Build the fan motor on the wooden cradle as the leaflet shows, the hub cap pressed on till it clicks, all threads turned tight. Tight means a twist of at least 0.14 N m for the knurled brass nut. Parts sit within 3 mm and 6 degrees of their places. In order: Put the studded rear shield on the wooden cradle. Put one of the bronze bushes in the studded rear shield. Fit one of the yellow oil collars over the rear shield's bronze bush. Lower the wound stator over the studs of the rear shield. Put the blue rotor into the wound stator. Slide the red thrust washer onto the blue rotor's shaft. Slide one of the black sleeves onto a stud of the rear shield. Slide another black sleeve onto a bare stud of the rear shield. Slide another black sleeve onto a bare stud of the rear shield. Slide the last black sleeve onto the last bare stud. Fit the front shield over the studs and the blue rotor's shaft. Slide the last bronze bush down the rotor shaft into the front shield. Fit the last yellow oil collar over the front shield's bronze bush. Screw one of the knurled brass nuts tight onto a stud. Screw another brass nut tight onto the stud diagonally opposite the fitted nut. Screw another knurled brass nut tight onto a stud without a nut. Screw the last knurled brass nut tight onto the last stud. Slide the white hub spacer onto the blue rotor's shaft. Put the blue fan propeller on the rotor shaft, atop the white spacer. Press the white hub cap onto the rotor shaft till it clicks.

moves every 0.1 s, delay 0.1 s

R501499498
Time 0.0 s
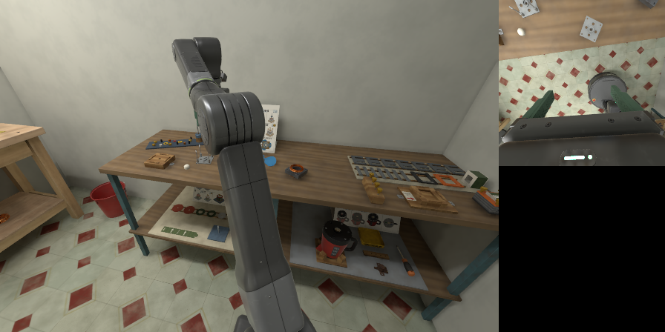C531 R470561419500600500596500473110e492527333

R502497494
R504493486
R508492474
R511495462
R511501463
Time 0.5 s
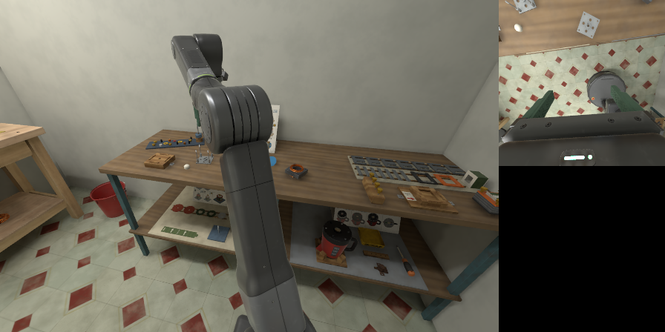C531 R473559407500600500596500473110e496521322

R508505473
R505506486500500500500
hold
R501500498
hold
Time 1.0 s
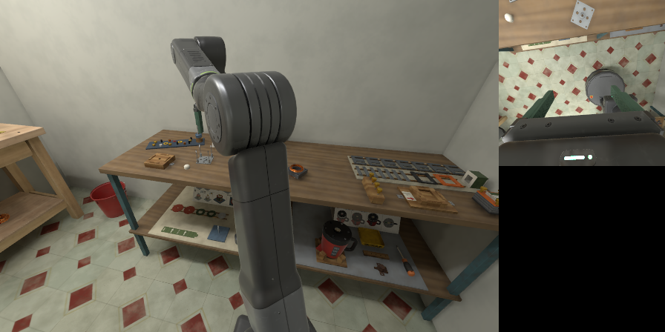C531 R474561402500600500596500473110e500517314

hold
hold
hold
R502498498
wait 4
B502503500
B505509500
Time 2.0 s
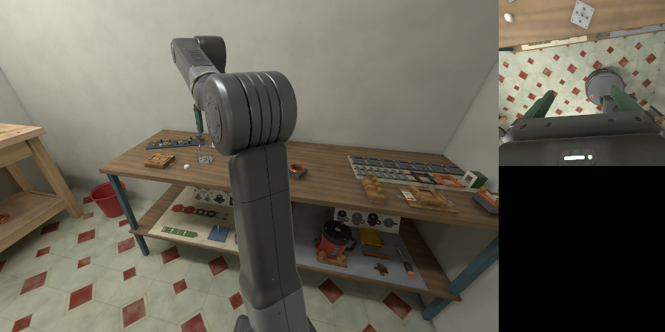C531 R475561402500600500596500473110e499517314

B508516500
B512522500
B515527501
B518532501
B521538501
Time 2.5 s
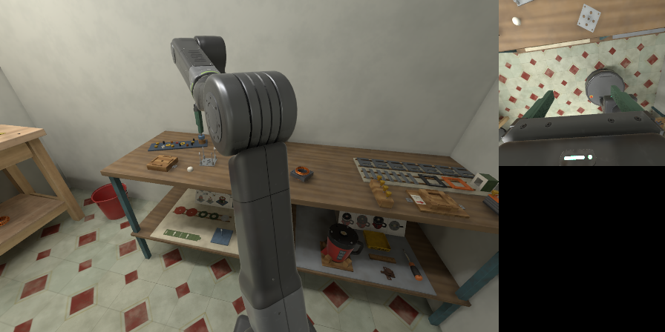C531 R474560402500600500596500473110e498517315

B523543500
B526547500
B528551501
B530554501
B531557501
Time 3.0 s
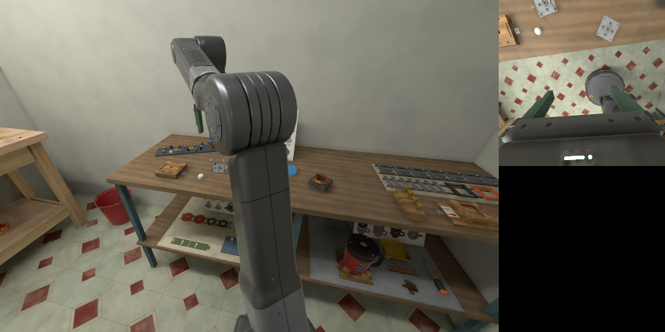C531 R474560402500600500596500473110e497517316

B533560501
B534562501
B535564501
B535564501
B535564501
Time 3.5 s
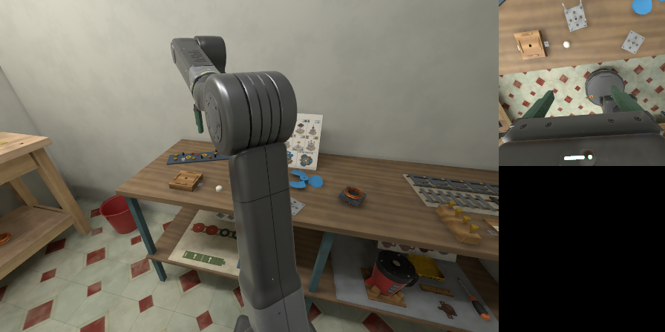C531 R474561402500600500596500473110e497517317

B535564501
B535564501
B534562501
B532559501
B531556500
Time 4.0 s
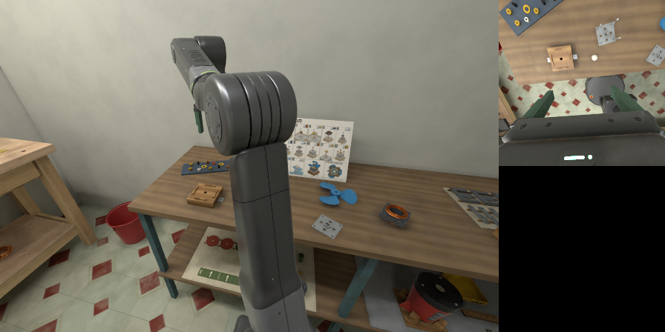C531 R475561402500600500596500473110e497517316

B529554500
B527550501
B525546501
B523541501
B520536500
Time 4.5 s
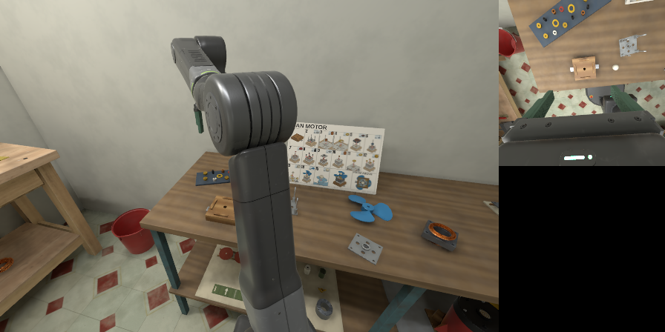C531 R475561402500600500596500473110e498517315

B517531500
B514525500
B511520501
B507514501
B504508500
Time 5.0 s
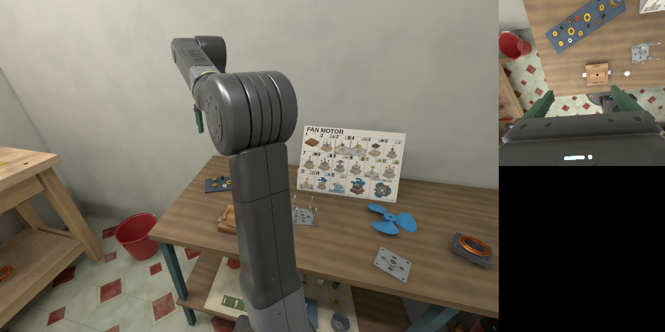C531 R475561402500600500596500473110e499517314

hold
hold
hold
hold
R507496498500500500460
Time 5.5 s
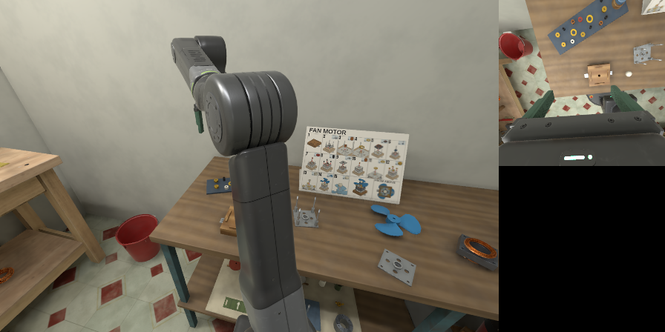C531 R475561402500600500596500473110e500517314

R516494496500499500460
R528501494500498500460
R538512492500498500460
R544519491500498500460
R545522491500497500466
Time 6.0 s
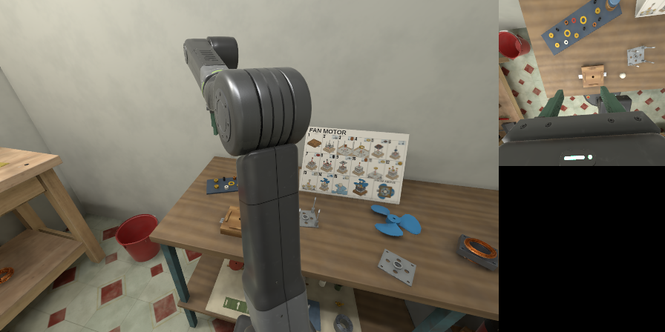C531 R490564399500600500597500476062e506515308

R544525491500497500500
R543527491500497500500
R542528491500497499500
R542528492501497499500
R541529492
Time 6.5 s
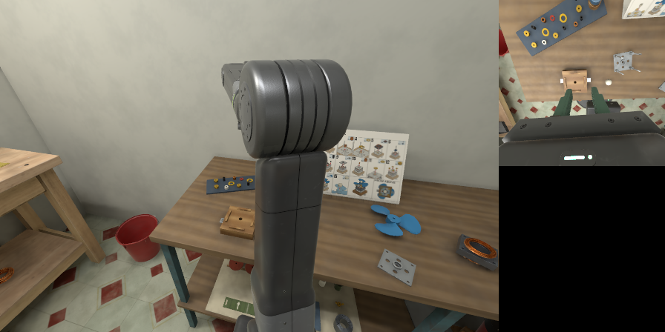C531 R513579395500600500598500482036e512513302

R541529492500498500500
R540530492500497500500
R540531492500497499500
R539531492500498499500
R539532493500498500500
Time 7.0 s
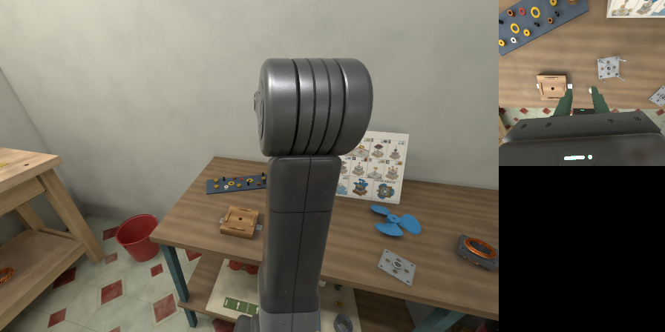C531 R532594391500600500599500486036e516513303

R538533493500498500500
R536534493500498499500
R532534493500498499500
R528533494500498499500
R519527496
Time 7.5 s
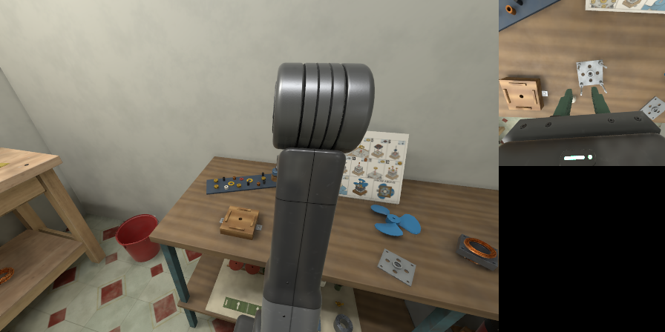C531 R553615387500600500600500490036e521515310

R509519497
R503509498
R501502499501499500500
hold
R499499499500500500500
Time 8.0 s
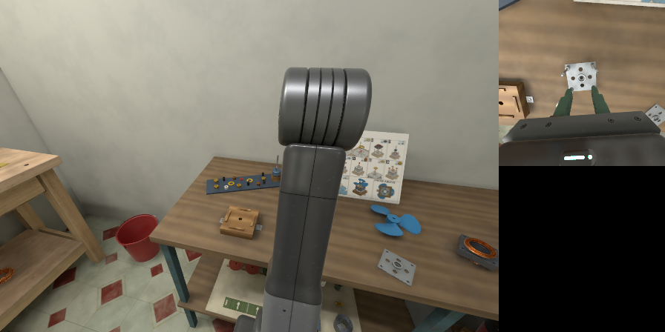C531 R555620387500600500600500491036e523516313

R499500500
R499507500
R499516500
R499528499
R499535499
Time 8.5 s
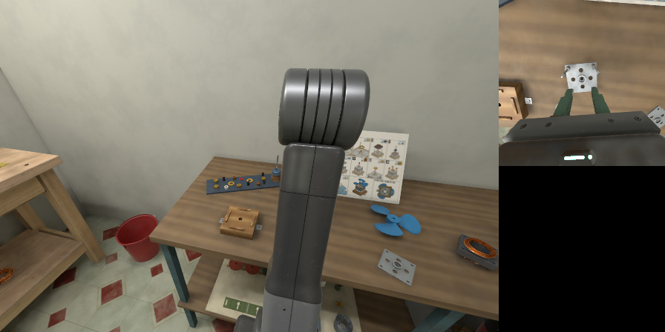C531 R555627387500600500600500491036e523517316

R500536499
R500531500
R500522499
R500513499
R500505499
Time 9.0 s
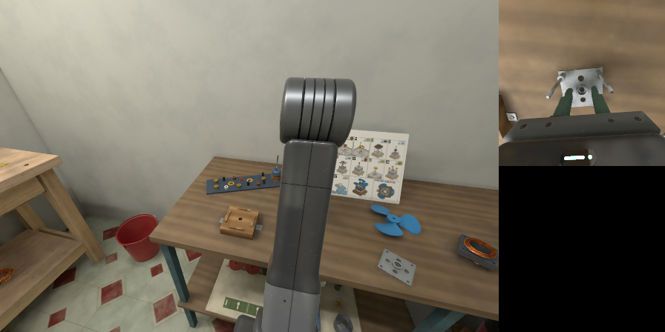C531 R555641387500600500600500491036e525521325

hold
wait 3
R499500499
hold
R499500500
hold
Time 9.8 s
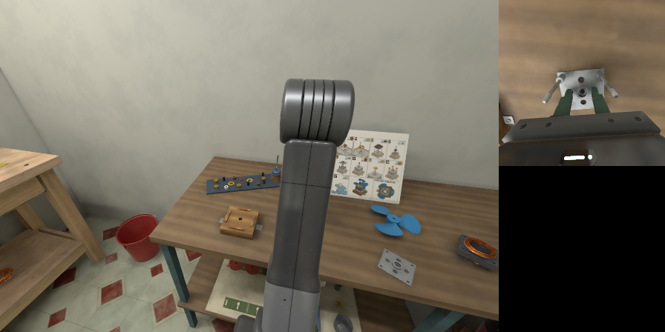C531 R555642387500600500600500491036e525521325

hold
hold
R500499499500501500464
hold
hold
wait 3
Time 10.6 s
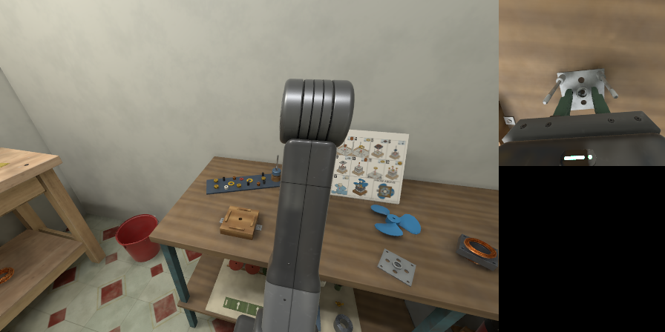C531 R555642387500600500600500490035e525521325

hold
hold
R499495499
R498487499
R489480498
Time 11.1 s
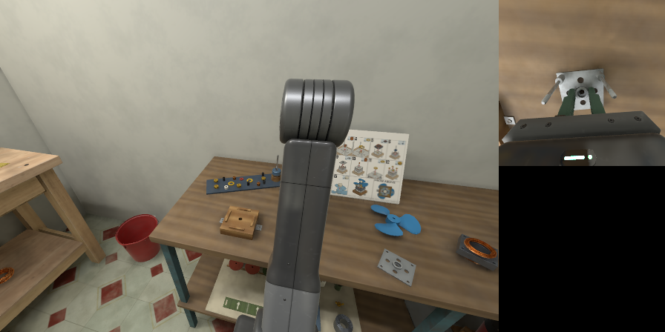C531 R555641387500600500600500490025e525520324

R476476496500501500500
R463477495500503500500
R456480494500503500500
R452484494500503500500
R451487494500504500500
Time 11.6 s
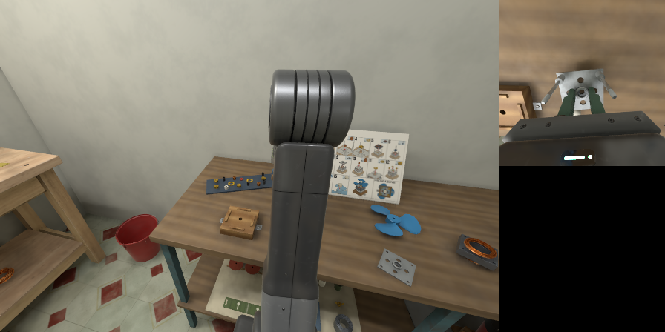C531 R538630385500600500599500487025e516516312

R450489494500504501500
R450491494500503501500
R450493494500503501500
R450495494500504500500
R451498494500504500500
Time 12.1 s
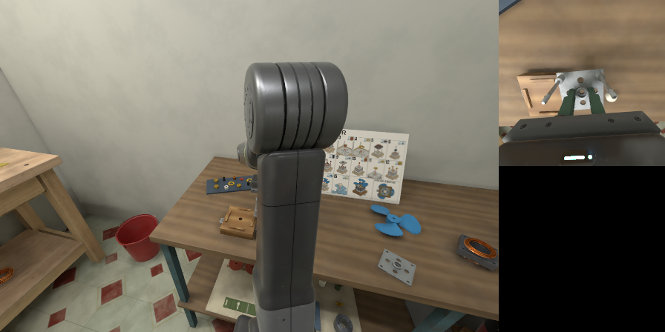C531 R508625382501600500598499479025e510514306

R454502494500503501500
R464507496500502501500
R477510497
R489509499500501501500
R497504499
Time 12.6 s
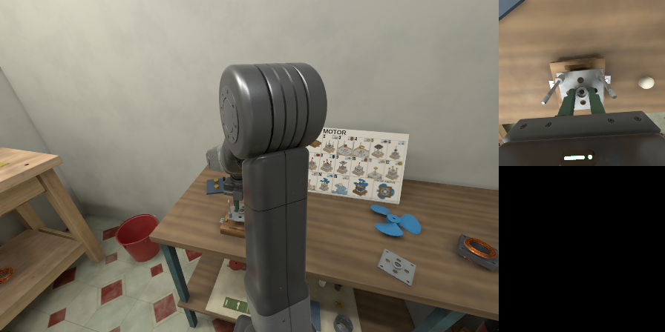C531 R492629380500600500597500475025e505515307

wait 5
R501499500
hold
hold
hold
R501504498
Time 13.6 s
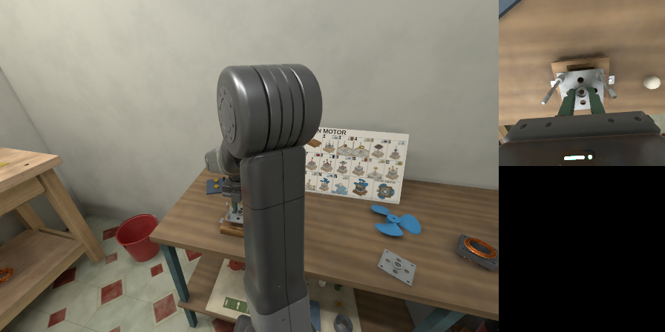C531 R492629380500600500597500475025e505515307

R501509498
R501510499
R501507499
R501505499
R500504499
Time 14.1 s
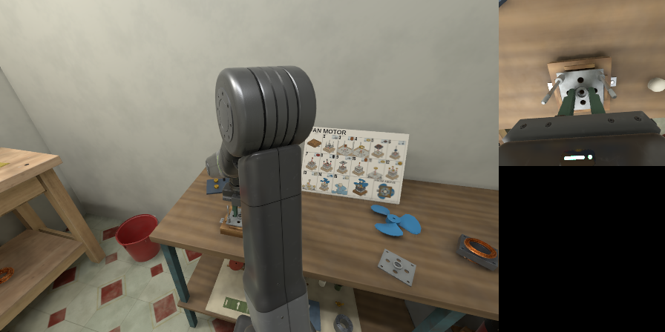C531 R492634380500600500597500475025e504515310

hold
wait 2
R501500499500500500510
R501500499500500500508
hold
hold
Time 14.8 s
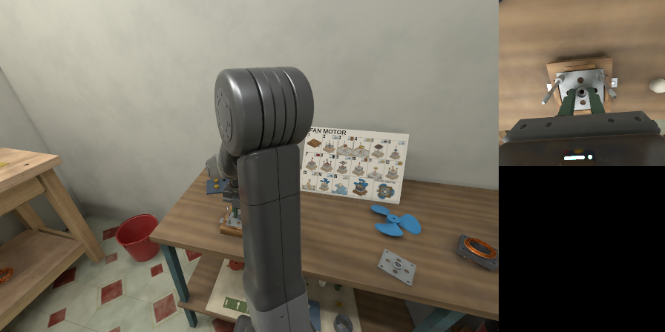C531 R492634380500600500597500475035e504516310

hold
hold
R500494500
R500484500
R500471499
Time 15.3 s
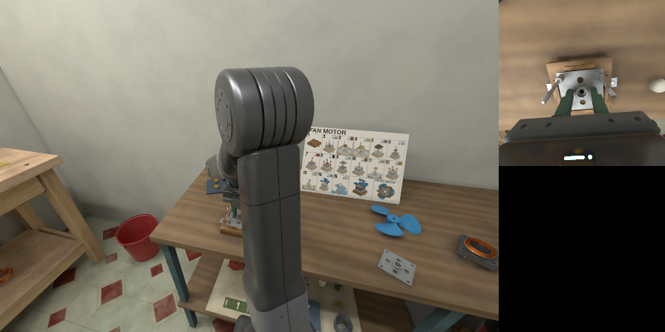C531 R492631380500600500597500475033e504515309

R501458499
R500454502
R499461507
R498474519500500500500
R496487535
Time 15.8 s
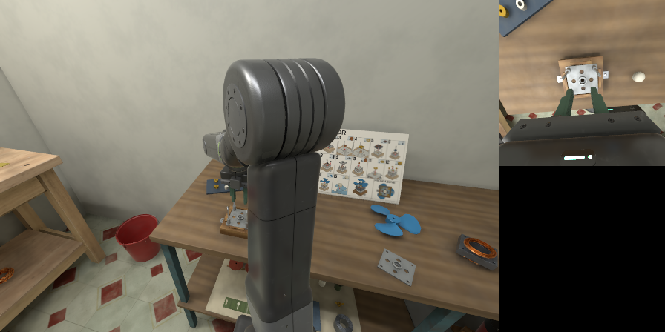C531 R492611384500600501597500475033e507513302

R493498548
R492505554
R493508554
R493511553
R492513553
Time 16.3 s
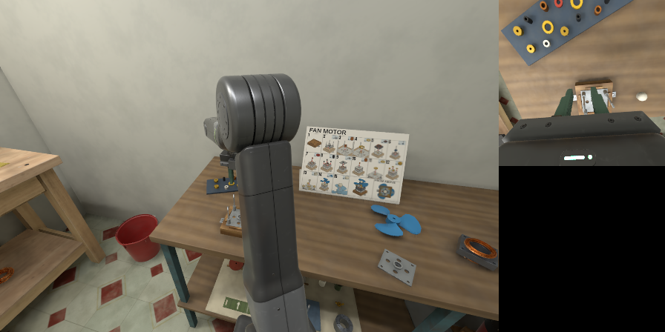C531 R488614412500600500597500475033e500522326

R493514553
R493516552
R493518551
R493521549
R494523545
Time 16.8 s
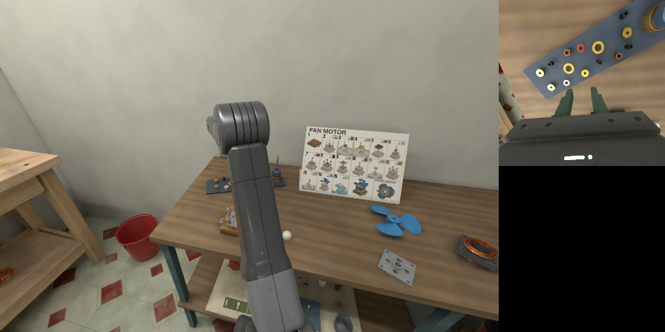C531 R484623440500600500597500475033e494540351

R496523535
R498520522
R499513509
hold
hold
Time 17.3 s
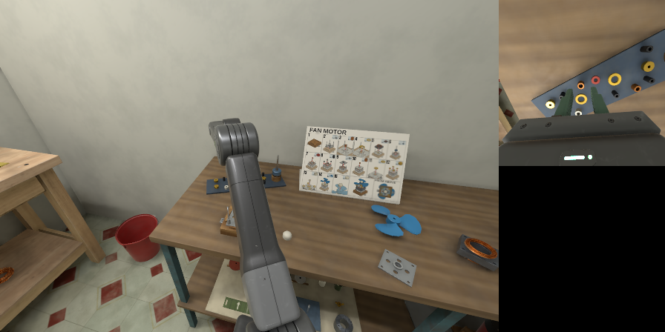C531 R483633451500600500597500475033e492551361

hold
R500499500
hold
hold
R501508499500500500491
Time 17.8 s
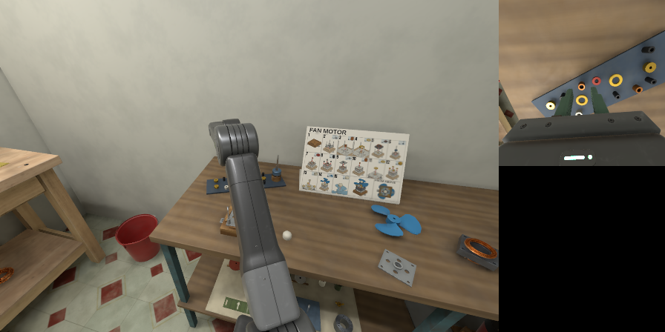C531 R482632451500600500597500475033e492551361

R500516500
R500517500
R500512499
R501506499
hold
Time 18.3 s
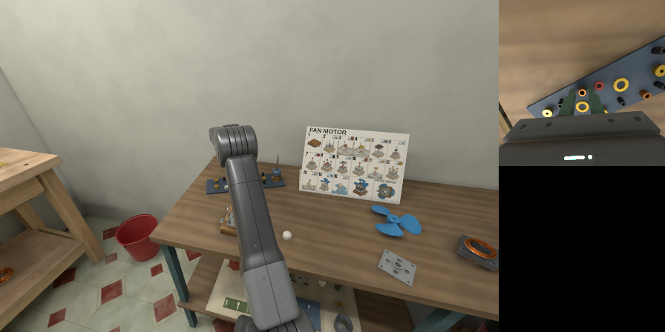C531 R482639451500600500597500475024e491553363

hold
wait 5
R500498498
hold
hold
R501499499
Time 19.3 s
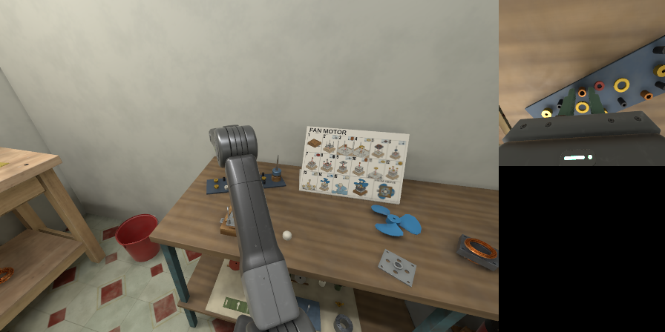C531 R482639451500600500597500475024e491553363

hold
R501499499500500500476
hold
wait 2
R501498499
R501490498
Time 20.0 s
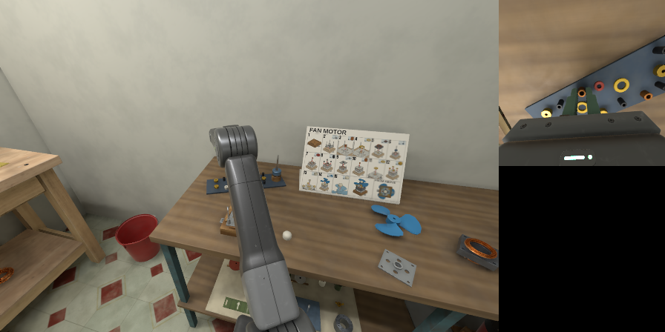C531 R482639451500600500597500475015e491553363

R501481494
R503472482
R504469470
R506468461
R507471456500500500500
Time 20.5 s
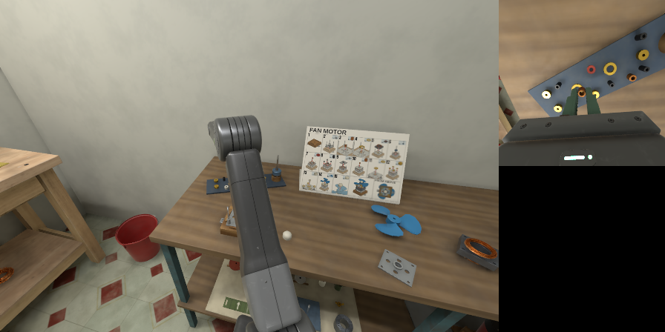C531 R484624438500600501597500475015e494540352

R507473454
R507476453
R507478452
R507480451
R508482450
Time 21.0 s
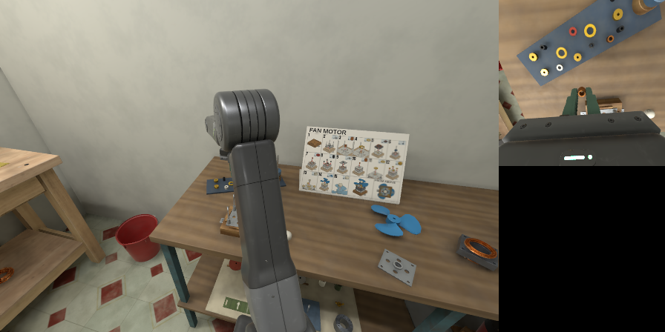C531 R487614415500600501597500475015e500523328

R508485449
R508488448
R507493448
R507502451
R507512456
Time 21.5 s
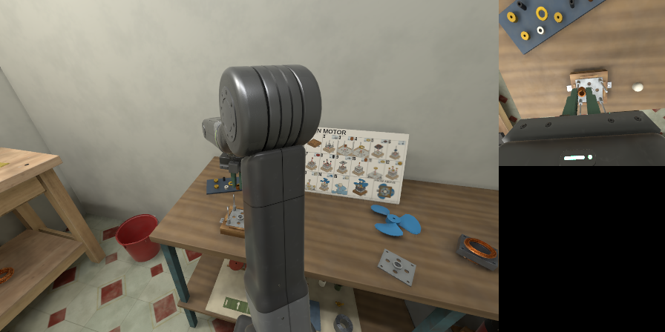C531 R491610389500600501597500475015e506514305

R505524469
R503532483
R501529494
R501521498
R501511500
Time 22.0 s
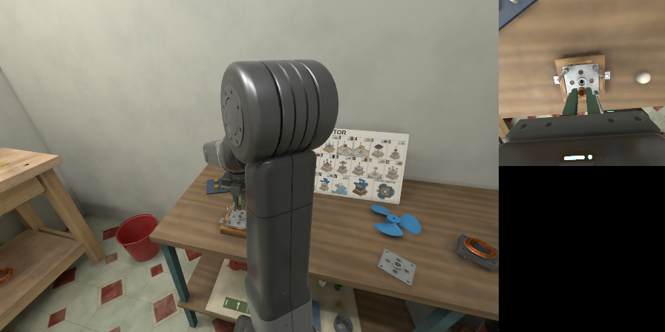C531 R492623379500600500597500475015e506514303

R500503500
hold
hold
R501508499500500501500
R501516499
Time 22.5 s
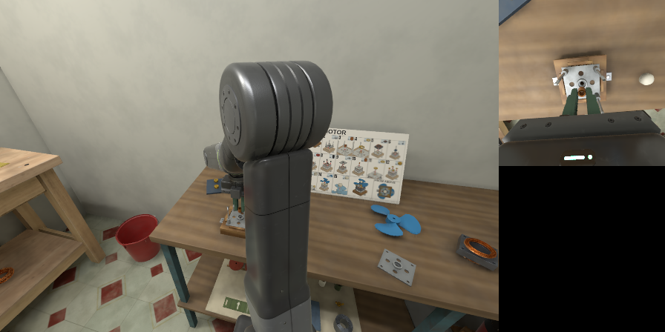C531 R492627380499600500597501475015e506514305

R501516500
R501512500
R501509500
R500507499
hold
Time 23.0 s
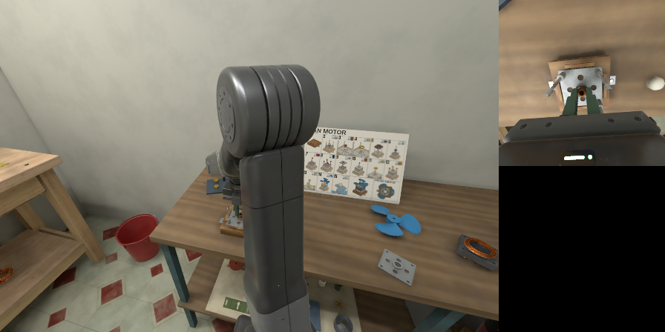C531 R492632380499600500597501475015e504515309

hold
hold
R501500499500500500523
hold
hold
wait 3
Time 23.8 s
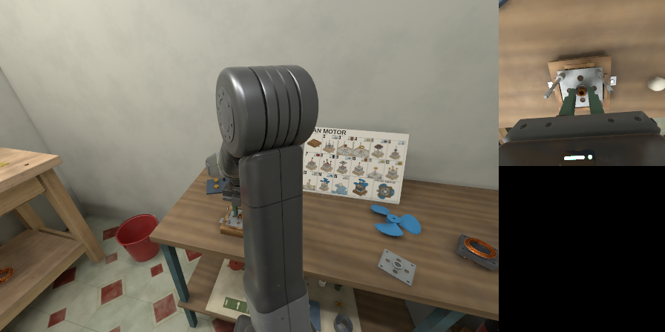C531 R492632380499600500597501475038e504515309

R500494499
R500484499
R500471500
R500459502
R498457510500498500500
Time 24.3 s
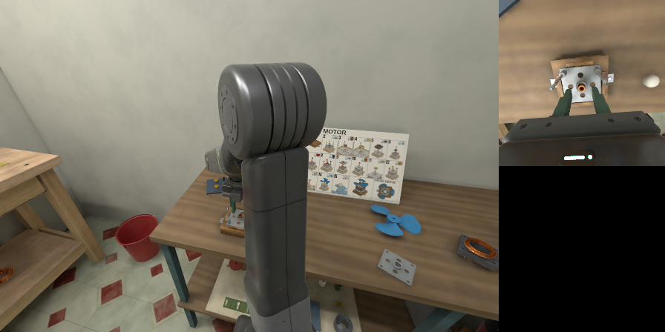C531 R492621380499600500597501475038e507513302

R495463524500496500500
R492476538500494500500
R490489548500492500500
R489500553500491500500
R489507553500491500500
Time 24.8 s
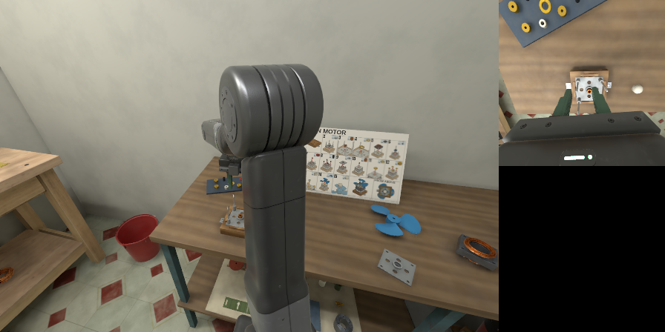C531 R488610401499600500599501487038e503517316

R490512552500492500500
R490516551501492500500
R490520549501492500500
R490524548501492500500
R491528544501493500500
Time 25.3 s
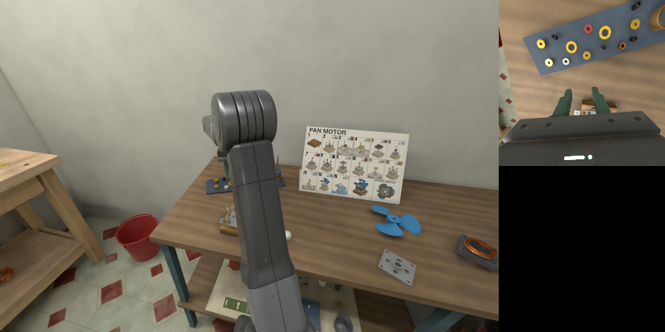C531 R483618425500600500600500501038e495532341

R492532538501493500500
R494530528501495500500
R497524516
R499515506501499500500
hold
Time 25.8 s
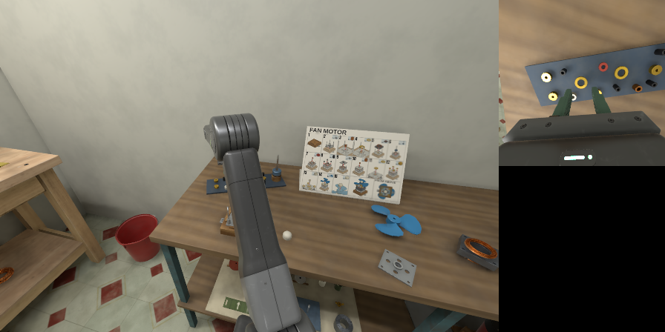C531 R479634441500600500600500510038e491544354

hold
hold
R500508499
R500516500
R500517500
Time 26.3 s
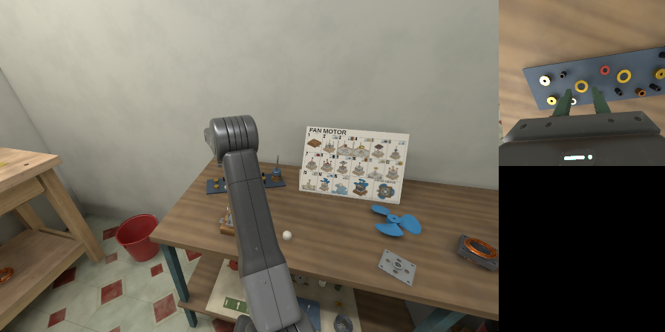C531 R479637441500600500600500510038e491545356

R500512499500500501500
R501506498
R501502499
hold
hold
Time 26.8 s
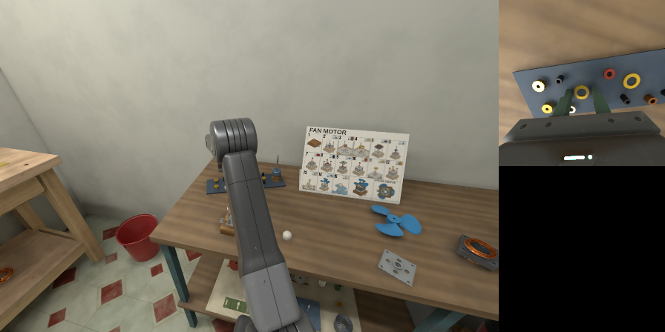C531 R479642441499600500600501510038e491546357

R500498499500500500462
hold
R501499499
hold
hold
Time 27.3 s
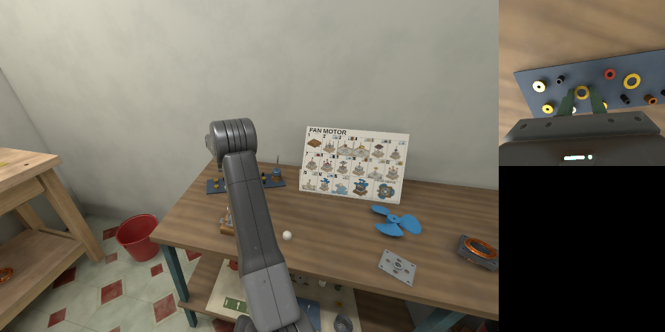C531 R479641442499600500600501510029e491546357

hold
R500498499
R501491498
R501481494500501500500
R504472483500503500500
R507468471500504500500
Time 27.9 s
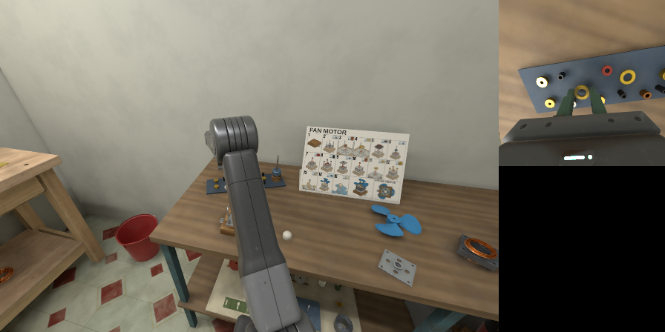C531 R480633437499600500600500507029e492542352

R509467463500505500500
R509470458500506500500
R509473456500507500500
R510475454499507500500
R510477453499507500500
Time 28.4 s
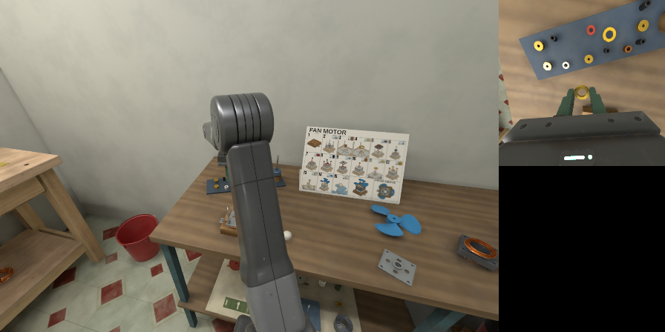C531 R484619417499600501600501496029e498525332

R510479453500508499500
R511481452500508499500
R512485450499508500500
R512492450499508500500
R510501452499507500500
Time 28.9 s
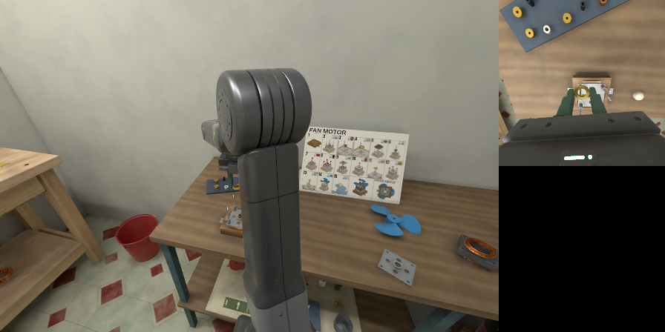C531 R490611391500600501598500482029e505515308

R508513463499505500500
R506523475500504500500
R503524488
R501519496
R500510500
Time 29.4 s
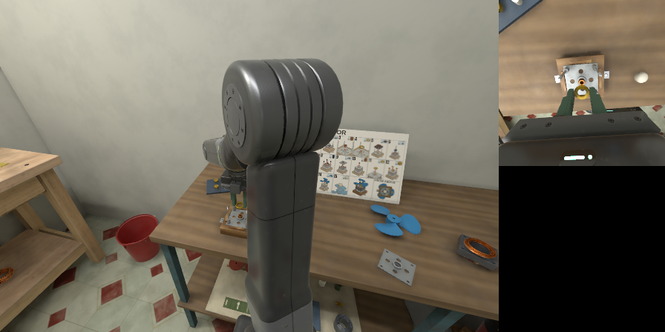C531 R492621380500600501597500476029e507513302

R500503500
hold
R501500499
R501501499
R501507500
R501514500
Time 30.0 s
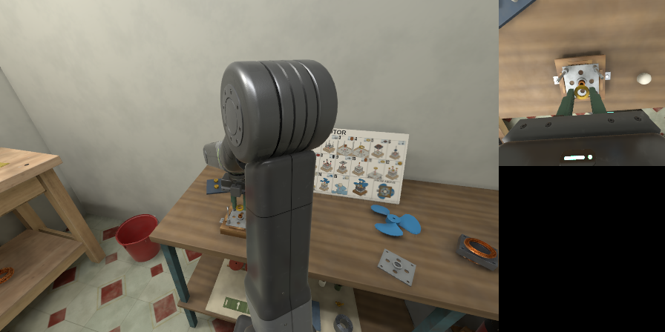C531 R492624380500600501597500476029e506514303

R501518500
R500518499
R500514499
R500508500500500501500
R501506500
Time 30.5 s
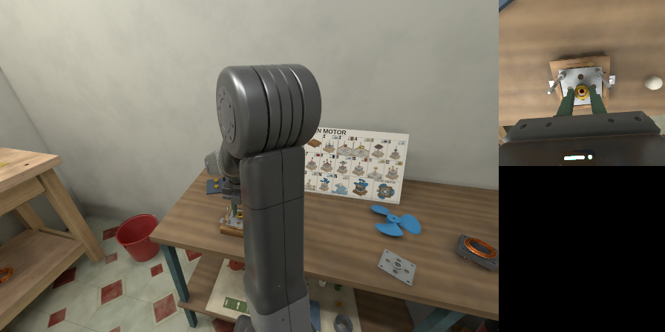C531 R492631380500600500597500476029e505515308

R501506500
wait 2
R501500499
hold
R500500499500500500540
R500500499500500500540
R500500499500500500540
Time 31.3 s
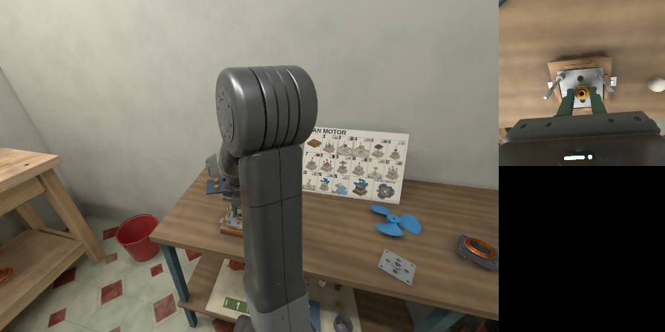C531 R492633380500600500597501476029e504515309

R501500499500500500540
R501500499500500500540
R501499500500500500538
R500499500
hold
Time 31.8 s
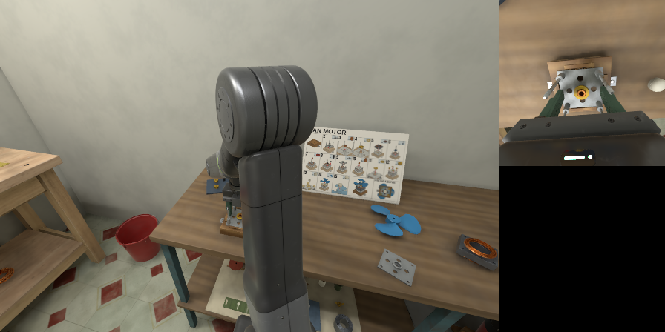C531 R492633380500600500597500476092e504515309

hold
hold
R501498499
R501490499
R501479499
R506468499500501500500
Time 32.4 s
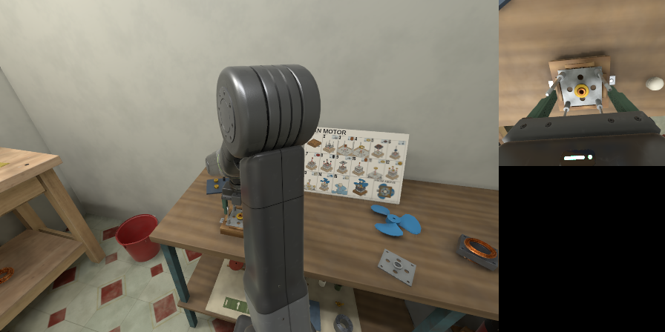C531 R492629379500600500597500476098e505514306

R514463498
R530467494500503500500
R544473492500504500500
R552480491500504500500
R554486491500505499500
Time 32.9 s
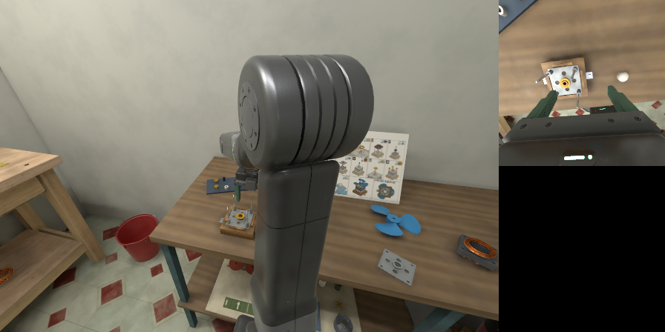C531 R513612376499600501595501470098e513512294

R555490491499505499500
R555492491499505499500
R555494491500505499500
R556495490500505499500
R556497490500505499500
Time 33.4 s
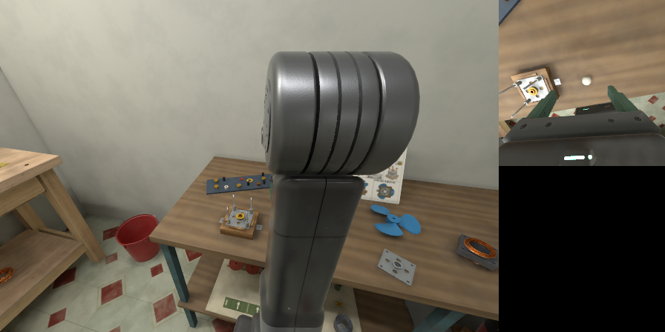C531 R542608371499600500592501461098e516511291

R556498491500505499500
R556499491500505499500
R556499491500504499500
R556500491500505499500
R556501491499505499500
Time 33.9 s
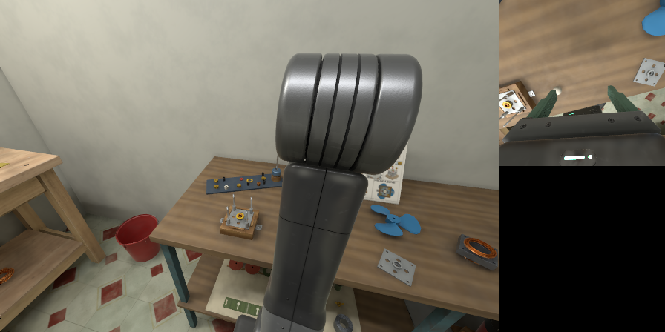C531 R569607367499600501589501454098e522512296

R556502491499505499500
R556502491500505499500
R556503491500505500500
R556504491500505500500
R556504491500505499500
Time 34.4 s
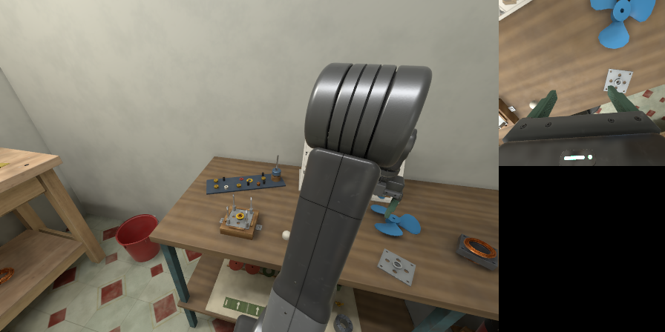C531 R601609361499600500584501445098e534515305

R556504490500505499500
R555505490500504499500
R555506491500504499500
R555506491500505499500
R555507491500505499500
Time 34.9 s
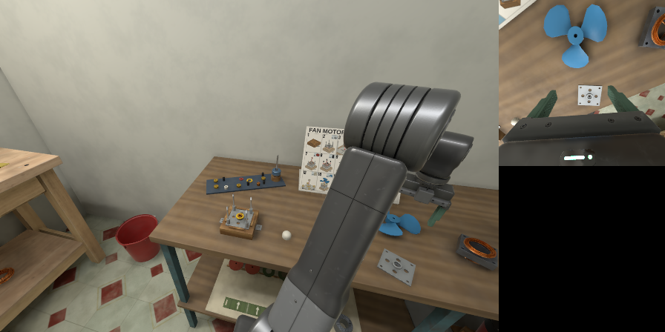C531 R631612356499600500578501438098e553523313

R554507490499505499500
R553508491500505499500
R553509491500505499500
R553511491500505499500
R552512491500505499500
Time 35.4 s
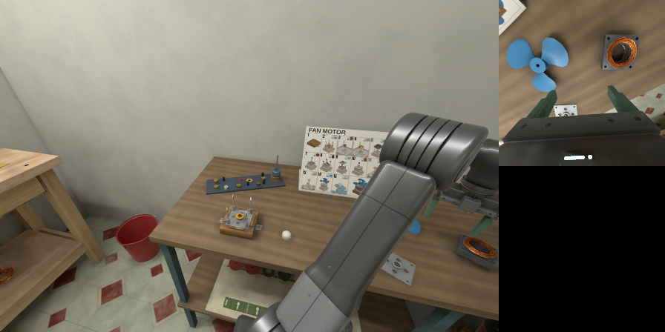C531 R658616352500600500573500432098e574536318

R551514490500504500500
R548518491500504500500
R543521492500504499500
R529520495
R515516497500501499500
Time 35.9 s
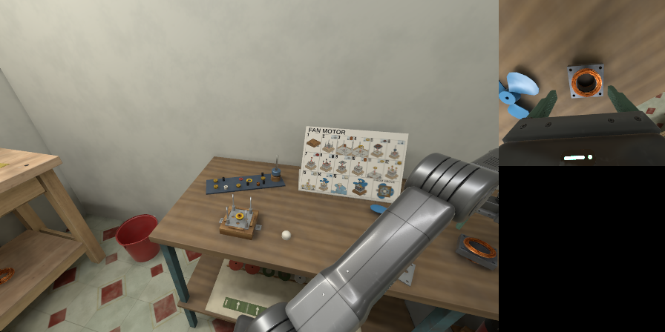C531 R682628347499600500568500427098e593556321

R504508499
R500502499
hold
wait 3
R498499500
R497499500
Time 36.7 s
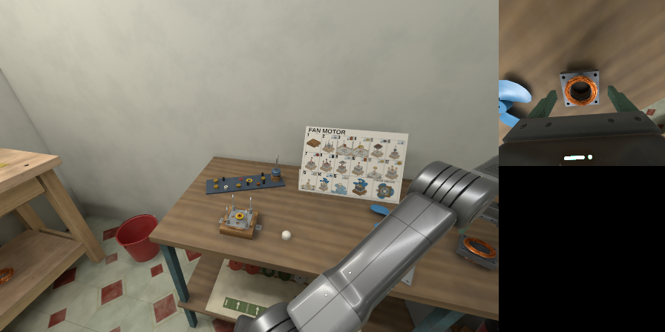C531 R683629347500600500568500427098e595558321

R497499500
hold
hold
R496504498501501500500
R493511496
R494517496
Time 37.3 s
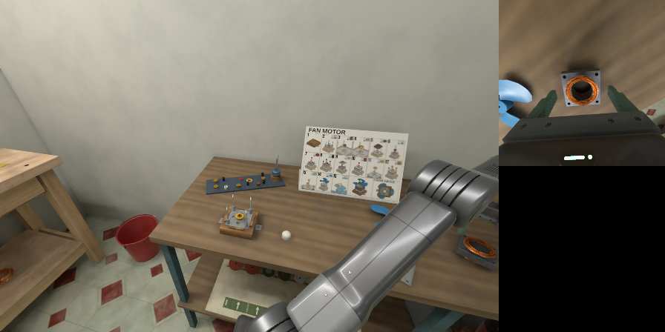C531 R681632347500600500567500426098e594556321

R497521498
R499518499
R499510500
R499503499
hold
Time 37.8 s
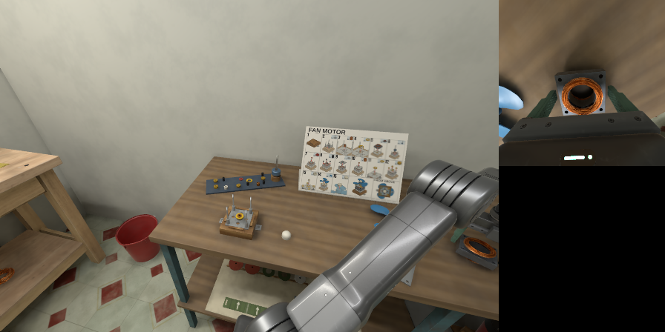C531 R681639346500600500567500426098e594558321

hold
R499499500
R499499500500500500460
R499499500500500500460
R499499499500500500460
R498499499500500500460
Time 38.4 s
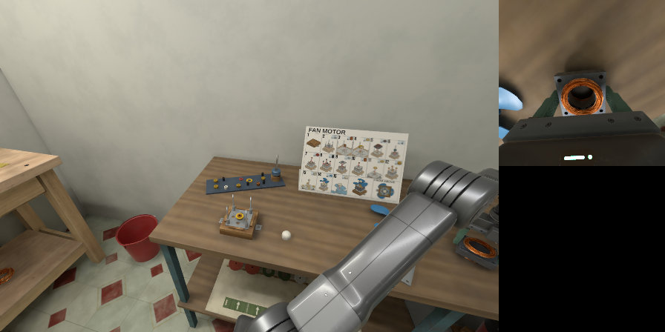C531 R681639346500600500567500426084e595558321

R498498499500500500490
R497490500500500500490
R492482500500500500490
R479474503501498499500
R465470505501497499500
R455472507500496500500
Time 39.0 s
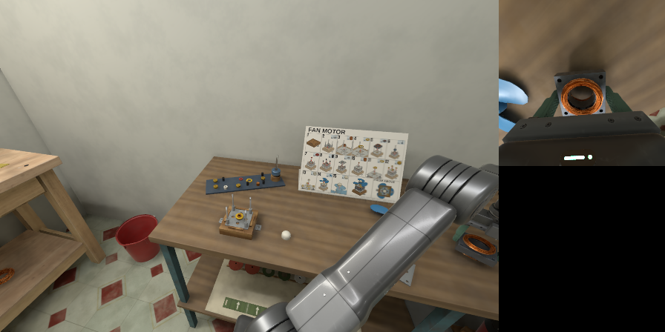C531 R675633347500600501569501427084e586548320

R451477507499496500500
R449481508500496500500
R448482508500495500500
R448484508500495500500
R448485508500495500500
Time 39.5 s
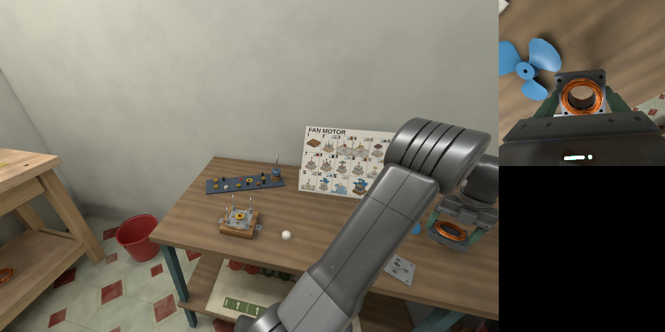C531 R646623352501600500575500434084e566531317

R448485508500496501500
R447485508500496501500
R448486509500495500500
R448487509500495500500
R447488508500496500500
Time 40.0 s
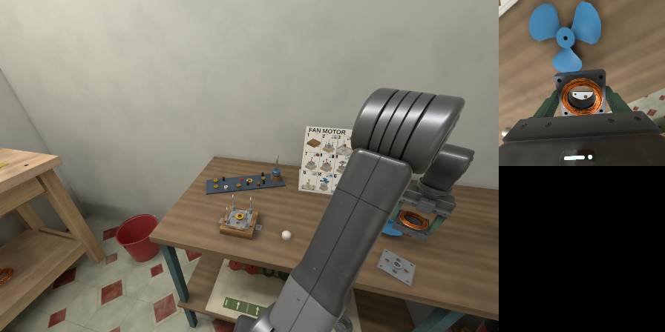C531 R621618357500600500580500440084e547520312

R447488508500496500500
R447488508500495501500
R448488509500495501500
R448489509501495500500
R447489509501495500500
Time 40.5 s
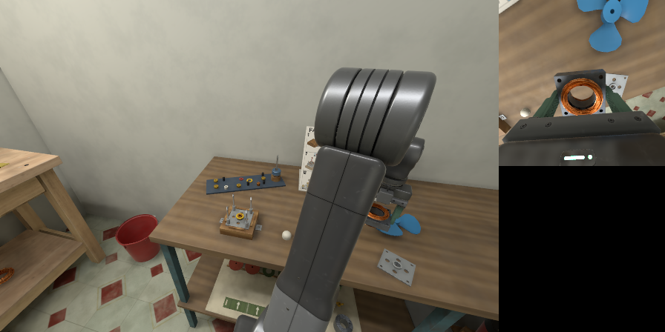C531 R593613362500600500585500447084e530514303

R447489508500496500500
R447489508500496500500
R447490509500495501500
R447491509500495501500
R448492509500496500500
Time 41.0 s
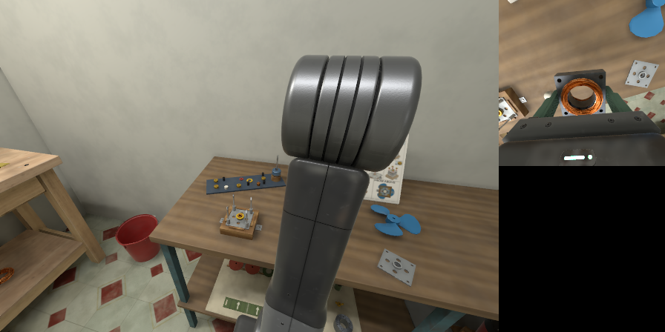C531 R565609367500600500589500454084e520512294

R448491509500496500500
R447492509500495501500
R447492509500495501500
R447493509500495501500
R448493509500495500500
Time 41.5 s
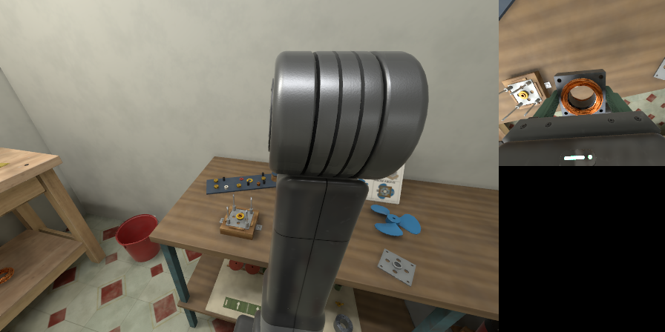C531 R537606372501600500592500462084e516511289

R448494510500495500500
R447495510501496501500
R447496510501496501500
R448498509500495501500
R450501509500495500500
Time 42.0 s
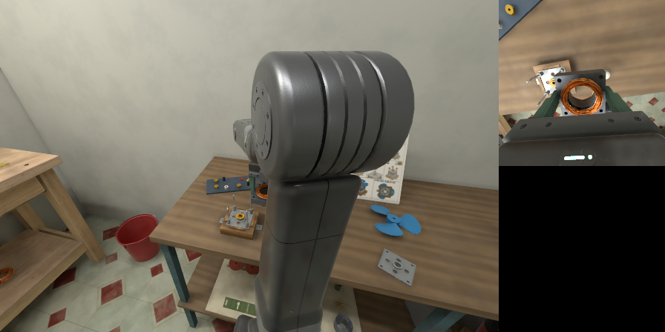C531 R507605377500600501596500471084e513511291

R454504509500496500500
R468507506
R483509504500499501500
R494505501500499501500
hold
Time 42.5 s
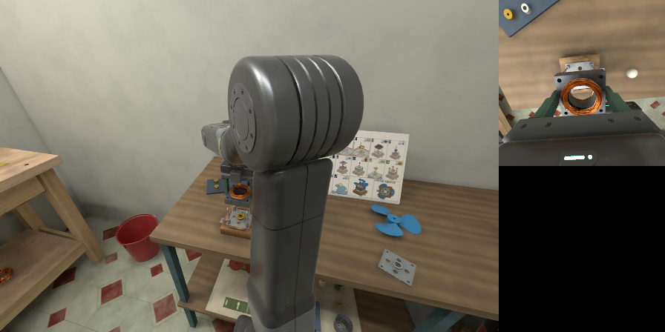C531 R492610380500600500597500475084e509512297

R500497500
hold
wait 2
R501497499
R502497499
hold
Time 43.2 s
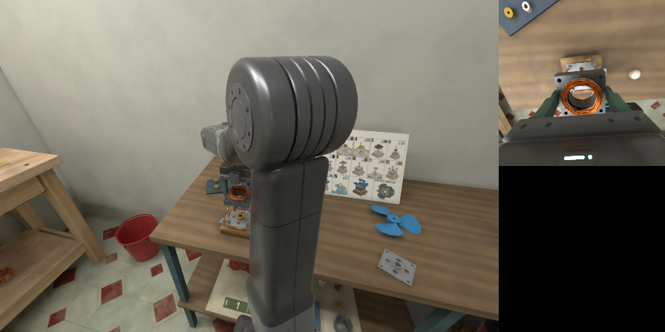C531 R492610380500600500597500475084e509512297

hold
hold
R501503499
R501508499
R501508499
R501507499
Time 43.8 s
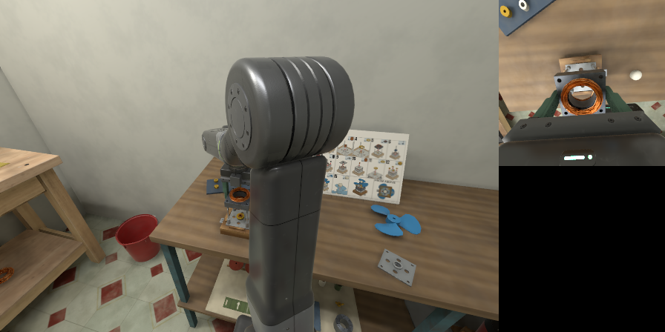C531 R492614380500600500597500475084e508513299

R501511499
R500518499
R500523499
R501523499
R501517499
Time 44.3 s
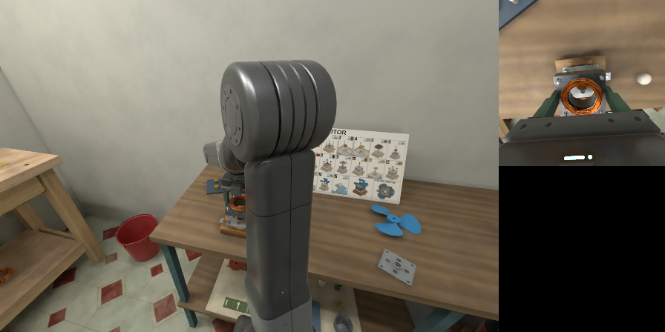C531 R492625380500600500597500475084e506514304

R500509499
R500503499
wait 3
R501500499500500500510
R501500499500500500508
hold
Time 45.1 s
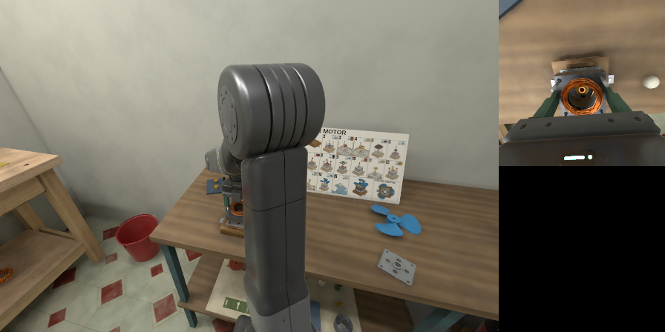C531 R492628380500600500597500475084e505514307

hold
hold
hold
R500494499
R500484499
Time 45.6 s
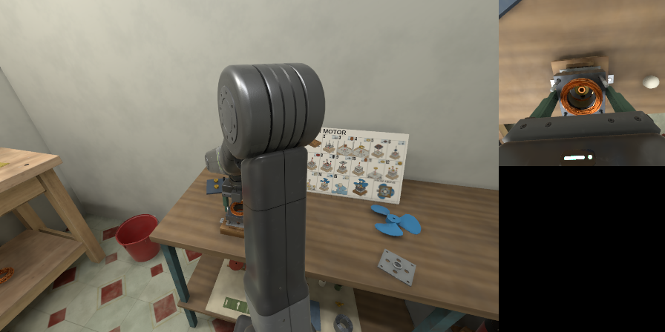C531 R492627380500600500597500475092e505514306

R501474500
R503465503
R508463512
R515468525
R522475537
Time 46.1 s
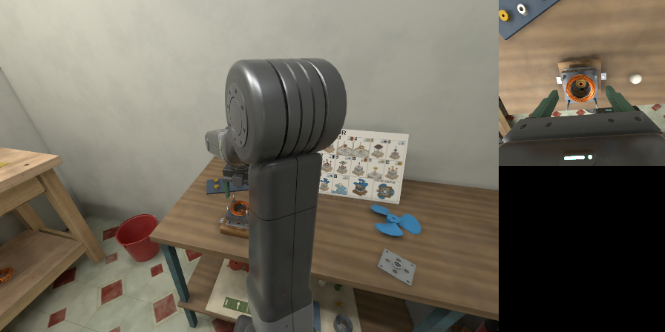C531 R496611386500600501597500475092e508513302

R526480543
R527483545
R527486545
R528488546
R528490546
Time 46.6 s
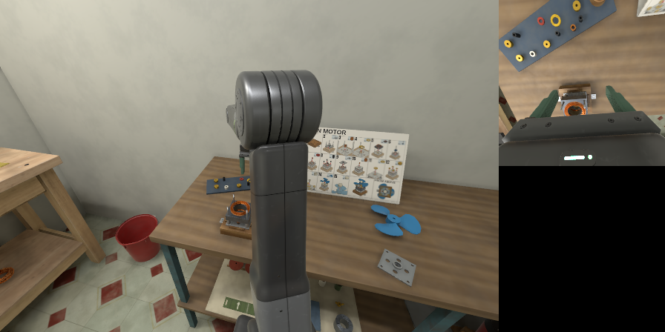C531 R511601412500600500597500475092e509518320

R528492547
R528493547
R528495546
R528497546
R528501545
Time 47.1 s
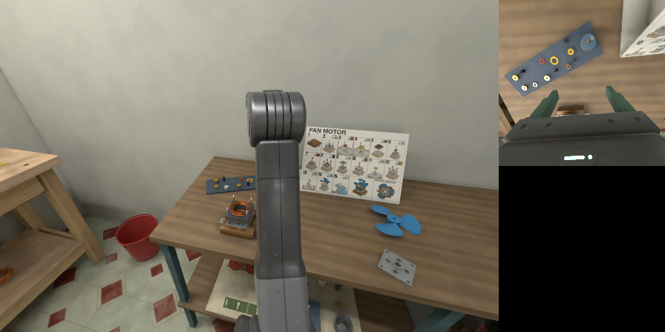C531 R525599435500600500597500475092e513531344

R527505543
R521509535
R513513521
R506510509
R502504502
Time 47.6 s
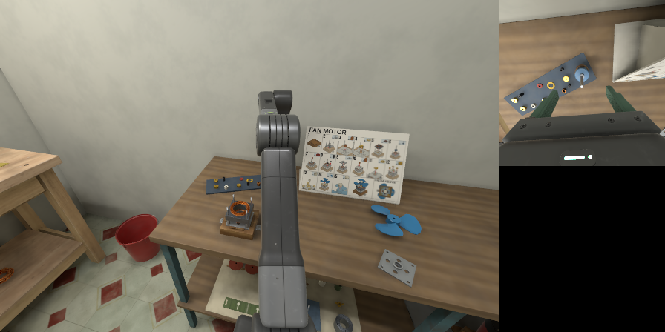C531 R535604451500600500597500475092e517545359

hold
hold
hold
R500505500500500500460
R500513501500500500460
R500522500500500500460
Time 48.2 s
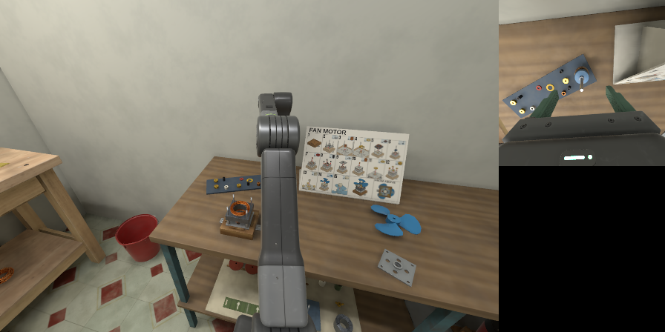C531 R534608451500600500597500475090e517546360

R501527499
R501527498500500500460
R500524499500500500466
R500516499
R500509499
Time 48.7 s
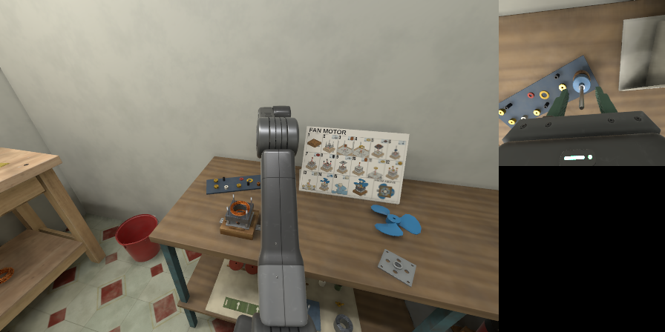C531 R535621451500600500597500475027e517547361

hold
R500501499
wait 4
R501499499500500500476
hold
hold
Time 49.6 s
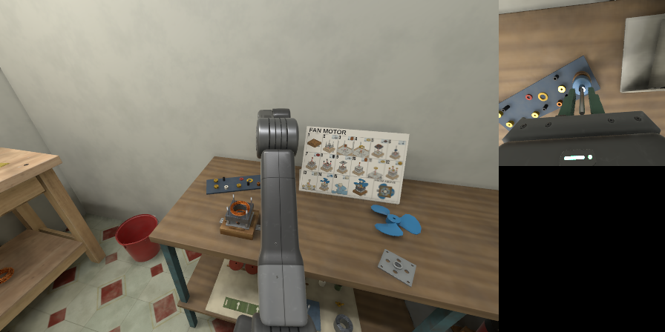C531 R535621451500600500597500475024e517547362

hold
hold
hold
R500494499
R500486499
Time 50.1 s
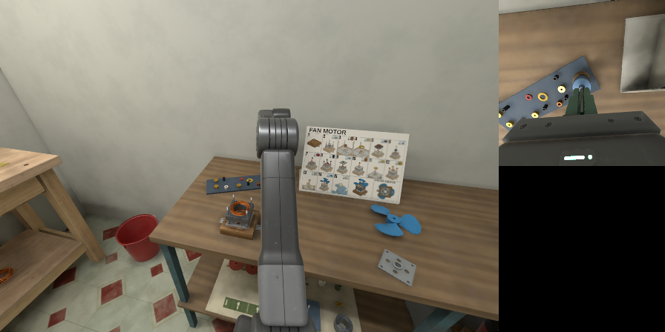C531 R535620451500600500597500475008e517547361

R500476498
R500468498
R496465492
R489467481
R483470469
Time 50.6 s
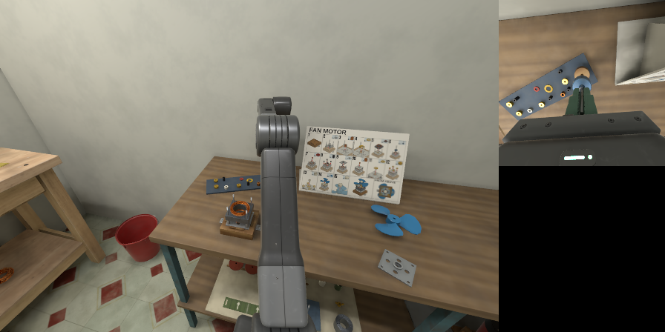C531 R532606447500600500597500475008e516542356

R479474462
R477478458
R475481456500500500500
R475483456
R475485456
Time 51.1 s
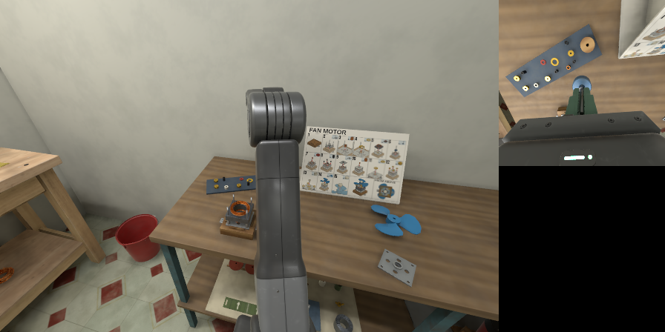C531 R518595424500600501597500475008e511525334

R475487455
R475489454
R474491455
R474493455
R474495454
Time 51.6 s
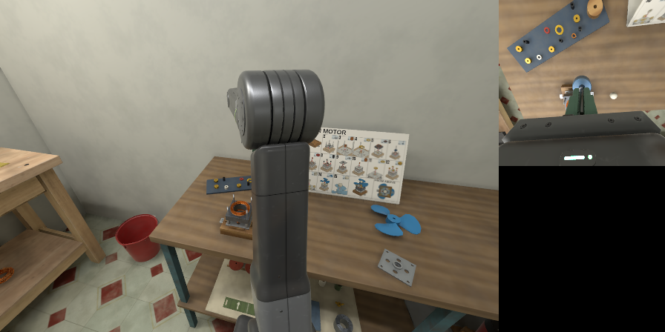C531 R506591403500600500597500476008e509515311

R475498454
R476504456
R478511460
R483516470
R491516483
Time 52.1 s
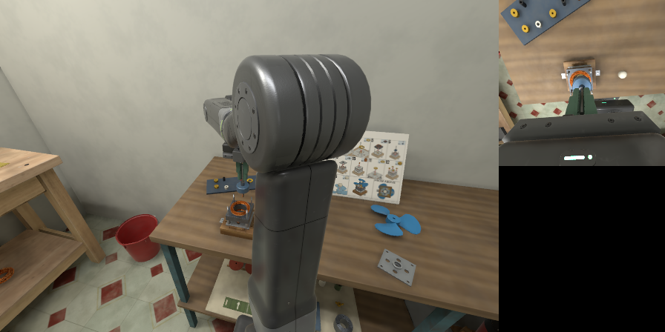C531 R493595382500600501597500475008e511512294

R497512494
R499505498
hold
hold
hold
R501508500
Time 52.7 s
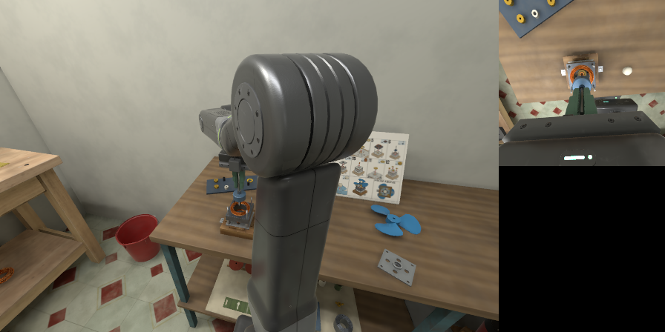C531 R492599380500600500597500475008e511512293

R502517500
R502524499
R501524499
R500519499
R500513500
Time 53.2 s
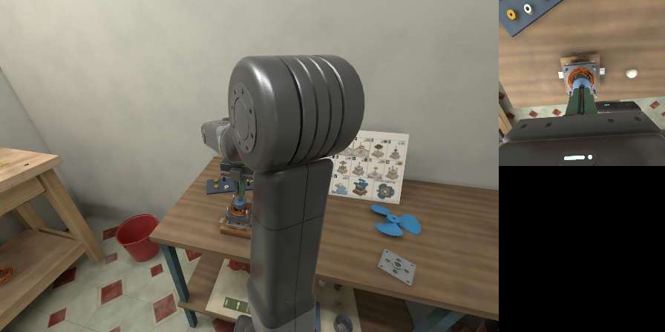C531 R493610380500600500597500475008e509512298

R500511500
R501513499
R501512499
R501510499
R500505499
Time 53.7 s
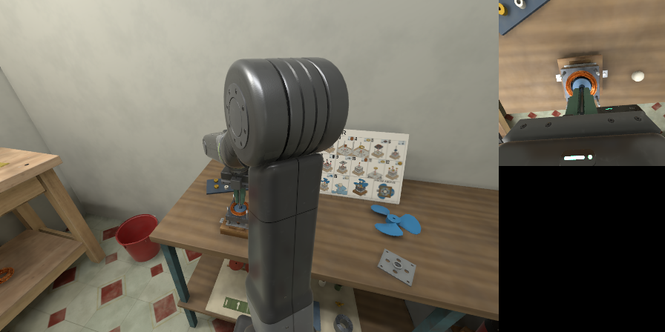C531 R492617380500600500597500475008e508513301

hold
hold
R501500499500500500520
hold
hold
hold
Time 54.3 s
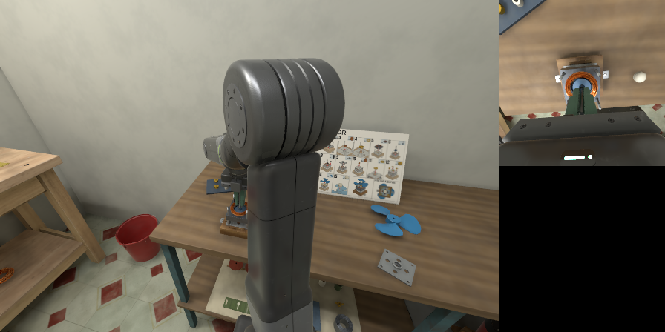C531 R492618380500600500597500475026e508513301

hold
hold
R500498500
R500489500
R500478500
R501467499
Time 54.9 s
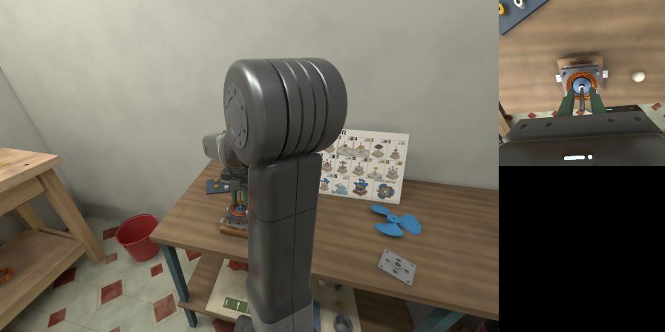C531 R492613380500600500597500475028e508513299

R501461501
R500468510500497501500
R500482522500493500500
R500498537500488500500
R499508547500485500500
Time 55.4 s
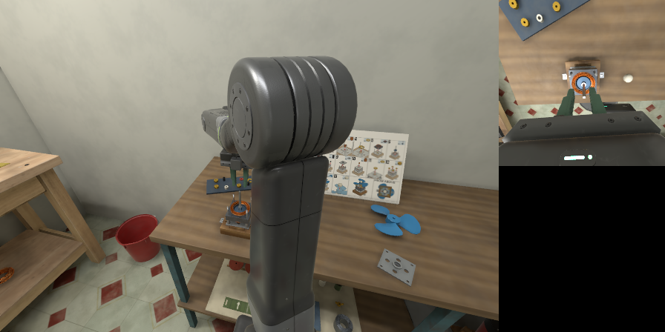C531 R492601389500600501599500485028e508513302

R499515552500483500500
R499518552500483500500
R500521552501484500500
R500522551501484500500
R499523550501484500500
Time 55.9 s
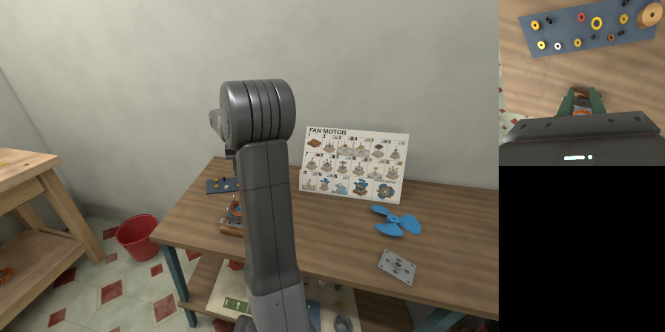C531 R492611417500600500599500516028e501523329

R499524549501484500500
R499526548501484500500
R500528547501485500500
R500530544501486500500
R500530538501487500500
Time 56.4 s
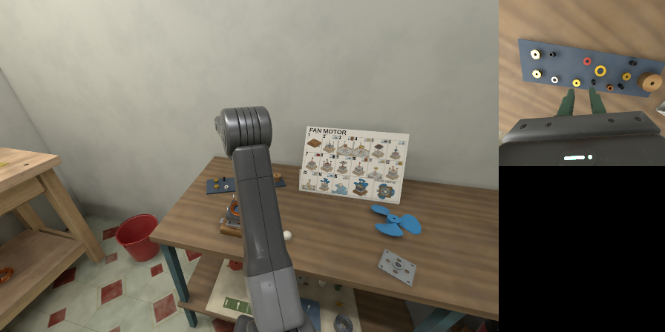C531 R492627445500600500589500546028e497542354

R499525526501491500500
R500519514501495500500
R500509504
hold
R500499499
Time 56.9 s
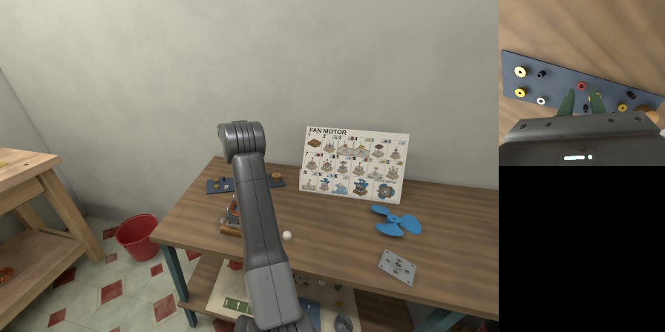C531 R491634451500600500586500551028e496550361

hold
R501501499
R500508500
R500515500
R500517500500500501500
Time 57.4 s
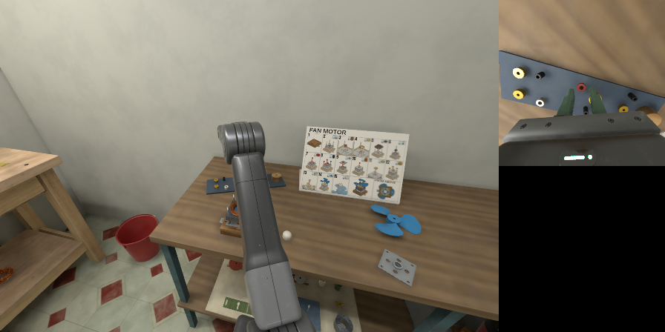C531 R491639451500600500586500551028e496551362

R501512499
R501506499
hold
hold
hold
R501499499500500500472
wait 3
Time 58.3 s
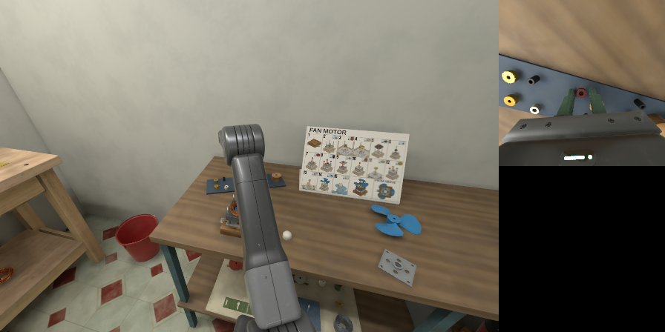C531 R491642451499600500586501551028e496552363

hold
hold
R500493498
R500484496
R500474488
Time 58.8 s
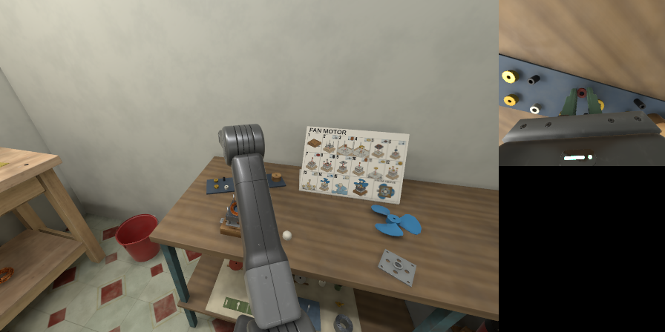C531 R491640451499600500586501551018e496551362

R501467476
R502463465
R502463459
R501465456
R501467455
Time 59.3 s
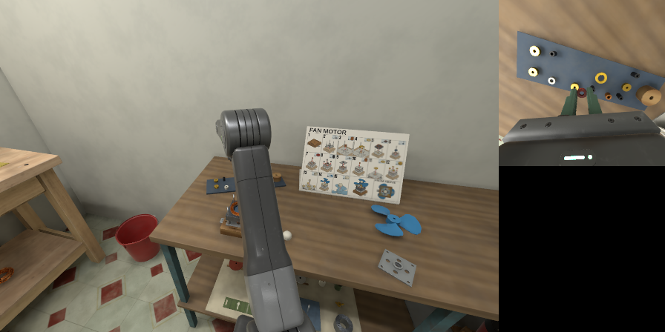C531 R492622435499600501586500551018e499533344

R502468454
R502469453
R501471452
R501472452
R502473451500500499500
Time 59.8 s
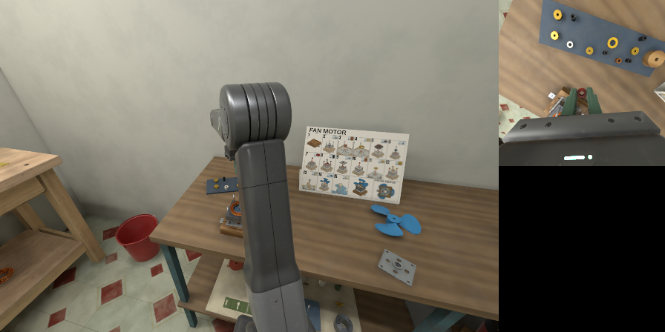C531 R492606411499600501586500551018e503519320

R502474450
R501477450
R501481451
R502489459
R502499473
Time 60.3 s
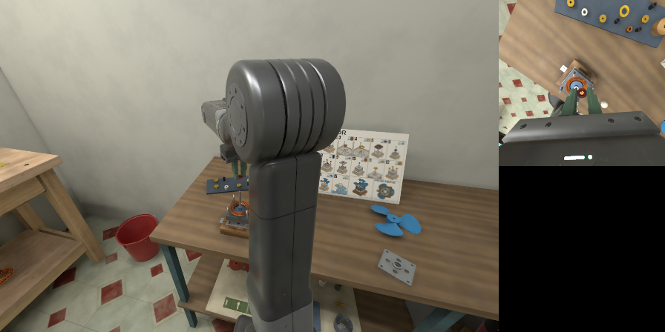C531 R492594383500600501586499551018e510512295

R500504486
R500503495499500500500
hold
hold
hold
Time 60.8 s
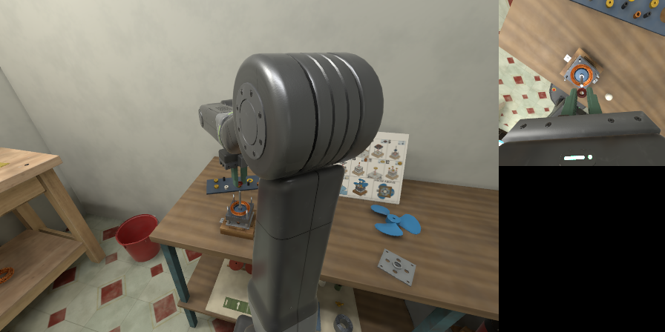C531 R492595380500600500586500551018e511512293

R500509499
R500518499
R500518500
R501514500
R501512500
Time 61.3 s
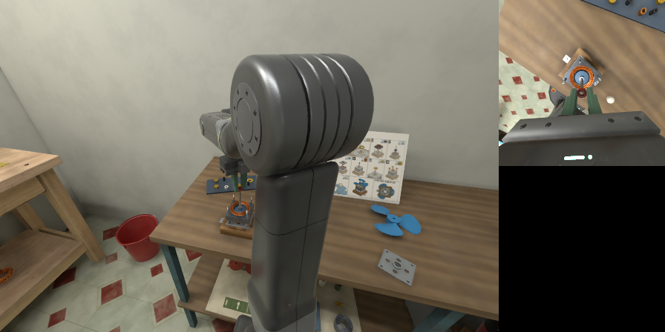C531 R492603380500600500586500551018e510512295

R501513499
R500519499
R500525500
R500528500
R501527500
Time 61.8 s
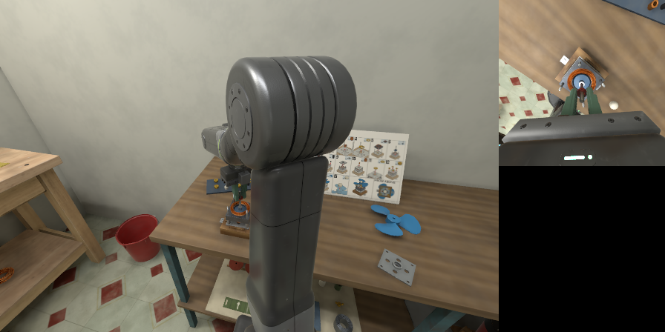C531 R492614380500600500586500551018e508513299

R501521499
R501513499
R500506500
hold
hold
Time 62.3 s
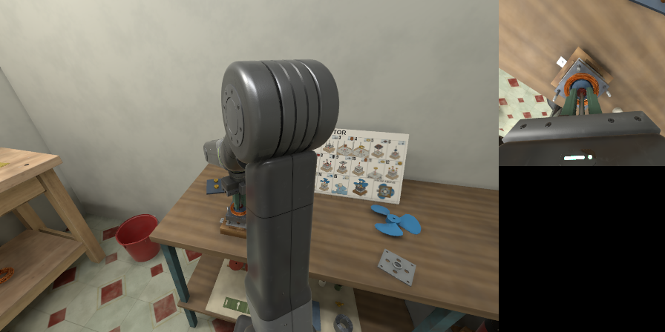C531 R492621380500600500586500551018e507513302

R501500499500500501510
hold
R501500499500500500500
hold
R500498500
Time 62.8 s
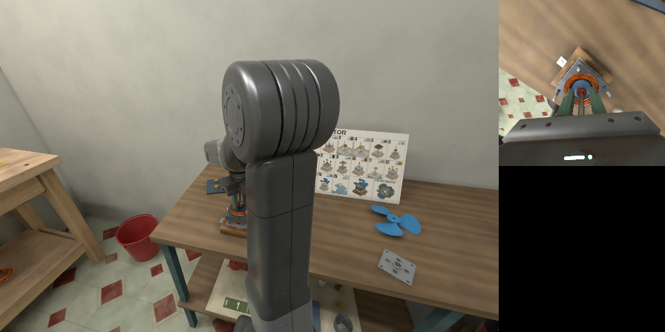C531 R493621380500600500586500551028e507513302

R500490500
R500480500
R501467499
R501458499
R501459503
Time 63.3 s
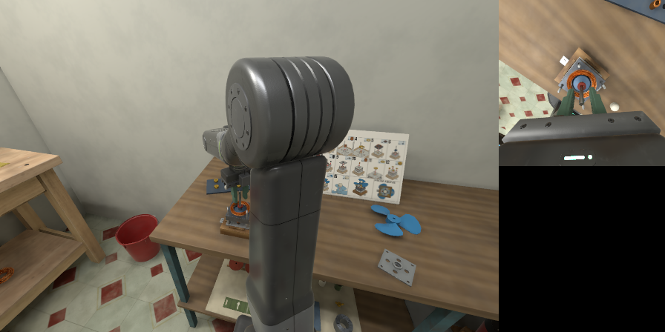C531 R492608380500600500586500551028e509512296

R501467509
R503483523
R505497536
R506510545
R506516548
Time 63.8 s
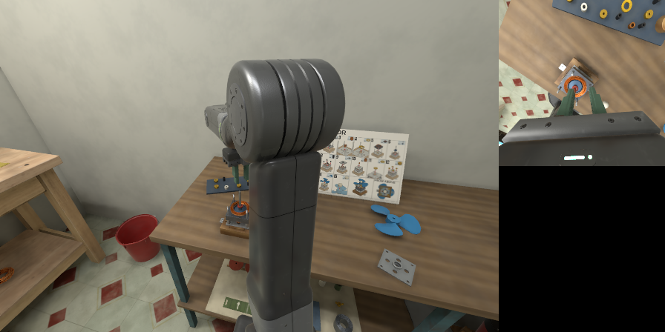C531 R495602397500600500586500551028e507514307

R506521547
R506523546
R506525545
R505526544
R506528542
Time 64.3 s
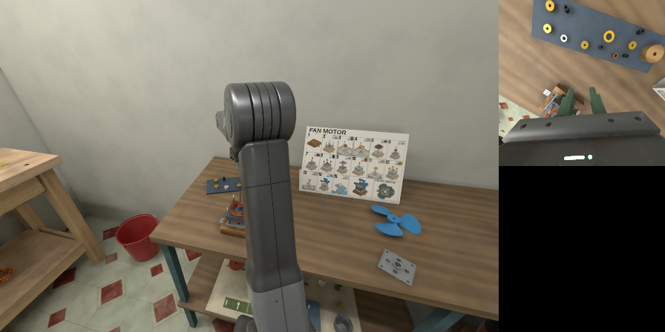C531 R497613419500600500586501551028e503525332

R505530541
R505531537
R504530532
R503524521
R502517511
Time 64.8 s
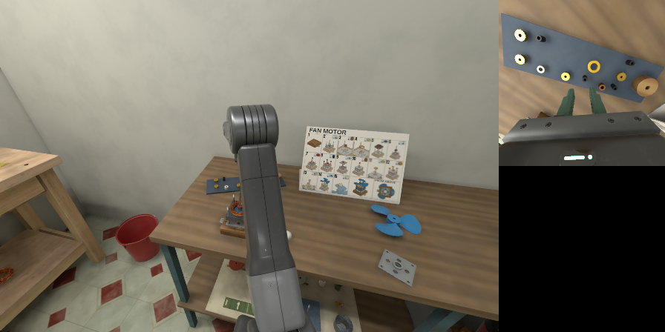C531 R500630438500600500586500551028e501538351

R502508504
hold
hold
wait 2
R500507499500500500492
R500515500
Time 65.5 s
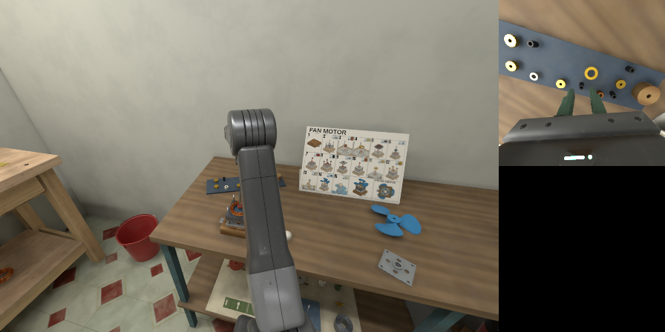C531 R500633439500600500586500551028e501540353

R500517500
R500512499
hold
hold
R501499499
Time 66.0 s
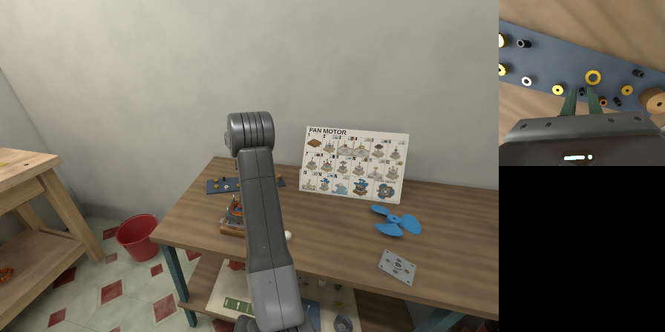C531 R500638439500600500586500551020e501541355

hold
hold
hold
R500499499500500500480
hold
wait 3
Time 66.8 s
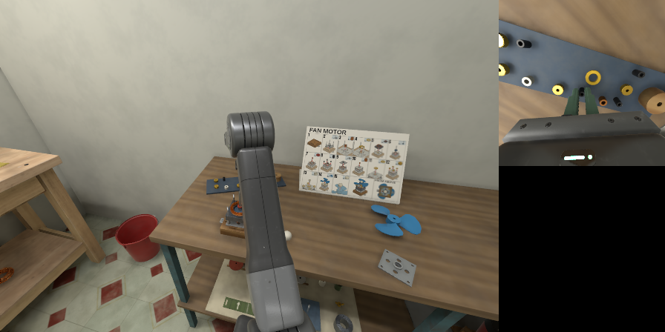C531 R500639439500600500586500551011e501542355

hold
R501494498
R500486497
R498476489
R494469476
R491466465
R490467459
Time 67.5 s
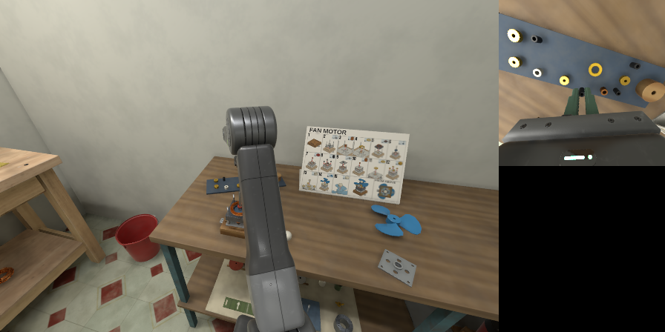C531 R497626430500600500586500551011e501533344

R490469457
R489470456
R488472455
R488474454
R488477454
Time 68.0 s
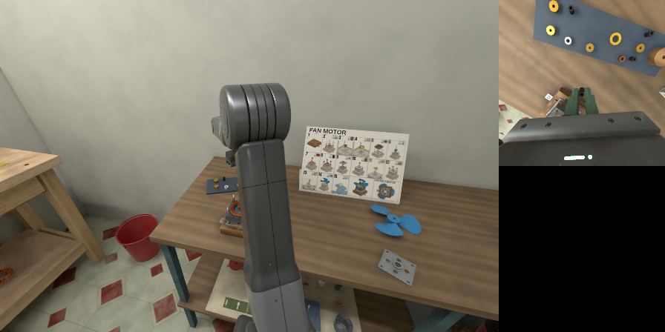C531 R491611407500600500586500551011e502519321

R488480455
R491488462
R494497473
R497502485
hold
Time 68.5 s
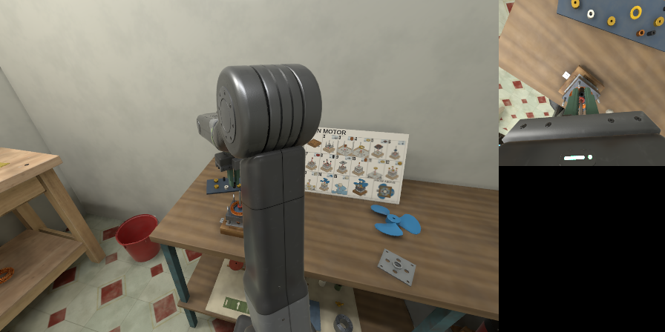C531 R486606390500600500586500551011e505514306

R500500499
hold
hold
R500507500501500500500
R500513500
R501513500
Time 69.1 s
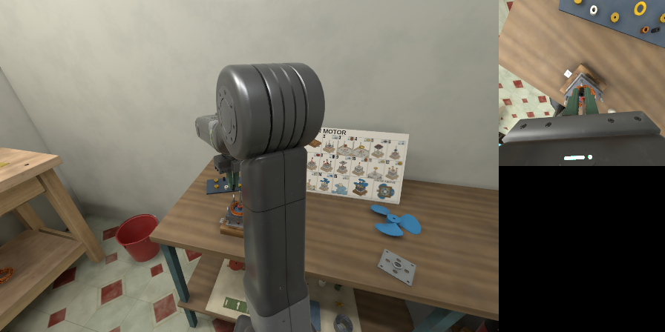C531 R486609390500600500586500551011e505515307

R501510499
R501509499
R500510499
R500515499
R501519499
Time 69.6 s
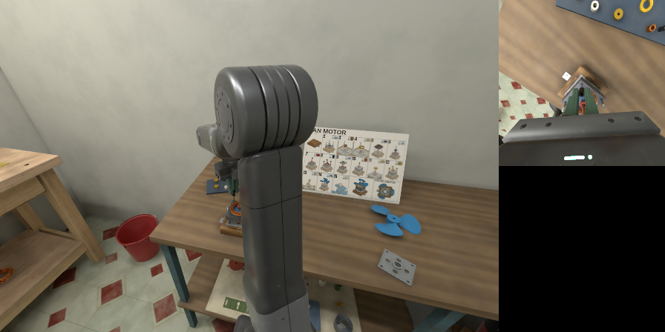C531 R486616390500600500586500551011e503515309

R501516500
R501510500
R500505499
hold
hold
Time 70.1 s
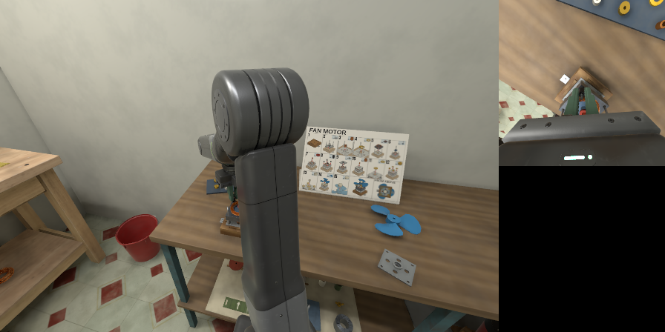C531 R486621390500600501586500551011e503516311

R501499499
hold
hold
R500500500
R500500500500500500510
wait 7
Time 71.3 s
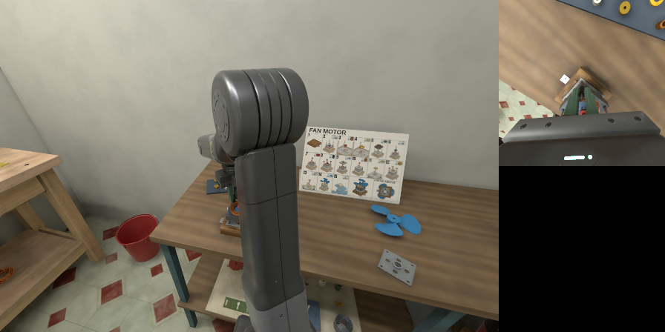C531 R486621390500600500586500551012e502516312

hold
R501499499
R501496499
R501487499
R500480502
R498478508
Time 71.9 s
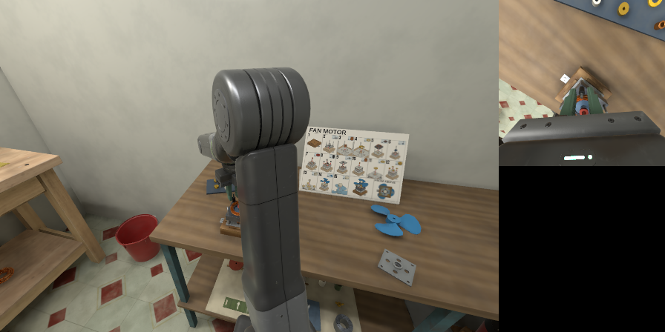C531 R486617391500600501586500551021e503515310

R494482519
R490492535
R487502546
R486509551
R486511550
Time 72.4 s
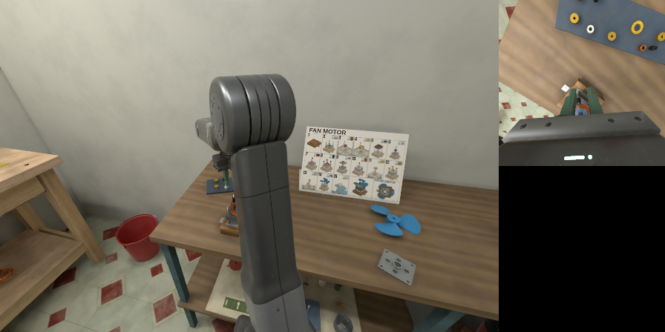C531 R480613410500600500586500551021e498522325

R487514550
R487516549
R487518548
R487519547
R488522543
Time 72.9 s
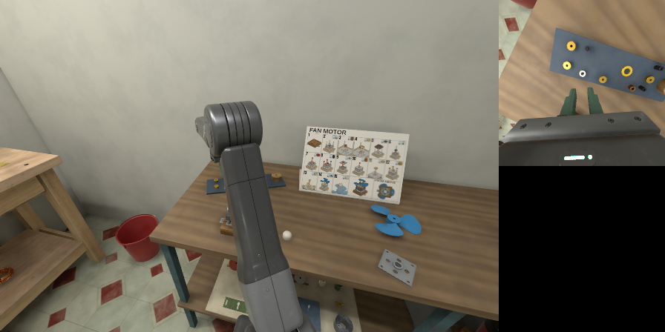C531 R474621434500600500586500551021e490539349

R490523535
R494520523
R497513511
R499505503
R500501500
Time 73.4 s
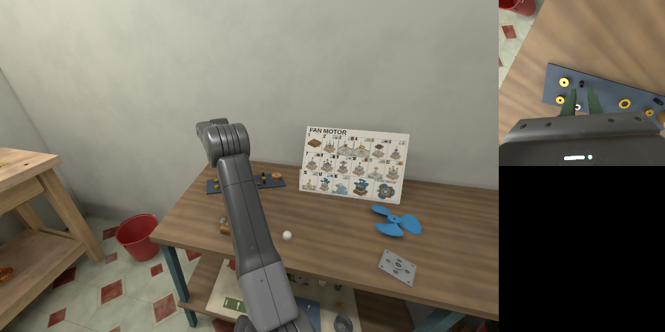C531 R470632448500600500586500551021e486551359

hold
hold
R501501499500503500500
R500503499500505501500
R500509499500506501500
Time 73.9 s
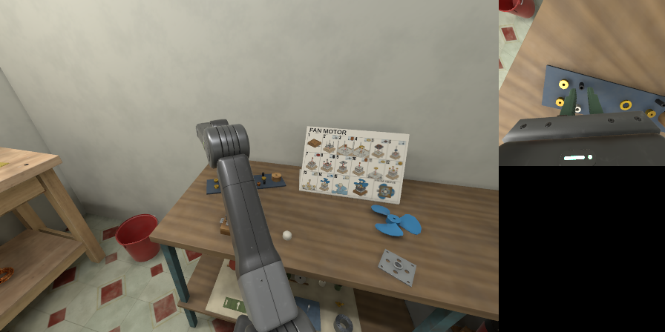C531 R470633448500600500588500548021e486551360

R500514499500505500500
R500513500500503500500
R500509500
R501504499
hold
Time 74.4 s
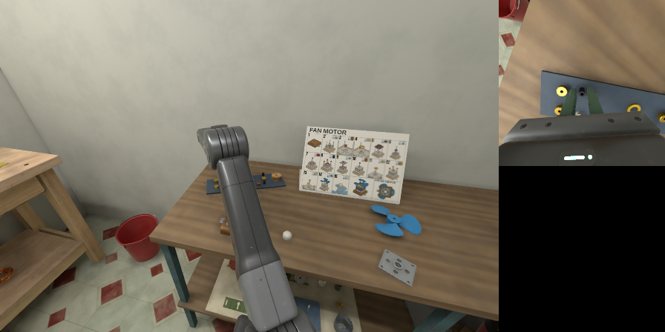C531 R470639449499600500590501544021e486553361

hold
hold
hold
R501499499500500500479
hold
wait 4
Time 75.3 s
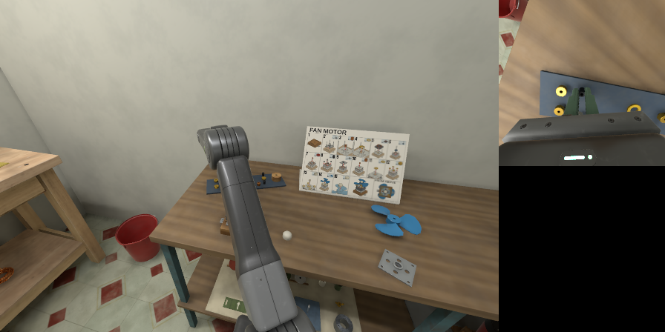C531 R470639449499600500590501544010e486553361

R501494498
R501486497
R505477490
R511471479
R517468469
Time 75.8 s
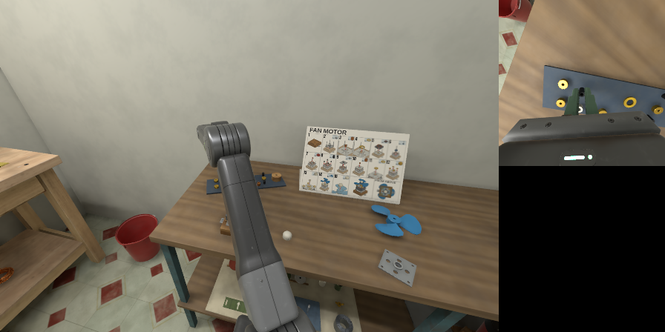C531 R473629443499600500590500544010e488547356

R519470464
R521473461
R522475459
R522476458
R522478458
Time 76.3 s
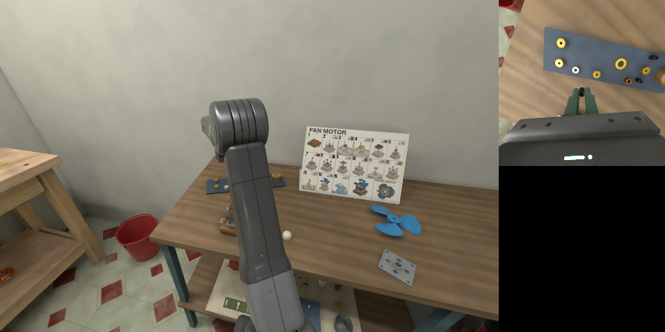C531 R483616424499600501590501544010e496528336

R523479457499500499500
R523480457
R523482457
R523483456
R523487456
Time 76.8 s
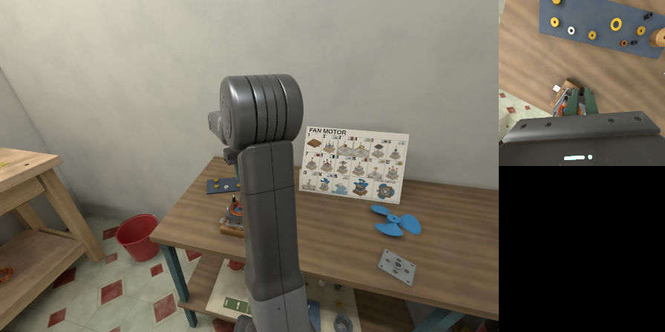C531 R496606399500600500590500544010e505517314

R522491458
R518498466
R512504478
R506507490
R502504497
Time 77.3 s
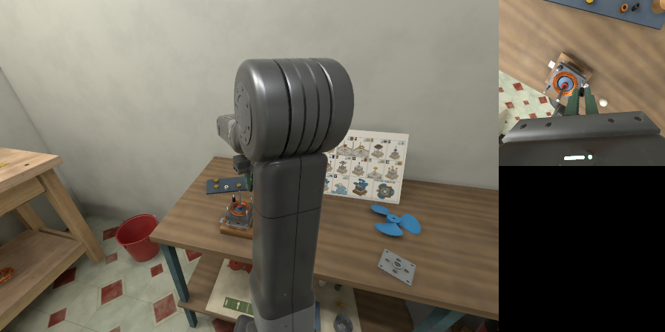C531 R502606387500600500590500544010e510513301

hold
R500499499
hold
R501503499
R501510499
R501513500
R500511500501500500500
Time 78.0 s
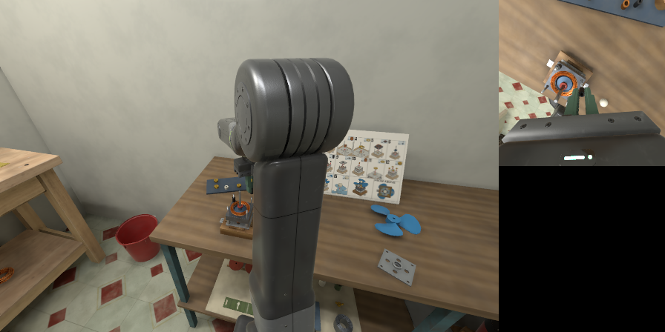C531 R503609386500600500590500544010e510513302

R500510499
R500509499
R500512500
R501518500
R501519499
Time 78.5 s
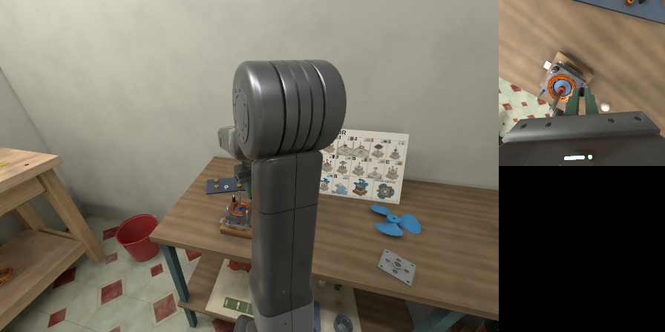C531 R503617386500600500590500544010e509514305

R500513499
R500507499
hold
hold
hold
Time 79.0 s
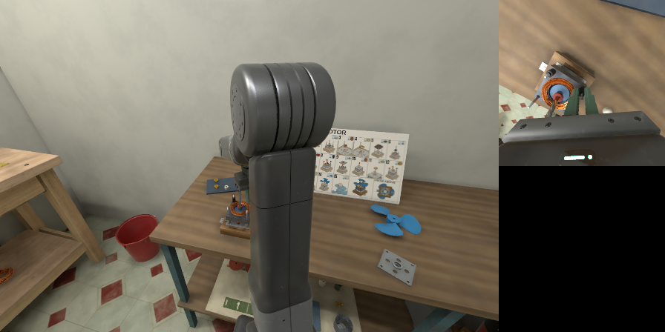C531 R503621386500600500590500544010e508514307

R501500500500500500510
hold
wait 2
R500494499
R500484499
R501477503
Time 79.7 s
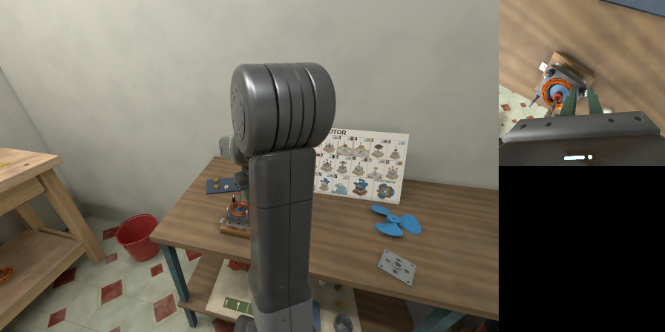C531 R503619386500600500590500544020e509514305

R503476511
R506481525
R509490540
R511499550
R512505554
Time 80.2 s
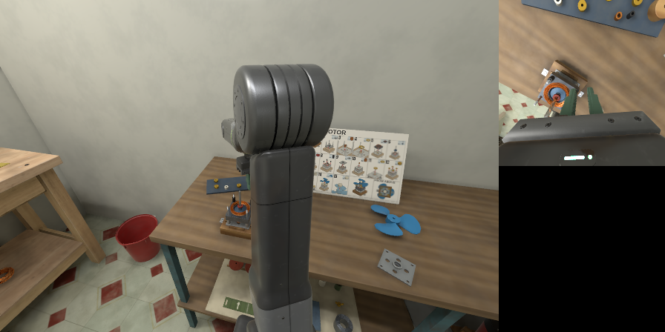C531 R506610402500600500590500544020e508517316

R512508553
R512510553
R512512552
R512514552
R512516551
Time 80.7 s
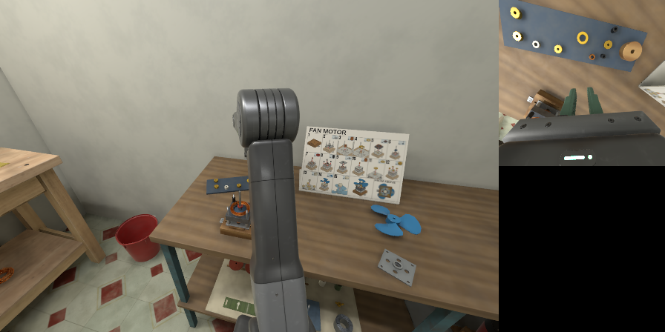C531 R512616431500600500590500544020e508531343

R512517550
R511520548
R510523545
R508523535
R505520521
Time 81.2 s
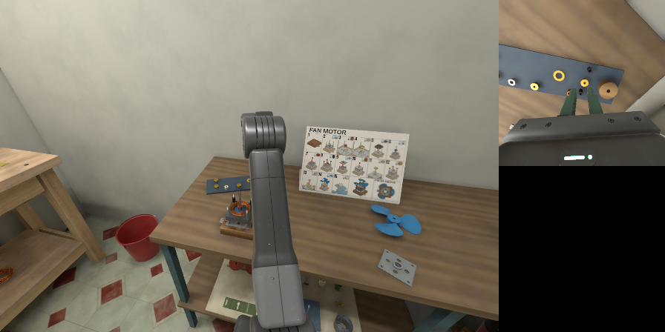C531 R518627454500600500590500544020e509552365

R502512509
R501504502
hold
hold
hold
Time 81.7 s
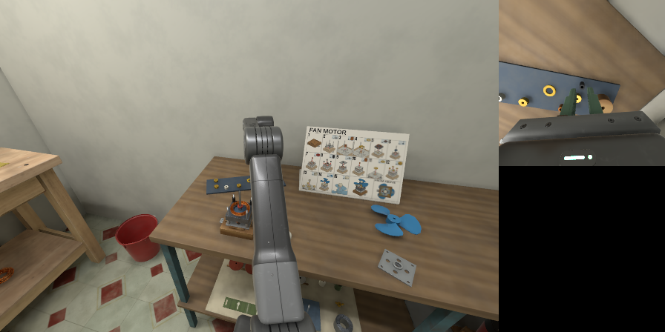C531 R519631458500600500590500544020e509555367

R500508500
R500516500
R500517500
R500511500
R501505499
hold
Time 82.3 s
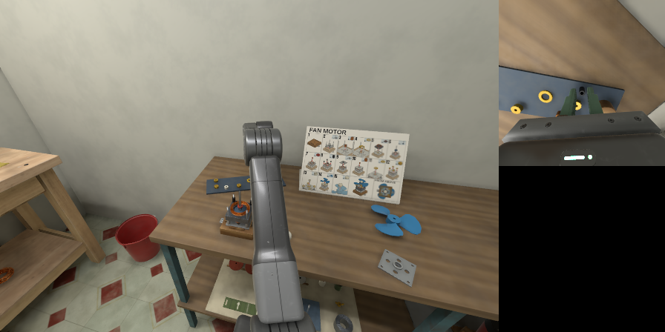C531 R518638459500600500590500544020e509557369

hold
R500499499
R500499499500500501480
hold
hold
hold
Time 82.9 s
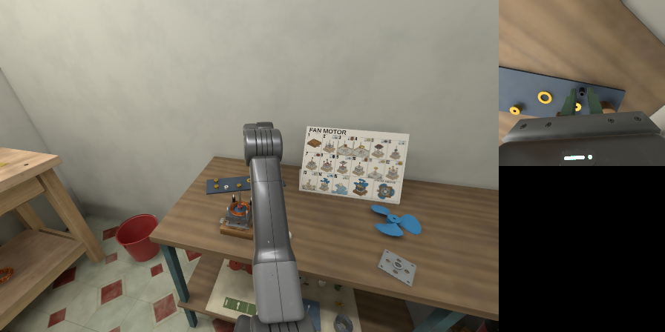C531 R518638459499600500590501544020e509557369

hold
hold
R500498498
R500490497
R499480495
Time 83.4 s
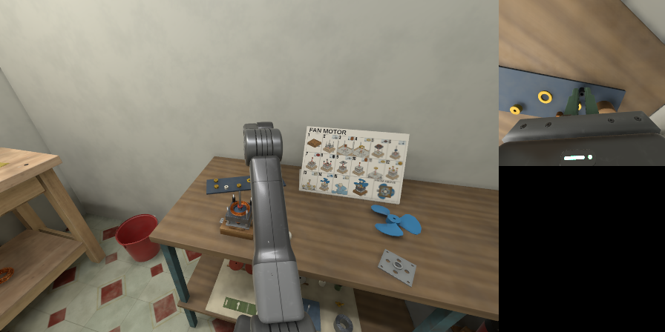C531 R518636458499600500590501544011e509556368

R494471484
R488468471
R484467461
R483471457
R482474455
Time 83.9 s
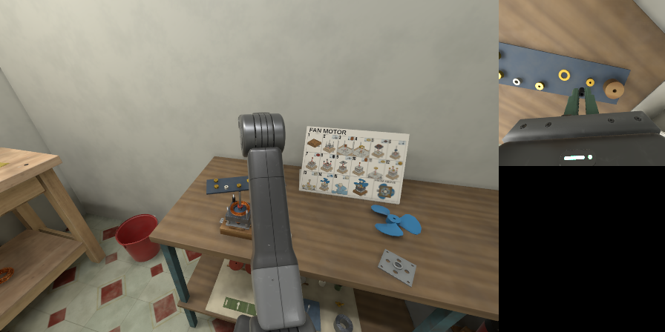C531 R512622443499600501590500544011e507539353

R481476454
R481477454
R481478453
R481479453
R481481452
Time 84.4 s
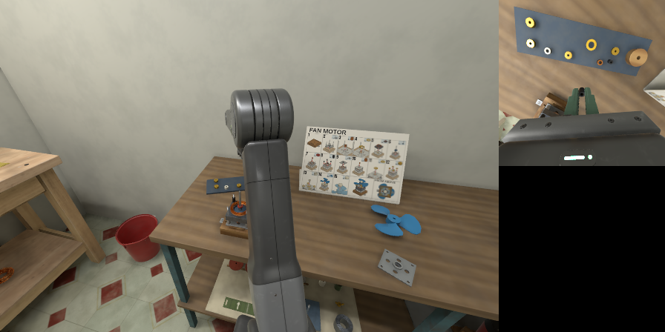C531 R500609417499600501590500544011e505523330

R481482452
R480483452
R480485451
R480486451
R480489450
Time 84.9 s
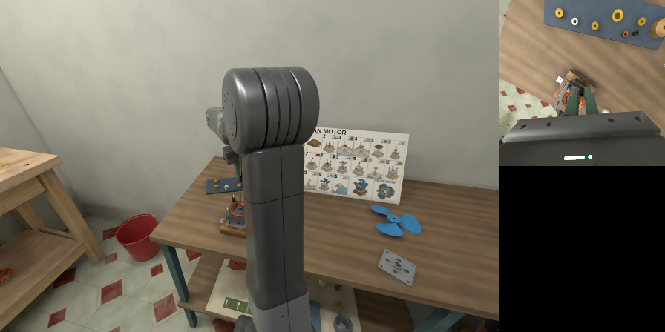C531 R490602394500600501590500544011e506514306

R480493451
R483500457
R486508467
R492514481
R497516493
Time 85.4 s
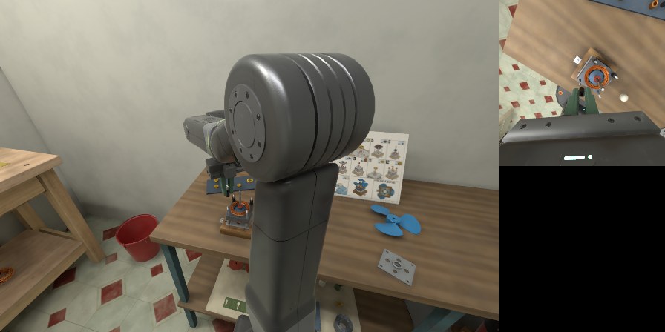C531 R482604374499600500590500544011e510512292

R500511499
hold
hold
hold
R501506500
R501513500500500499500
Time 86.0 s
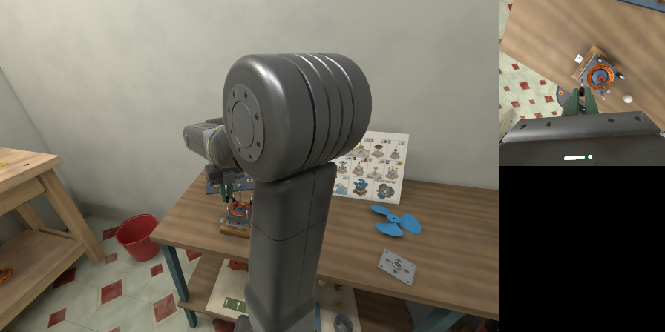C531 R482607374499600500590501544011e509512293

R501514500
R500510500
R500508500
R501510499
R501516499
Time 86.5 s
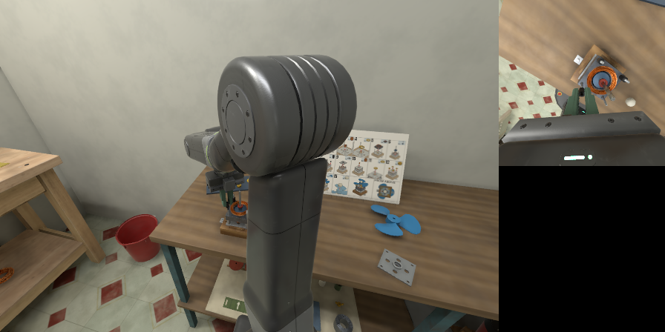C531 R482613374500600500590500544011e507512296

R501519500
R500516500
R501510499
R501505499
hold
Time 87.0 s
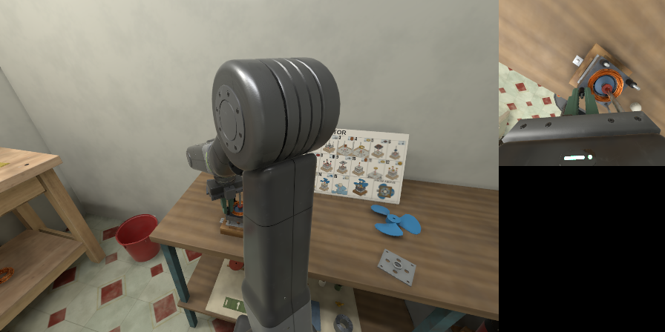C531 R482621374500600500590500544011e506513299

hold
R500500500500500500510
R500500500500500500509
hold
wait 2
R501499499
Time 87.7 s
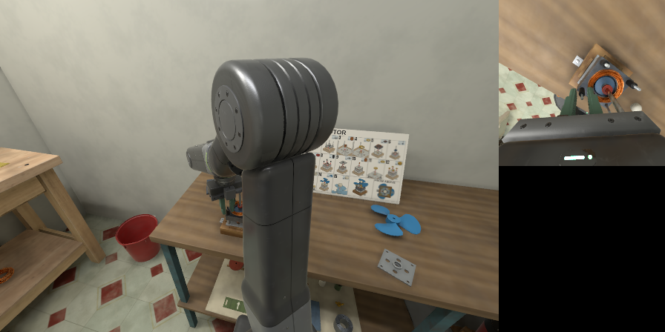C531 R482621374500600500590500544020e505513299

R501498499
R501490500
R500480500
R501467500
R502459501500501500500
R506460510500504500500
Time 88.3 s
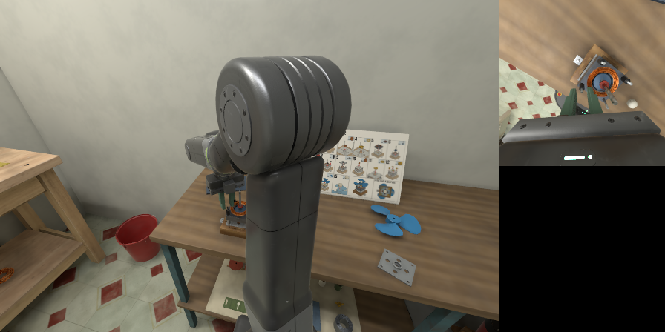C531 R482610374500600500590500543020e509512294

R511469520500508500500
R518483532500513500500
R522494540500517500500
R524504544500518500500
R524509544500518500500
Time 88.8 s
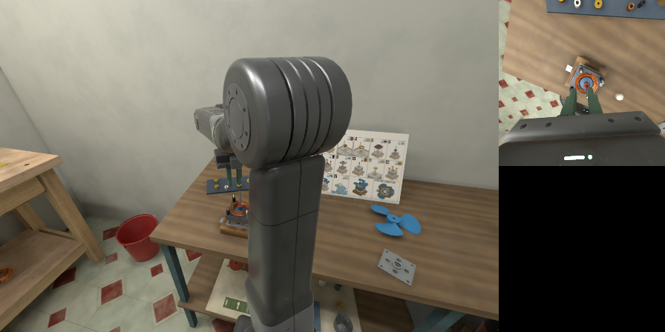C531 R490599389500600500597500523020e507514305

R524513544500518500500
R524516543500517500500
R524519542501517500500
R524521541501517500500
R523522541501517500500
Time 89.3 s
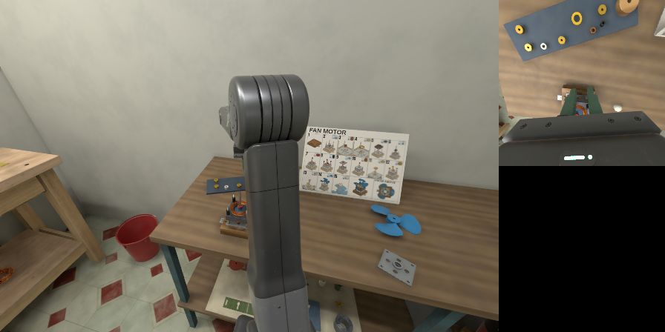C531 R503608413500600500600500490020e506522327

R522524541501517500500
R522525539501516500500
R521527537501515500500
R519528534501514500500
R516529529500512500500
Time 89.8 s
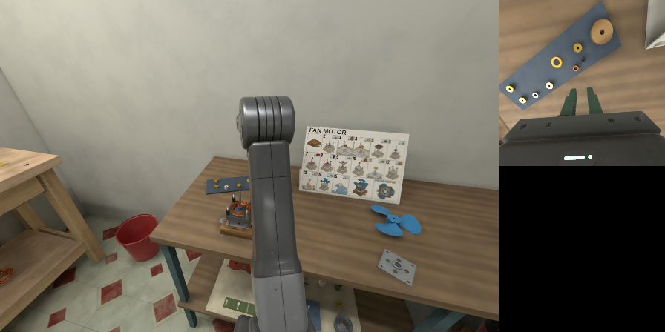C531 R516623436499600500591501459020e509535348

R511524519500508500500
R506518510501504499500
R503508503501502499500
hold
R500499499
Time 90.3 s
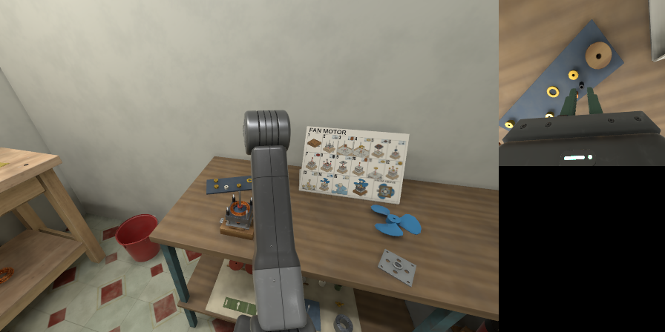C531 R519632442500600500587500451020e510541355

hold
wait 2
R500501499500498500500
R500504499500495500500
R500510499501494500500
R501514500501494500500
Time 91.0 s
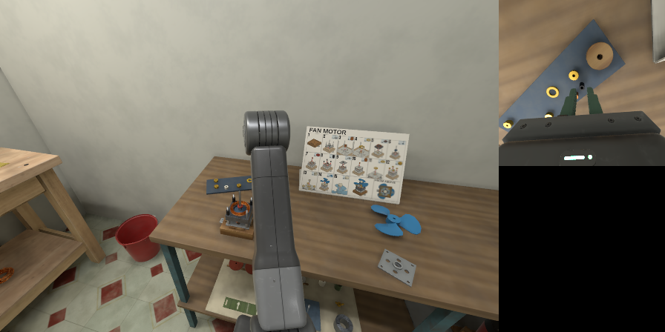C531 R519633442500600500589500455020e510541356

R501513500
R500509499
R500504499
hold
hold
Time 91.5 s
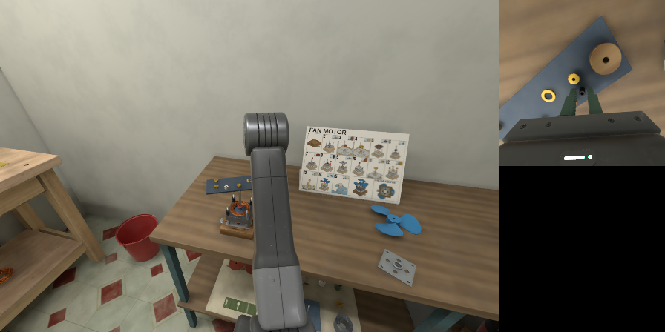C531 R519638442500600501591500459020e509543357

hold
R500499499500500501480
hold
R501499499500500500500
hold
hold
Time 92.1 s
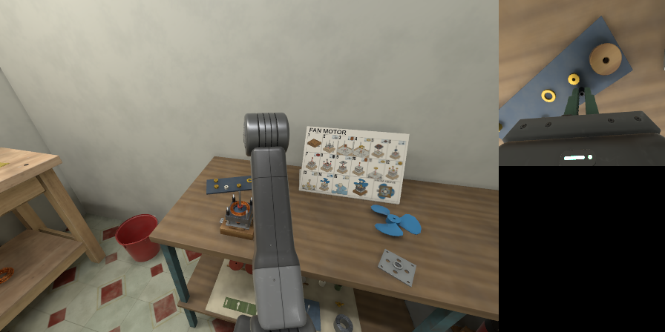C531 R519638442500600500591501459011e510543357

hold
R500495498
R500486497
R497476488
R493470475
R490467463
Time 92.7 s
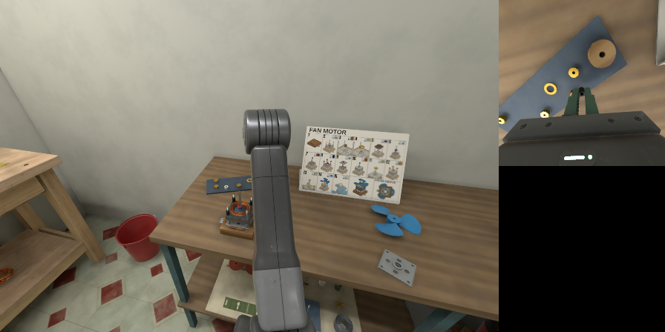C531 R517630437500600501591501459011e509537350

R489469457
R489473455
R488475453
R487476452
R487478451
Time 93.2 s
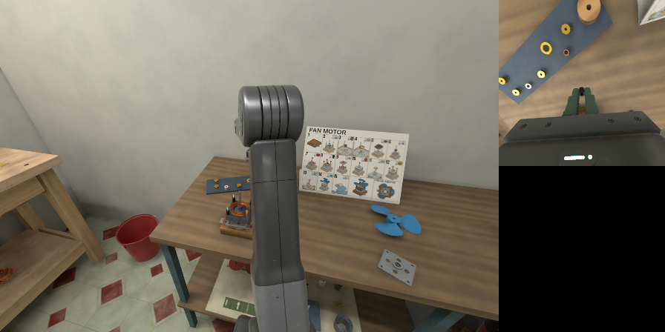C531 R511615413500600501591501459011e508521327

R487480451
R487480451
R487482450499500500500
R486484449
R486488450
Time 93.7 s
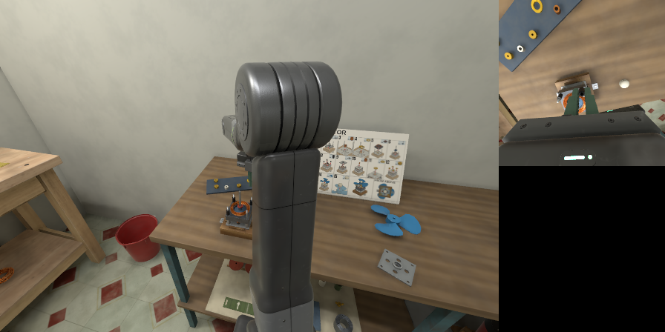C531 R502605384500600501591500459011e510513301

R487492451
R490498460
R494505474
R497508488
hold
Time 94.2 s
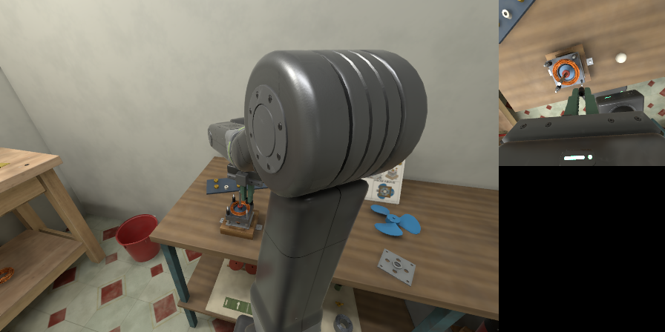C531 R499606370500600500591500459011e514511286

hold
R500500500
hold
R500503499
R500510500
R500513500
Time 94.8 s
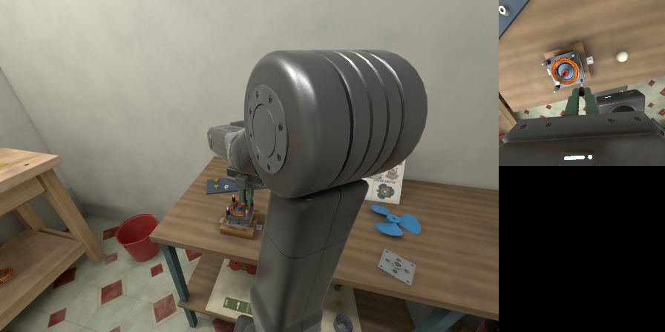C531 R498608370500600500591500459011e514511287

R500512500
R501510499
R501509500
R500512500
R500518499
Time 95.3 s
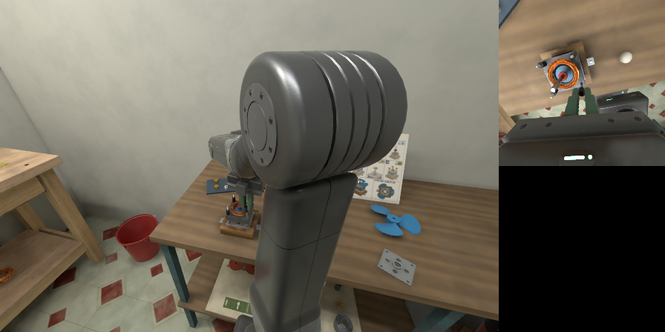C531 R498614370500600500591500459011e512511290

R500519499
R500514500
R500507500
hold
hold
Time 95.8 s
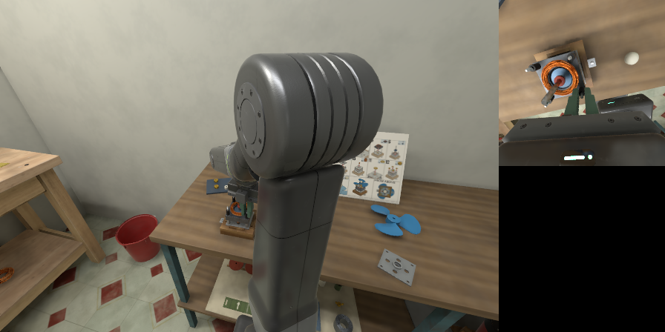C531 R498621370500600500591500459010e511512293

hold
R500500500500500500510
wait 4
R501500499
R501494499
R501485499
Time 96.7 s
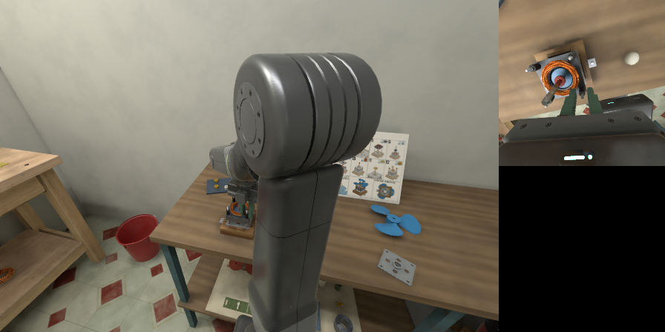C531 R498620370500600500591500459020e511512292

R504478498
R512475496500501500500
R525478493500502500500
R540486489500503500500
R549494486500504500500
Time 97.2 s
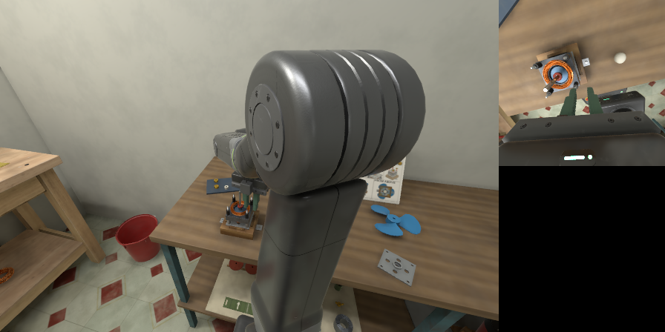C531 R509609367500600500590501457020e515511283

R553498485500505500500
R553501485500505500500
R553504485500505499500
R554505486500504499500
R554506485499504499500
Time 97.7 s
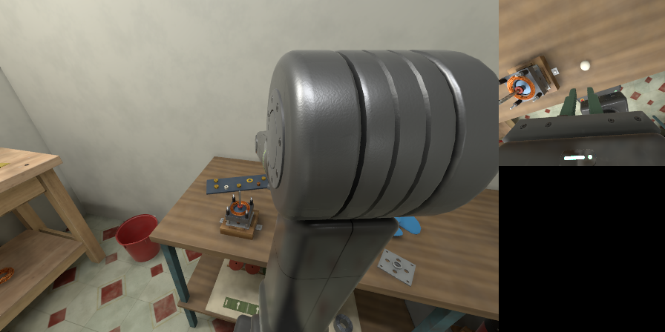C531 R534610360499600501586502449020e515511278

R554508485499505499500
R553509486500505499500
R553509486500504499500
R553510485500504498500
R553511485500505498500
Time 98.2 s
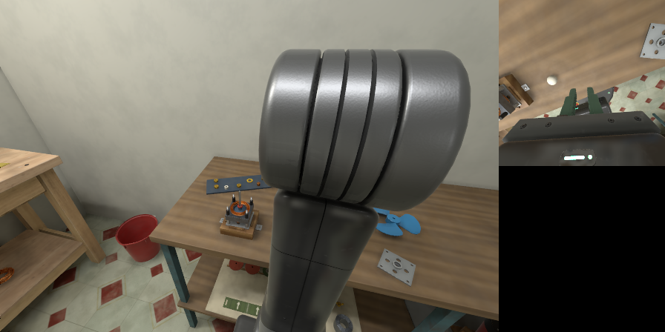C531 R562614352498600501582502443020e517511285

R553512486499505499500
R552513486499504499500
R552515486500504499500
R552516486500504499500
R551517486499504499500
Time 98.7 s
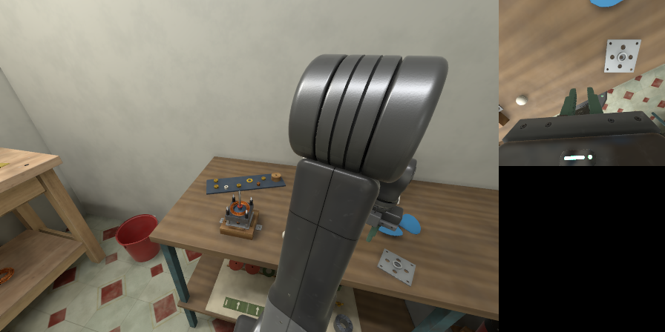C531 R592621343499600501576501436020e530513297

R549520486499504499500
R545523487500504499500
R536523490500503499500
R522520494500502499500
R510514498
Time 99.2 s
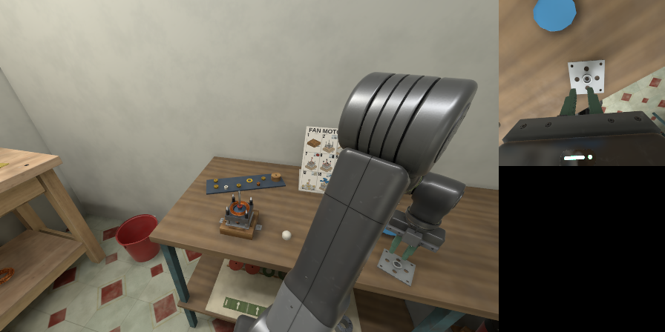C531 R612632337499600500573501431020e546518305

hold
hold
hold
hold
hold
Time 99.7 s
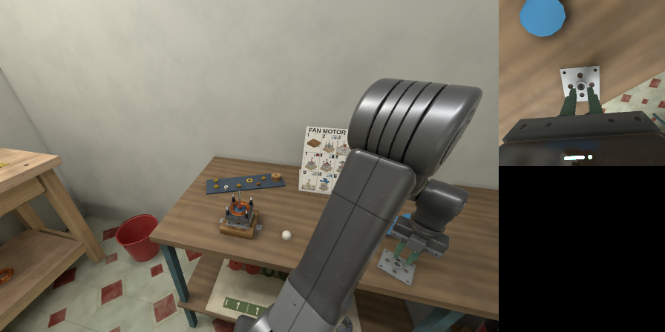C531 R614634337500600501572501431020e547519306

R498500500
hold
hold
hold
R499499500500500500515
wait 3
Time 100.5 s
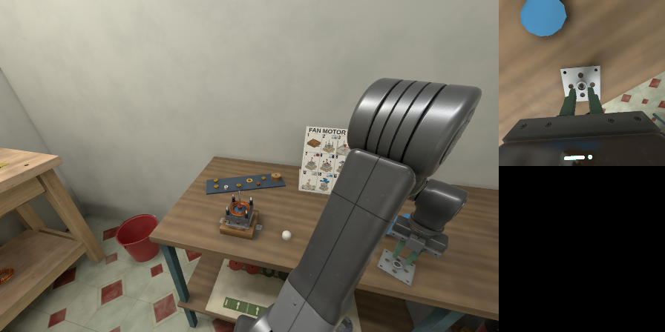C531 R614634337500600500572501431035e547519306

hold
hold
R499502500
R498507500500501500500
R498512500
R499515500
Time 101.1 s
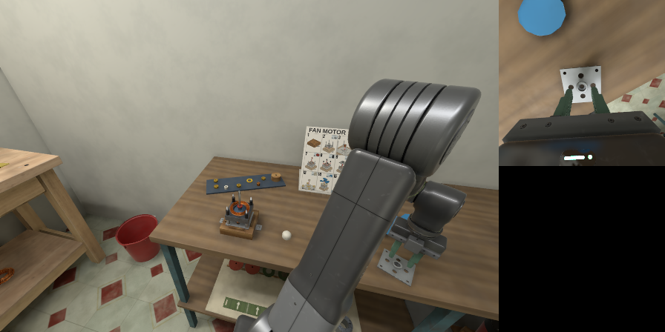C531 R613637337500600500572501430035e549519307

R499514500
R499510500
R499505500
hold
hold
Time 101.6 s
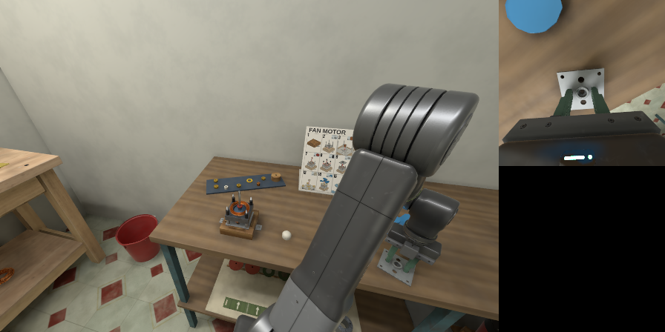C531 R613642337499600500572501430035e551521309

hold
R499499499500500500465
hold
hold
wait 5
R499495500
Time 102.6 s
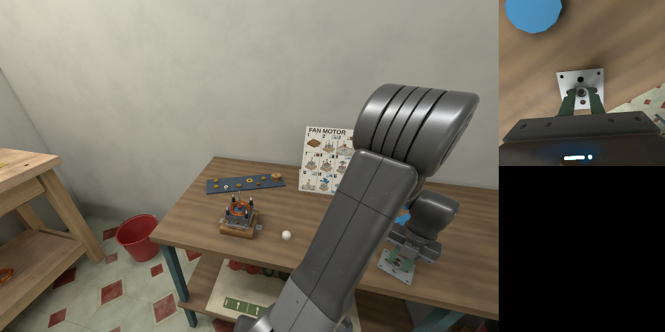C531 R613642337499600500572501430025e551521309

R497487501
R489478503500499499500
R476471507500497499500
R464469511500495500500
R458472514500495500500
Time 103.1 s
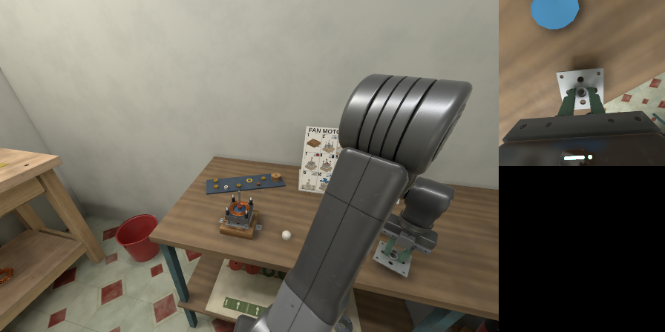C531 R602629341501600500575500434025e540516304

R456475515500495501500
R454477515500494501500
R454478515500494501500
R453479516500495500500
R453480516500495500500
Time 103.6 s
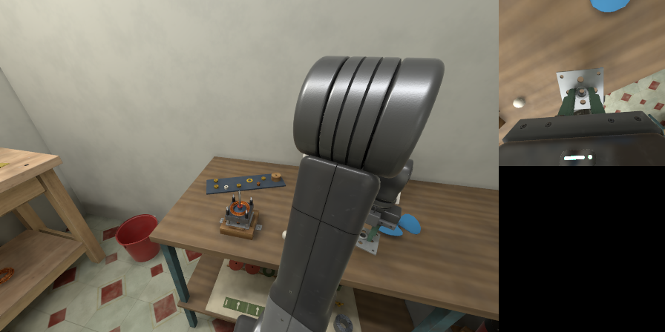C531 R580618349501600500581499441025e524512293

R452481516500494501500
R453482516500494501500
R453483516500494501500
R452483516501494501500
R452483517501494501500
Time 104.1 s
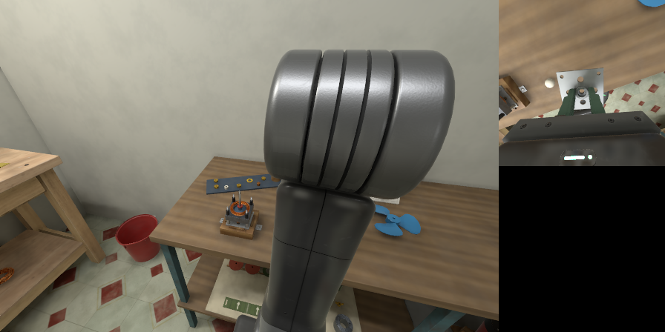C531 R553608358501600500587499451025e516511283

R452484517500494501500
R452485517500494501500
R451486517500494501500
R451486517500494501500
R451487517500494501500
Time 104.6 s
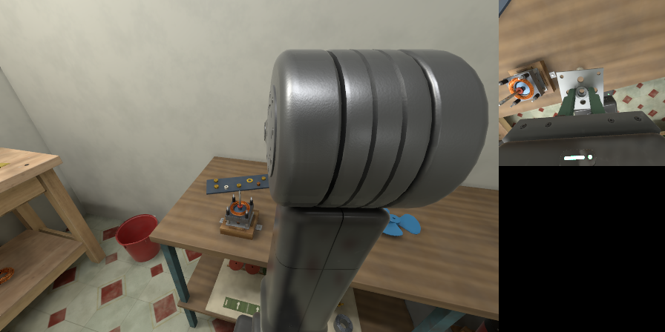C531 R527600367501600500592499461025e516511281

R451488517500494501500
R451490518500494500500
R450492518500494500500
R451495517500494501500
R454498516500494501500
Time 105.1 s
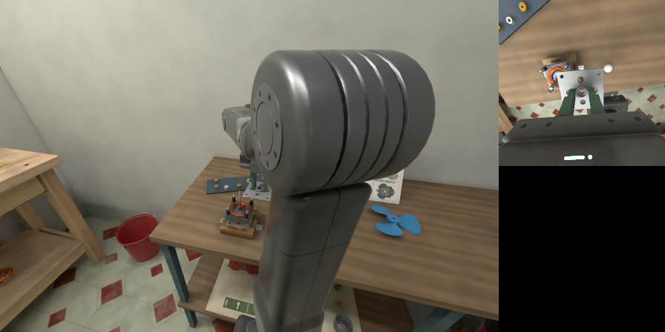C531 R501596376501600500596499472025e514511288

R463503513500495501500
R476508509
R488508505501499501500
R496504501
hold
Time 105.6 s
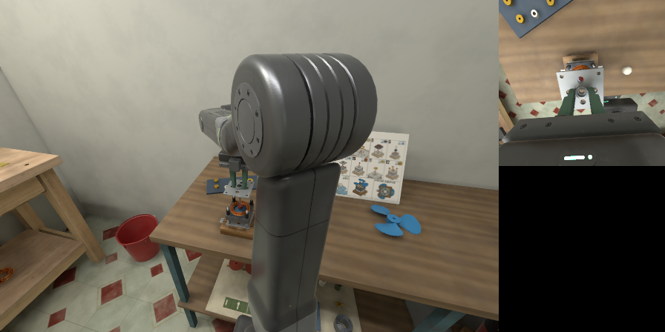C531 R492599380500600500597500475025e510512294

hold
hold
R500500500
hold
R501500500
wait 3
R501504499
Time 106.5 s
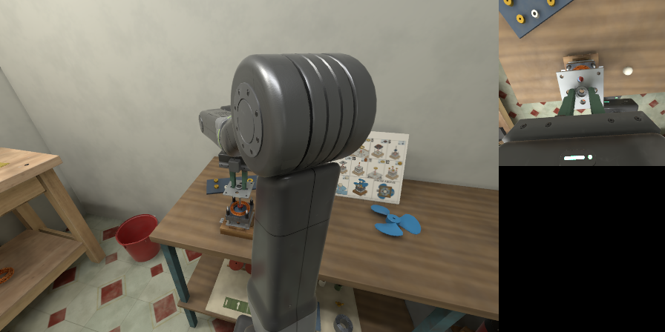C531 R492599380500600500597500475025e510512294

R501508498500500501500
R501510499
R501510500
R500516500
R500522499
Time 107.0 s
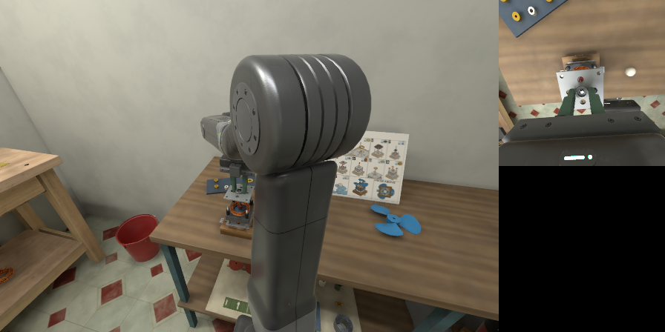C531 R492607380499600500597501475025e510512296

R500522500
R501518500
R501513500
R500510499
R500509499
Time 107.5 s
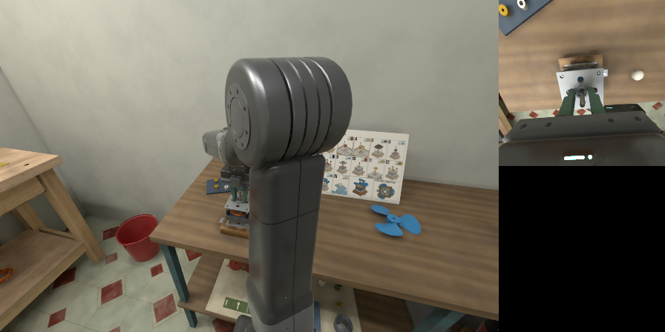C531 R492615380499600500597501475025e508513299

R500508499
R501505499
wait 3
R500500500500500500510
R500500500500500500508
hold
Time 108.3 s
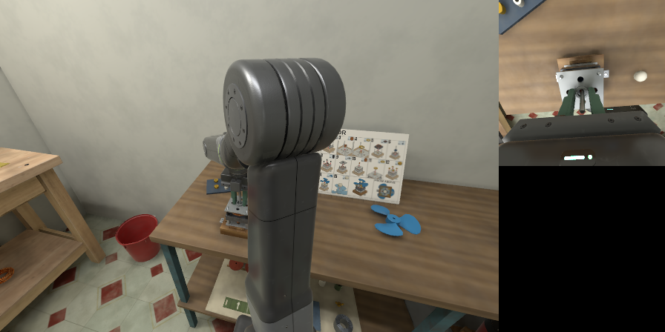C531 R492617380499600500597501475025e508513301

hold
R501500499
hold
R501495500
R501488502
R504484511
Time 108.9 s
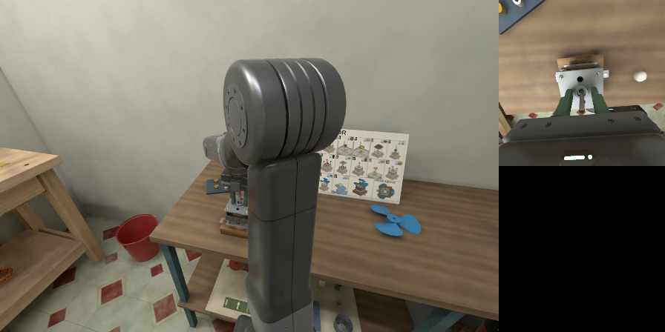C531 R492616380499600500597501475033e508513300

R509487525
R513493538
R515499546
R516504549
R517508549
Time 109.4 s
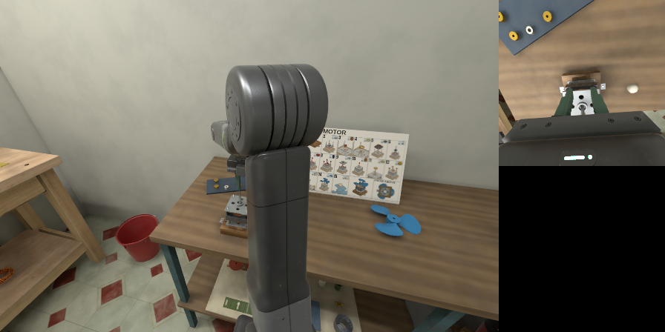C531 R499612400499600500597501475033e506517316

R517510548
R517513548
R516515547
R515518546
R514522541
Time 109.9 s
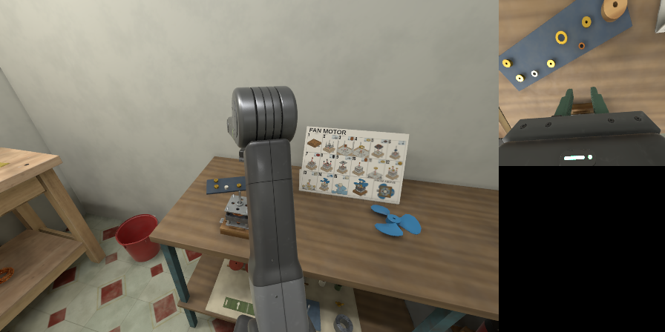C531 R507619424499600500597501475033e506529340

R513527536
R510526527
R506521515
R502513505
R500505500
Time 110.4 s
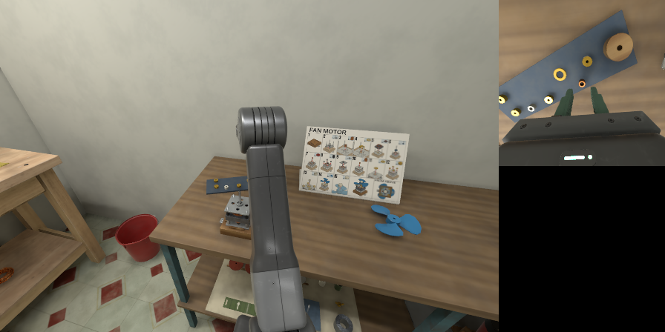C531 R512632438499600500597501475033e507539353

hold
hold
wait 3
R501498498
hold
hold
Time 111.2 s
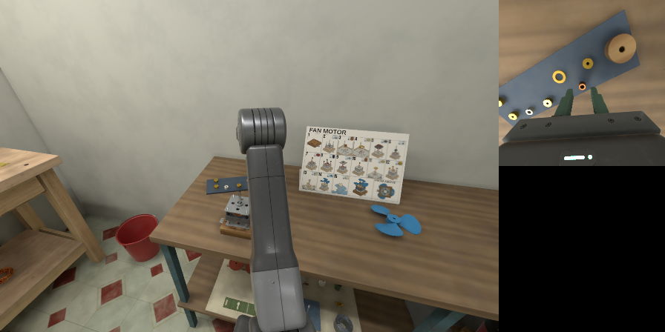C531 R512632438499600500597501475033e507539352

hold
R500508499500500499491
R500516500
R500517500
R501513500
R501506499
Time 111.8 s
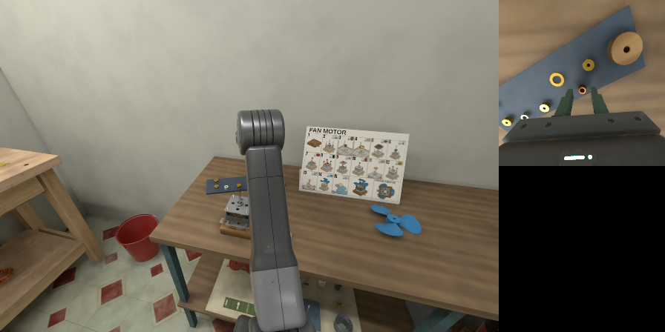C531 R512638439500600500597500475024e506541355

hold
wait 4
R500499499500500500476
hold
hold
hold
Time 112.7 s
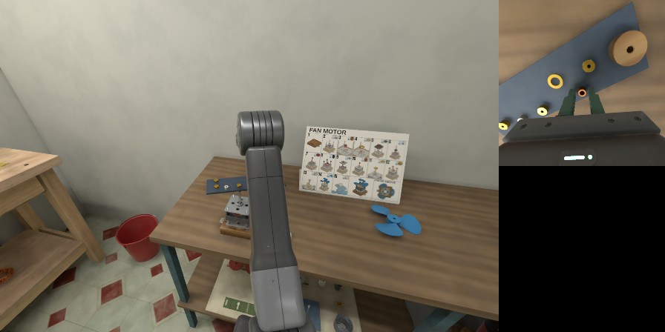C531 R512639439500600500597500475015e506541355

hold
hold
R501495498
R500487498
R498477491
R494469481
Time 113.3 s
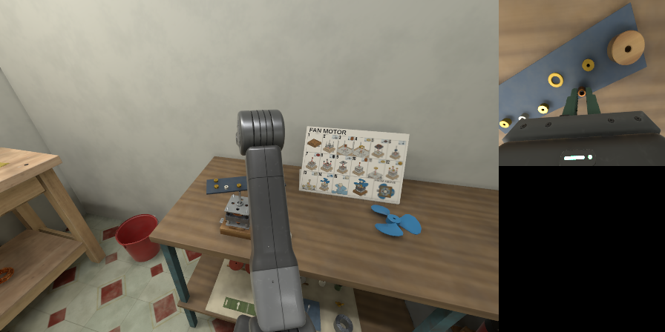C531 R511634437500600500597500475015e506538352

R492465471
R490465466
R489467464
R488468462
R488469461
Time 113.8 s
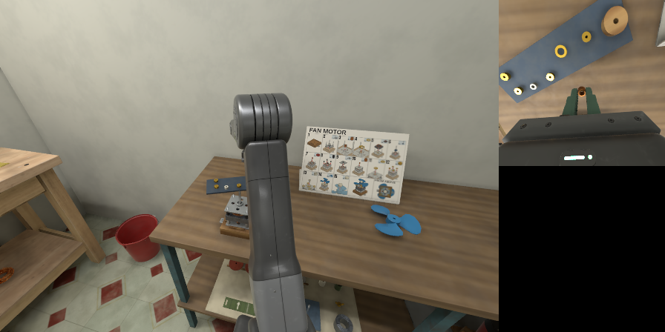C531 R506618422501600500597500475015e506525333

R488469460
R488470460
R487471459
R487473458
R487474458
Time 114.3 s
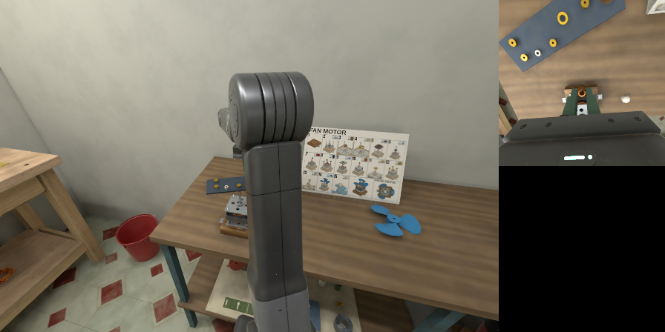C531 R499603401501600500597500475015e507515310

R487476459
R488480460500500501500
R490488466
R493498477
R496503488
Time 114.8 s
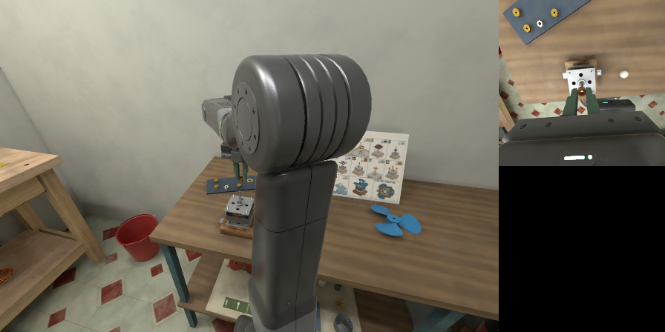C531 R492593381500600501597500475015e511512293

hold
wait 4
R501500500
hold
hold
hold
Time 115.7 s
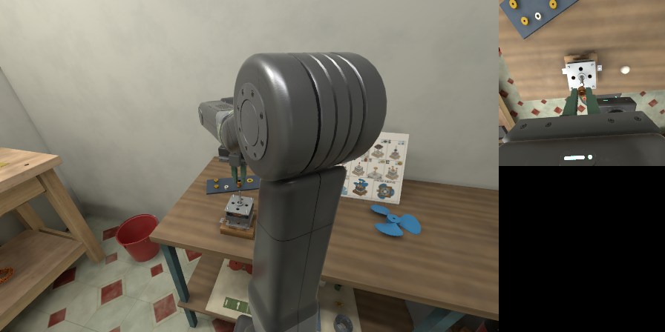C531 R492594380500600500597500475015e511511292

R500507499
R500515499
R500516499
R500512499
R501510499
R501509500
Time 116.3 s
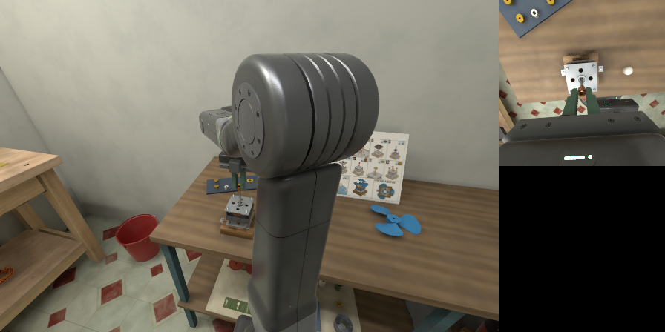C531 R492601379500600500597500475015e510512294

R500514500
R500520499
R500523500
R500521500
R500515500
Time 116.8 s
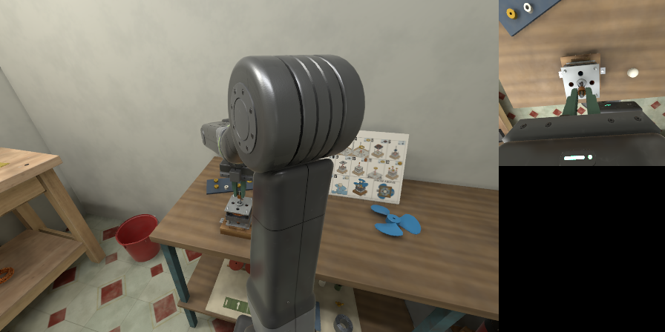C531 R492611380500600500597500475015e509512298

R500509499
R500507499
R501506499
hold
hold
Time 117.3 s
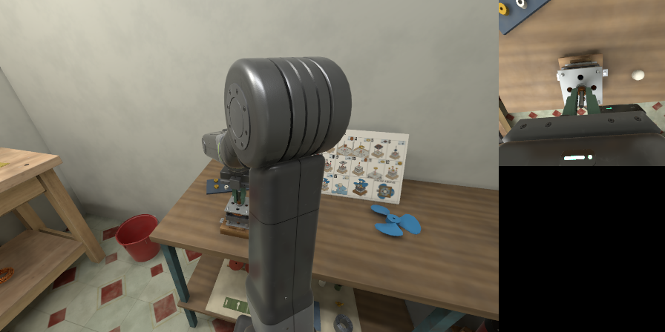C531 R492615379500600500597500475015e508513299

hold
R500500500499500500523
hold
R500500500500500500500
R501499499
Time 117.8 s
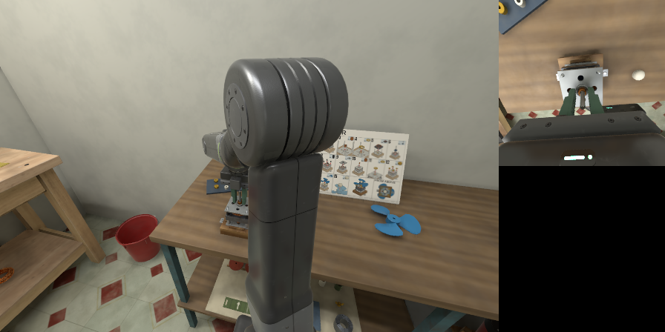C531 R492615380500600500597500475038e508513300

hold
hold
R500495501
R501488504
R502486514
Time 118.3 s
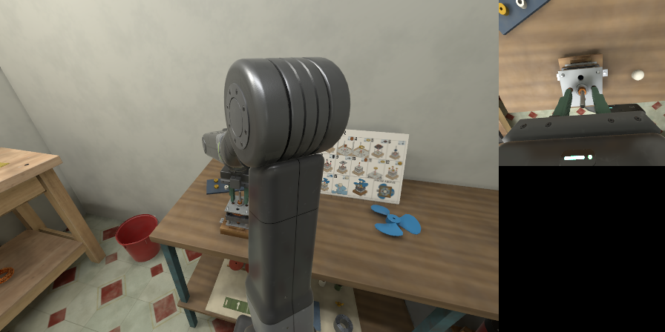C531 R492612381500600500597500475038e508513299

R505490530
R507498544
R507505552
R507510554
R508513553
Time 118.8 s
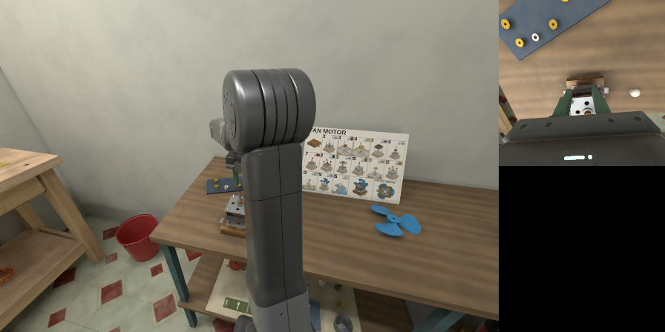C531 R495613403500600499597500475038e504518319

R508515552
R508516552
R508518552
R507520550
R507523548
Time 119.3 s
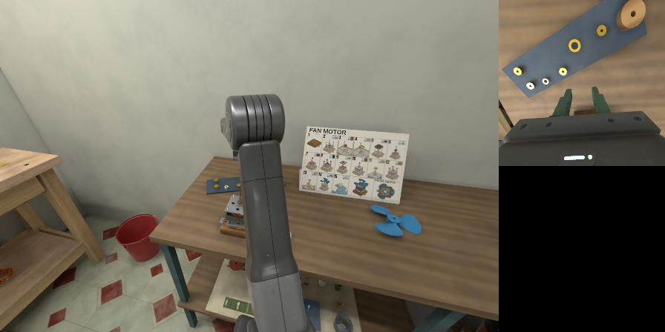C531 R500624434500600499597500475038e502533344

R506525544
R505524534
R503520521
R502513509
R501505502
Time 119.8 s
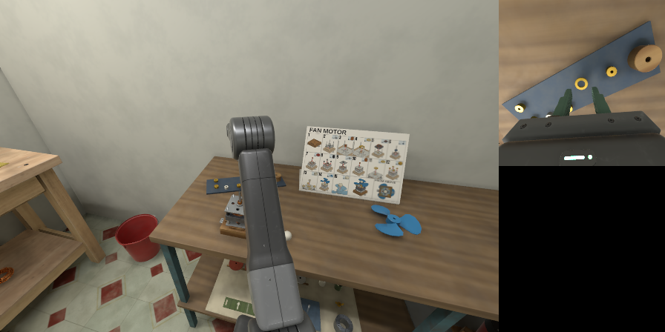C531 R502634447500600499597500475038e501546359

hold
hold
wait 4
R500507499
R500515500
R500517500
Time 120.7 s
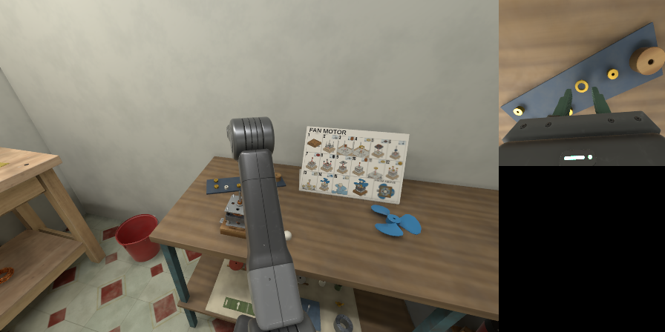C531 R502636447500600500597500475038e501547360

R500513499
R501506498
R501501499
hold
hold
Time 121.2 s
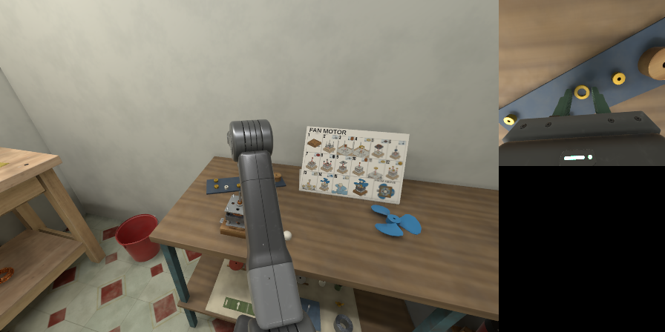C531 R502641448500600500597500475038e501548361

R500499499501500500462
hold
hold
hold
hold
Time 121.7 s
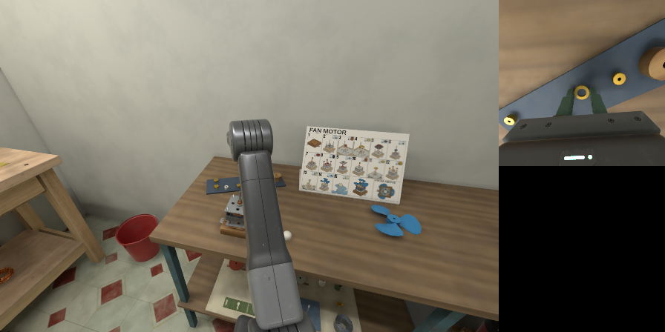C531 R501641448500600501597500475028e501548361

hold
R501497499
R501490498
R500481495
R498472484
R497467471
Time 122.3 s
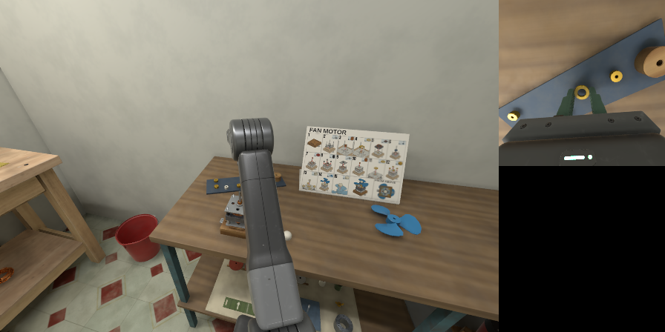C531 R501634445500600501597500475028e501544357

R496465462
R496467459
R495469457
R495471456
R495472455
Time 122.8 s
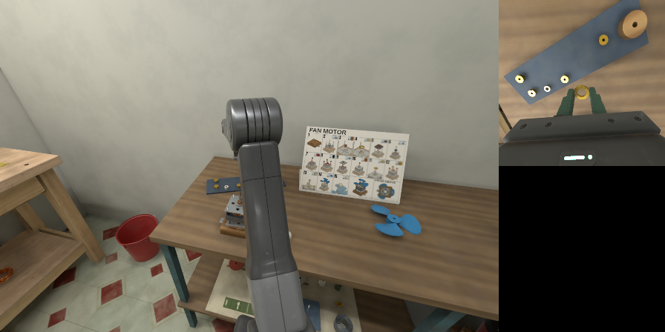C531 R498619426500600501597500475028e502527336

R495473454
R494474453
R495475453
R495476453
R494478452
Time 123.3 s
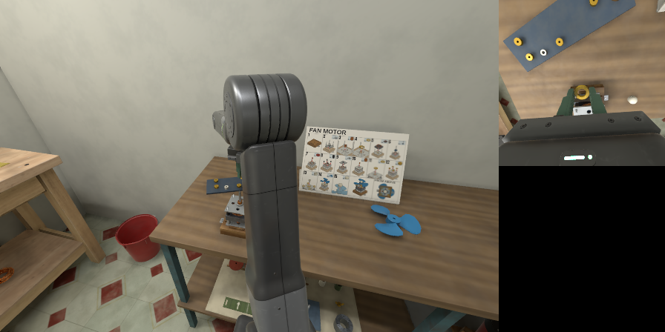C531 R495605402500600501597500475028e506516311

R494483453
R495488456
R497496468
R498503481
R499505492
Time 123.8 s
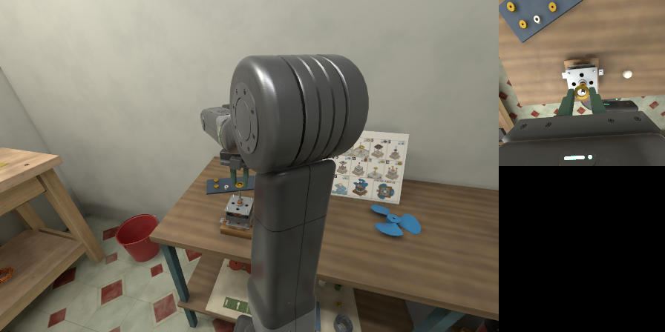C531 R492599381500600501597500475028e510512294

hold
hold
hold
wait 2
R501500501
hold
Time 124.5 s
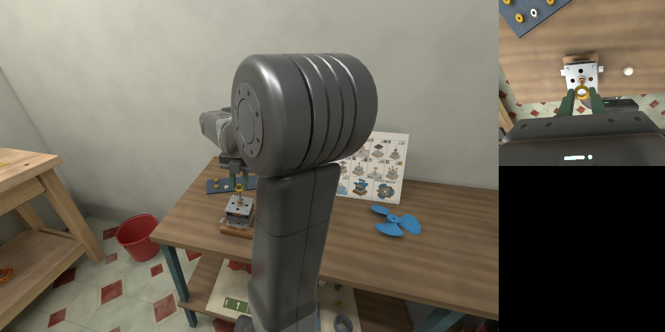C531 R492600380500600501597500475028e510512294

R500500500
R500500499
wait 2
R501504499
R501508499
R500508500
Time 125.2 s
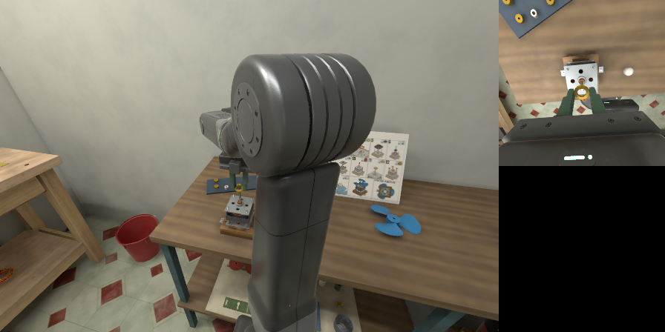C531 R492602380500600501597500475028e510512294

R500508500
R500513499
R501518499
R500520499
R500519499
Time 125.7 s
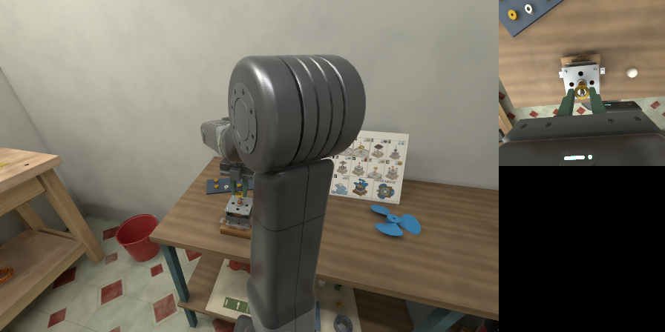C531 R492609380500600501597500475028e509512297

R500513500
R501508500
R501506499
R500505499
R500503499
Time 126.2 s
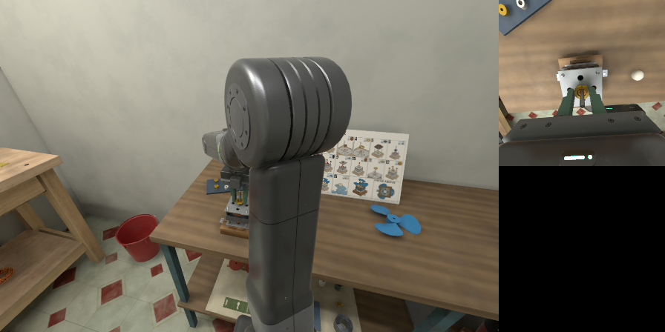C531 R492615380500600501597500475028e508513299

hold
hold
R501500500500500500510
hold
hold
hold
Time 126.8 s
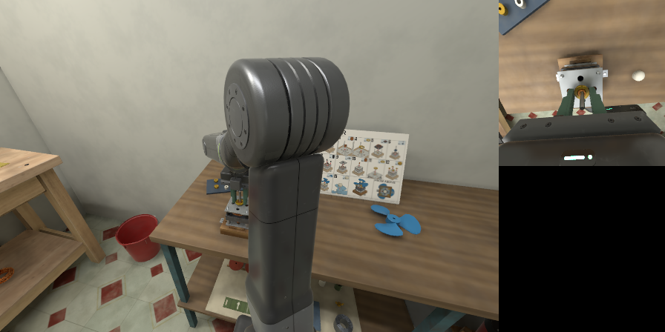C531 R492616380500600501597500475038e508513300

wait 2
R500498499
R500489499
R500479500500499500500
R500469504500497500500
R500465509500494500500
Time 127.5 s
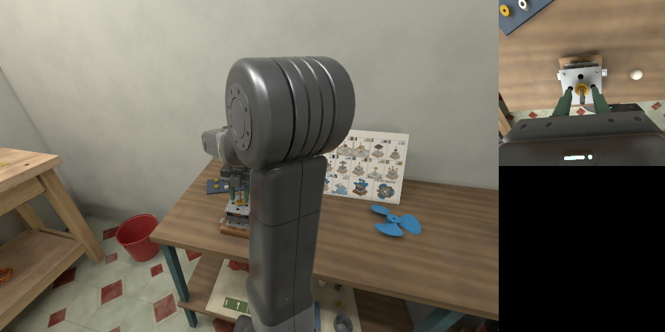C531 R492608380500600501597500477038e509512297

R500474517500489500500
R499488525500485500500
R498500530499482500500
R498506530500481500500
R498510530500481500500
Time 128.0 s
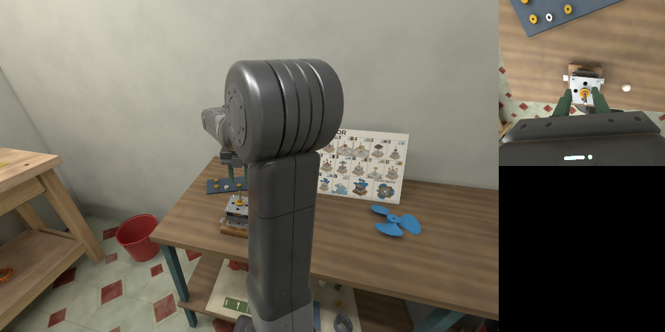C531 R491602393500600500600500505038e506514307

R499511529500481500500
R499514530500481500500
R499515530501481500500
R498517529501482500500
R498518529501482500500
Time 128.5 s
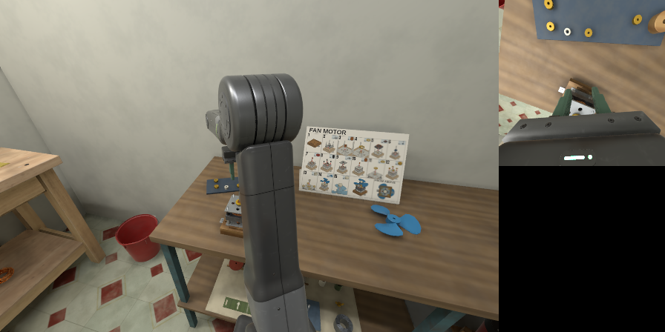C531 R490609408500600500593500536038e502520323

R499519529500481500500
R499520529500481500500
R498522529501481500500
R498523529501481500500
R499525528501482500500
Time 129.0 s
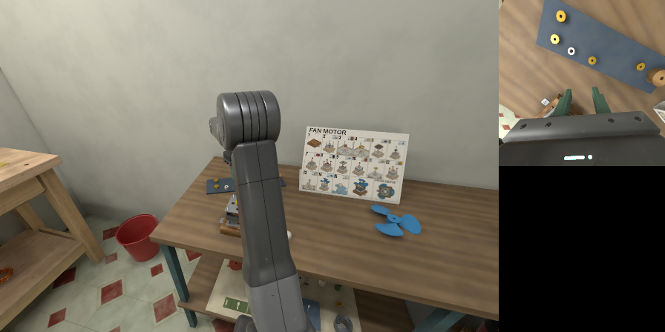C531 R489620424500600500575500567038e498530340

R499527526500484501500
R499523519500488501500
R500518511501493500500
R500509504501497500500
R500502500501499500500
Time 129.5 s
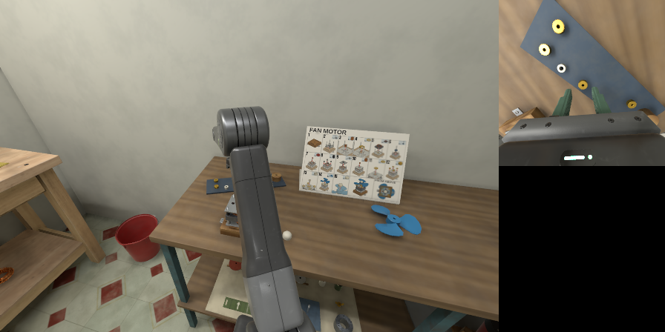C531 R489633435500600500558500582038e496538350

hold
hold
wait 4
R501499498
hold
hold
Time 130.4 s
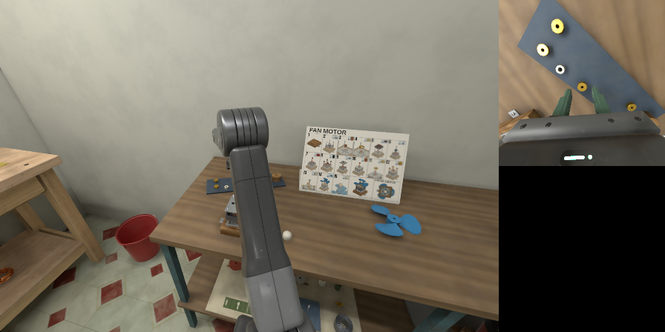C531 R489633435500600500558500582038e496538350

hold
R500504500500500500490
R500510500
R500515500
R501515499
R501512499
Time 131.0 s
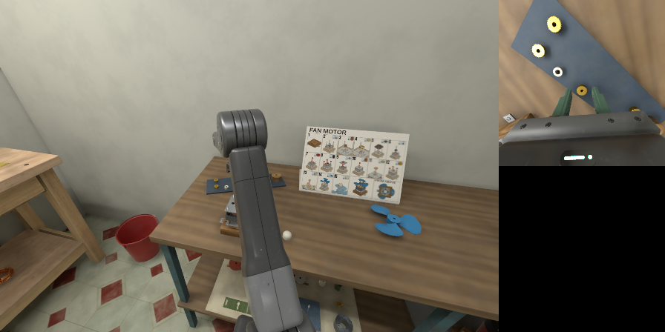C531 R489638435500600500558500582028e496540352

R501507499
R500503499
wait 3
R501499499500500500485
hold
hold
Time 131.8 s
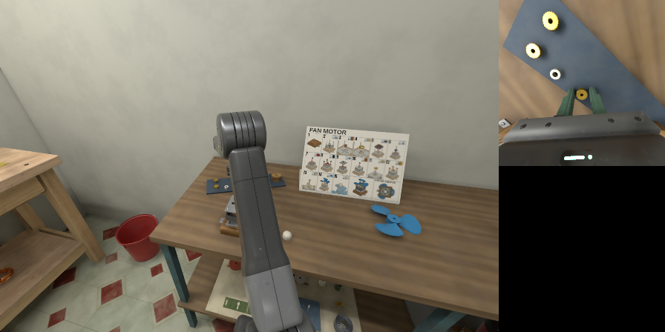C531 R489641435500600500558500582028e495541353

hold
hold
hold
R500494498500499500492
R500486497
R500479492500495500500
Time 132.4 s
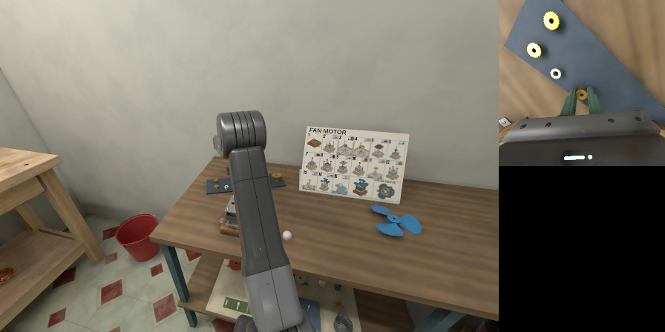C531 R489638435500600500557500582020e496540351

R500476484500489500500
R500475479500485500500
R500477477500483500500
R500479476500483500500
R499480476500483500500
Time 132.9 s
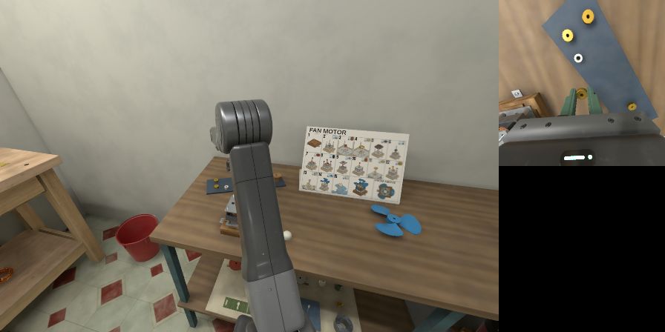C531 R488626425500600500533500594020e497531340

R499481476500483500500
R499482476499483500500
R500482476499483500500
R500482476500483500500
R499483476500482500500
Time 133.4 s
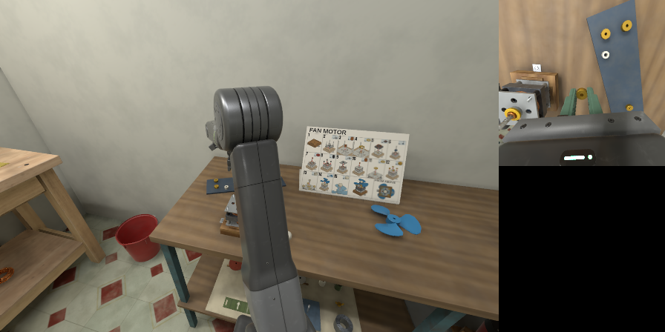C531 R487617413500600500501500600020e500523328

R499484476500482500500
R499485476500483500500
R500485476500483500500
R500486476500483500500
R499487477500483500500
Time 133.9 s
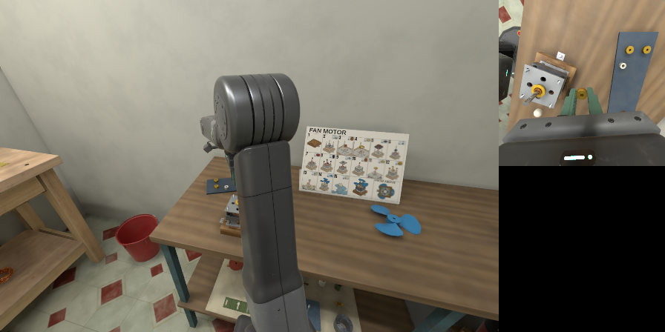C531 R487609400500600500469500595020e502517315

R499489477500483500500
R499491478499484500500
R500495482499487501500
R500500488500491501500
R500503493500495500500
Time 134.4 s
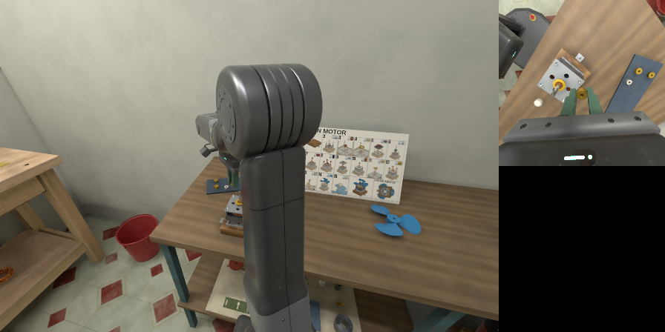C531 R486606390500600500445500583020e505514306

hold
hold
R501499499
hold
R501503499
R500510500
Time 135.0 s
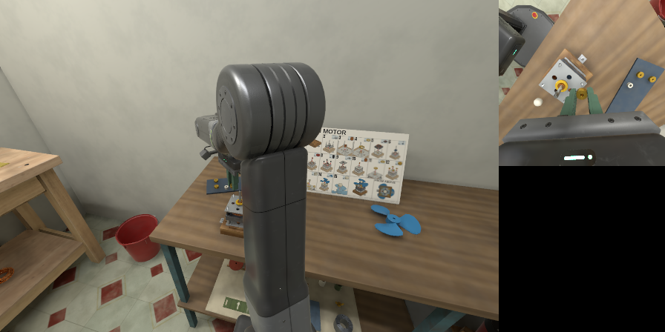C531 R486607390500600500444500583020e505514306

R500515500
R501516500
R501512500501500500500
R501508499
R500506499
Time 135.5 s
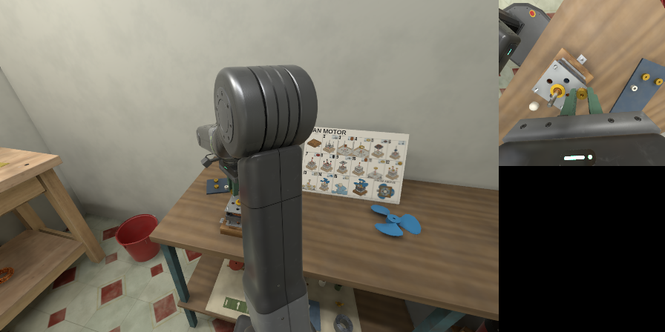C531 R486614390500600500444500583020e504515308

R500506499
R501504499
R501501499
hold
hold
R500500499500521500500
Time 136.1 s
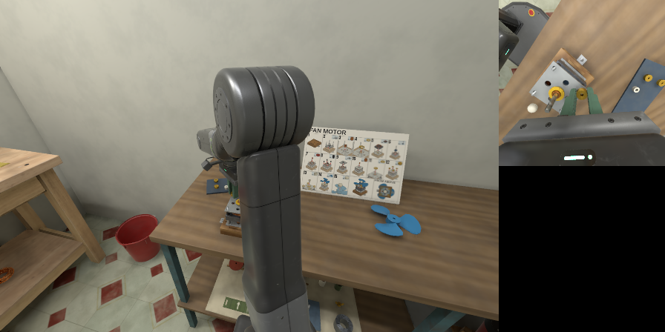C531 R486616390500600500444500583020e503515309

R500500499500543500500
R500500499500552501500
R501500499500552501500
R501500499500552500500
R501499499500552500500
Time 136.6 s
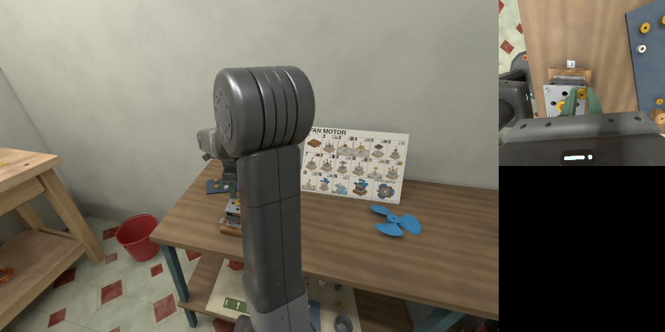C531 R486616390500600500539500592020e504515309

R500499499500552500500
R500499499500552500500
R500499499500552501500
R500499499500553501500
R500499499500553501500
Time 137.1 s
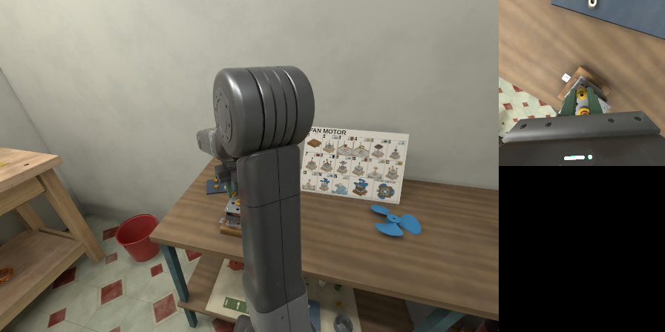C531 R486616390500600500598500520020e503515309

R500499499500552501500
R500499498500552501500
R500499498500552501500
R500499499500552501500
R500499499500552501500
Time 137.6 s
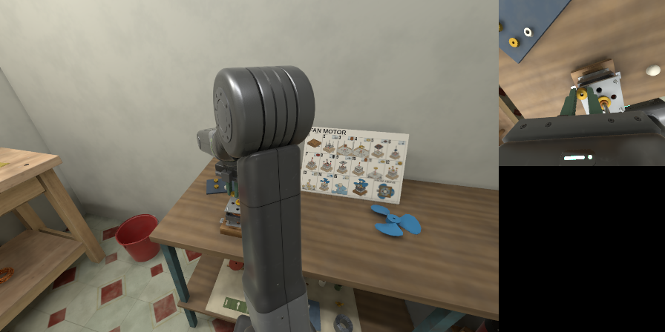C531 R486616390500600500578500437020e503515309

R500499499500552501500
R500499499500552500500
R500499499500552500500
R500499499500552501500
R500499499500553501500
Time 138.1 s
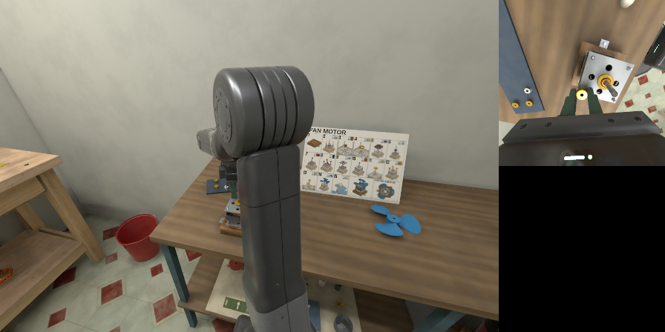C531 R486616390500600500493500400020e503515309

R500499499500553500500
R500499499500552500500
R500499499500548500500
R500499499500531500500
hold
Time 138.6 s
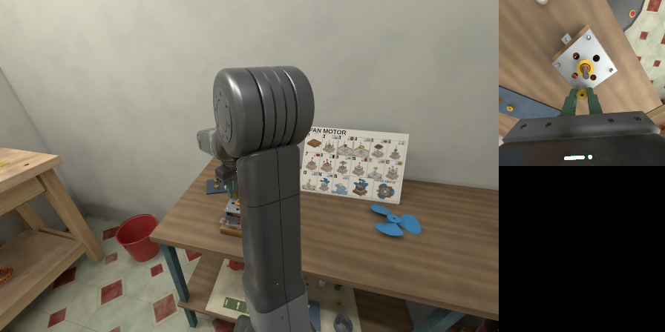C531 R486616390500600500420500440020e503515309

hold
hold
R500499499500500500510
R500499499500500500508
hold
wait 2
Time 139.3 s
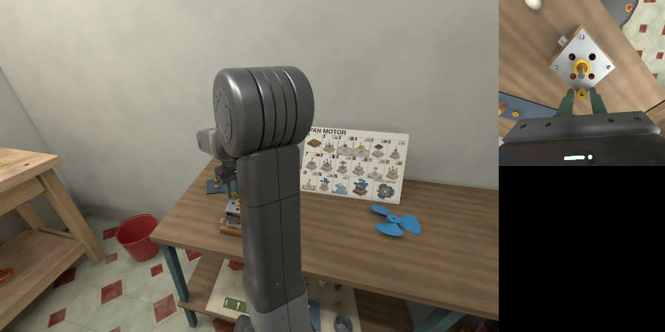C531 R486616390500600500419500441028e503515309

hold
R501500500500488501500
R501500500500467500500
R500499499501453500500
R500499499500448500500
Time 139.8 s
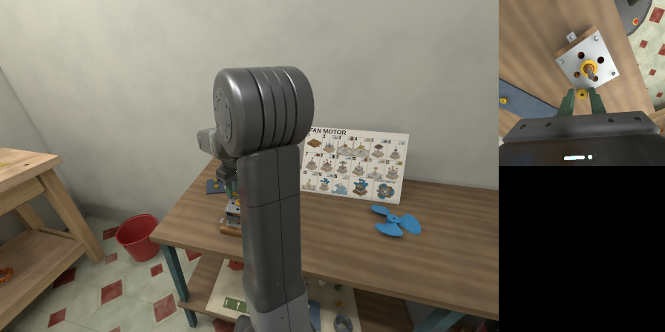C531 R486616390500600500450500413028e503515309

R501499499500448500500
R501500499500448500500
R501499499500447500500
R500499499500447500500
R500500499500447500500
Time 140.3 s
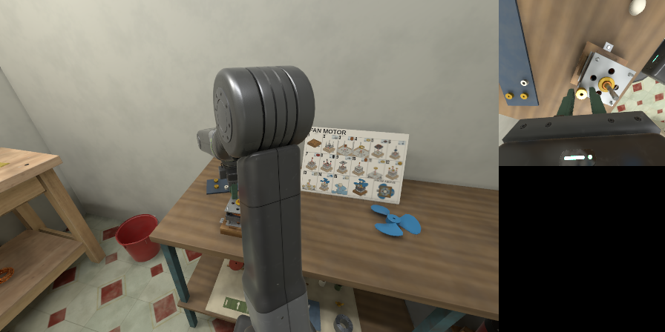C531 R486616390500600500553500415028e503515309

R501500499500448500500
R501500500500448500500
R501499500500447500500
R500499499500447500500
R500499499500448500500
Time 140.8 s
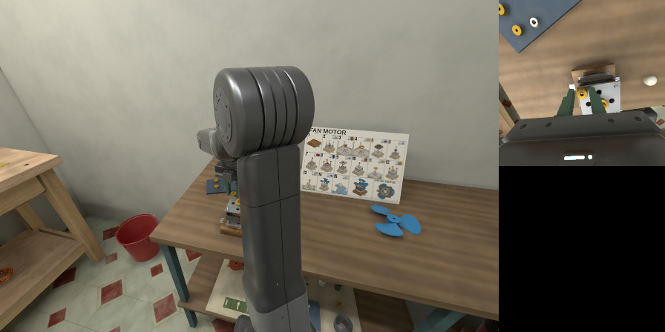C531 R486616390500600500600500497028e503515309

R500500499500448500500
R501500499501447500500
R501499499501447500500
R501499499500447500500
R500500500500448499500
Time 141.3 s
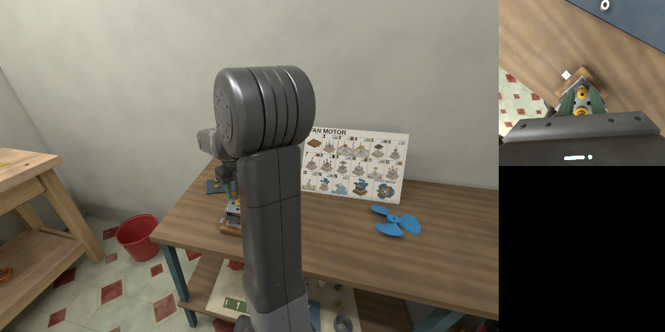C531 R486616390499600500566500575028e504515309

R500500500500448499500
R501499499500447500500
R501499499500447500500
R501499499500448500500
R500499499500448500500
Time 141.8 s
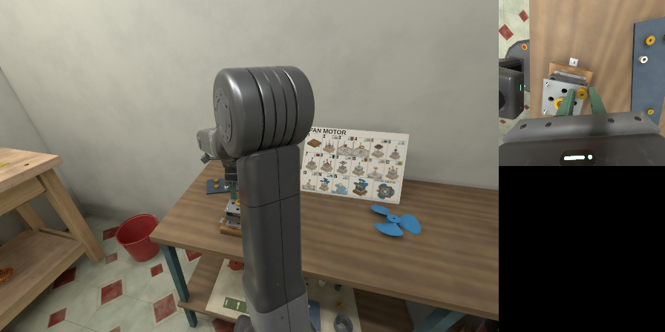C531 R486616390500600500474500597028e503515309

R501499500501447500500
R501500500501447500500
R501500499500459500500
R500500499500480500500
R500499499
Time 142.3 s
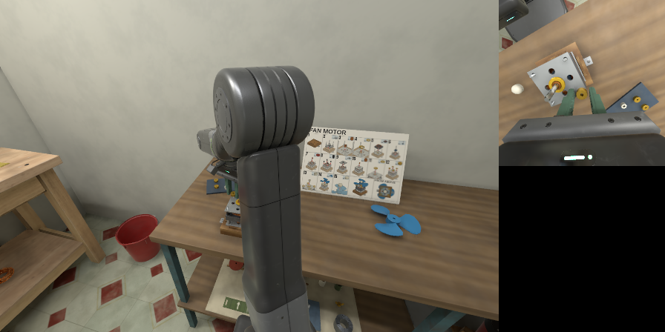C531 R486616390500600500414500552028e503515309

hold
hold
R501500499500500500485
hold
hold
hold
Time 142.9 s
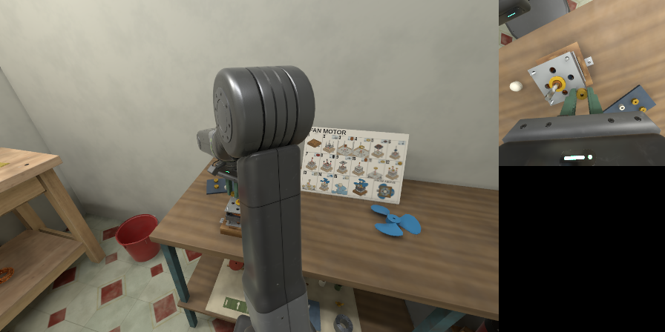C531 R486616390500600501414500552019e503515309

hold
R500499500500500500492
R500499500500512500500
R500499500500533500500
R500499499500547501500
R500499499500552501504
R500499499500553500500
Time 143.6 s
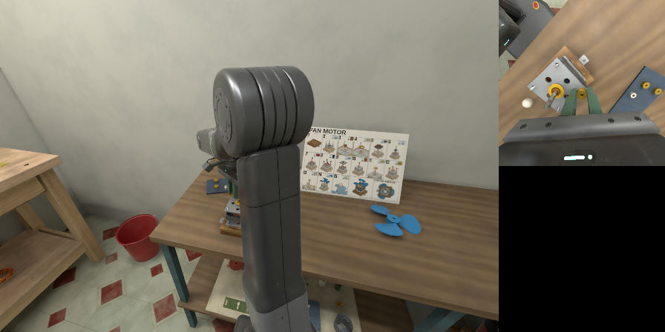C531 R486616390500600500450500587019e503515309

R500499499500553500500
R500499499500552501500
R500499499500552501500
R500499499500553500500
R500499499500553500500
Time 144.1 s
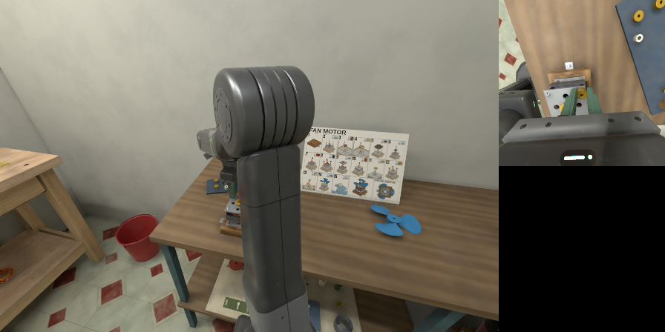C531 R486616390500600500553500585019e503515309

R500499499500553501500
R500499499500553501500
R500499499500553500500
R500499499500552500500
R500499499500552501500
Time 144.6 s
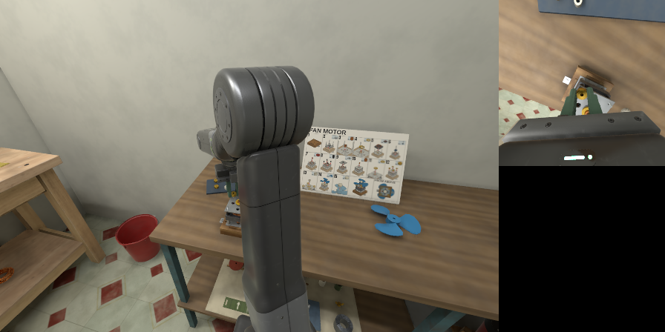C531 R486616390500600500600500503019e503515309

R500499499500553501500
R500499499500553501500
R500499499500553500500
R500499499500553500500
R500499499500553501500
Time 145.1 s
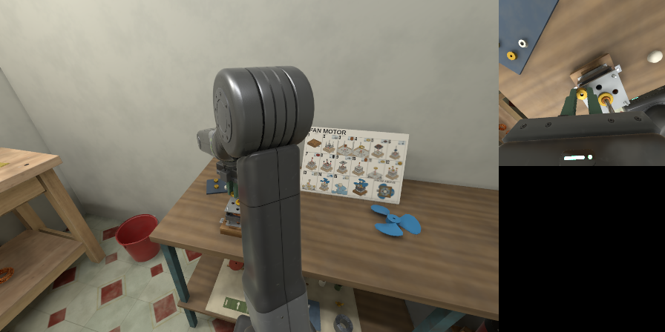C531 R486616390500600500565500424019e503515309

R500499499500552501500
R500499499500552500500
R500499499501553500500
R500499499501553500500
R500499499500553500500
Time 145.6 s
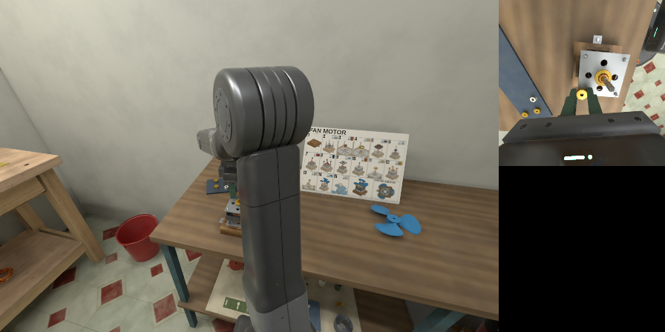C531 R486616390500600500473500404019e503515309

R500499499500553501500
R500499499500541501500
R500499499500520500500
hold
hold
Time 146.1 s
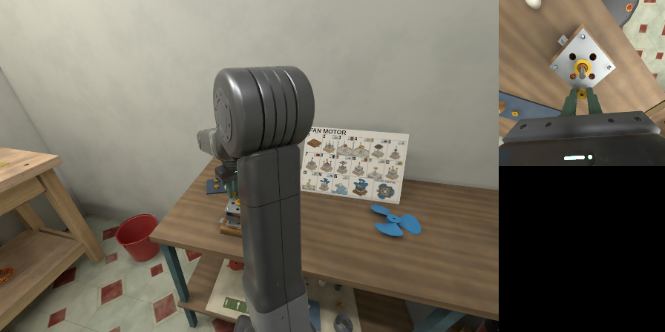C531 R486616390500600500419500441019e503515309

R500499499500500500510
R500499499500500500509
hold
hold
hold
hold
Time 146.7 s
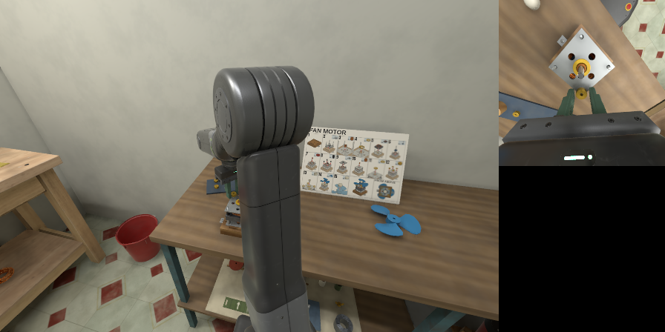C531 R486616390500600500419500441028e503515309

R501499499500496500500
R501499499500478500500
R501499500500459500500
R500500500500449500500
R500500499500447500500
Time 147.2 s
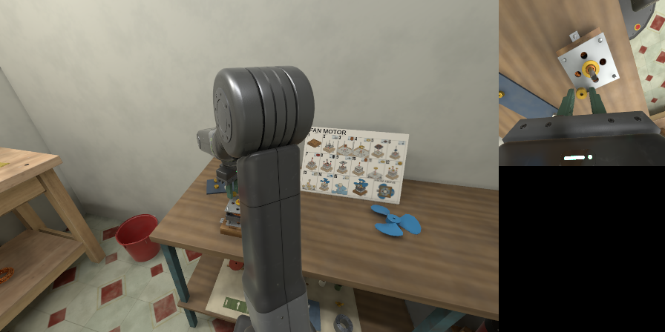C531 R486616390500600500458500409028e503515309

R501499499500447500500
R501499499500448500500
R501499499500448500500
R500500499500447500500
R500500499500447500500
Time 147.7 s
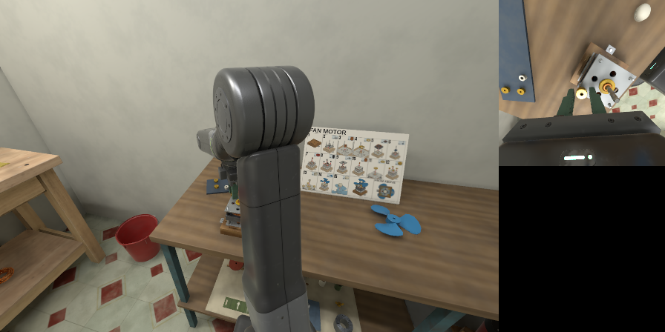C531 R486616390500600500561500420028e503515309

R501500500500448500500
R501499500500448500500
R501499499500447500500
R500499499500447500500
R500499499500448500500
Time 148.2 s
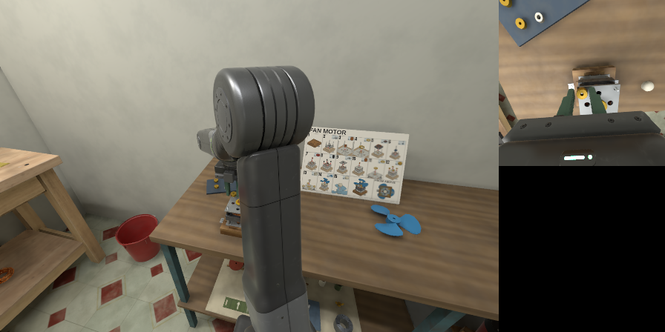C531 R486616390500600500600500496028e503515309

R501500499500448500500
R501500499500447500500
R501499499500447500500
R500499500500447500500
R500499500501448500500
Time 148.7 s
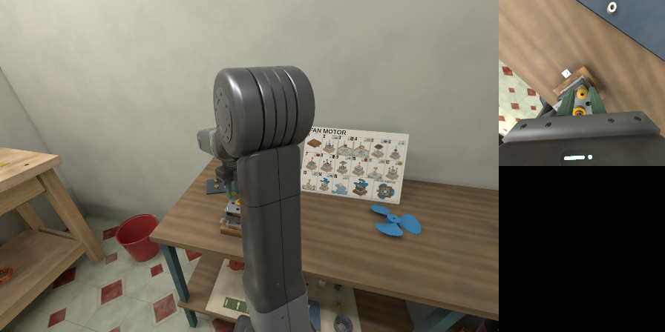C531 R486616390500600500550500586028e503515309

R500500499501448500500
R501499499500447500500
R501499499500447499500
R501500499500448500500
R500500499500448500500
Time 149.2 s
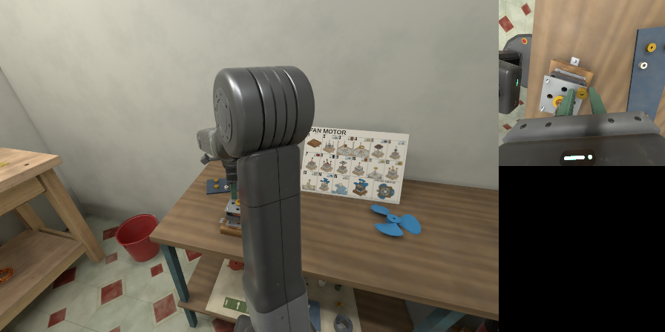C531 R486616390500600500457500590028e503515309

R501499500501447500500
R500499500501447500500
R501499499500447500500
R501500499500451500500
R501500499500470500500
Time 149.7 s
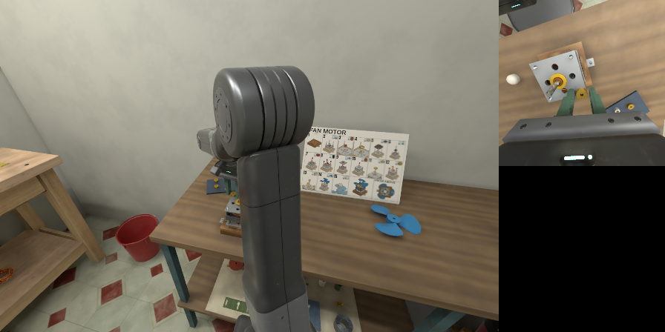C531 R486616390500600500402500519028e503515309

R500499499500489500500
hold
hold
R501500499500500500485
hold
hold
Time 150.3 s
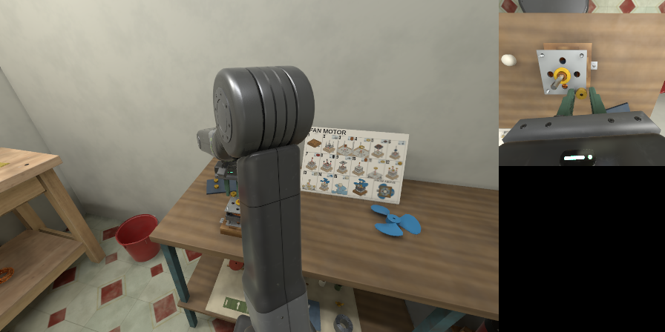C531 R486616390500600500401500515026e503515309

hold
R500499500500504500500
R500499500500522500493
R500499500501542500504
R500499500501551500500
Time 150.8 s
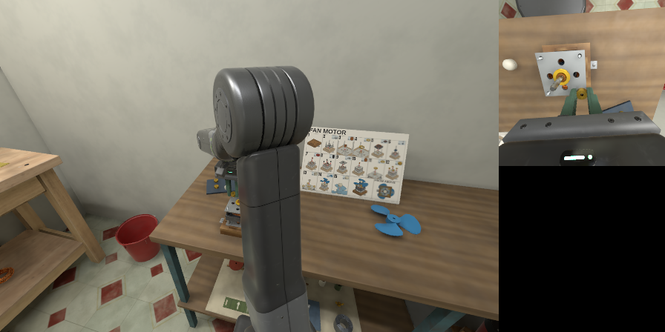C531 R486616390500600500411500546019e503515309

R500499500500552500500
R501499500500552501500
R501499499500553501500
R501499499500553500500
R501499499500553500500
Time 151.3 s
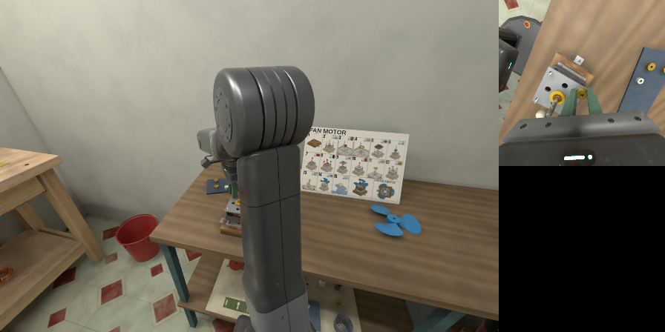C531 R486616390500600500478500598019e504515309

R501499499500553500500
R501499499500552500500
R501499499500552500500
R501499499500553500500
R501499498500553500500
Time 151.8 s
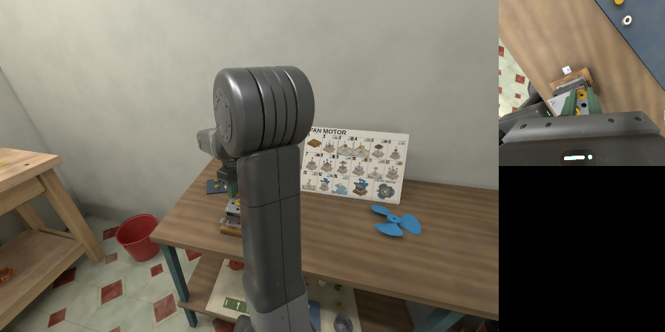C531 R486616390500600500569500572019e503515309

R500499498500553500500
R500499498500553500500
R500499498500552501500
R500499498500552501500
R500499498500553501500
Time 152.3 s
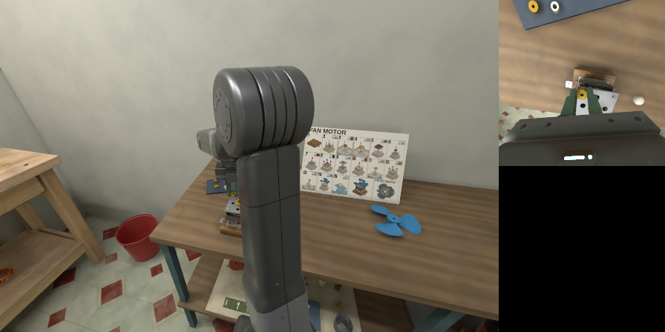C531 R486616390500600500599500483019e503515309

R500499498500553501500
R500499498500553501500
R500499498500552501500
R500499499500552501500
R500499499500553501500
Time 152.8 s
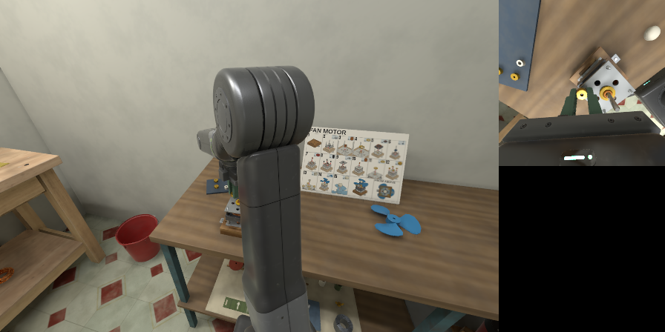C531 R486616390500600500531500405019e503515309

R499499499500553501500
R499499499500553501500
R499499499500552500500
R499499499500552500500
R500499499500549501500
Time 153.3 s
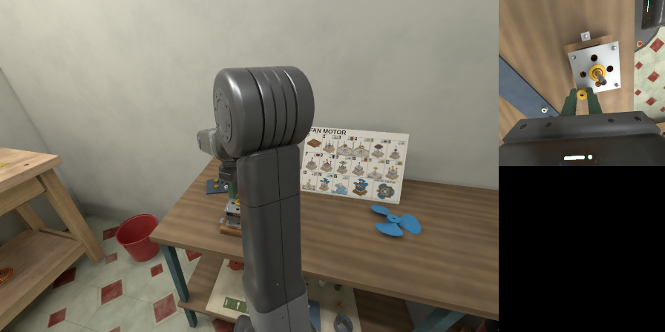C531 R486616390500600500447500415019e503515309

R500499499500531501500
R500499499500512500500
R500499499500502500500
hold
R500499500500499500510
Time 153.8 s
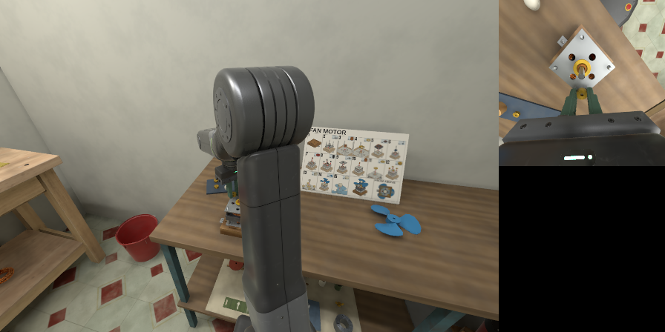C531 R486616390500600500419500441019e503515309

R500499500500500500509
hold
hold
R500499499500496500500
R500499499501478500500
R501499499501458500500
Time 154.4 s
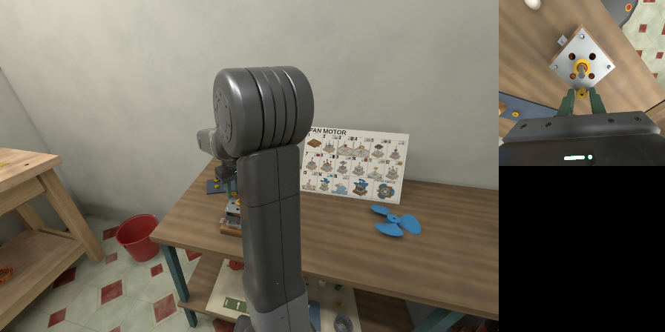C531 R486616390500600500428500431028e503515309

R501499499500449500500
R501500499500448500500
R501500499500448500500
R501499499500447500500
R500499499500447500500
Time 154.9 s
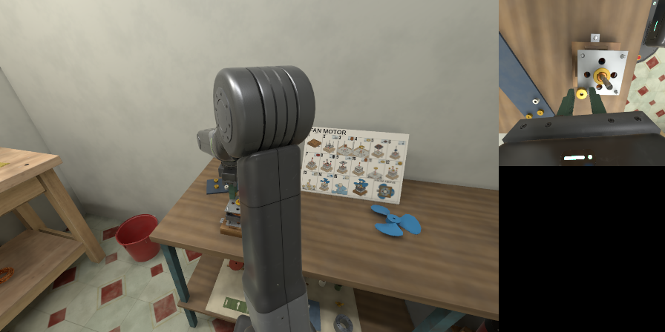C531 R486616390500600501506501400028e504515309

R500500499500447500500
R500500499500448500500
R501499500500448500500
R501499500500447499500
R501500499500447499500
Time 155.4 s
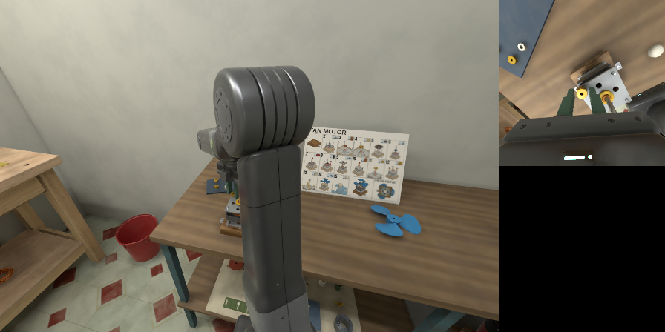C531 R486616390500600500586500449028e503515309

R500500499500448500500
R500499499500448500500
R501499499500447500500
R501499499500447500500
R501499500500448500500
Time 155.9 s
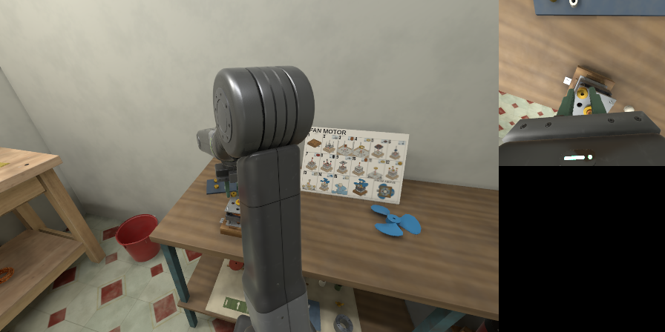C531 R486616390500600500590500544028e503515309

R500499500500448500500
R500500499500447500500
R500500499501447500500
R501499499501447500500
R501499499500447500500
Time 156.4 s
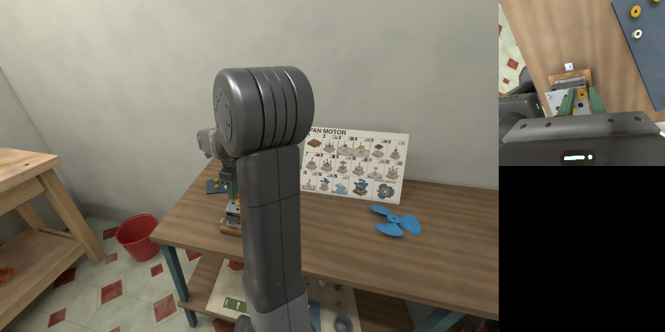C531 R486616390500600501504499600028e504515309

R501500499500448500500
R501500500500448500500
R501499499500447500500
R500499499500447500500
R500499499501448500500
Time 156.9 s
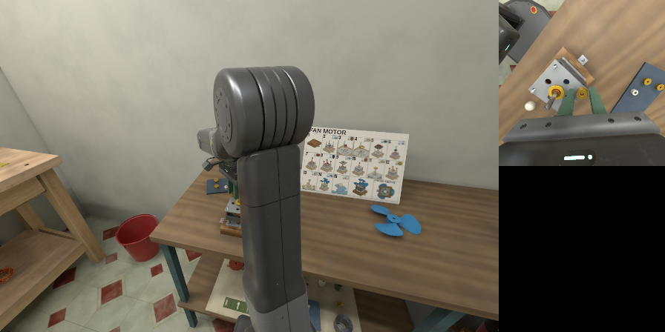C531 R486616390500600500419500559028e503515309

R500500500501451500500
R501500499500469500500
R501500499500489500500
hold
hold
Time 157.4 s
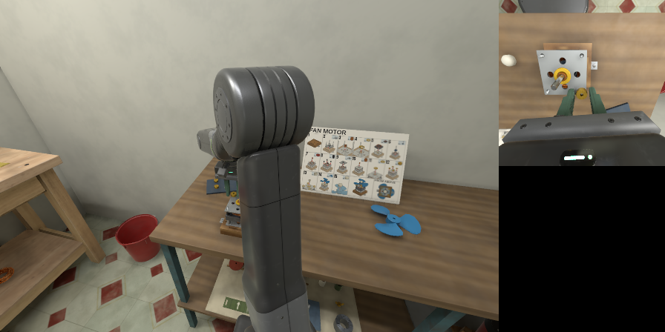C531 R486616390500600500401500515028e504515309

R500499499500500500485
hold
hold
hold
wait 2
R500499500500512500493
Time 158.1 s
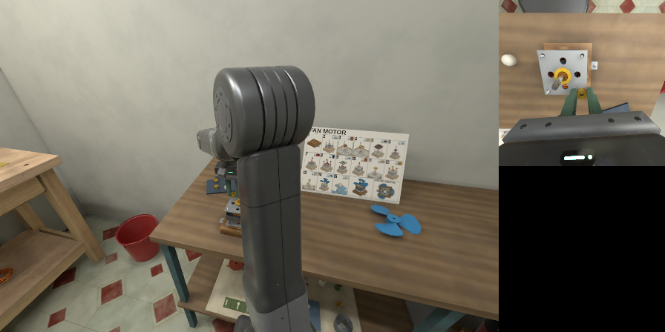C531 R486616390500600500401500515019e503515309

R500499500500533500504
R500499500500547500500
R500499500500552500500
R501499500500553500500
R501499500500553500500
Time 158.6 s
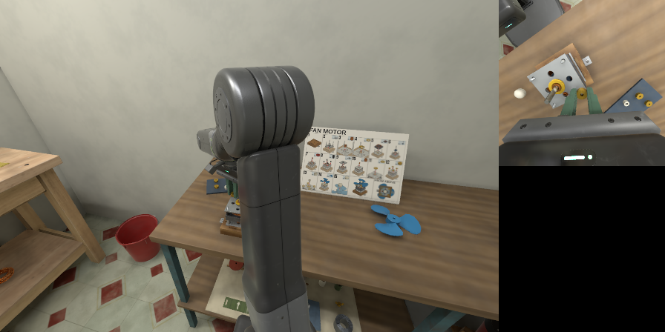C531 R486616390500600500435500576019e503515309

R501499499500553500500
R501499499500553500500
R501499499500552500500
R501499499500552500500
R501499499500553501500
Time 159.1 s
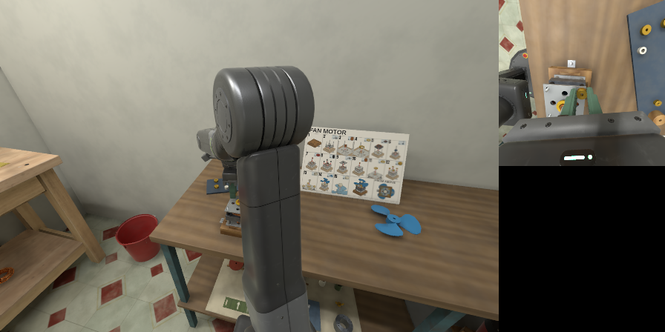C531 R486616390500600500536500593019e503515309

R501499499500553501500
R501499499500553500500
R501499498500553500500
R501499498500552500500
R500499498500552500500
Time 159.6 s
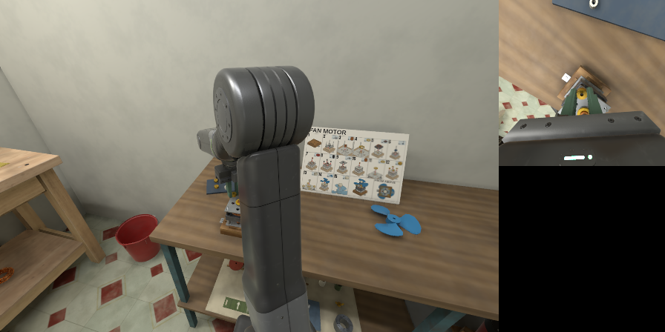C531 R486616390500600501595500531019e504515309

R500499498500553500500
R500499498500553501500
R500499498500552501500
R500499498500552501500
R500499498500553501500
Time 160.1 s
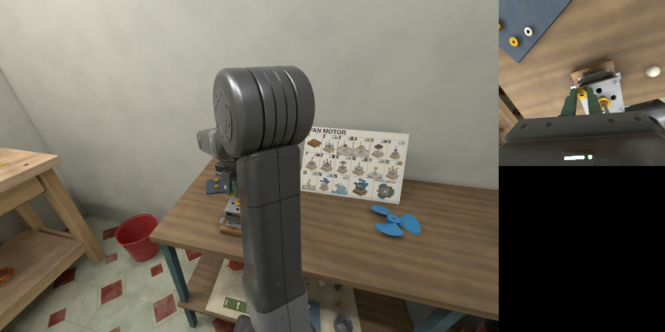C531 R486616390500600501579500439019e503515309

R500499498500553501500
R499499498500553501500
R499499499500553501500
R499499499500552501500
R499499499500552501500
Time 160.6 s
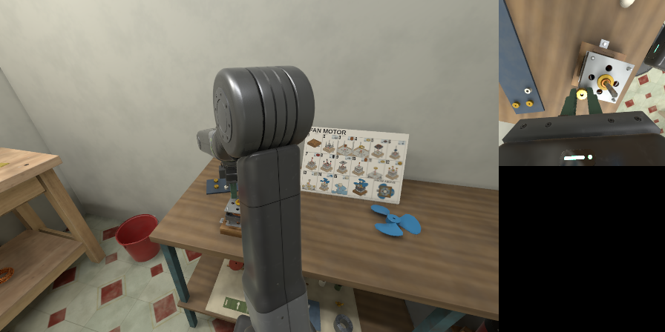C531 R486616390500600500492500400019e503515309

R499499499500553501500
R499499499500553501500
R499499499500541501500
R499499500500520500500
hold
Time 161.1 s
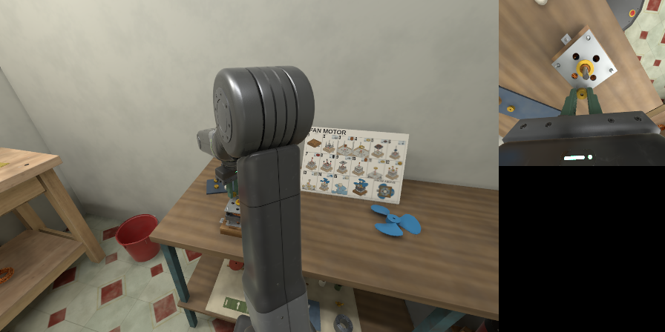C531 R486616390500600500419500441019e503515309

hold
R500500499500500500500
hold
hold
hold
R500499499500500500500
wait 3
R500499499500500500510
R500499499500500500509
hold
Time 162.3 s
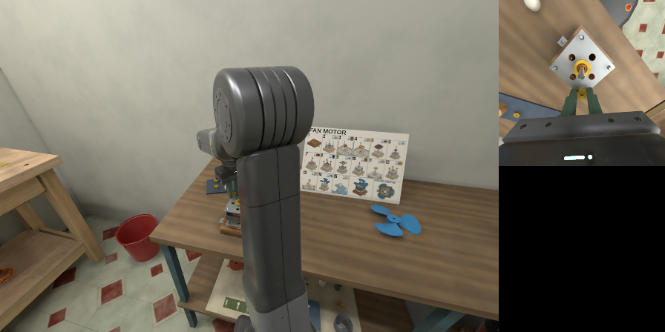C531 R486616390500600500419500442020e503515309

hold
R501500500
R501500500501486501500
R500499500501464501500
R500498499500451500500
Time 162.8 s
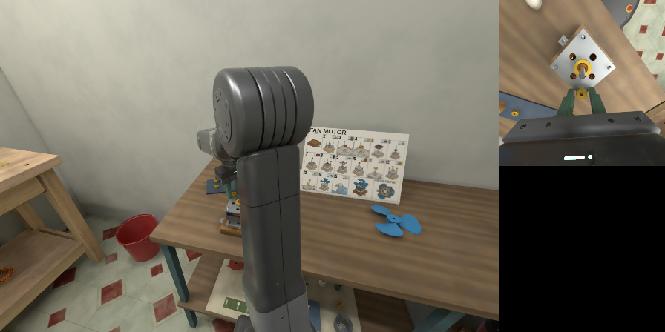C531 R486616390500600501435500424028e504515309

R500499499500448500500
R501500499500448500500
R501500499500447500500
R501499499500447500500
R500499499500447500500
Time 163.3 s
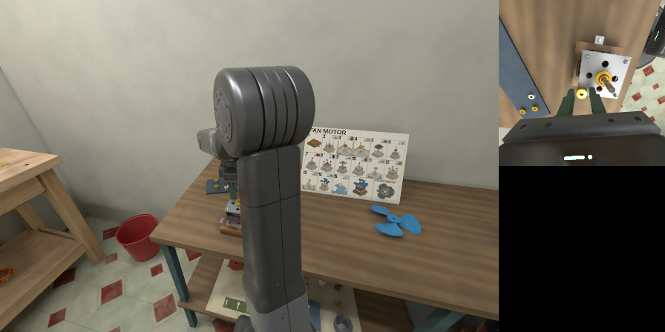C531 R486616390500600500518500402028e504515309

R500499499500448500500
R500500500500448500500
R501500500500447500500
R501499499501447500500
R501499499501448500500
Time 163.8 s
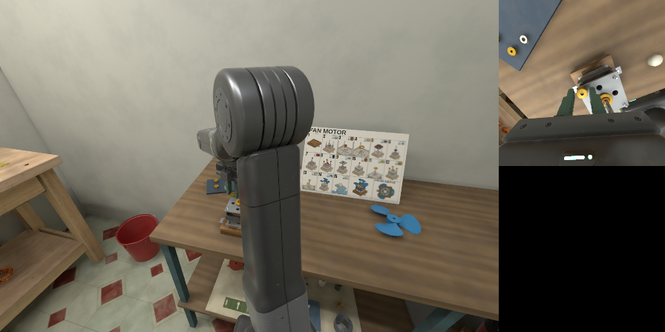C531 R486616390500600500595501469028e504515309

R501499499500448499500
R501500500500447499500
R500500499500447500500
R500500499500447500500
R501499499500448500500
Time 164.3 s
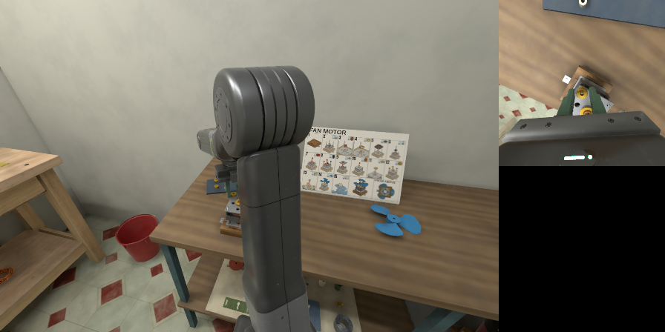C531 R486616390500600500584500554028e503515309

R501499499500448500500
R501499499500447500500
R500499500500447500500
R500500500501448500500
R500500499501448500500
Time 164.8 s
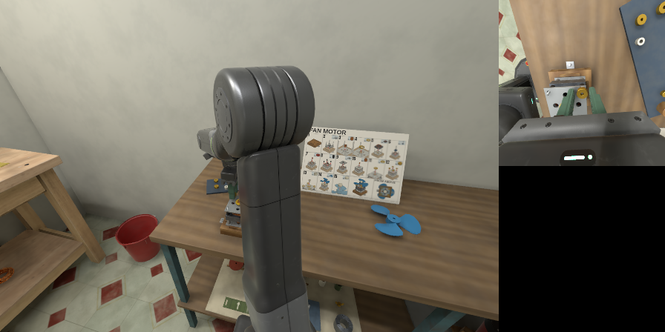C531 R486616390500600500502500600028e503515309

R501499499500447500500
R501499499500447500500
R501500499500447500500
R500499499501448500500
R500499500501448500500
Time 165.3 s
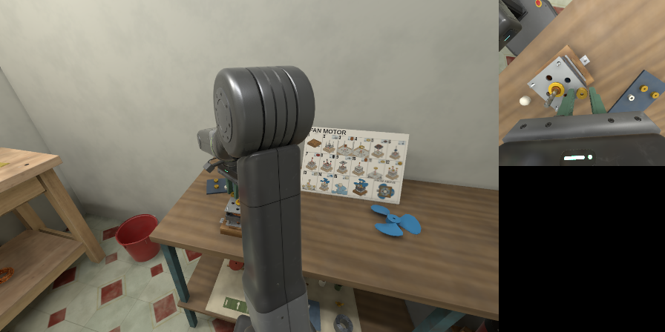C531 R486616390500600500413500549028e504515309

R501499499500461500500
R501500499500482500500
hold
hold
R501499499500500500485
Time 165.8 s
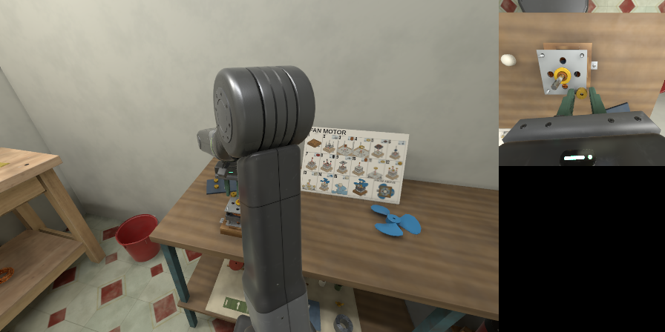C531 R486616390500600500401500515028e504515309

hold
hold
R500500500
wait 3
R500500500500514500493
R500500500500535500504
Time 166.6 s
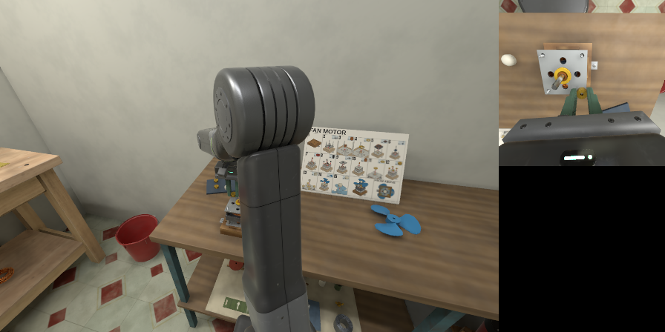C531 R486616390500600500402500518019e503515309

R500500499500548500500
R500500499500552500500
R500500499500552500500
R501500499500552500500
R501500499500552500500
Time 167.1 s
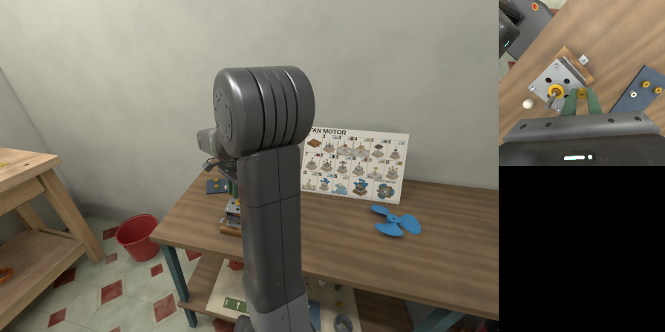C531 R486616390500600500452500588019e503515309

R501500499500552500500
R501500499500552500500
R501500499500552501500
R501500499500552501500
R501500499500552500500
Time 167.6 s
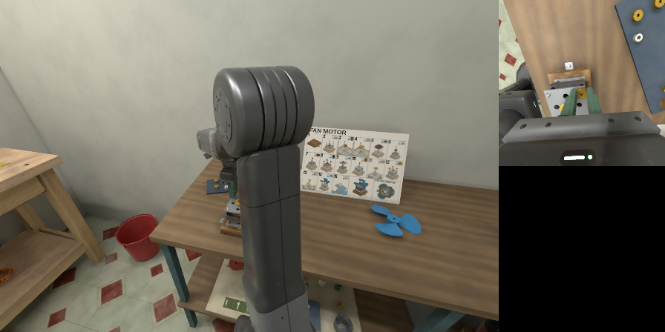C531 R486616390500600500545500589019e504515309

R501500499500552500500
R500499499500553500500
R500499498500553500500
R500499498500552501500
R500499498500552501500
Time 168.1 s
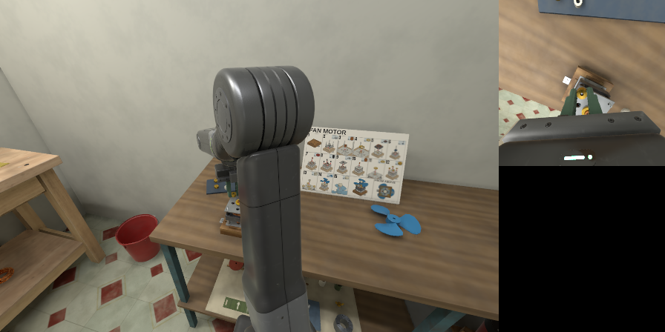C531 R486616390500600501599500512019e503515309

R500499498500552501500
R500499498500552501500
R500499498500552501500
R500499498500552501500
R500499499500552501500
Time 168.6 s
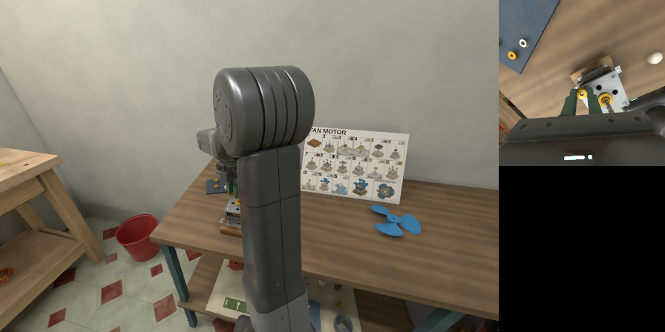C531 R486616390500600501559500419019e503515309

R500499499500552501500
R500499499500552501500
R500499499500553501500
R500499499500553501500
R500499499500552500500
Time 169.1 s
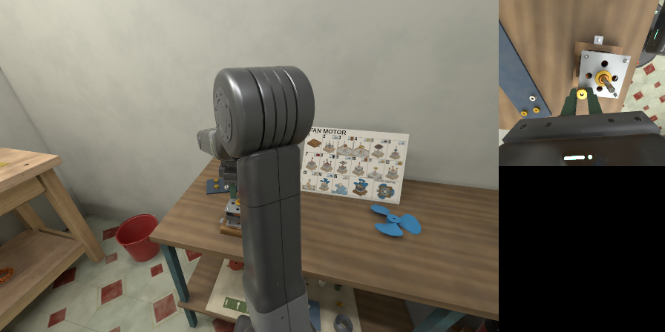C531 R486616390500600500475500403019e503515309

R500499499500552500500
R500499499500539500500
R500499499500519500500
hold
hold
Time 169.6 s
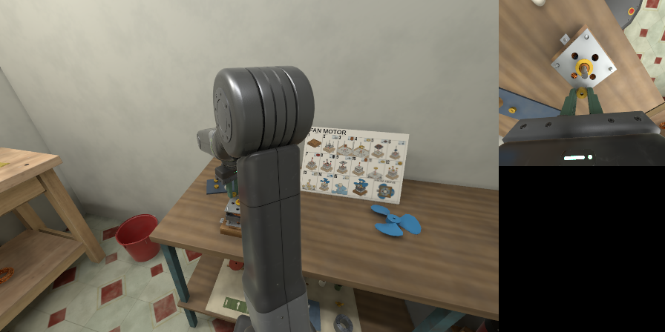C531 R486616390500600500422500437020e503515309

R500499499500500500510
R500499499500500500508
hold
hold
hold
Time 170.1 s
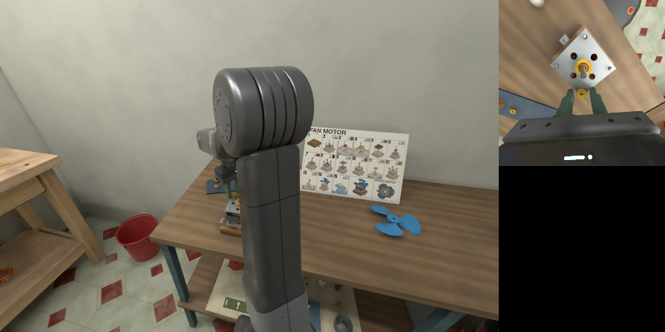C531 R486616390500600500422500437030e503515309

R501495500
R500487500500498501500
R498485503501494501500
R496490507500488500500
R495495510500484499500
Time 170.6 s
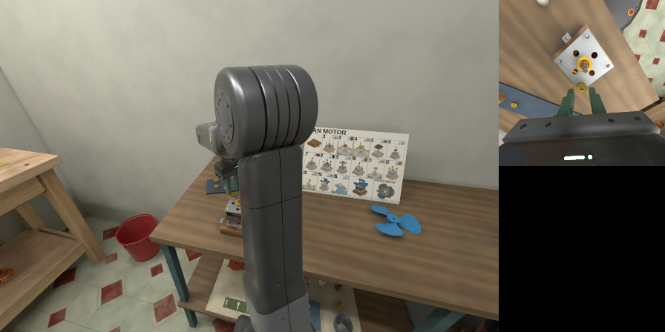C531 R484611393500600500431500428028e503515309

R494498512500482500500
R494499512500481500500
R494501511500481500500
R494501511500481500500
R494501511500481500500
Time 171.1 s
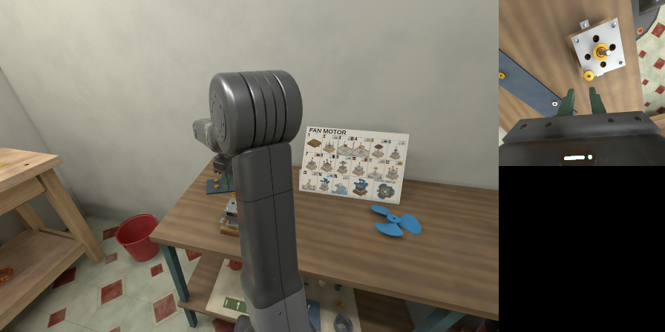C531 R481611399500600500460500408028e501517315

R494501512500482500500
R494502512501482500500
R494502511501481500500
R494502511500481501500
R494503511500482501500
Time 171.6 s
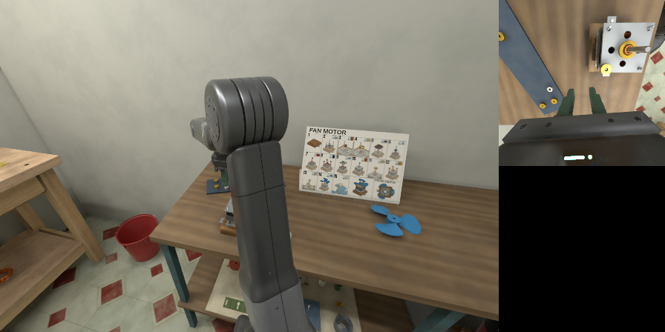C531 R477613406500600500494500400028e498520321

R494503512500482500500
R494503511500481500500
R494503511500481500500
R494504511501482500500
R494504511501482500500
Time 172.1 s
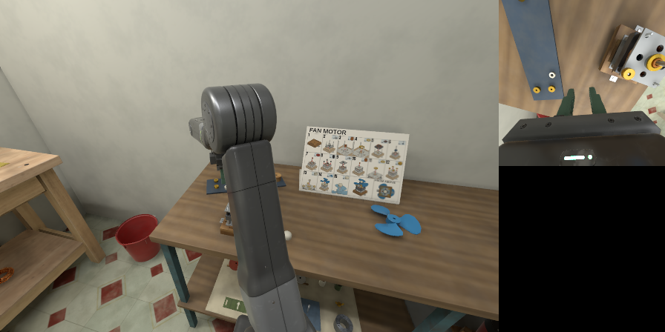C531 R474615412500600501529501404028e495524327

R494504511500481500500
R494504511500481500500
R494505511500481500500
R494505511500482500500
R494505512500482500500
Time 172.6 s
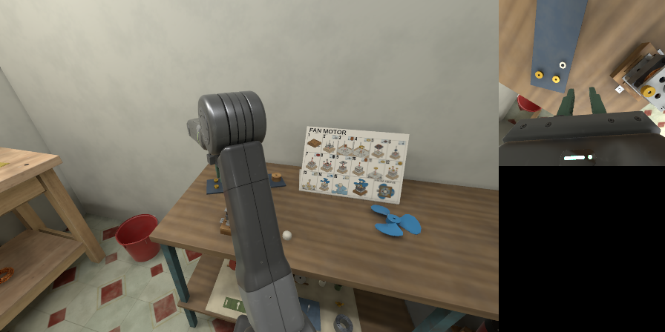C531 R470618419500600500560500420028e492528334

R494505511501481500500
R494506511501481500500
R494506511500482500500
R493507511500482500500
R494508511500481501500
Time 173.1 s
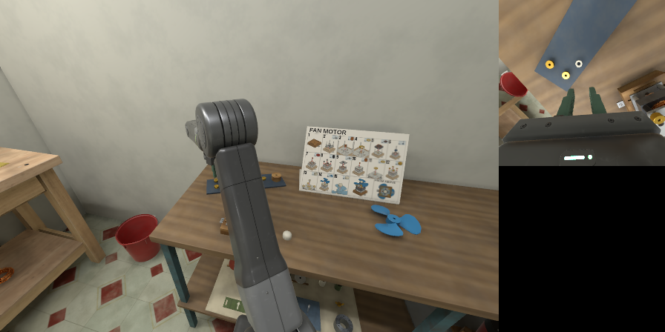C531 R467621425500600500582500443028e488533340

R494509511500481501500
R494510511501482500500
R494511511501482500500
R494513510500482500500
R496515508500486500500
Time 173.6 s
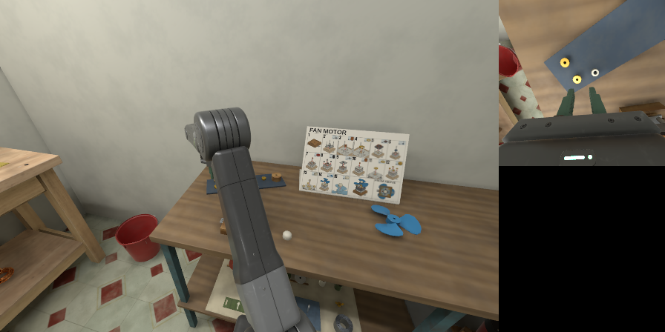C531 R464628431500600500597500474028e485539346

R497515505500491500500
R499510502501495500500
R500504500
hold
hold
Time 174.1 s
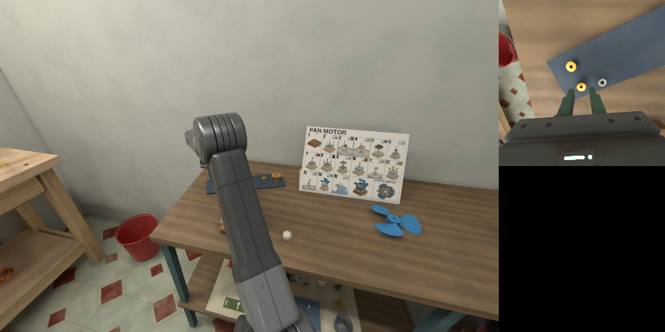C531 R463633433500600501599500483028e484541349

R500500499
R500504499
R500510500499500500500
R500514500
R500516499
R501512498
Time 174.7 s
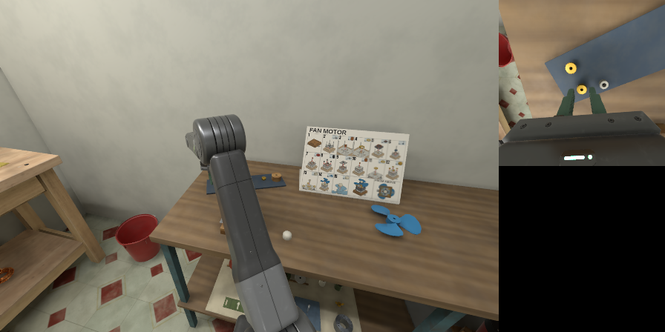C531 R462639433500600500599500483028e483543351

R501507499
hold
R500500499
hold
hold
R501499499500500500485
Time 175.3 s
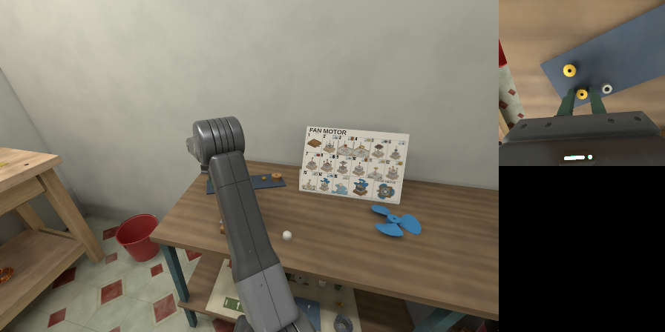C531 R462641433500600500599500483028e483544351

hold
hold
hold
R500497499
R500489499
R501480498501499500492
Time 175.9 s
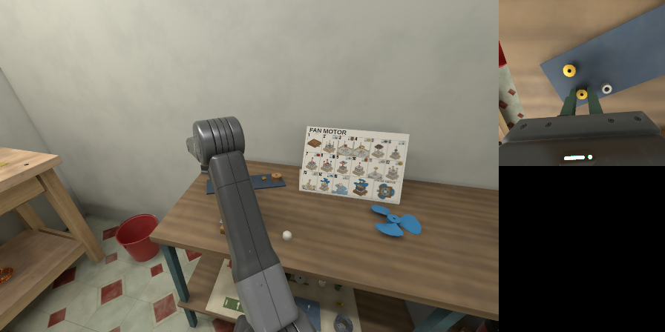C531 R462639433500600499599500483020e483544351

R504470494501495500500
R507465488500489500500
R509468484500485500500
R510475482500483500500
R511479481500482500500
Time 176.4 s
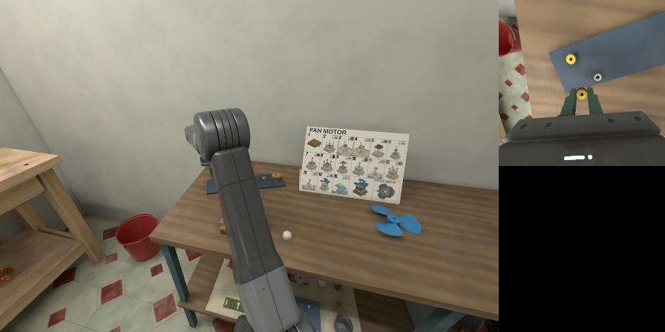C531 R466624428500600501600500504020e487535342

R511481481499482500500
R511483482500482500500
R510484482500482500500
R511485481500482500500
R511486481500482499500
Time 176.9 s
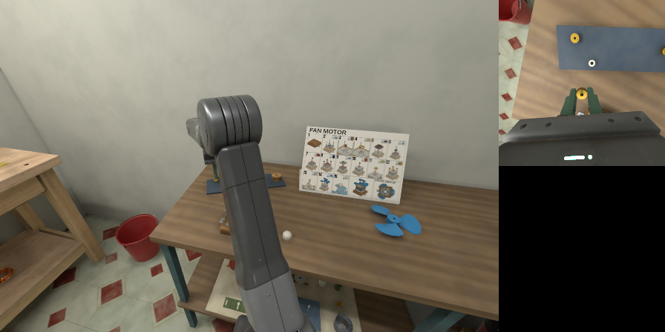C531 R470616419500600500594500534020e492527332

R511486481500482499500
R510486481500482500500
R511487482500482500500
R511488482500482500500
R511489481500482500500
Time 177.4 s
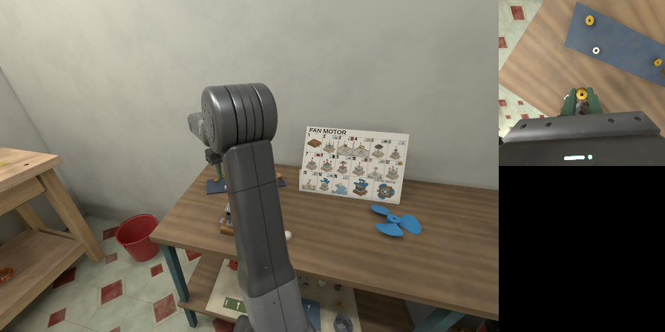C531 R476609409500600501575500566020e497521323

R511489481500483500500
R511489482500483500500
R511490482500482500500
R511491481500482500500
R510491481500482499500
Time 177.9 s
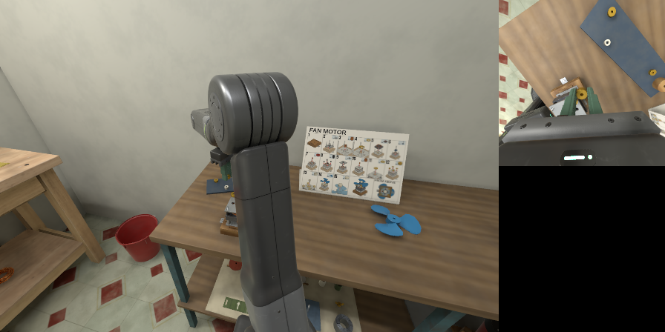C531 R481604400500600501552499586020e502516312

R510492481500482499500
R510492482499482500500
R511492482500482500500
R511493482500482500500
R510494481500482500500
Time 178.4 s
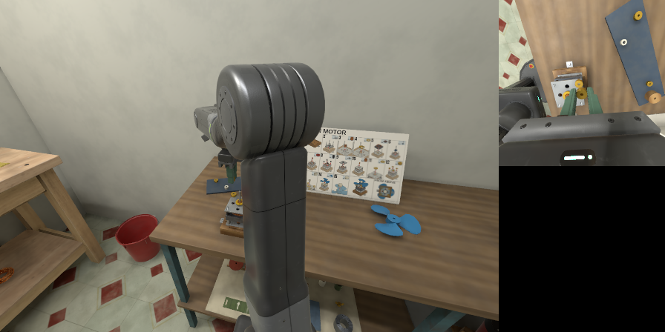C531 R487600389500600501517499599020e506513303

R510495482500482500500
R511496482500482500500
R511496482500482500500
R511498482500482500500
R510499482500482500500
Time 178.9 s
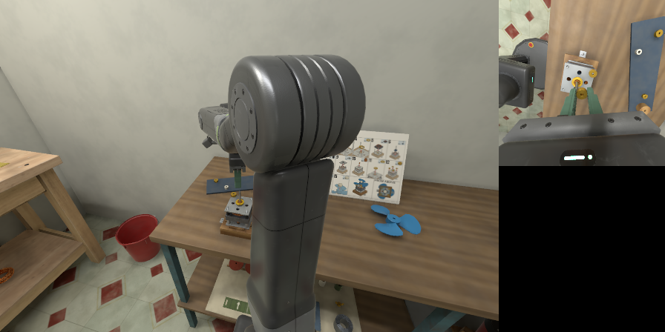C531 R492598380500600501483499598020e511512293

R510501482500482500500
R511504482500483499500
R511510483500483499500
R509514484500484500500
R506517489500489500500
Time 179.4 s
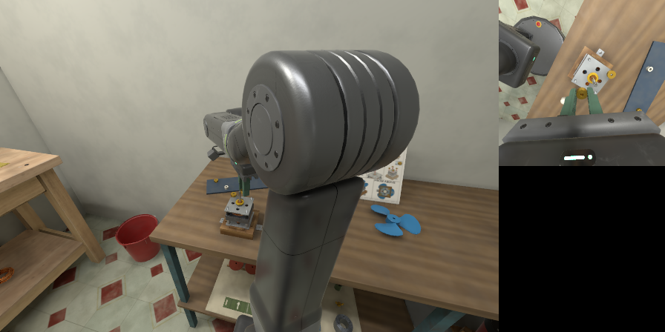C531 R497601372500600501455499589020e514511285

R503516494500495500500
R501510498
hold
R501500500500500500500
hold
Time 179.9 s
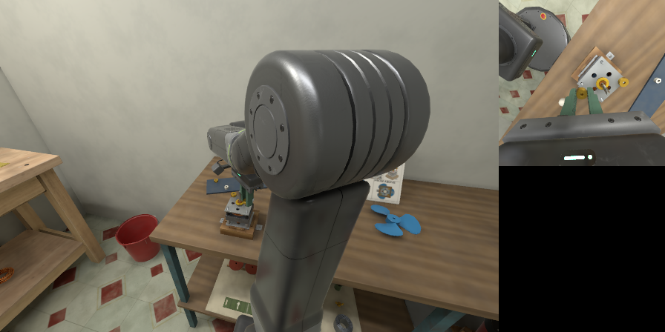C531 R498607370500600501448499585020e514511286

R500500500
R500506500
R500513500499500500500
R501516500
R501515500
R500511500
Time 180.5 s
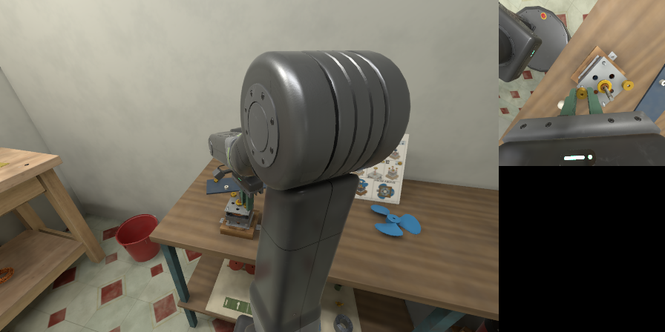C531 R499613370500600500448500585020e513511289

R500507499
R500506499
R501505500
R501503500
hold
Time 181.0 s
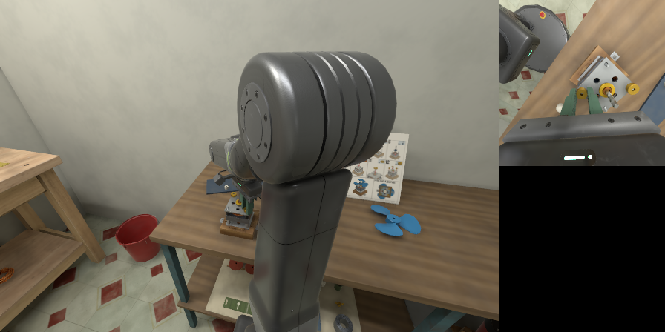C531 R499616370500600500448500585020e512511291

hold
R500500499500521500500
R500500499500543500500
R500500499500551500500
R500500499500552500500
R500500499500552500500
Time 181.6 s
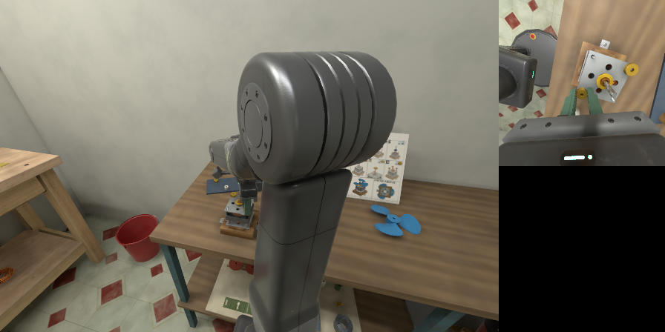C531 R498616370500600500505500600020e512511290

R500500500500552500500
R500500500500552500500
R500500500500552500500
R500500500500552500500
R500500500500552500500
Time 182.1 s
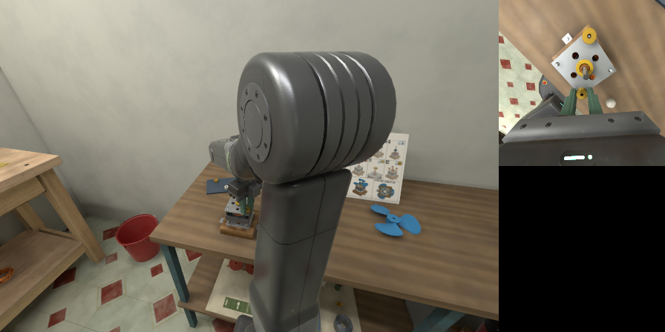C531 R498616370500600500585500552020e512511291

R500500500500552500500
R500500500500552500500
R500500500500552500500
R500500500500552500500
R501500500500553500500
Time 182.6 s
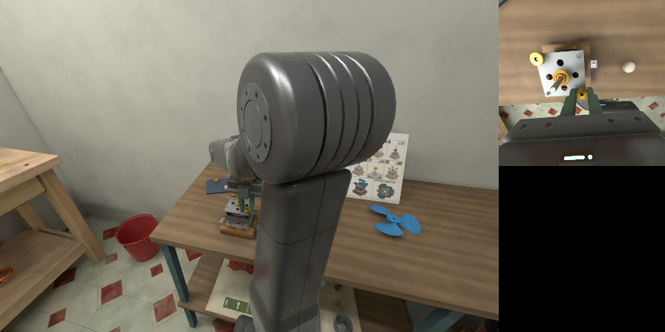C531 R498616370500600500587500450020e512511291

R501500500500553500500
R501500500500552500500
R501500500500552500500
R501500499500552500500
R501500499500552500500
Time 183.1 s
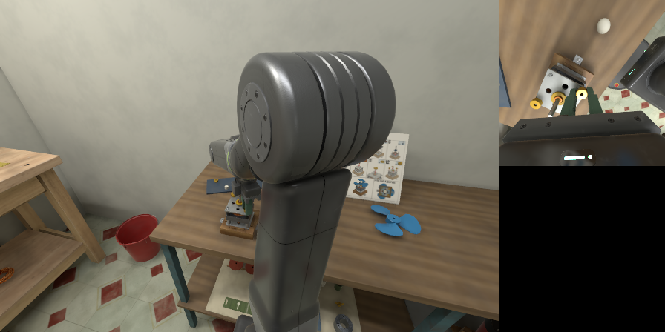C531 R498616370500600500517500401020e512511291

R501500499500552500500
R501500499500552500500
R501500499500552500500
R501500499500549500500
R501499499500531500500
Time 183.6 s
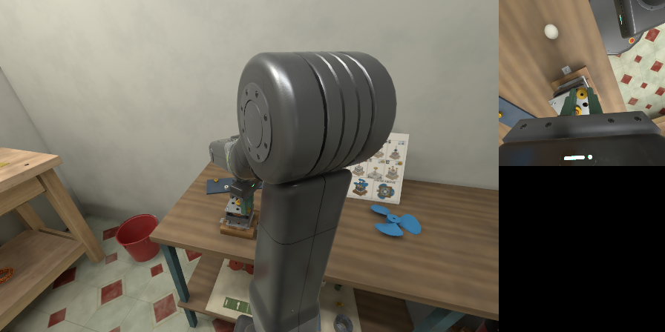C531 R498616370500600500423500436020e512511291

hold
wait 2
R501500499500500500510
R501500499500500500508
hold
hold
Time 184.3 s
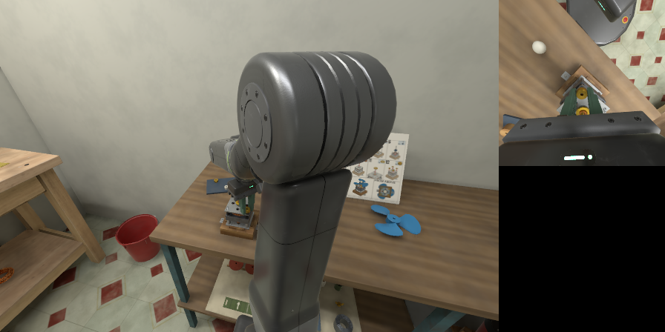C531 R498616370500600500417500444020e512511291

hold
R500499500
R500499500500488500500
R500500500500467500500
R500500500500453500500
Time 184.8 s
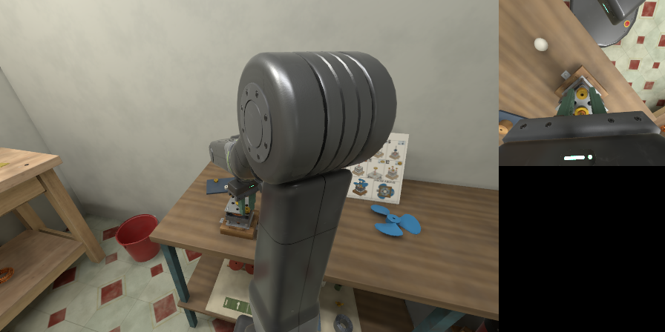C531 R498616370500600500439500421028e512511291

R500500499500448500500
R500499499500447500500
R501499500500447500500
R501500500500448500500
R500500500500448500500
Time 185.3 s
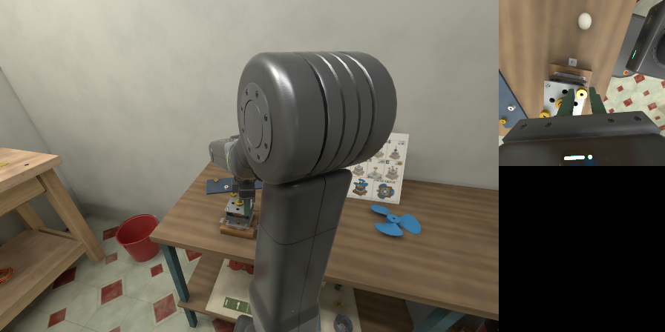C531 R499616370500600500531500405028e512511291

R500500499500447500500
R500500500500447500500
R501500500500447500500
R501499500500448500500
R500499499500448500500
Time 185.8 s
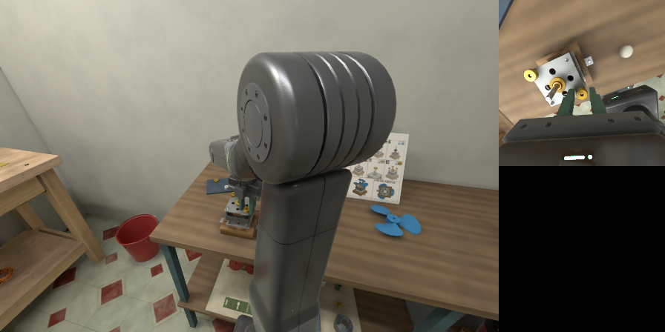C531 R499616370500600500593500464028e512511290

R500500499500447500500
R500500500500447500500
R501500500500448500500
R501500500500448500500
R500500499500447500500
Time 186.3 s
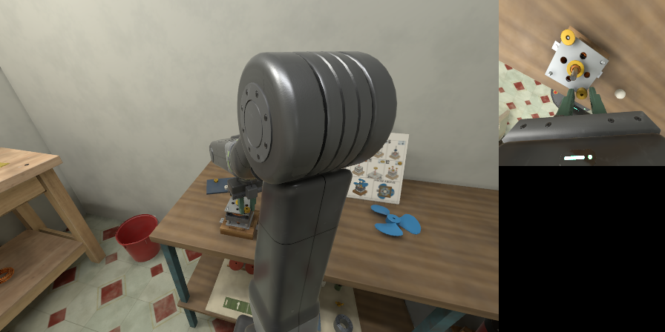C531 R499616370500600500576500565028e512511291

R500499499500447500500
R500499500500447500500
R501500500500448500500
R501500500500448500500
R500500499501447500500
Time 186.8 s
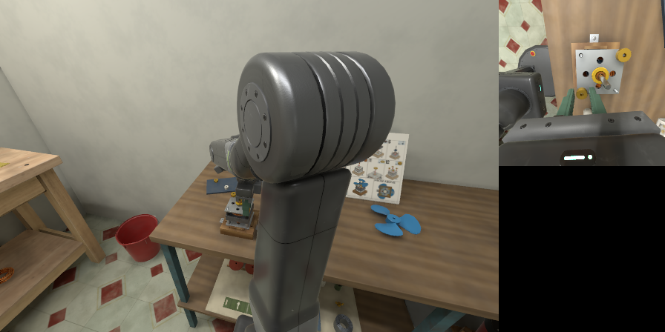C531 R499616370500600499498501600028e512511291

R500499499501447500500
R500499500500448500500
R500500500500448500500
R501500500500459500500
R501500499500480500500
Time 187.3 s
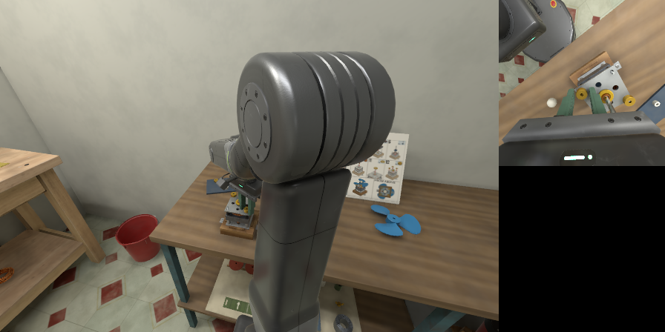C531 R499616370500600500417500556028e512511291

R500500500500495500500
hold
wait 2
R501499499500500500485
hold
hold
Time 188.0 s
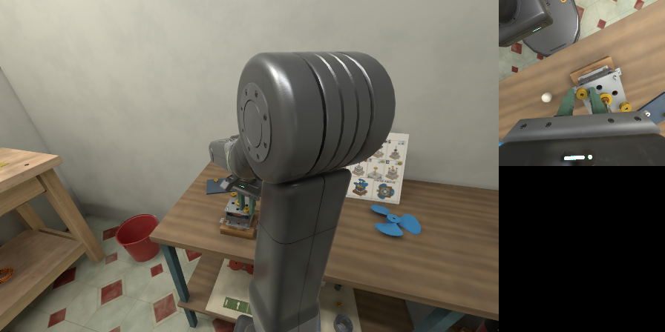C531 R498616370500600500416500555028e512511291

R500500500
hold
hold
R500500500500504500493
R500500500500522500504
R500500500500541500500
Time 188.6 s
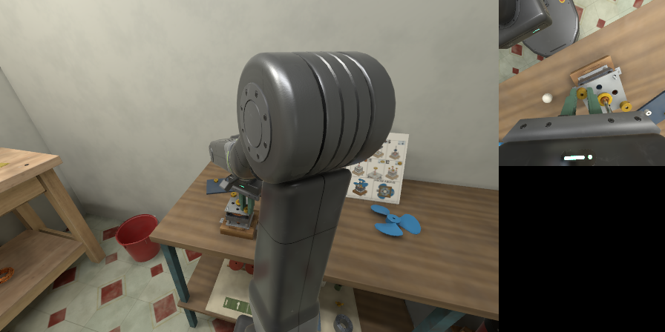C531 R498616370500600500425500566019e512511291

R500500500500550500500
R500500500500552500500
R501500500500553500500
R501500500500553500500
R500500499500553500500
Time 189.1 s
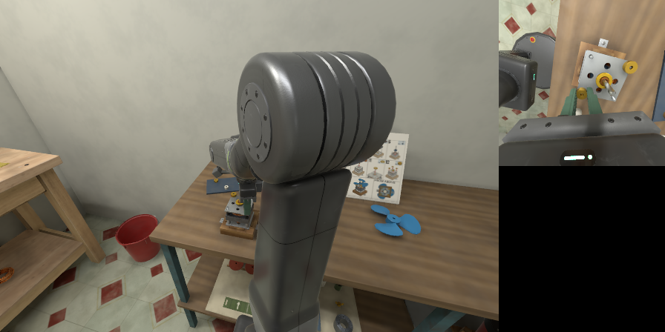C531 R498616370500600500511500599019e512511291

R500500499500553500500
R500500499500552500500
R500500499500552500500
R500500499500553500500
R500500499500553500500
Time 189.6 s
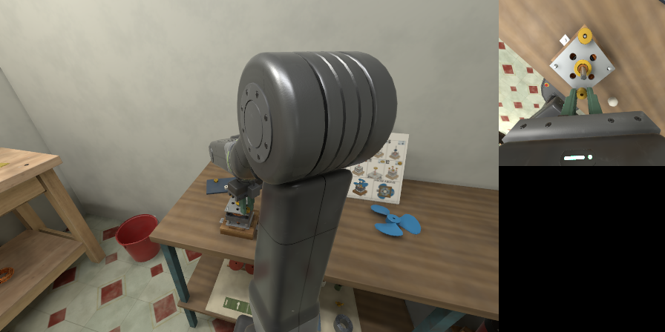C531 R498616370500600500589500546019e512511290

R500500499500553500500
R500500499500553500500
R500500499500552500500
R500500499500552500500
R500500499500553500500
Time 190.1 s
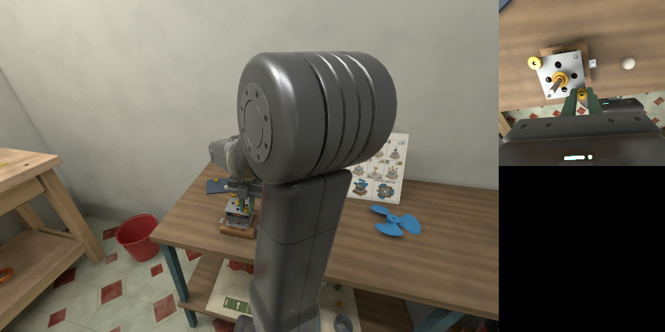C531 R498616370500600500582500443019e512511290

R500500499500553500500
R500500499500553500500
R500500499500553500500
R500500499500552500500
R500500499500552500500
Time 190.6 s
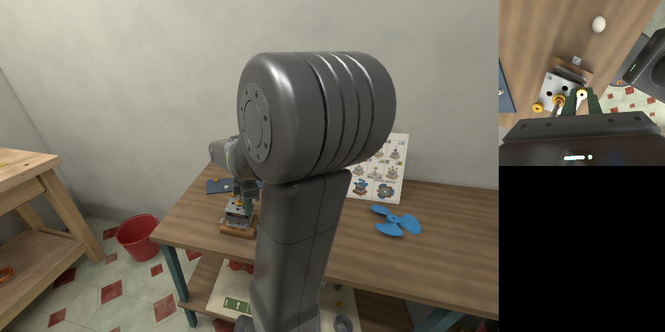C531 R498616370500600500499500400019e512511291

R500500499500553500500
R500500500500553500500
R500500500500553500500
R500500500500549500500
R500500500500531500500
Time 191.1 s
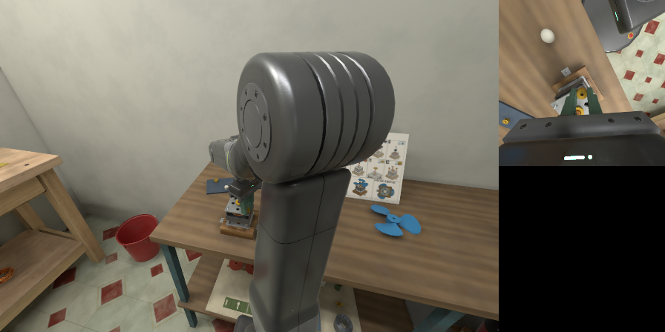C531 R498616370500600500423500436019e512511291

hold
hold
hold
R500499500500500500510
R500499500500500500509
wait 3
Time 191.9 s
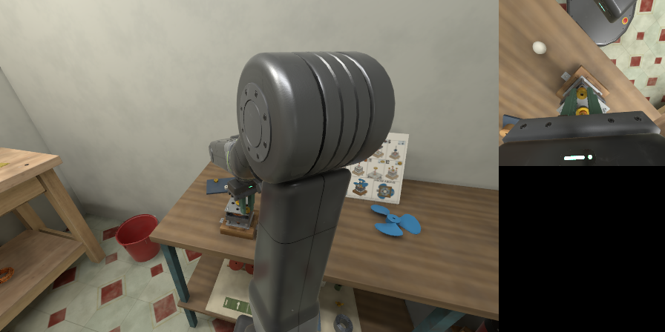C531 R498616370500600500417500444028e512511291

hold
R501500499500488500500
R501500499500468500500
R500500499500453500500
R500500500500448501500
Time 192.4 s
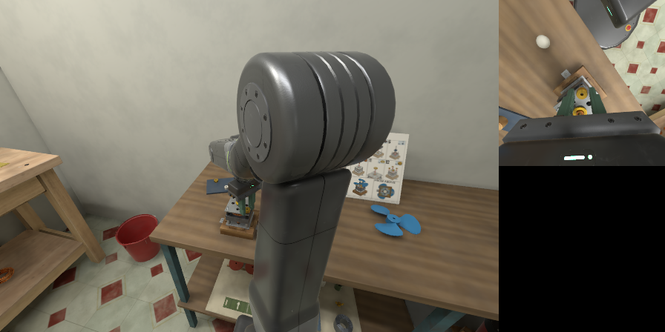C531 R499616370500600500438500421028e512511291

R500500500500447501500
R501500500500447500500
R500500499500447500500
R500500499500448500500
R501499500500448500500
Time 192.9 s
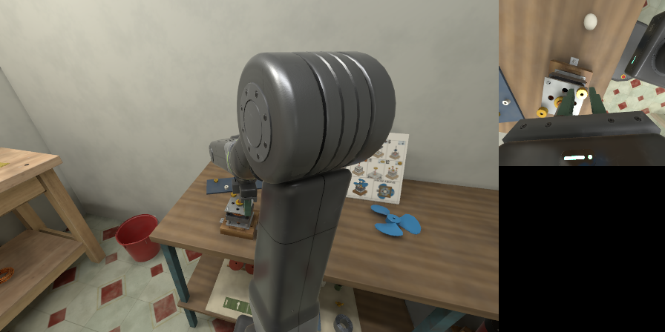C531 R498616370500600500532500405028e512511291

R501499500500447500500
R500500500500447500500
R500500499500448500500
R500500499500448500500
R501500500500447500500
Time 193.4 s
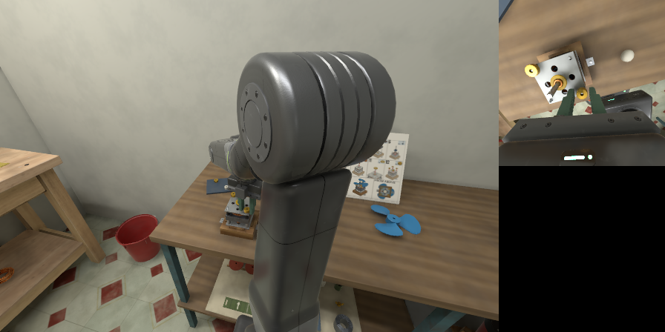C531 R498616370500600500596500473028e512511290

R501500500500447500500
R500499500500448500500
R500499499500448500500
R500500500500447500500
R501500500500447500500
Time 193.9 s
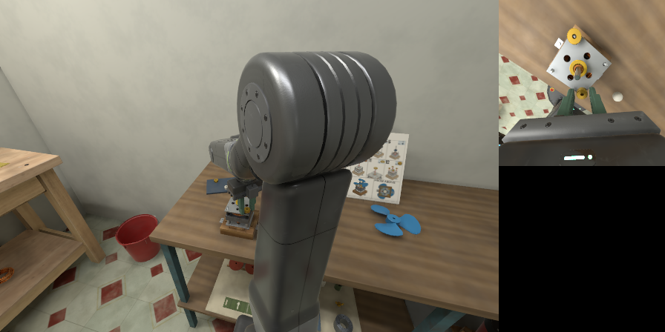C531 R498616370500600500576500565028e512511291

R501500500500447500500
R500500499500448500500
R500500499500448500500
R500499500500447500500
R501499500500447500500
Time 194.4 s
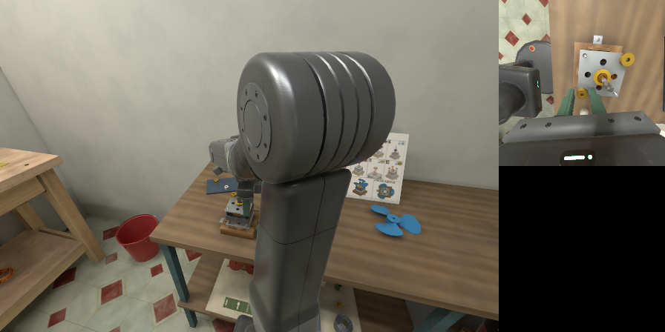C531 R498616370500600500478500598028e512511291

R500500500500448500500
R500500499500448500500
R500500499500447500500
R501499500500447500500
R501499500500459501500
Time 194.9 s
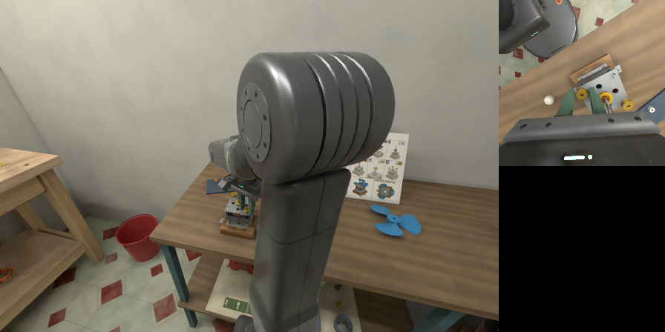C531 R498616370500600500407501536028e512511291

R501500500500480501500
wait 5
R500500500
hold
hold
hold
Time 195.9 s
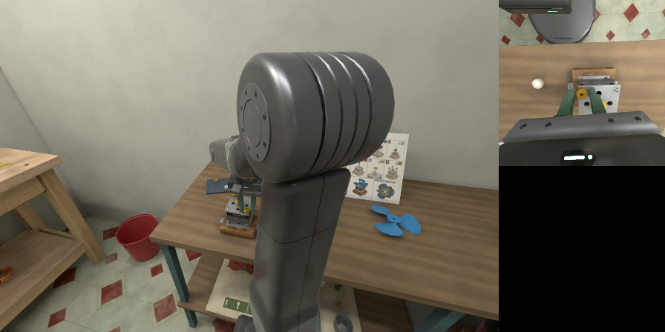C531 R498616370500600500402500519028e512511291

R500500499500500500485
hold
hold
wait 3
R500499500500512500493
R500499500500532500504
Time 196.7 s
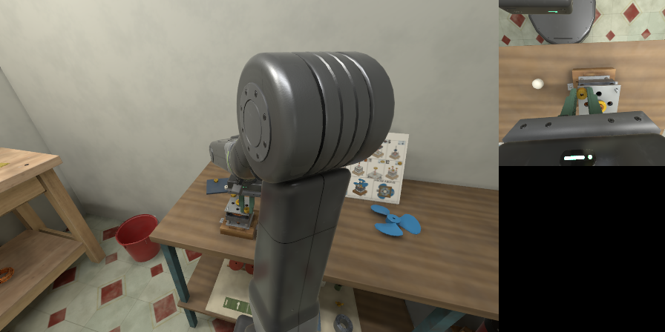C531 R498616370500600500402500521019e512511291

R500499500500547500500
R500499500500552500500
R500499500500553500500
R500499500500553500500
R500499500500552500500
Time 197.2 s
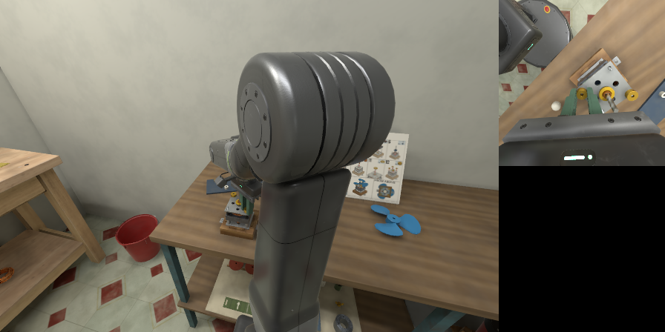C531 R498616370500600500463500593019e512511291

R500499500500552500500
R500499500500553500500
R500499500500553500500
R500499500500553500500
R500499500500553500500
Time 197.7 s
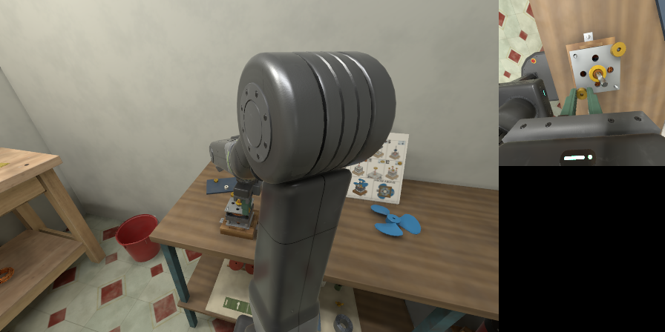C531 R498616370500600500557500582019e512511291

R500499500499552500500
R500499500499552500500
R500499500500553500500
R500499500500553500500
R500499500500553500500
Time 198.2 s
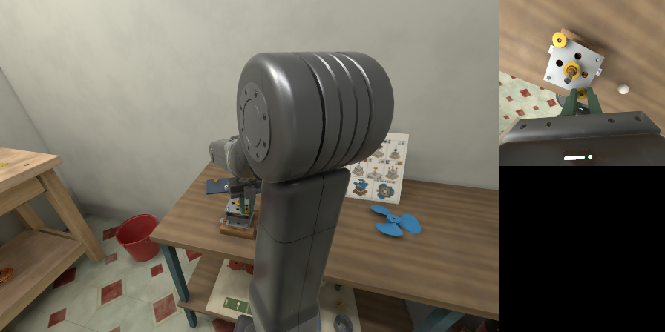C531 R498616370500600500600500508019e512511291

R500499500500553500500
R500499500500552500500
R500499500500552500500
R500499500500553500500
R500499500500553500500
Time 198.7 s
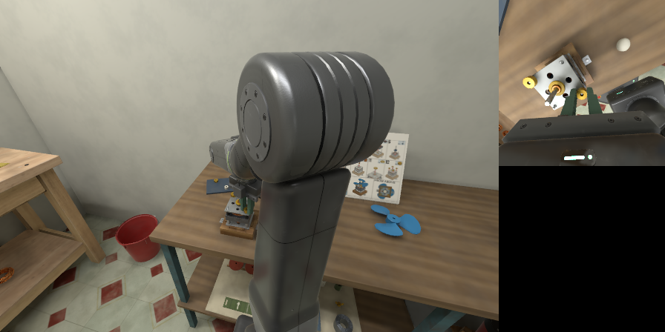C531 R498616370500600500554500416019e512511291

R500499500500553500500
R500499500500553500500
R500499500500552500500
R500499500500552500500
R500499500500553500500
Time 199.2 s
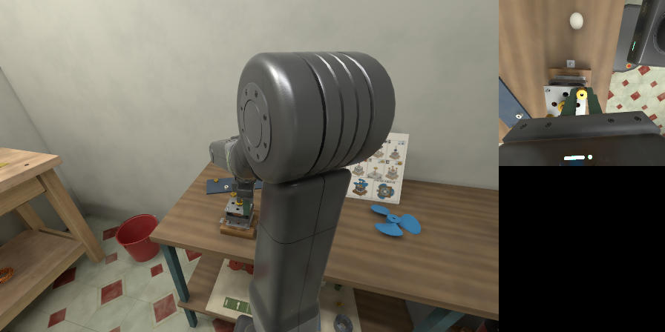C531 R498616370500600500460500408019e512511291

R500499500500553500500
R500499500500541500500
R500499500500520500500
hold
hold
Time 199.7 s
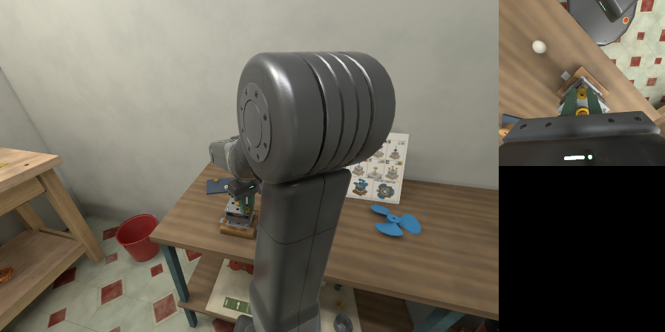C531 R498616370500600500417500444019e512511291

R500499500500500500510
R500499500500500500509
hold
hold
R500500499500496500500
R501500499500478500500
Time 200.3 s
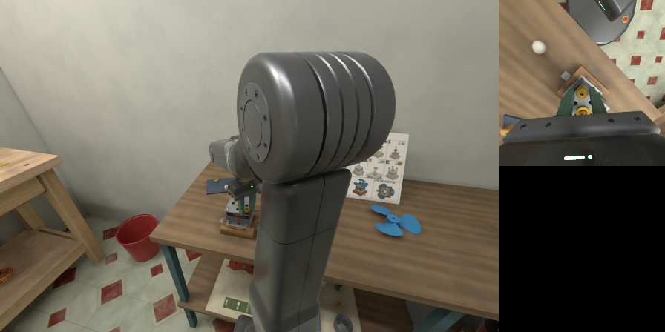C531 R498616370500600500417500444028e512511291

R501500500500459500500
R500499500500449500500
R500499500500447500500
R500500499500447500500
R501500499500448500500
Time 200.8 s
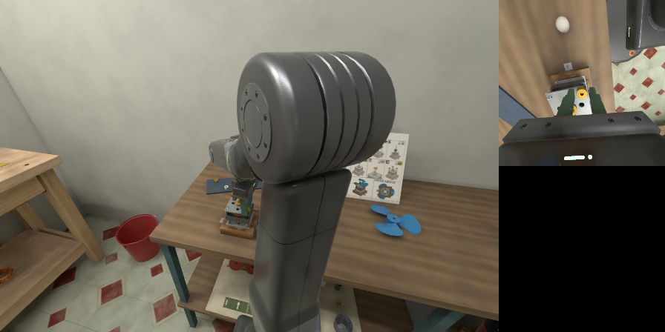C531 R498616370500600500493500400028e512511291

R501500500500448500500
R501500500500447500500
R500500500500447500500
R500499499500448500500
R500499499500448500500
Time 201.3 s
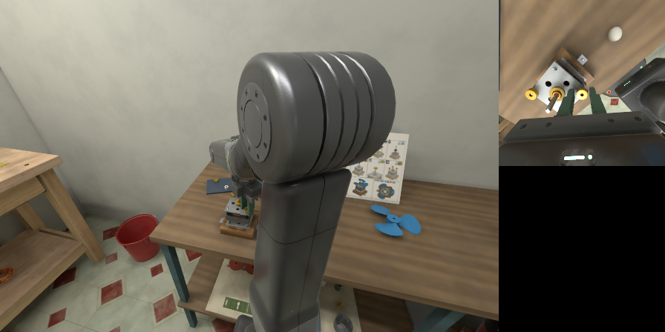C531 R498616370500600500572500431028e512511291

R500500500500447500500
R500500500500447500500
R501500500500447500500
R501499499500448500500
R500499499500448500500
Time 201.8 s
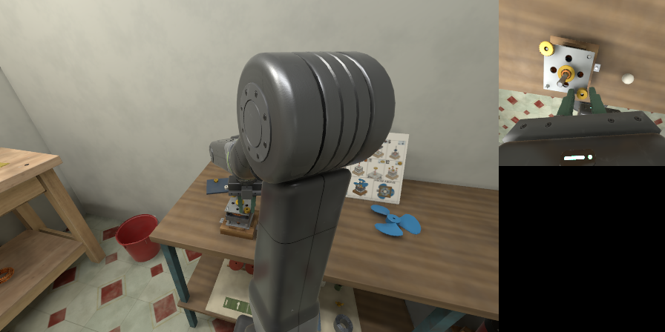C531 R498616370500600500598500522028e512511291

R500500500500447500500
R500500500500447500500
R501500500500448500500
R501499499501448500500
R501500500501447500500
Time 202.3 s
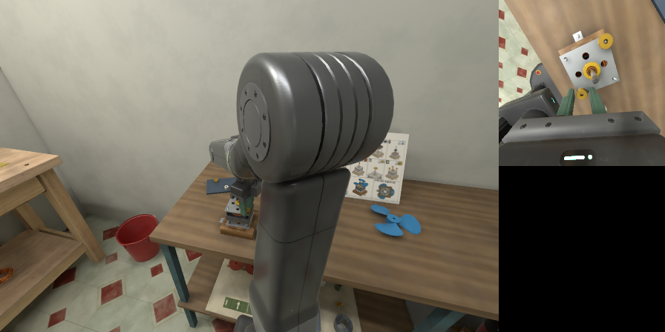C531 R498616370500600500527500596028e512511291

R500500500500447500500
R500500500500448500500
R500499499500448500500
R500499499500447500500
R500500500500447500500
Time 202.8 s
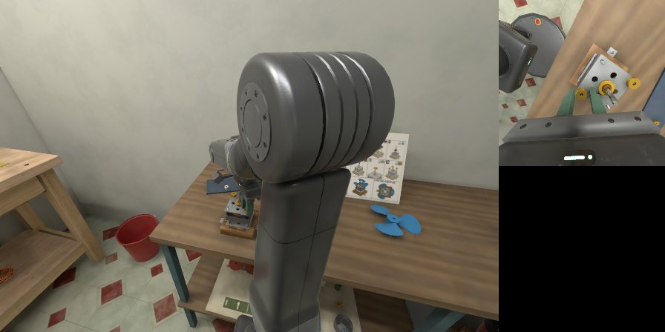C531 R498616370500600500443500582028e512511291

R501500500500447500500
R501500500500451500500
R500499499500469500500
hold
hold
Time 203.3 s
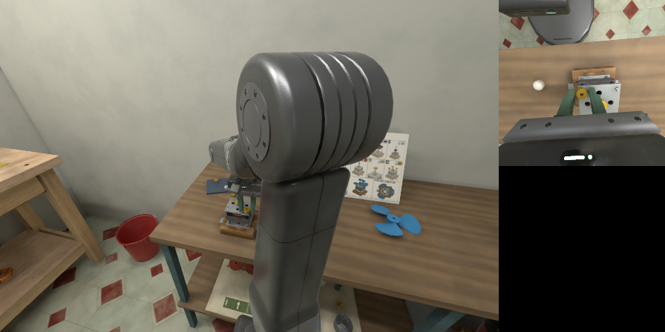C531 R498616370500600500402500519028e512511291

R501500500
R501500500500500500485
hold
hold
hold
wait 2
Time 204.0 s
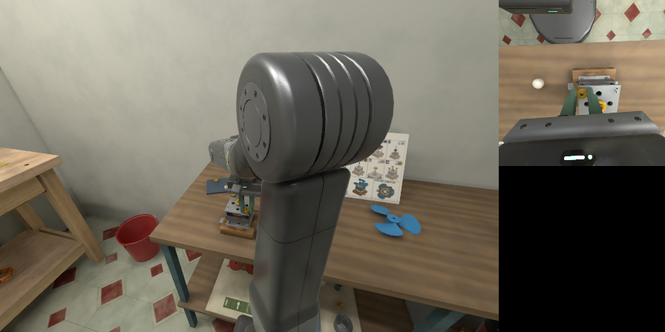C531 R498616370500600500402501519019e512511291

R500500500500504501500
R500500500500522501493
R500500500500541500504
R500500500500551500500
R500500500500552500500
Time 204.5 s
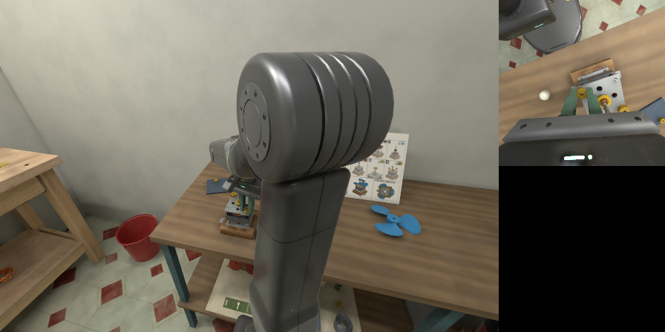C531 R498616370500600500431500572019e512511291

R500500500500552500500
R500500500500553500500
R500500500500553499500
R500500500500553499500
R500500500500552500500
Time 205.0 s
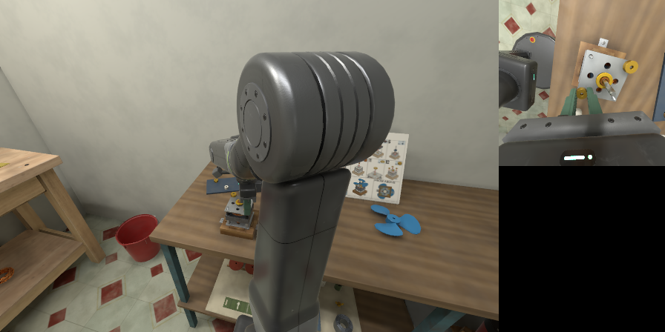C531 R498616370500600500521500598019e512511291

R500500500500552500500
R500500500500553500500
R500500500500553500500
R500500500500553500500
R500500500500552500500
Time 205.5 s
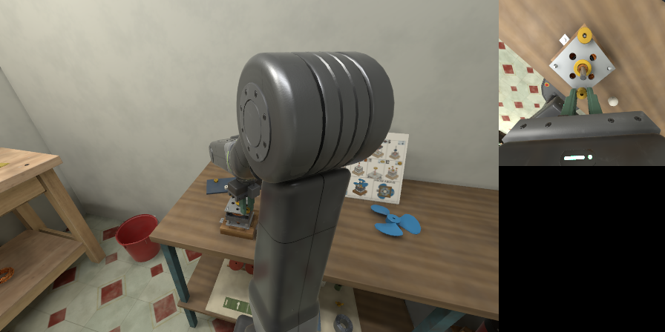C531 R498616370500600500593500537019e512511291

R500500500500552500500
R500499500500553500500
R500499500500553500500
R500499500500552500500
R500499500500552500500
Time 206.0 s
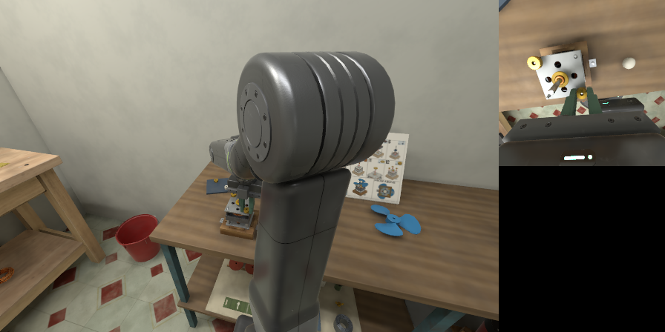C531 R498616370500600500588500452019e512511291

R500499500500553500500
R500499500500553500500
R500499500500553500500
R500499500500552500500
R500499500500552500500
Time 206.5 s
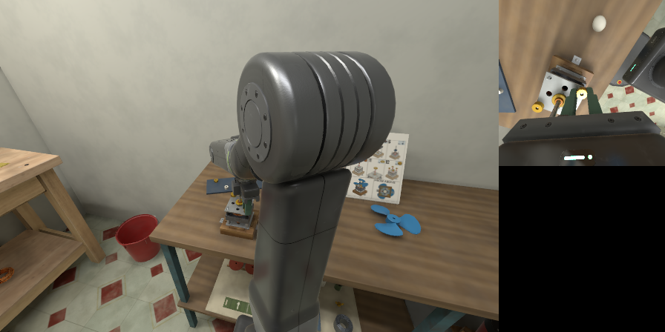C531 R498616370500600500509500400019e512511291

R500499500500553500500
R500499500500553500500
R500499500500553500500
R500499500500549500500
R500499500500531500500
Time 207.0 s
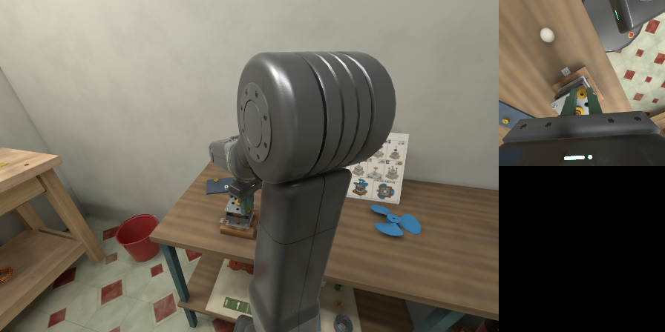C531 R498616370500600500423500436019e512511291

hold
hold
hold
R500499500500500500510
R500499500500500500509
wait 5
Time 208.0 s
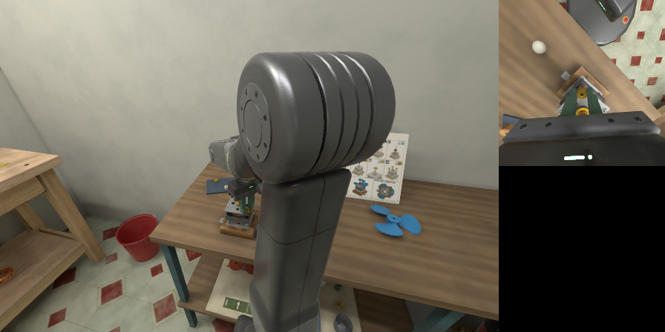C531 R498616370500600500417500444028e512511291

hold
R501500499499488500500
R501500499500467500500
R500500500500453500500
R500500499500448500500
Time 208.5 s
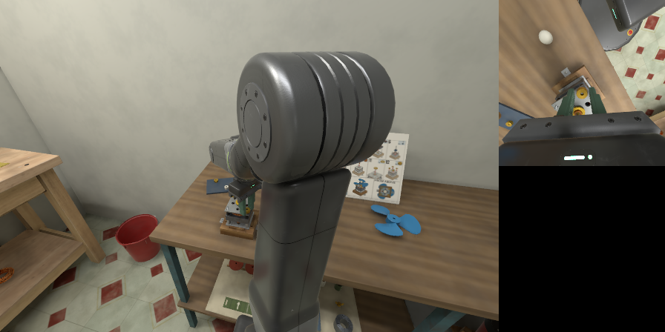C531 R498616370500600500455500411028e512511291

R501500499500448500500
R501499499500448500500
R500499500500447500500
R500500500500447500500
R500500500500447500500
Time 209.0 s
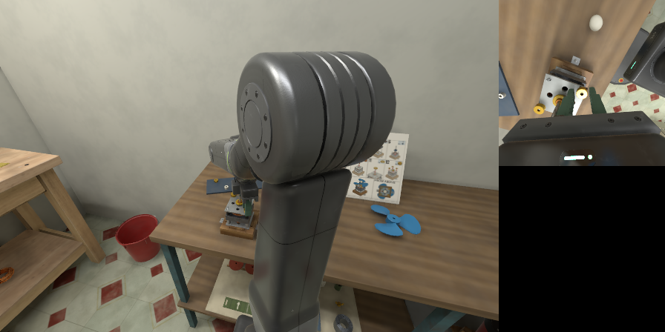C531 R498616370500600500549500413028e512511291

R501500500500448500500
R501500500500448500500
R500500499500447500500
R500499499500447500500
R500499500500448500500
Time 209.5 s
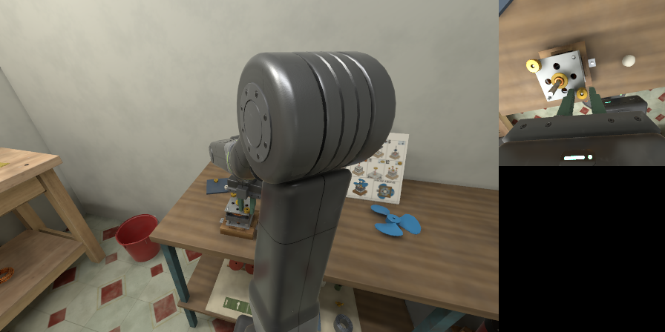C531 R498616370500600500600500493028e512511291

R501500500500448500500
R501500500500447500500
R500500499500447500500
R500500499500447500500
R500500500500448500500
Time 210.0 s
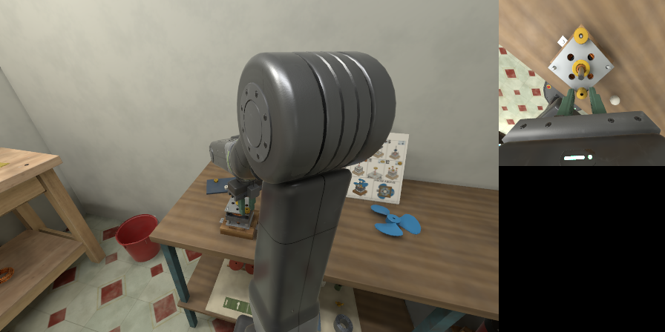C531 R498616370500600500569500573028e512511291

R501499500500448500500
R501499500500447500500
R500499500500447500500
R500500500500448500500
R500500499501448500500
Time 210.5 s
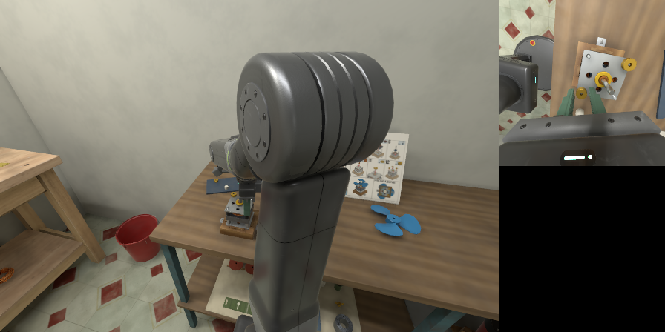C531 R498616370500600499469500595028e512511291

R501500499501447500500
R501499499500447500500
R500500500500447500500
R500500500500448500500
R500500500500459500500
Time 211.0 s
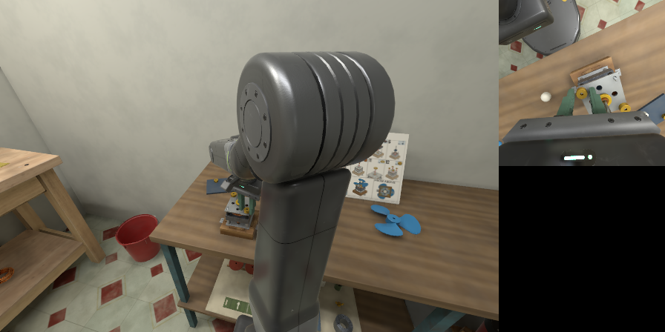C531 R498616370500600500407500536028e512511291

R500499500500480500500
hold
R501500499
hold
R500500500500500500485
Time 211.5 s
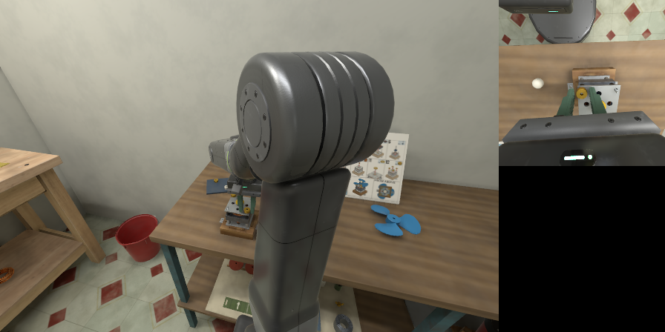C531 R498616370500600500402500519028e512511291

R500499500
hold
hold
hold
hold
R500500500500512501493
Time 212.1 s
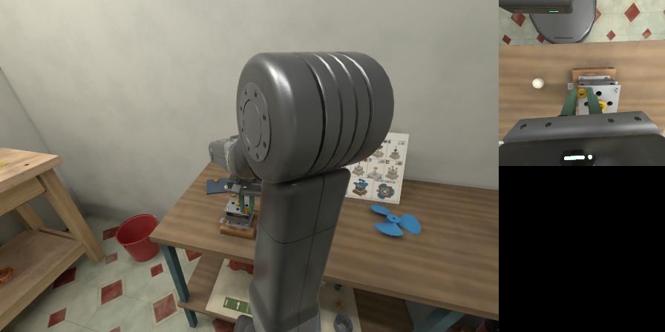C531 R498616370500600500402500519019e512511291

R500500500500532501504
R500500500500547500500
R500500500500552500500
R500500500500552500500
R500500500500552500500
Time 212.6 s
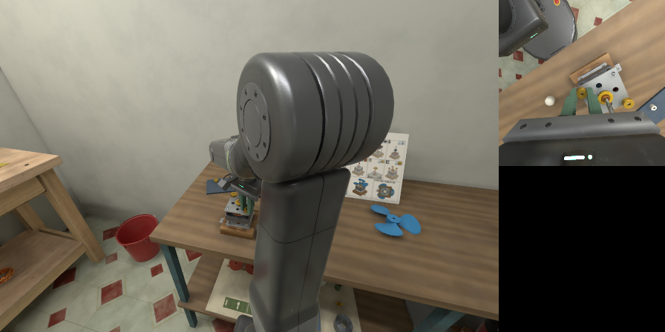C531 R498616370500600500437500578019e512511291

R500500500500553500500
R500500500500553500500
R500500500500552500500
R500500500500552500500
R500500500500552500500
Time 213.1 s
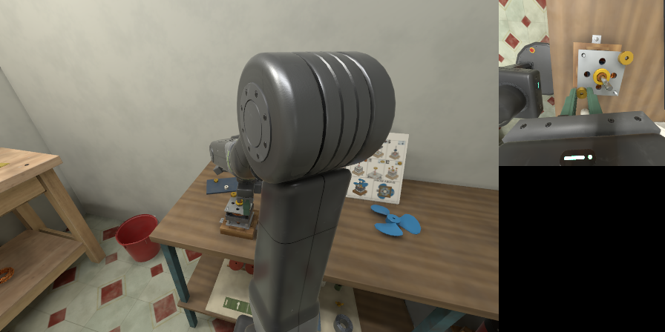C531 R498616370500600500539500592019e512511291

R500500500500552500500
R500500500500553500500
R500500500500553500500
R500500500500552500500
R500500500499552500500
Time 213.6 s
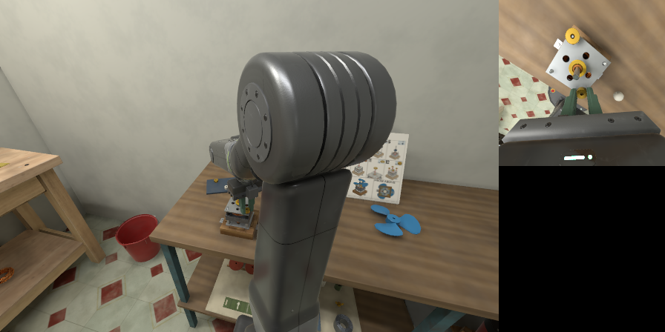C531 R498616370500600500596500529019e512511291

R500500500499552500500
R500500500500552500500
R500500500500553500500
R500500500500553500500
R500500500500552500500
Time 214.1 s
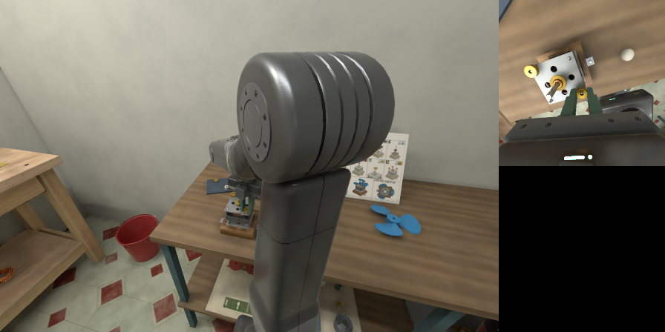C531 R498616370500600500571500430019e512511291

R501500500500552500500
R501500500500553500500
R501500500500553500500
R501500500500552500500
R500499500500552500500
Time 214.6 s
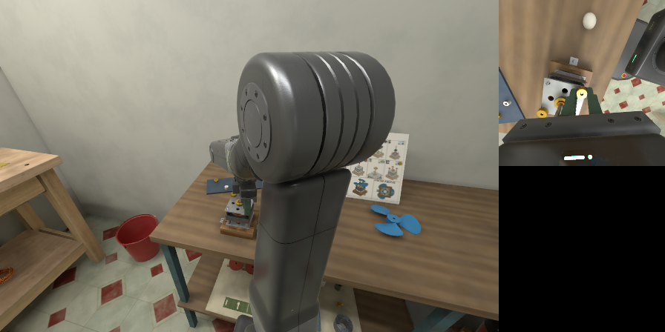C531 R498616370500600500491500400019e512511291

R500499500500553500500
R500499500500553500500
R501499500500542500500
R501500499500521500490
R501500500500506500490
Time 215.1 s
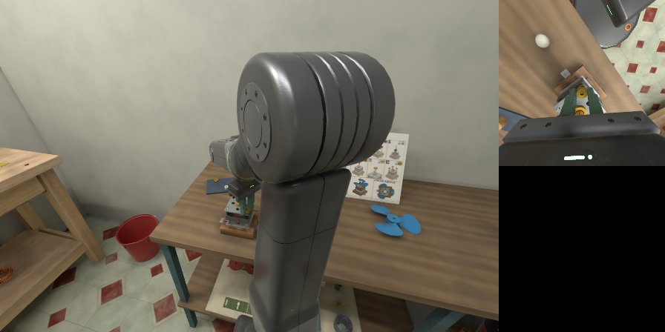C531 R498616370500600500420500440020e512511291

hold
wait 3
R500500500500500500510
R500500500500500500508
hold
hold
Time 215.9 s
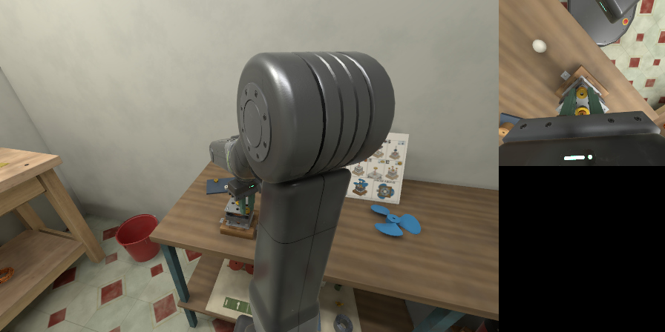C531 R498616370500600500419499442030e512511291

R501494499
R501485499
R501476502500498500500
R502469507500493499500
R504470513500489499500
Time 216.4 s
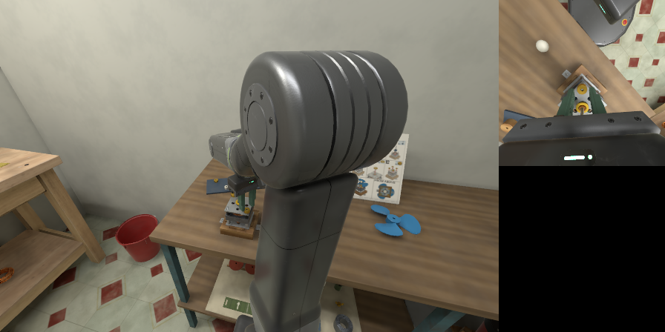C531 R499609371500600500420500440028e513511288

R505479518500485500500
R506488522500483500500
R506493522500482500500
R506496522500482500500
R506498522500482500500
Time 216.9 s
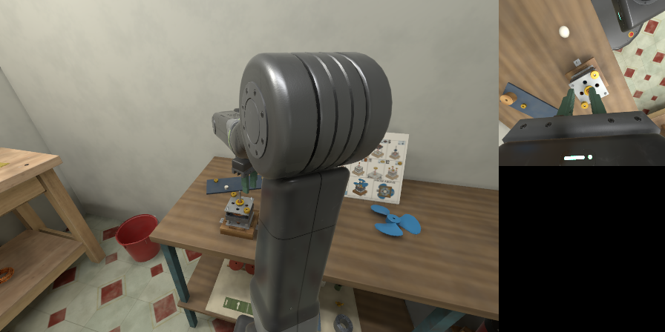C531 R501600381500600500441500419028e511512295

R506500522500482500500
R506501521500481500500
R506501521500481500500
R506502522500482500500
R506503522500482500500
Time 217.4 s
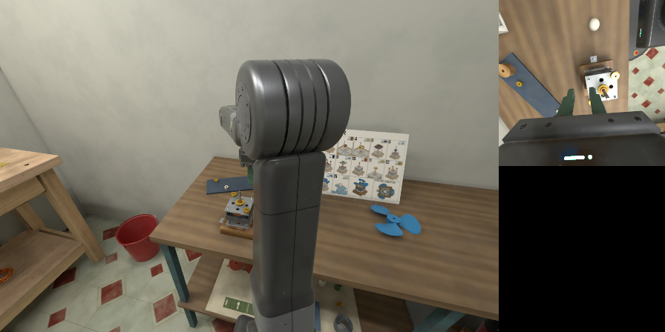C531 R504600393500600499473499404028e510514306

R506504521501482500500
R506504521501482500500
R506505521500482500500
R506506521500482500500
R506506521500482500500
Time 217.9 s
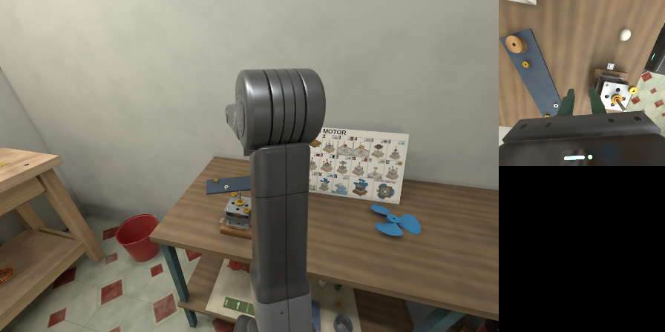C531 R508603406500600499510499400028e509518318

R506506521501482500500
R505507522501482500500
R505507522500482500500
R506508521500482499500
R506509521501482500500
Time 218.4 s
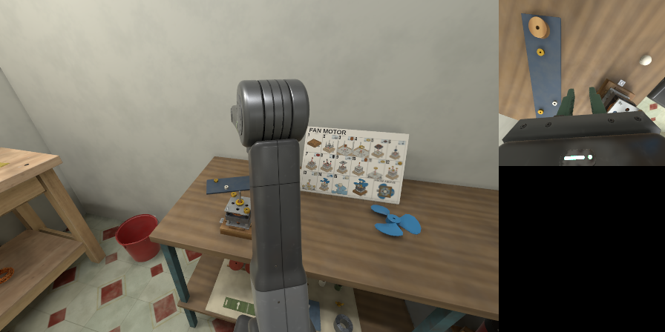C531 R511607418501600499543499410028e508523329

R506509521501482500500
R506509521500482500500
R506510521500482500500
R506511521500482500500
R506511521501482500500
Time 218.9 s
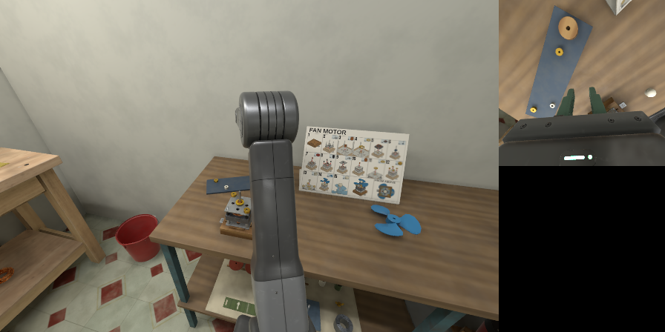C531 R514613430500600500571499429028e508530341

R506512521501482500500
R506513521500482500500
R506515521500482500500
R506517521500482500500
R506519520501483500500
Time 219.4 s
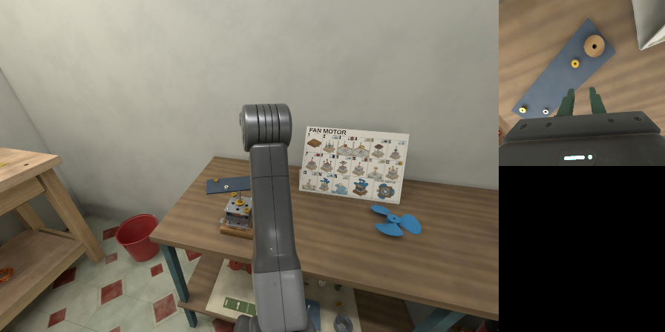C531 R517621442500600500590499457028e509539353

R505522519501484500500
R504523515500487500500
R503521510500491500500
R502514504
R501505500501499500500
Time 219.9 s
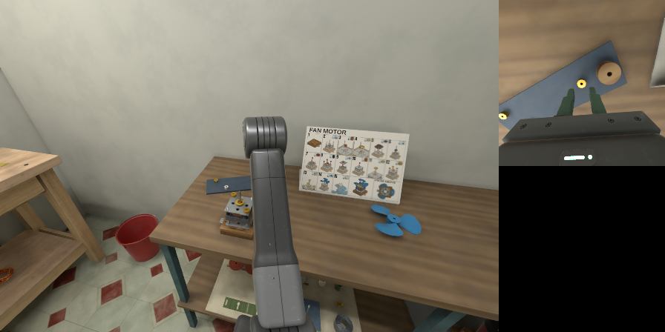C531 R519632449500600500597500476028e509547361

hold
hold
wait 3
R500498499
hold
hold
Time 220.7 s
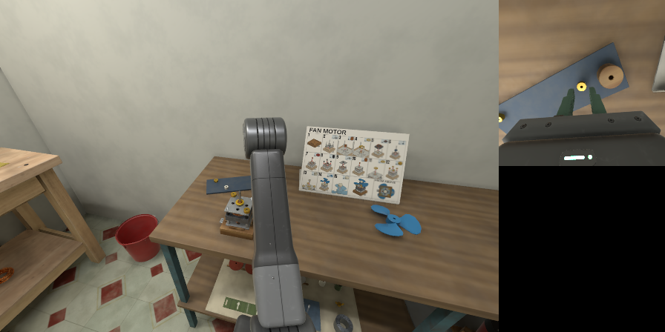C531 R519632449500600500597500476028e509547361

hold
R501505499
R501510499
R500515500
R500516500
R500513499
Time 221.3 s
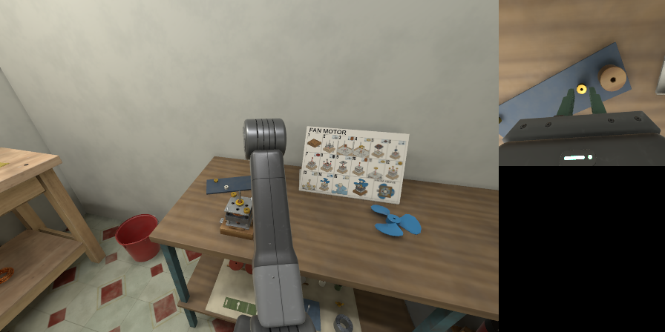C531 R519639450500600500597500476028e509549363

R501507499
hold
hold
hold
R500499499500500501485
hold
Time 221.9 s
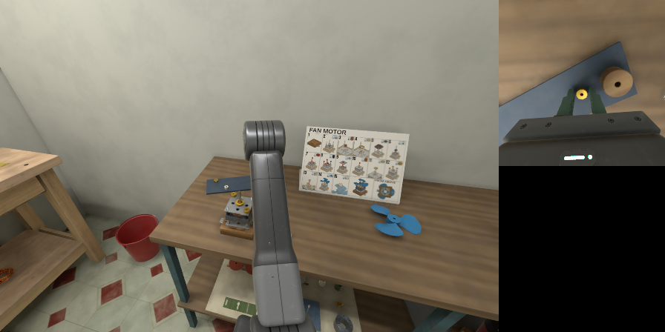C531 R519641450500600500597500476028e509549363

hold
hold
hold
hold
R500494498500499500492
R500486497500498500500
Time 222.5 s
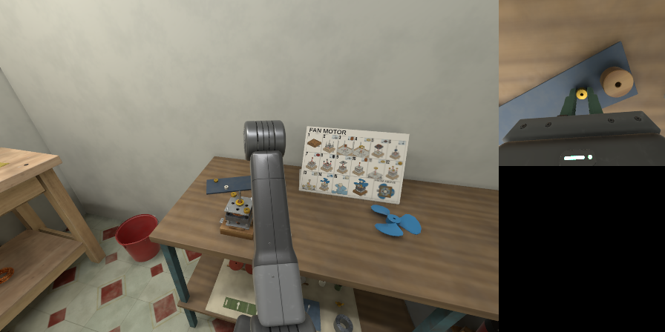C531 R519641450500600500597500477020e509549363

R499480493500494500500
R498478487500488500500
R496480482500483500500
R496482481500482500500
R496484481500482500500
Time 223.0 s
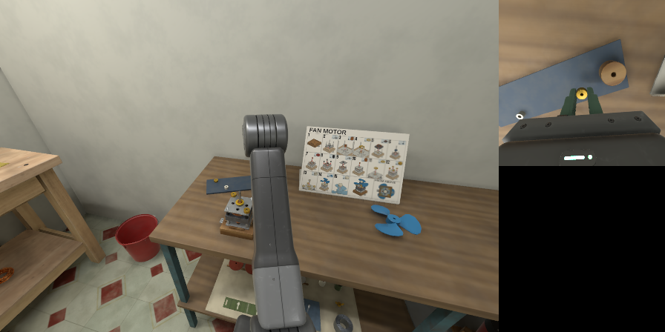C531 R517630443500600500600500500020e509541355

R496486481500481500500
R495487481500481500500
R496487481500482500500
R496487481500482500500
R496488481500482500500
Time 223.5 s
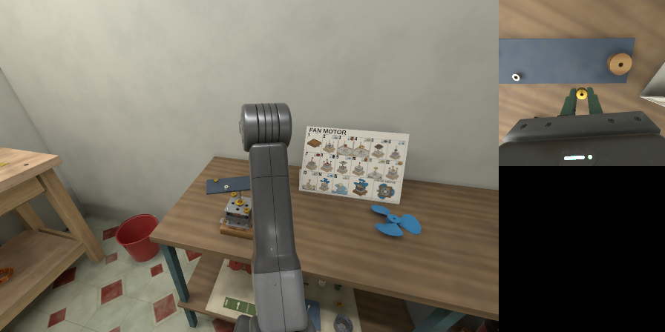C531 R515623433500600500594500534020e508533346

R496488481500481500500
R496488481500481500500
R496489481500482500500
R496490481500482500500
R496490481500482500500
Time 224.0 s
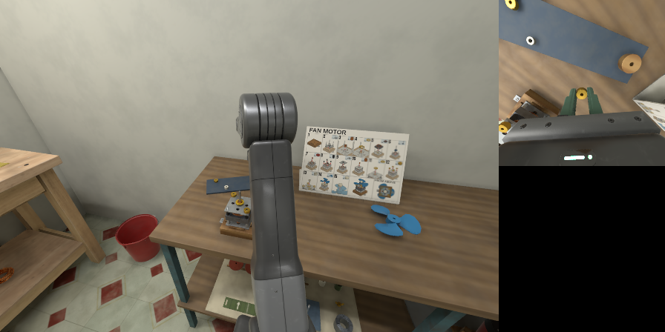C531 R512618425500600501579500561020e508527336

R496490481500482500500
R496490481500481500500
R496490481500481500500
R496490481500482500500
R496490481500482500500
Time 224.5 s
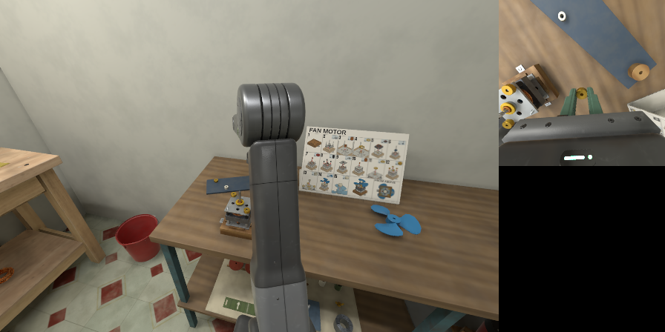C531 R510613415500600501553500585020e508521327

R496491480500482500500
R496491481500482500500
R495491481500481500500
R495492481499481500500
R496493481500482500500
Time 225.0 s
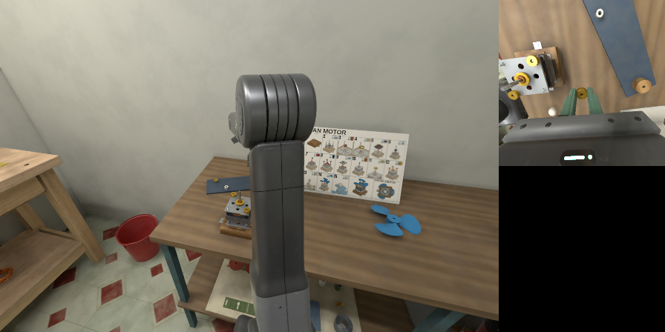C531 R507609405499600501521500598020e508517317

R496493481500482500500
R496493481500482500500
R496493481500481500500
R496494481500481500500
R496495481500482500500
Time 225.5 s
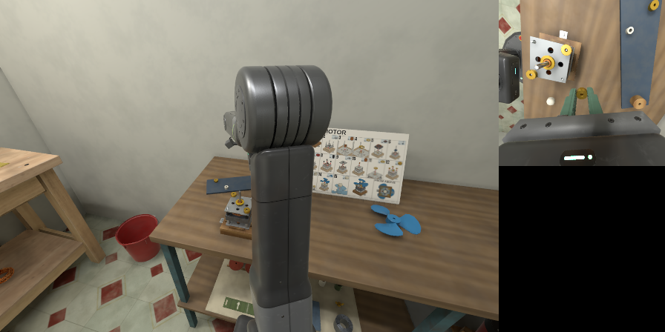C531 R505605395500600501486499599020e509514307

R496497481500482500500
R496499482500483500500
R497502485500486500500
R498505490499490500500
R499505494500494500500
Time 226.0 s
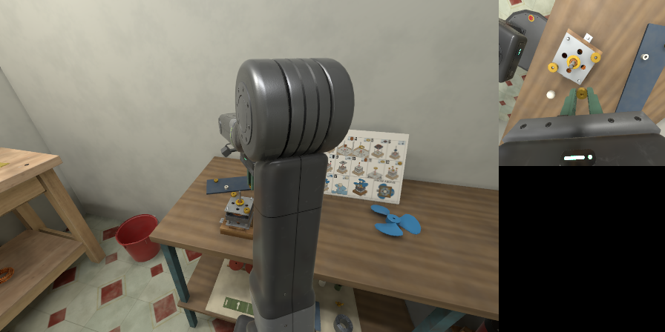C531 R503605387500600500457500590020e510513301

hold
hold
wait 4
R500500500
hold
hold
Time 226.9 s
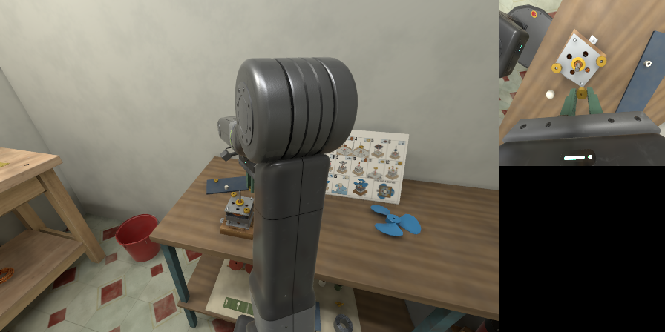C531 R503607386500600500454500589020e510513301

hold
R500506499
R500513499
R500516500
R501515499
R501511499
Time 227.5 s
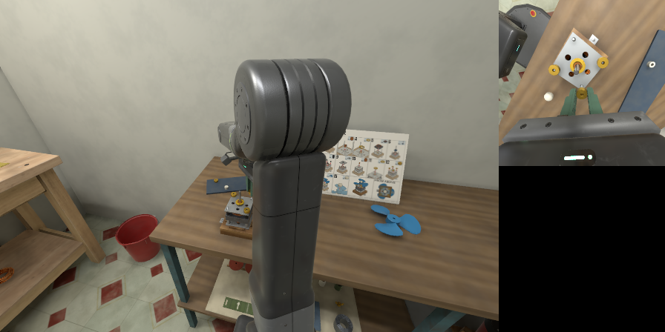C531 R502612386500600500454500589020e509513303

R501507499
R500506499
R500505499
R500503500
hold
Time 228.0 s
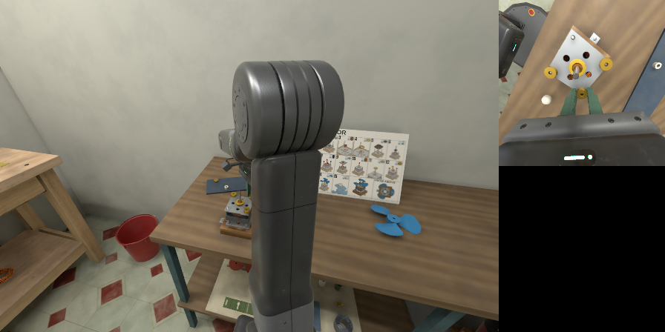C531 R503616386500600500454500589020e509514304

hold
R500500499500521500500
R500500499500543500500
R500500499500552500500
R500500499500552500500
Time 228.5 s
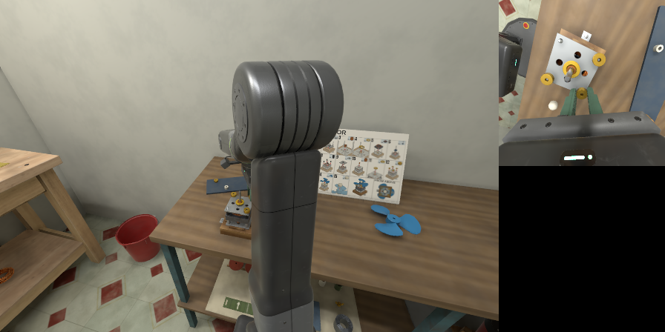C531 R503616386500600500493500600020e509514304

R500500499500552501500
R500500499500553501500
R500500499499553500500
R500500500499552500500
R500500500500552500500
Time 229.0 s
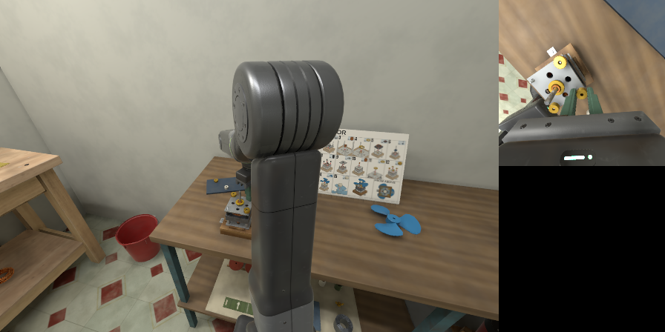C531 R503616386500600500579500561020e509514305

R500500500500552500500
R500500500500552501500
R500500500500553500500
R500500500500553500500
R500500500500552500500
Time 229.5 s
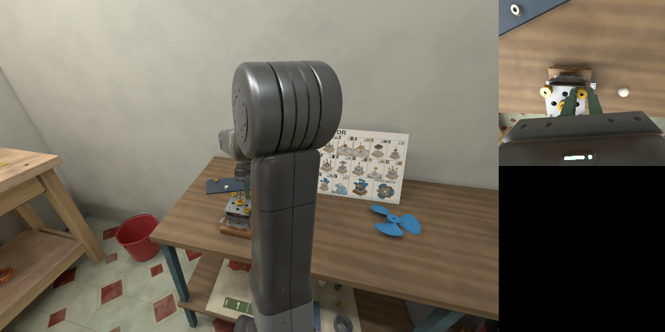C531 R503616386500600499595500469020e509514305

R500500499501552500500
R500500499501552500500
R500500499500552500500
R500500499500553501500
R500500499500553501500
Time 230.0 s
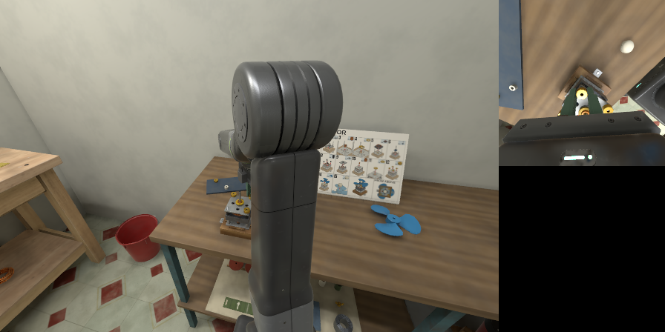C531 R503616386500600500518500402020e509514305

R500500499500552500500
R500500499500552500500
R500500499500552500500
R500500499500553500500
R500500499500549500500
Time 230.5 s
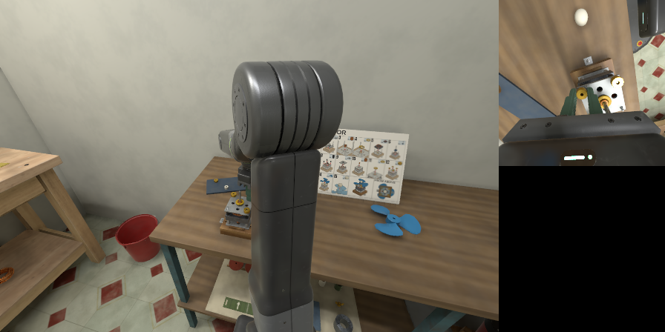C531 R502616386500600500429500430020e509514305

R500500499500531500500
hold
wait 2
R500500499500500500510
R500500499500500500508
hold
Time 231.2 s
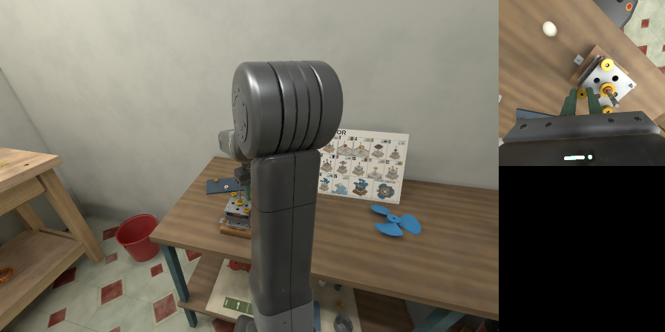C531 R502616386500600500412500452020e509514305

hold
hold
hold
R501499500500488500500
R501499500500467500500
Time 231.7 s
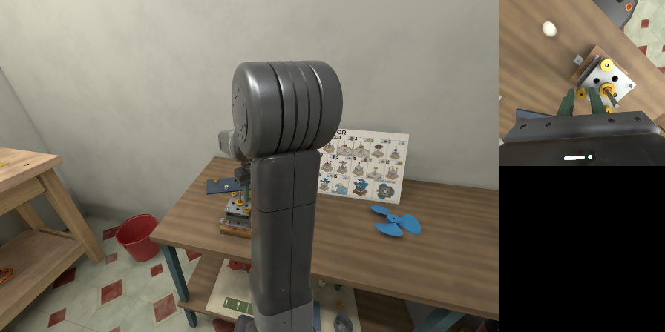C531 R503616386500600500416500446028e509514305

R501500500500453500500
R500500499500448500500
R500499499500448500500
R500499499500448501500
R501500500500447501500
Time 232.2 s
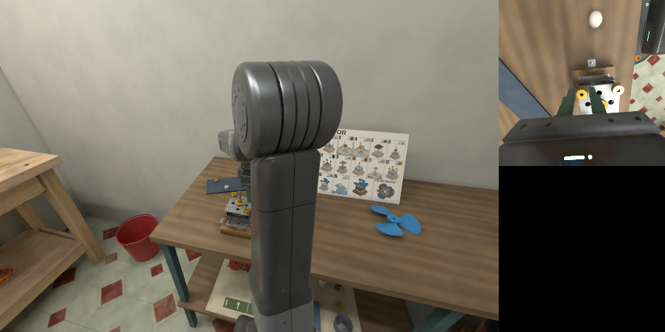C531 R502616386500600500493500400028e509514305

R501500500500447500500
R500499499500447500500
R500499499500448500500
R500500499500448500500
R500500499500447500500
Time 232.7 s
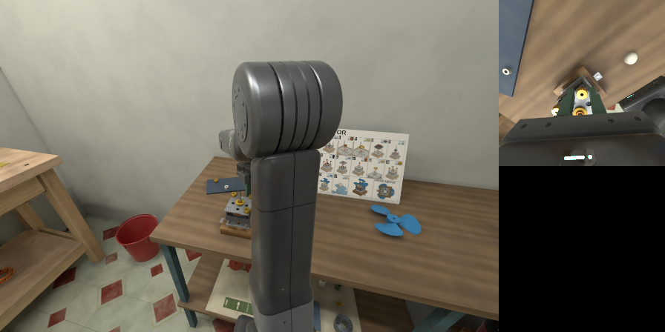C531 R502616386500600500585500447028e509514305

R501499499500447500500
R501499500500448500500
R500500500500448500500
R500500499500447500500
R501500499500447500500
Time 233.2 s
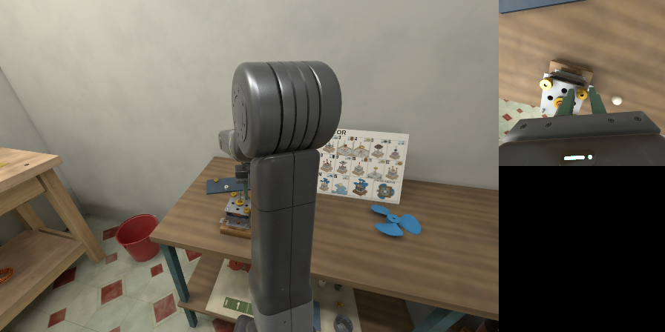C531 R502616386500600500595500532028e509514305

R501499499501447500500
R500499499500448501500
R500499499500448500500
R500500500500447500500
R500500499500447500500
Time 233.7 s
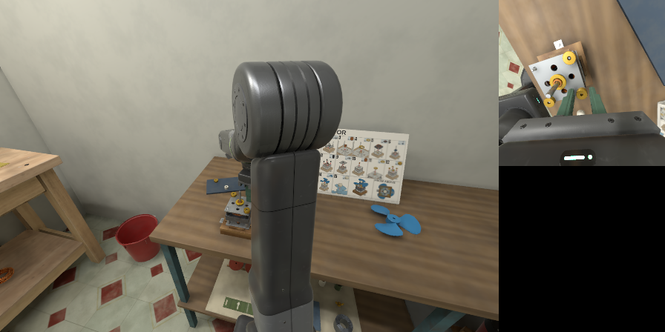C531 R502616386500600499516501599028e509514305

R501500500500448500500
R501499499501448500500
R500499499501447500500
R500499499500447500500
R500500500500459500500
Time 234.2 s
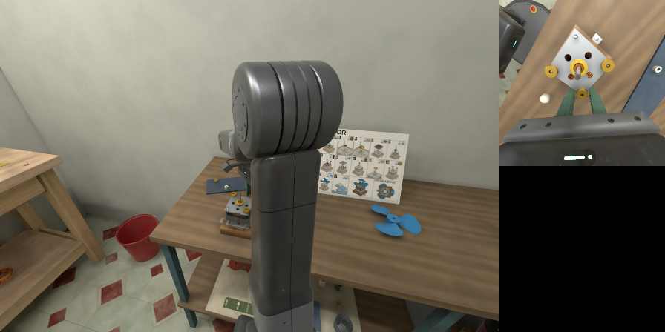C531 R502616386500600500434500575028e509514305

R501500500500480500500
hold
hold
hold
R500499499500500501485
hold
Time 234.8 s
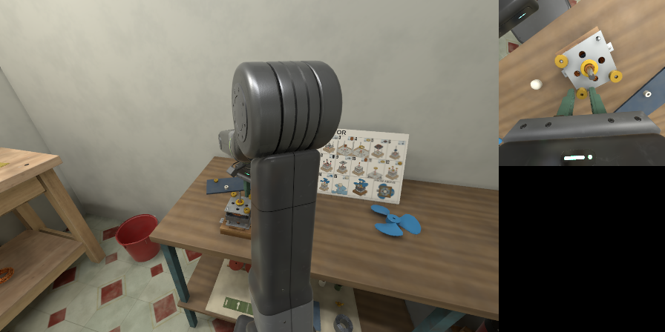C531 R503616386500600500422500562028e509514305

hold
hold
hold
R500500500500500500493
R500500500500512500504
R500500499500533500500
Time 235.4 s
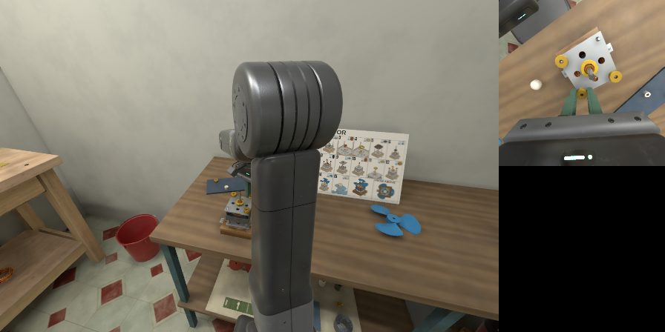C531 R502616386499600500426500567019e509514305

R500500499500548500500
R500500499500552500500
R500500499500552500500
R500500499499552500500
R500500499499553500500
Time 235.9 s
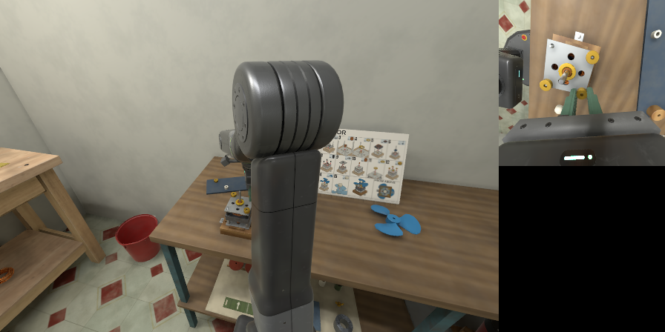C531 R502616386499600500520500598019e509514305

R500500499500553500500
R500500499500553500500
R500500499499553500500
R500500499499553500500
R500500499500552500500
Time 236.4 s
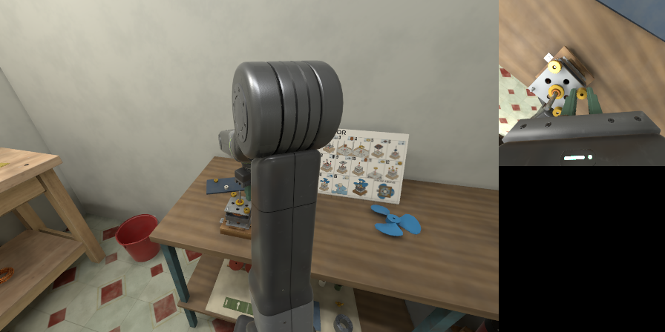C531 R503616386500600500589500546019e509514305

R500500499500552500500
R500500499500553500500
R500500499500553500500
R500500499500553500500
R500500499500553500500
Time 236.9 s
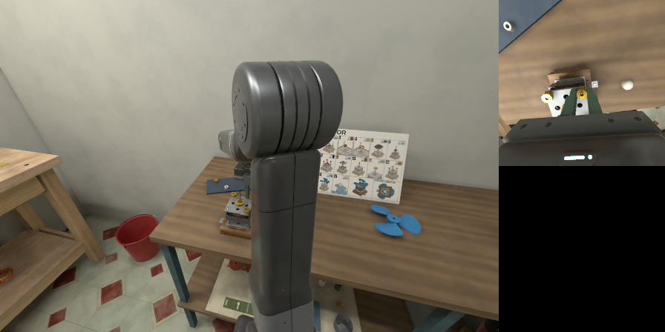C531 R503616386500600500588500452019e509514305

R500500499500552501500
R500499499500552501500
R500499499500553500500
R500499499500553500500
R500499499500553500500
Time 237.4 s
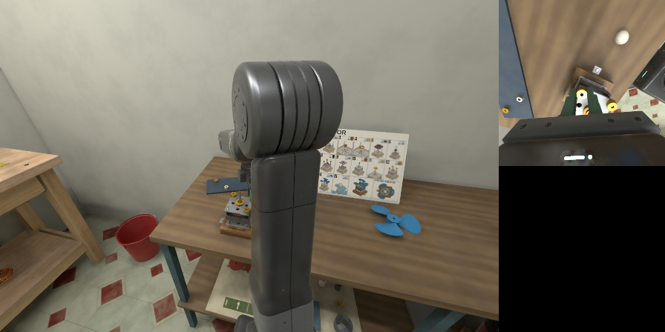C531 R503616386500600500499500400019e509514305

R500499499500553500500
R500499499500553500500
R500499499500552500500
R500499499500552500500
R500499499500541500500
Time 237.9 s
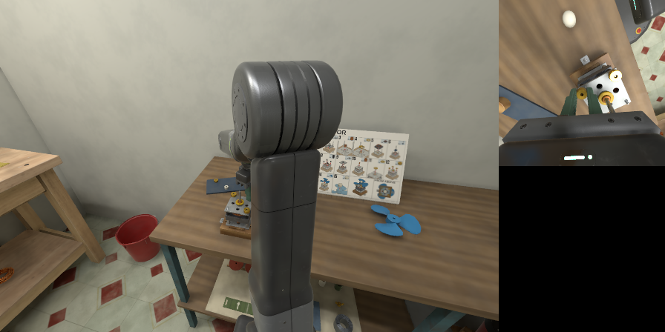C531 R503616386500600500422500437019e509514305

R500499499500520500500
hold
hold
R500499499500500500510
R500499499500500500509
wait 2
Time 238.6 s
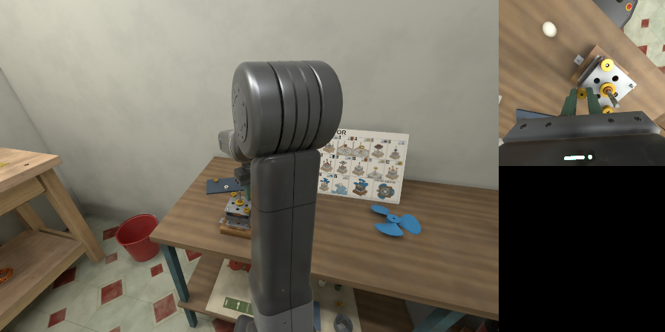C531 R502616386500600500412500452029e509514305

R500499500500497500500
R501500500500478500500
R501500499500459500500
R501500499500450501500
R500499499500447501500
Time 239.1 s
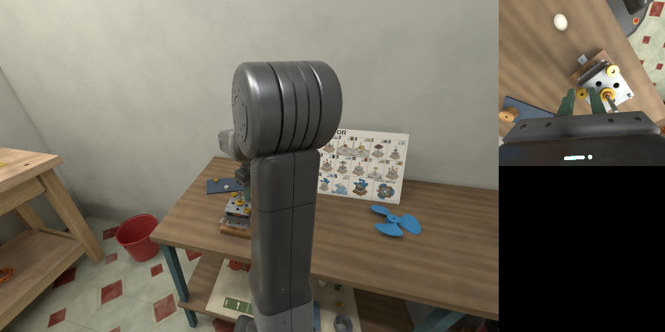C531 R503616386500600500438500421028e509514305

R500499500500447500500
R500500500500447500500
R501500499500448500500
R501500499500448500500
R500499499500447500500
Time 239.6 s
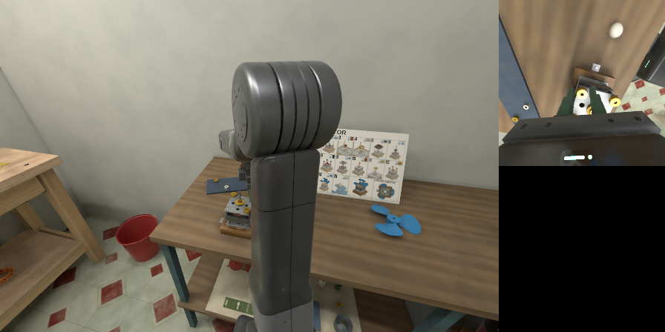C531 R503616386500600500531500405028e509514305

R500499500500447500500
R500499499500448500500
R501500499500448500500
R501500499500447500500
R500500500500447500500
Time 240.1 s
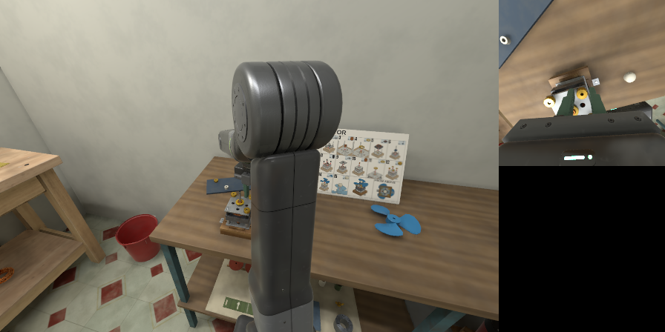C531 R503616386500600500599500483028e509514305

R500499499500447501500
R500499499500448501500
R501499499501448500500
R500500500501447500500
R500500500500447500500
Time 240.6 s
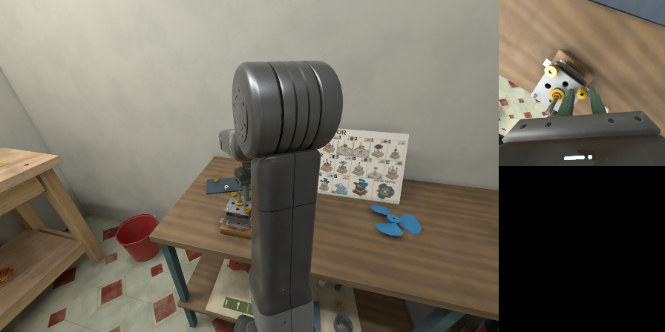C531 R503616386500600500576500565028e509514305

R501500500500448500500
R501499499500448500500
R500499499500447500500
R500500499501447500500
R500500499501447500500
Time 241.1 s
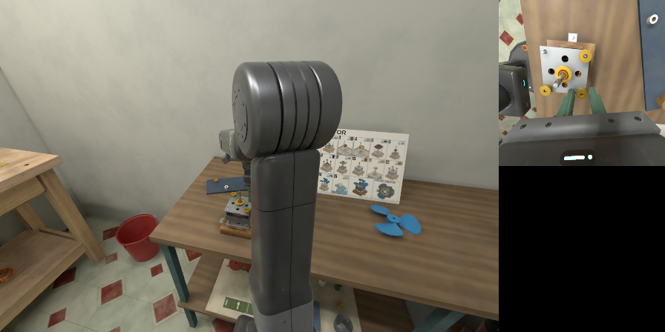C531 R502616386500600500488500599028e509514305

R501499499500447500500
R501499500500448500500
R500500500500448500500
R500500499500451500500
R500499499500469500500
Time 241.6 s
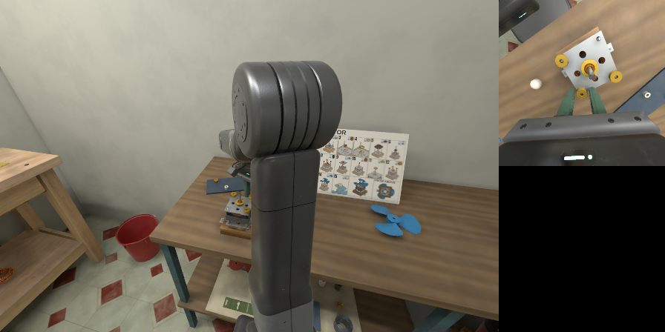C531 R502616386500600500411500545028e509514305

hold
hold
hold
R501500499500500500485
hold
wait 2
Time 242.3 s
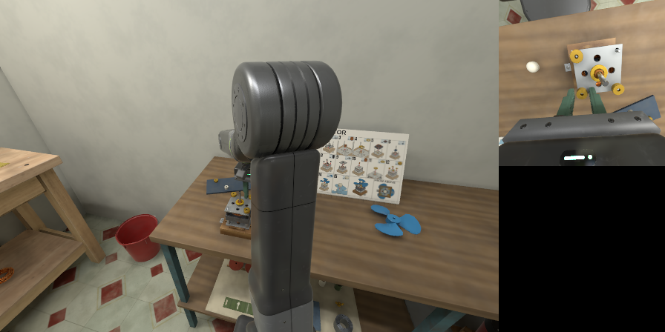C531 R503616386500600499404500529027e509514305

hold
hold
R500500500500511500493
R500500500500532500504
R500500500500548500500
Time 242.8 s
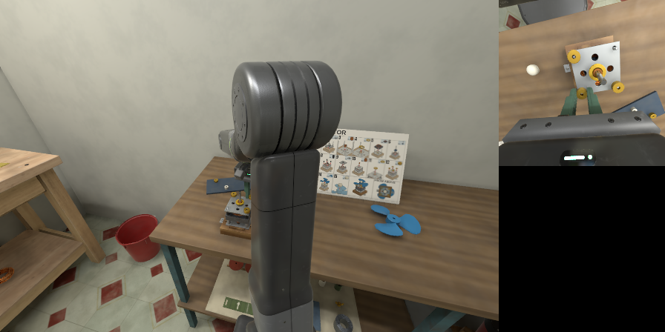C531 R503616386500600499412500548019e509514305

R500500499500552500500
R500499499500552500500
R500499499500553500500
R500499499500553500500
R500499499500552500500
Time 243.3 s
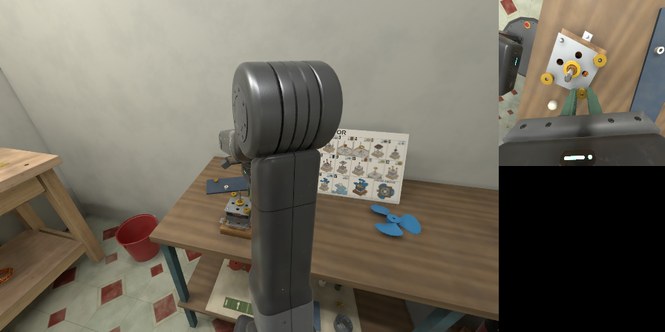C531 R503616386500600500492500600019e509514305

R500499499500552500500
R500499499500553500500
R500499499500553500500
R500499499500553500500
R500499499500552500500
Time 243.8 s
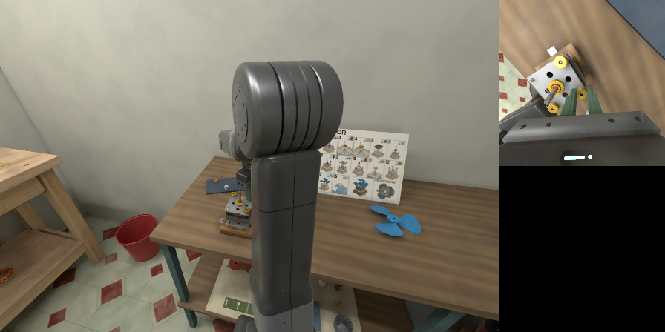C531 R503616386500600500578500562019e509514304

R500499499500552500500
R500499499499553500500
R500499499499553500500
R500499499500553500500
R500499499500552500500
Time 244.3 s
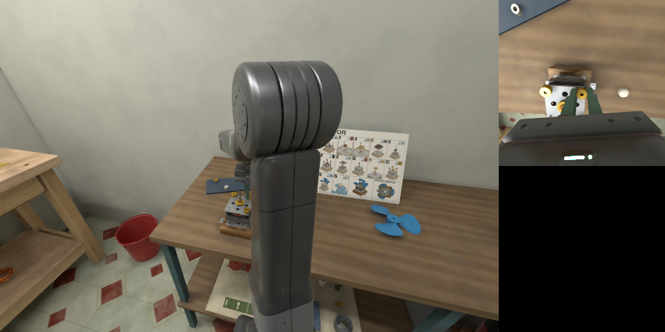C531 R503616386500600500595500470019e509514305

R500499499500552500500
R500499499500553500500
R500499499500553500500
R500499499500552500500
R500499499500552500500
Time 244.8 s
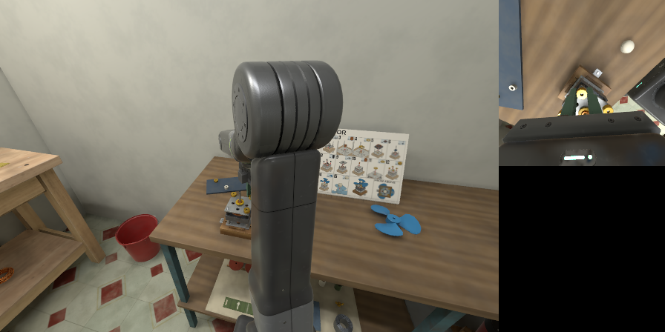C531 R503616386500600500519500402019e509514305

R500499499500553500500
R500499499500553500500
R500499499500553500500
R500499499500553500500
R500499499500552500500
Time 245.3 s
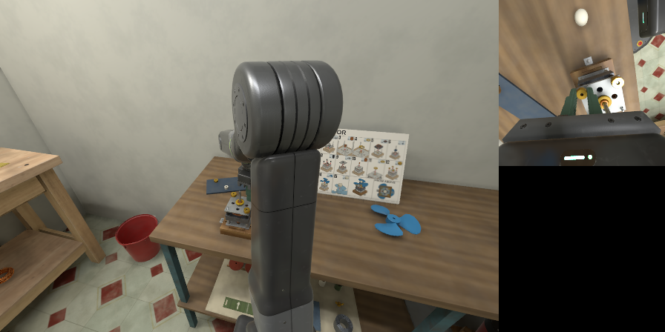C531 R503616386500600500429500430019e509514305

R500499499500540500500
R500499499500520500500
hold
hold
R500499499500500500510
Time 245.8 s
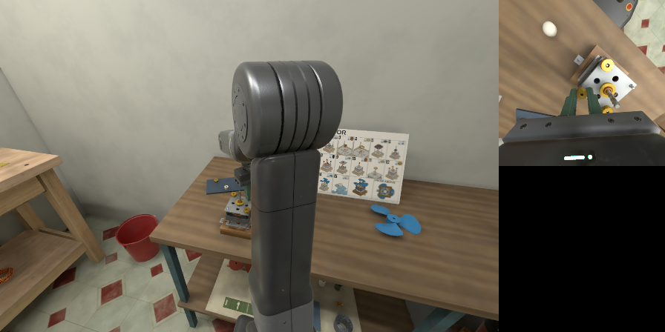C531 R503616386500600500412500452019e509514305

R500499499500500500509
hold
hold
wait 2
R501499500500496500500
R501499500500478500500
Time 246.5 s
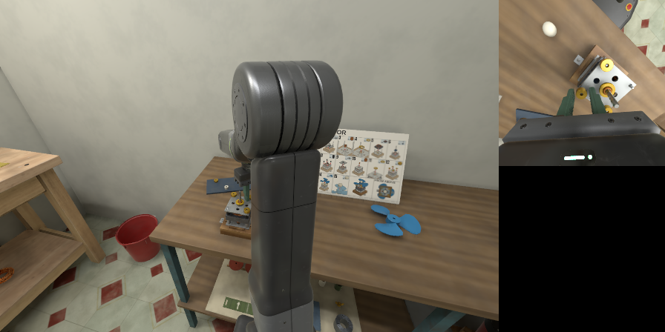C531 R503616386500600500413500450028e509514305

R500500499500459500500
R500500499500450500500
R500500499500448500500
R501499500500447500500
R500499500500447500500
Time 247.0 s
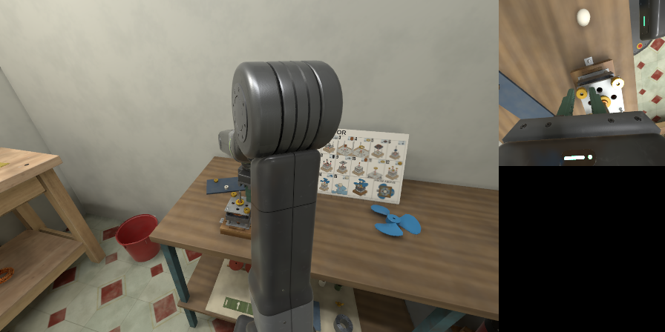C531 R502616386500600500474500404028e509514305

R500500499500447500500
R500500499500447500500
R501499499500448500500
R501499500500448500500
R500500499500447500500
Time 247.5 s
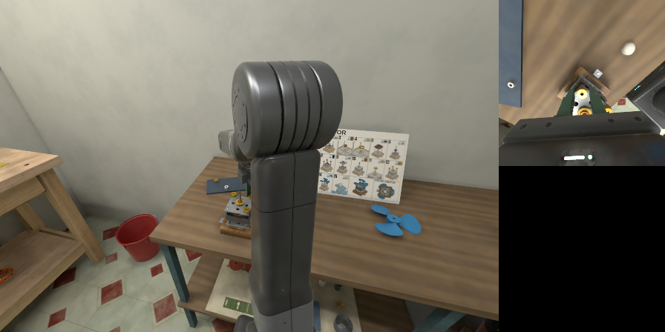C531 R503616386500600500573500431028e509514305

R500500499500447500500
R500499499500448500500
R501499500500448500500
R501500500500447500500
R500500499500447500500
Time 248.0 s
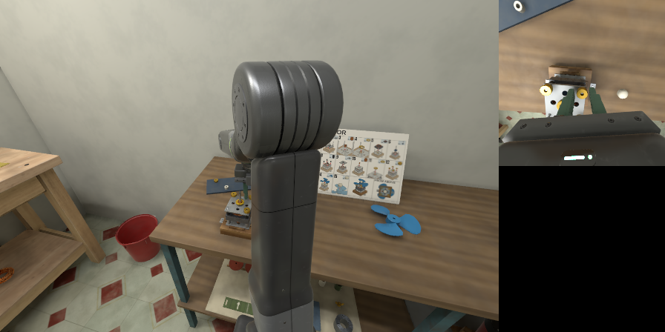C531 R503616386500600500599500513028e509514305

R500499499500448500500
R500499499500448500500
R501500500500447500500
R501500500500447500500
R500499499500448500500
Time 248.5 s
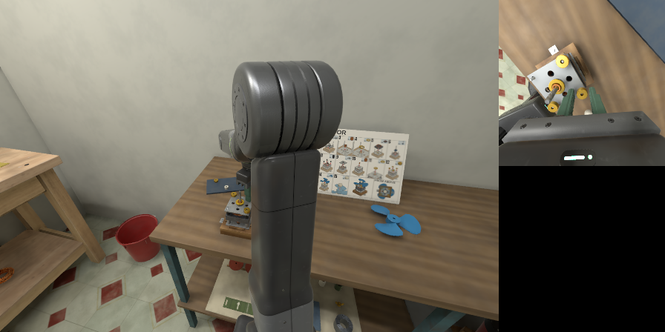C531 R503616386500600500544500590028e509514305

R500499499500448500500
R500500499501447500500
R501500499501447500500
R501499499500447500500
R500499500500448500500
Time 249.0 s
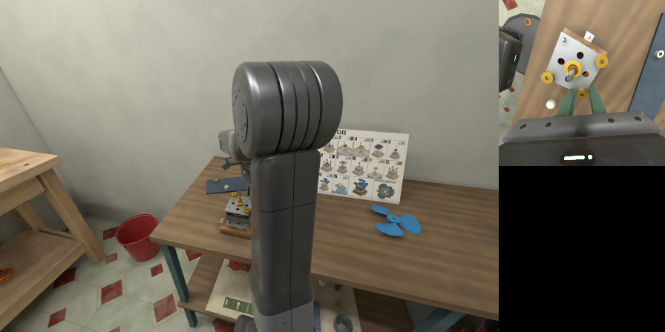C531 R503616386500600500442500581028e509514305

R500500500500448500500
R500500499500451500500
R501500499500469500500
hold
R500499499500498500500
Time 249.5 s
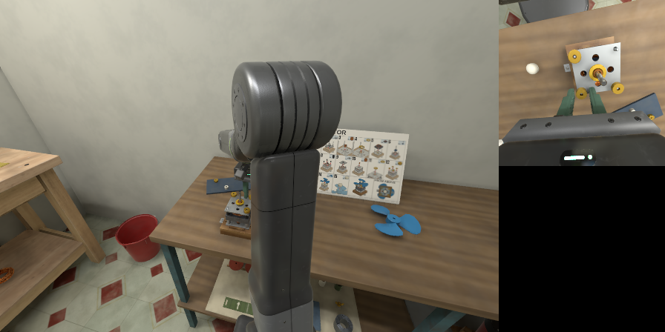C531 R503616386500600500404500528028e509514305

R500499499
hold
R501500500500501501485
hold
hold
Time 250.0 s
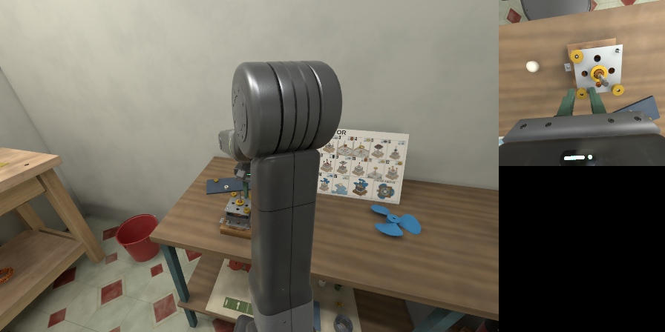C531 R503616386499600499404500528028e509514305

R500499499
hold
hold
R500499499501503500493
R500499499500521499504
R500499499500541500500
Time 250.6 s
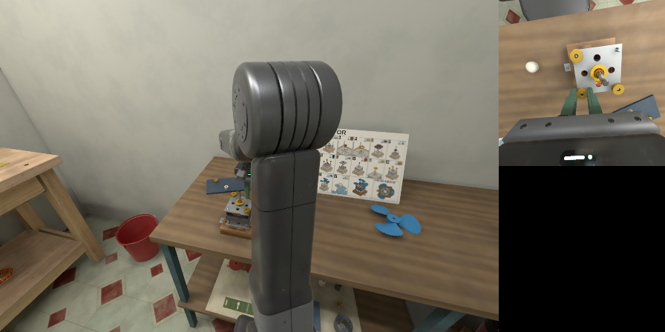C531 R503616386500600500406500533019e509514305

R500499499500551500500
R500499499500553500500
R500499499500553500500
R500499499500553500500
R500499499500553500500
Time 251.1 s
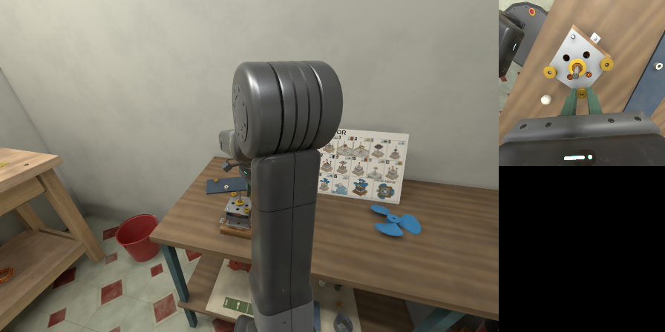C531 R503616386500600500472500596019e509514305

R500499499500552500500
R500499499500552500500
R500499500500553500500
R500499500500553500500
R500499500500553500500
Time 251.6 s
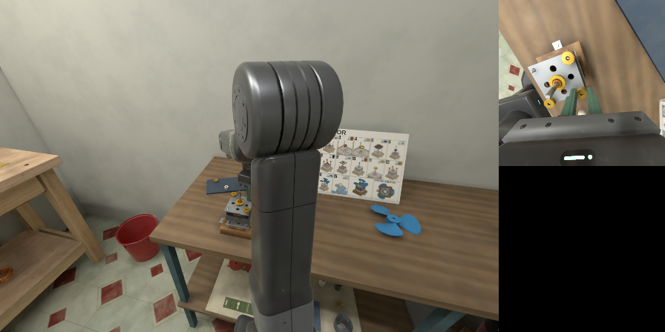C531 R503616386500600500571500570019e509514305

R500499500500553500500
R500499500500552500500
R500499500500552500500
R500499500500553500500
R500499500500553500500
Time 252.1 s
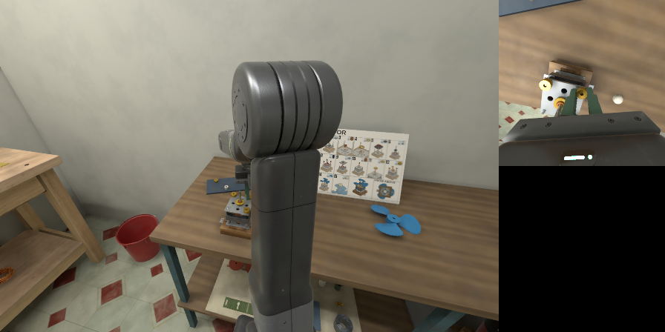C531 R503616386500600500599500489019e509514305

R500499500500553500500
R500499500500553501500
R500499500500552501500
R500499500500552500500
R500499500500553500500
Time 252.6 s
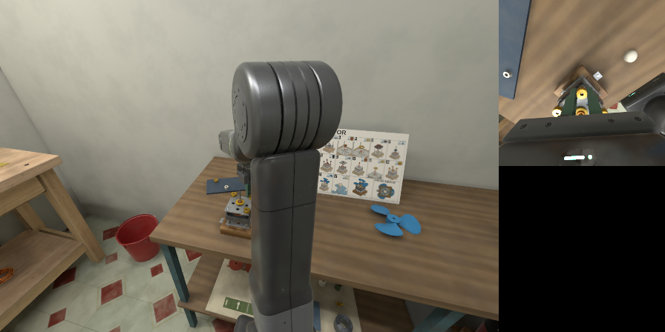C531 R502616386500600500546500411019e509514305

R500499500500553500500
R501499500500553500500
R501499499500553500500
R501499499500553500500
R500499499500552500500
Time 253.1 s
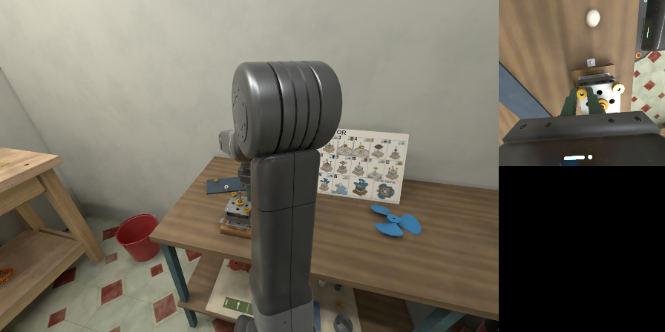C531 R503616386500600500443500418019e509514305

R500499499500549500500
R500498499500531500500
R500498499500511500500
hold
hold
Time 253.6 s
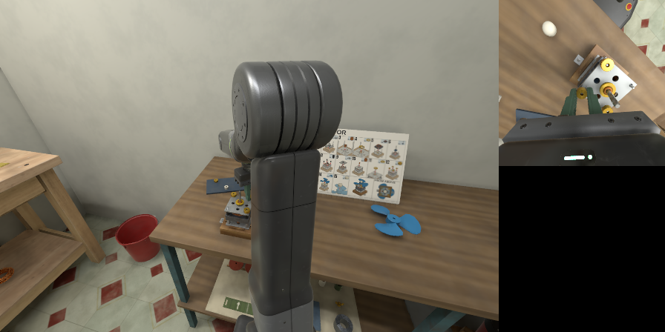C531 R503616386500600500412500452019e509514305

hold
hold
R500497499
hold
hold
R500497498500500500510
R500497498500500500509
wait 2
R501500500500489500500
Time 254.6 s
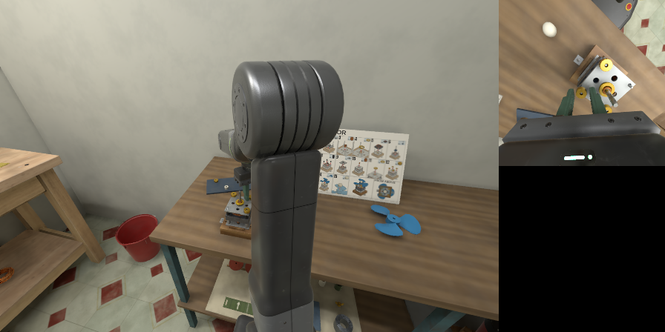C531 R502616386500600500412500452028e509514304

R501500500500468500500
R500500499500453500500
R500500499500448500500
R500499499500447500500
R501499499500447500500
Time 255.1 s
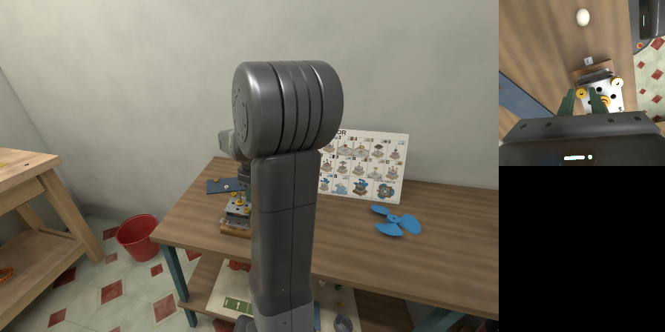C531 R502616386500600500473500404028e509514304

R501500499500447500500
R500500499500447500500
R500500500500448500500
R500499500500448500500
R501499499500447500500
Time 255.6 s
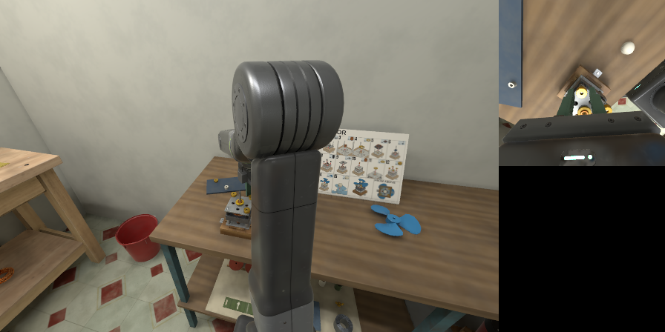C531 R502616386500600500572500431028e509514304

R500499499500447500500
R500500499500448500500
R500500500500448500500
R501500500500447500500
R501499499500447500500
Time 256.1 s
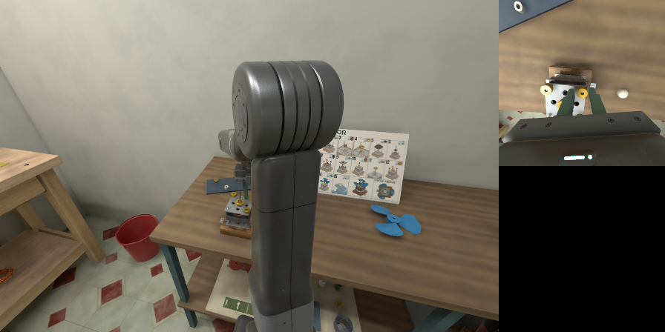C531 R502616386500600500598500522028e509514305

R500499499500447500500
R500499499500448500500
R500500499500448500500
R501500499500447500500
R501500499500447500500
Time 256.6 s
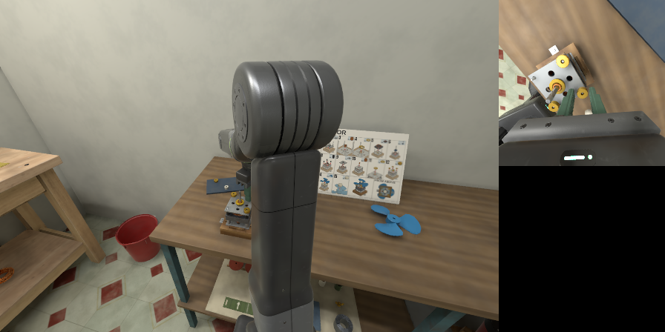C531 R502616386500600500545501589028e509514305

R501499500501448500500
R500499500501448500500
R500499499500447500500
R500500499500447500500
R500500499500448500500
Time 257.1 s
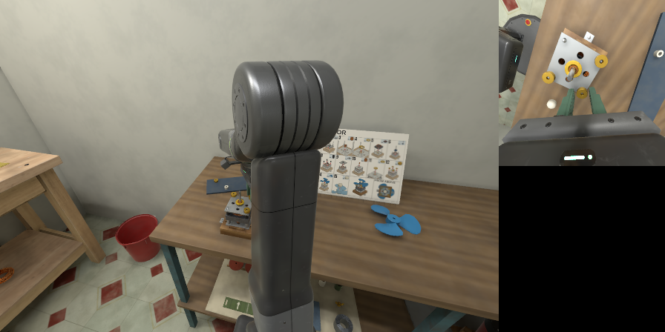C531 R502616386500600500451500587028e509514305

R501500499500448500500
R501499500500447500500
R500499500500459500500
R500499499500480500500
hold
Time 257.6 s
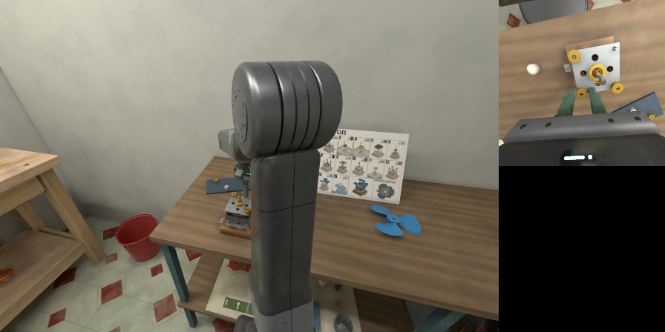C531 R502616386500600499404500528028e509514305

hold
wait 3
R501501500
hold
hold
R500500499
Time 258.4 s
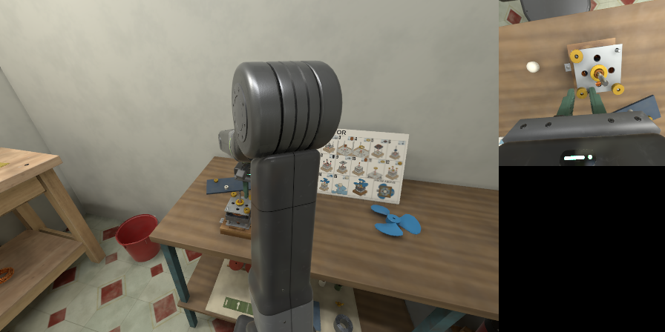C531 R503616386500600499404500529028e509514305

hold
R500500499501500501485
hold
R501499500500500500500
hold
hold
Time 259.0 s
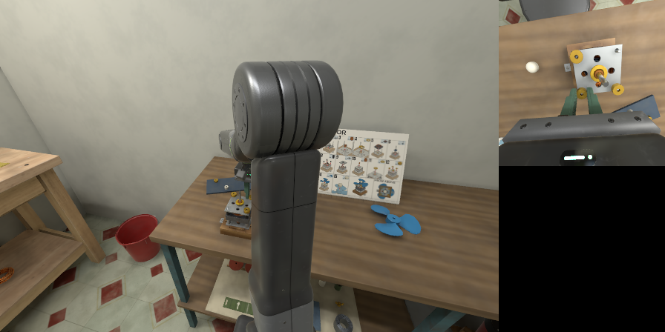C531 R503616386500600500404500529019e509514305

hold
R500499500500503500493
R500499500500521500504
R500499500500541500500
R500499500500551500500
R501499500500552500500
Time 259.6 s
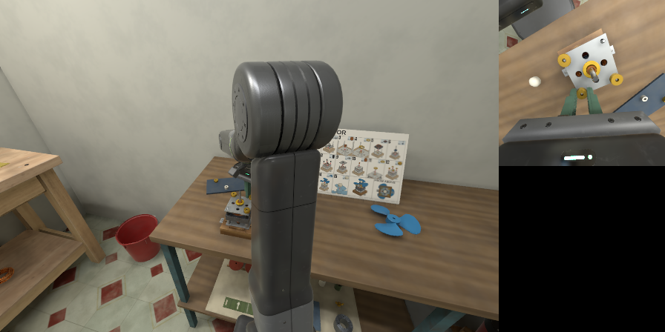C531 R503616386500600500430500571019e509514305

R501499499500552500500
R501499499500552500500
R501499499500552500500
R501499499500552500500
R501499499500553500500
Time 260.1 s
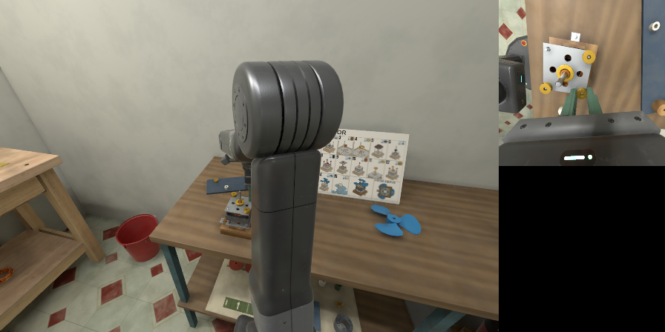C531 R503616386500600500529500596019e509514304

R501499499499553500500
R501499499499552500500
R501499499500552500500
R501499499500552500500
R500499499500552500500
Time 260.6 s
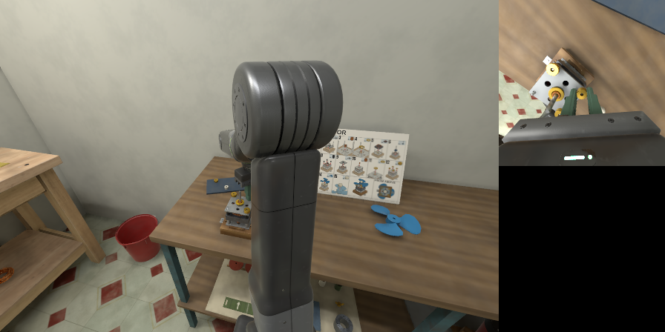C531 R503616386500600500592500539019e509514305

R500499499500552500500
R500499498500552500500
R500499498500553500500
R500499499500553500500
R500499499500552500500
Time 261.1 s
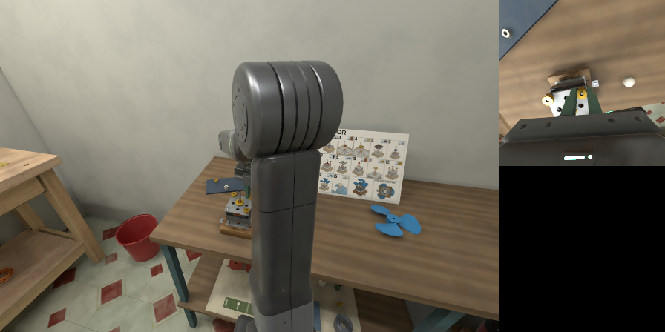C531 R503616386500600500584500445019e509514305

R500499499500552500500
R500499499500552501500
R500499499500552501500
R500499499500552500500
R500499499500552500500
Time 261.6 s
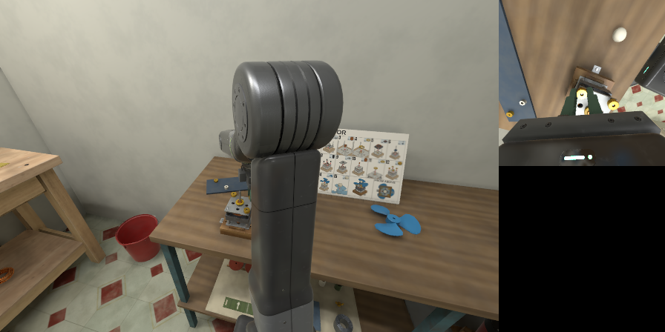C531 R503616386500600500502500400019e509514305

R499499499500553500500
R499499499500553500500
R500499499500553501500
R500499499500549501500
R500499499500531500500
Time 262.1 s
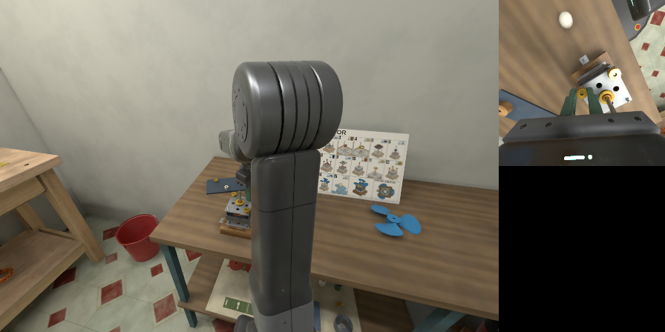C531 R503616386499600500417500445020e509514305

R500499499500512500490
R500499499500502500490
hold
hold
R500499499500500500500
hold
hold
R500499499500500500510
R500499499500500500508
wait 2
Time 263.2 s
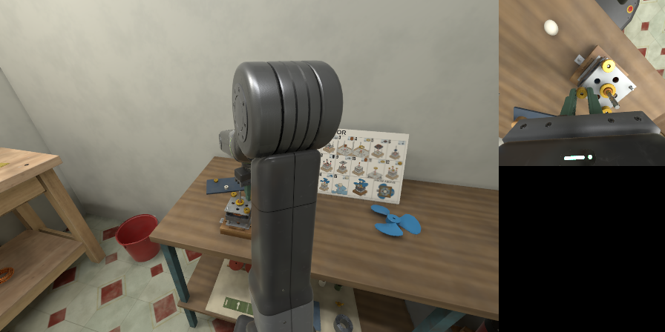C531 R503616386500600500414500449028e509514305

hold
hold
R500495500
R500487501500498500500
R497484504500494500500
R494487508500489500500
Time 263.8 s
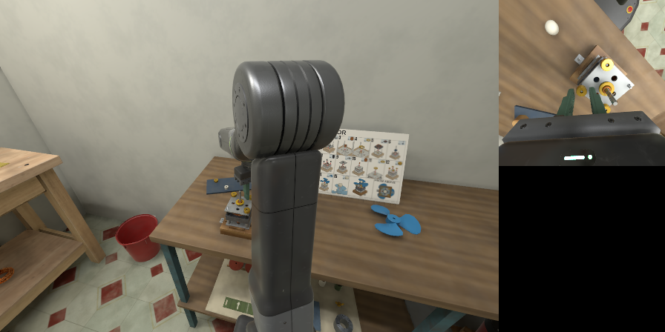C531 R502612387500600500416500445028e509513304

R491493512500485500500
R489496515500482500500
R489498515500481500500
R489500515500481500500
R489501515500481500500
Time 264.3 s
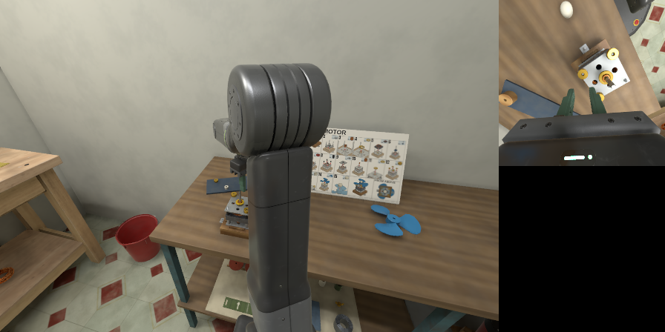C531 R497610394500600500435500424028e506515310

R489501515500482500500
R489501515500482500500
R489502515500481500500
R489503515500481500500
R489503515501482501500
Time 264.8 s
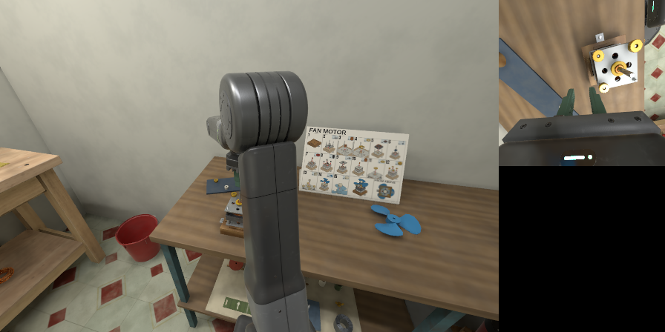C531 R490611403500600499469499405028e503518318

R489503515501482501500
R489503515500481500500
R489504515500481500500
R490504515500482500500
R490504514500482500500
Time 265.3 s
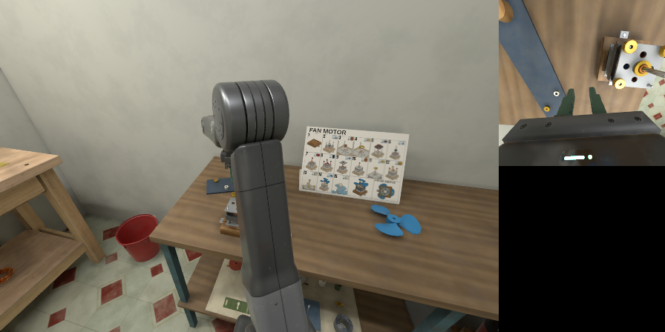C531 R485613411500600500500500400028e499522327

R489504515500481500500
R489504515501481500500
R489505515501482500500
R489504514500482501500
R490505514500481501500
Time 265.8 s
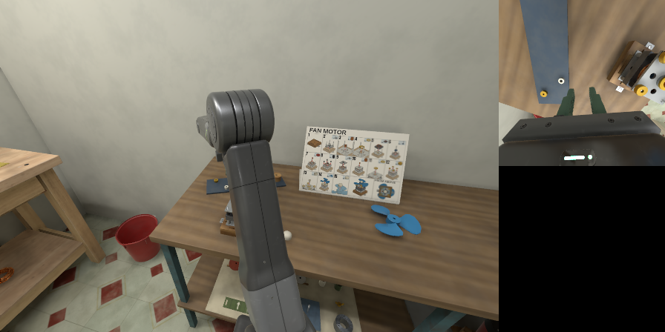C531 R478616420501600500534500406028e494528335

R490505514500481500500
R489505515501482500500
R489506515501482500500
R490506515500481500500
R490506514500481500500
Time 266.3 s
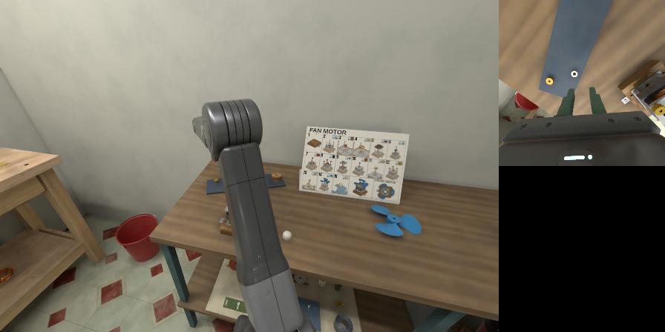C531 R472619428500600500565500424028e490534342

R489507514500482500500
R489507515500482500500
R489508515500481501500
R489509514501481501500
R489510514501482500500
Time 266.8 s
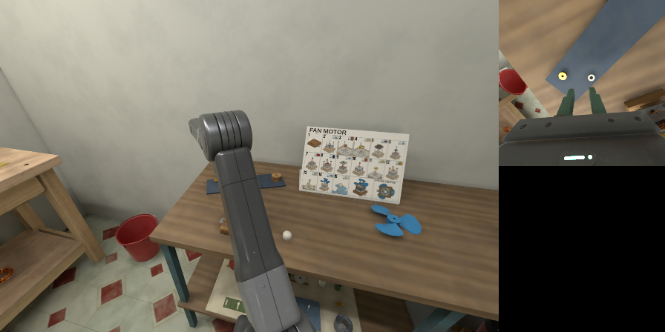C531 R466624437500600500589500454028e486542350

R489511514500482500500
R490512514500483500500
R492513512500486500500
R495513508500490500500
R498509504501494500500
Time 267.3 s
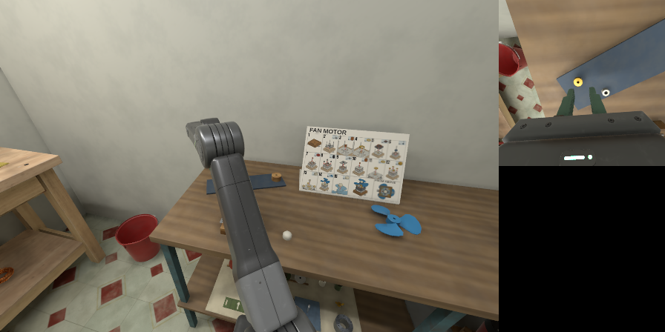C531 R461631444501600499598499479028e482551357

R500503500
hold
R500499499500500501500
hold
hold
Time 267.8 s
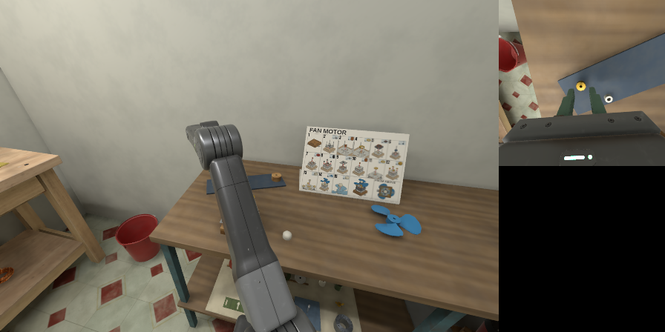C531 R461633445500600500599500483028e482551357

R500504500
R500509500
R500514500
R500515500
R500513499
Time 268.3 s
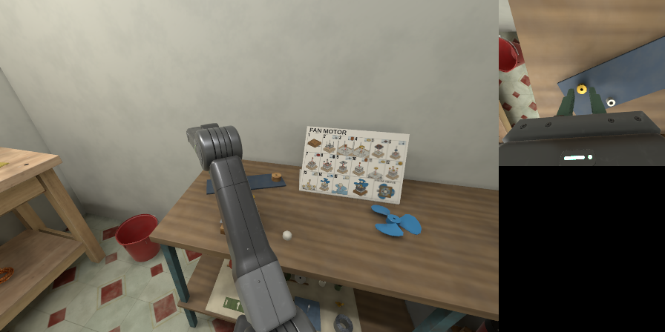C531 R460637445500600500598500483028e481553359

R501507499
R501502499
hold
hold
hold
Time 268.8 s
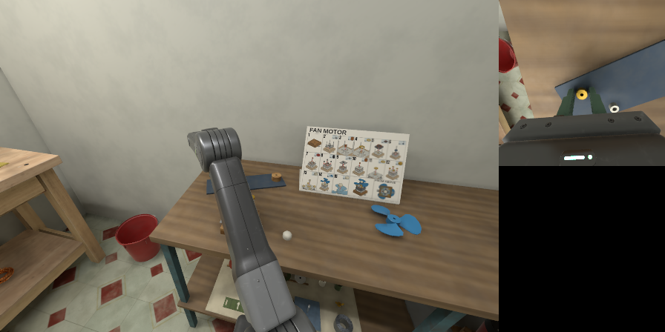C531 R460641446500600500598500483028e481554359

hold
hold
R500498498
hold
hold
hold
R501499499500500500485
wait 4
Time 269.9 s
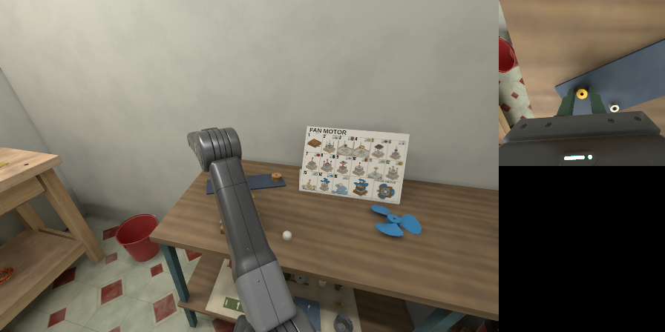C531 R460641445500600500598500483019e481554359

hold
R501494499500499500493
R501485497500498500504
R503479492501494500500
R505478486501488500500
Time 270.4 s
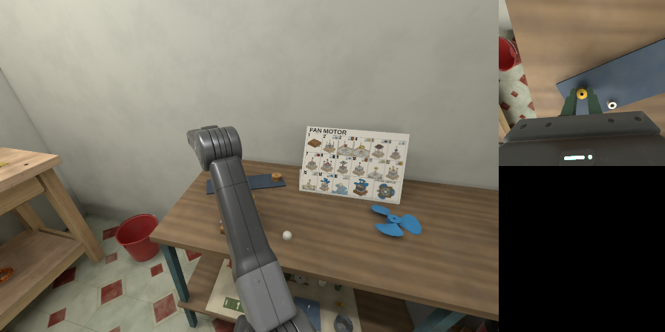C531 R461635443500600501599500489019e482551357

R506479482500484500500
R506482480499482500500
R506484480499482500500
R507485480500482500500
R507486480500481500500
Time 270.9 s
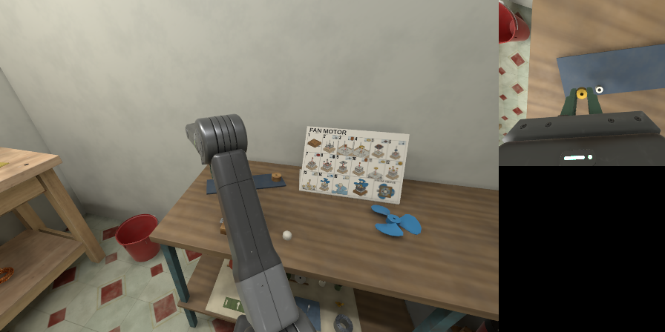C531 R464627434500600500598500519019e485540348

R506487479500481500500
R506488480500482500500
R507488480500482500500
R507488480500481500500
R506488479500481499500
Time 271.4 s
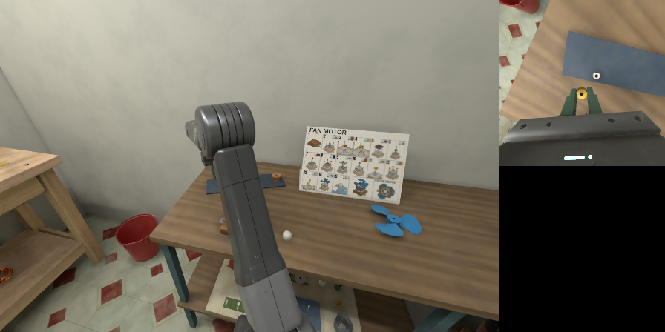C531 R467620423500600500583500555019e489532339

R506489479500482499500
R507490480500482500500
R507490481500481500500
R507489480500481500500
R506490480500482500500
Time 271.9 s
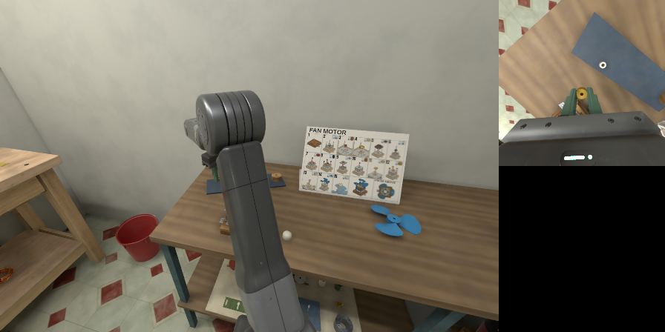C531 R470615414500600501562499579019e493525329

R507490480500482500500
R507491480500482500500
R507491479500482500500
R507491480500481500500
R507491480500481500500
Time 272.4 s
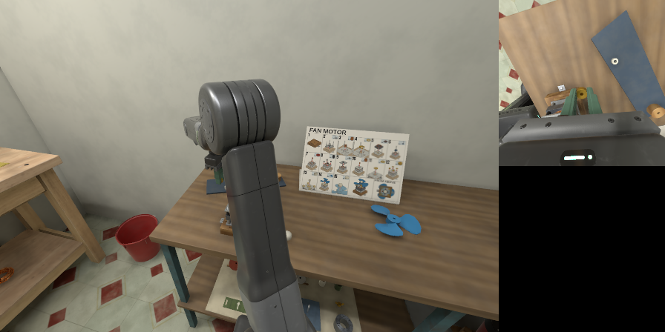C531 R473611404500600501532499595019e497520319

R506492480499482500500
R506492480500482499500
R506492480500481499500
R507492479500481500500
R507493480500482500500
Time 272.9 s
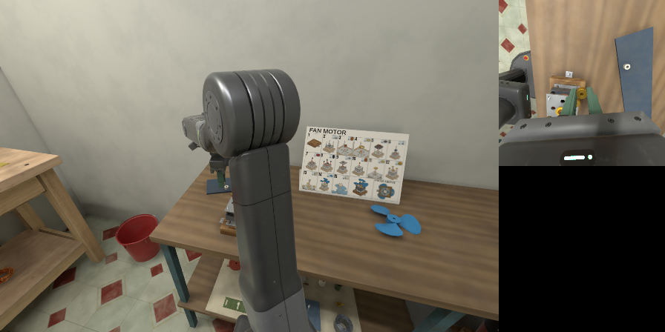C531 R477606392500600501493499600019e501516310

R507494481500482500500
R507494480500482500500
R507495480499482500500
R506495480500481500500
R506496481500481500500
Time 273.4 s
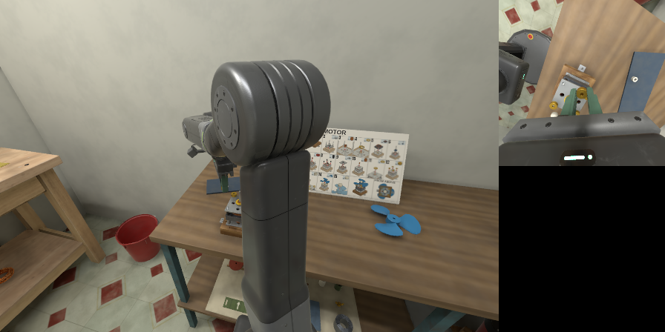C531 R479604383500600501463499593019e506513300

R507498481500482500500
R506500481500483500500
R505503484500486500500
R504506489499490500500
R503506494499494500500
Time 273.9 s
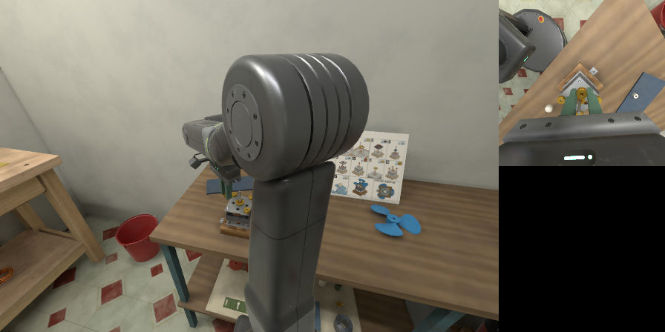C531 R482605374500600500439500579019e509512293

R501503498500498500500
hold
hold
R501500499
R501504499
R501510500
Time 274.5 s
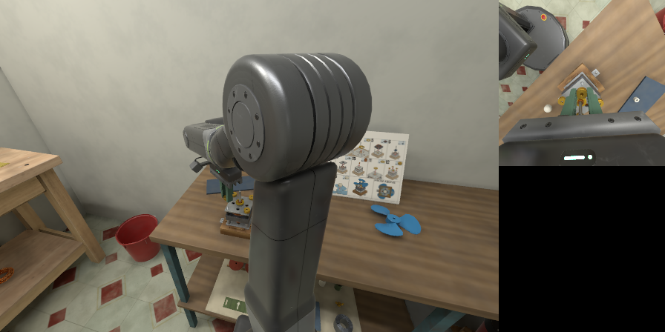C531 R482607374500600500437500578019e509512293

R501515500
R501516500
R500513500
R500509499
R501506499
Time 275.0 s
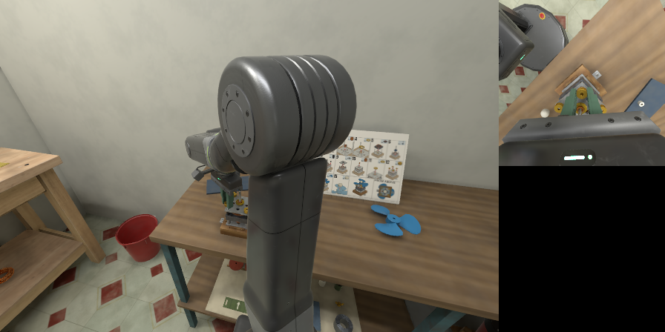C531 R482614374500600500437500578019e508512296

R501505500
R501504500
hold
hold
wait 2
R501500499500521500500
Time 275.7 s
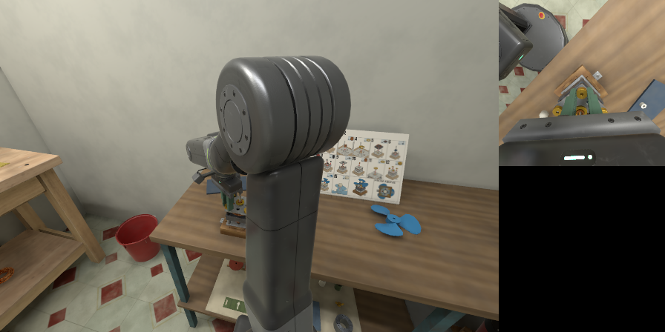C531 R482616374500600500437500578019e507512297

R501500499500543500500
R501500499500551500500
R501500499500552500500
R500499499500552500500
R500499500500552500500
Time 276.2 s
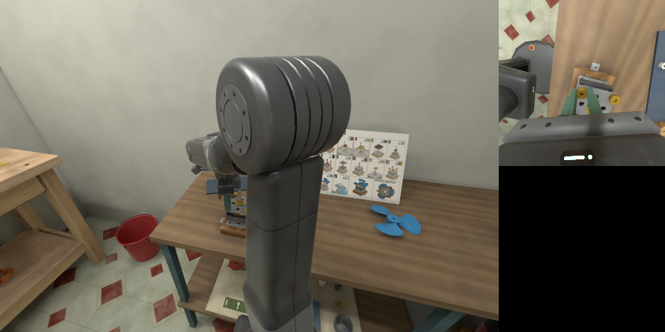C531 R482616374500600500521500598019e507512297

R501499500500552500500
R501499500500552500500
R501499500500552500500
R501499500500552500500
R501499500500552500500
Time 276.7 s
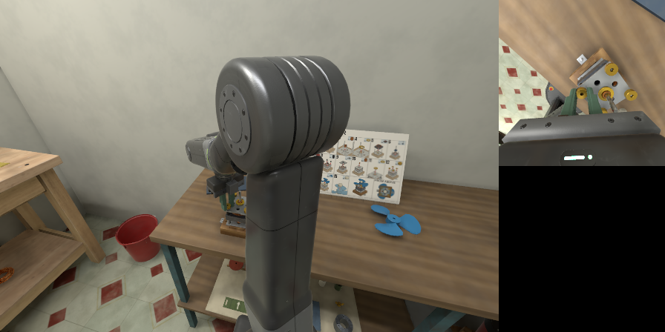C531 R482616374500600500588500547019e507512297

R501499500500552500500
R501499500500552500500
R501499500500552500500
R501499500500552500500
R501499500501552500500
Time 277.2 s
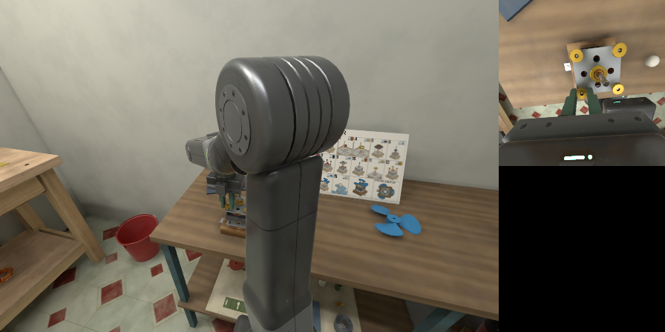C531 R482616374500600500589500454019e507512297

R502499500501552500500
R502499500500552500500
R502499500500552500500
R502499500500552500500
R502499500500552500500
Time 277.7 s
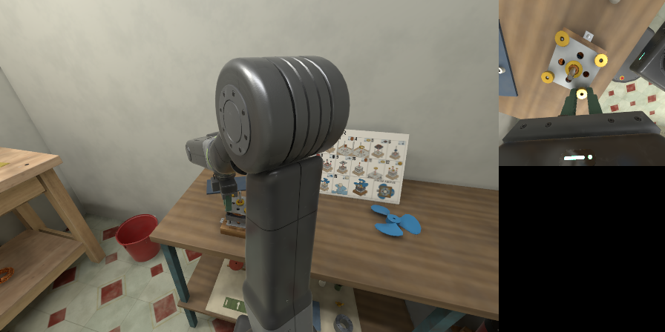C531 R482616374500600500512500401019e507512297

R502499500500552500500
R502499500500552500500
R502499500500549500500
R501499499500531500500
hold
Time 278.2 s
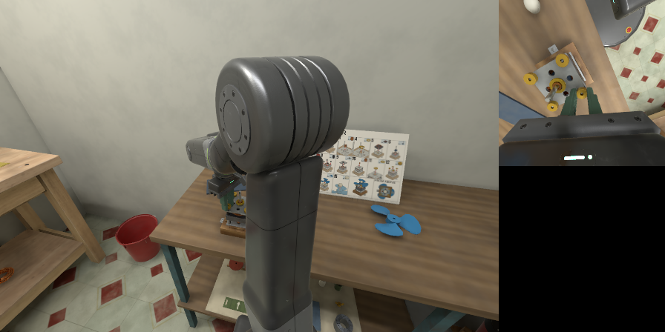C531 R482616374500600500427500432019e507512297

R501499499500502500500
hold
hold
R502499499500500500510
R501499499500500500509
hold
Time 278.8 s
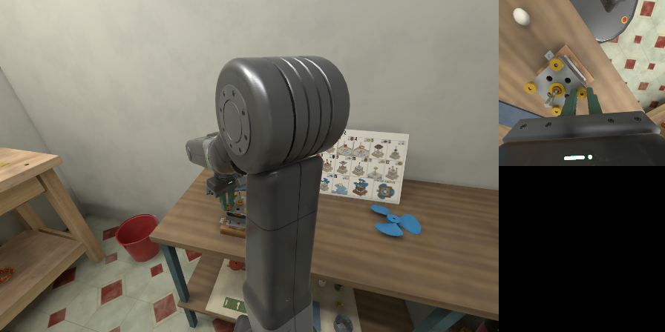C531 R482616374500600500425500433019e507512297

hold
R501499500500496500500
R501500500500478500500
R501500500501459500500
R500500500501449500500
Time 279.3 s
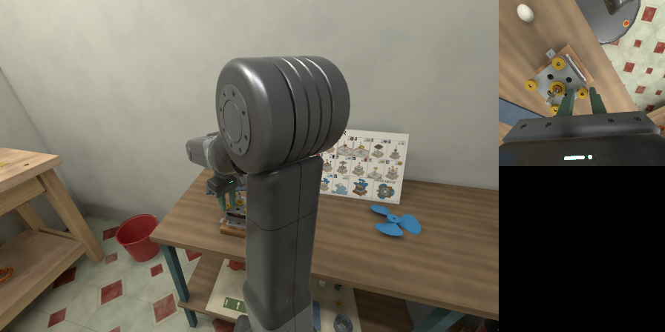C531 R482616374500600500442500419028e507512297

R500499499500447500500
R501500499500447500500
R501500499500448500500
R501499500500448500500
R500499500500447500500
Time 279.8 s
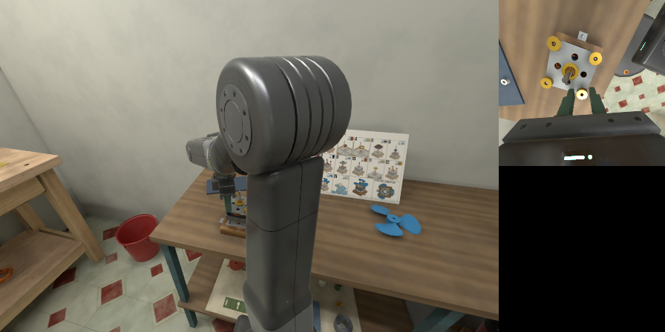C531 R482616374500600500544501410028e507512297

R500500499500447500500
R501500499500447499500
R501499500500448499500
R500500500500448500500
R500500500500447500500
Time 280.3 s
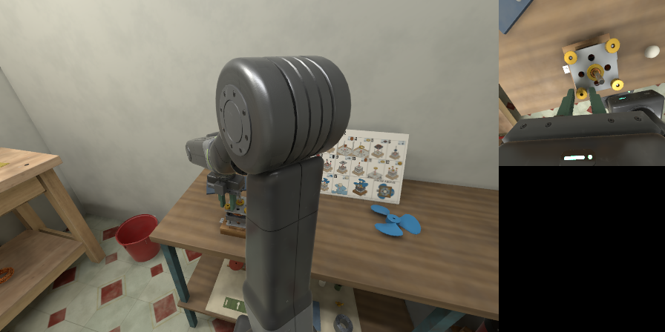C531 R482616374500600500599500487028e507512297

R501500499500447500500
R501499499500448500500
R501499499500448500500
R501499500500447500500
R500500500500447500500
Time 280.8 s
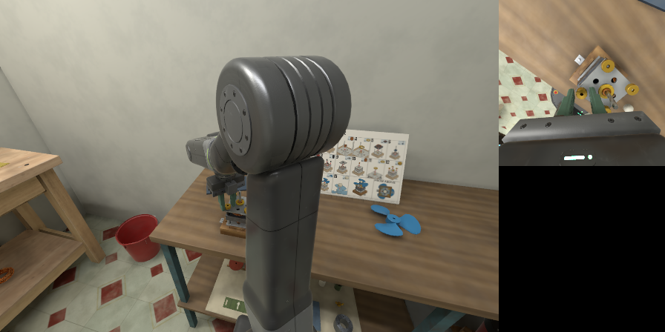C531 R482616374500600500573500568028e507512297

R500500500500448500500
R500500499500448500500
R501499499500447500500
R501499500501447500500
R501499500501447500500
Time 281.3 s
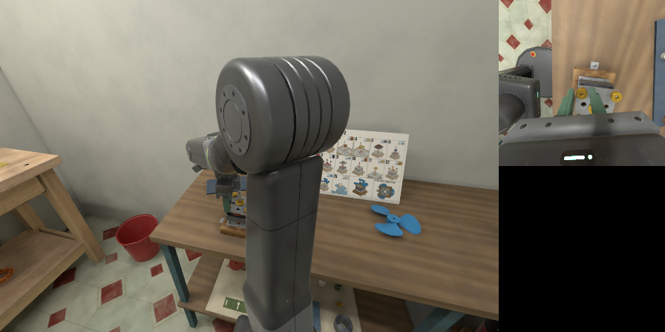C531 R482616374500600500474500597028e507512297

R501500499500448500500
R500500499500448500500
R500500500500447500500
R501500500500447500500
R501500500500451500500
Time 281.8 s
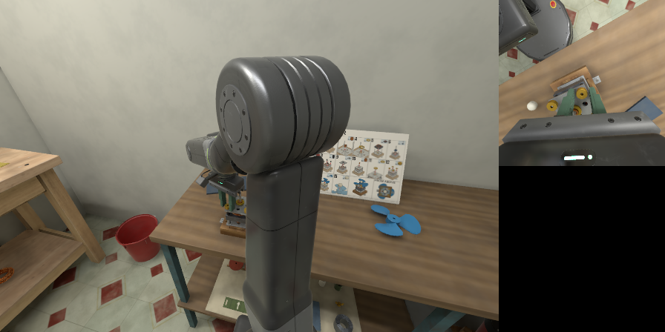C531 R482616374500600500409500541028e507512297

R500499499501469500500
R500499499
hold
hold
hold
R501500500
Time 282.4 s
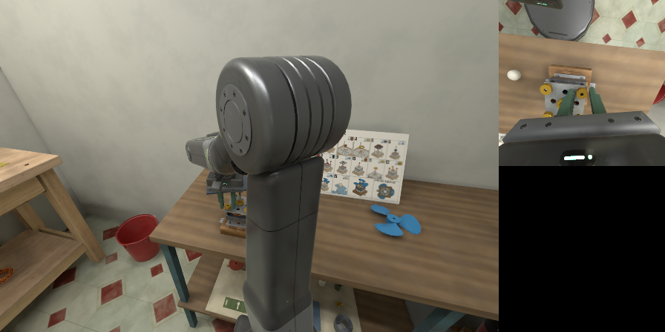C531 R482616374500600500400500505028e507512297

hold
hold
R500500500
hold
hold
R501500499500500500485
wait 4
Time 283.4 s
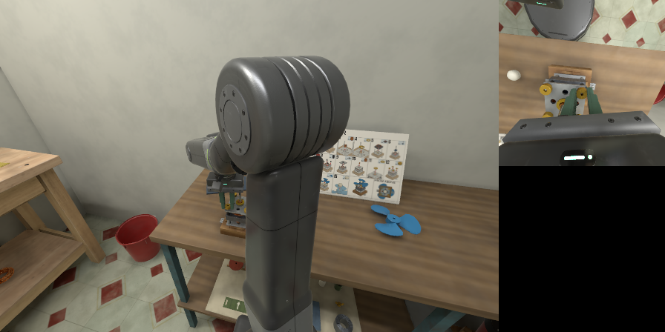C531 R482616374500600500400500506019e507512297

hold
R501499500500503500493
R501499500500521500504
R501499500500541500500
R501499500500551500500
R501499500500553500500
R500499500500553500500
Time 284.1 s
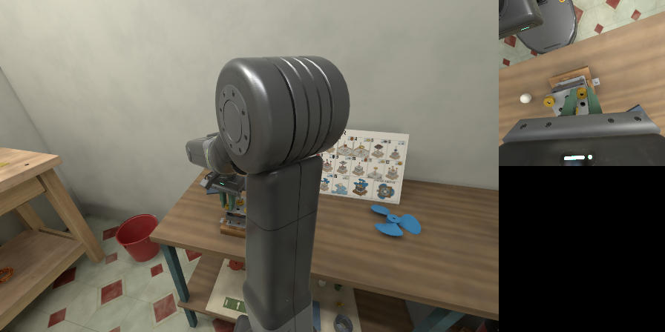C531 R482616374500600500427500569019e507512297

R500499500500552501500
R500499500500552501500
R500499500500553500500
R500499500500553500500
R501499500500553500500
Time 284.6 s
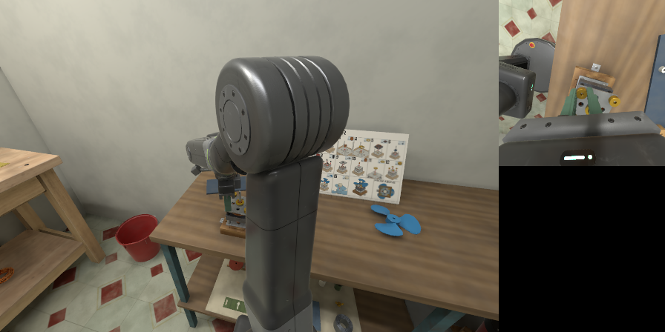C531 R482616374500600500517500599019e507512297

R501499500500552500500
R501499500500552500500
R501499501500553500500
R501499501500553500500
R501499500500553500500
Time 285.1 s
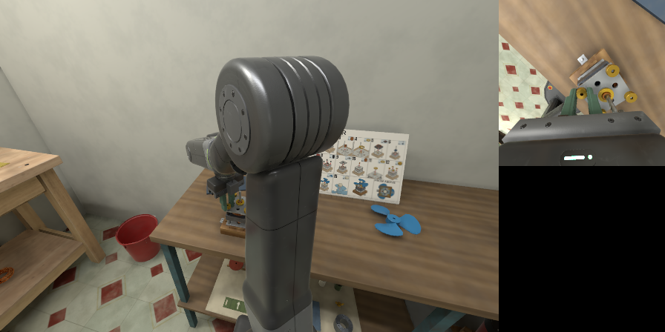C531 R482616374500600500587500550019e507512297

R501499500501552500500
R501499500501552500500
R501499500500553500500
R501499500500553500500
R502499500500553500500
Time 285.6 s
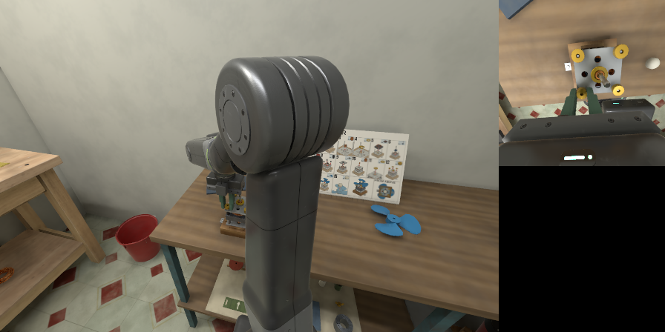C531 R482616374500600500590500455019e507512297

R502499500500552500500
R502499500500552500500
R502499500500553500500
R502499500500553500500
R502499500500553500500
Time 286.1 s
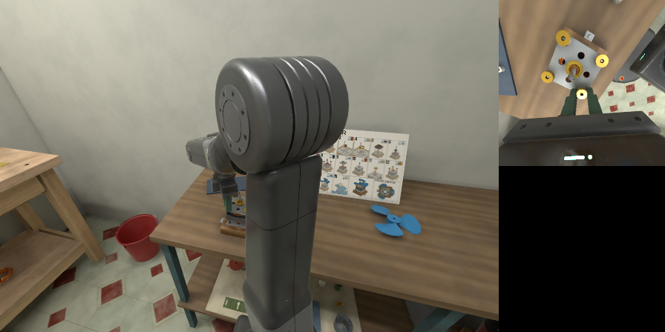C531 R482616374500600500513500401019e507512297

R502499500500553500500
R502499500500552500500
R502499500500549500500
R502499499500531500500
R502499499500511500500
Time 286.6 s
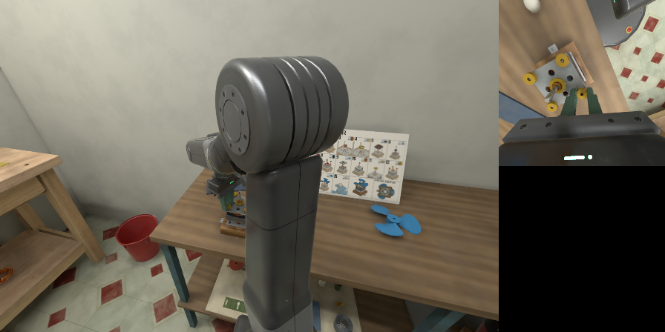C531 R482616374500600500427500432019e507512297

hold
hold
R502499499500500500510
R502499499500500500509
hold
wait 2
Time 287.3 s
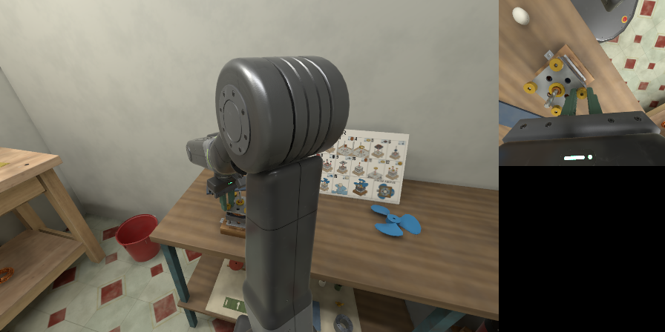C531 R482616374500600500426500433028e507512297

hold
R500499500500488500500
R500499500500467500500
R500500500500452500500
R501500499500448500500
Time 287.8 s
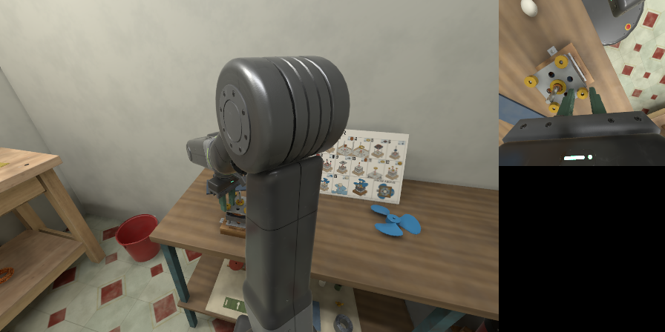C531 R482616374500600500450500413028e507512297

R501500499500448500500
R501499499500447500500
R500499500500447500500
R500500500501447500500
R501500500500448500500
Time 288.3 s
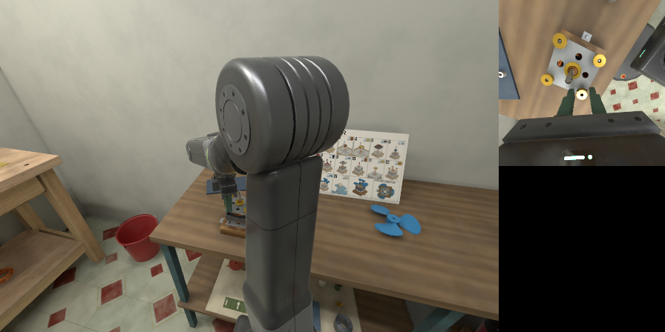C531 R482616374500600500553500415028e507512297

R501499499500448500500
R500500499500447500500
R500500499500447500500
R501500500500448500500
R501499500500448500500
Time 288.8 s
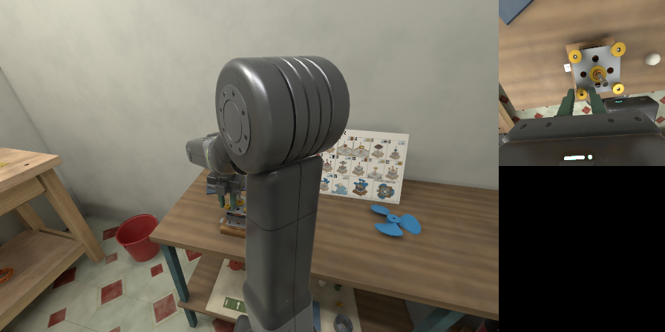C531 R482616374500600500600500497028e507512297

R501499500500447500500
R500500499500447500500
R500500499500447500500
R501499500500448500500
R501499500501448500500
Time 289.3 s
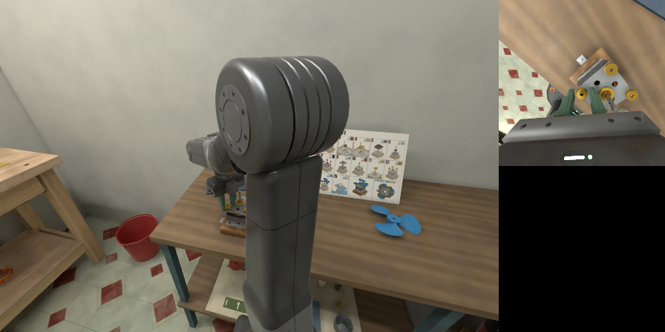C531 R482616374500600500565500576028e507512297

R501500500501447500500
R500500499500447500500
R500500499500448499500
R501499499500448500500
R501499500500447500500
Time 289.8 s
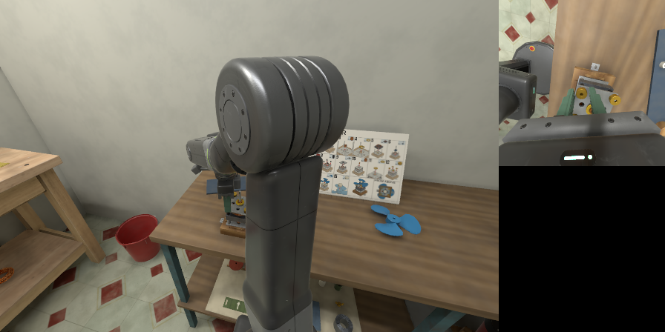C531 R482616374500600500465500594028e507512297

R501500500500447500500
R500500500500447500500
R500499499500448500500
R501499499501448500500
R501500499501459500500
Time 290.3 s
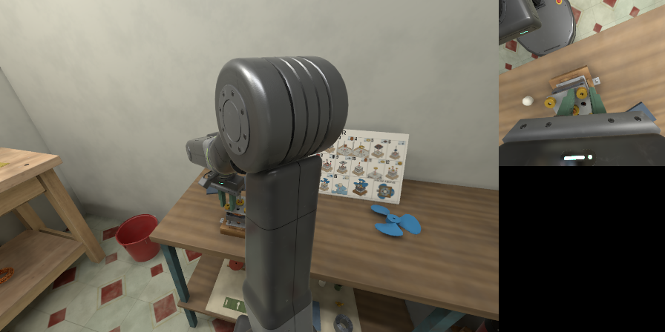C531 R482616374500600500405500532028e507512297

R501500500500480500500
hold
hold
hold
R500499499500500500485
hold
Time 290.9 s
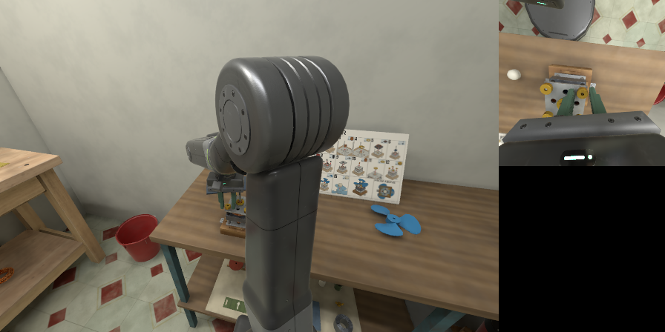C531 R482616374500600500400500505028e507512297

hold
R501500500
hold
R501500500500500500493
R501500500500512500504
R501500500500533500500
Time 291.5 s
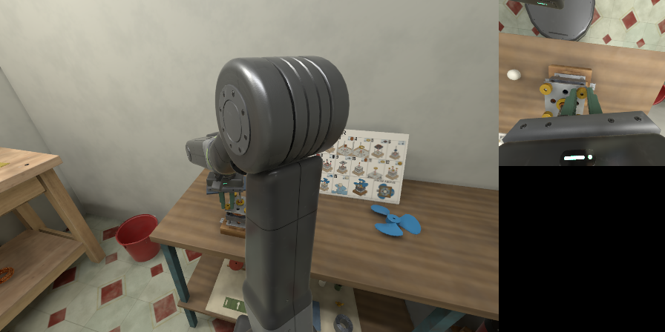C531 R482616374500600500401500511019e507512297

R501500500500547500500
R501500500500552500500
R501500500500552500500
R501500500500552500500
R501500500500553500500
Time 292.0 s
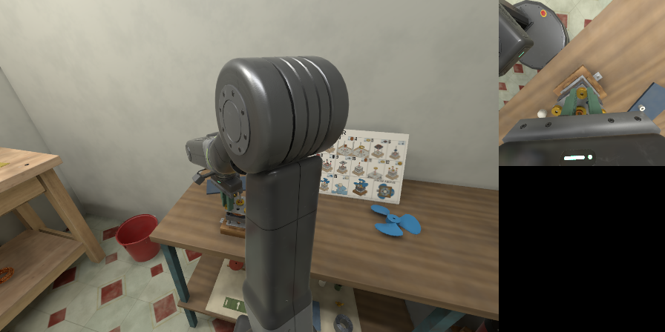C531 R482616374500600500459500591019e507512297

R501500500500553500500
R501500500501553500500
R501500500501553500500
R501500500500552500500
R501500500500552501500
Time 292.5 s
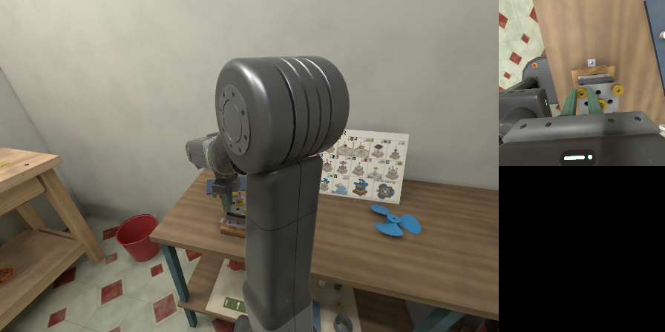C531 R482616374500600500553500585019e507512297

R501500500500553500500
R501500500500553500500
R501500500500553500500
R501500500500553500500
R501500500500552500500
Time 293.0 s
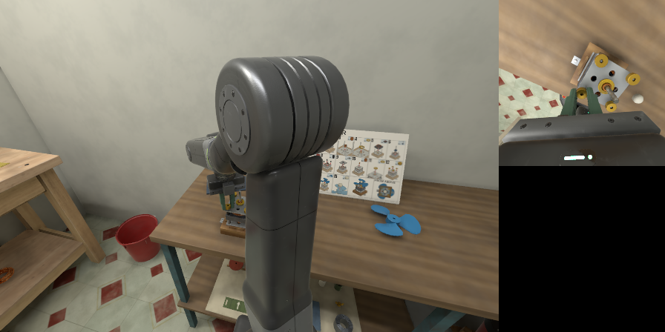C531 R482616374500600500600500503019e507512297

R501500500500552500500
R501500500500553500500
R501500500500553500500
R501500500500553500500
R501499500500553500500
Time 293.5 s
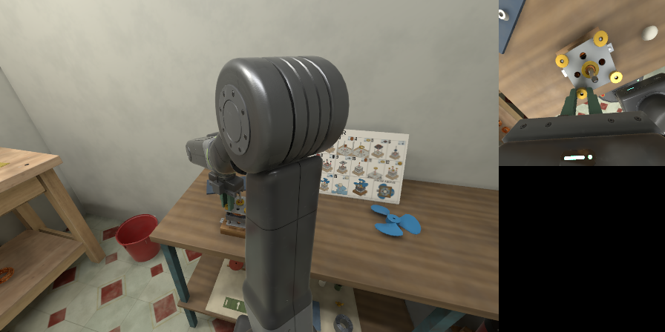C531 R482616374500600500566500425019e507512297

R501499500500552500500
R501499500500552500500
R501499500500553500500
R501499500500553500500
R501499500500553500500
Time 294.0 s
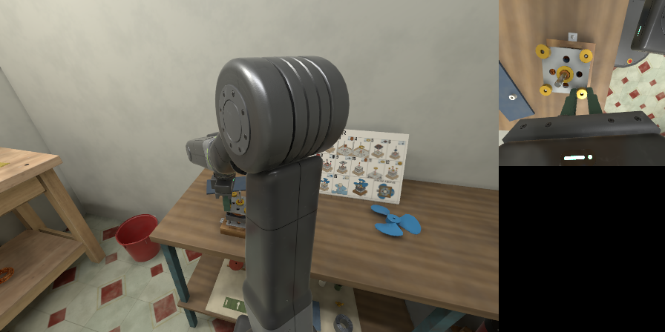C531 R482616374500600500464500407019e507512297

R501499500500553500500
R501499500500541500500
R501499500500520500500
hold
hold
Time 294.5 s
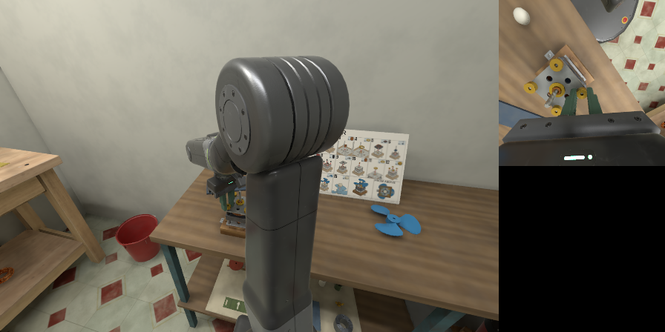C531 R482616374500600500426500433019e507512297

R501499500500499500510
R501499500500499500509
hold
R501499500500500500500
R501500499500497500500
R501500499500478500500
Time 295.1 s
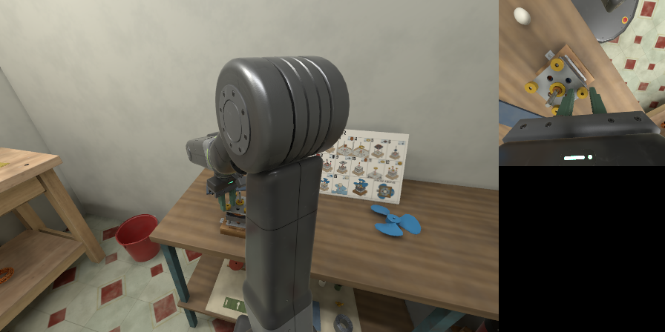C531 R482616374500600500426500433028e507512297

R501500499500458500500
R500500500500449500500
R500500500500448500500
R500499500500447500500
R501499499500447500500
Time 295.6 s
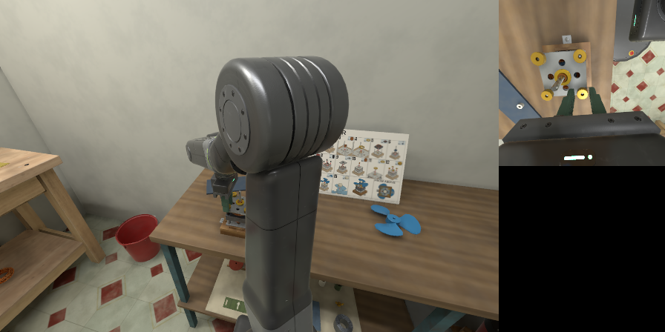C531 R482616374500600500507500400028e507512297

R501500499500448500500
R501500499500448500500
R500500500500447500500
R500499500500447500500
R501499500500447500500
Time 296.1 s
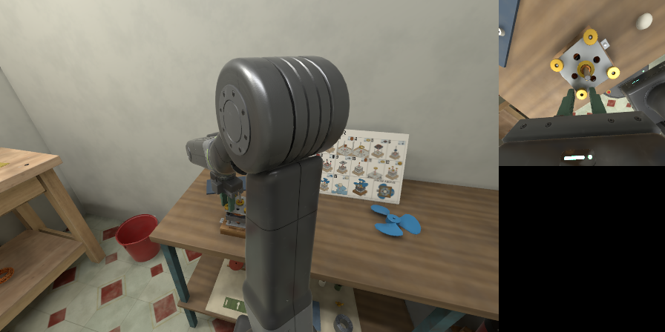C531 R482616374500600500587500450028e507512297

R501499499500448500500
R501500499500448500500
R500500499500447500500
R500500500500447500500
R501500500500448500500
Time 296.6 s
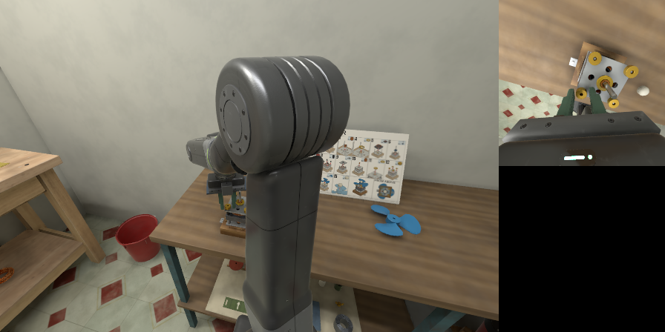C531 R482616374500600500593500536028e507512297

R501500500500448500500
R501499499500447500500
R500499499500447500500
R500499499501448500500
R500500500501448500500
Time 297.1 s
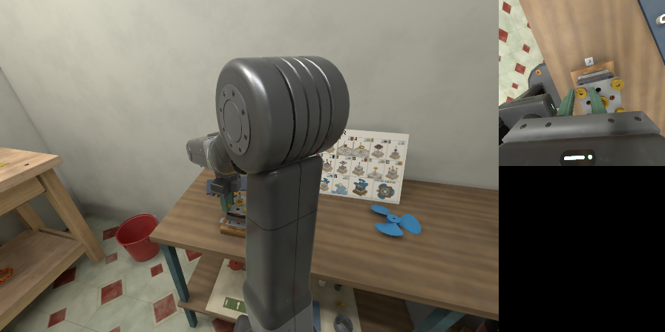C531 R482616374500600500523500597028e507512297

R501500500500447500500
R501500500500447500500
R501499499500447500500
R501499499500448500500
R500500500500448500500
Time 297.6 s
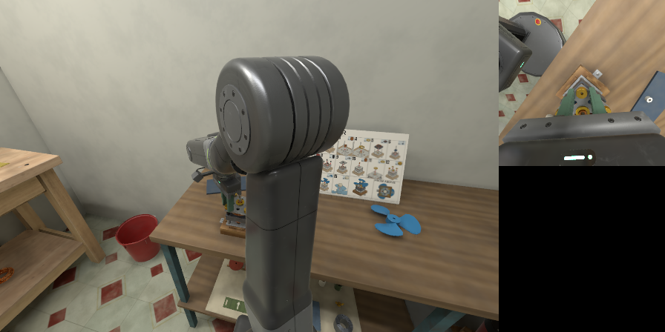C531 R482616374500600500431500573028e507512297

R500500500501447500500
R500499500501451500500
R501499499500469500500
hold
hold
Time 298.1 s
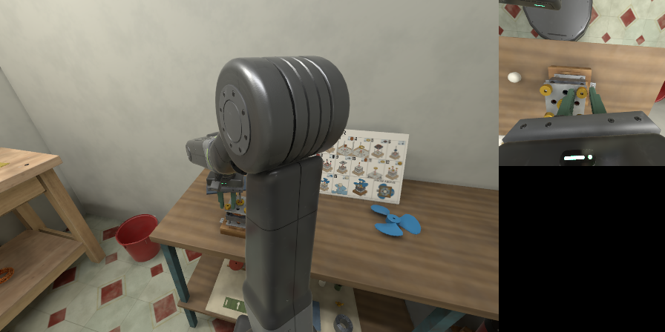C531 R482616374500600500400500505028e507512297

hold
R501500500500500500485
hold
hold
R500499499
hold
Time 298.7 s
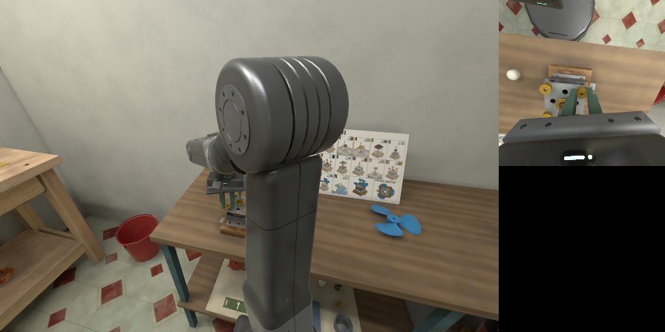C531 R482616374500600500400500505019e507512297

hold
R501499499500512500493
R501499499500533500504
R501499499500547500500
R501499499500552500500
R501499499500553500500
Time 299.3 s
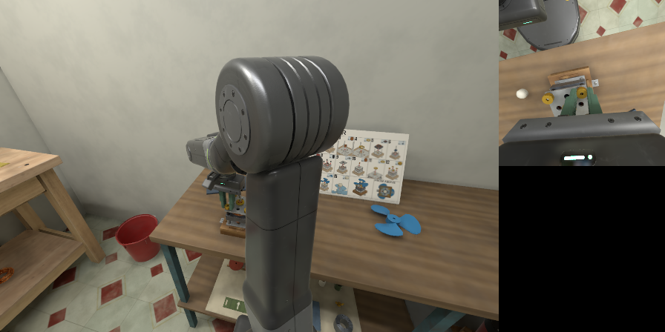C531 R482616374500600500421500561019e507512297

R500499500500553500500
R500499500500552500500
R500499500500552500500
R500499500500553500500
R500499500500553500500
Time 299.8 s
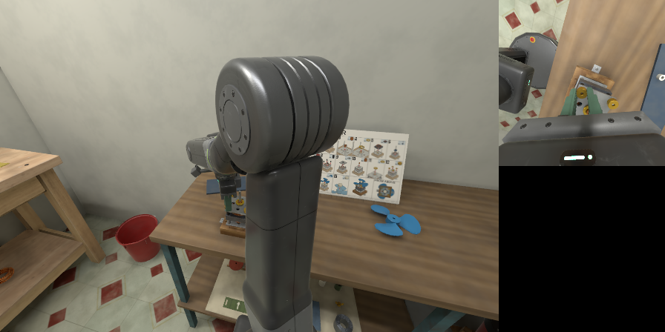C531 R482616374500600500507500600019e507512297

R500499500500553500500
R500499500500553500500
R500499500500552500500
R501499501500552500500
R501499501500553500500
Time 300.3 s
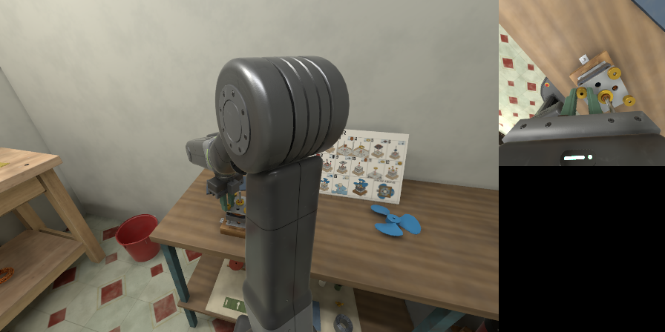C531 R482616374500600500587500550019e507512297

R501499501500553500500
R501499501501553500500
R501499501501553500500
R501499501500552500500
R502499501500552500500
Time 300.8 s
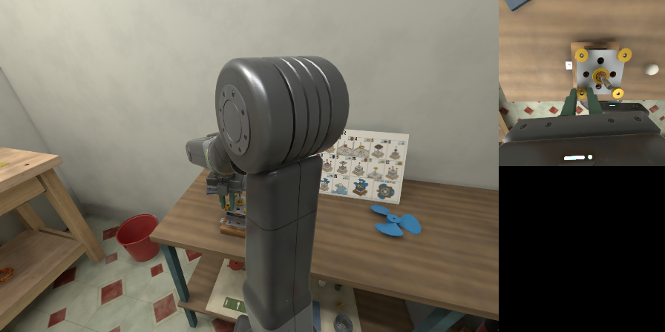C531 R482616374500600500590500455019e507512297

R502499501501553500500
R502499501501553500500
R502499500500553500500
R502499500500553500500
R502499500500553500500
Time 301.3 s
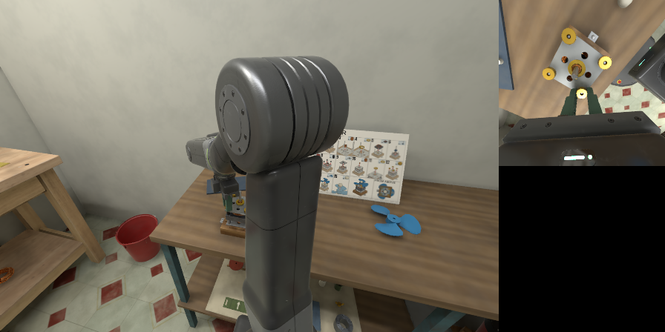C531 R482616374500600500522500402019e507512297

R502499500500552500500
R502499500500552500500
R502499500500553500500
R502499499500541500500
R502499499500520500500
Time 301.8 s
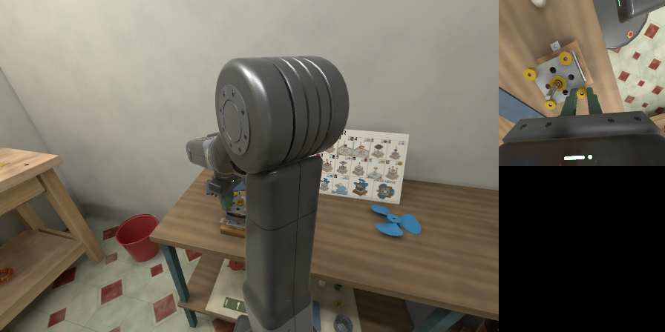C531 R482616374499600500432500426019e507512297

hold
hold
R502499499500500500510
R502499499500500500509
hold
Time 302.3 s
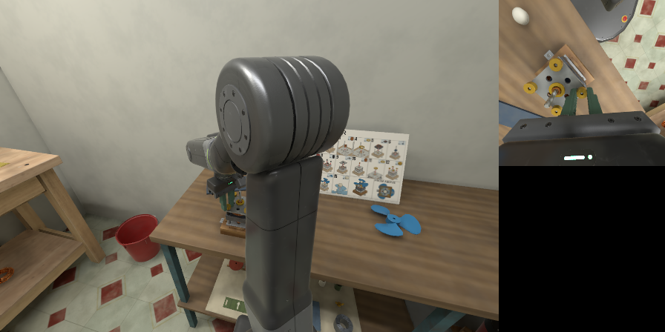C531 R482616374499600500425500434019e507512297

hold
hold
hold
R500499500500496500500
R500499500500478499500
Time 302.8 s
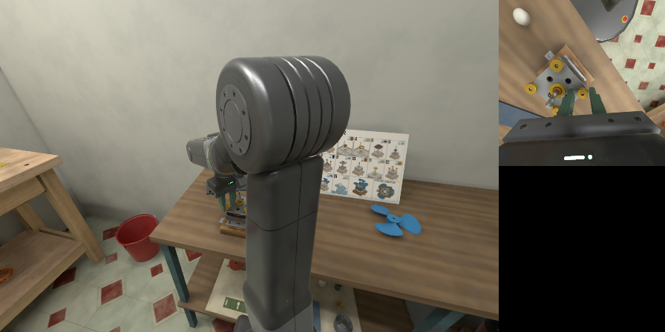C531 R482616374500600500427500432028e507512297

R501500500500458499500
R501500499500449500500
R501500499500448500500
R500499499500448500500
R500499500500447500500
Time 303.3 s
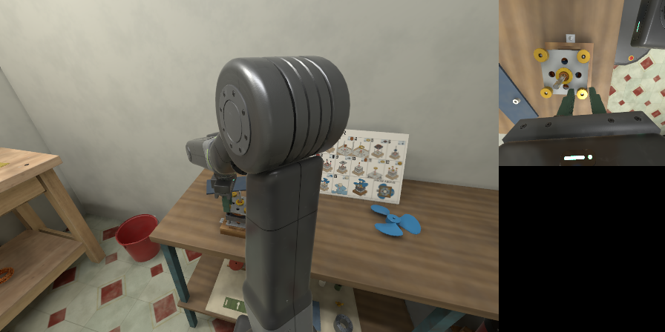C531 R482616374500600500506500400028e507512297

R501500500500447500500
R501500500500447500500
R501500499500448500500
R500499499500448500500
R500499499500447500500
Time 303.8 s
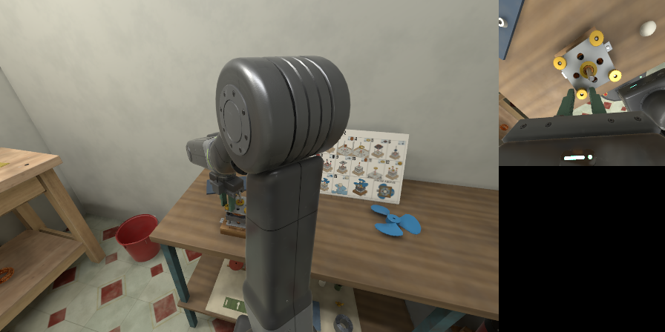C531 R482616374500600500586500450028e507512297

R501500500500447500500
R501500500500448500500
R501500500500448499500
R500499499500447499500
R500499499500447500500
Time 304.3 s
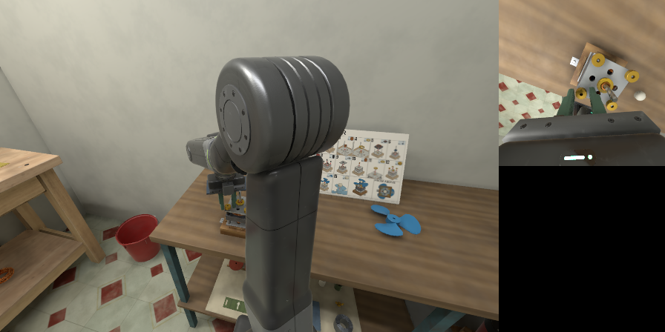C531 R482616374500600500585500553028e507512297

R501499500500447500500
R501500500500448500500
R500500500500448500500
R500500499500447500500
R501500499500447500500
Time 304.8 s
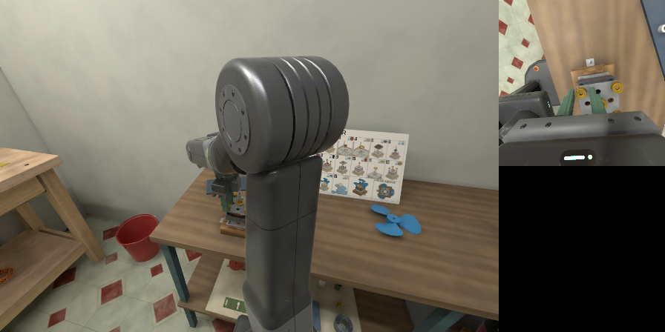C531 R482616374500600500503500600028e507512297

R501499499500448500500
R501499500500448500500
R500500500500447500500
R500500500501447500500
R500499500501447500500
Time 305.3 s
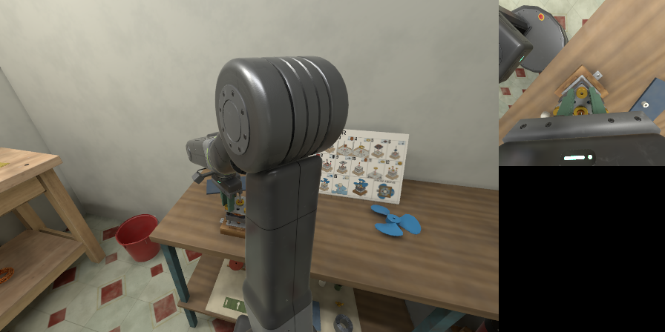C531 R482616374500600500419500558028e507512297

R501499499500448500500
R501500499500451500500
R501500499500469500500
R501499500500489500500
hold
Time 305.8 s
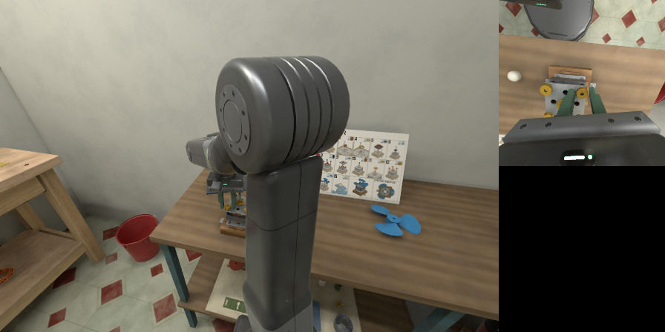C531 R482616374500600500400500505028e507512297

hold
R500500499500500500485
hold
hold
hold
R501500500500504500500
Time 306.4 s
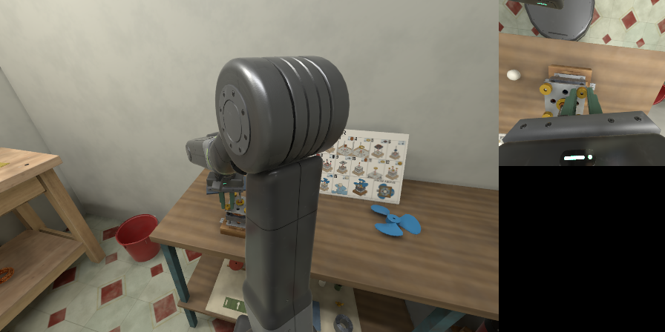C531 R482616374500600500400500505019e507512297

R501500500500522500493
R501500500500541500504
R501500500500551500500
R501500500500553500500
R501500500500552500500
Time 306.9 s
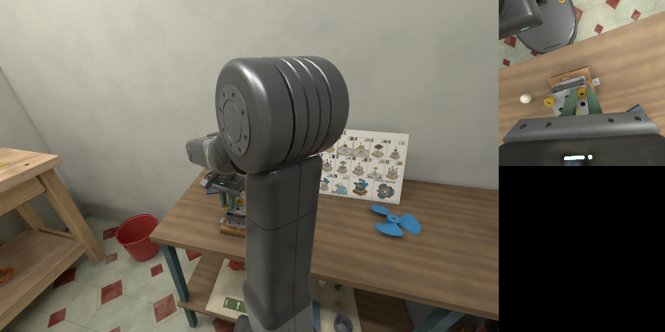C531 R482616374500600500421500562019e507512297

R501500500500552500500
R501500500500553500500
R501500500500553500500
R501500500500552500500
R501500500500552500500
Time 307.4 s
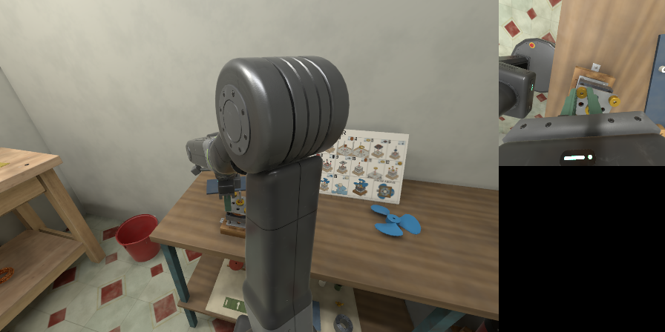C531 R482616374500600500507500600019e507512297

R501499500500553500500
R501499500500553500500
R501499500500552500500
R501499501500552500500
R501499501500552500500
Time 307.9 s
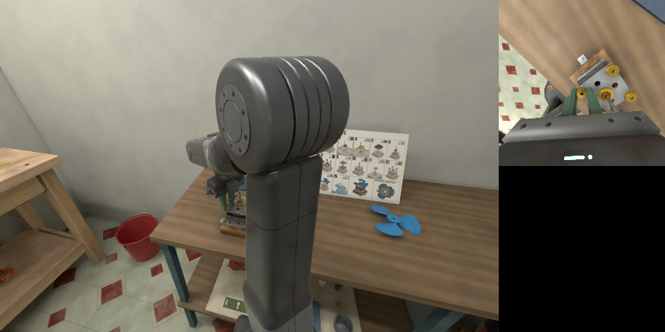C531 R482616374500600500587500550019e507512297

R501499501500553500500
R501499500501553500500
R501499500501552500500
R501499500500552500500
R501499500500553500500
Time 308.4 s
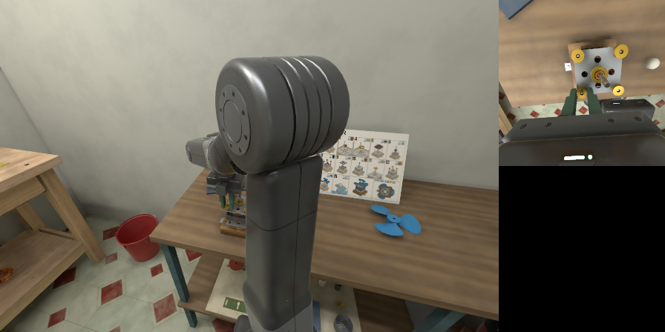C531 R482616374500600500585500448019e507512297

R502499500500553500500
R502499500500552500500
R502499500500552500500
R502499500500553500500
R502499500500553500500
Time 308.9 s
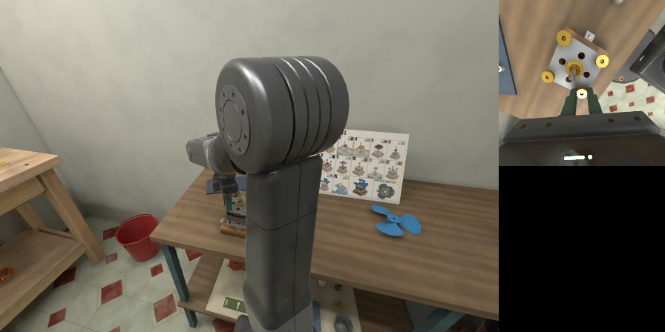C531 R482616374500600500504500400019e507512297

R501499500500550500500
R501499500501532500500
R500499500501512500490
hold
R500499500500500500500
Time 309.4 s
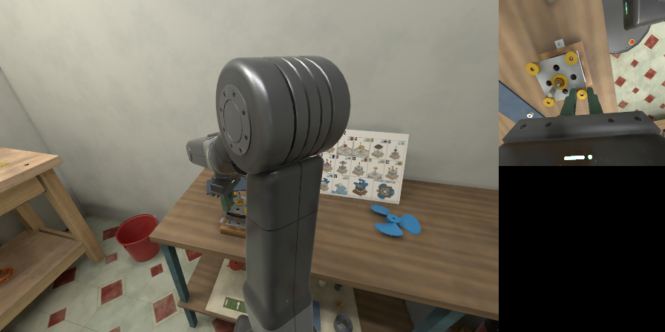C531 R482616374500600500458500409020e507512297

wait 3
R500499500500500500510
R500499500500500500508
hold
hold
R501500500
hold
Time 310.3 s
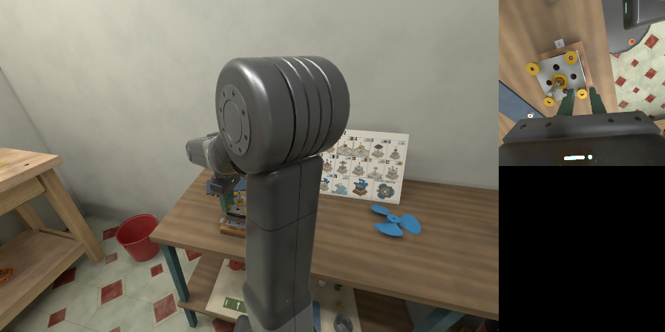C531 R482616374500600500458500409028e507512297

R501495500500499500500
R500487501500498500500
R499483507500495500500
R498486515500489500500
R498492521500484500500
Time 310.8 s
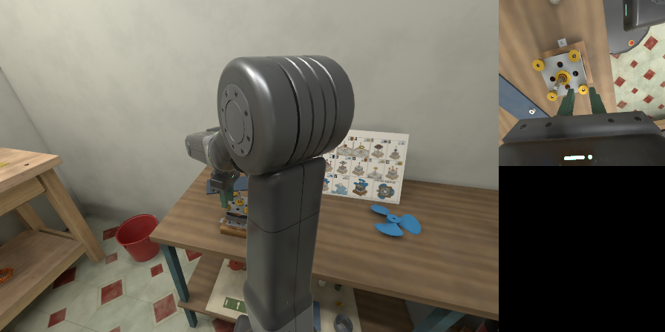C531 R482611377500600500463500407028e507512298

R497495523500482500500
R497497524500482500500
R497499524500482500500
R497501524500482500500
R497501524500482500500
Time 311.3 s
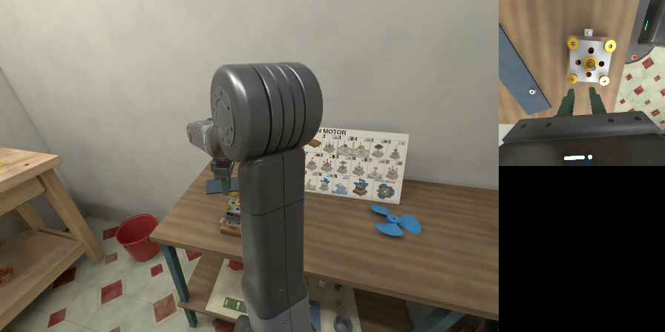C531 R480609390500600500499500400028e502515308

R497502524500481500500
R498503524501481500500
R497504524501482500500
R497504524500482500500
R497505524500482500500
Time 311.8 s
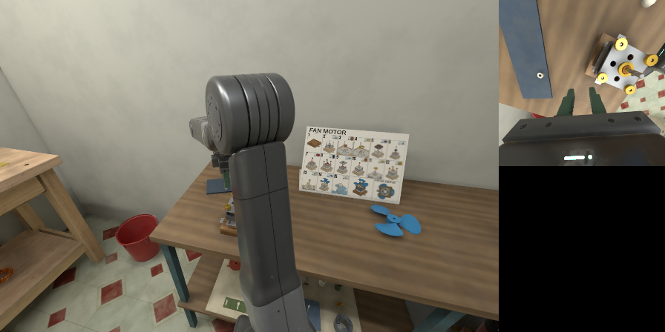C531 R478611404500600500534500406028e498520320

R498506523500482500500
R498507523501482500500
R497508524501482500500
R497509524500482500500
R497511523500482500500
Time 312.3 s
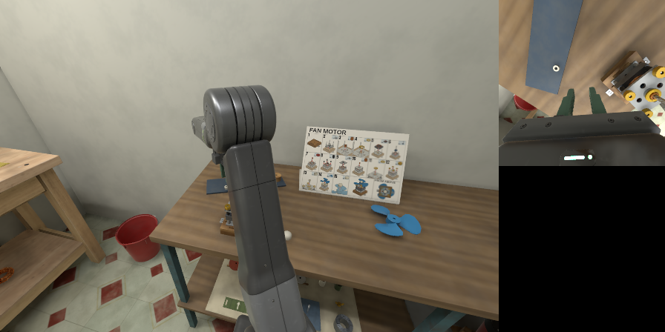C531 R477615416501600500561500420028e494526332

R497513523500481501500
R497515523501481501500
R498520523501482500500
R498526522500484500500
R498527517500487500500
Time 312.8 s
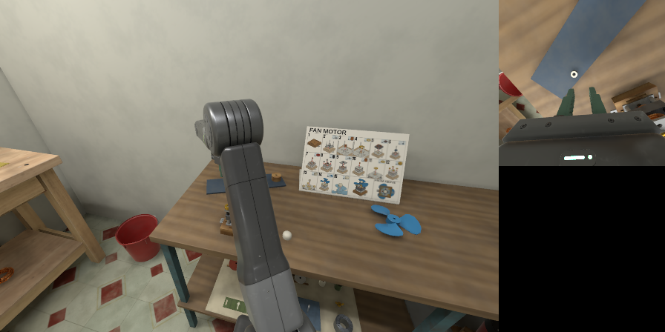C531 R475626430500600500585500448028e491535345

R499523509501493500500
R500514502501497500500
hold
hold
hold
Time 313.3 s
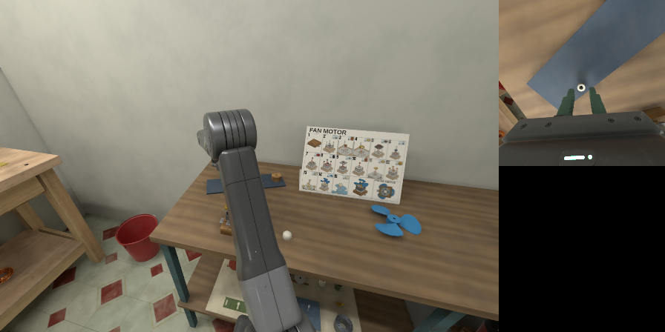C531 R474633433500600500589500454028e490539348

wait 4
R500504498
R499509499
R499514500
R500515500
R501512499
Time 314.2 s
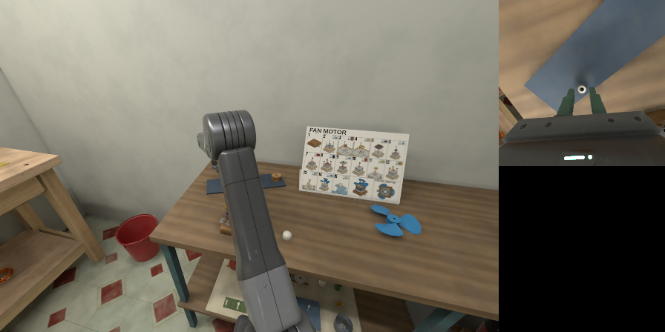C531 R474639433500600500589500454028e489541350

R501506499
R501502498
hold
hold
hold
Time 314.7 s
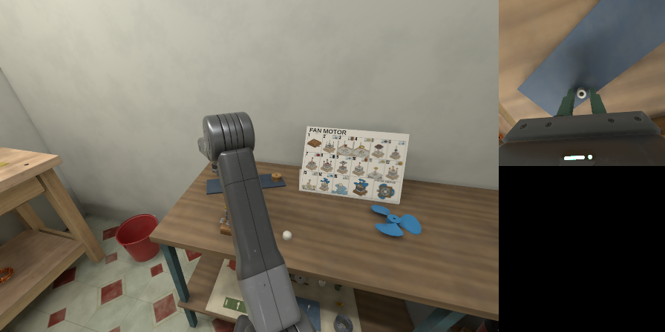C531 R474641433500600500589500454028e489541351

R500499499500500500472
hold
hold
R501499499
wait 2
R501494498
R501485497
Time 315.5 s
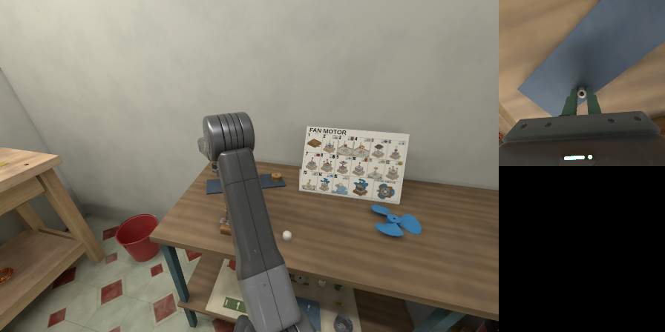C531 R474640433500600500589500454016e489541350

R504475490
R508467479
R511462470
R512461464
R513463462
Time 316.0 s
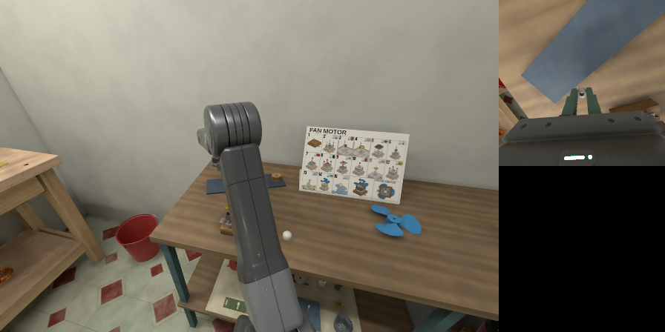C531 R478623421500600501589500454016e494529337

R514465461
R515466460
R515466459
R515467458
R515469457
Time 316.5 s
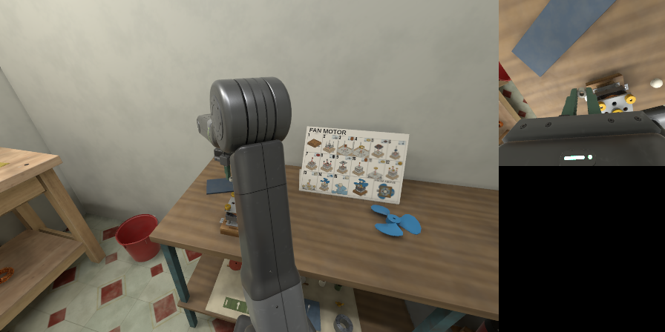C531 R485607402500600501589500454016e503517314

R515472457
R515475458500500501500
R513483465
R510493475
R505501487
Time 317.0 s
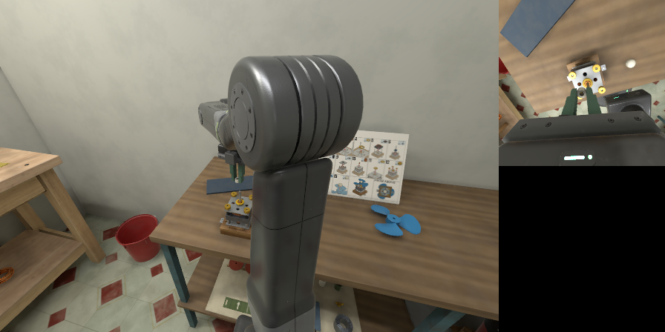C531 R492595382499600501589501454016e511512293

R502501495
hold
hold
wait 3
R501501500
hold
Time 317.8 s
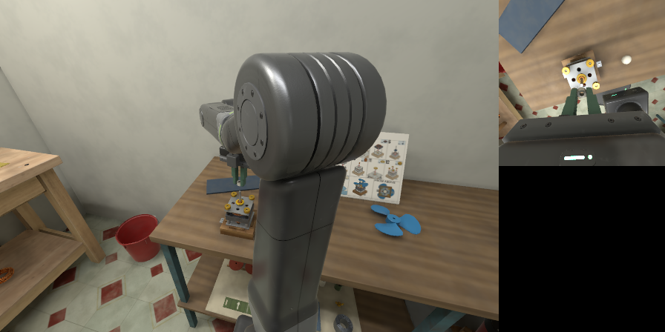C531 R493595380499600500589501454016e511511292

R500500500
hold
hold
R501508499500500499500
R501516499
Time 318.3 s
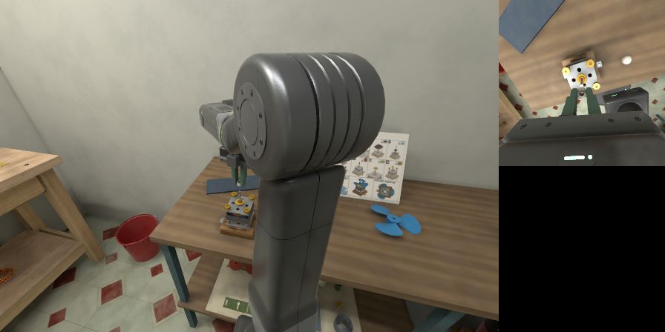C531 R492597380500600501589500454016e511512293

R500517500
R500514500
R500512499
R501512499
R501517499
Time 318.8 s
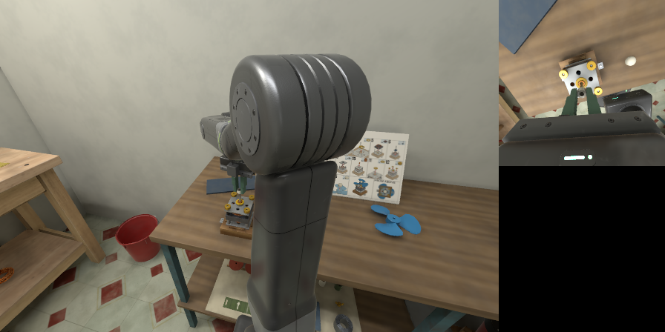C531 R492606380500600500589500454016e510512295

R501522500
R500520500
R500513500
R501506499
hold
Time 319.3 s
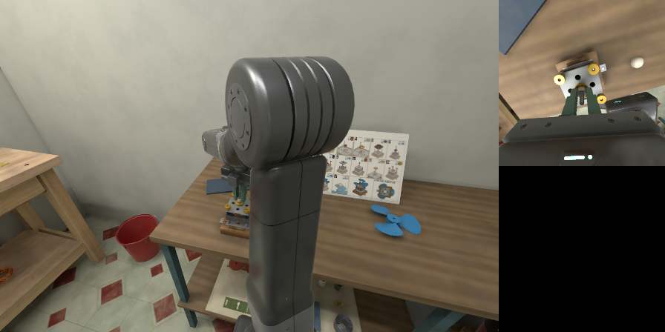C531 R492613380500600500589500454016e509512299

hold
hold
R500500499500500500534
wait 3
R501500500
hold
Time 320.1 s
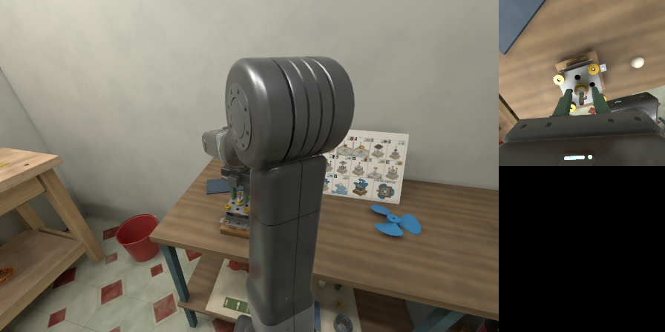C531 R492613380500600500589500454050e509513298

R500494500
R500484500
R505474499
R515468499
R529470499
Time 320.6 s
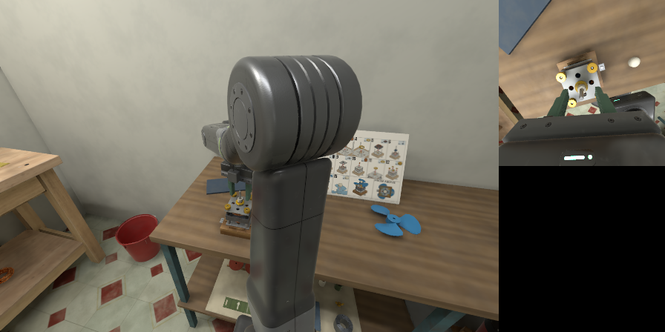C531 R494605380500600501589500454050e511512294

R543478500500501500500
R552487500
R555494500
R556499500500501500500
R556503500
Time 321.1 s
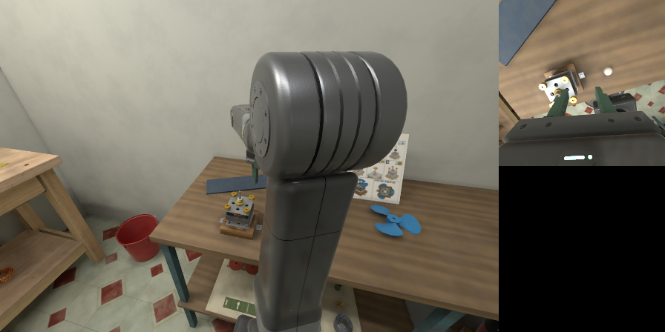C531 R521597380499600501588501453050e515511291

R557505500499501499500
R556507500
R556508500500501499500
R556509500
R556510500500501499500
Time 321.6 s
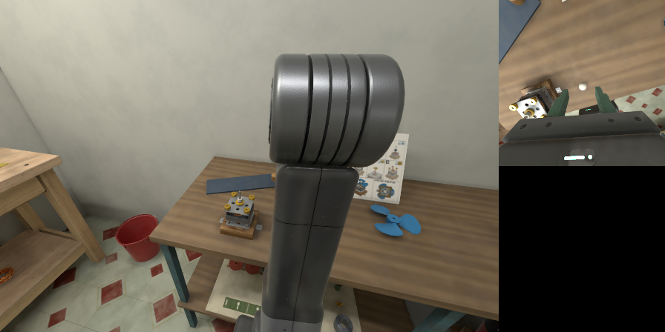C531 R548600379499600500587501451050e519512298

R555512500500501499500
R555513500
R555513500500501499500
R555514500
R554515500500501499500
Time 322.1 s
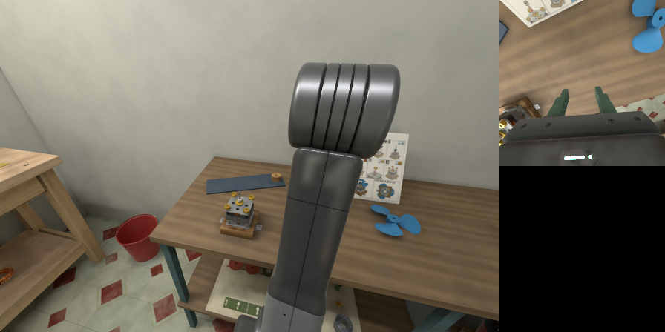C531 R581607379499600500587501450050e529516310

R554516500
R554517500
R553518500500501499500
R552518500
R552519500
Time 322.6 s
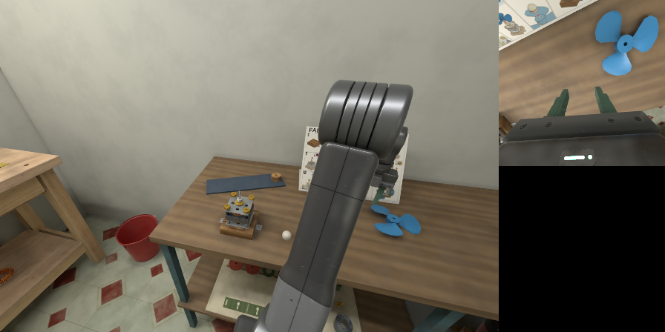C531 R607615379499600500586500449050e546524322

R551520499500501500500
R549523499
R545525500501501499500
R535524500
R521520500
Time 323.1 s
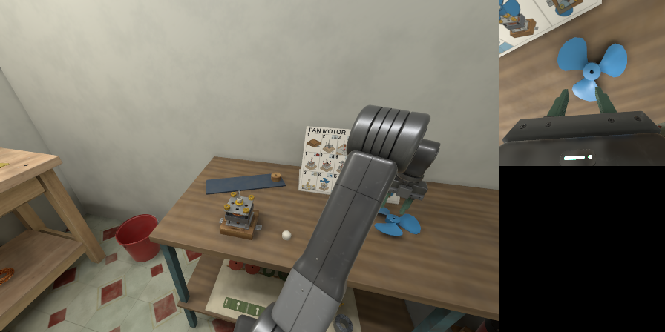C531 R634629379499600500585501448050e564536330

R510513499
hold
hold
R498499500
hold
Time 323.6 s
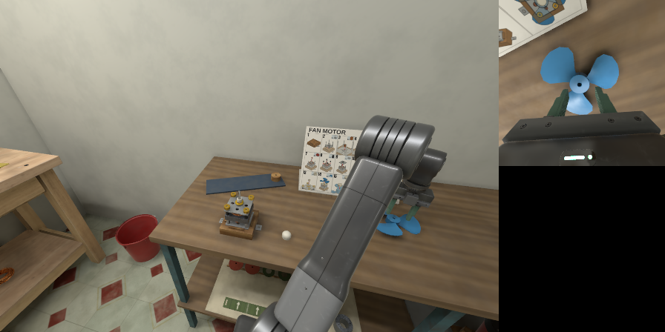C531 R637633379500600500585500448050e566538331

R499499500
hold
R498498500
hold
hold
hold
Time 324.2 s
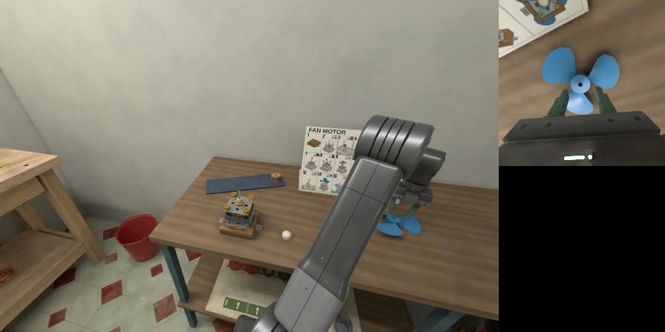C531 R637632379500600500585500448050e566538331

R498504500
R497509501
R498514501
R499515500
R499512499500501500500
R499507499
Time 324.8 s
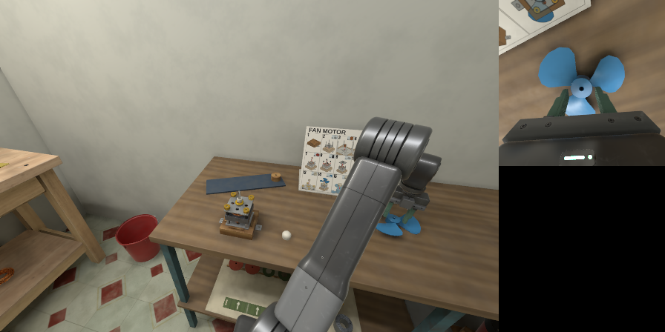C531 R637639380500600500585500448050e567540333

hold
R499500500
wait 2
R499499499500500500460
R499499499500500500460
R499499499500500500460
hold
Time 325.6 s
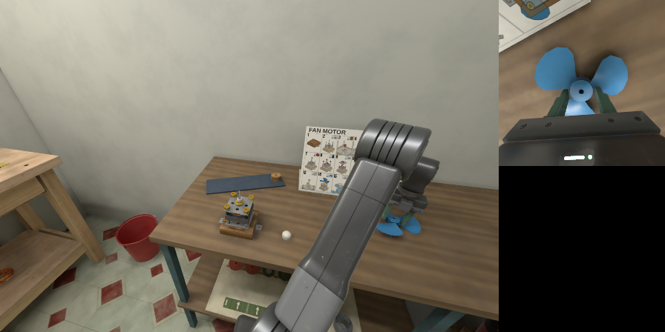C531 R637640380500600500585501447050e568540333

R499499500500500500460
R499498500500500499490
R499497500500500499490
R499489499500500500490
R498480499
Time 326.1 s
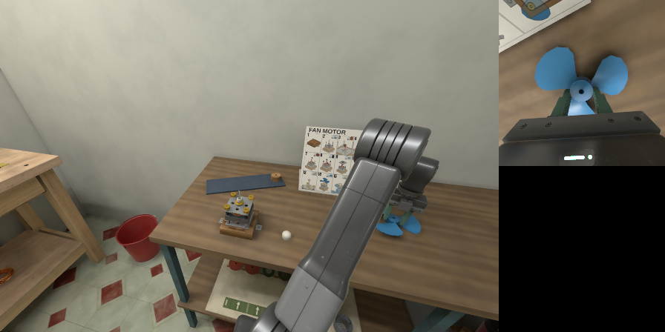C531 R637640380500600500585500447042e567540333

R496470499
R492465499
R479466499
R465470499500499500500
R455474499
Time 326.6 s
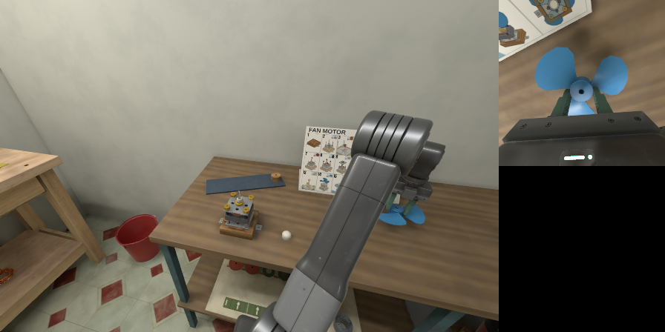C531 R628622380500600500585500447042e558532328

R451477499
R449480498
R449482498
R448483499
R448483499
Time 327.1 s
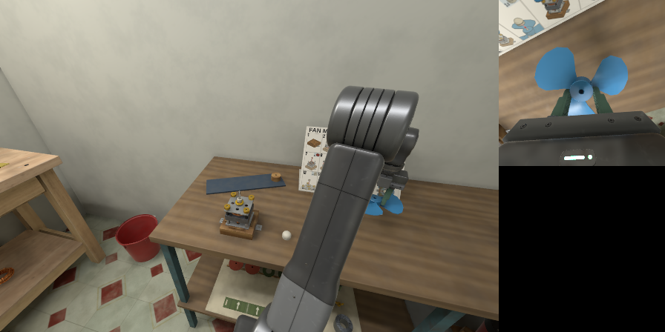C531 R605613380500600500585500448042e540521318

R448484499500499500500
R448485498
R448486498
R448486498
R448487499500499501500
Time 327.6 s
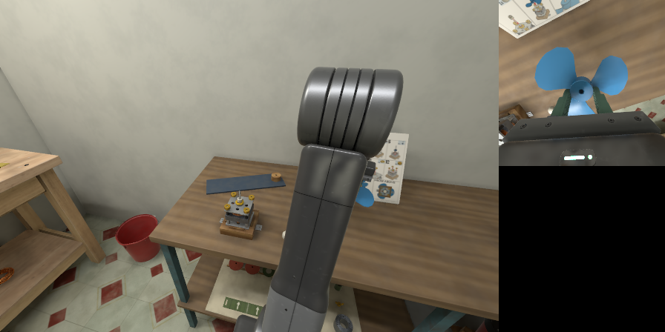C531 R577605379501600500586499448042e526514306

R448487499
R448488499
R448489498
R448489499
R447489499
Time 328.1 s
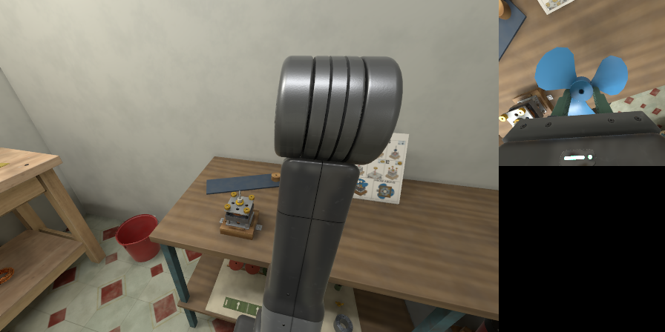C531 R546598379501600500586500449042e518512295

R447490499500499501500
R447491499
R448492500
R447494500
R447495499
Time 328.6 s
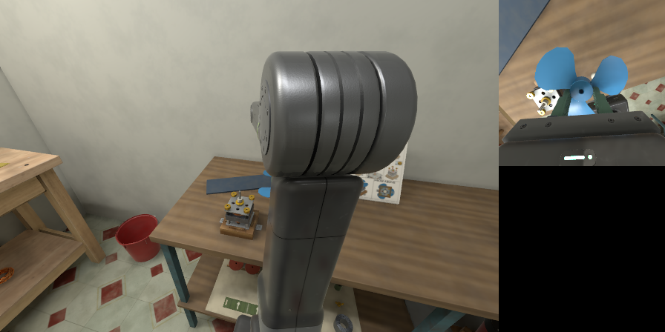C531 R521594379500600500586500450042e514511290

R447496499500499500500
R449500500
R454504500
R467508500
R482510500
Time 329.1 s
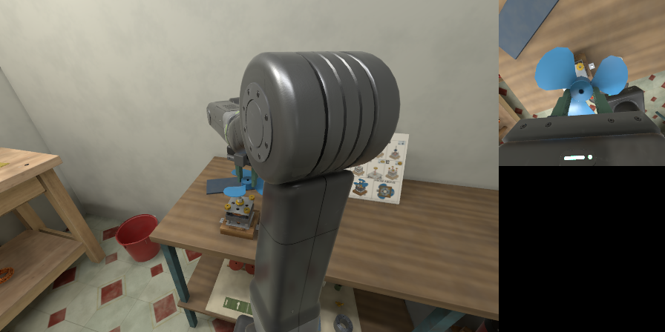C531 R493595378501600500587499450042e512511291

R493507501
R498502501500500501500
hold
hold
hold
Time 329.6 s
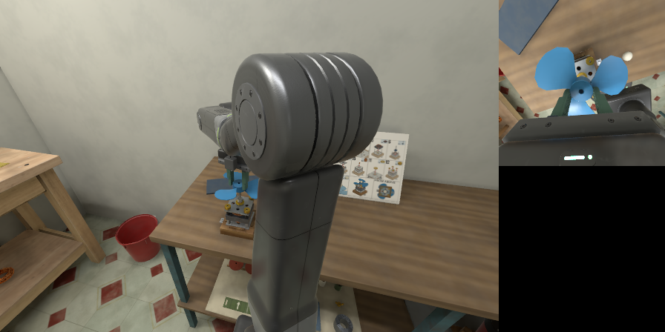C531 R491597379500600500587500450042e511512292

hold
R501500499
R502500499
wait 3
R500504499
R500508499500500501500
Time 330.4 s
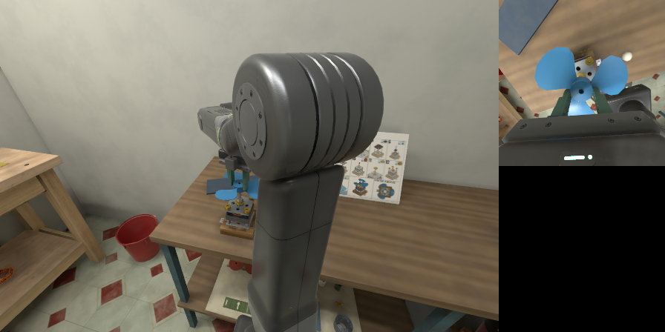C531 R492598379500600500587500450042e511512292

R501509500
R501508500
R500512499
R500517499
R501516500
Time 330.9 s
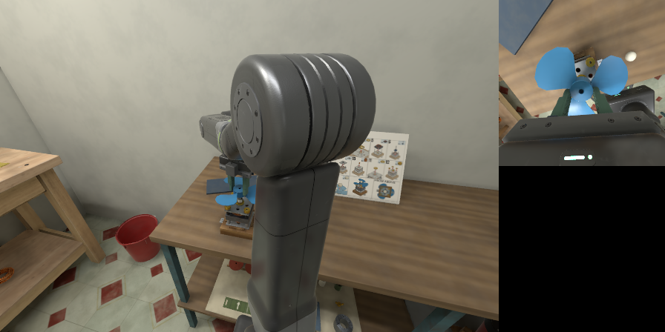C531 R492606378499600500587500450042e510512295

R501510500
R501504499
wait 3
R500500500500500500510
hold
hold
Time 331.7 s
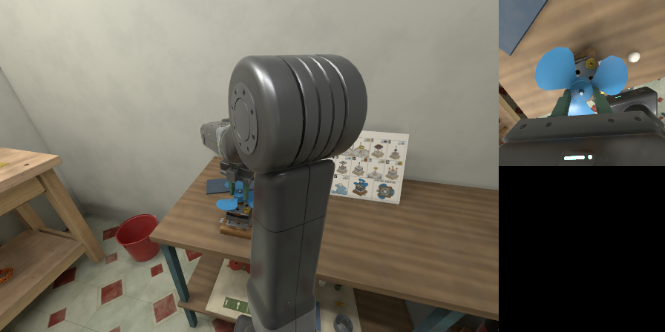C531 R492607379499600500587500450042e510512296

hold
hold
hold
R501495499
R502486499
R511480496
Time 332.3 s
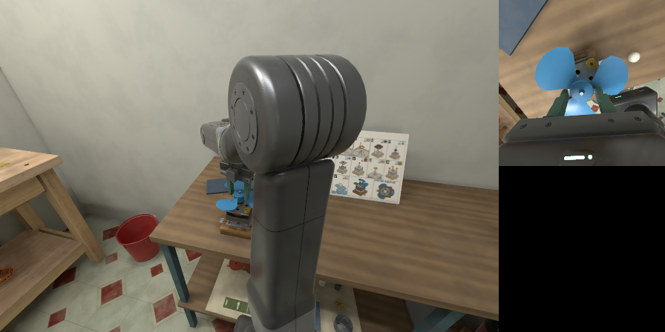C531 R492606378499600500587500450052e510512295

R525480492500499500500
R539484488500498500500
R548490485500497500500
R552498483500497500500
R553505483500497499500
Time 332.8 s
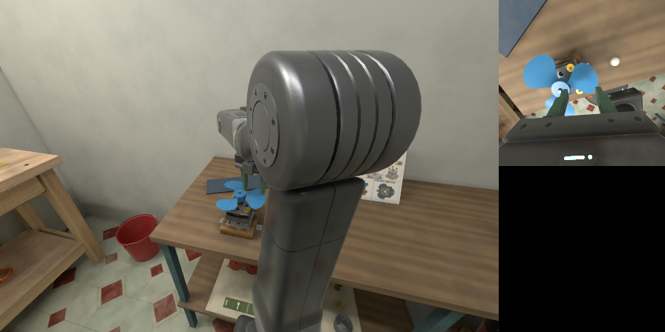C531 R512598372498600500589501454052e515511284

R551513485500497499500
R547523486500497499500
R536534489500498499500
R522545493
R510551497500499499500
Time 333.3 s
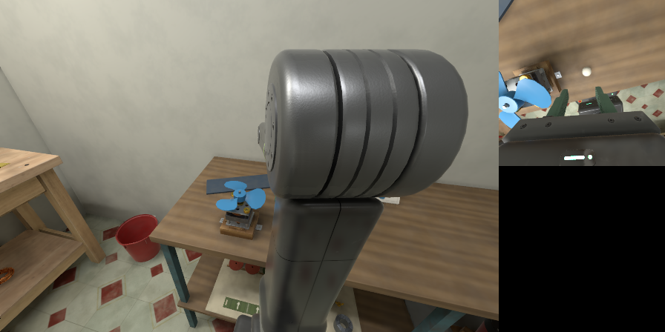C531 R532610366499600500590501457052e516511286

R503552499
R500544500
R500531500
R500517499
R500507499
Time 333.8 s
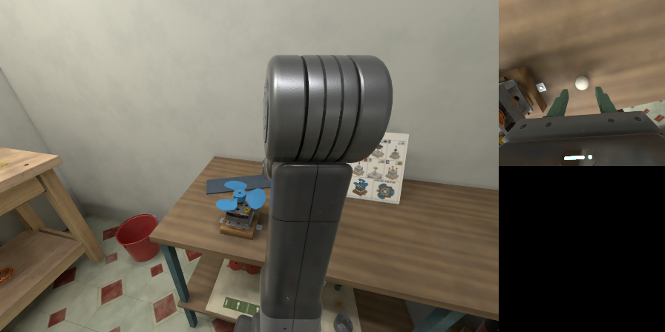C531 R534633366500600500591500458052e516512299

hold
hold
R500505500500500500490
R500512500
R500518500
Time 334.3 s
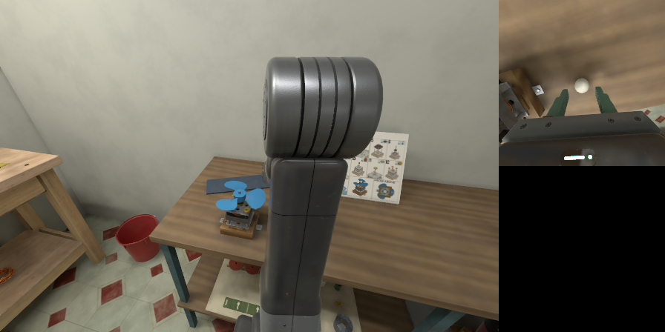C531 R534636366500600500591500458052e516513302

R500519500
R500515499
R500510499
R500504500501500499500
hold
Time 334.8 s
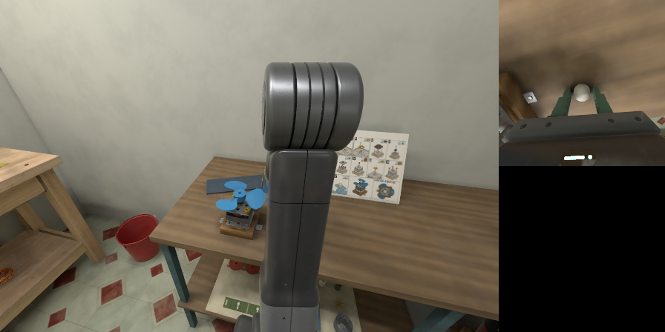C531 R534643366500600500591500458042e516514308

hold
R501500499
R501500499500500500460
R500500499500500500460
R500500500500500500460
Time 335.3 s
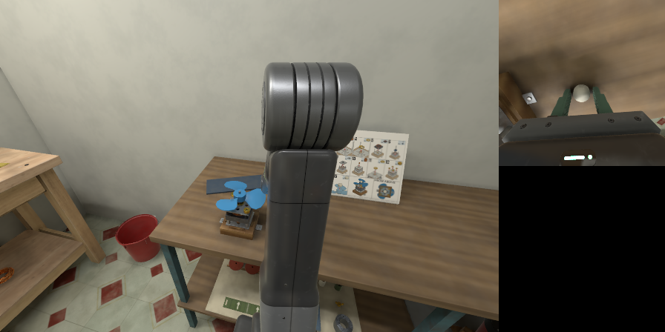C531 R534643366500600501591500458031e516514308

R500500500500500500469
R500498500
R500491499
R500481499
R500470499
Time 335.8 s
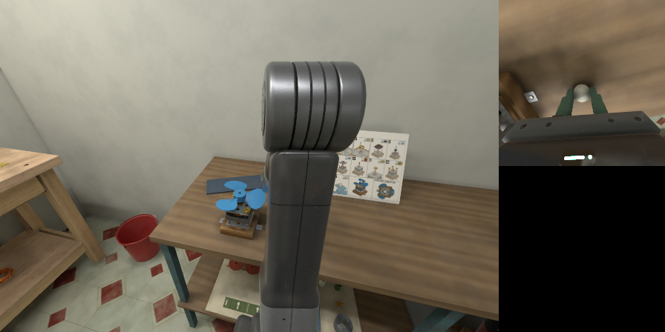C531 R534638366500600501591500458031e516513304

R500462500
R500458499
R499457500
R493455502
R486455505
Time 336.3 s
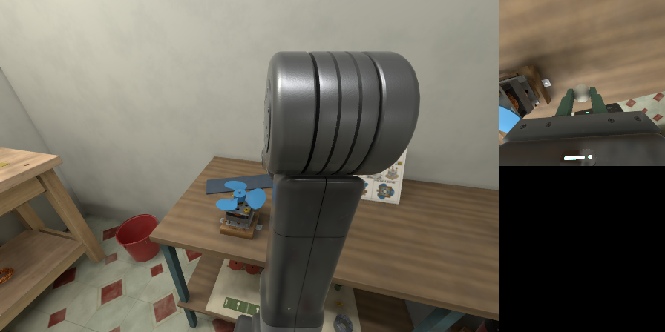C531 R532614366501600501591500458031e516511288

R476458508
R469462510
R463468512
R459472514500500501500
R457476515
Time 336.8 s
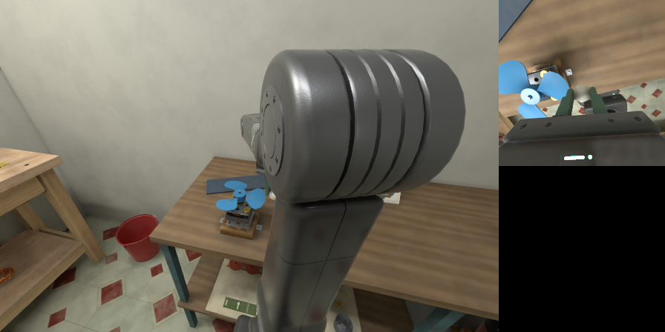C531 R516597372501600501591499458031e515511283

R456480515
R456486515
R459491514499500501500
R470499510
R482505506
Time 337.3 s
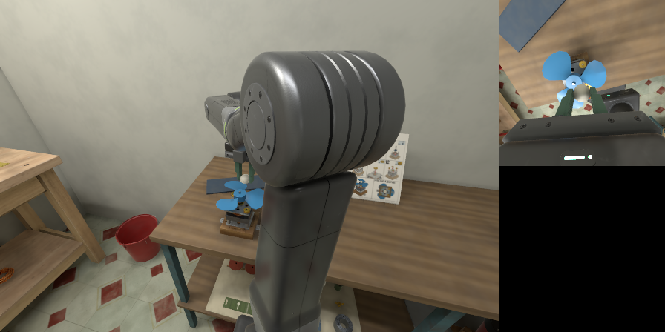C531 R494591379500600500591499458031e512511291

R492505502
hold
hold
hold
hold
R501508500
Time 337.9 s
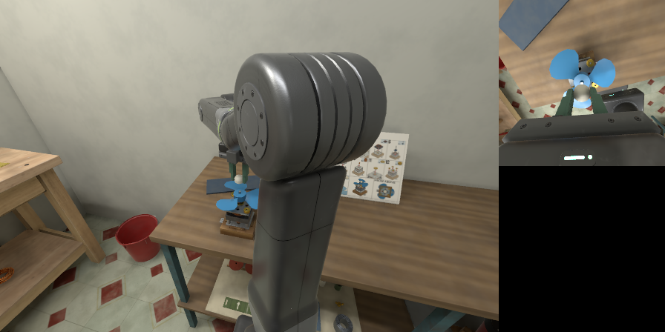C531 R492592380500600500591500458031e511511292

R501516500
R500521500501500500500
R500521499
R500517499
R501511499
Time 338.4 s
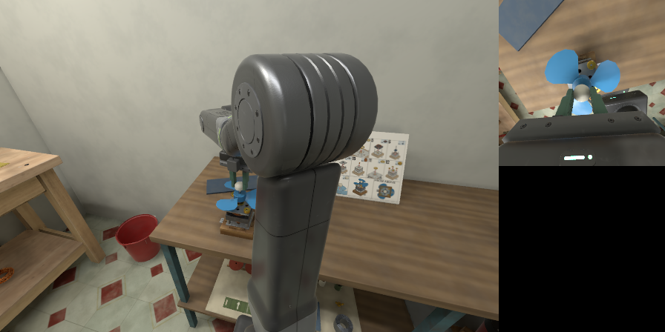C531 R492602380500600500591500458031e510512294

R501506500
R501505499
R500504499
R500503500
R500505500
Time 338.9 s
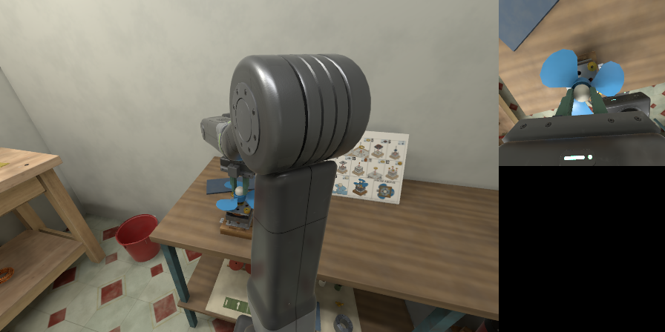C531 R492604380500600501591500458031e510512295

hold
R500505499
hold
R500503500
R500502500
R500500500
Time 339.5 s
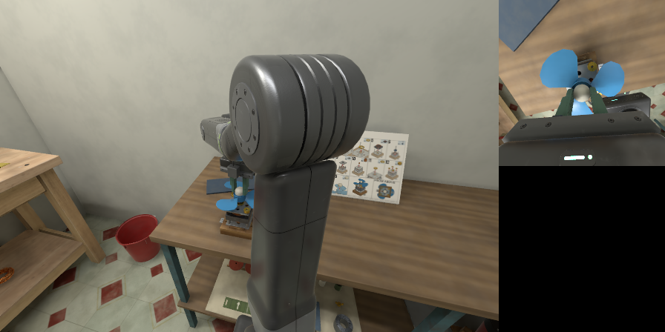C531 R492604380500600501591500458031e510512295

hold
R500499499
hold
R500499499500500501500
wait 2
R501499500500500500525
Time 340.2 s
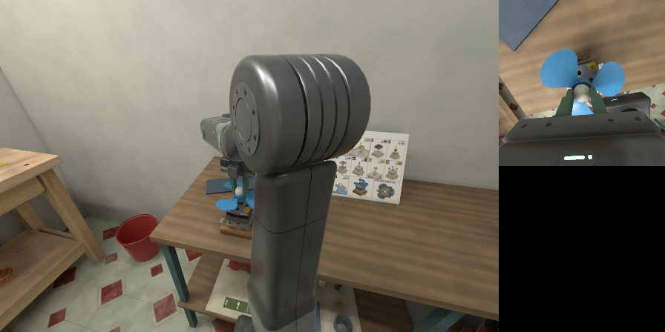C531 R492604380500600501591500458031e510512295

hold
hold
hold
R500499499
R500500499
R500499499
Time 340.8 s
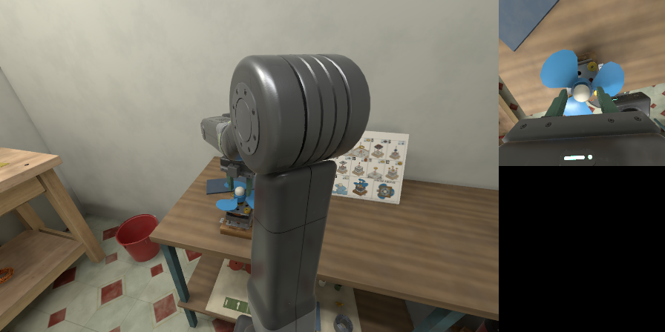C531 R492604380500600501591500458056e510512295

R501492499
R501482499
R501470496
R501461492
R503460485
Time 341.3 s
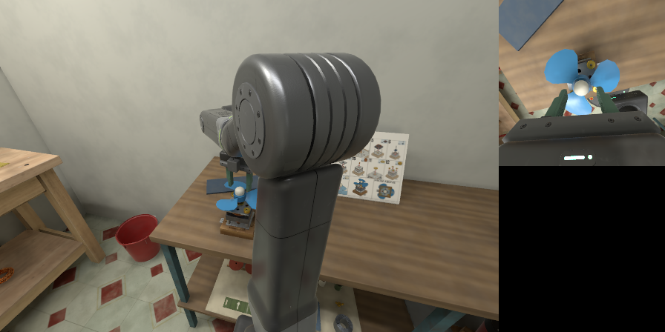C531 R493592378500600501591501458056e512511290

R504465480
R504475481499500500500
R503485486
R502493493
hold
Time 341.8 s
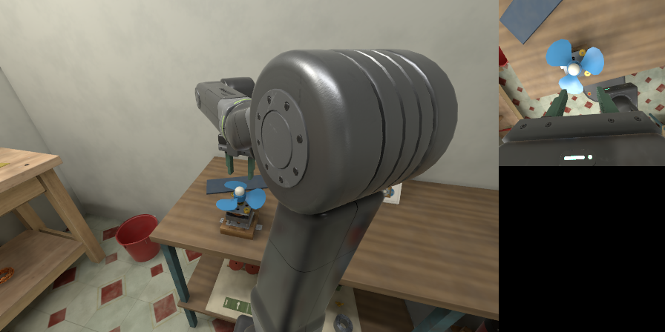C531 R494581371500600500591500458056e516511281

hold
hold
hold
R500500499
hold
hold
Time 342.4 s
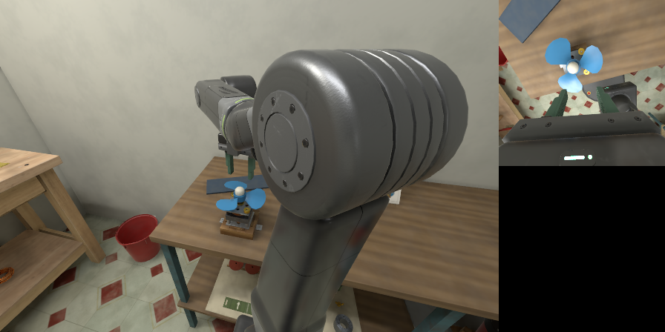C531 R494580370500600500591500458056e516511281

hold
hold
hold
hold
hold
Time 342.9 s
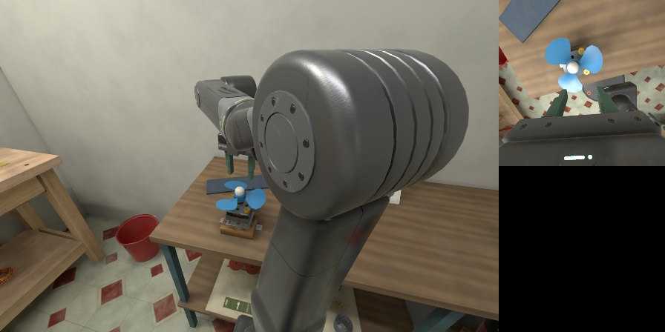C531 R494580370500600500591500458056e516511281

hold
hold
hold
hold
hold
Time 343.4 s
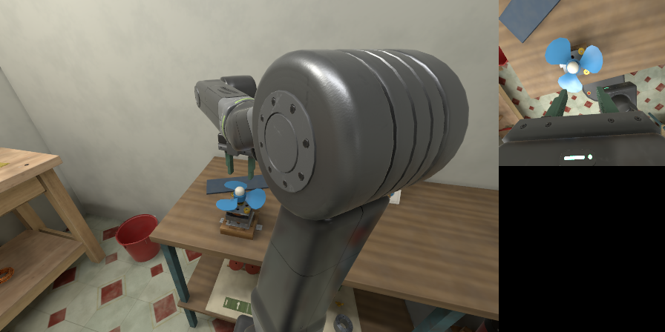C531 R494580370500600500591500458056e516511281

done
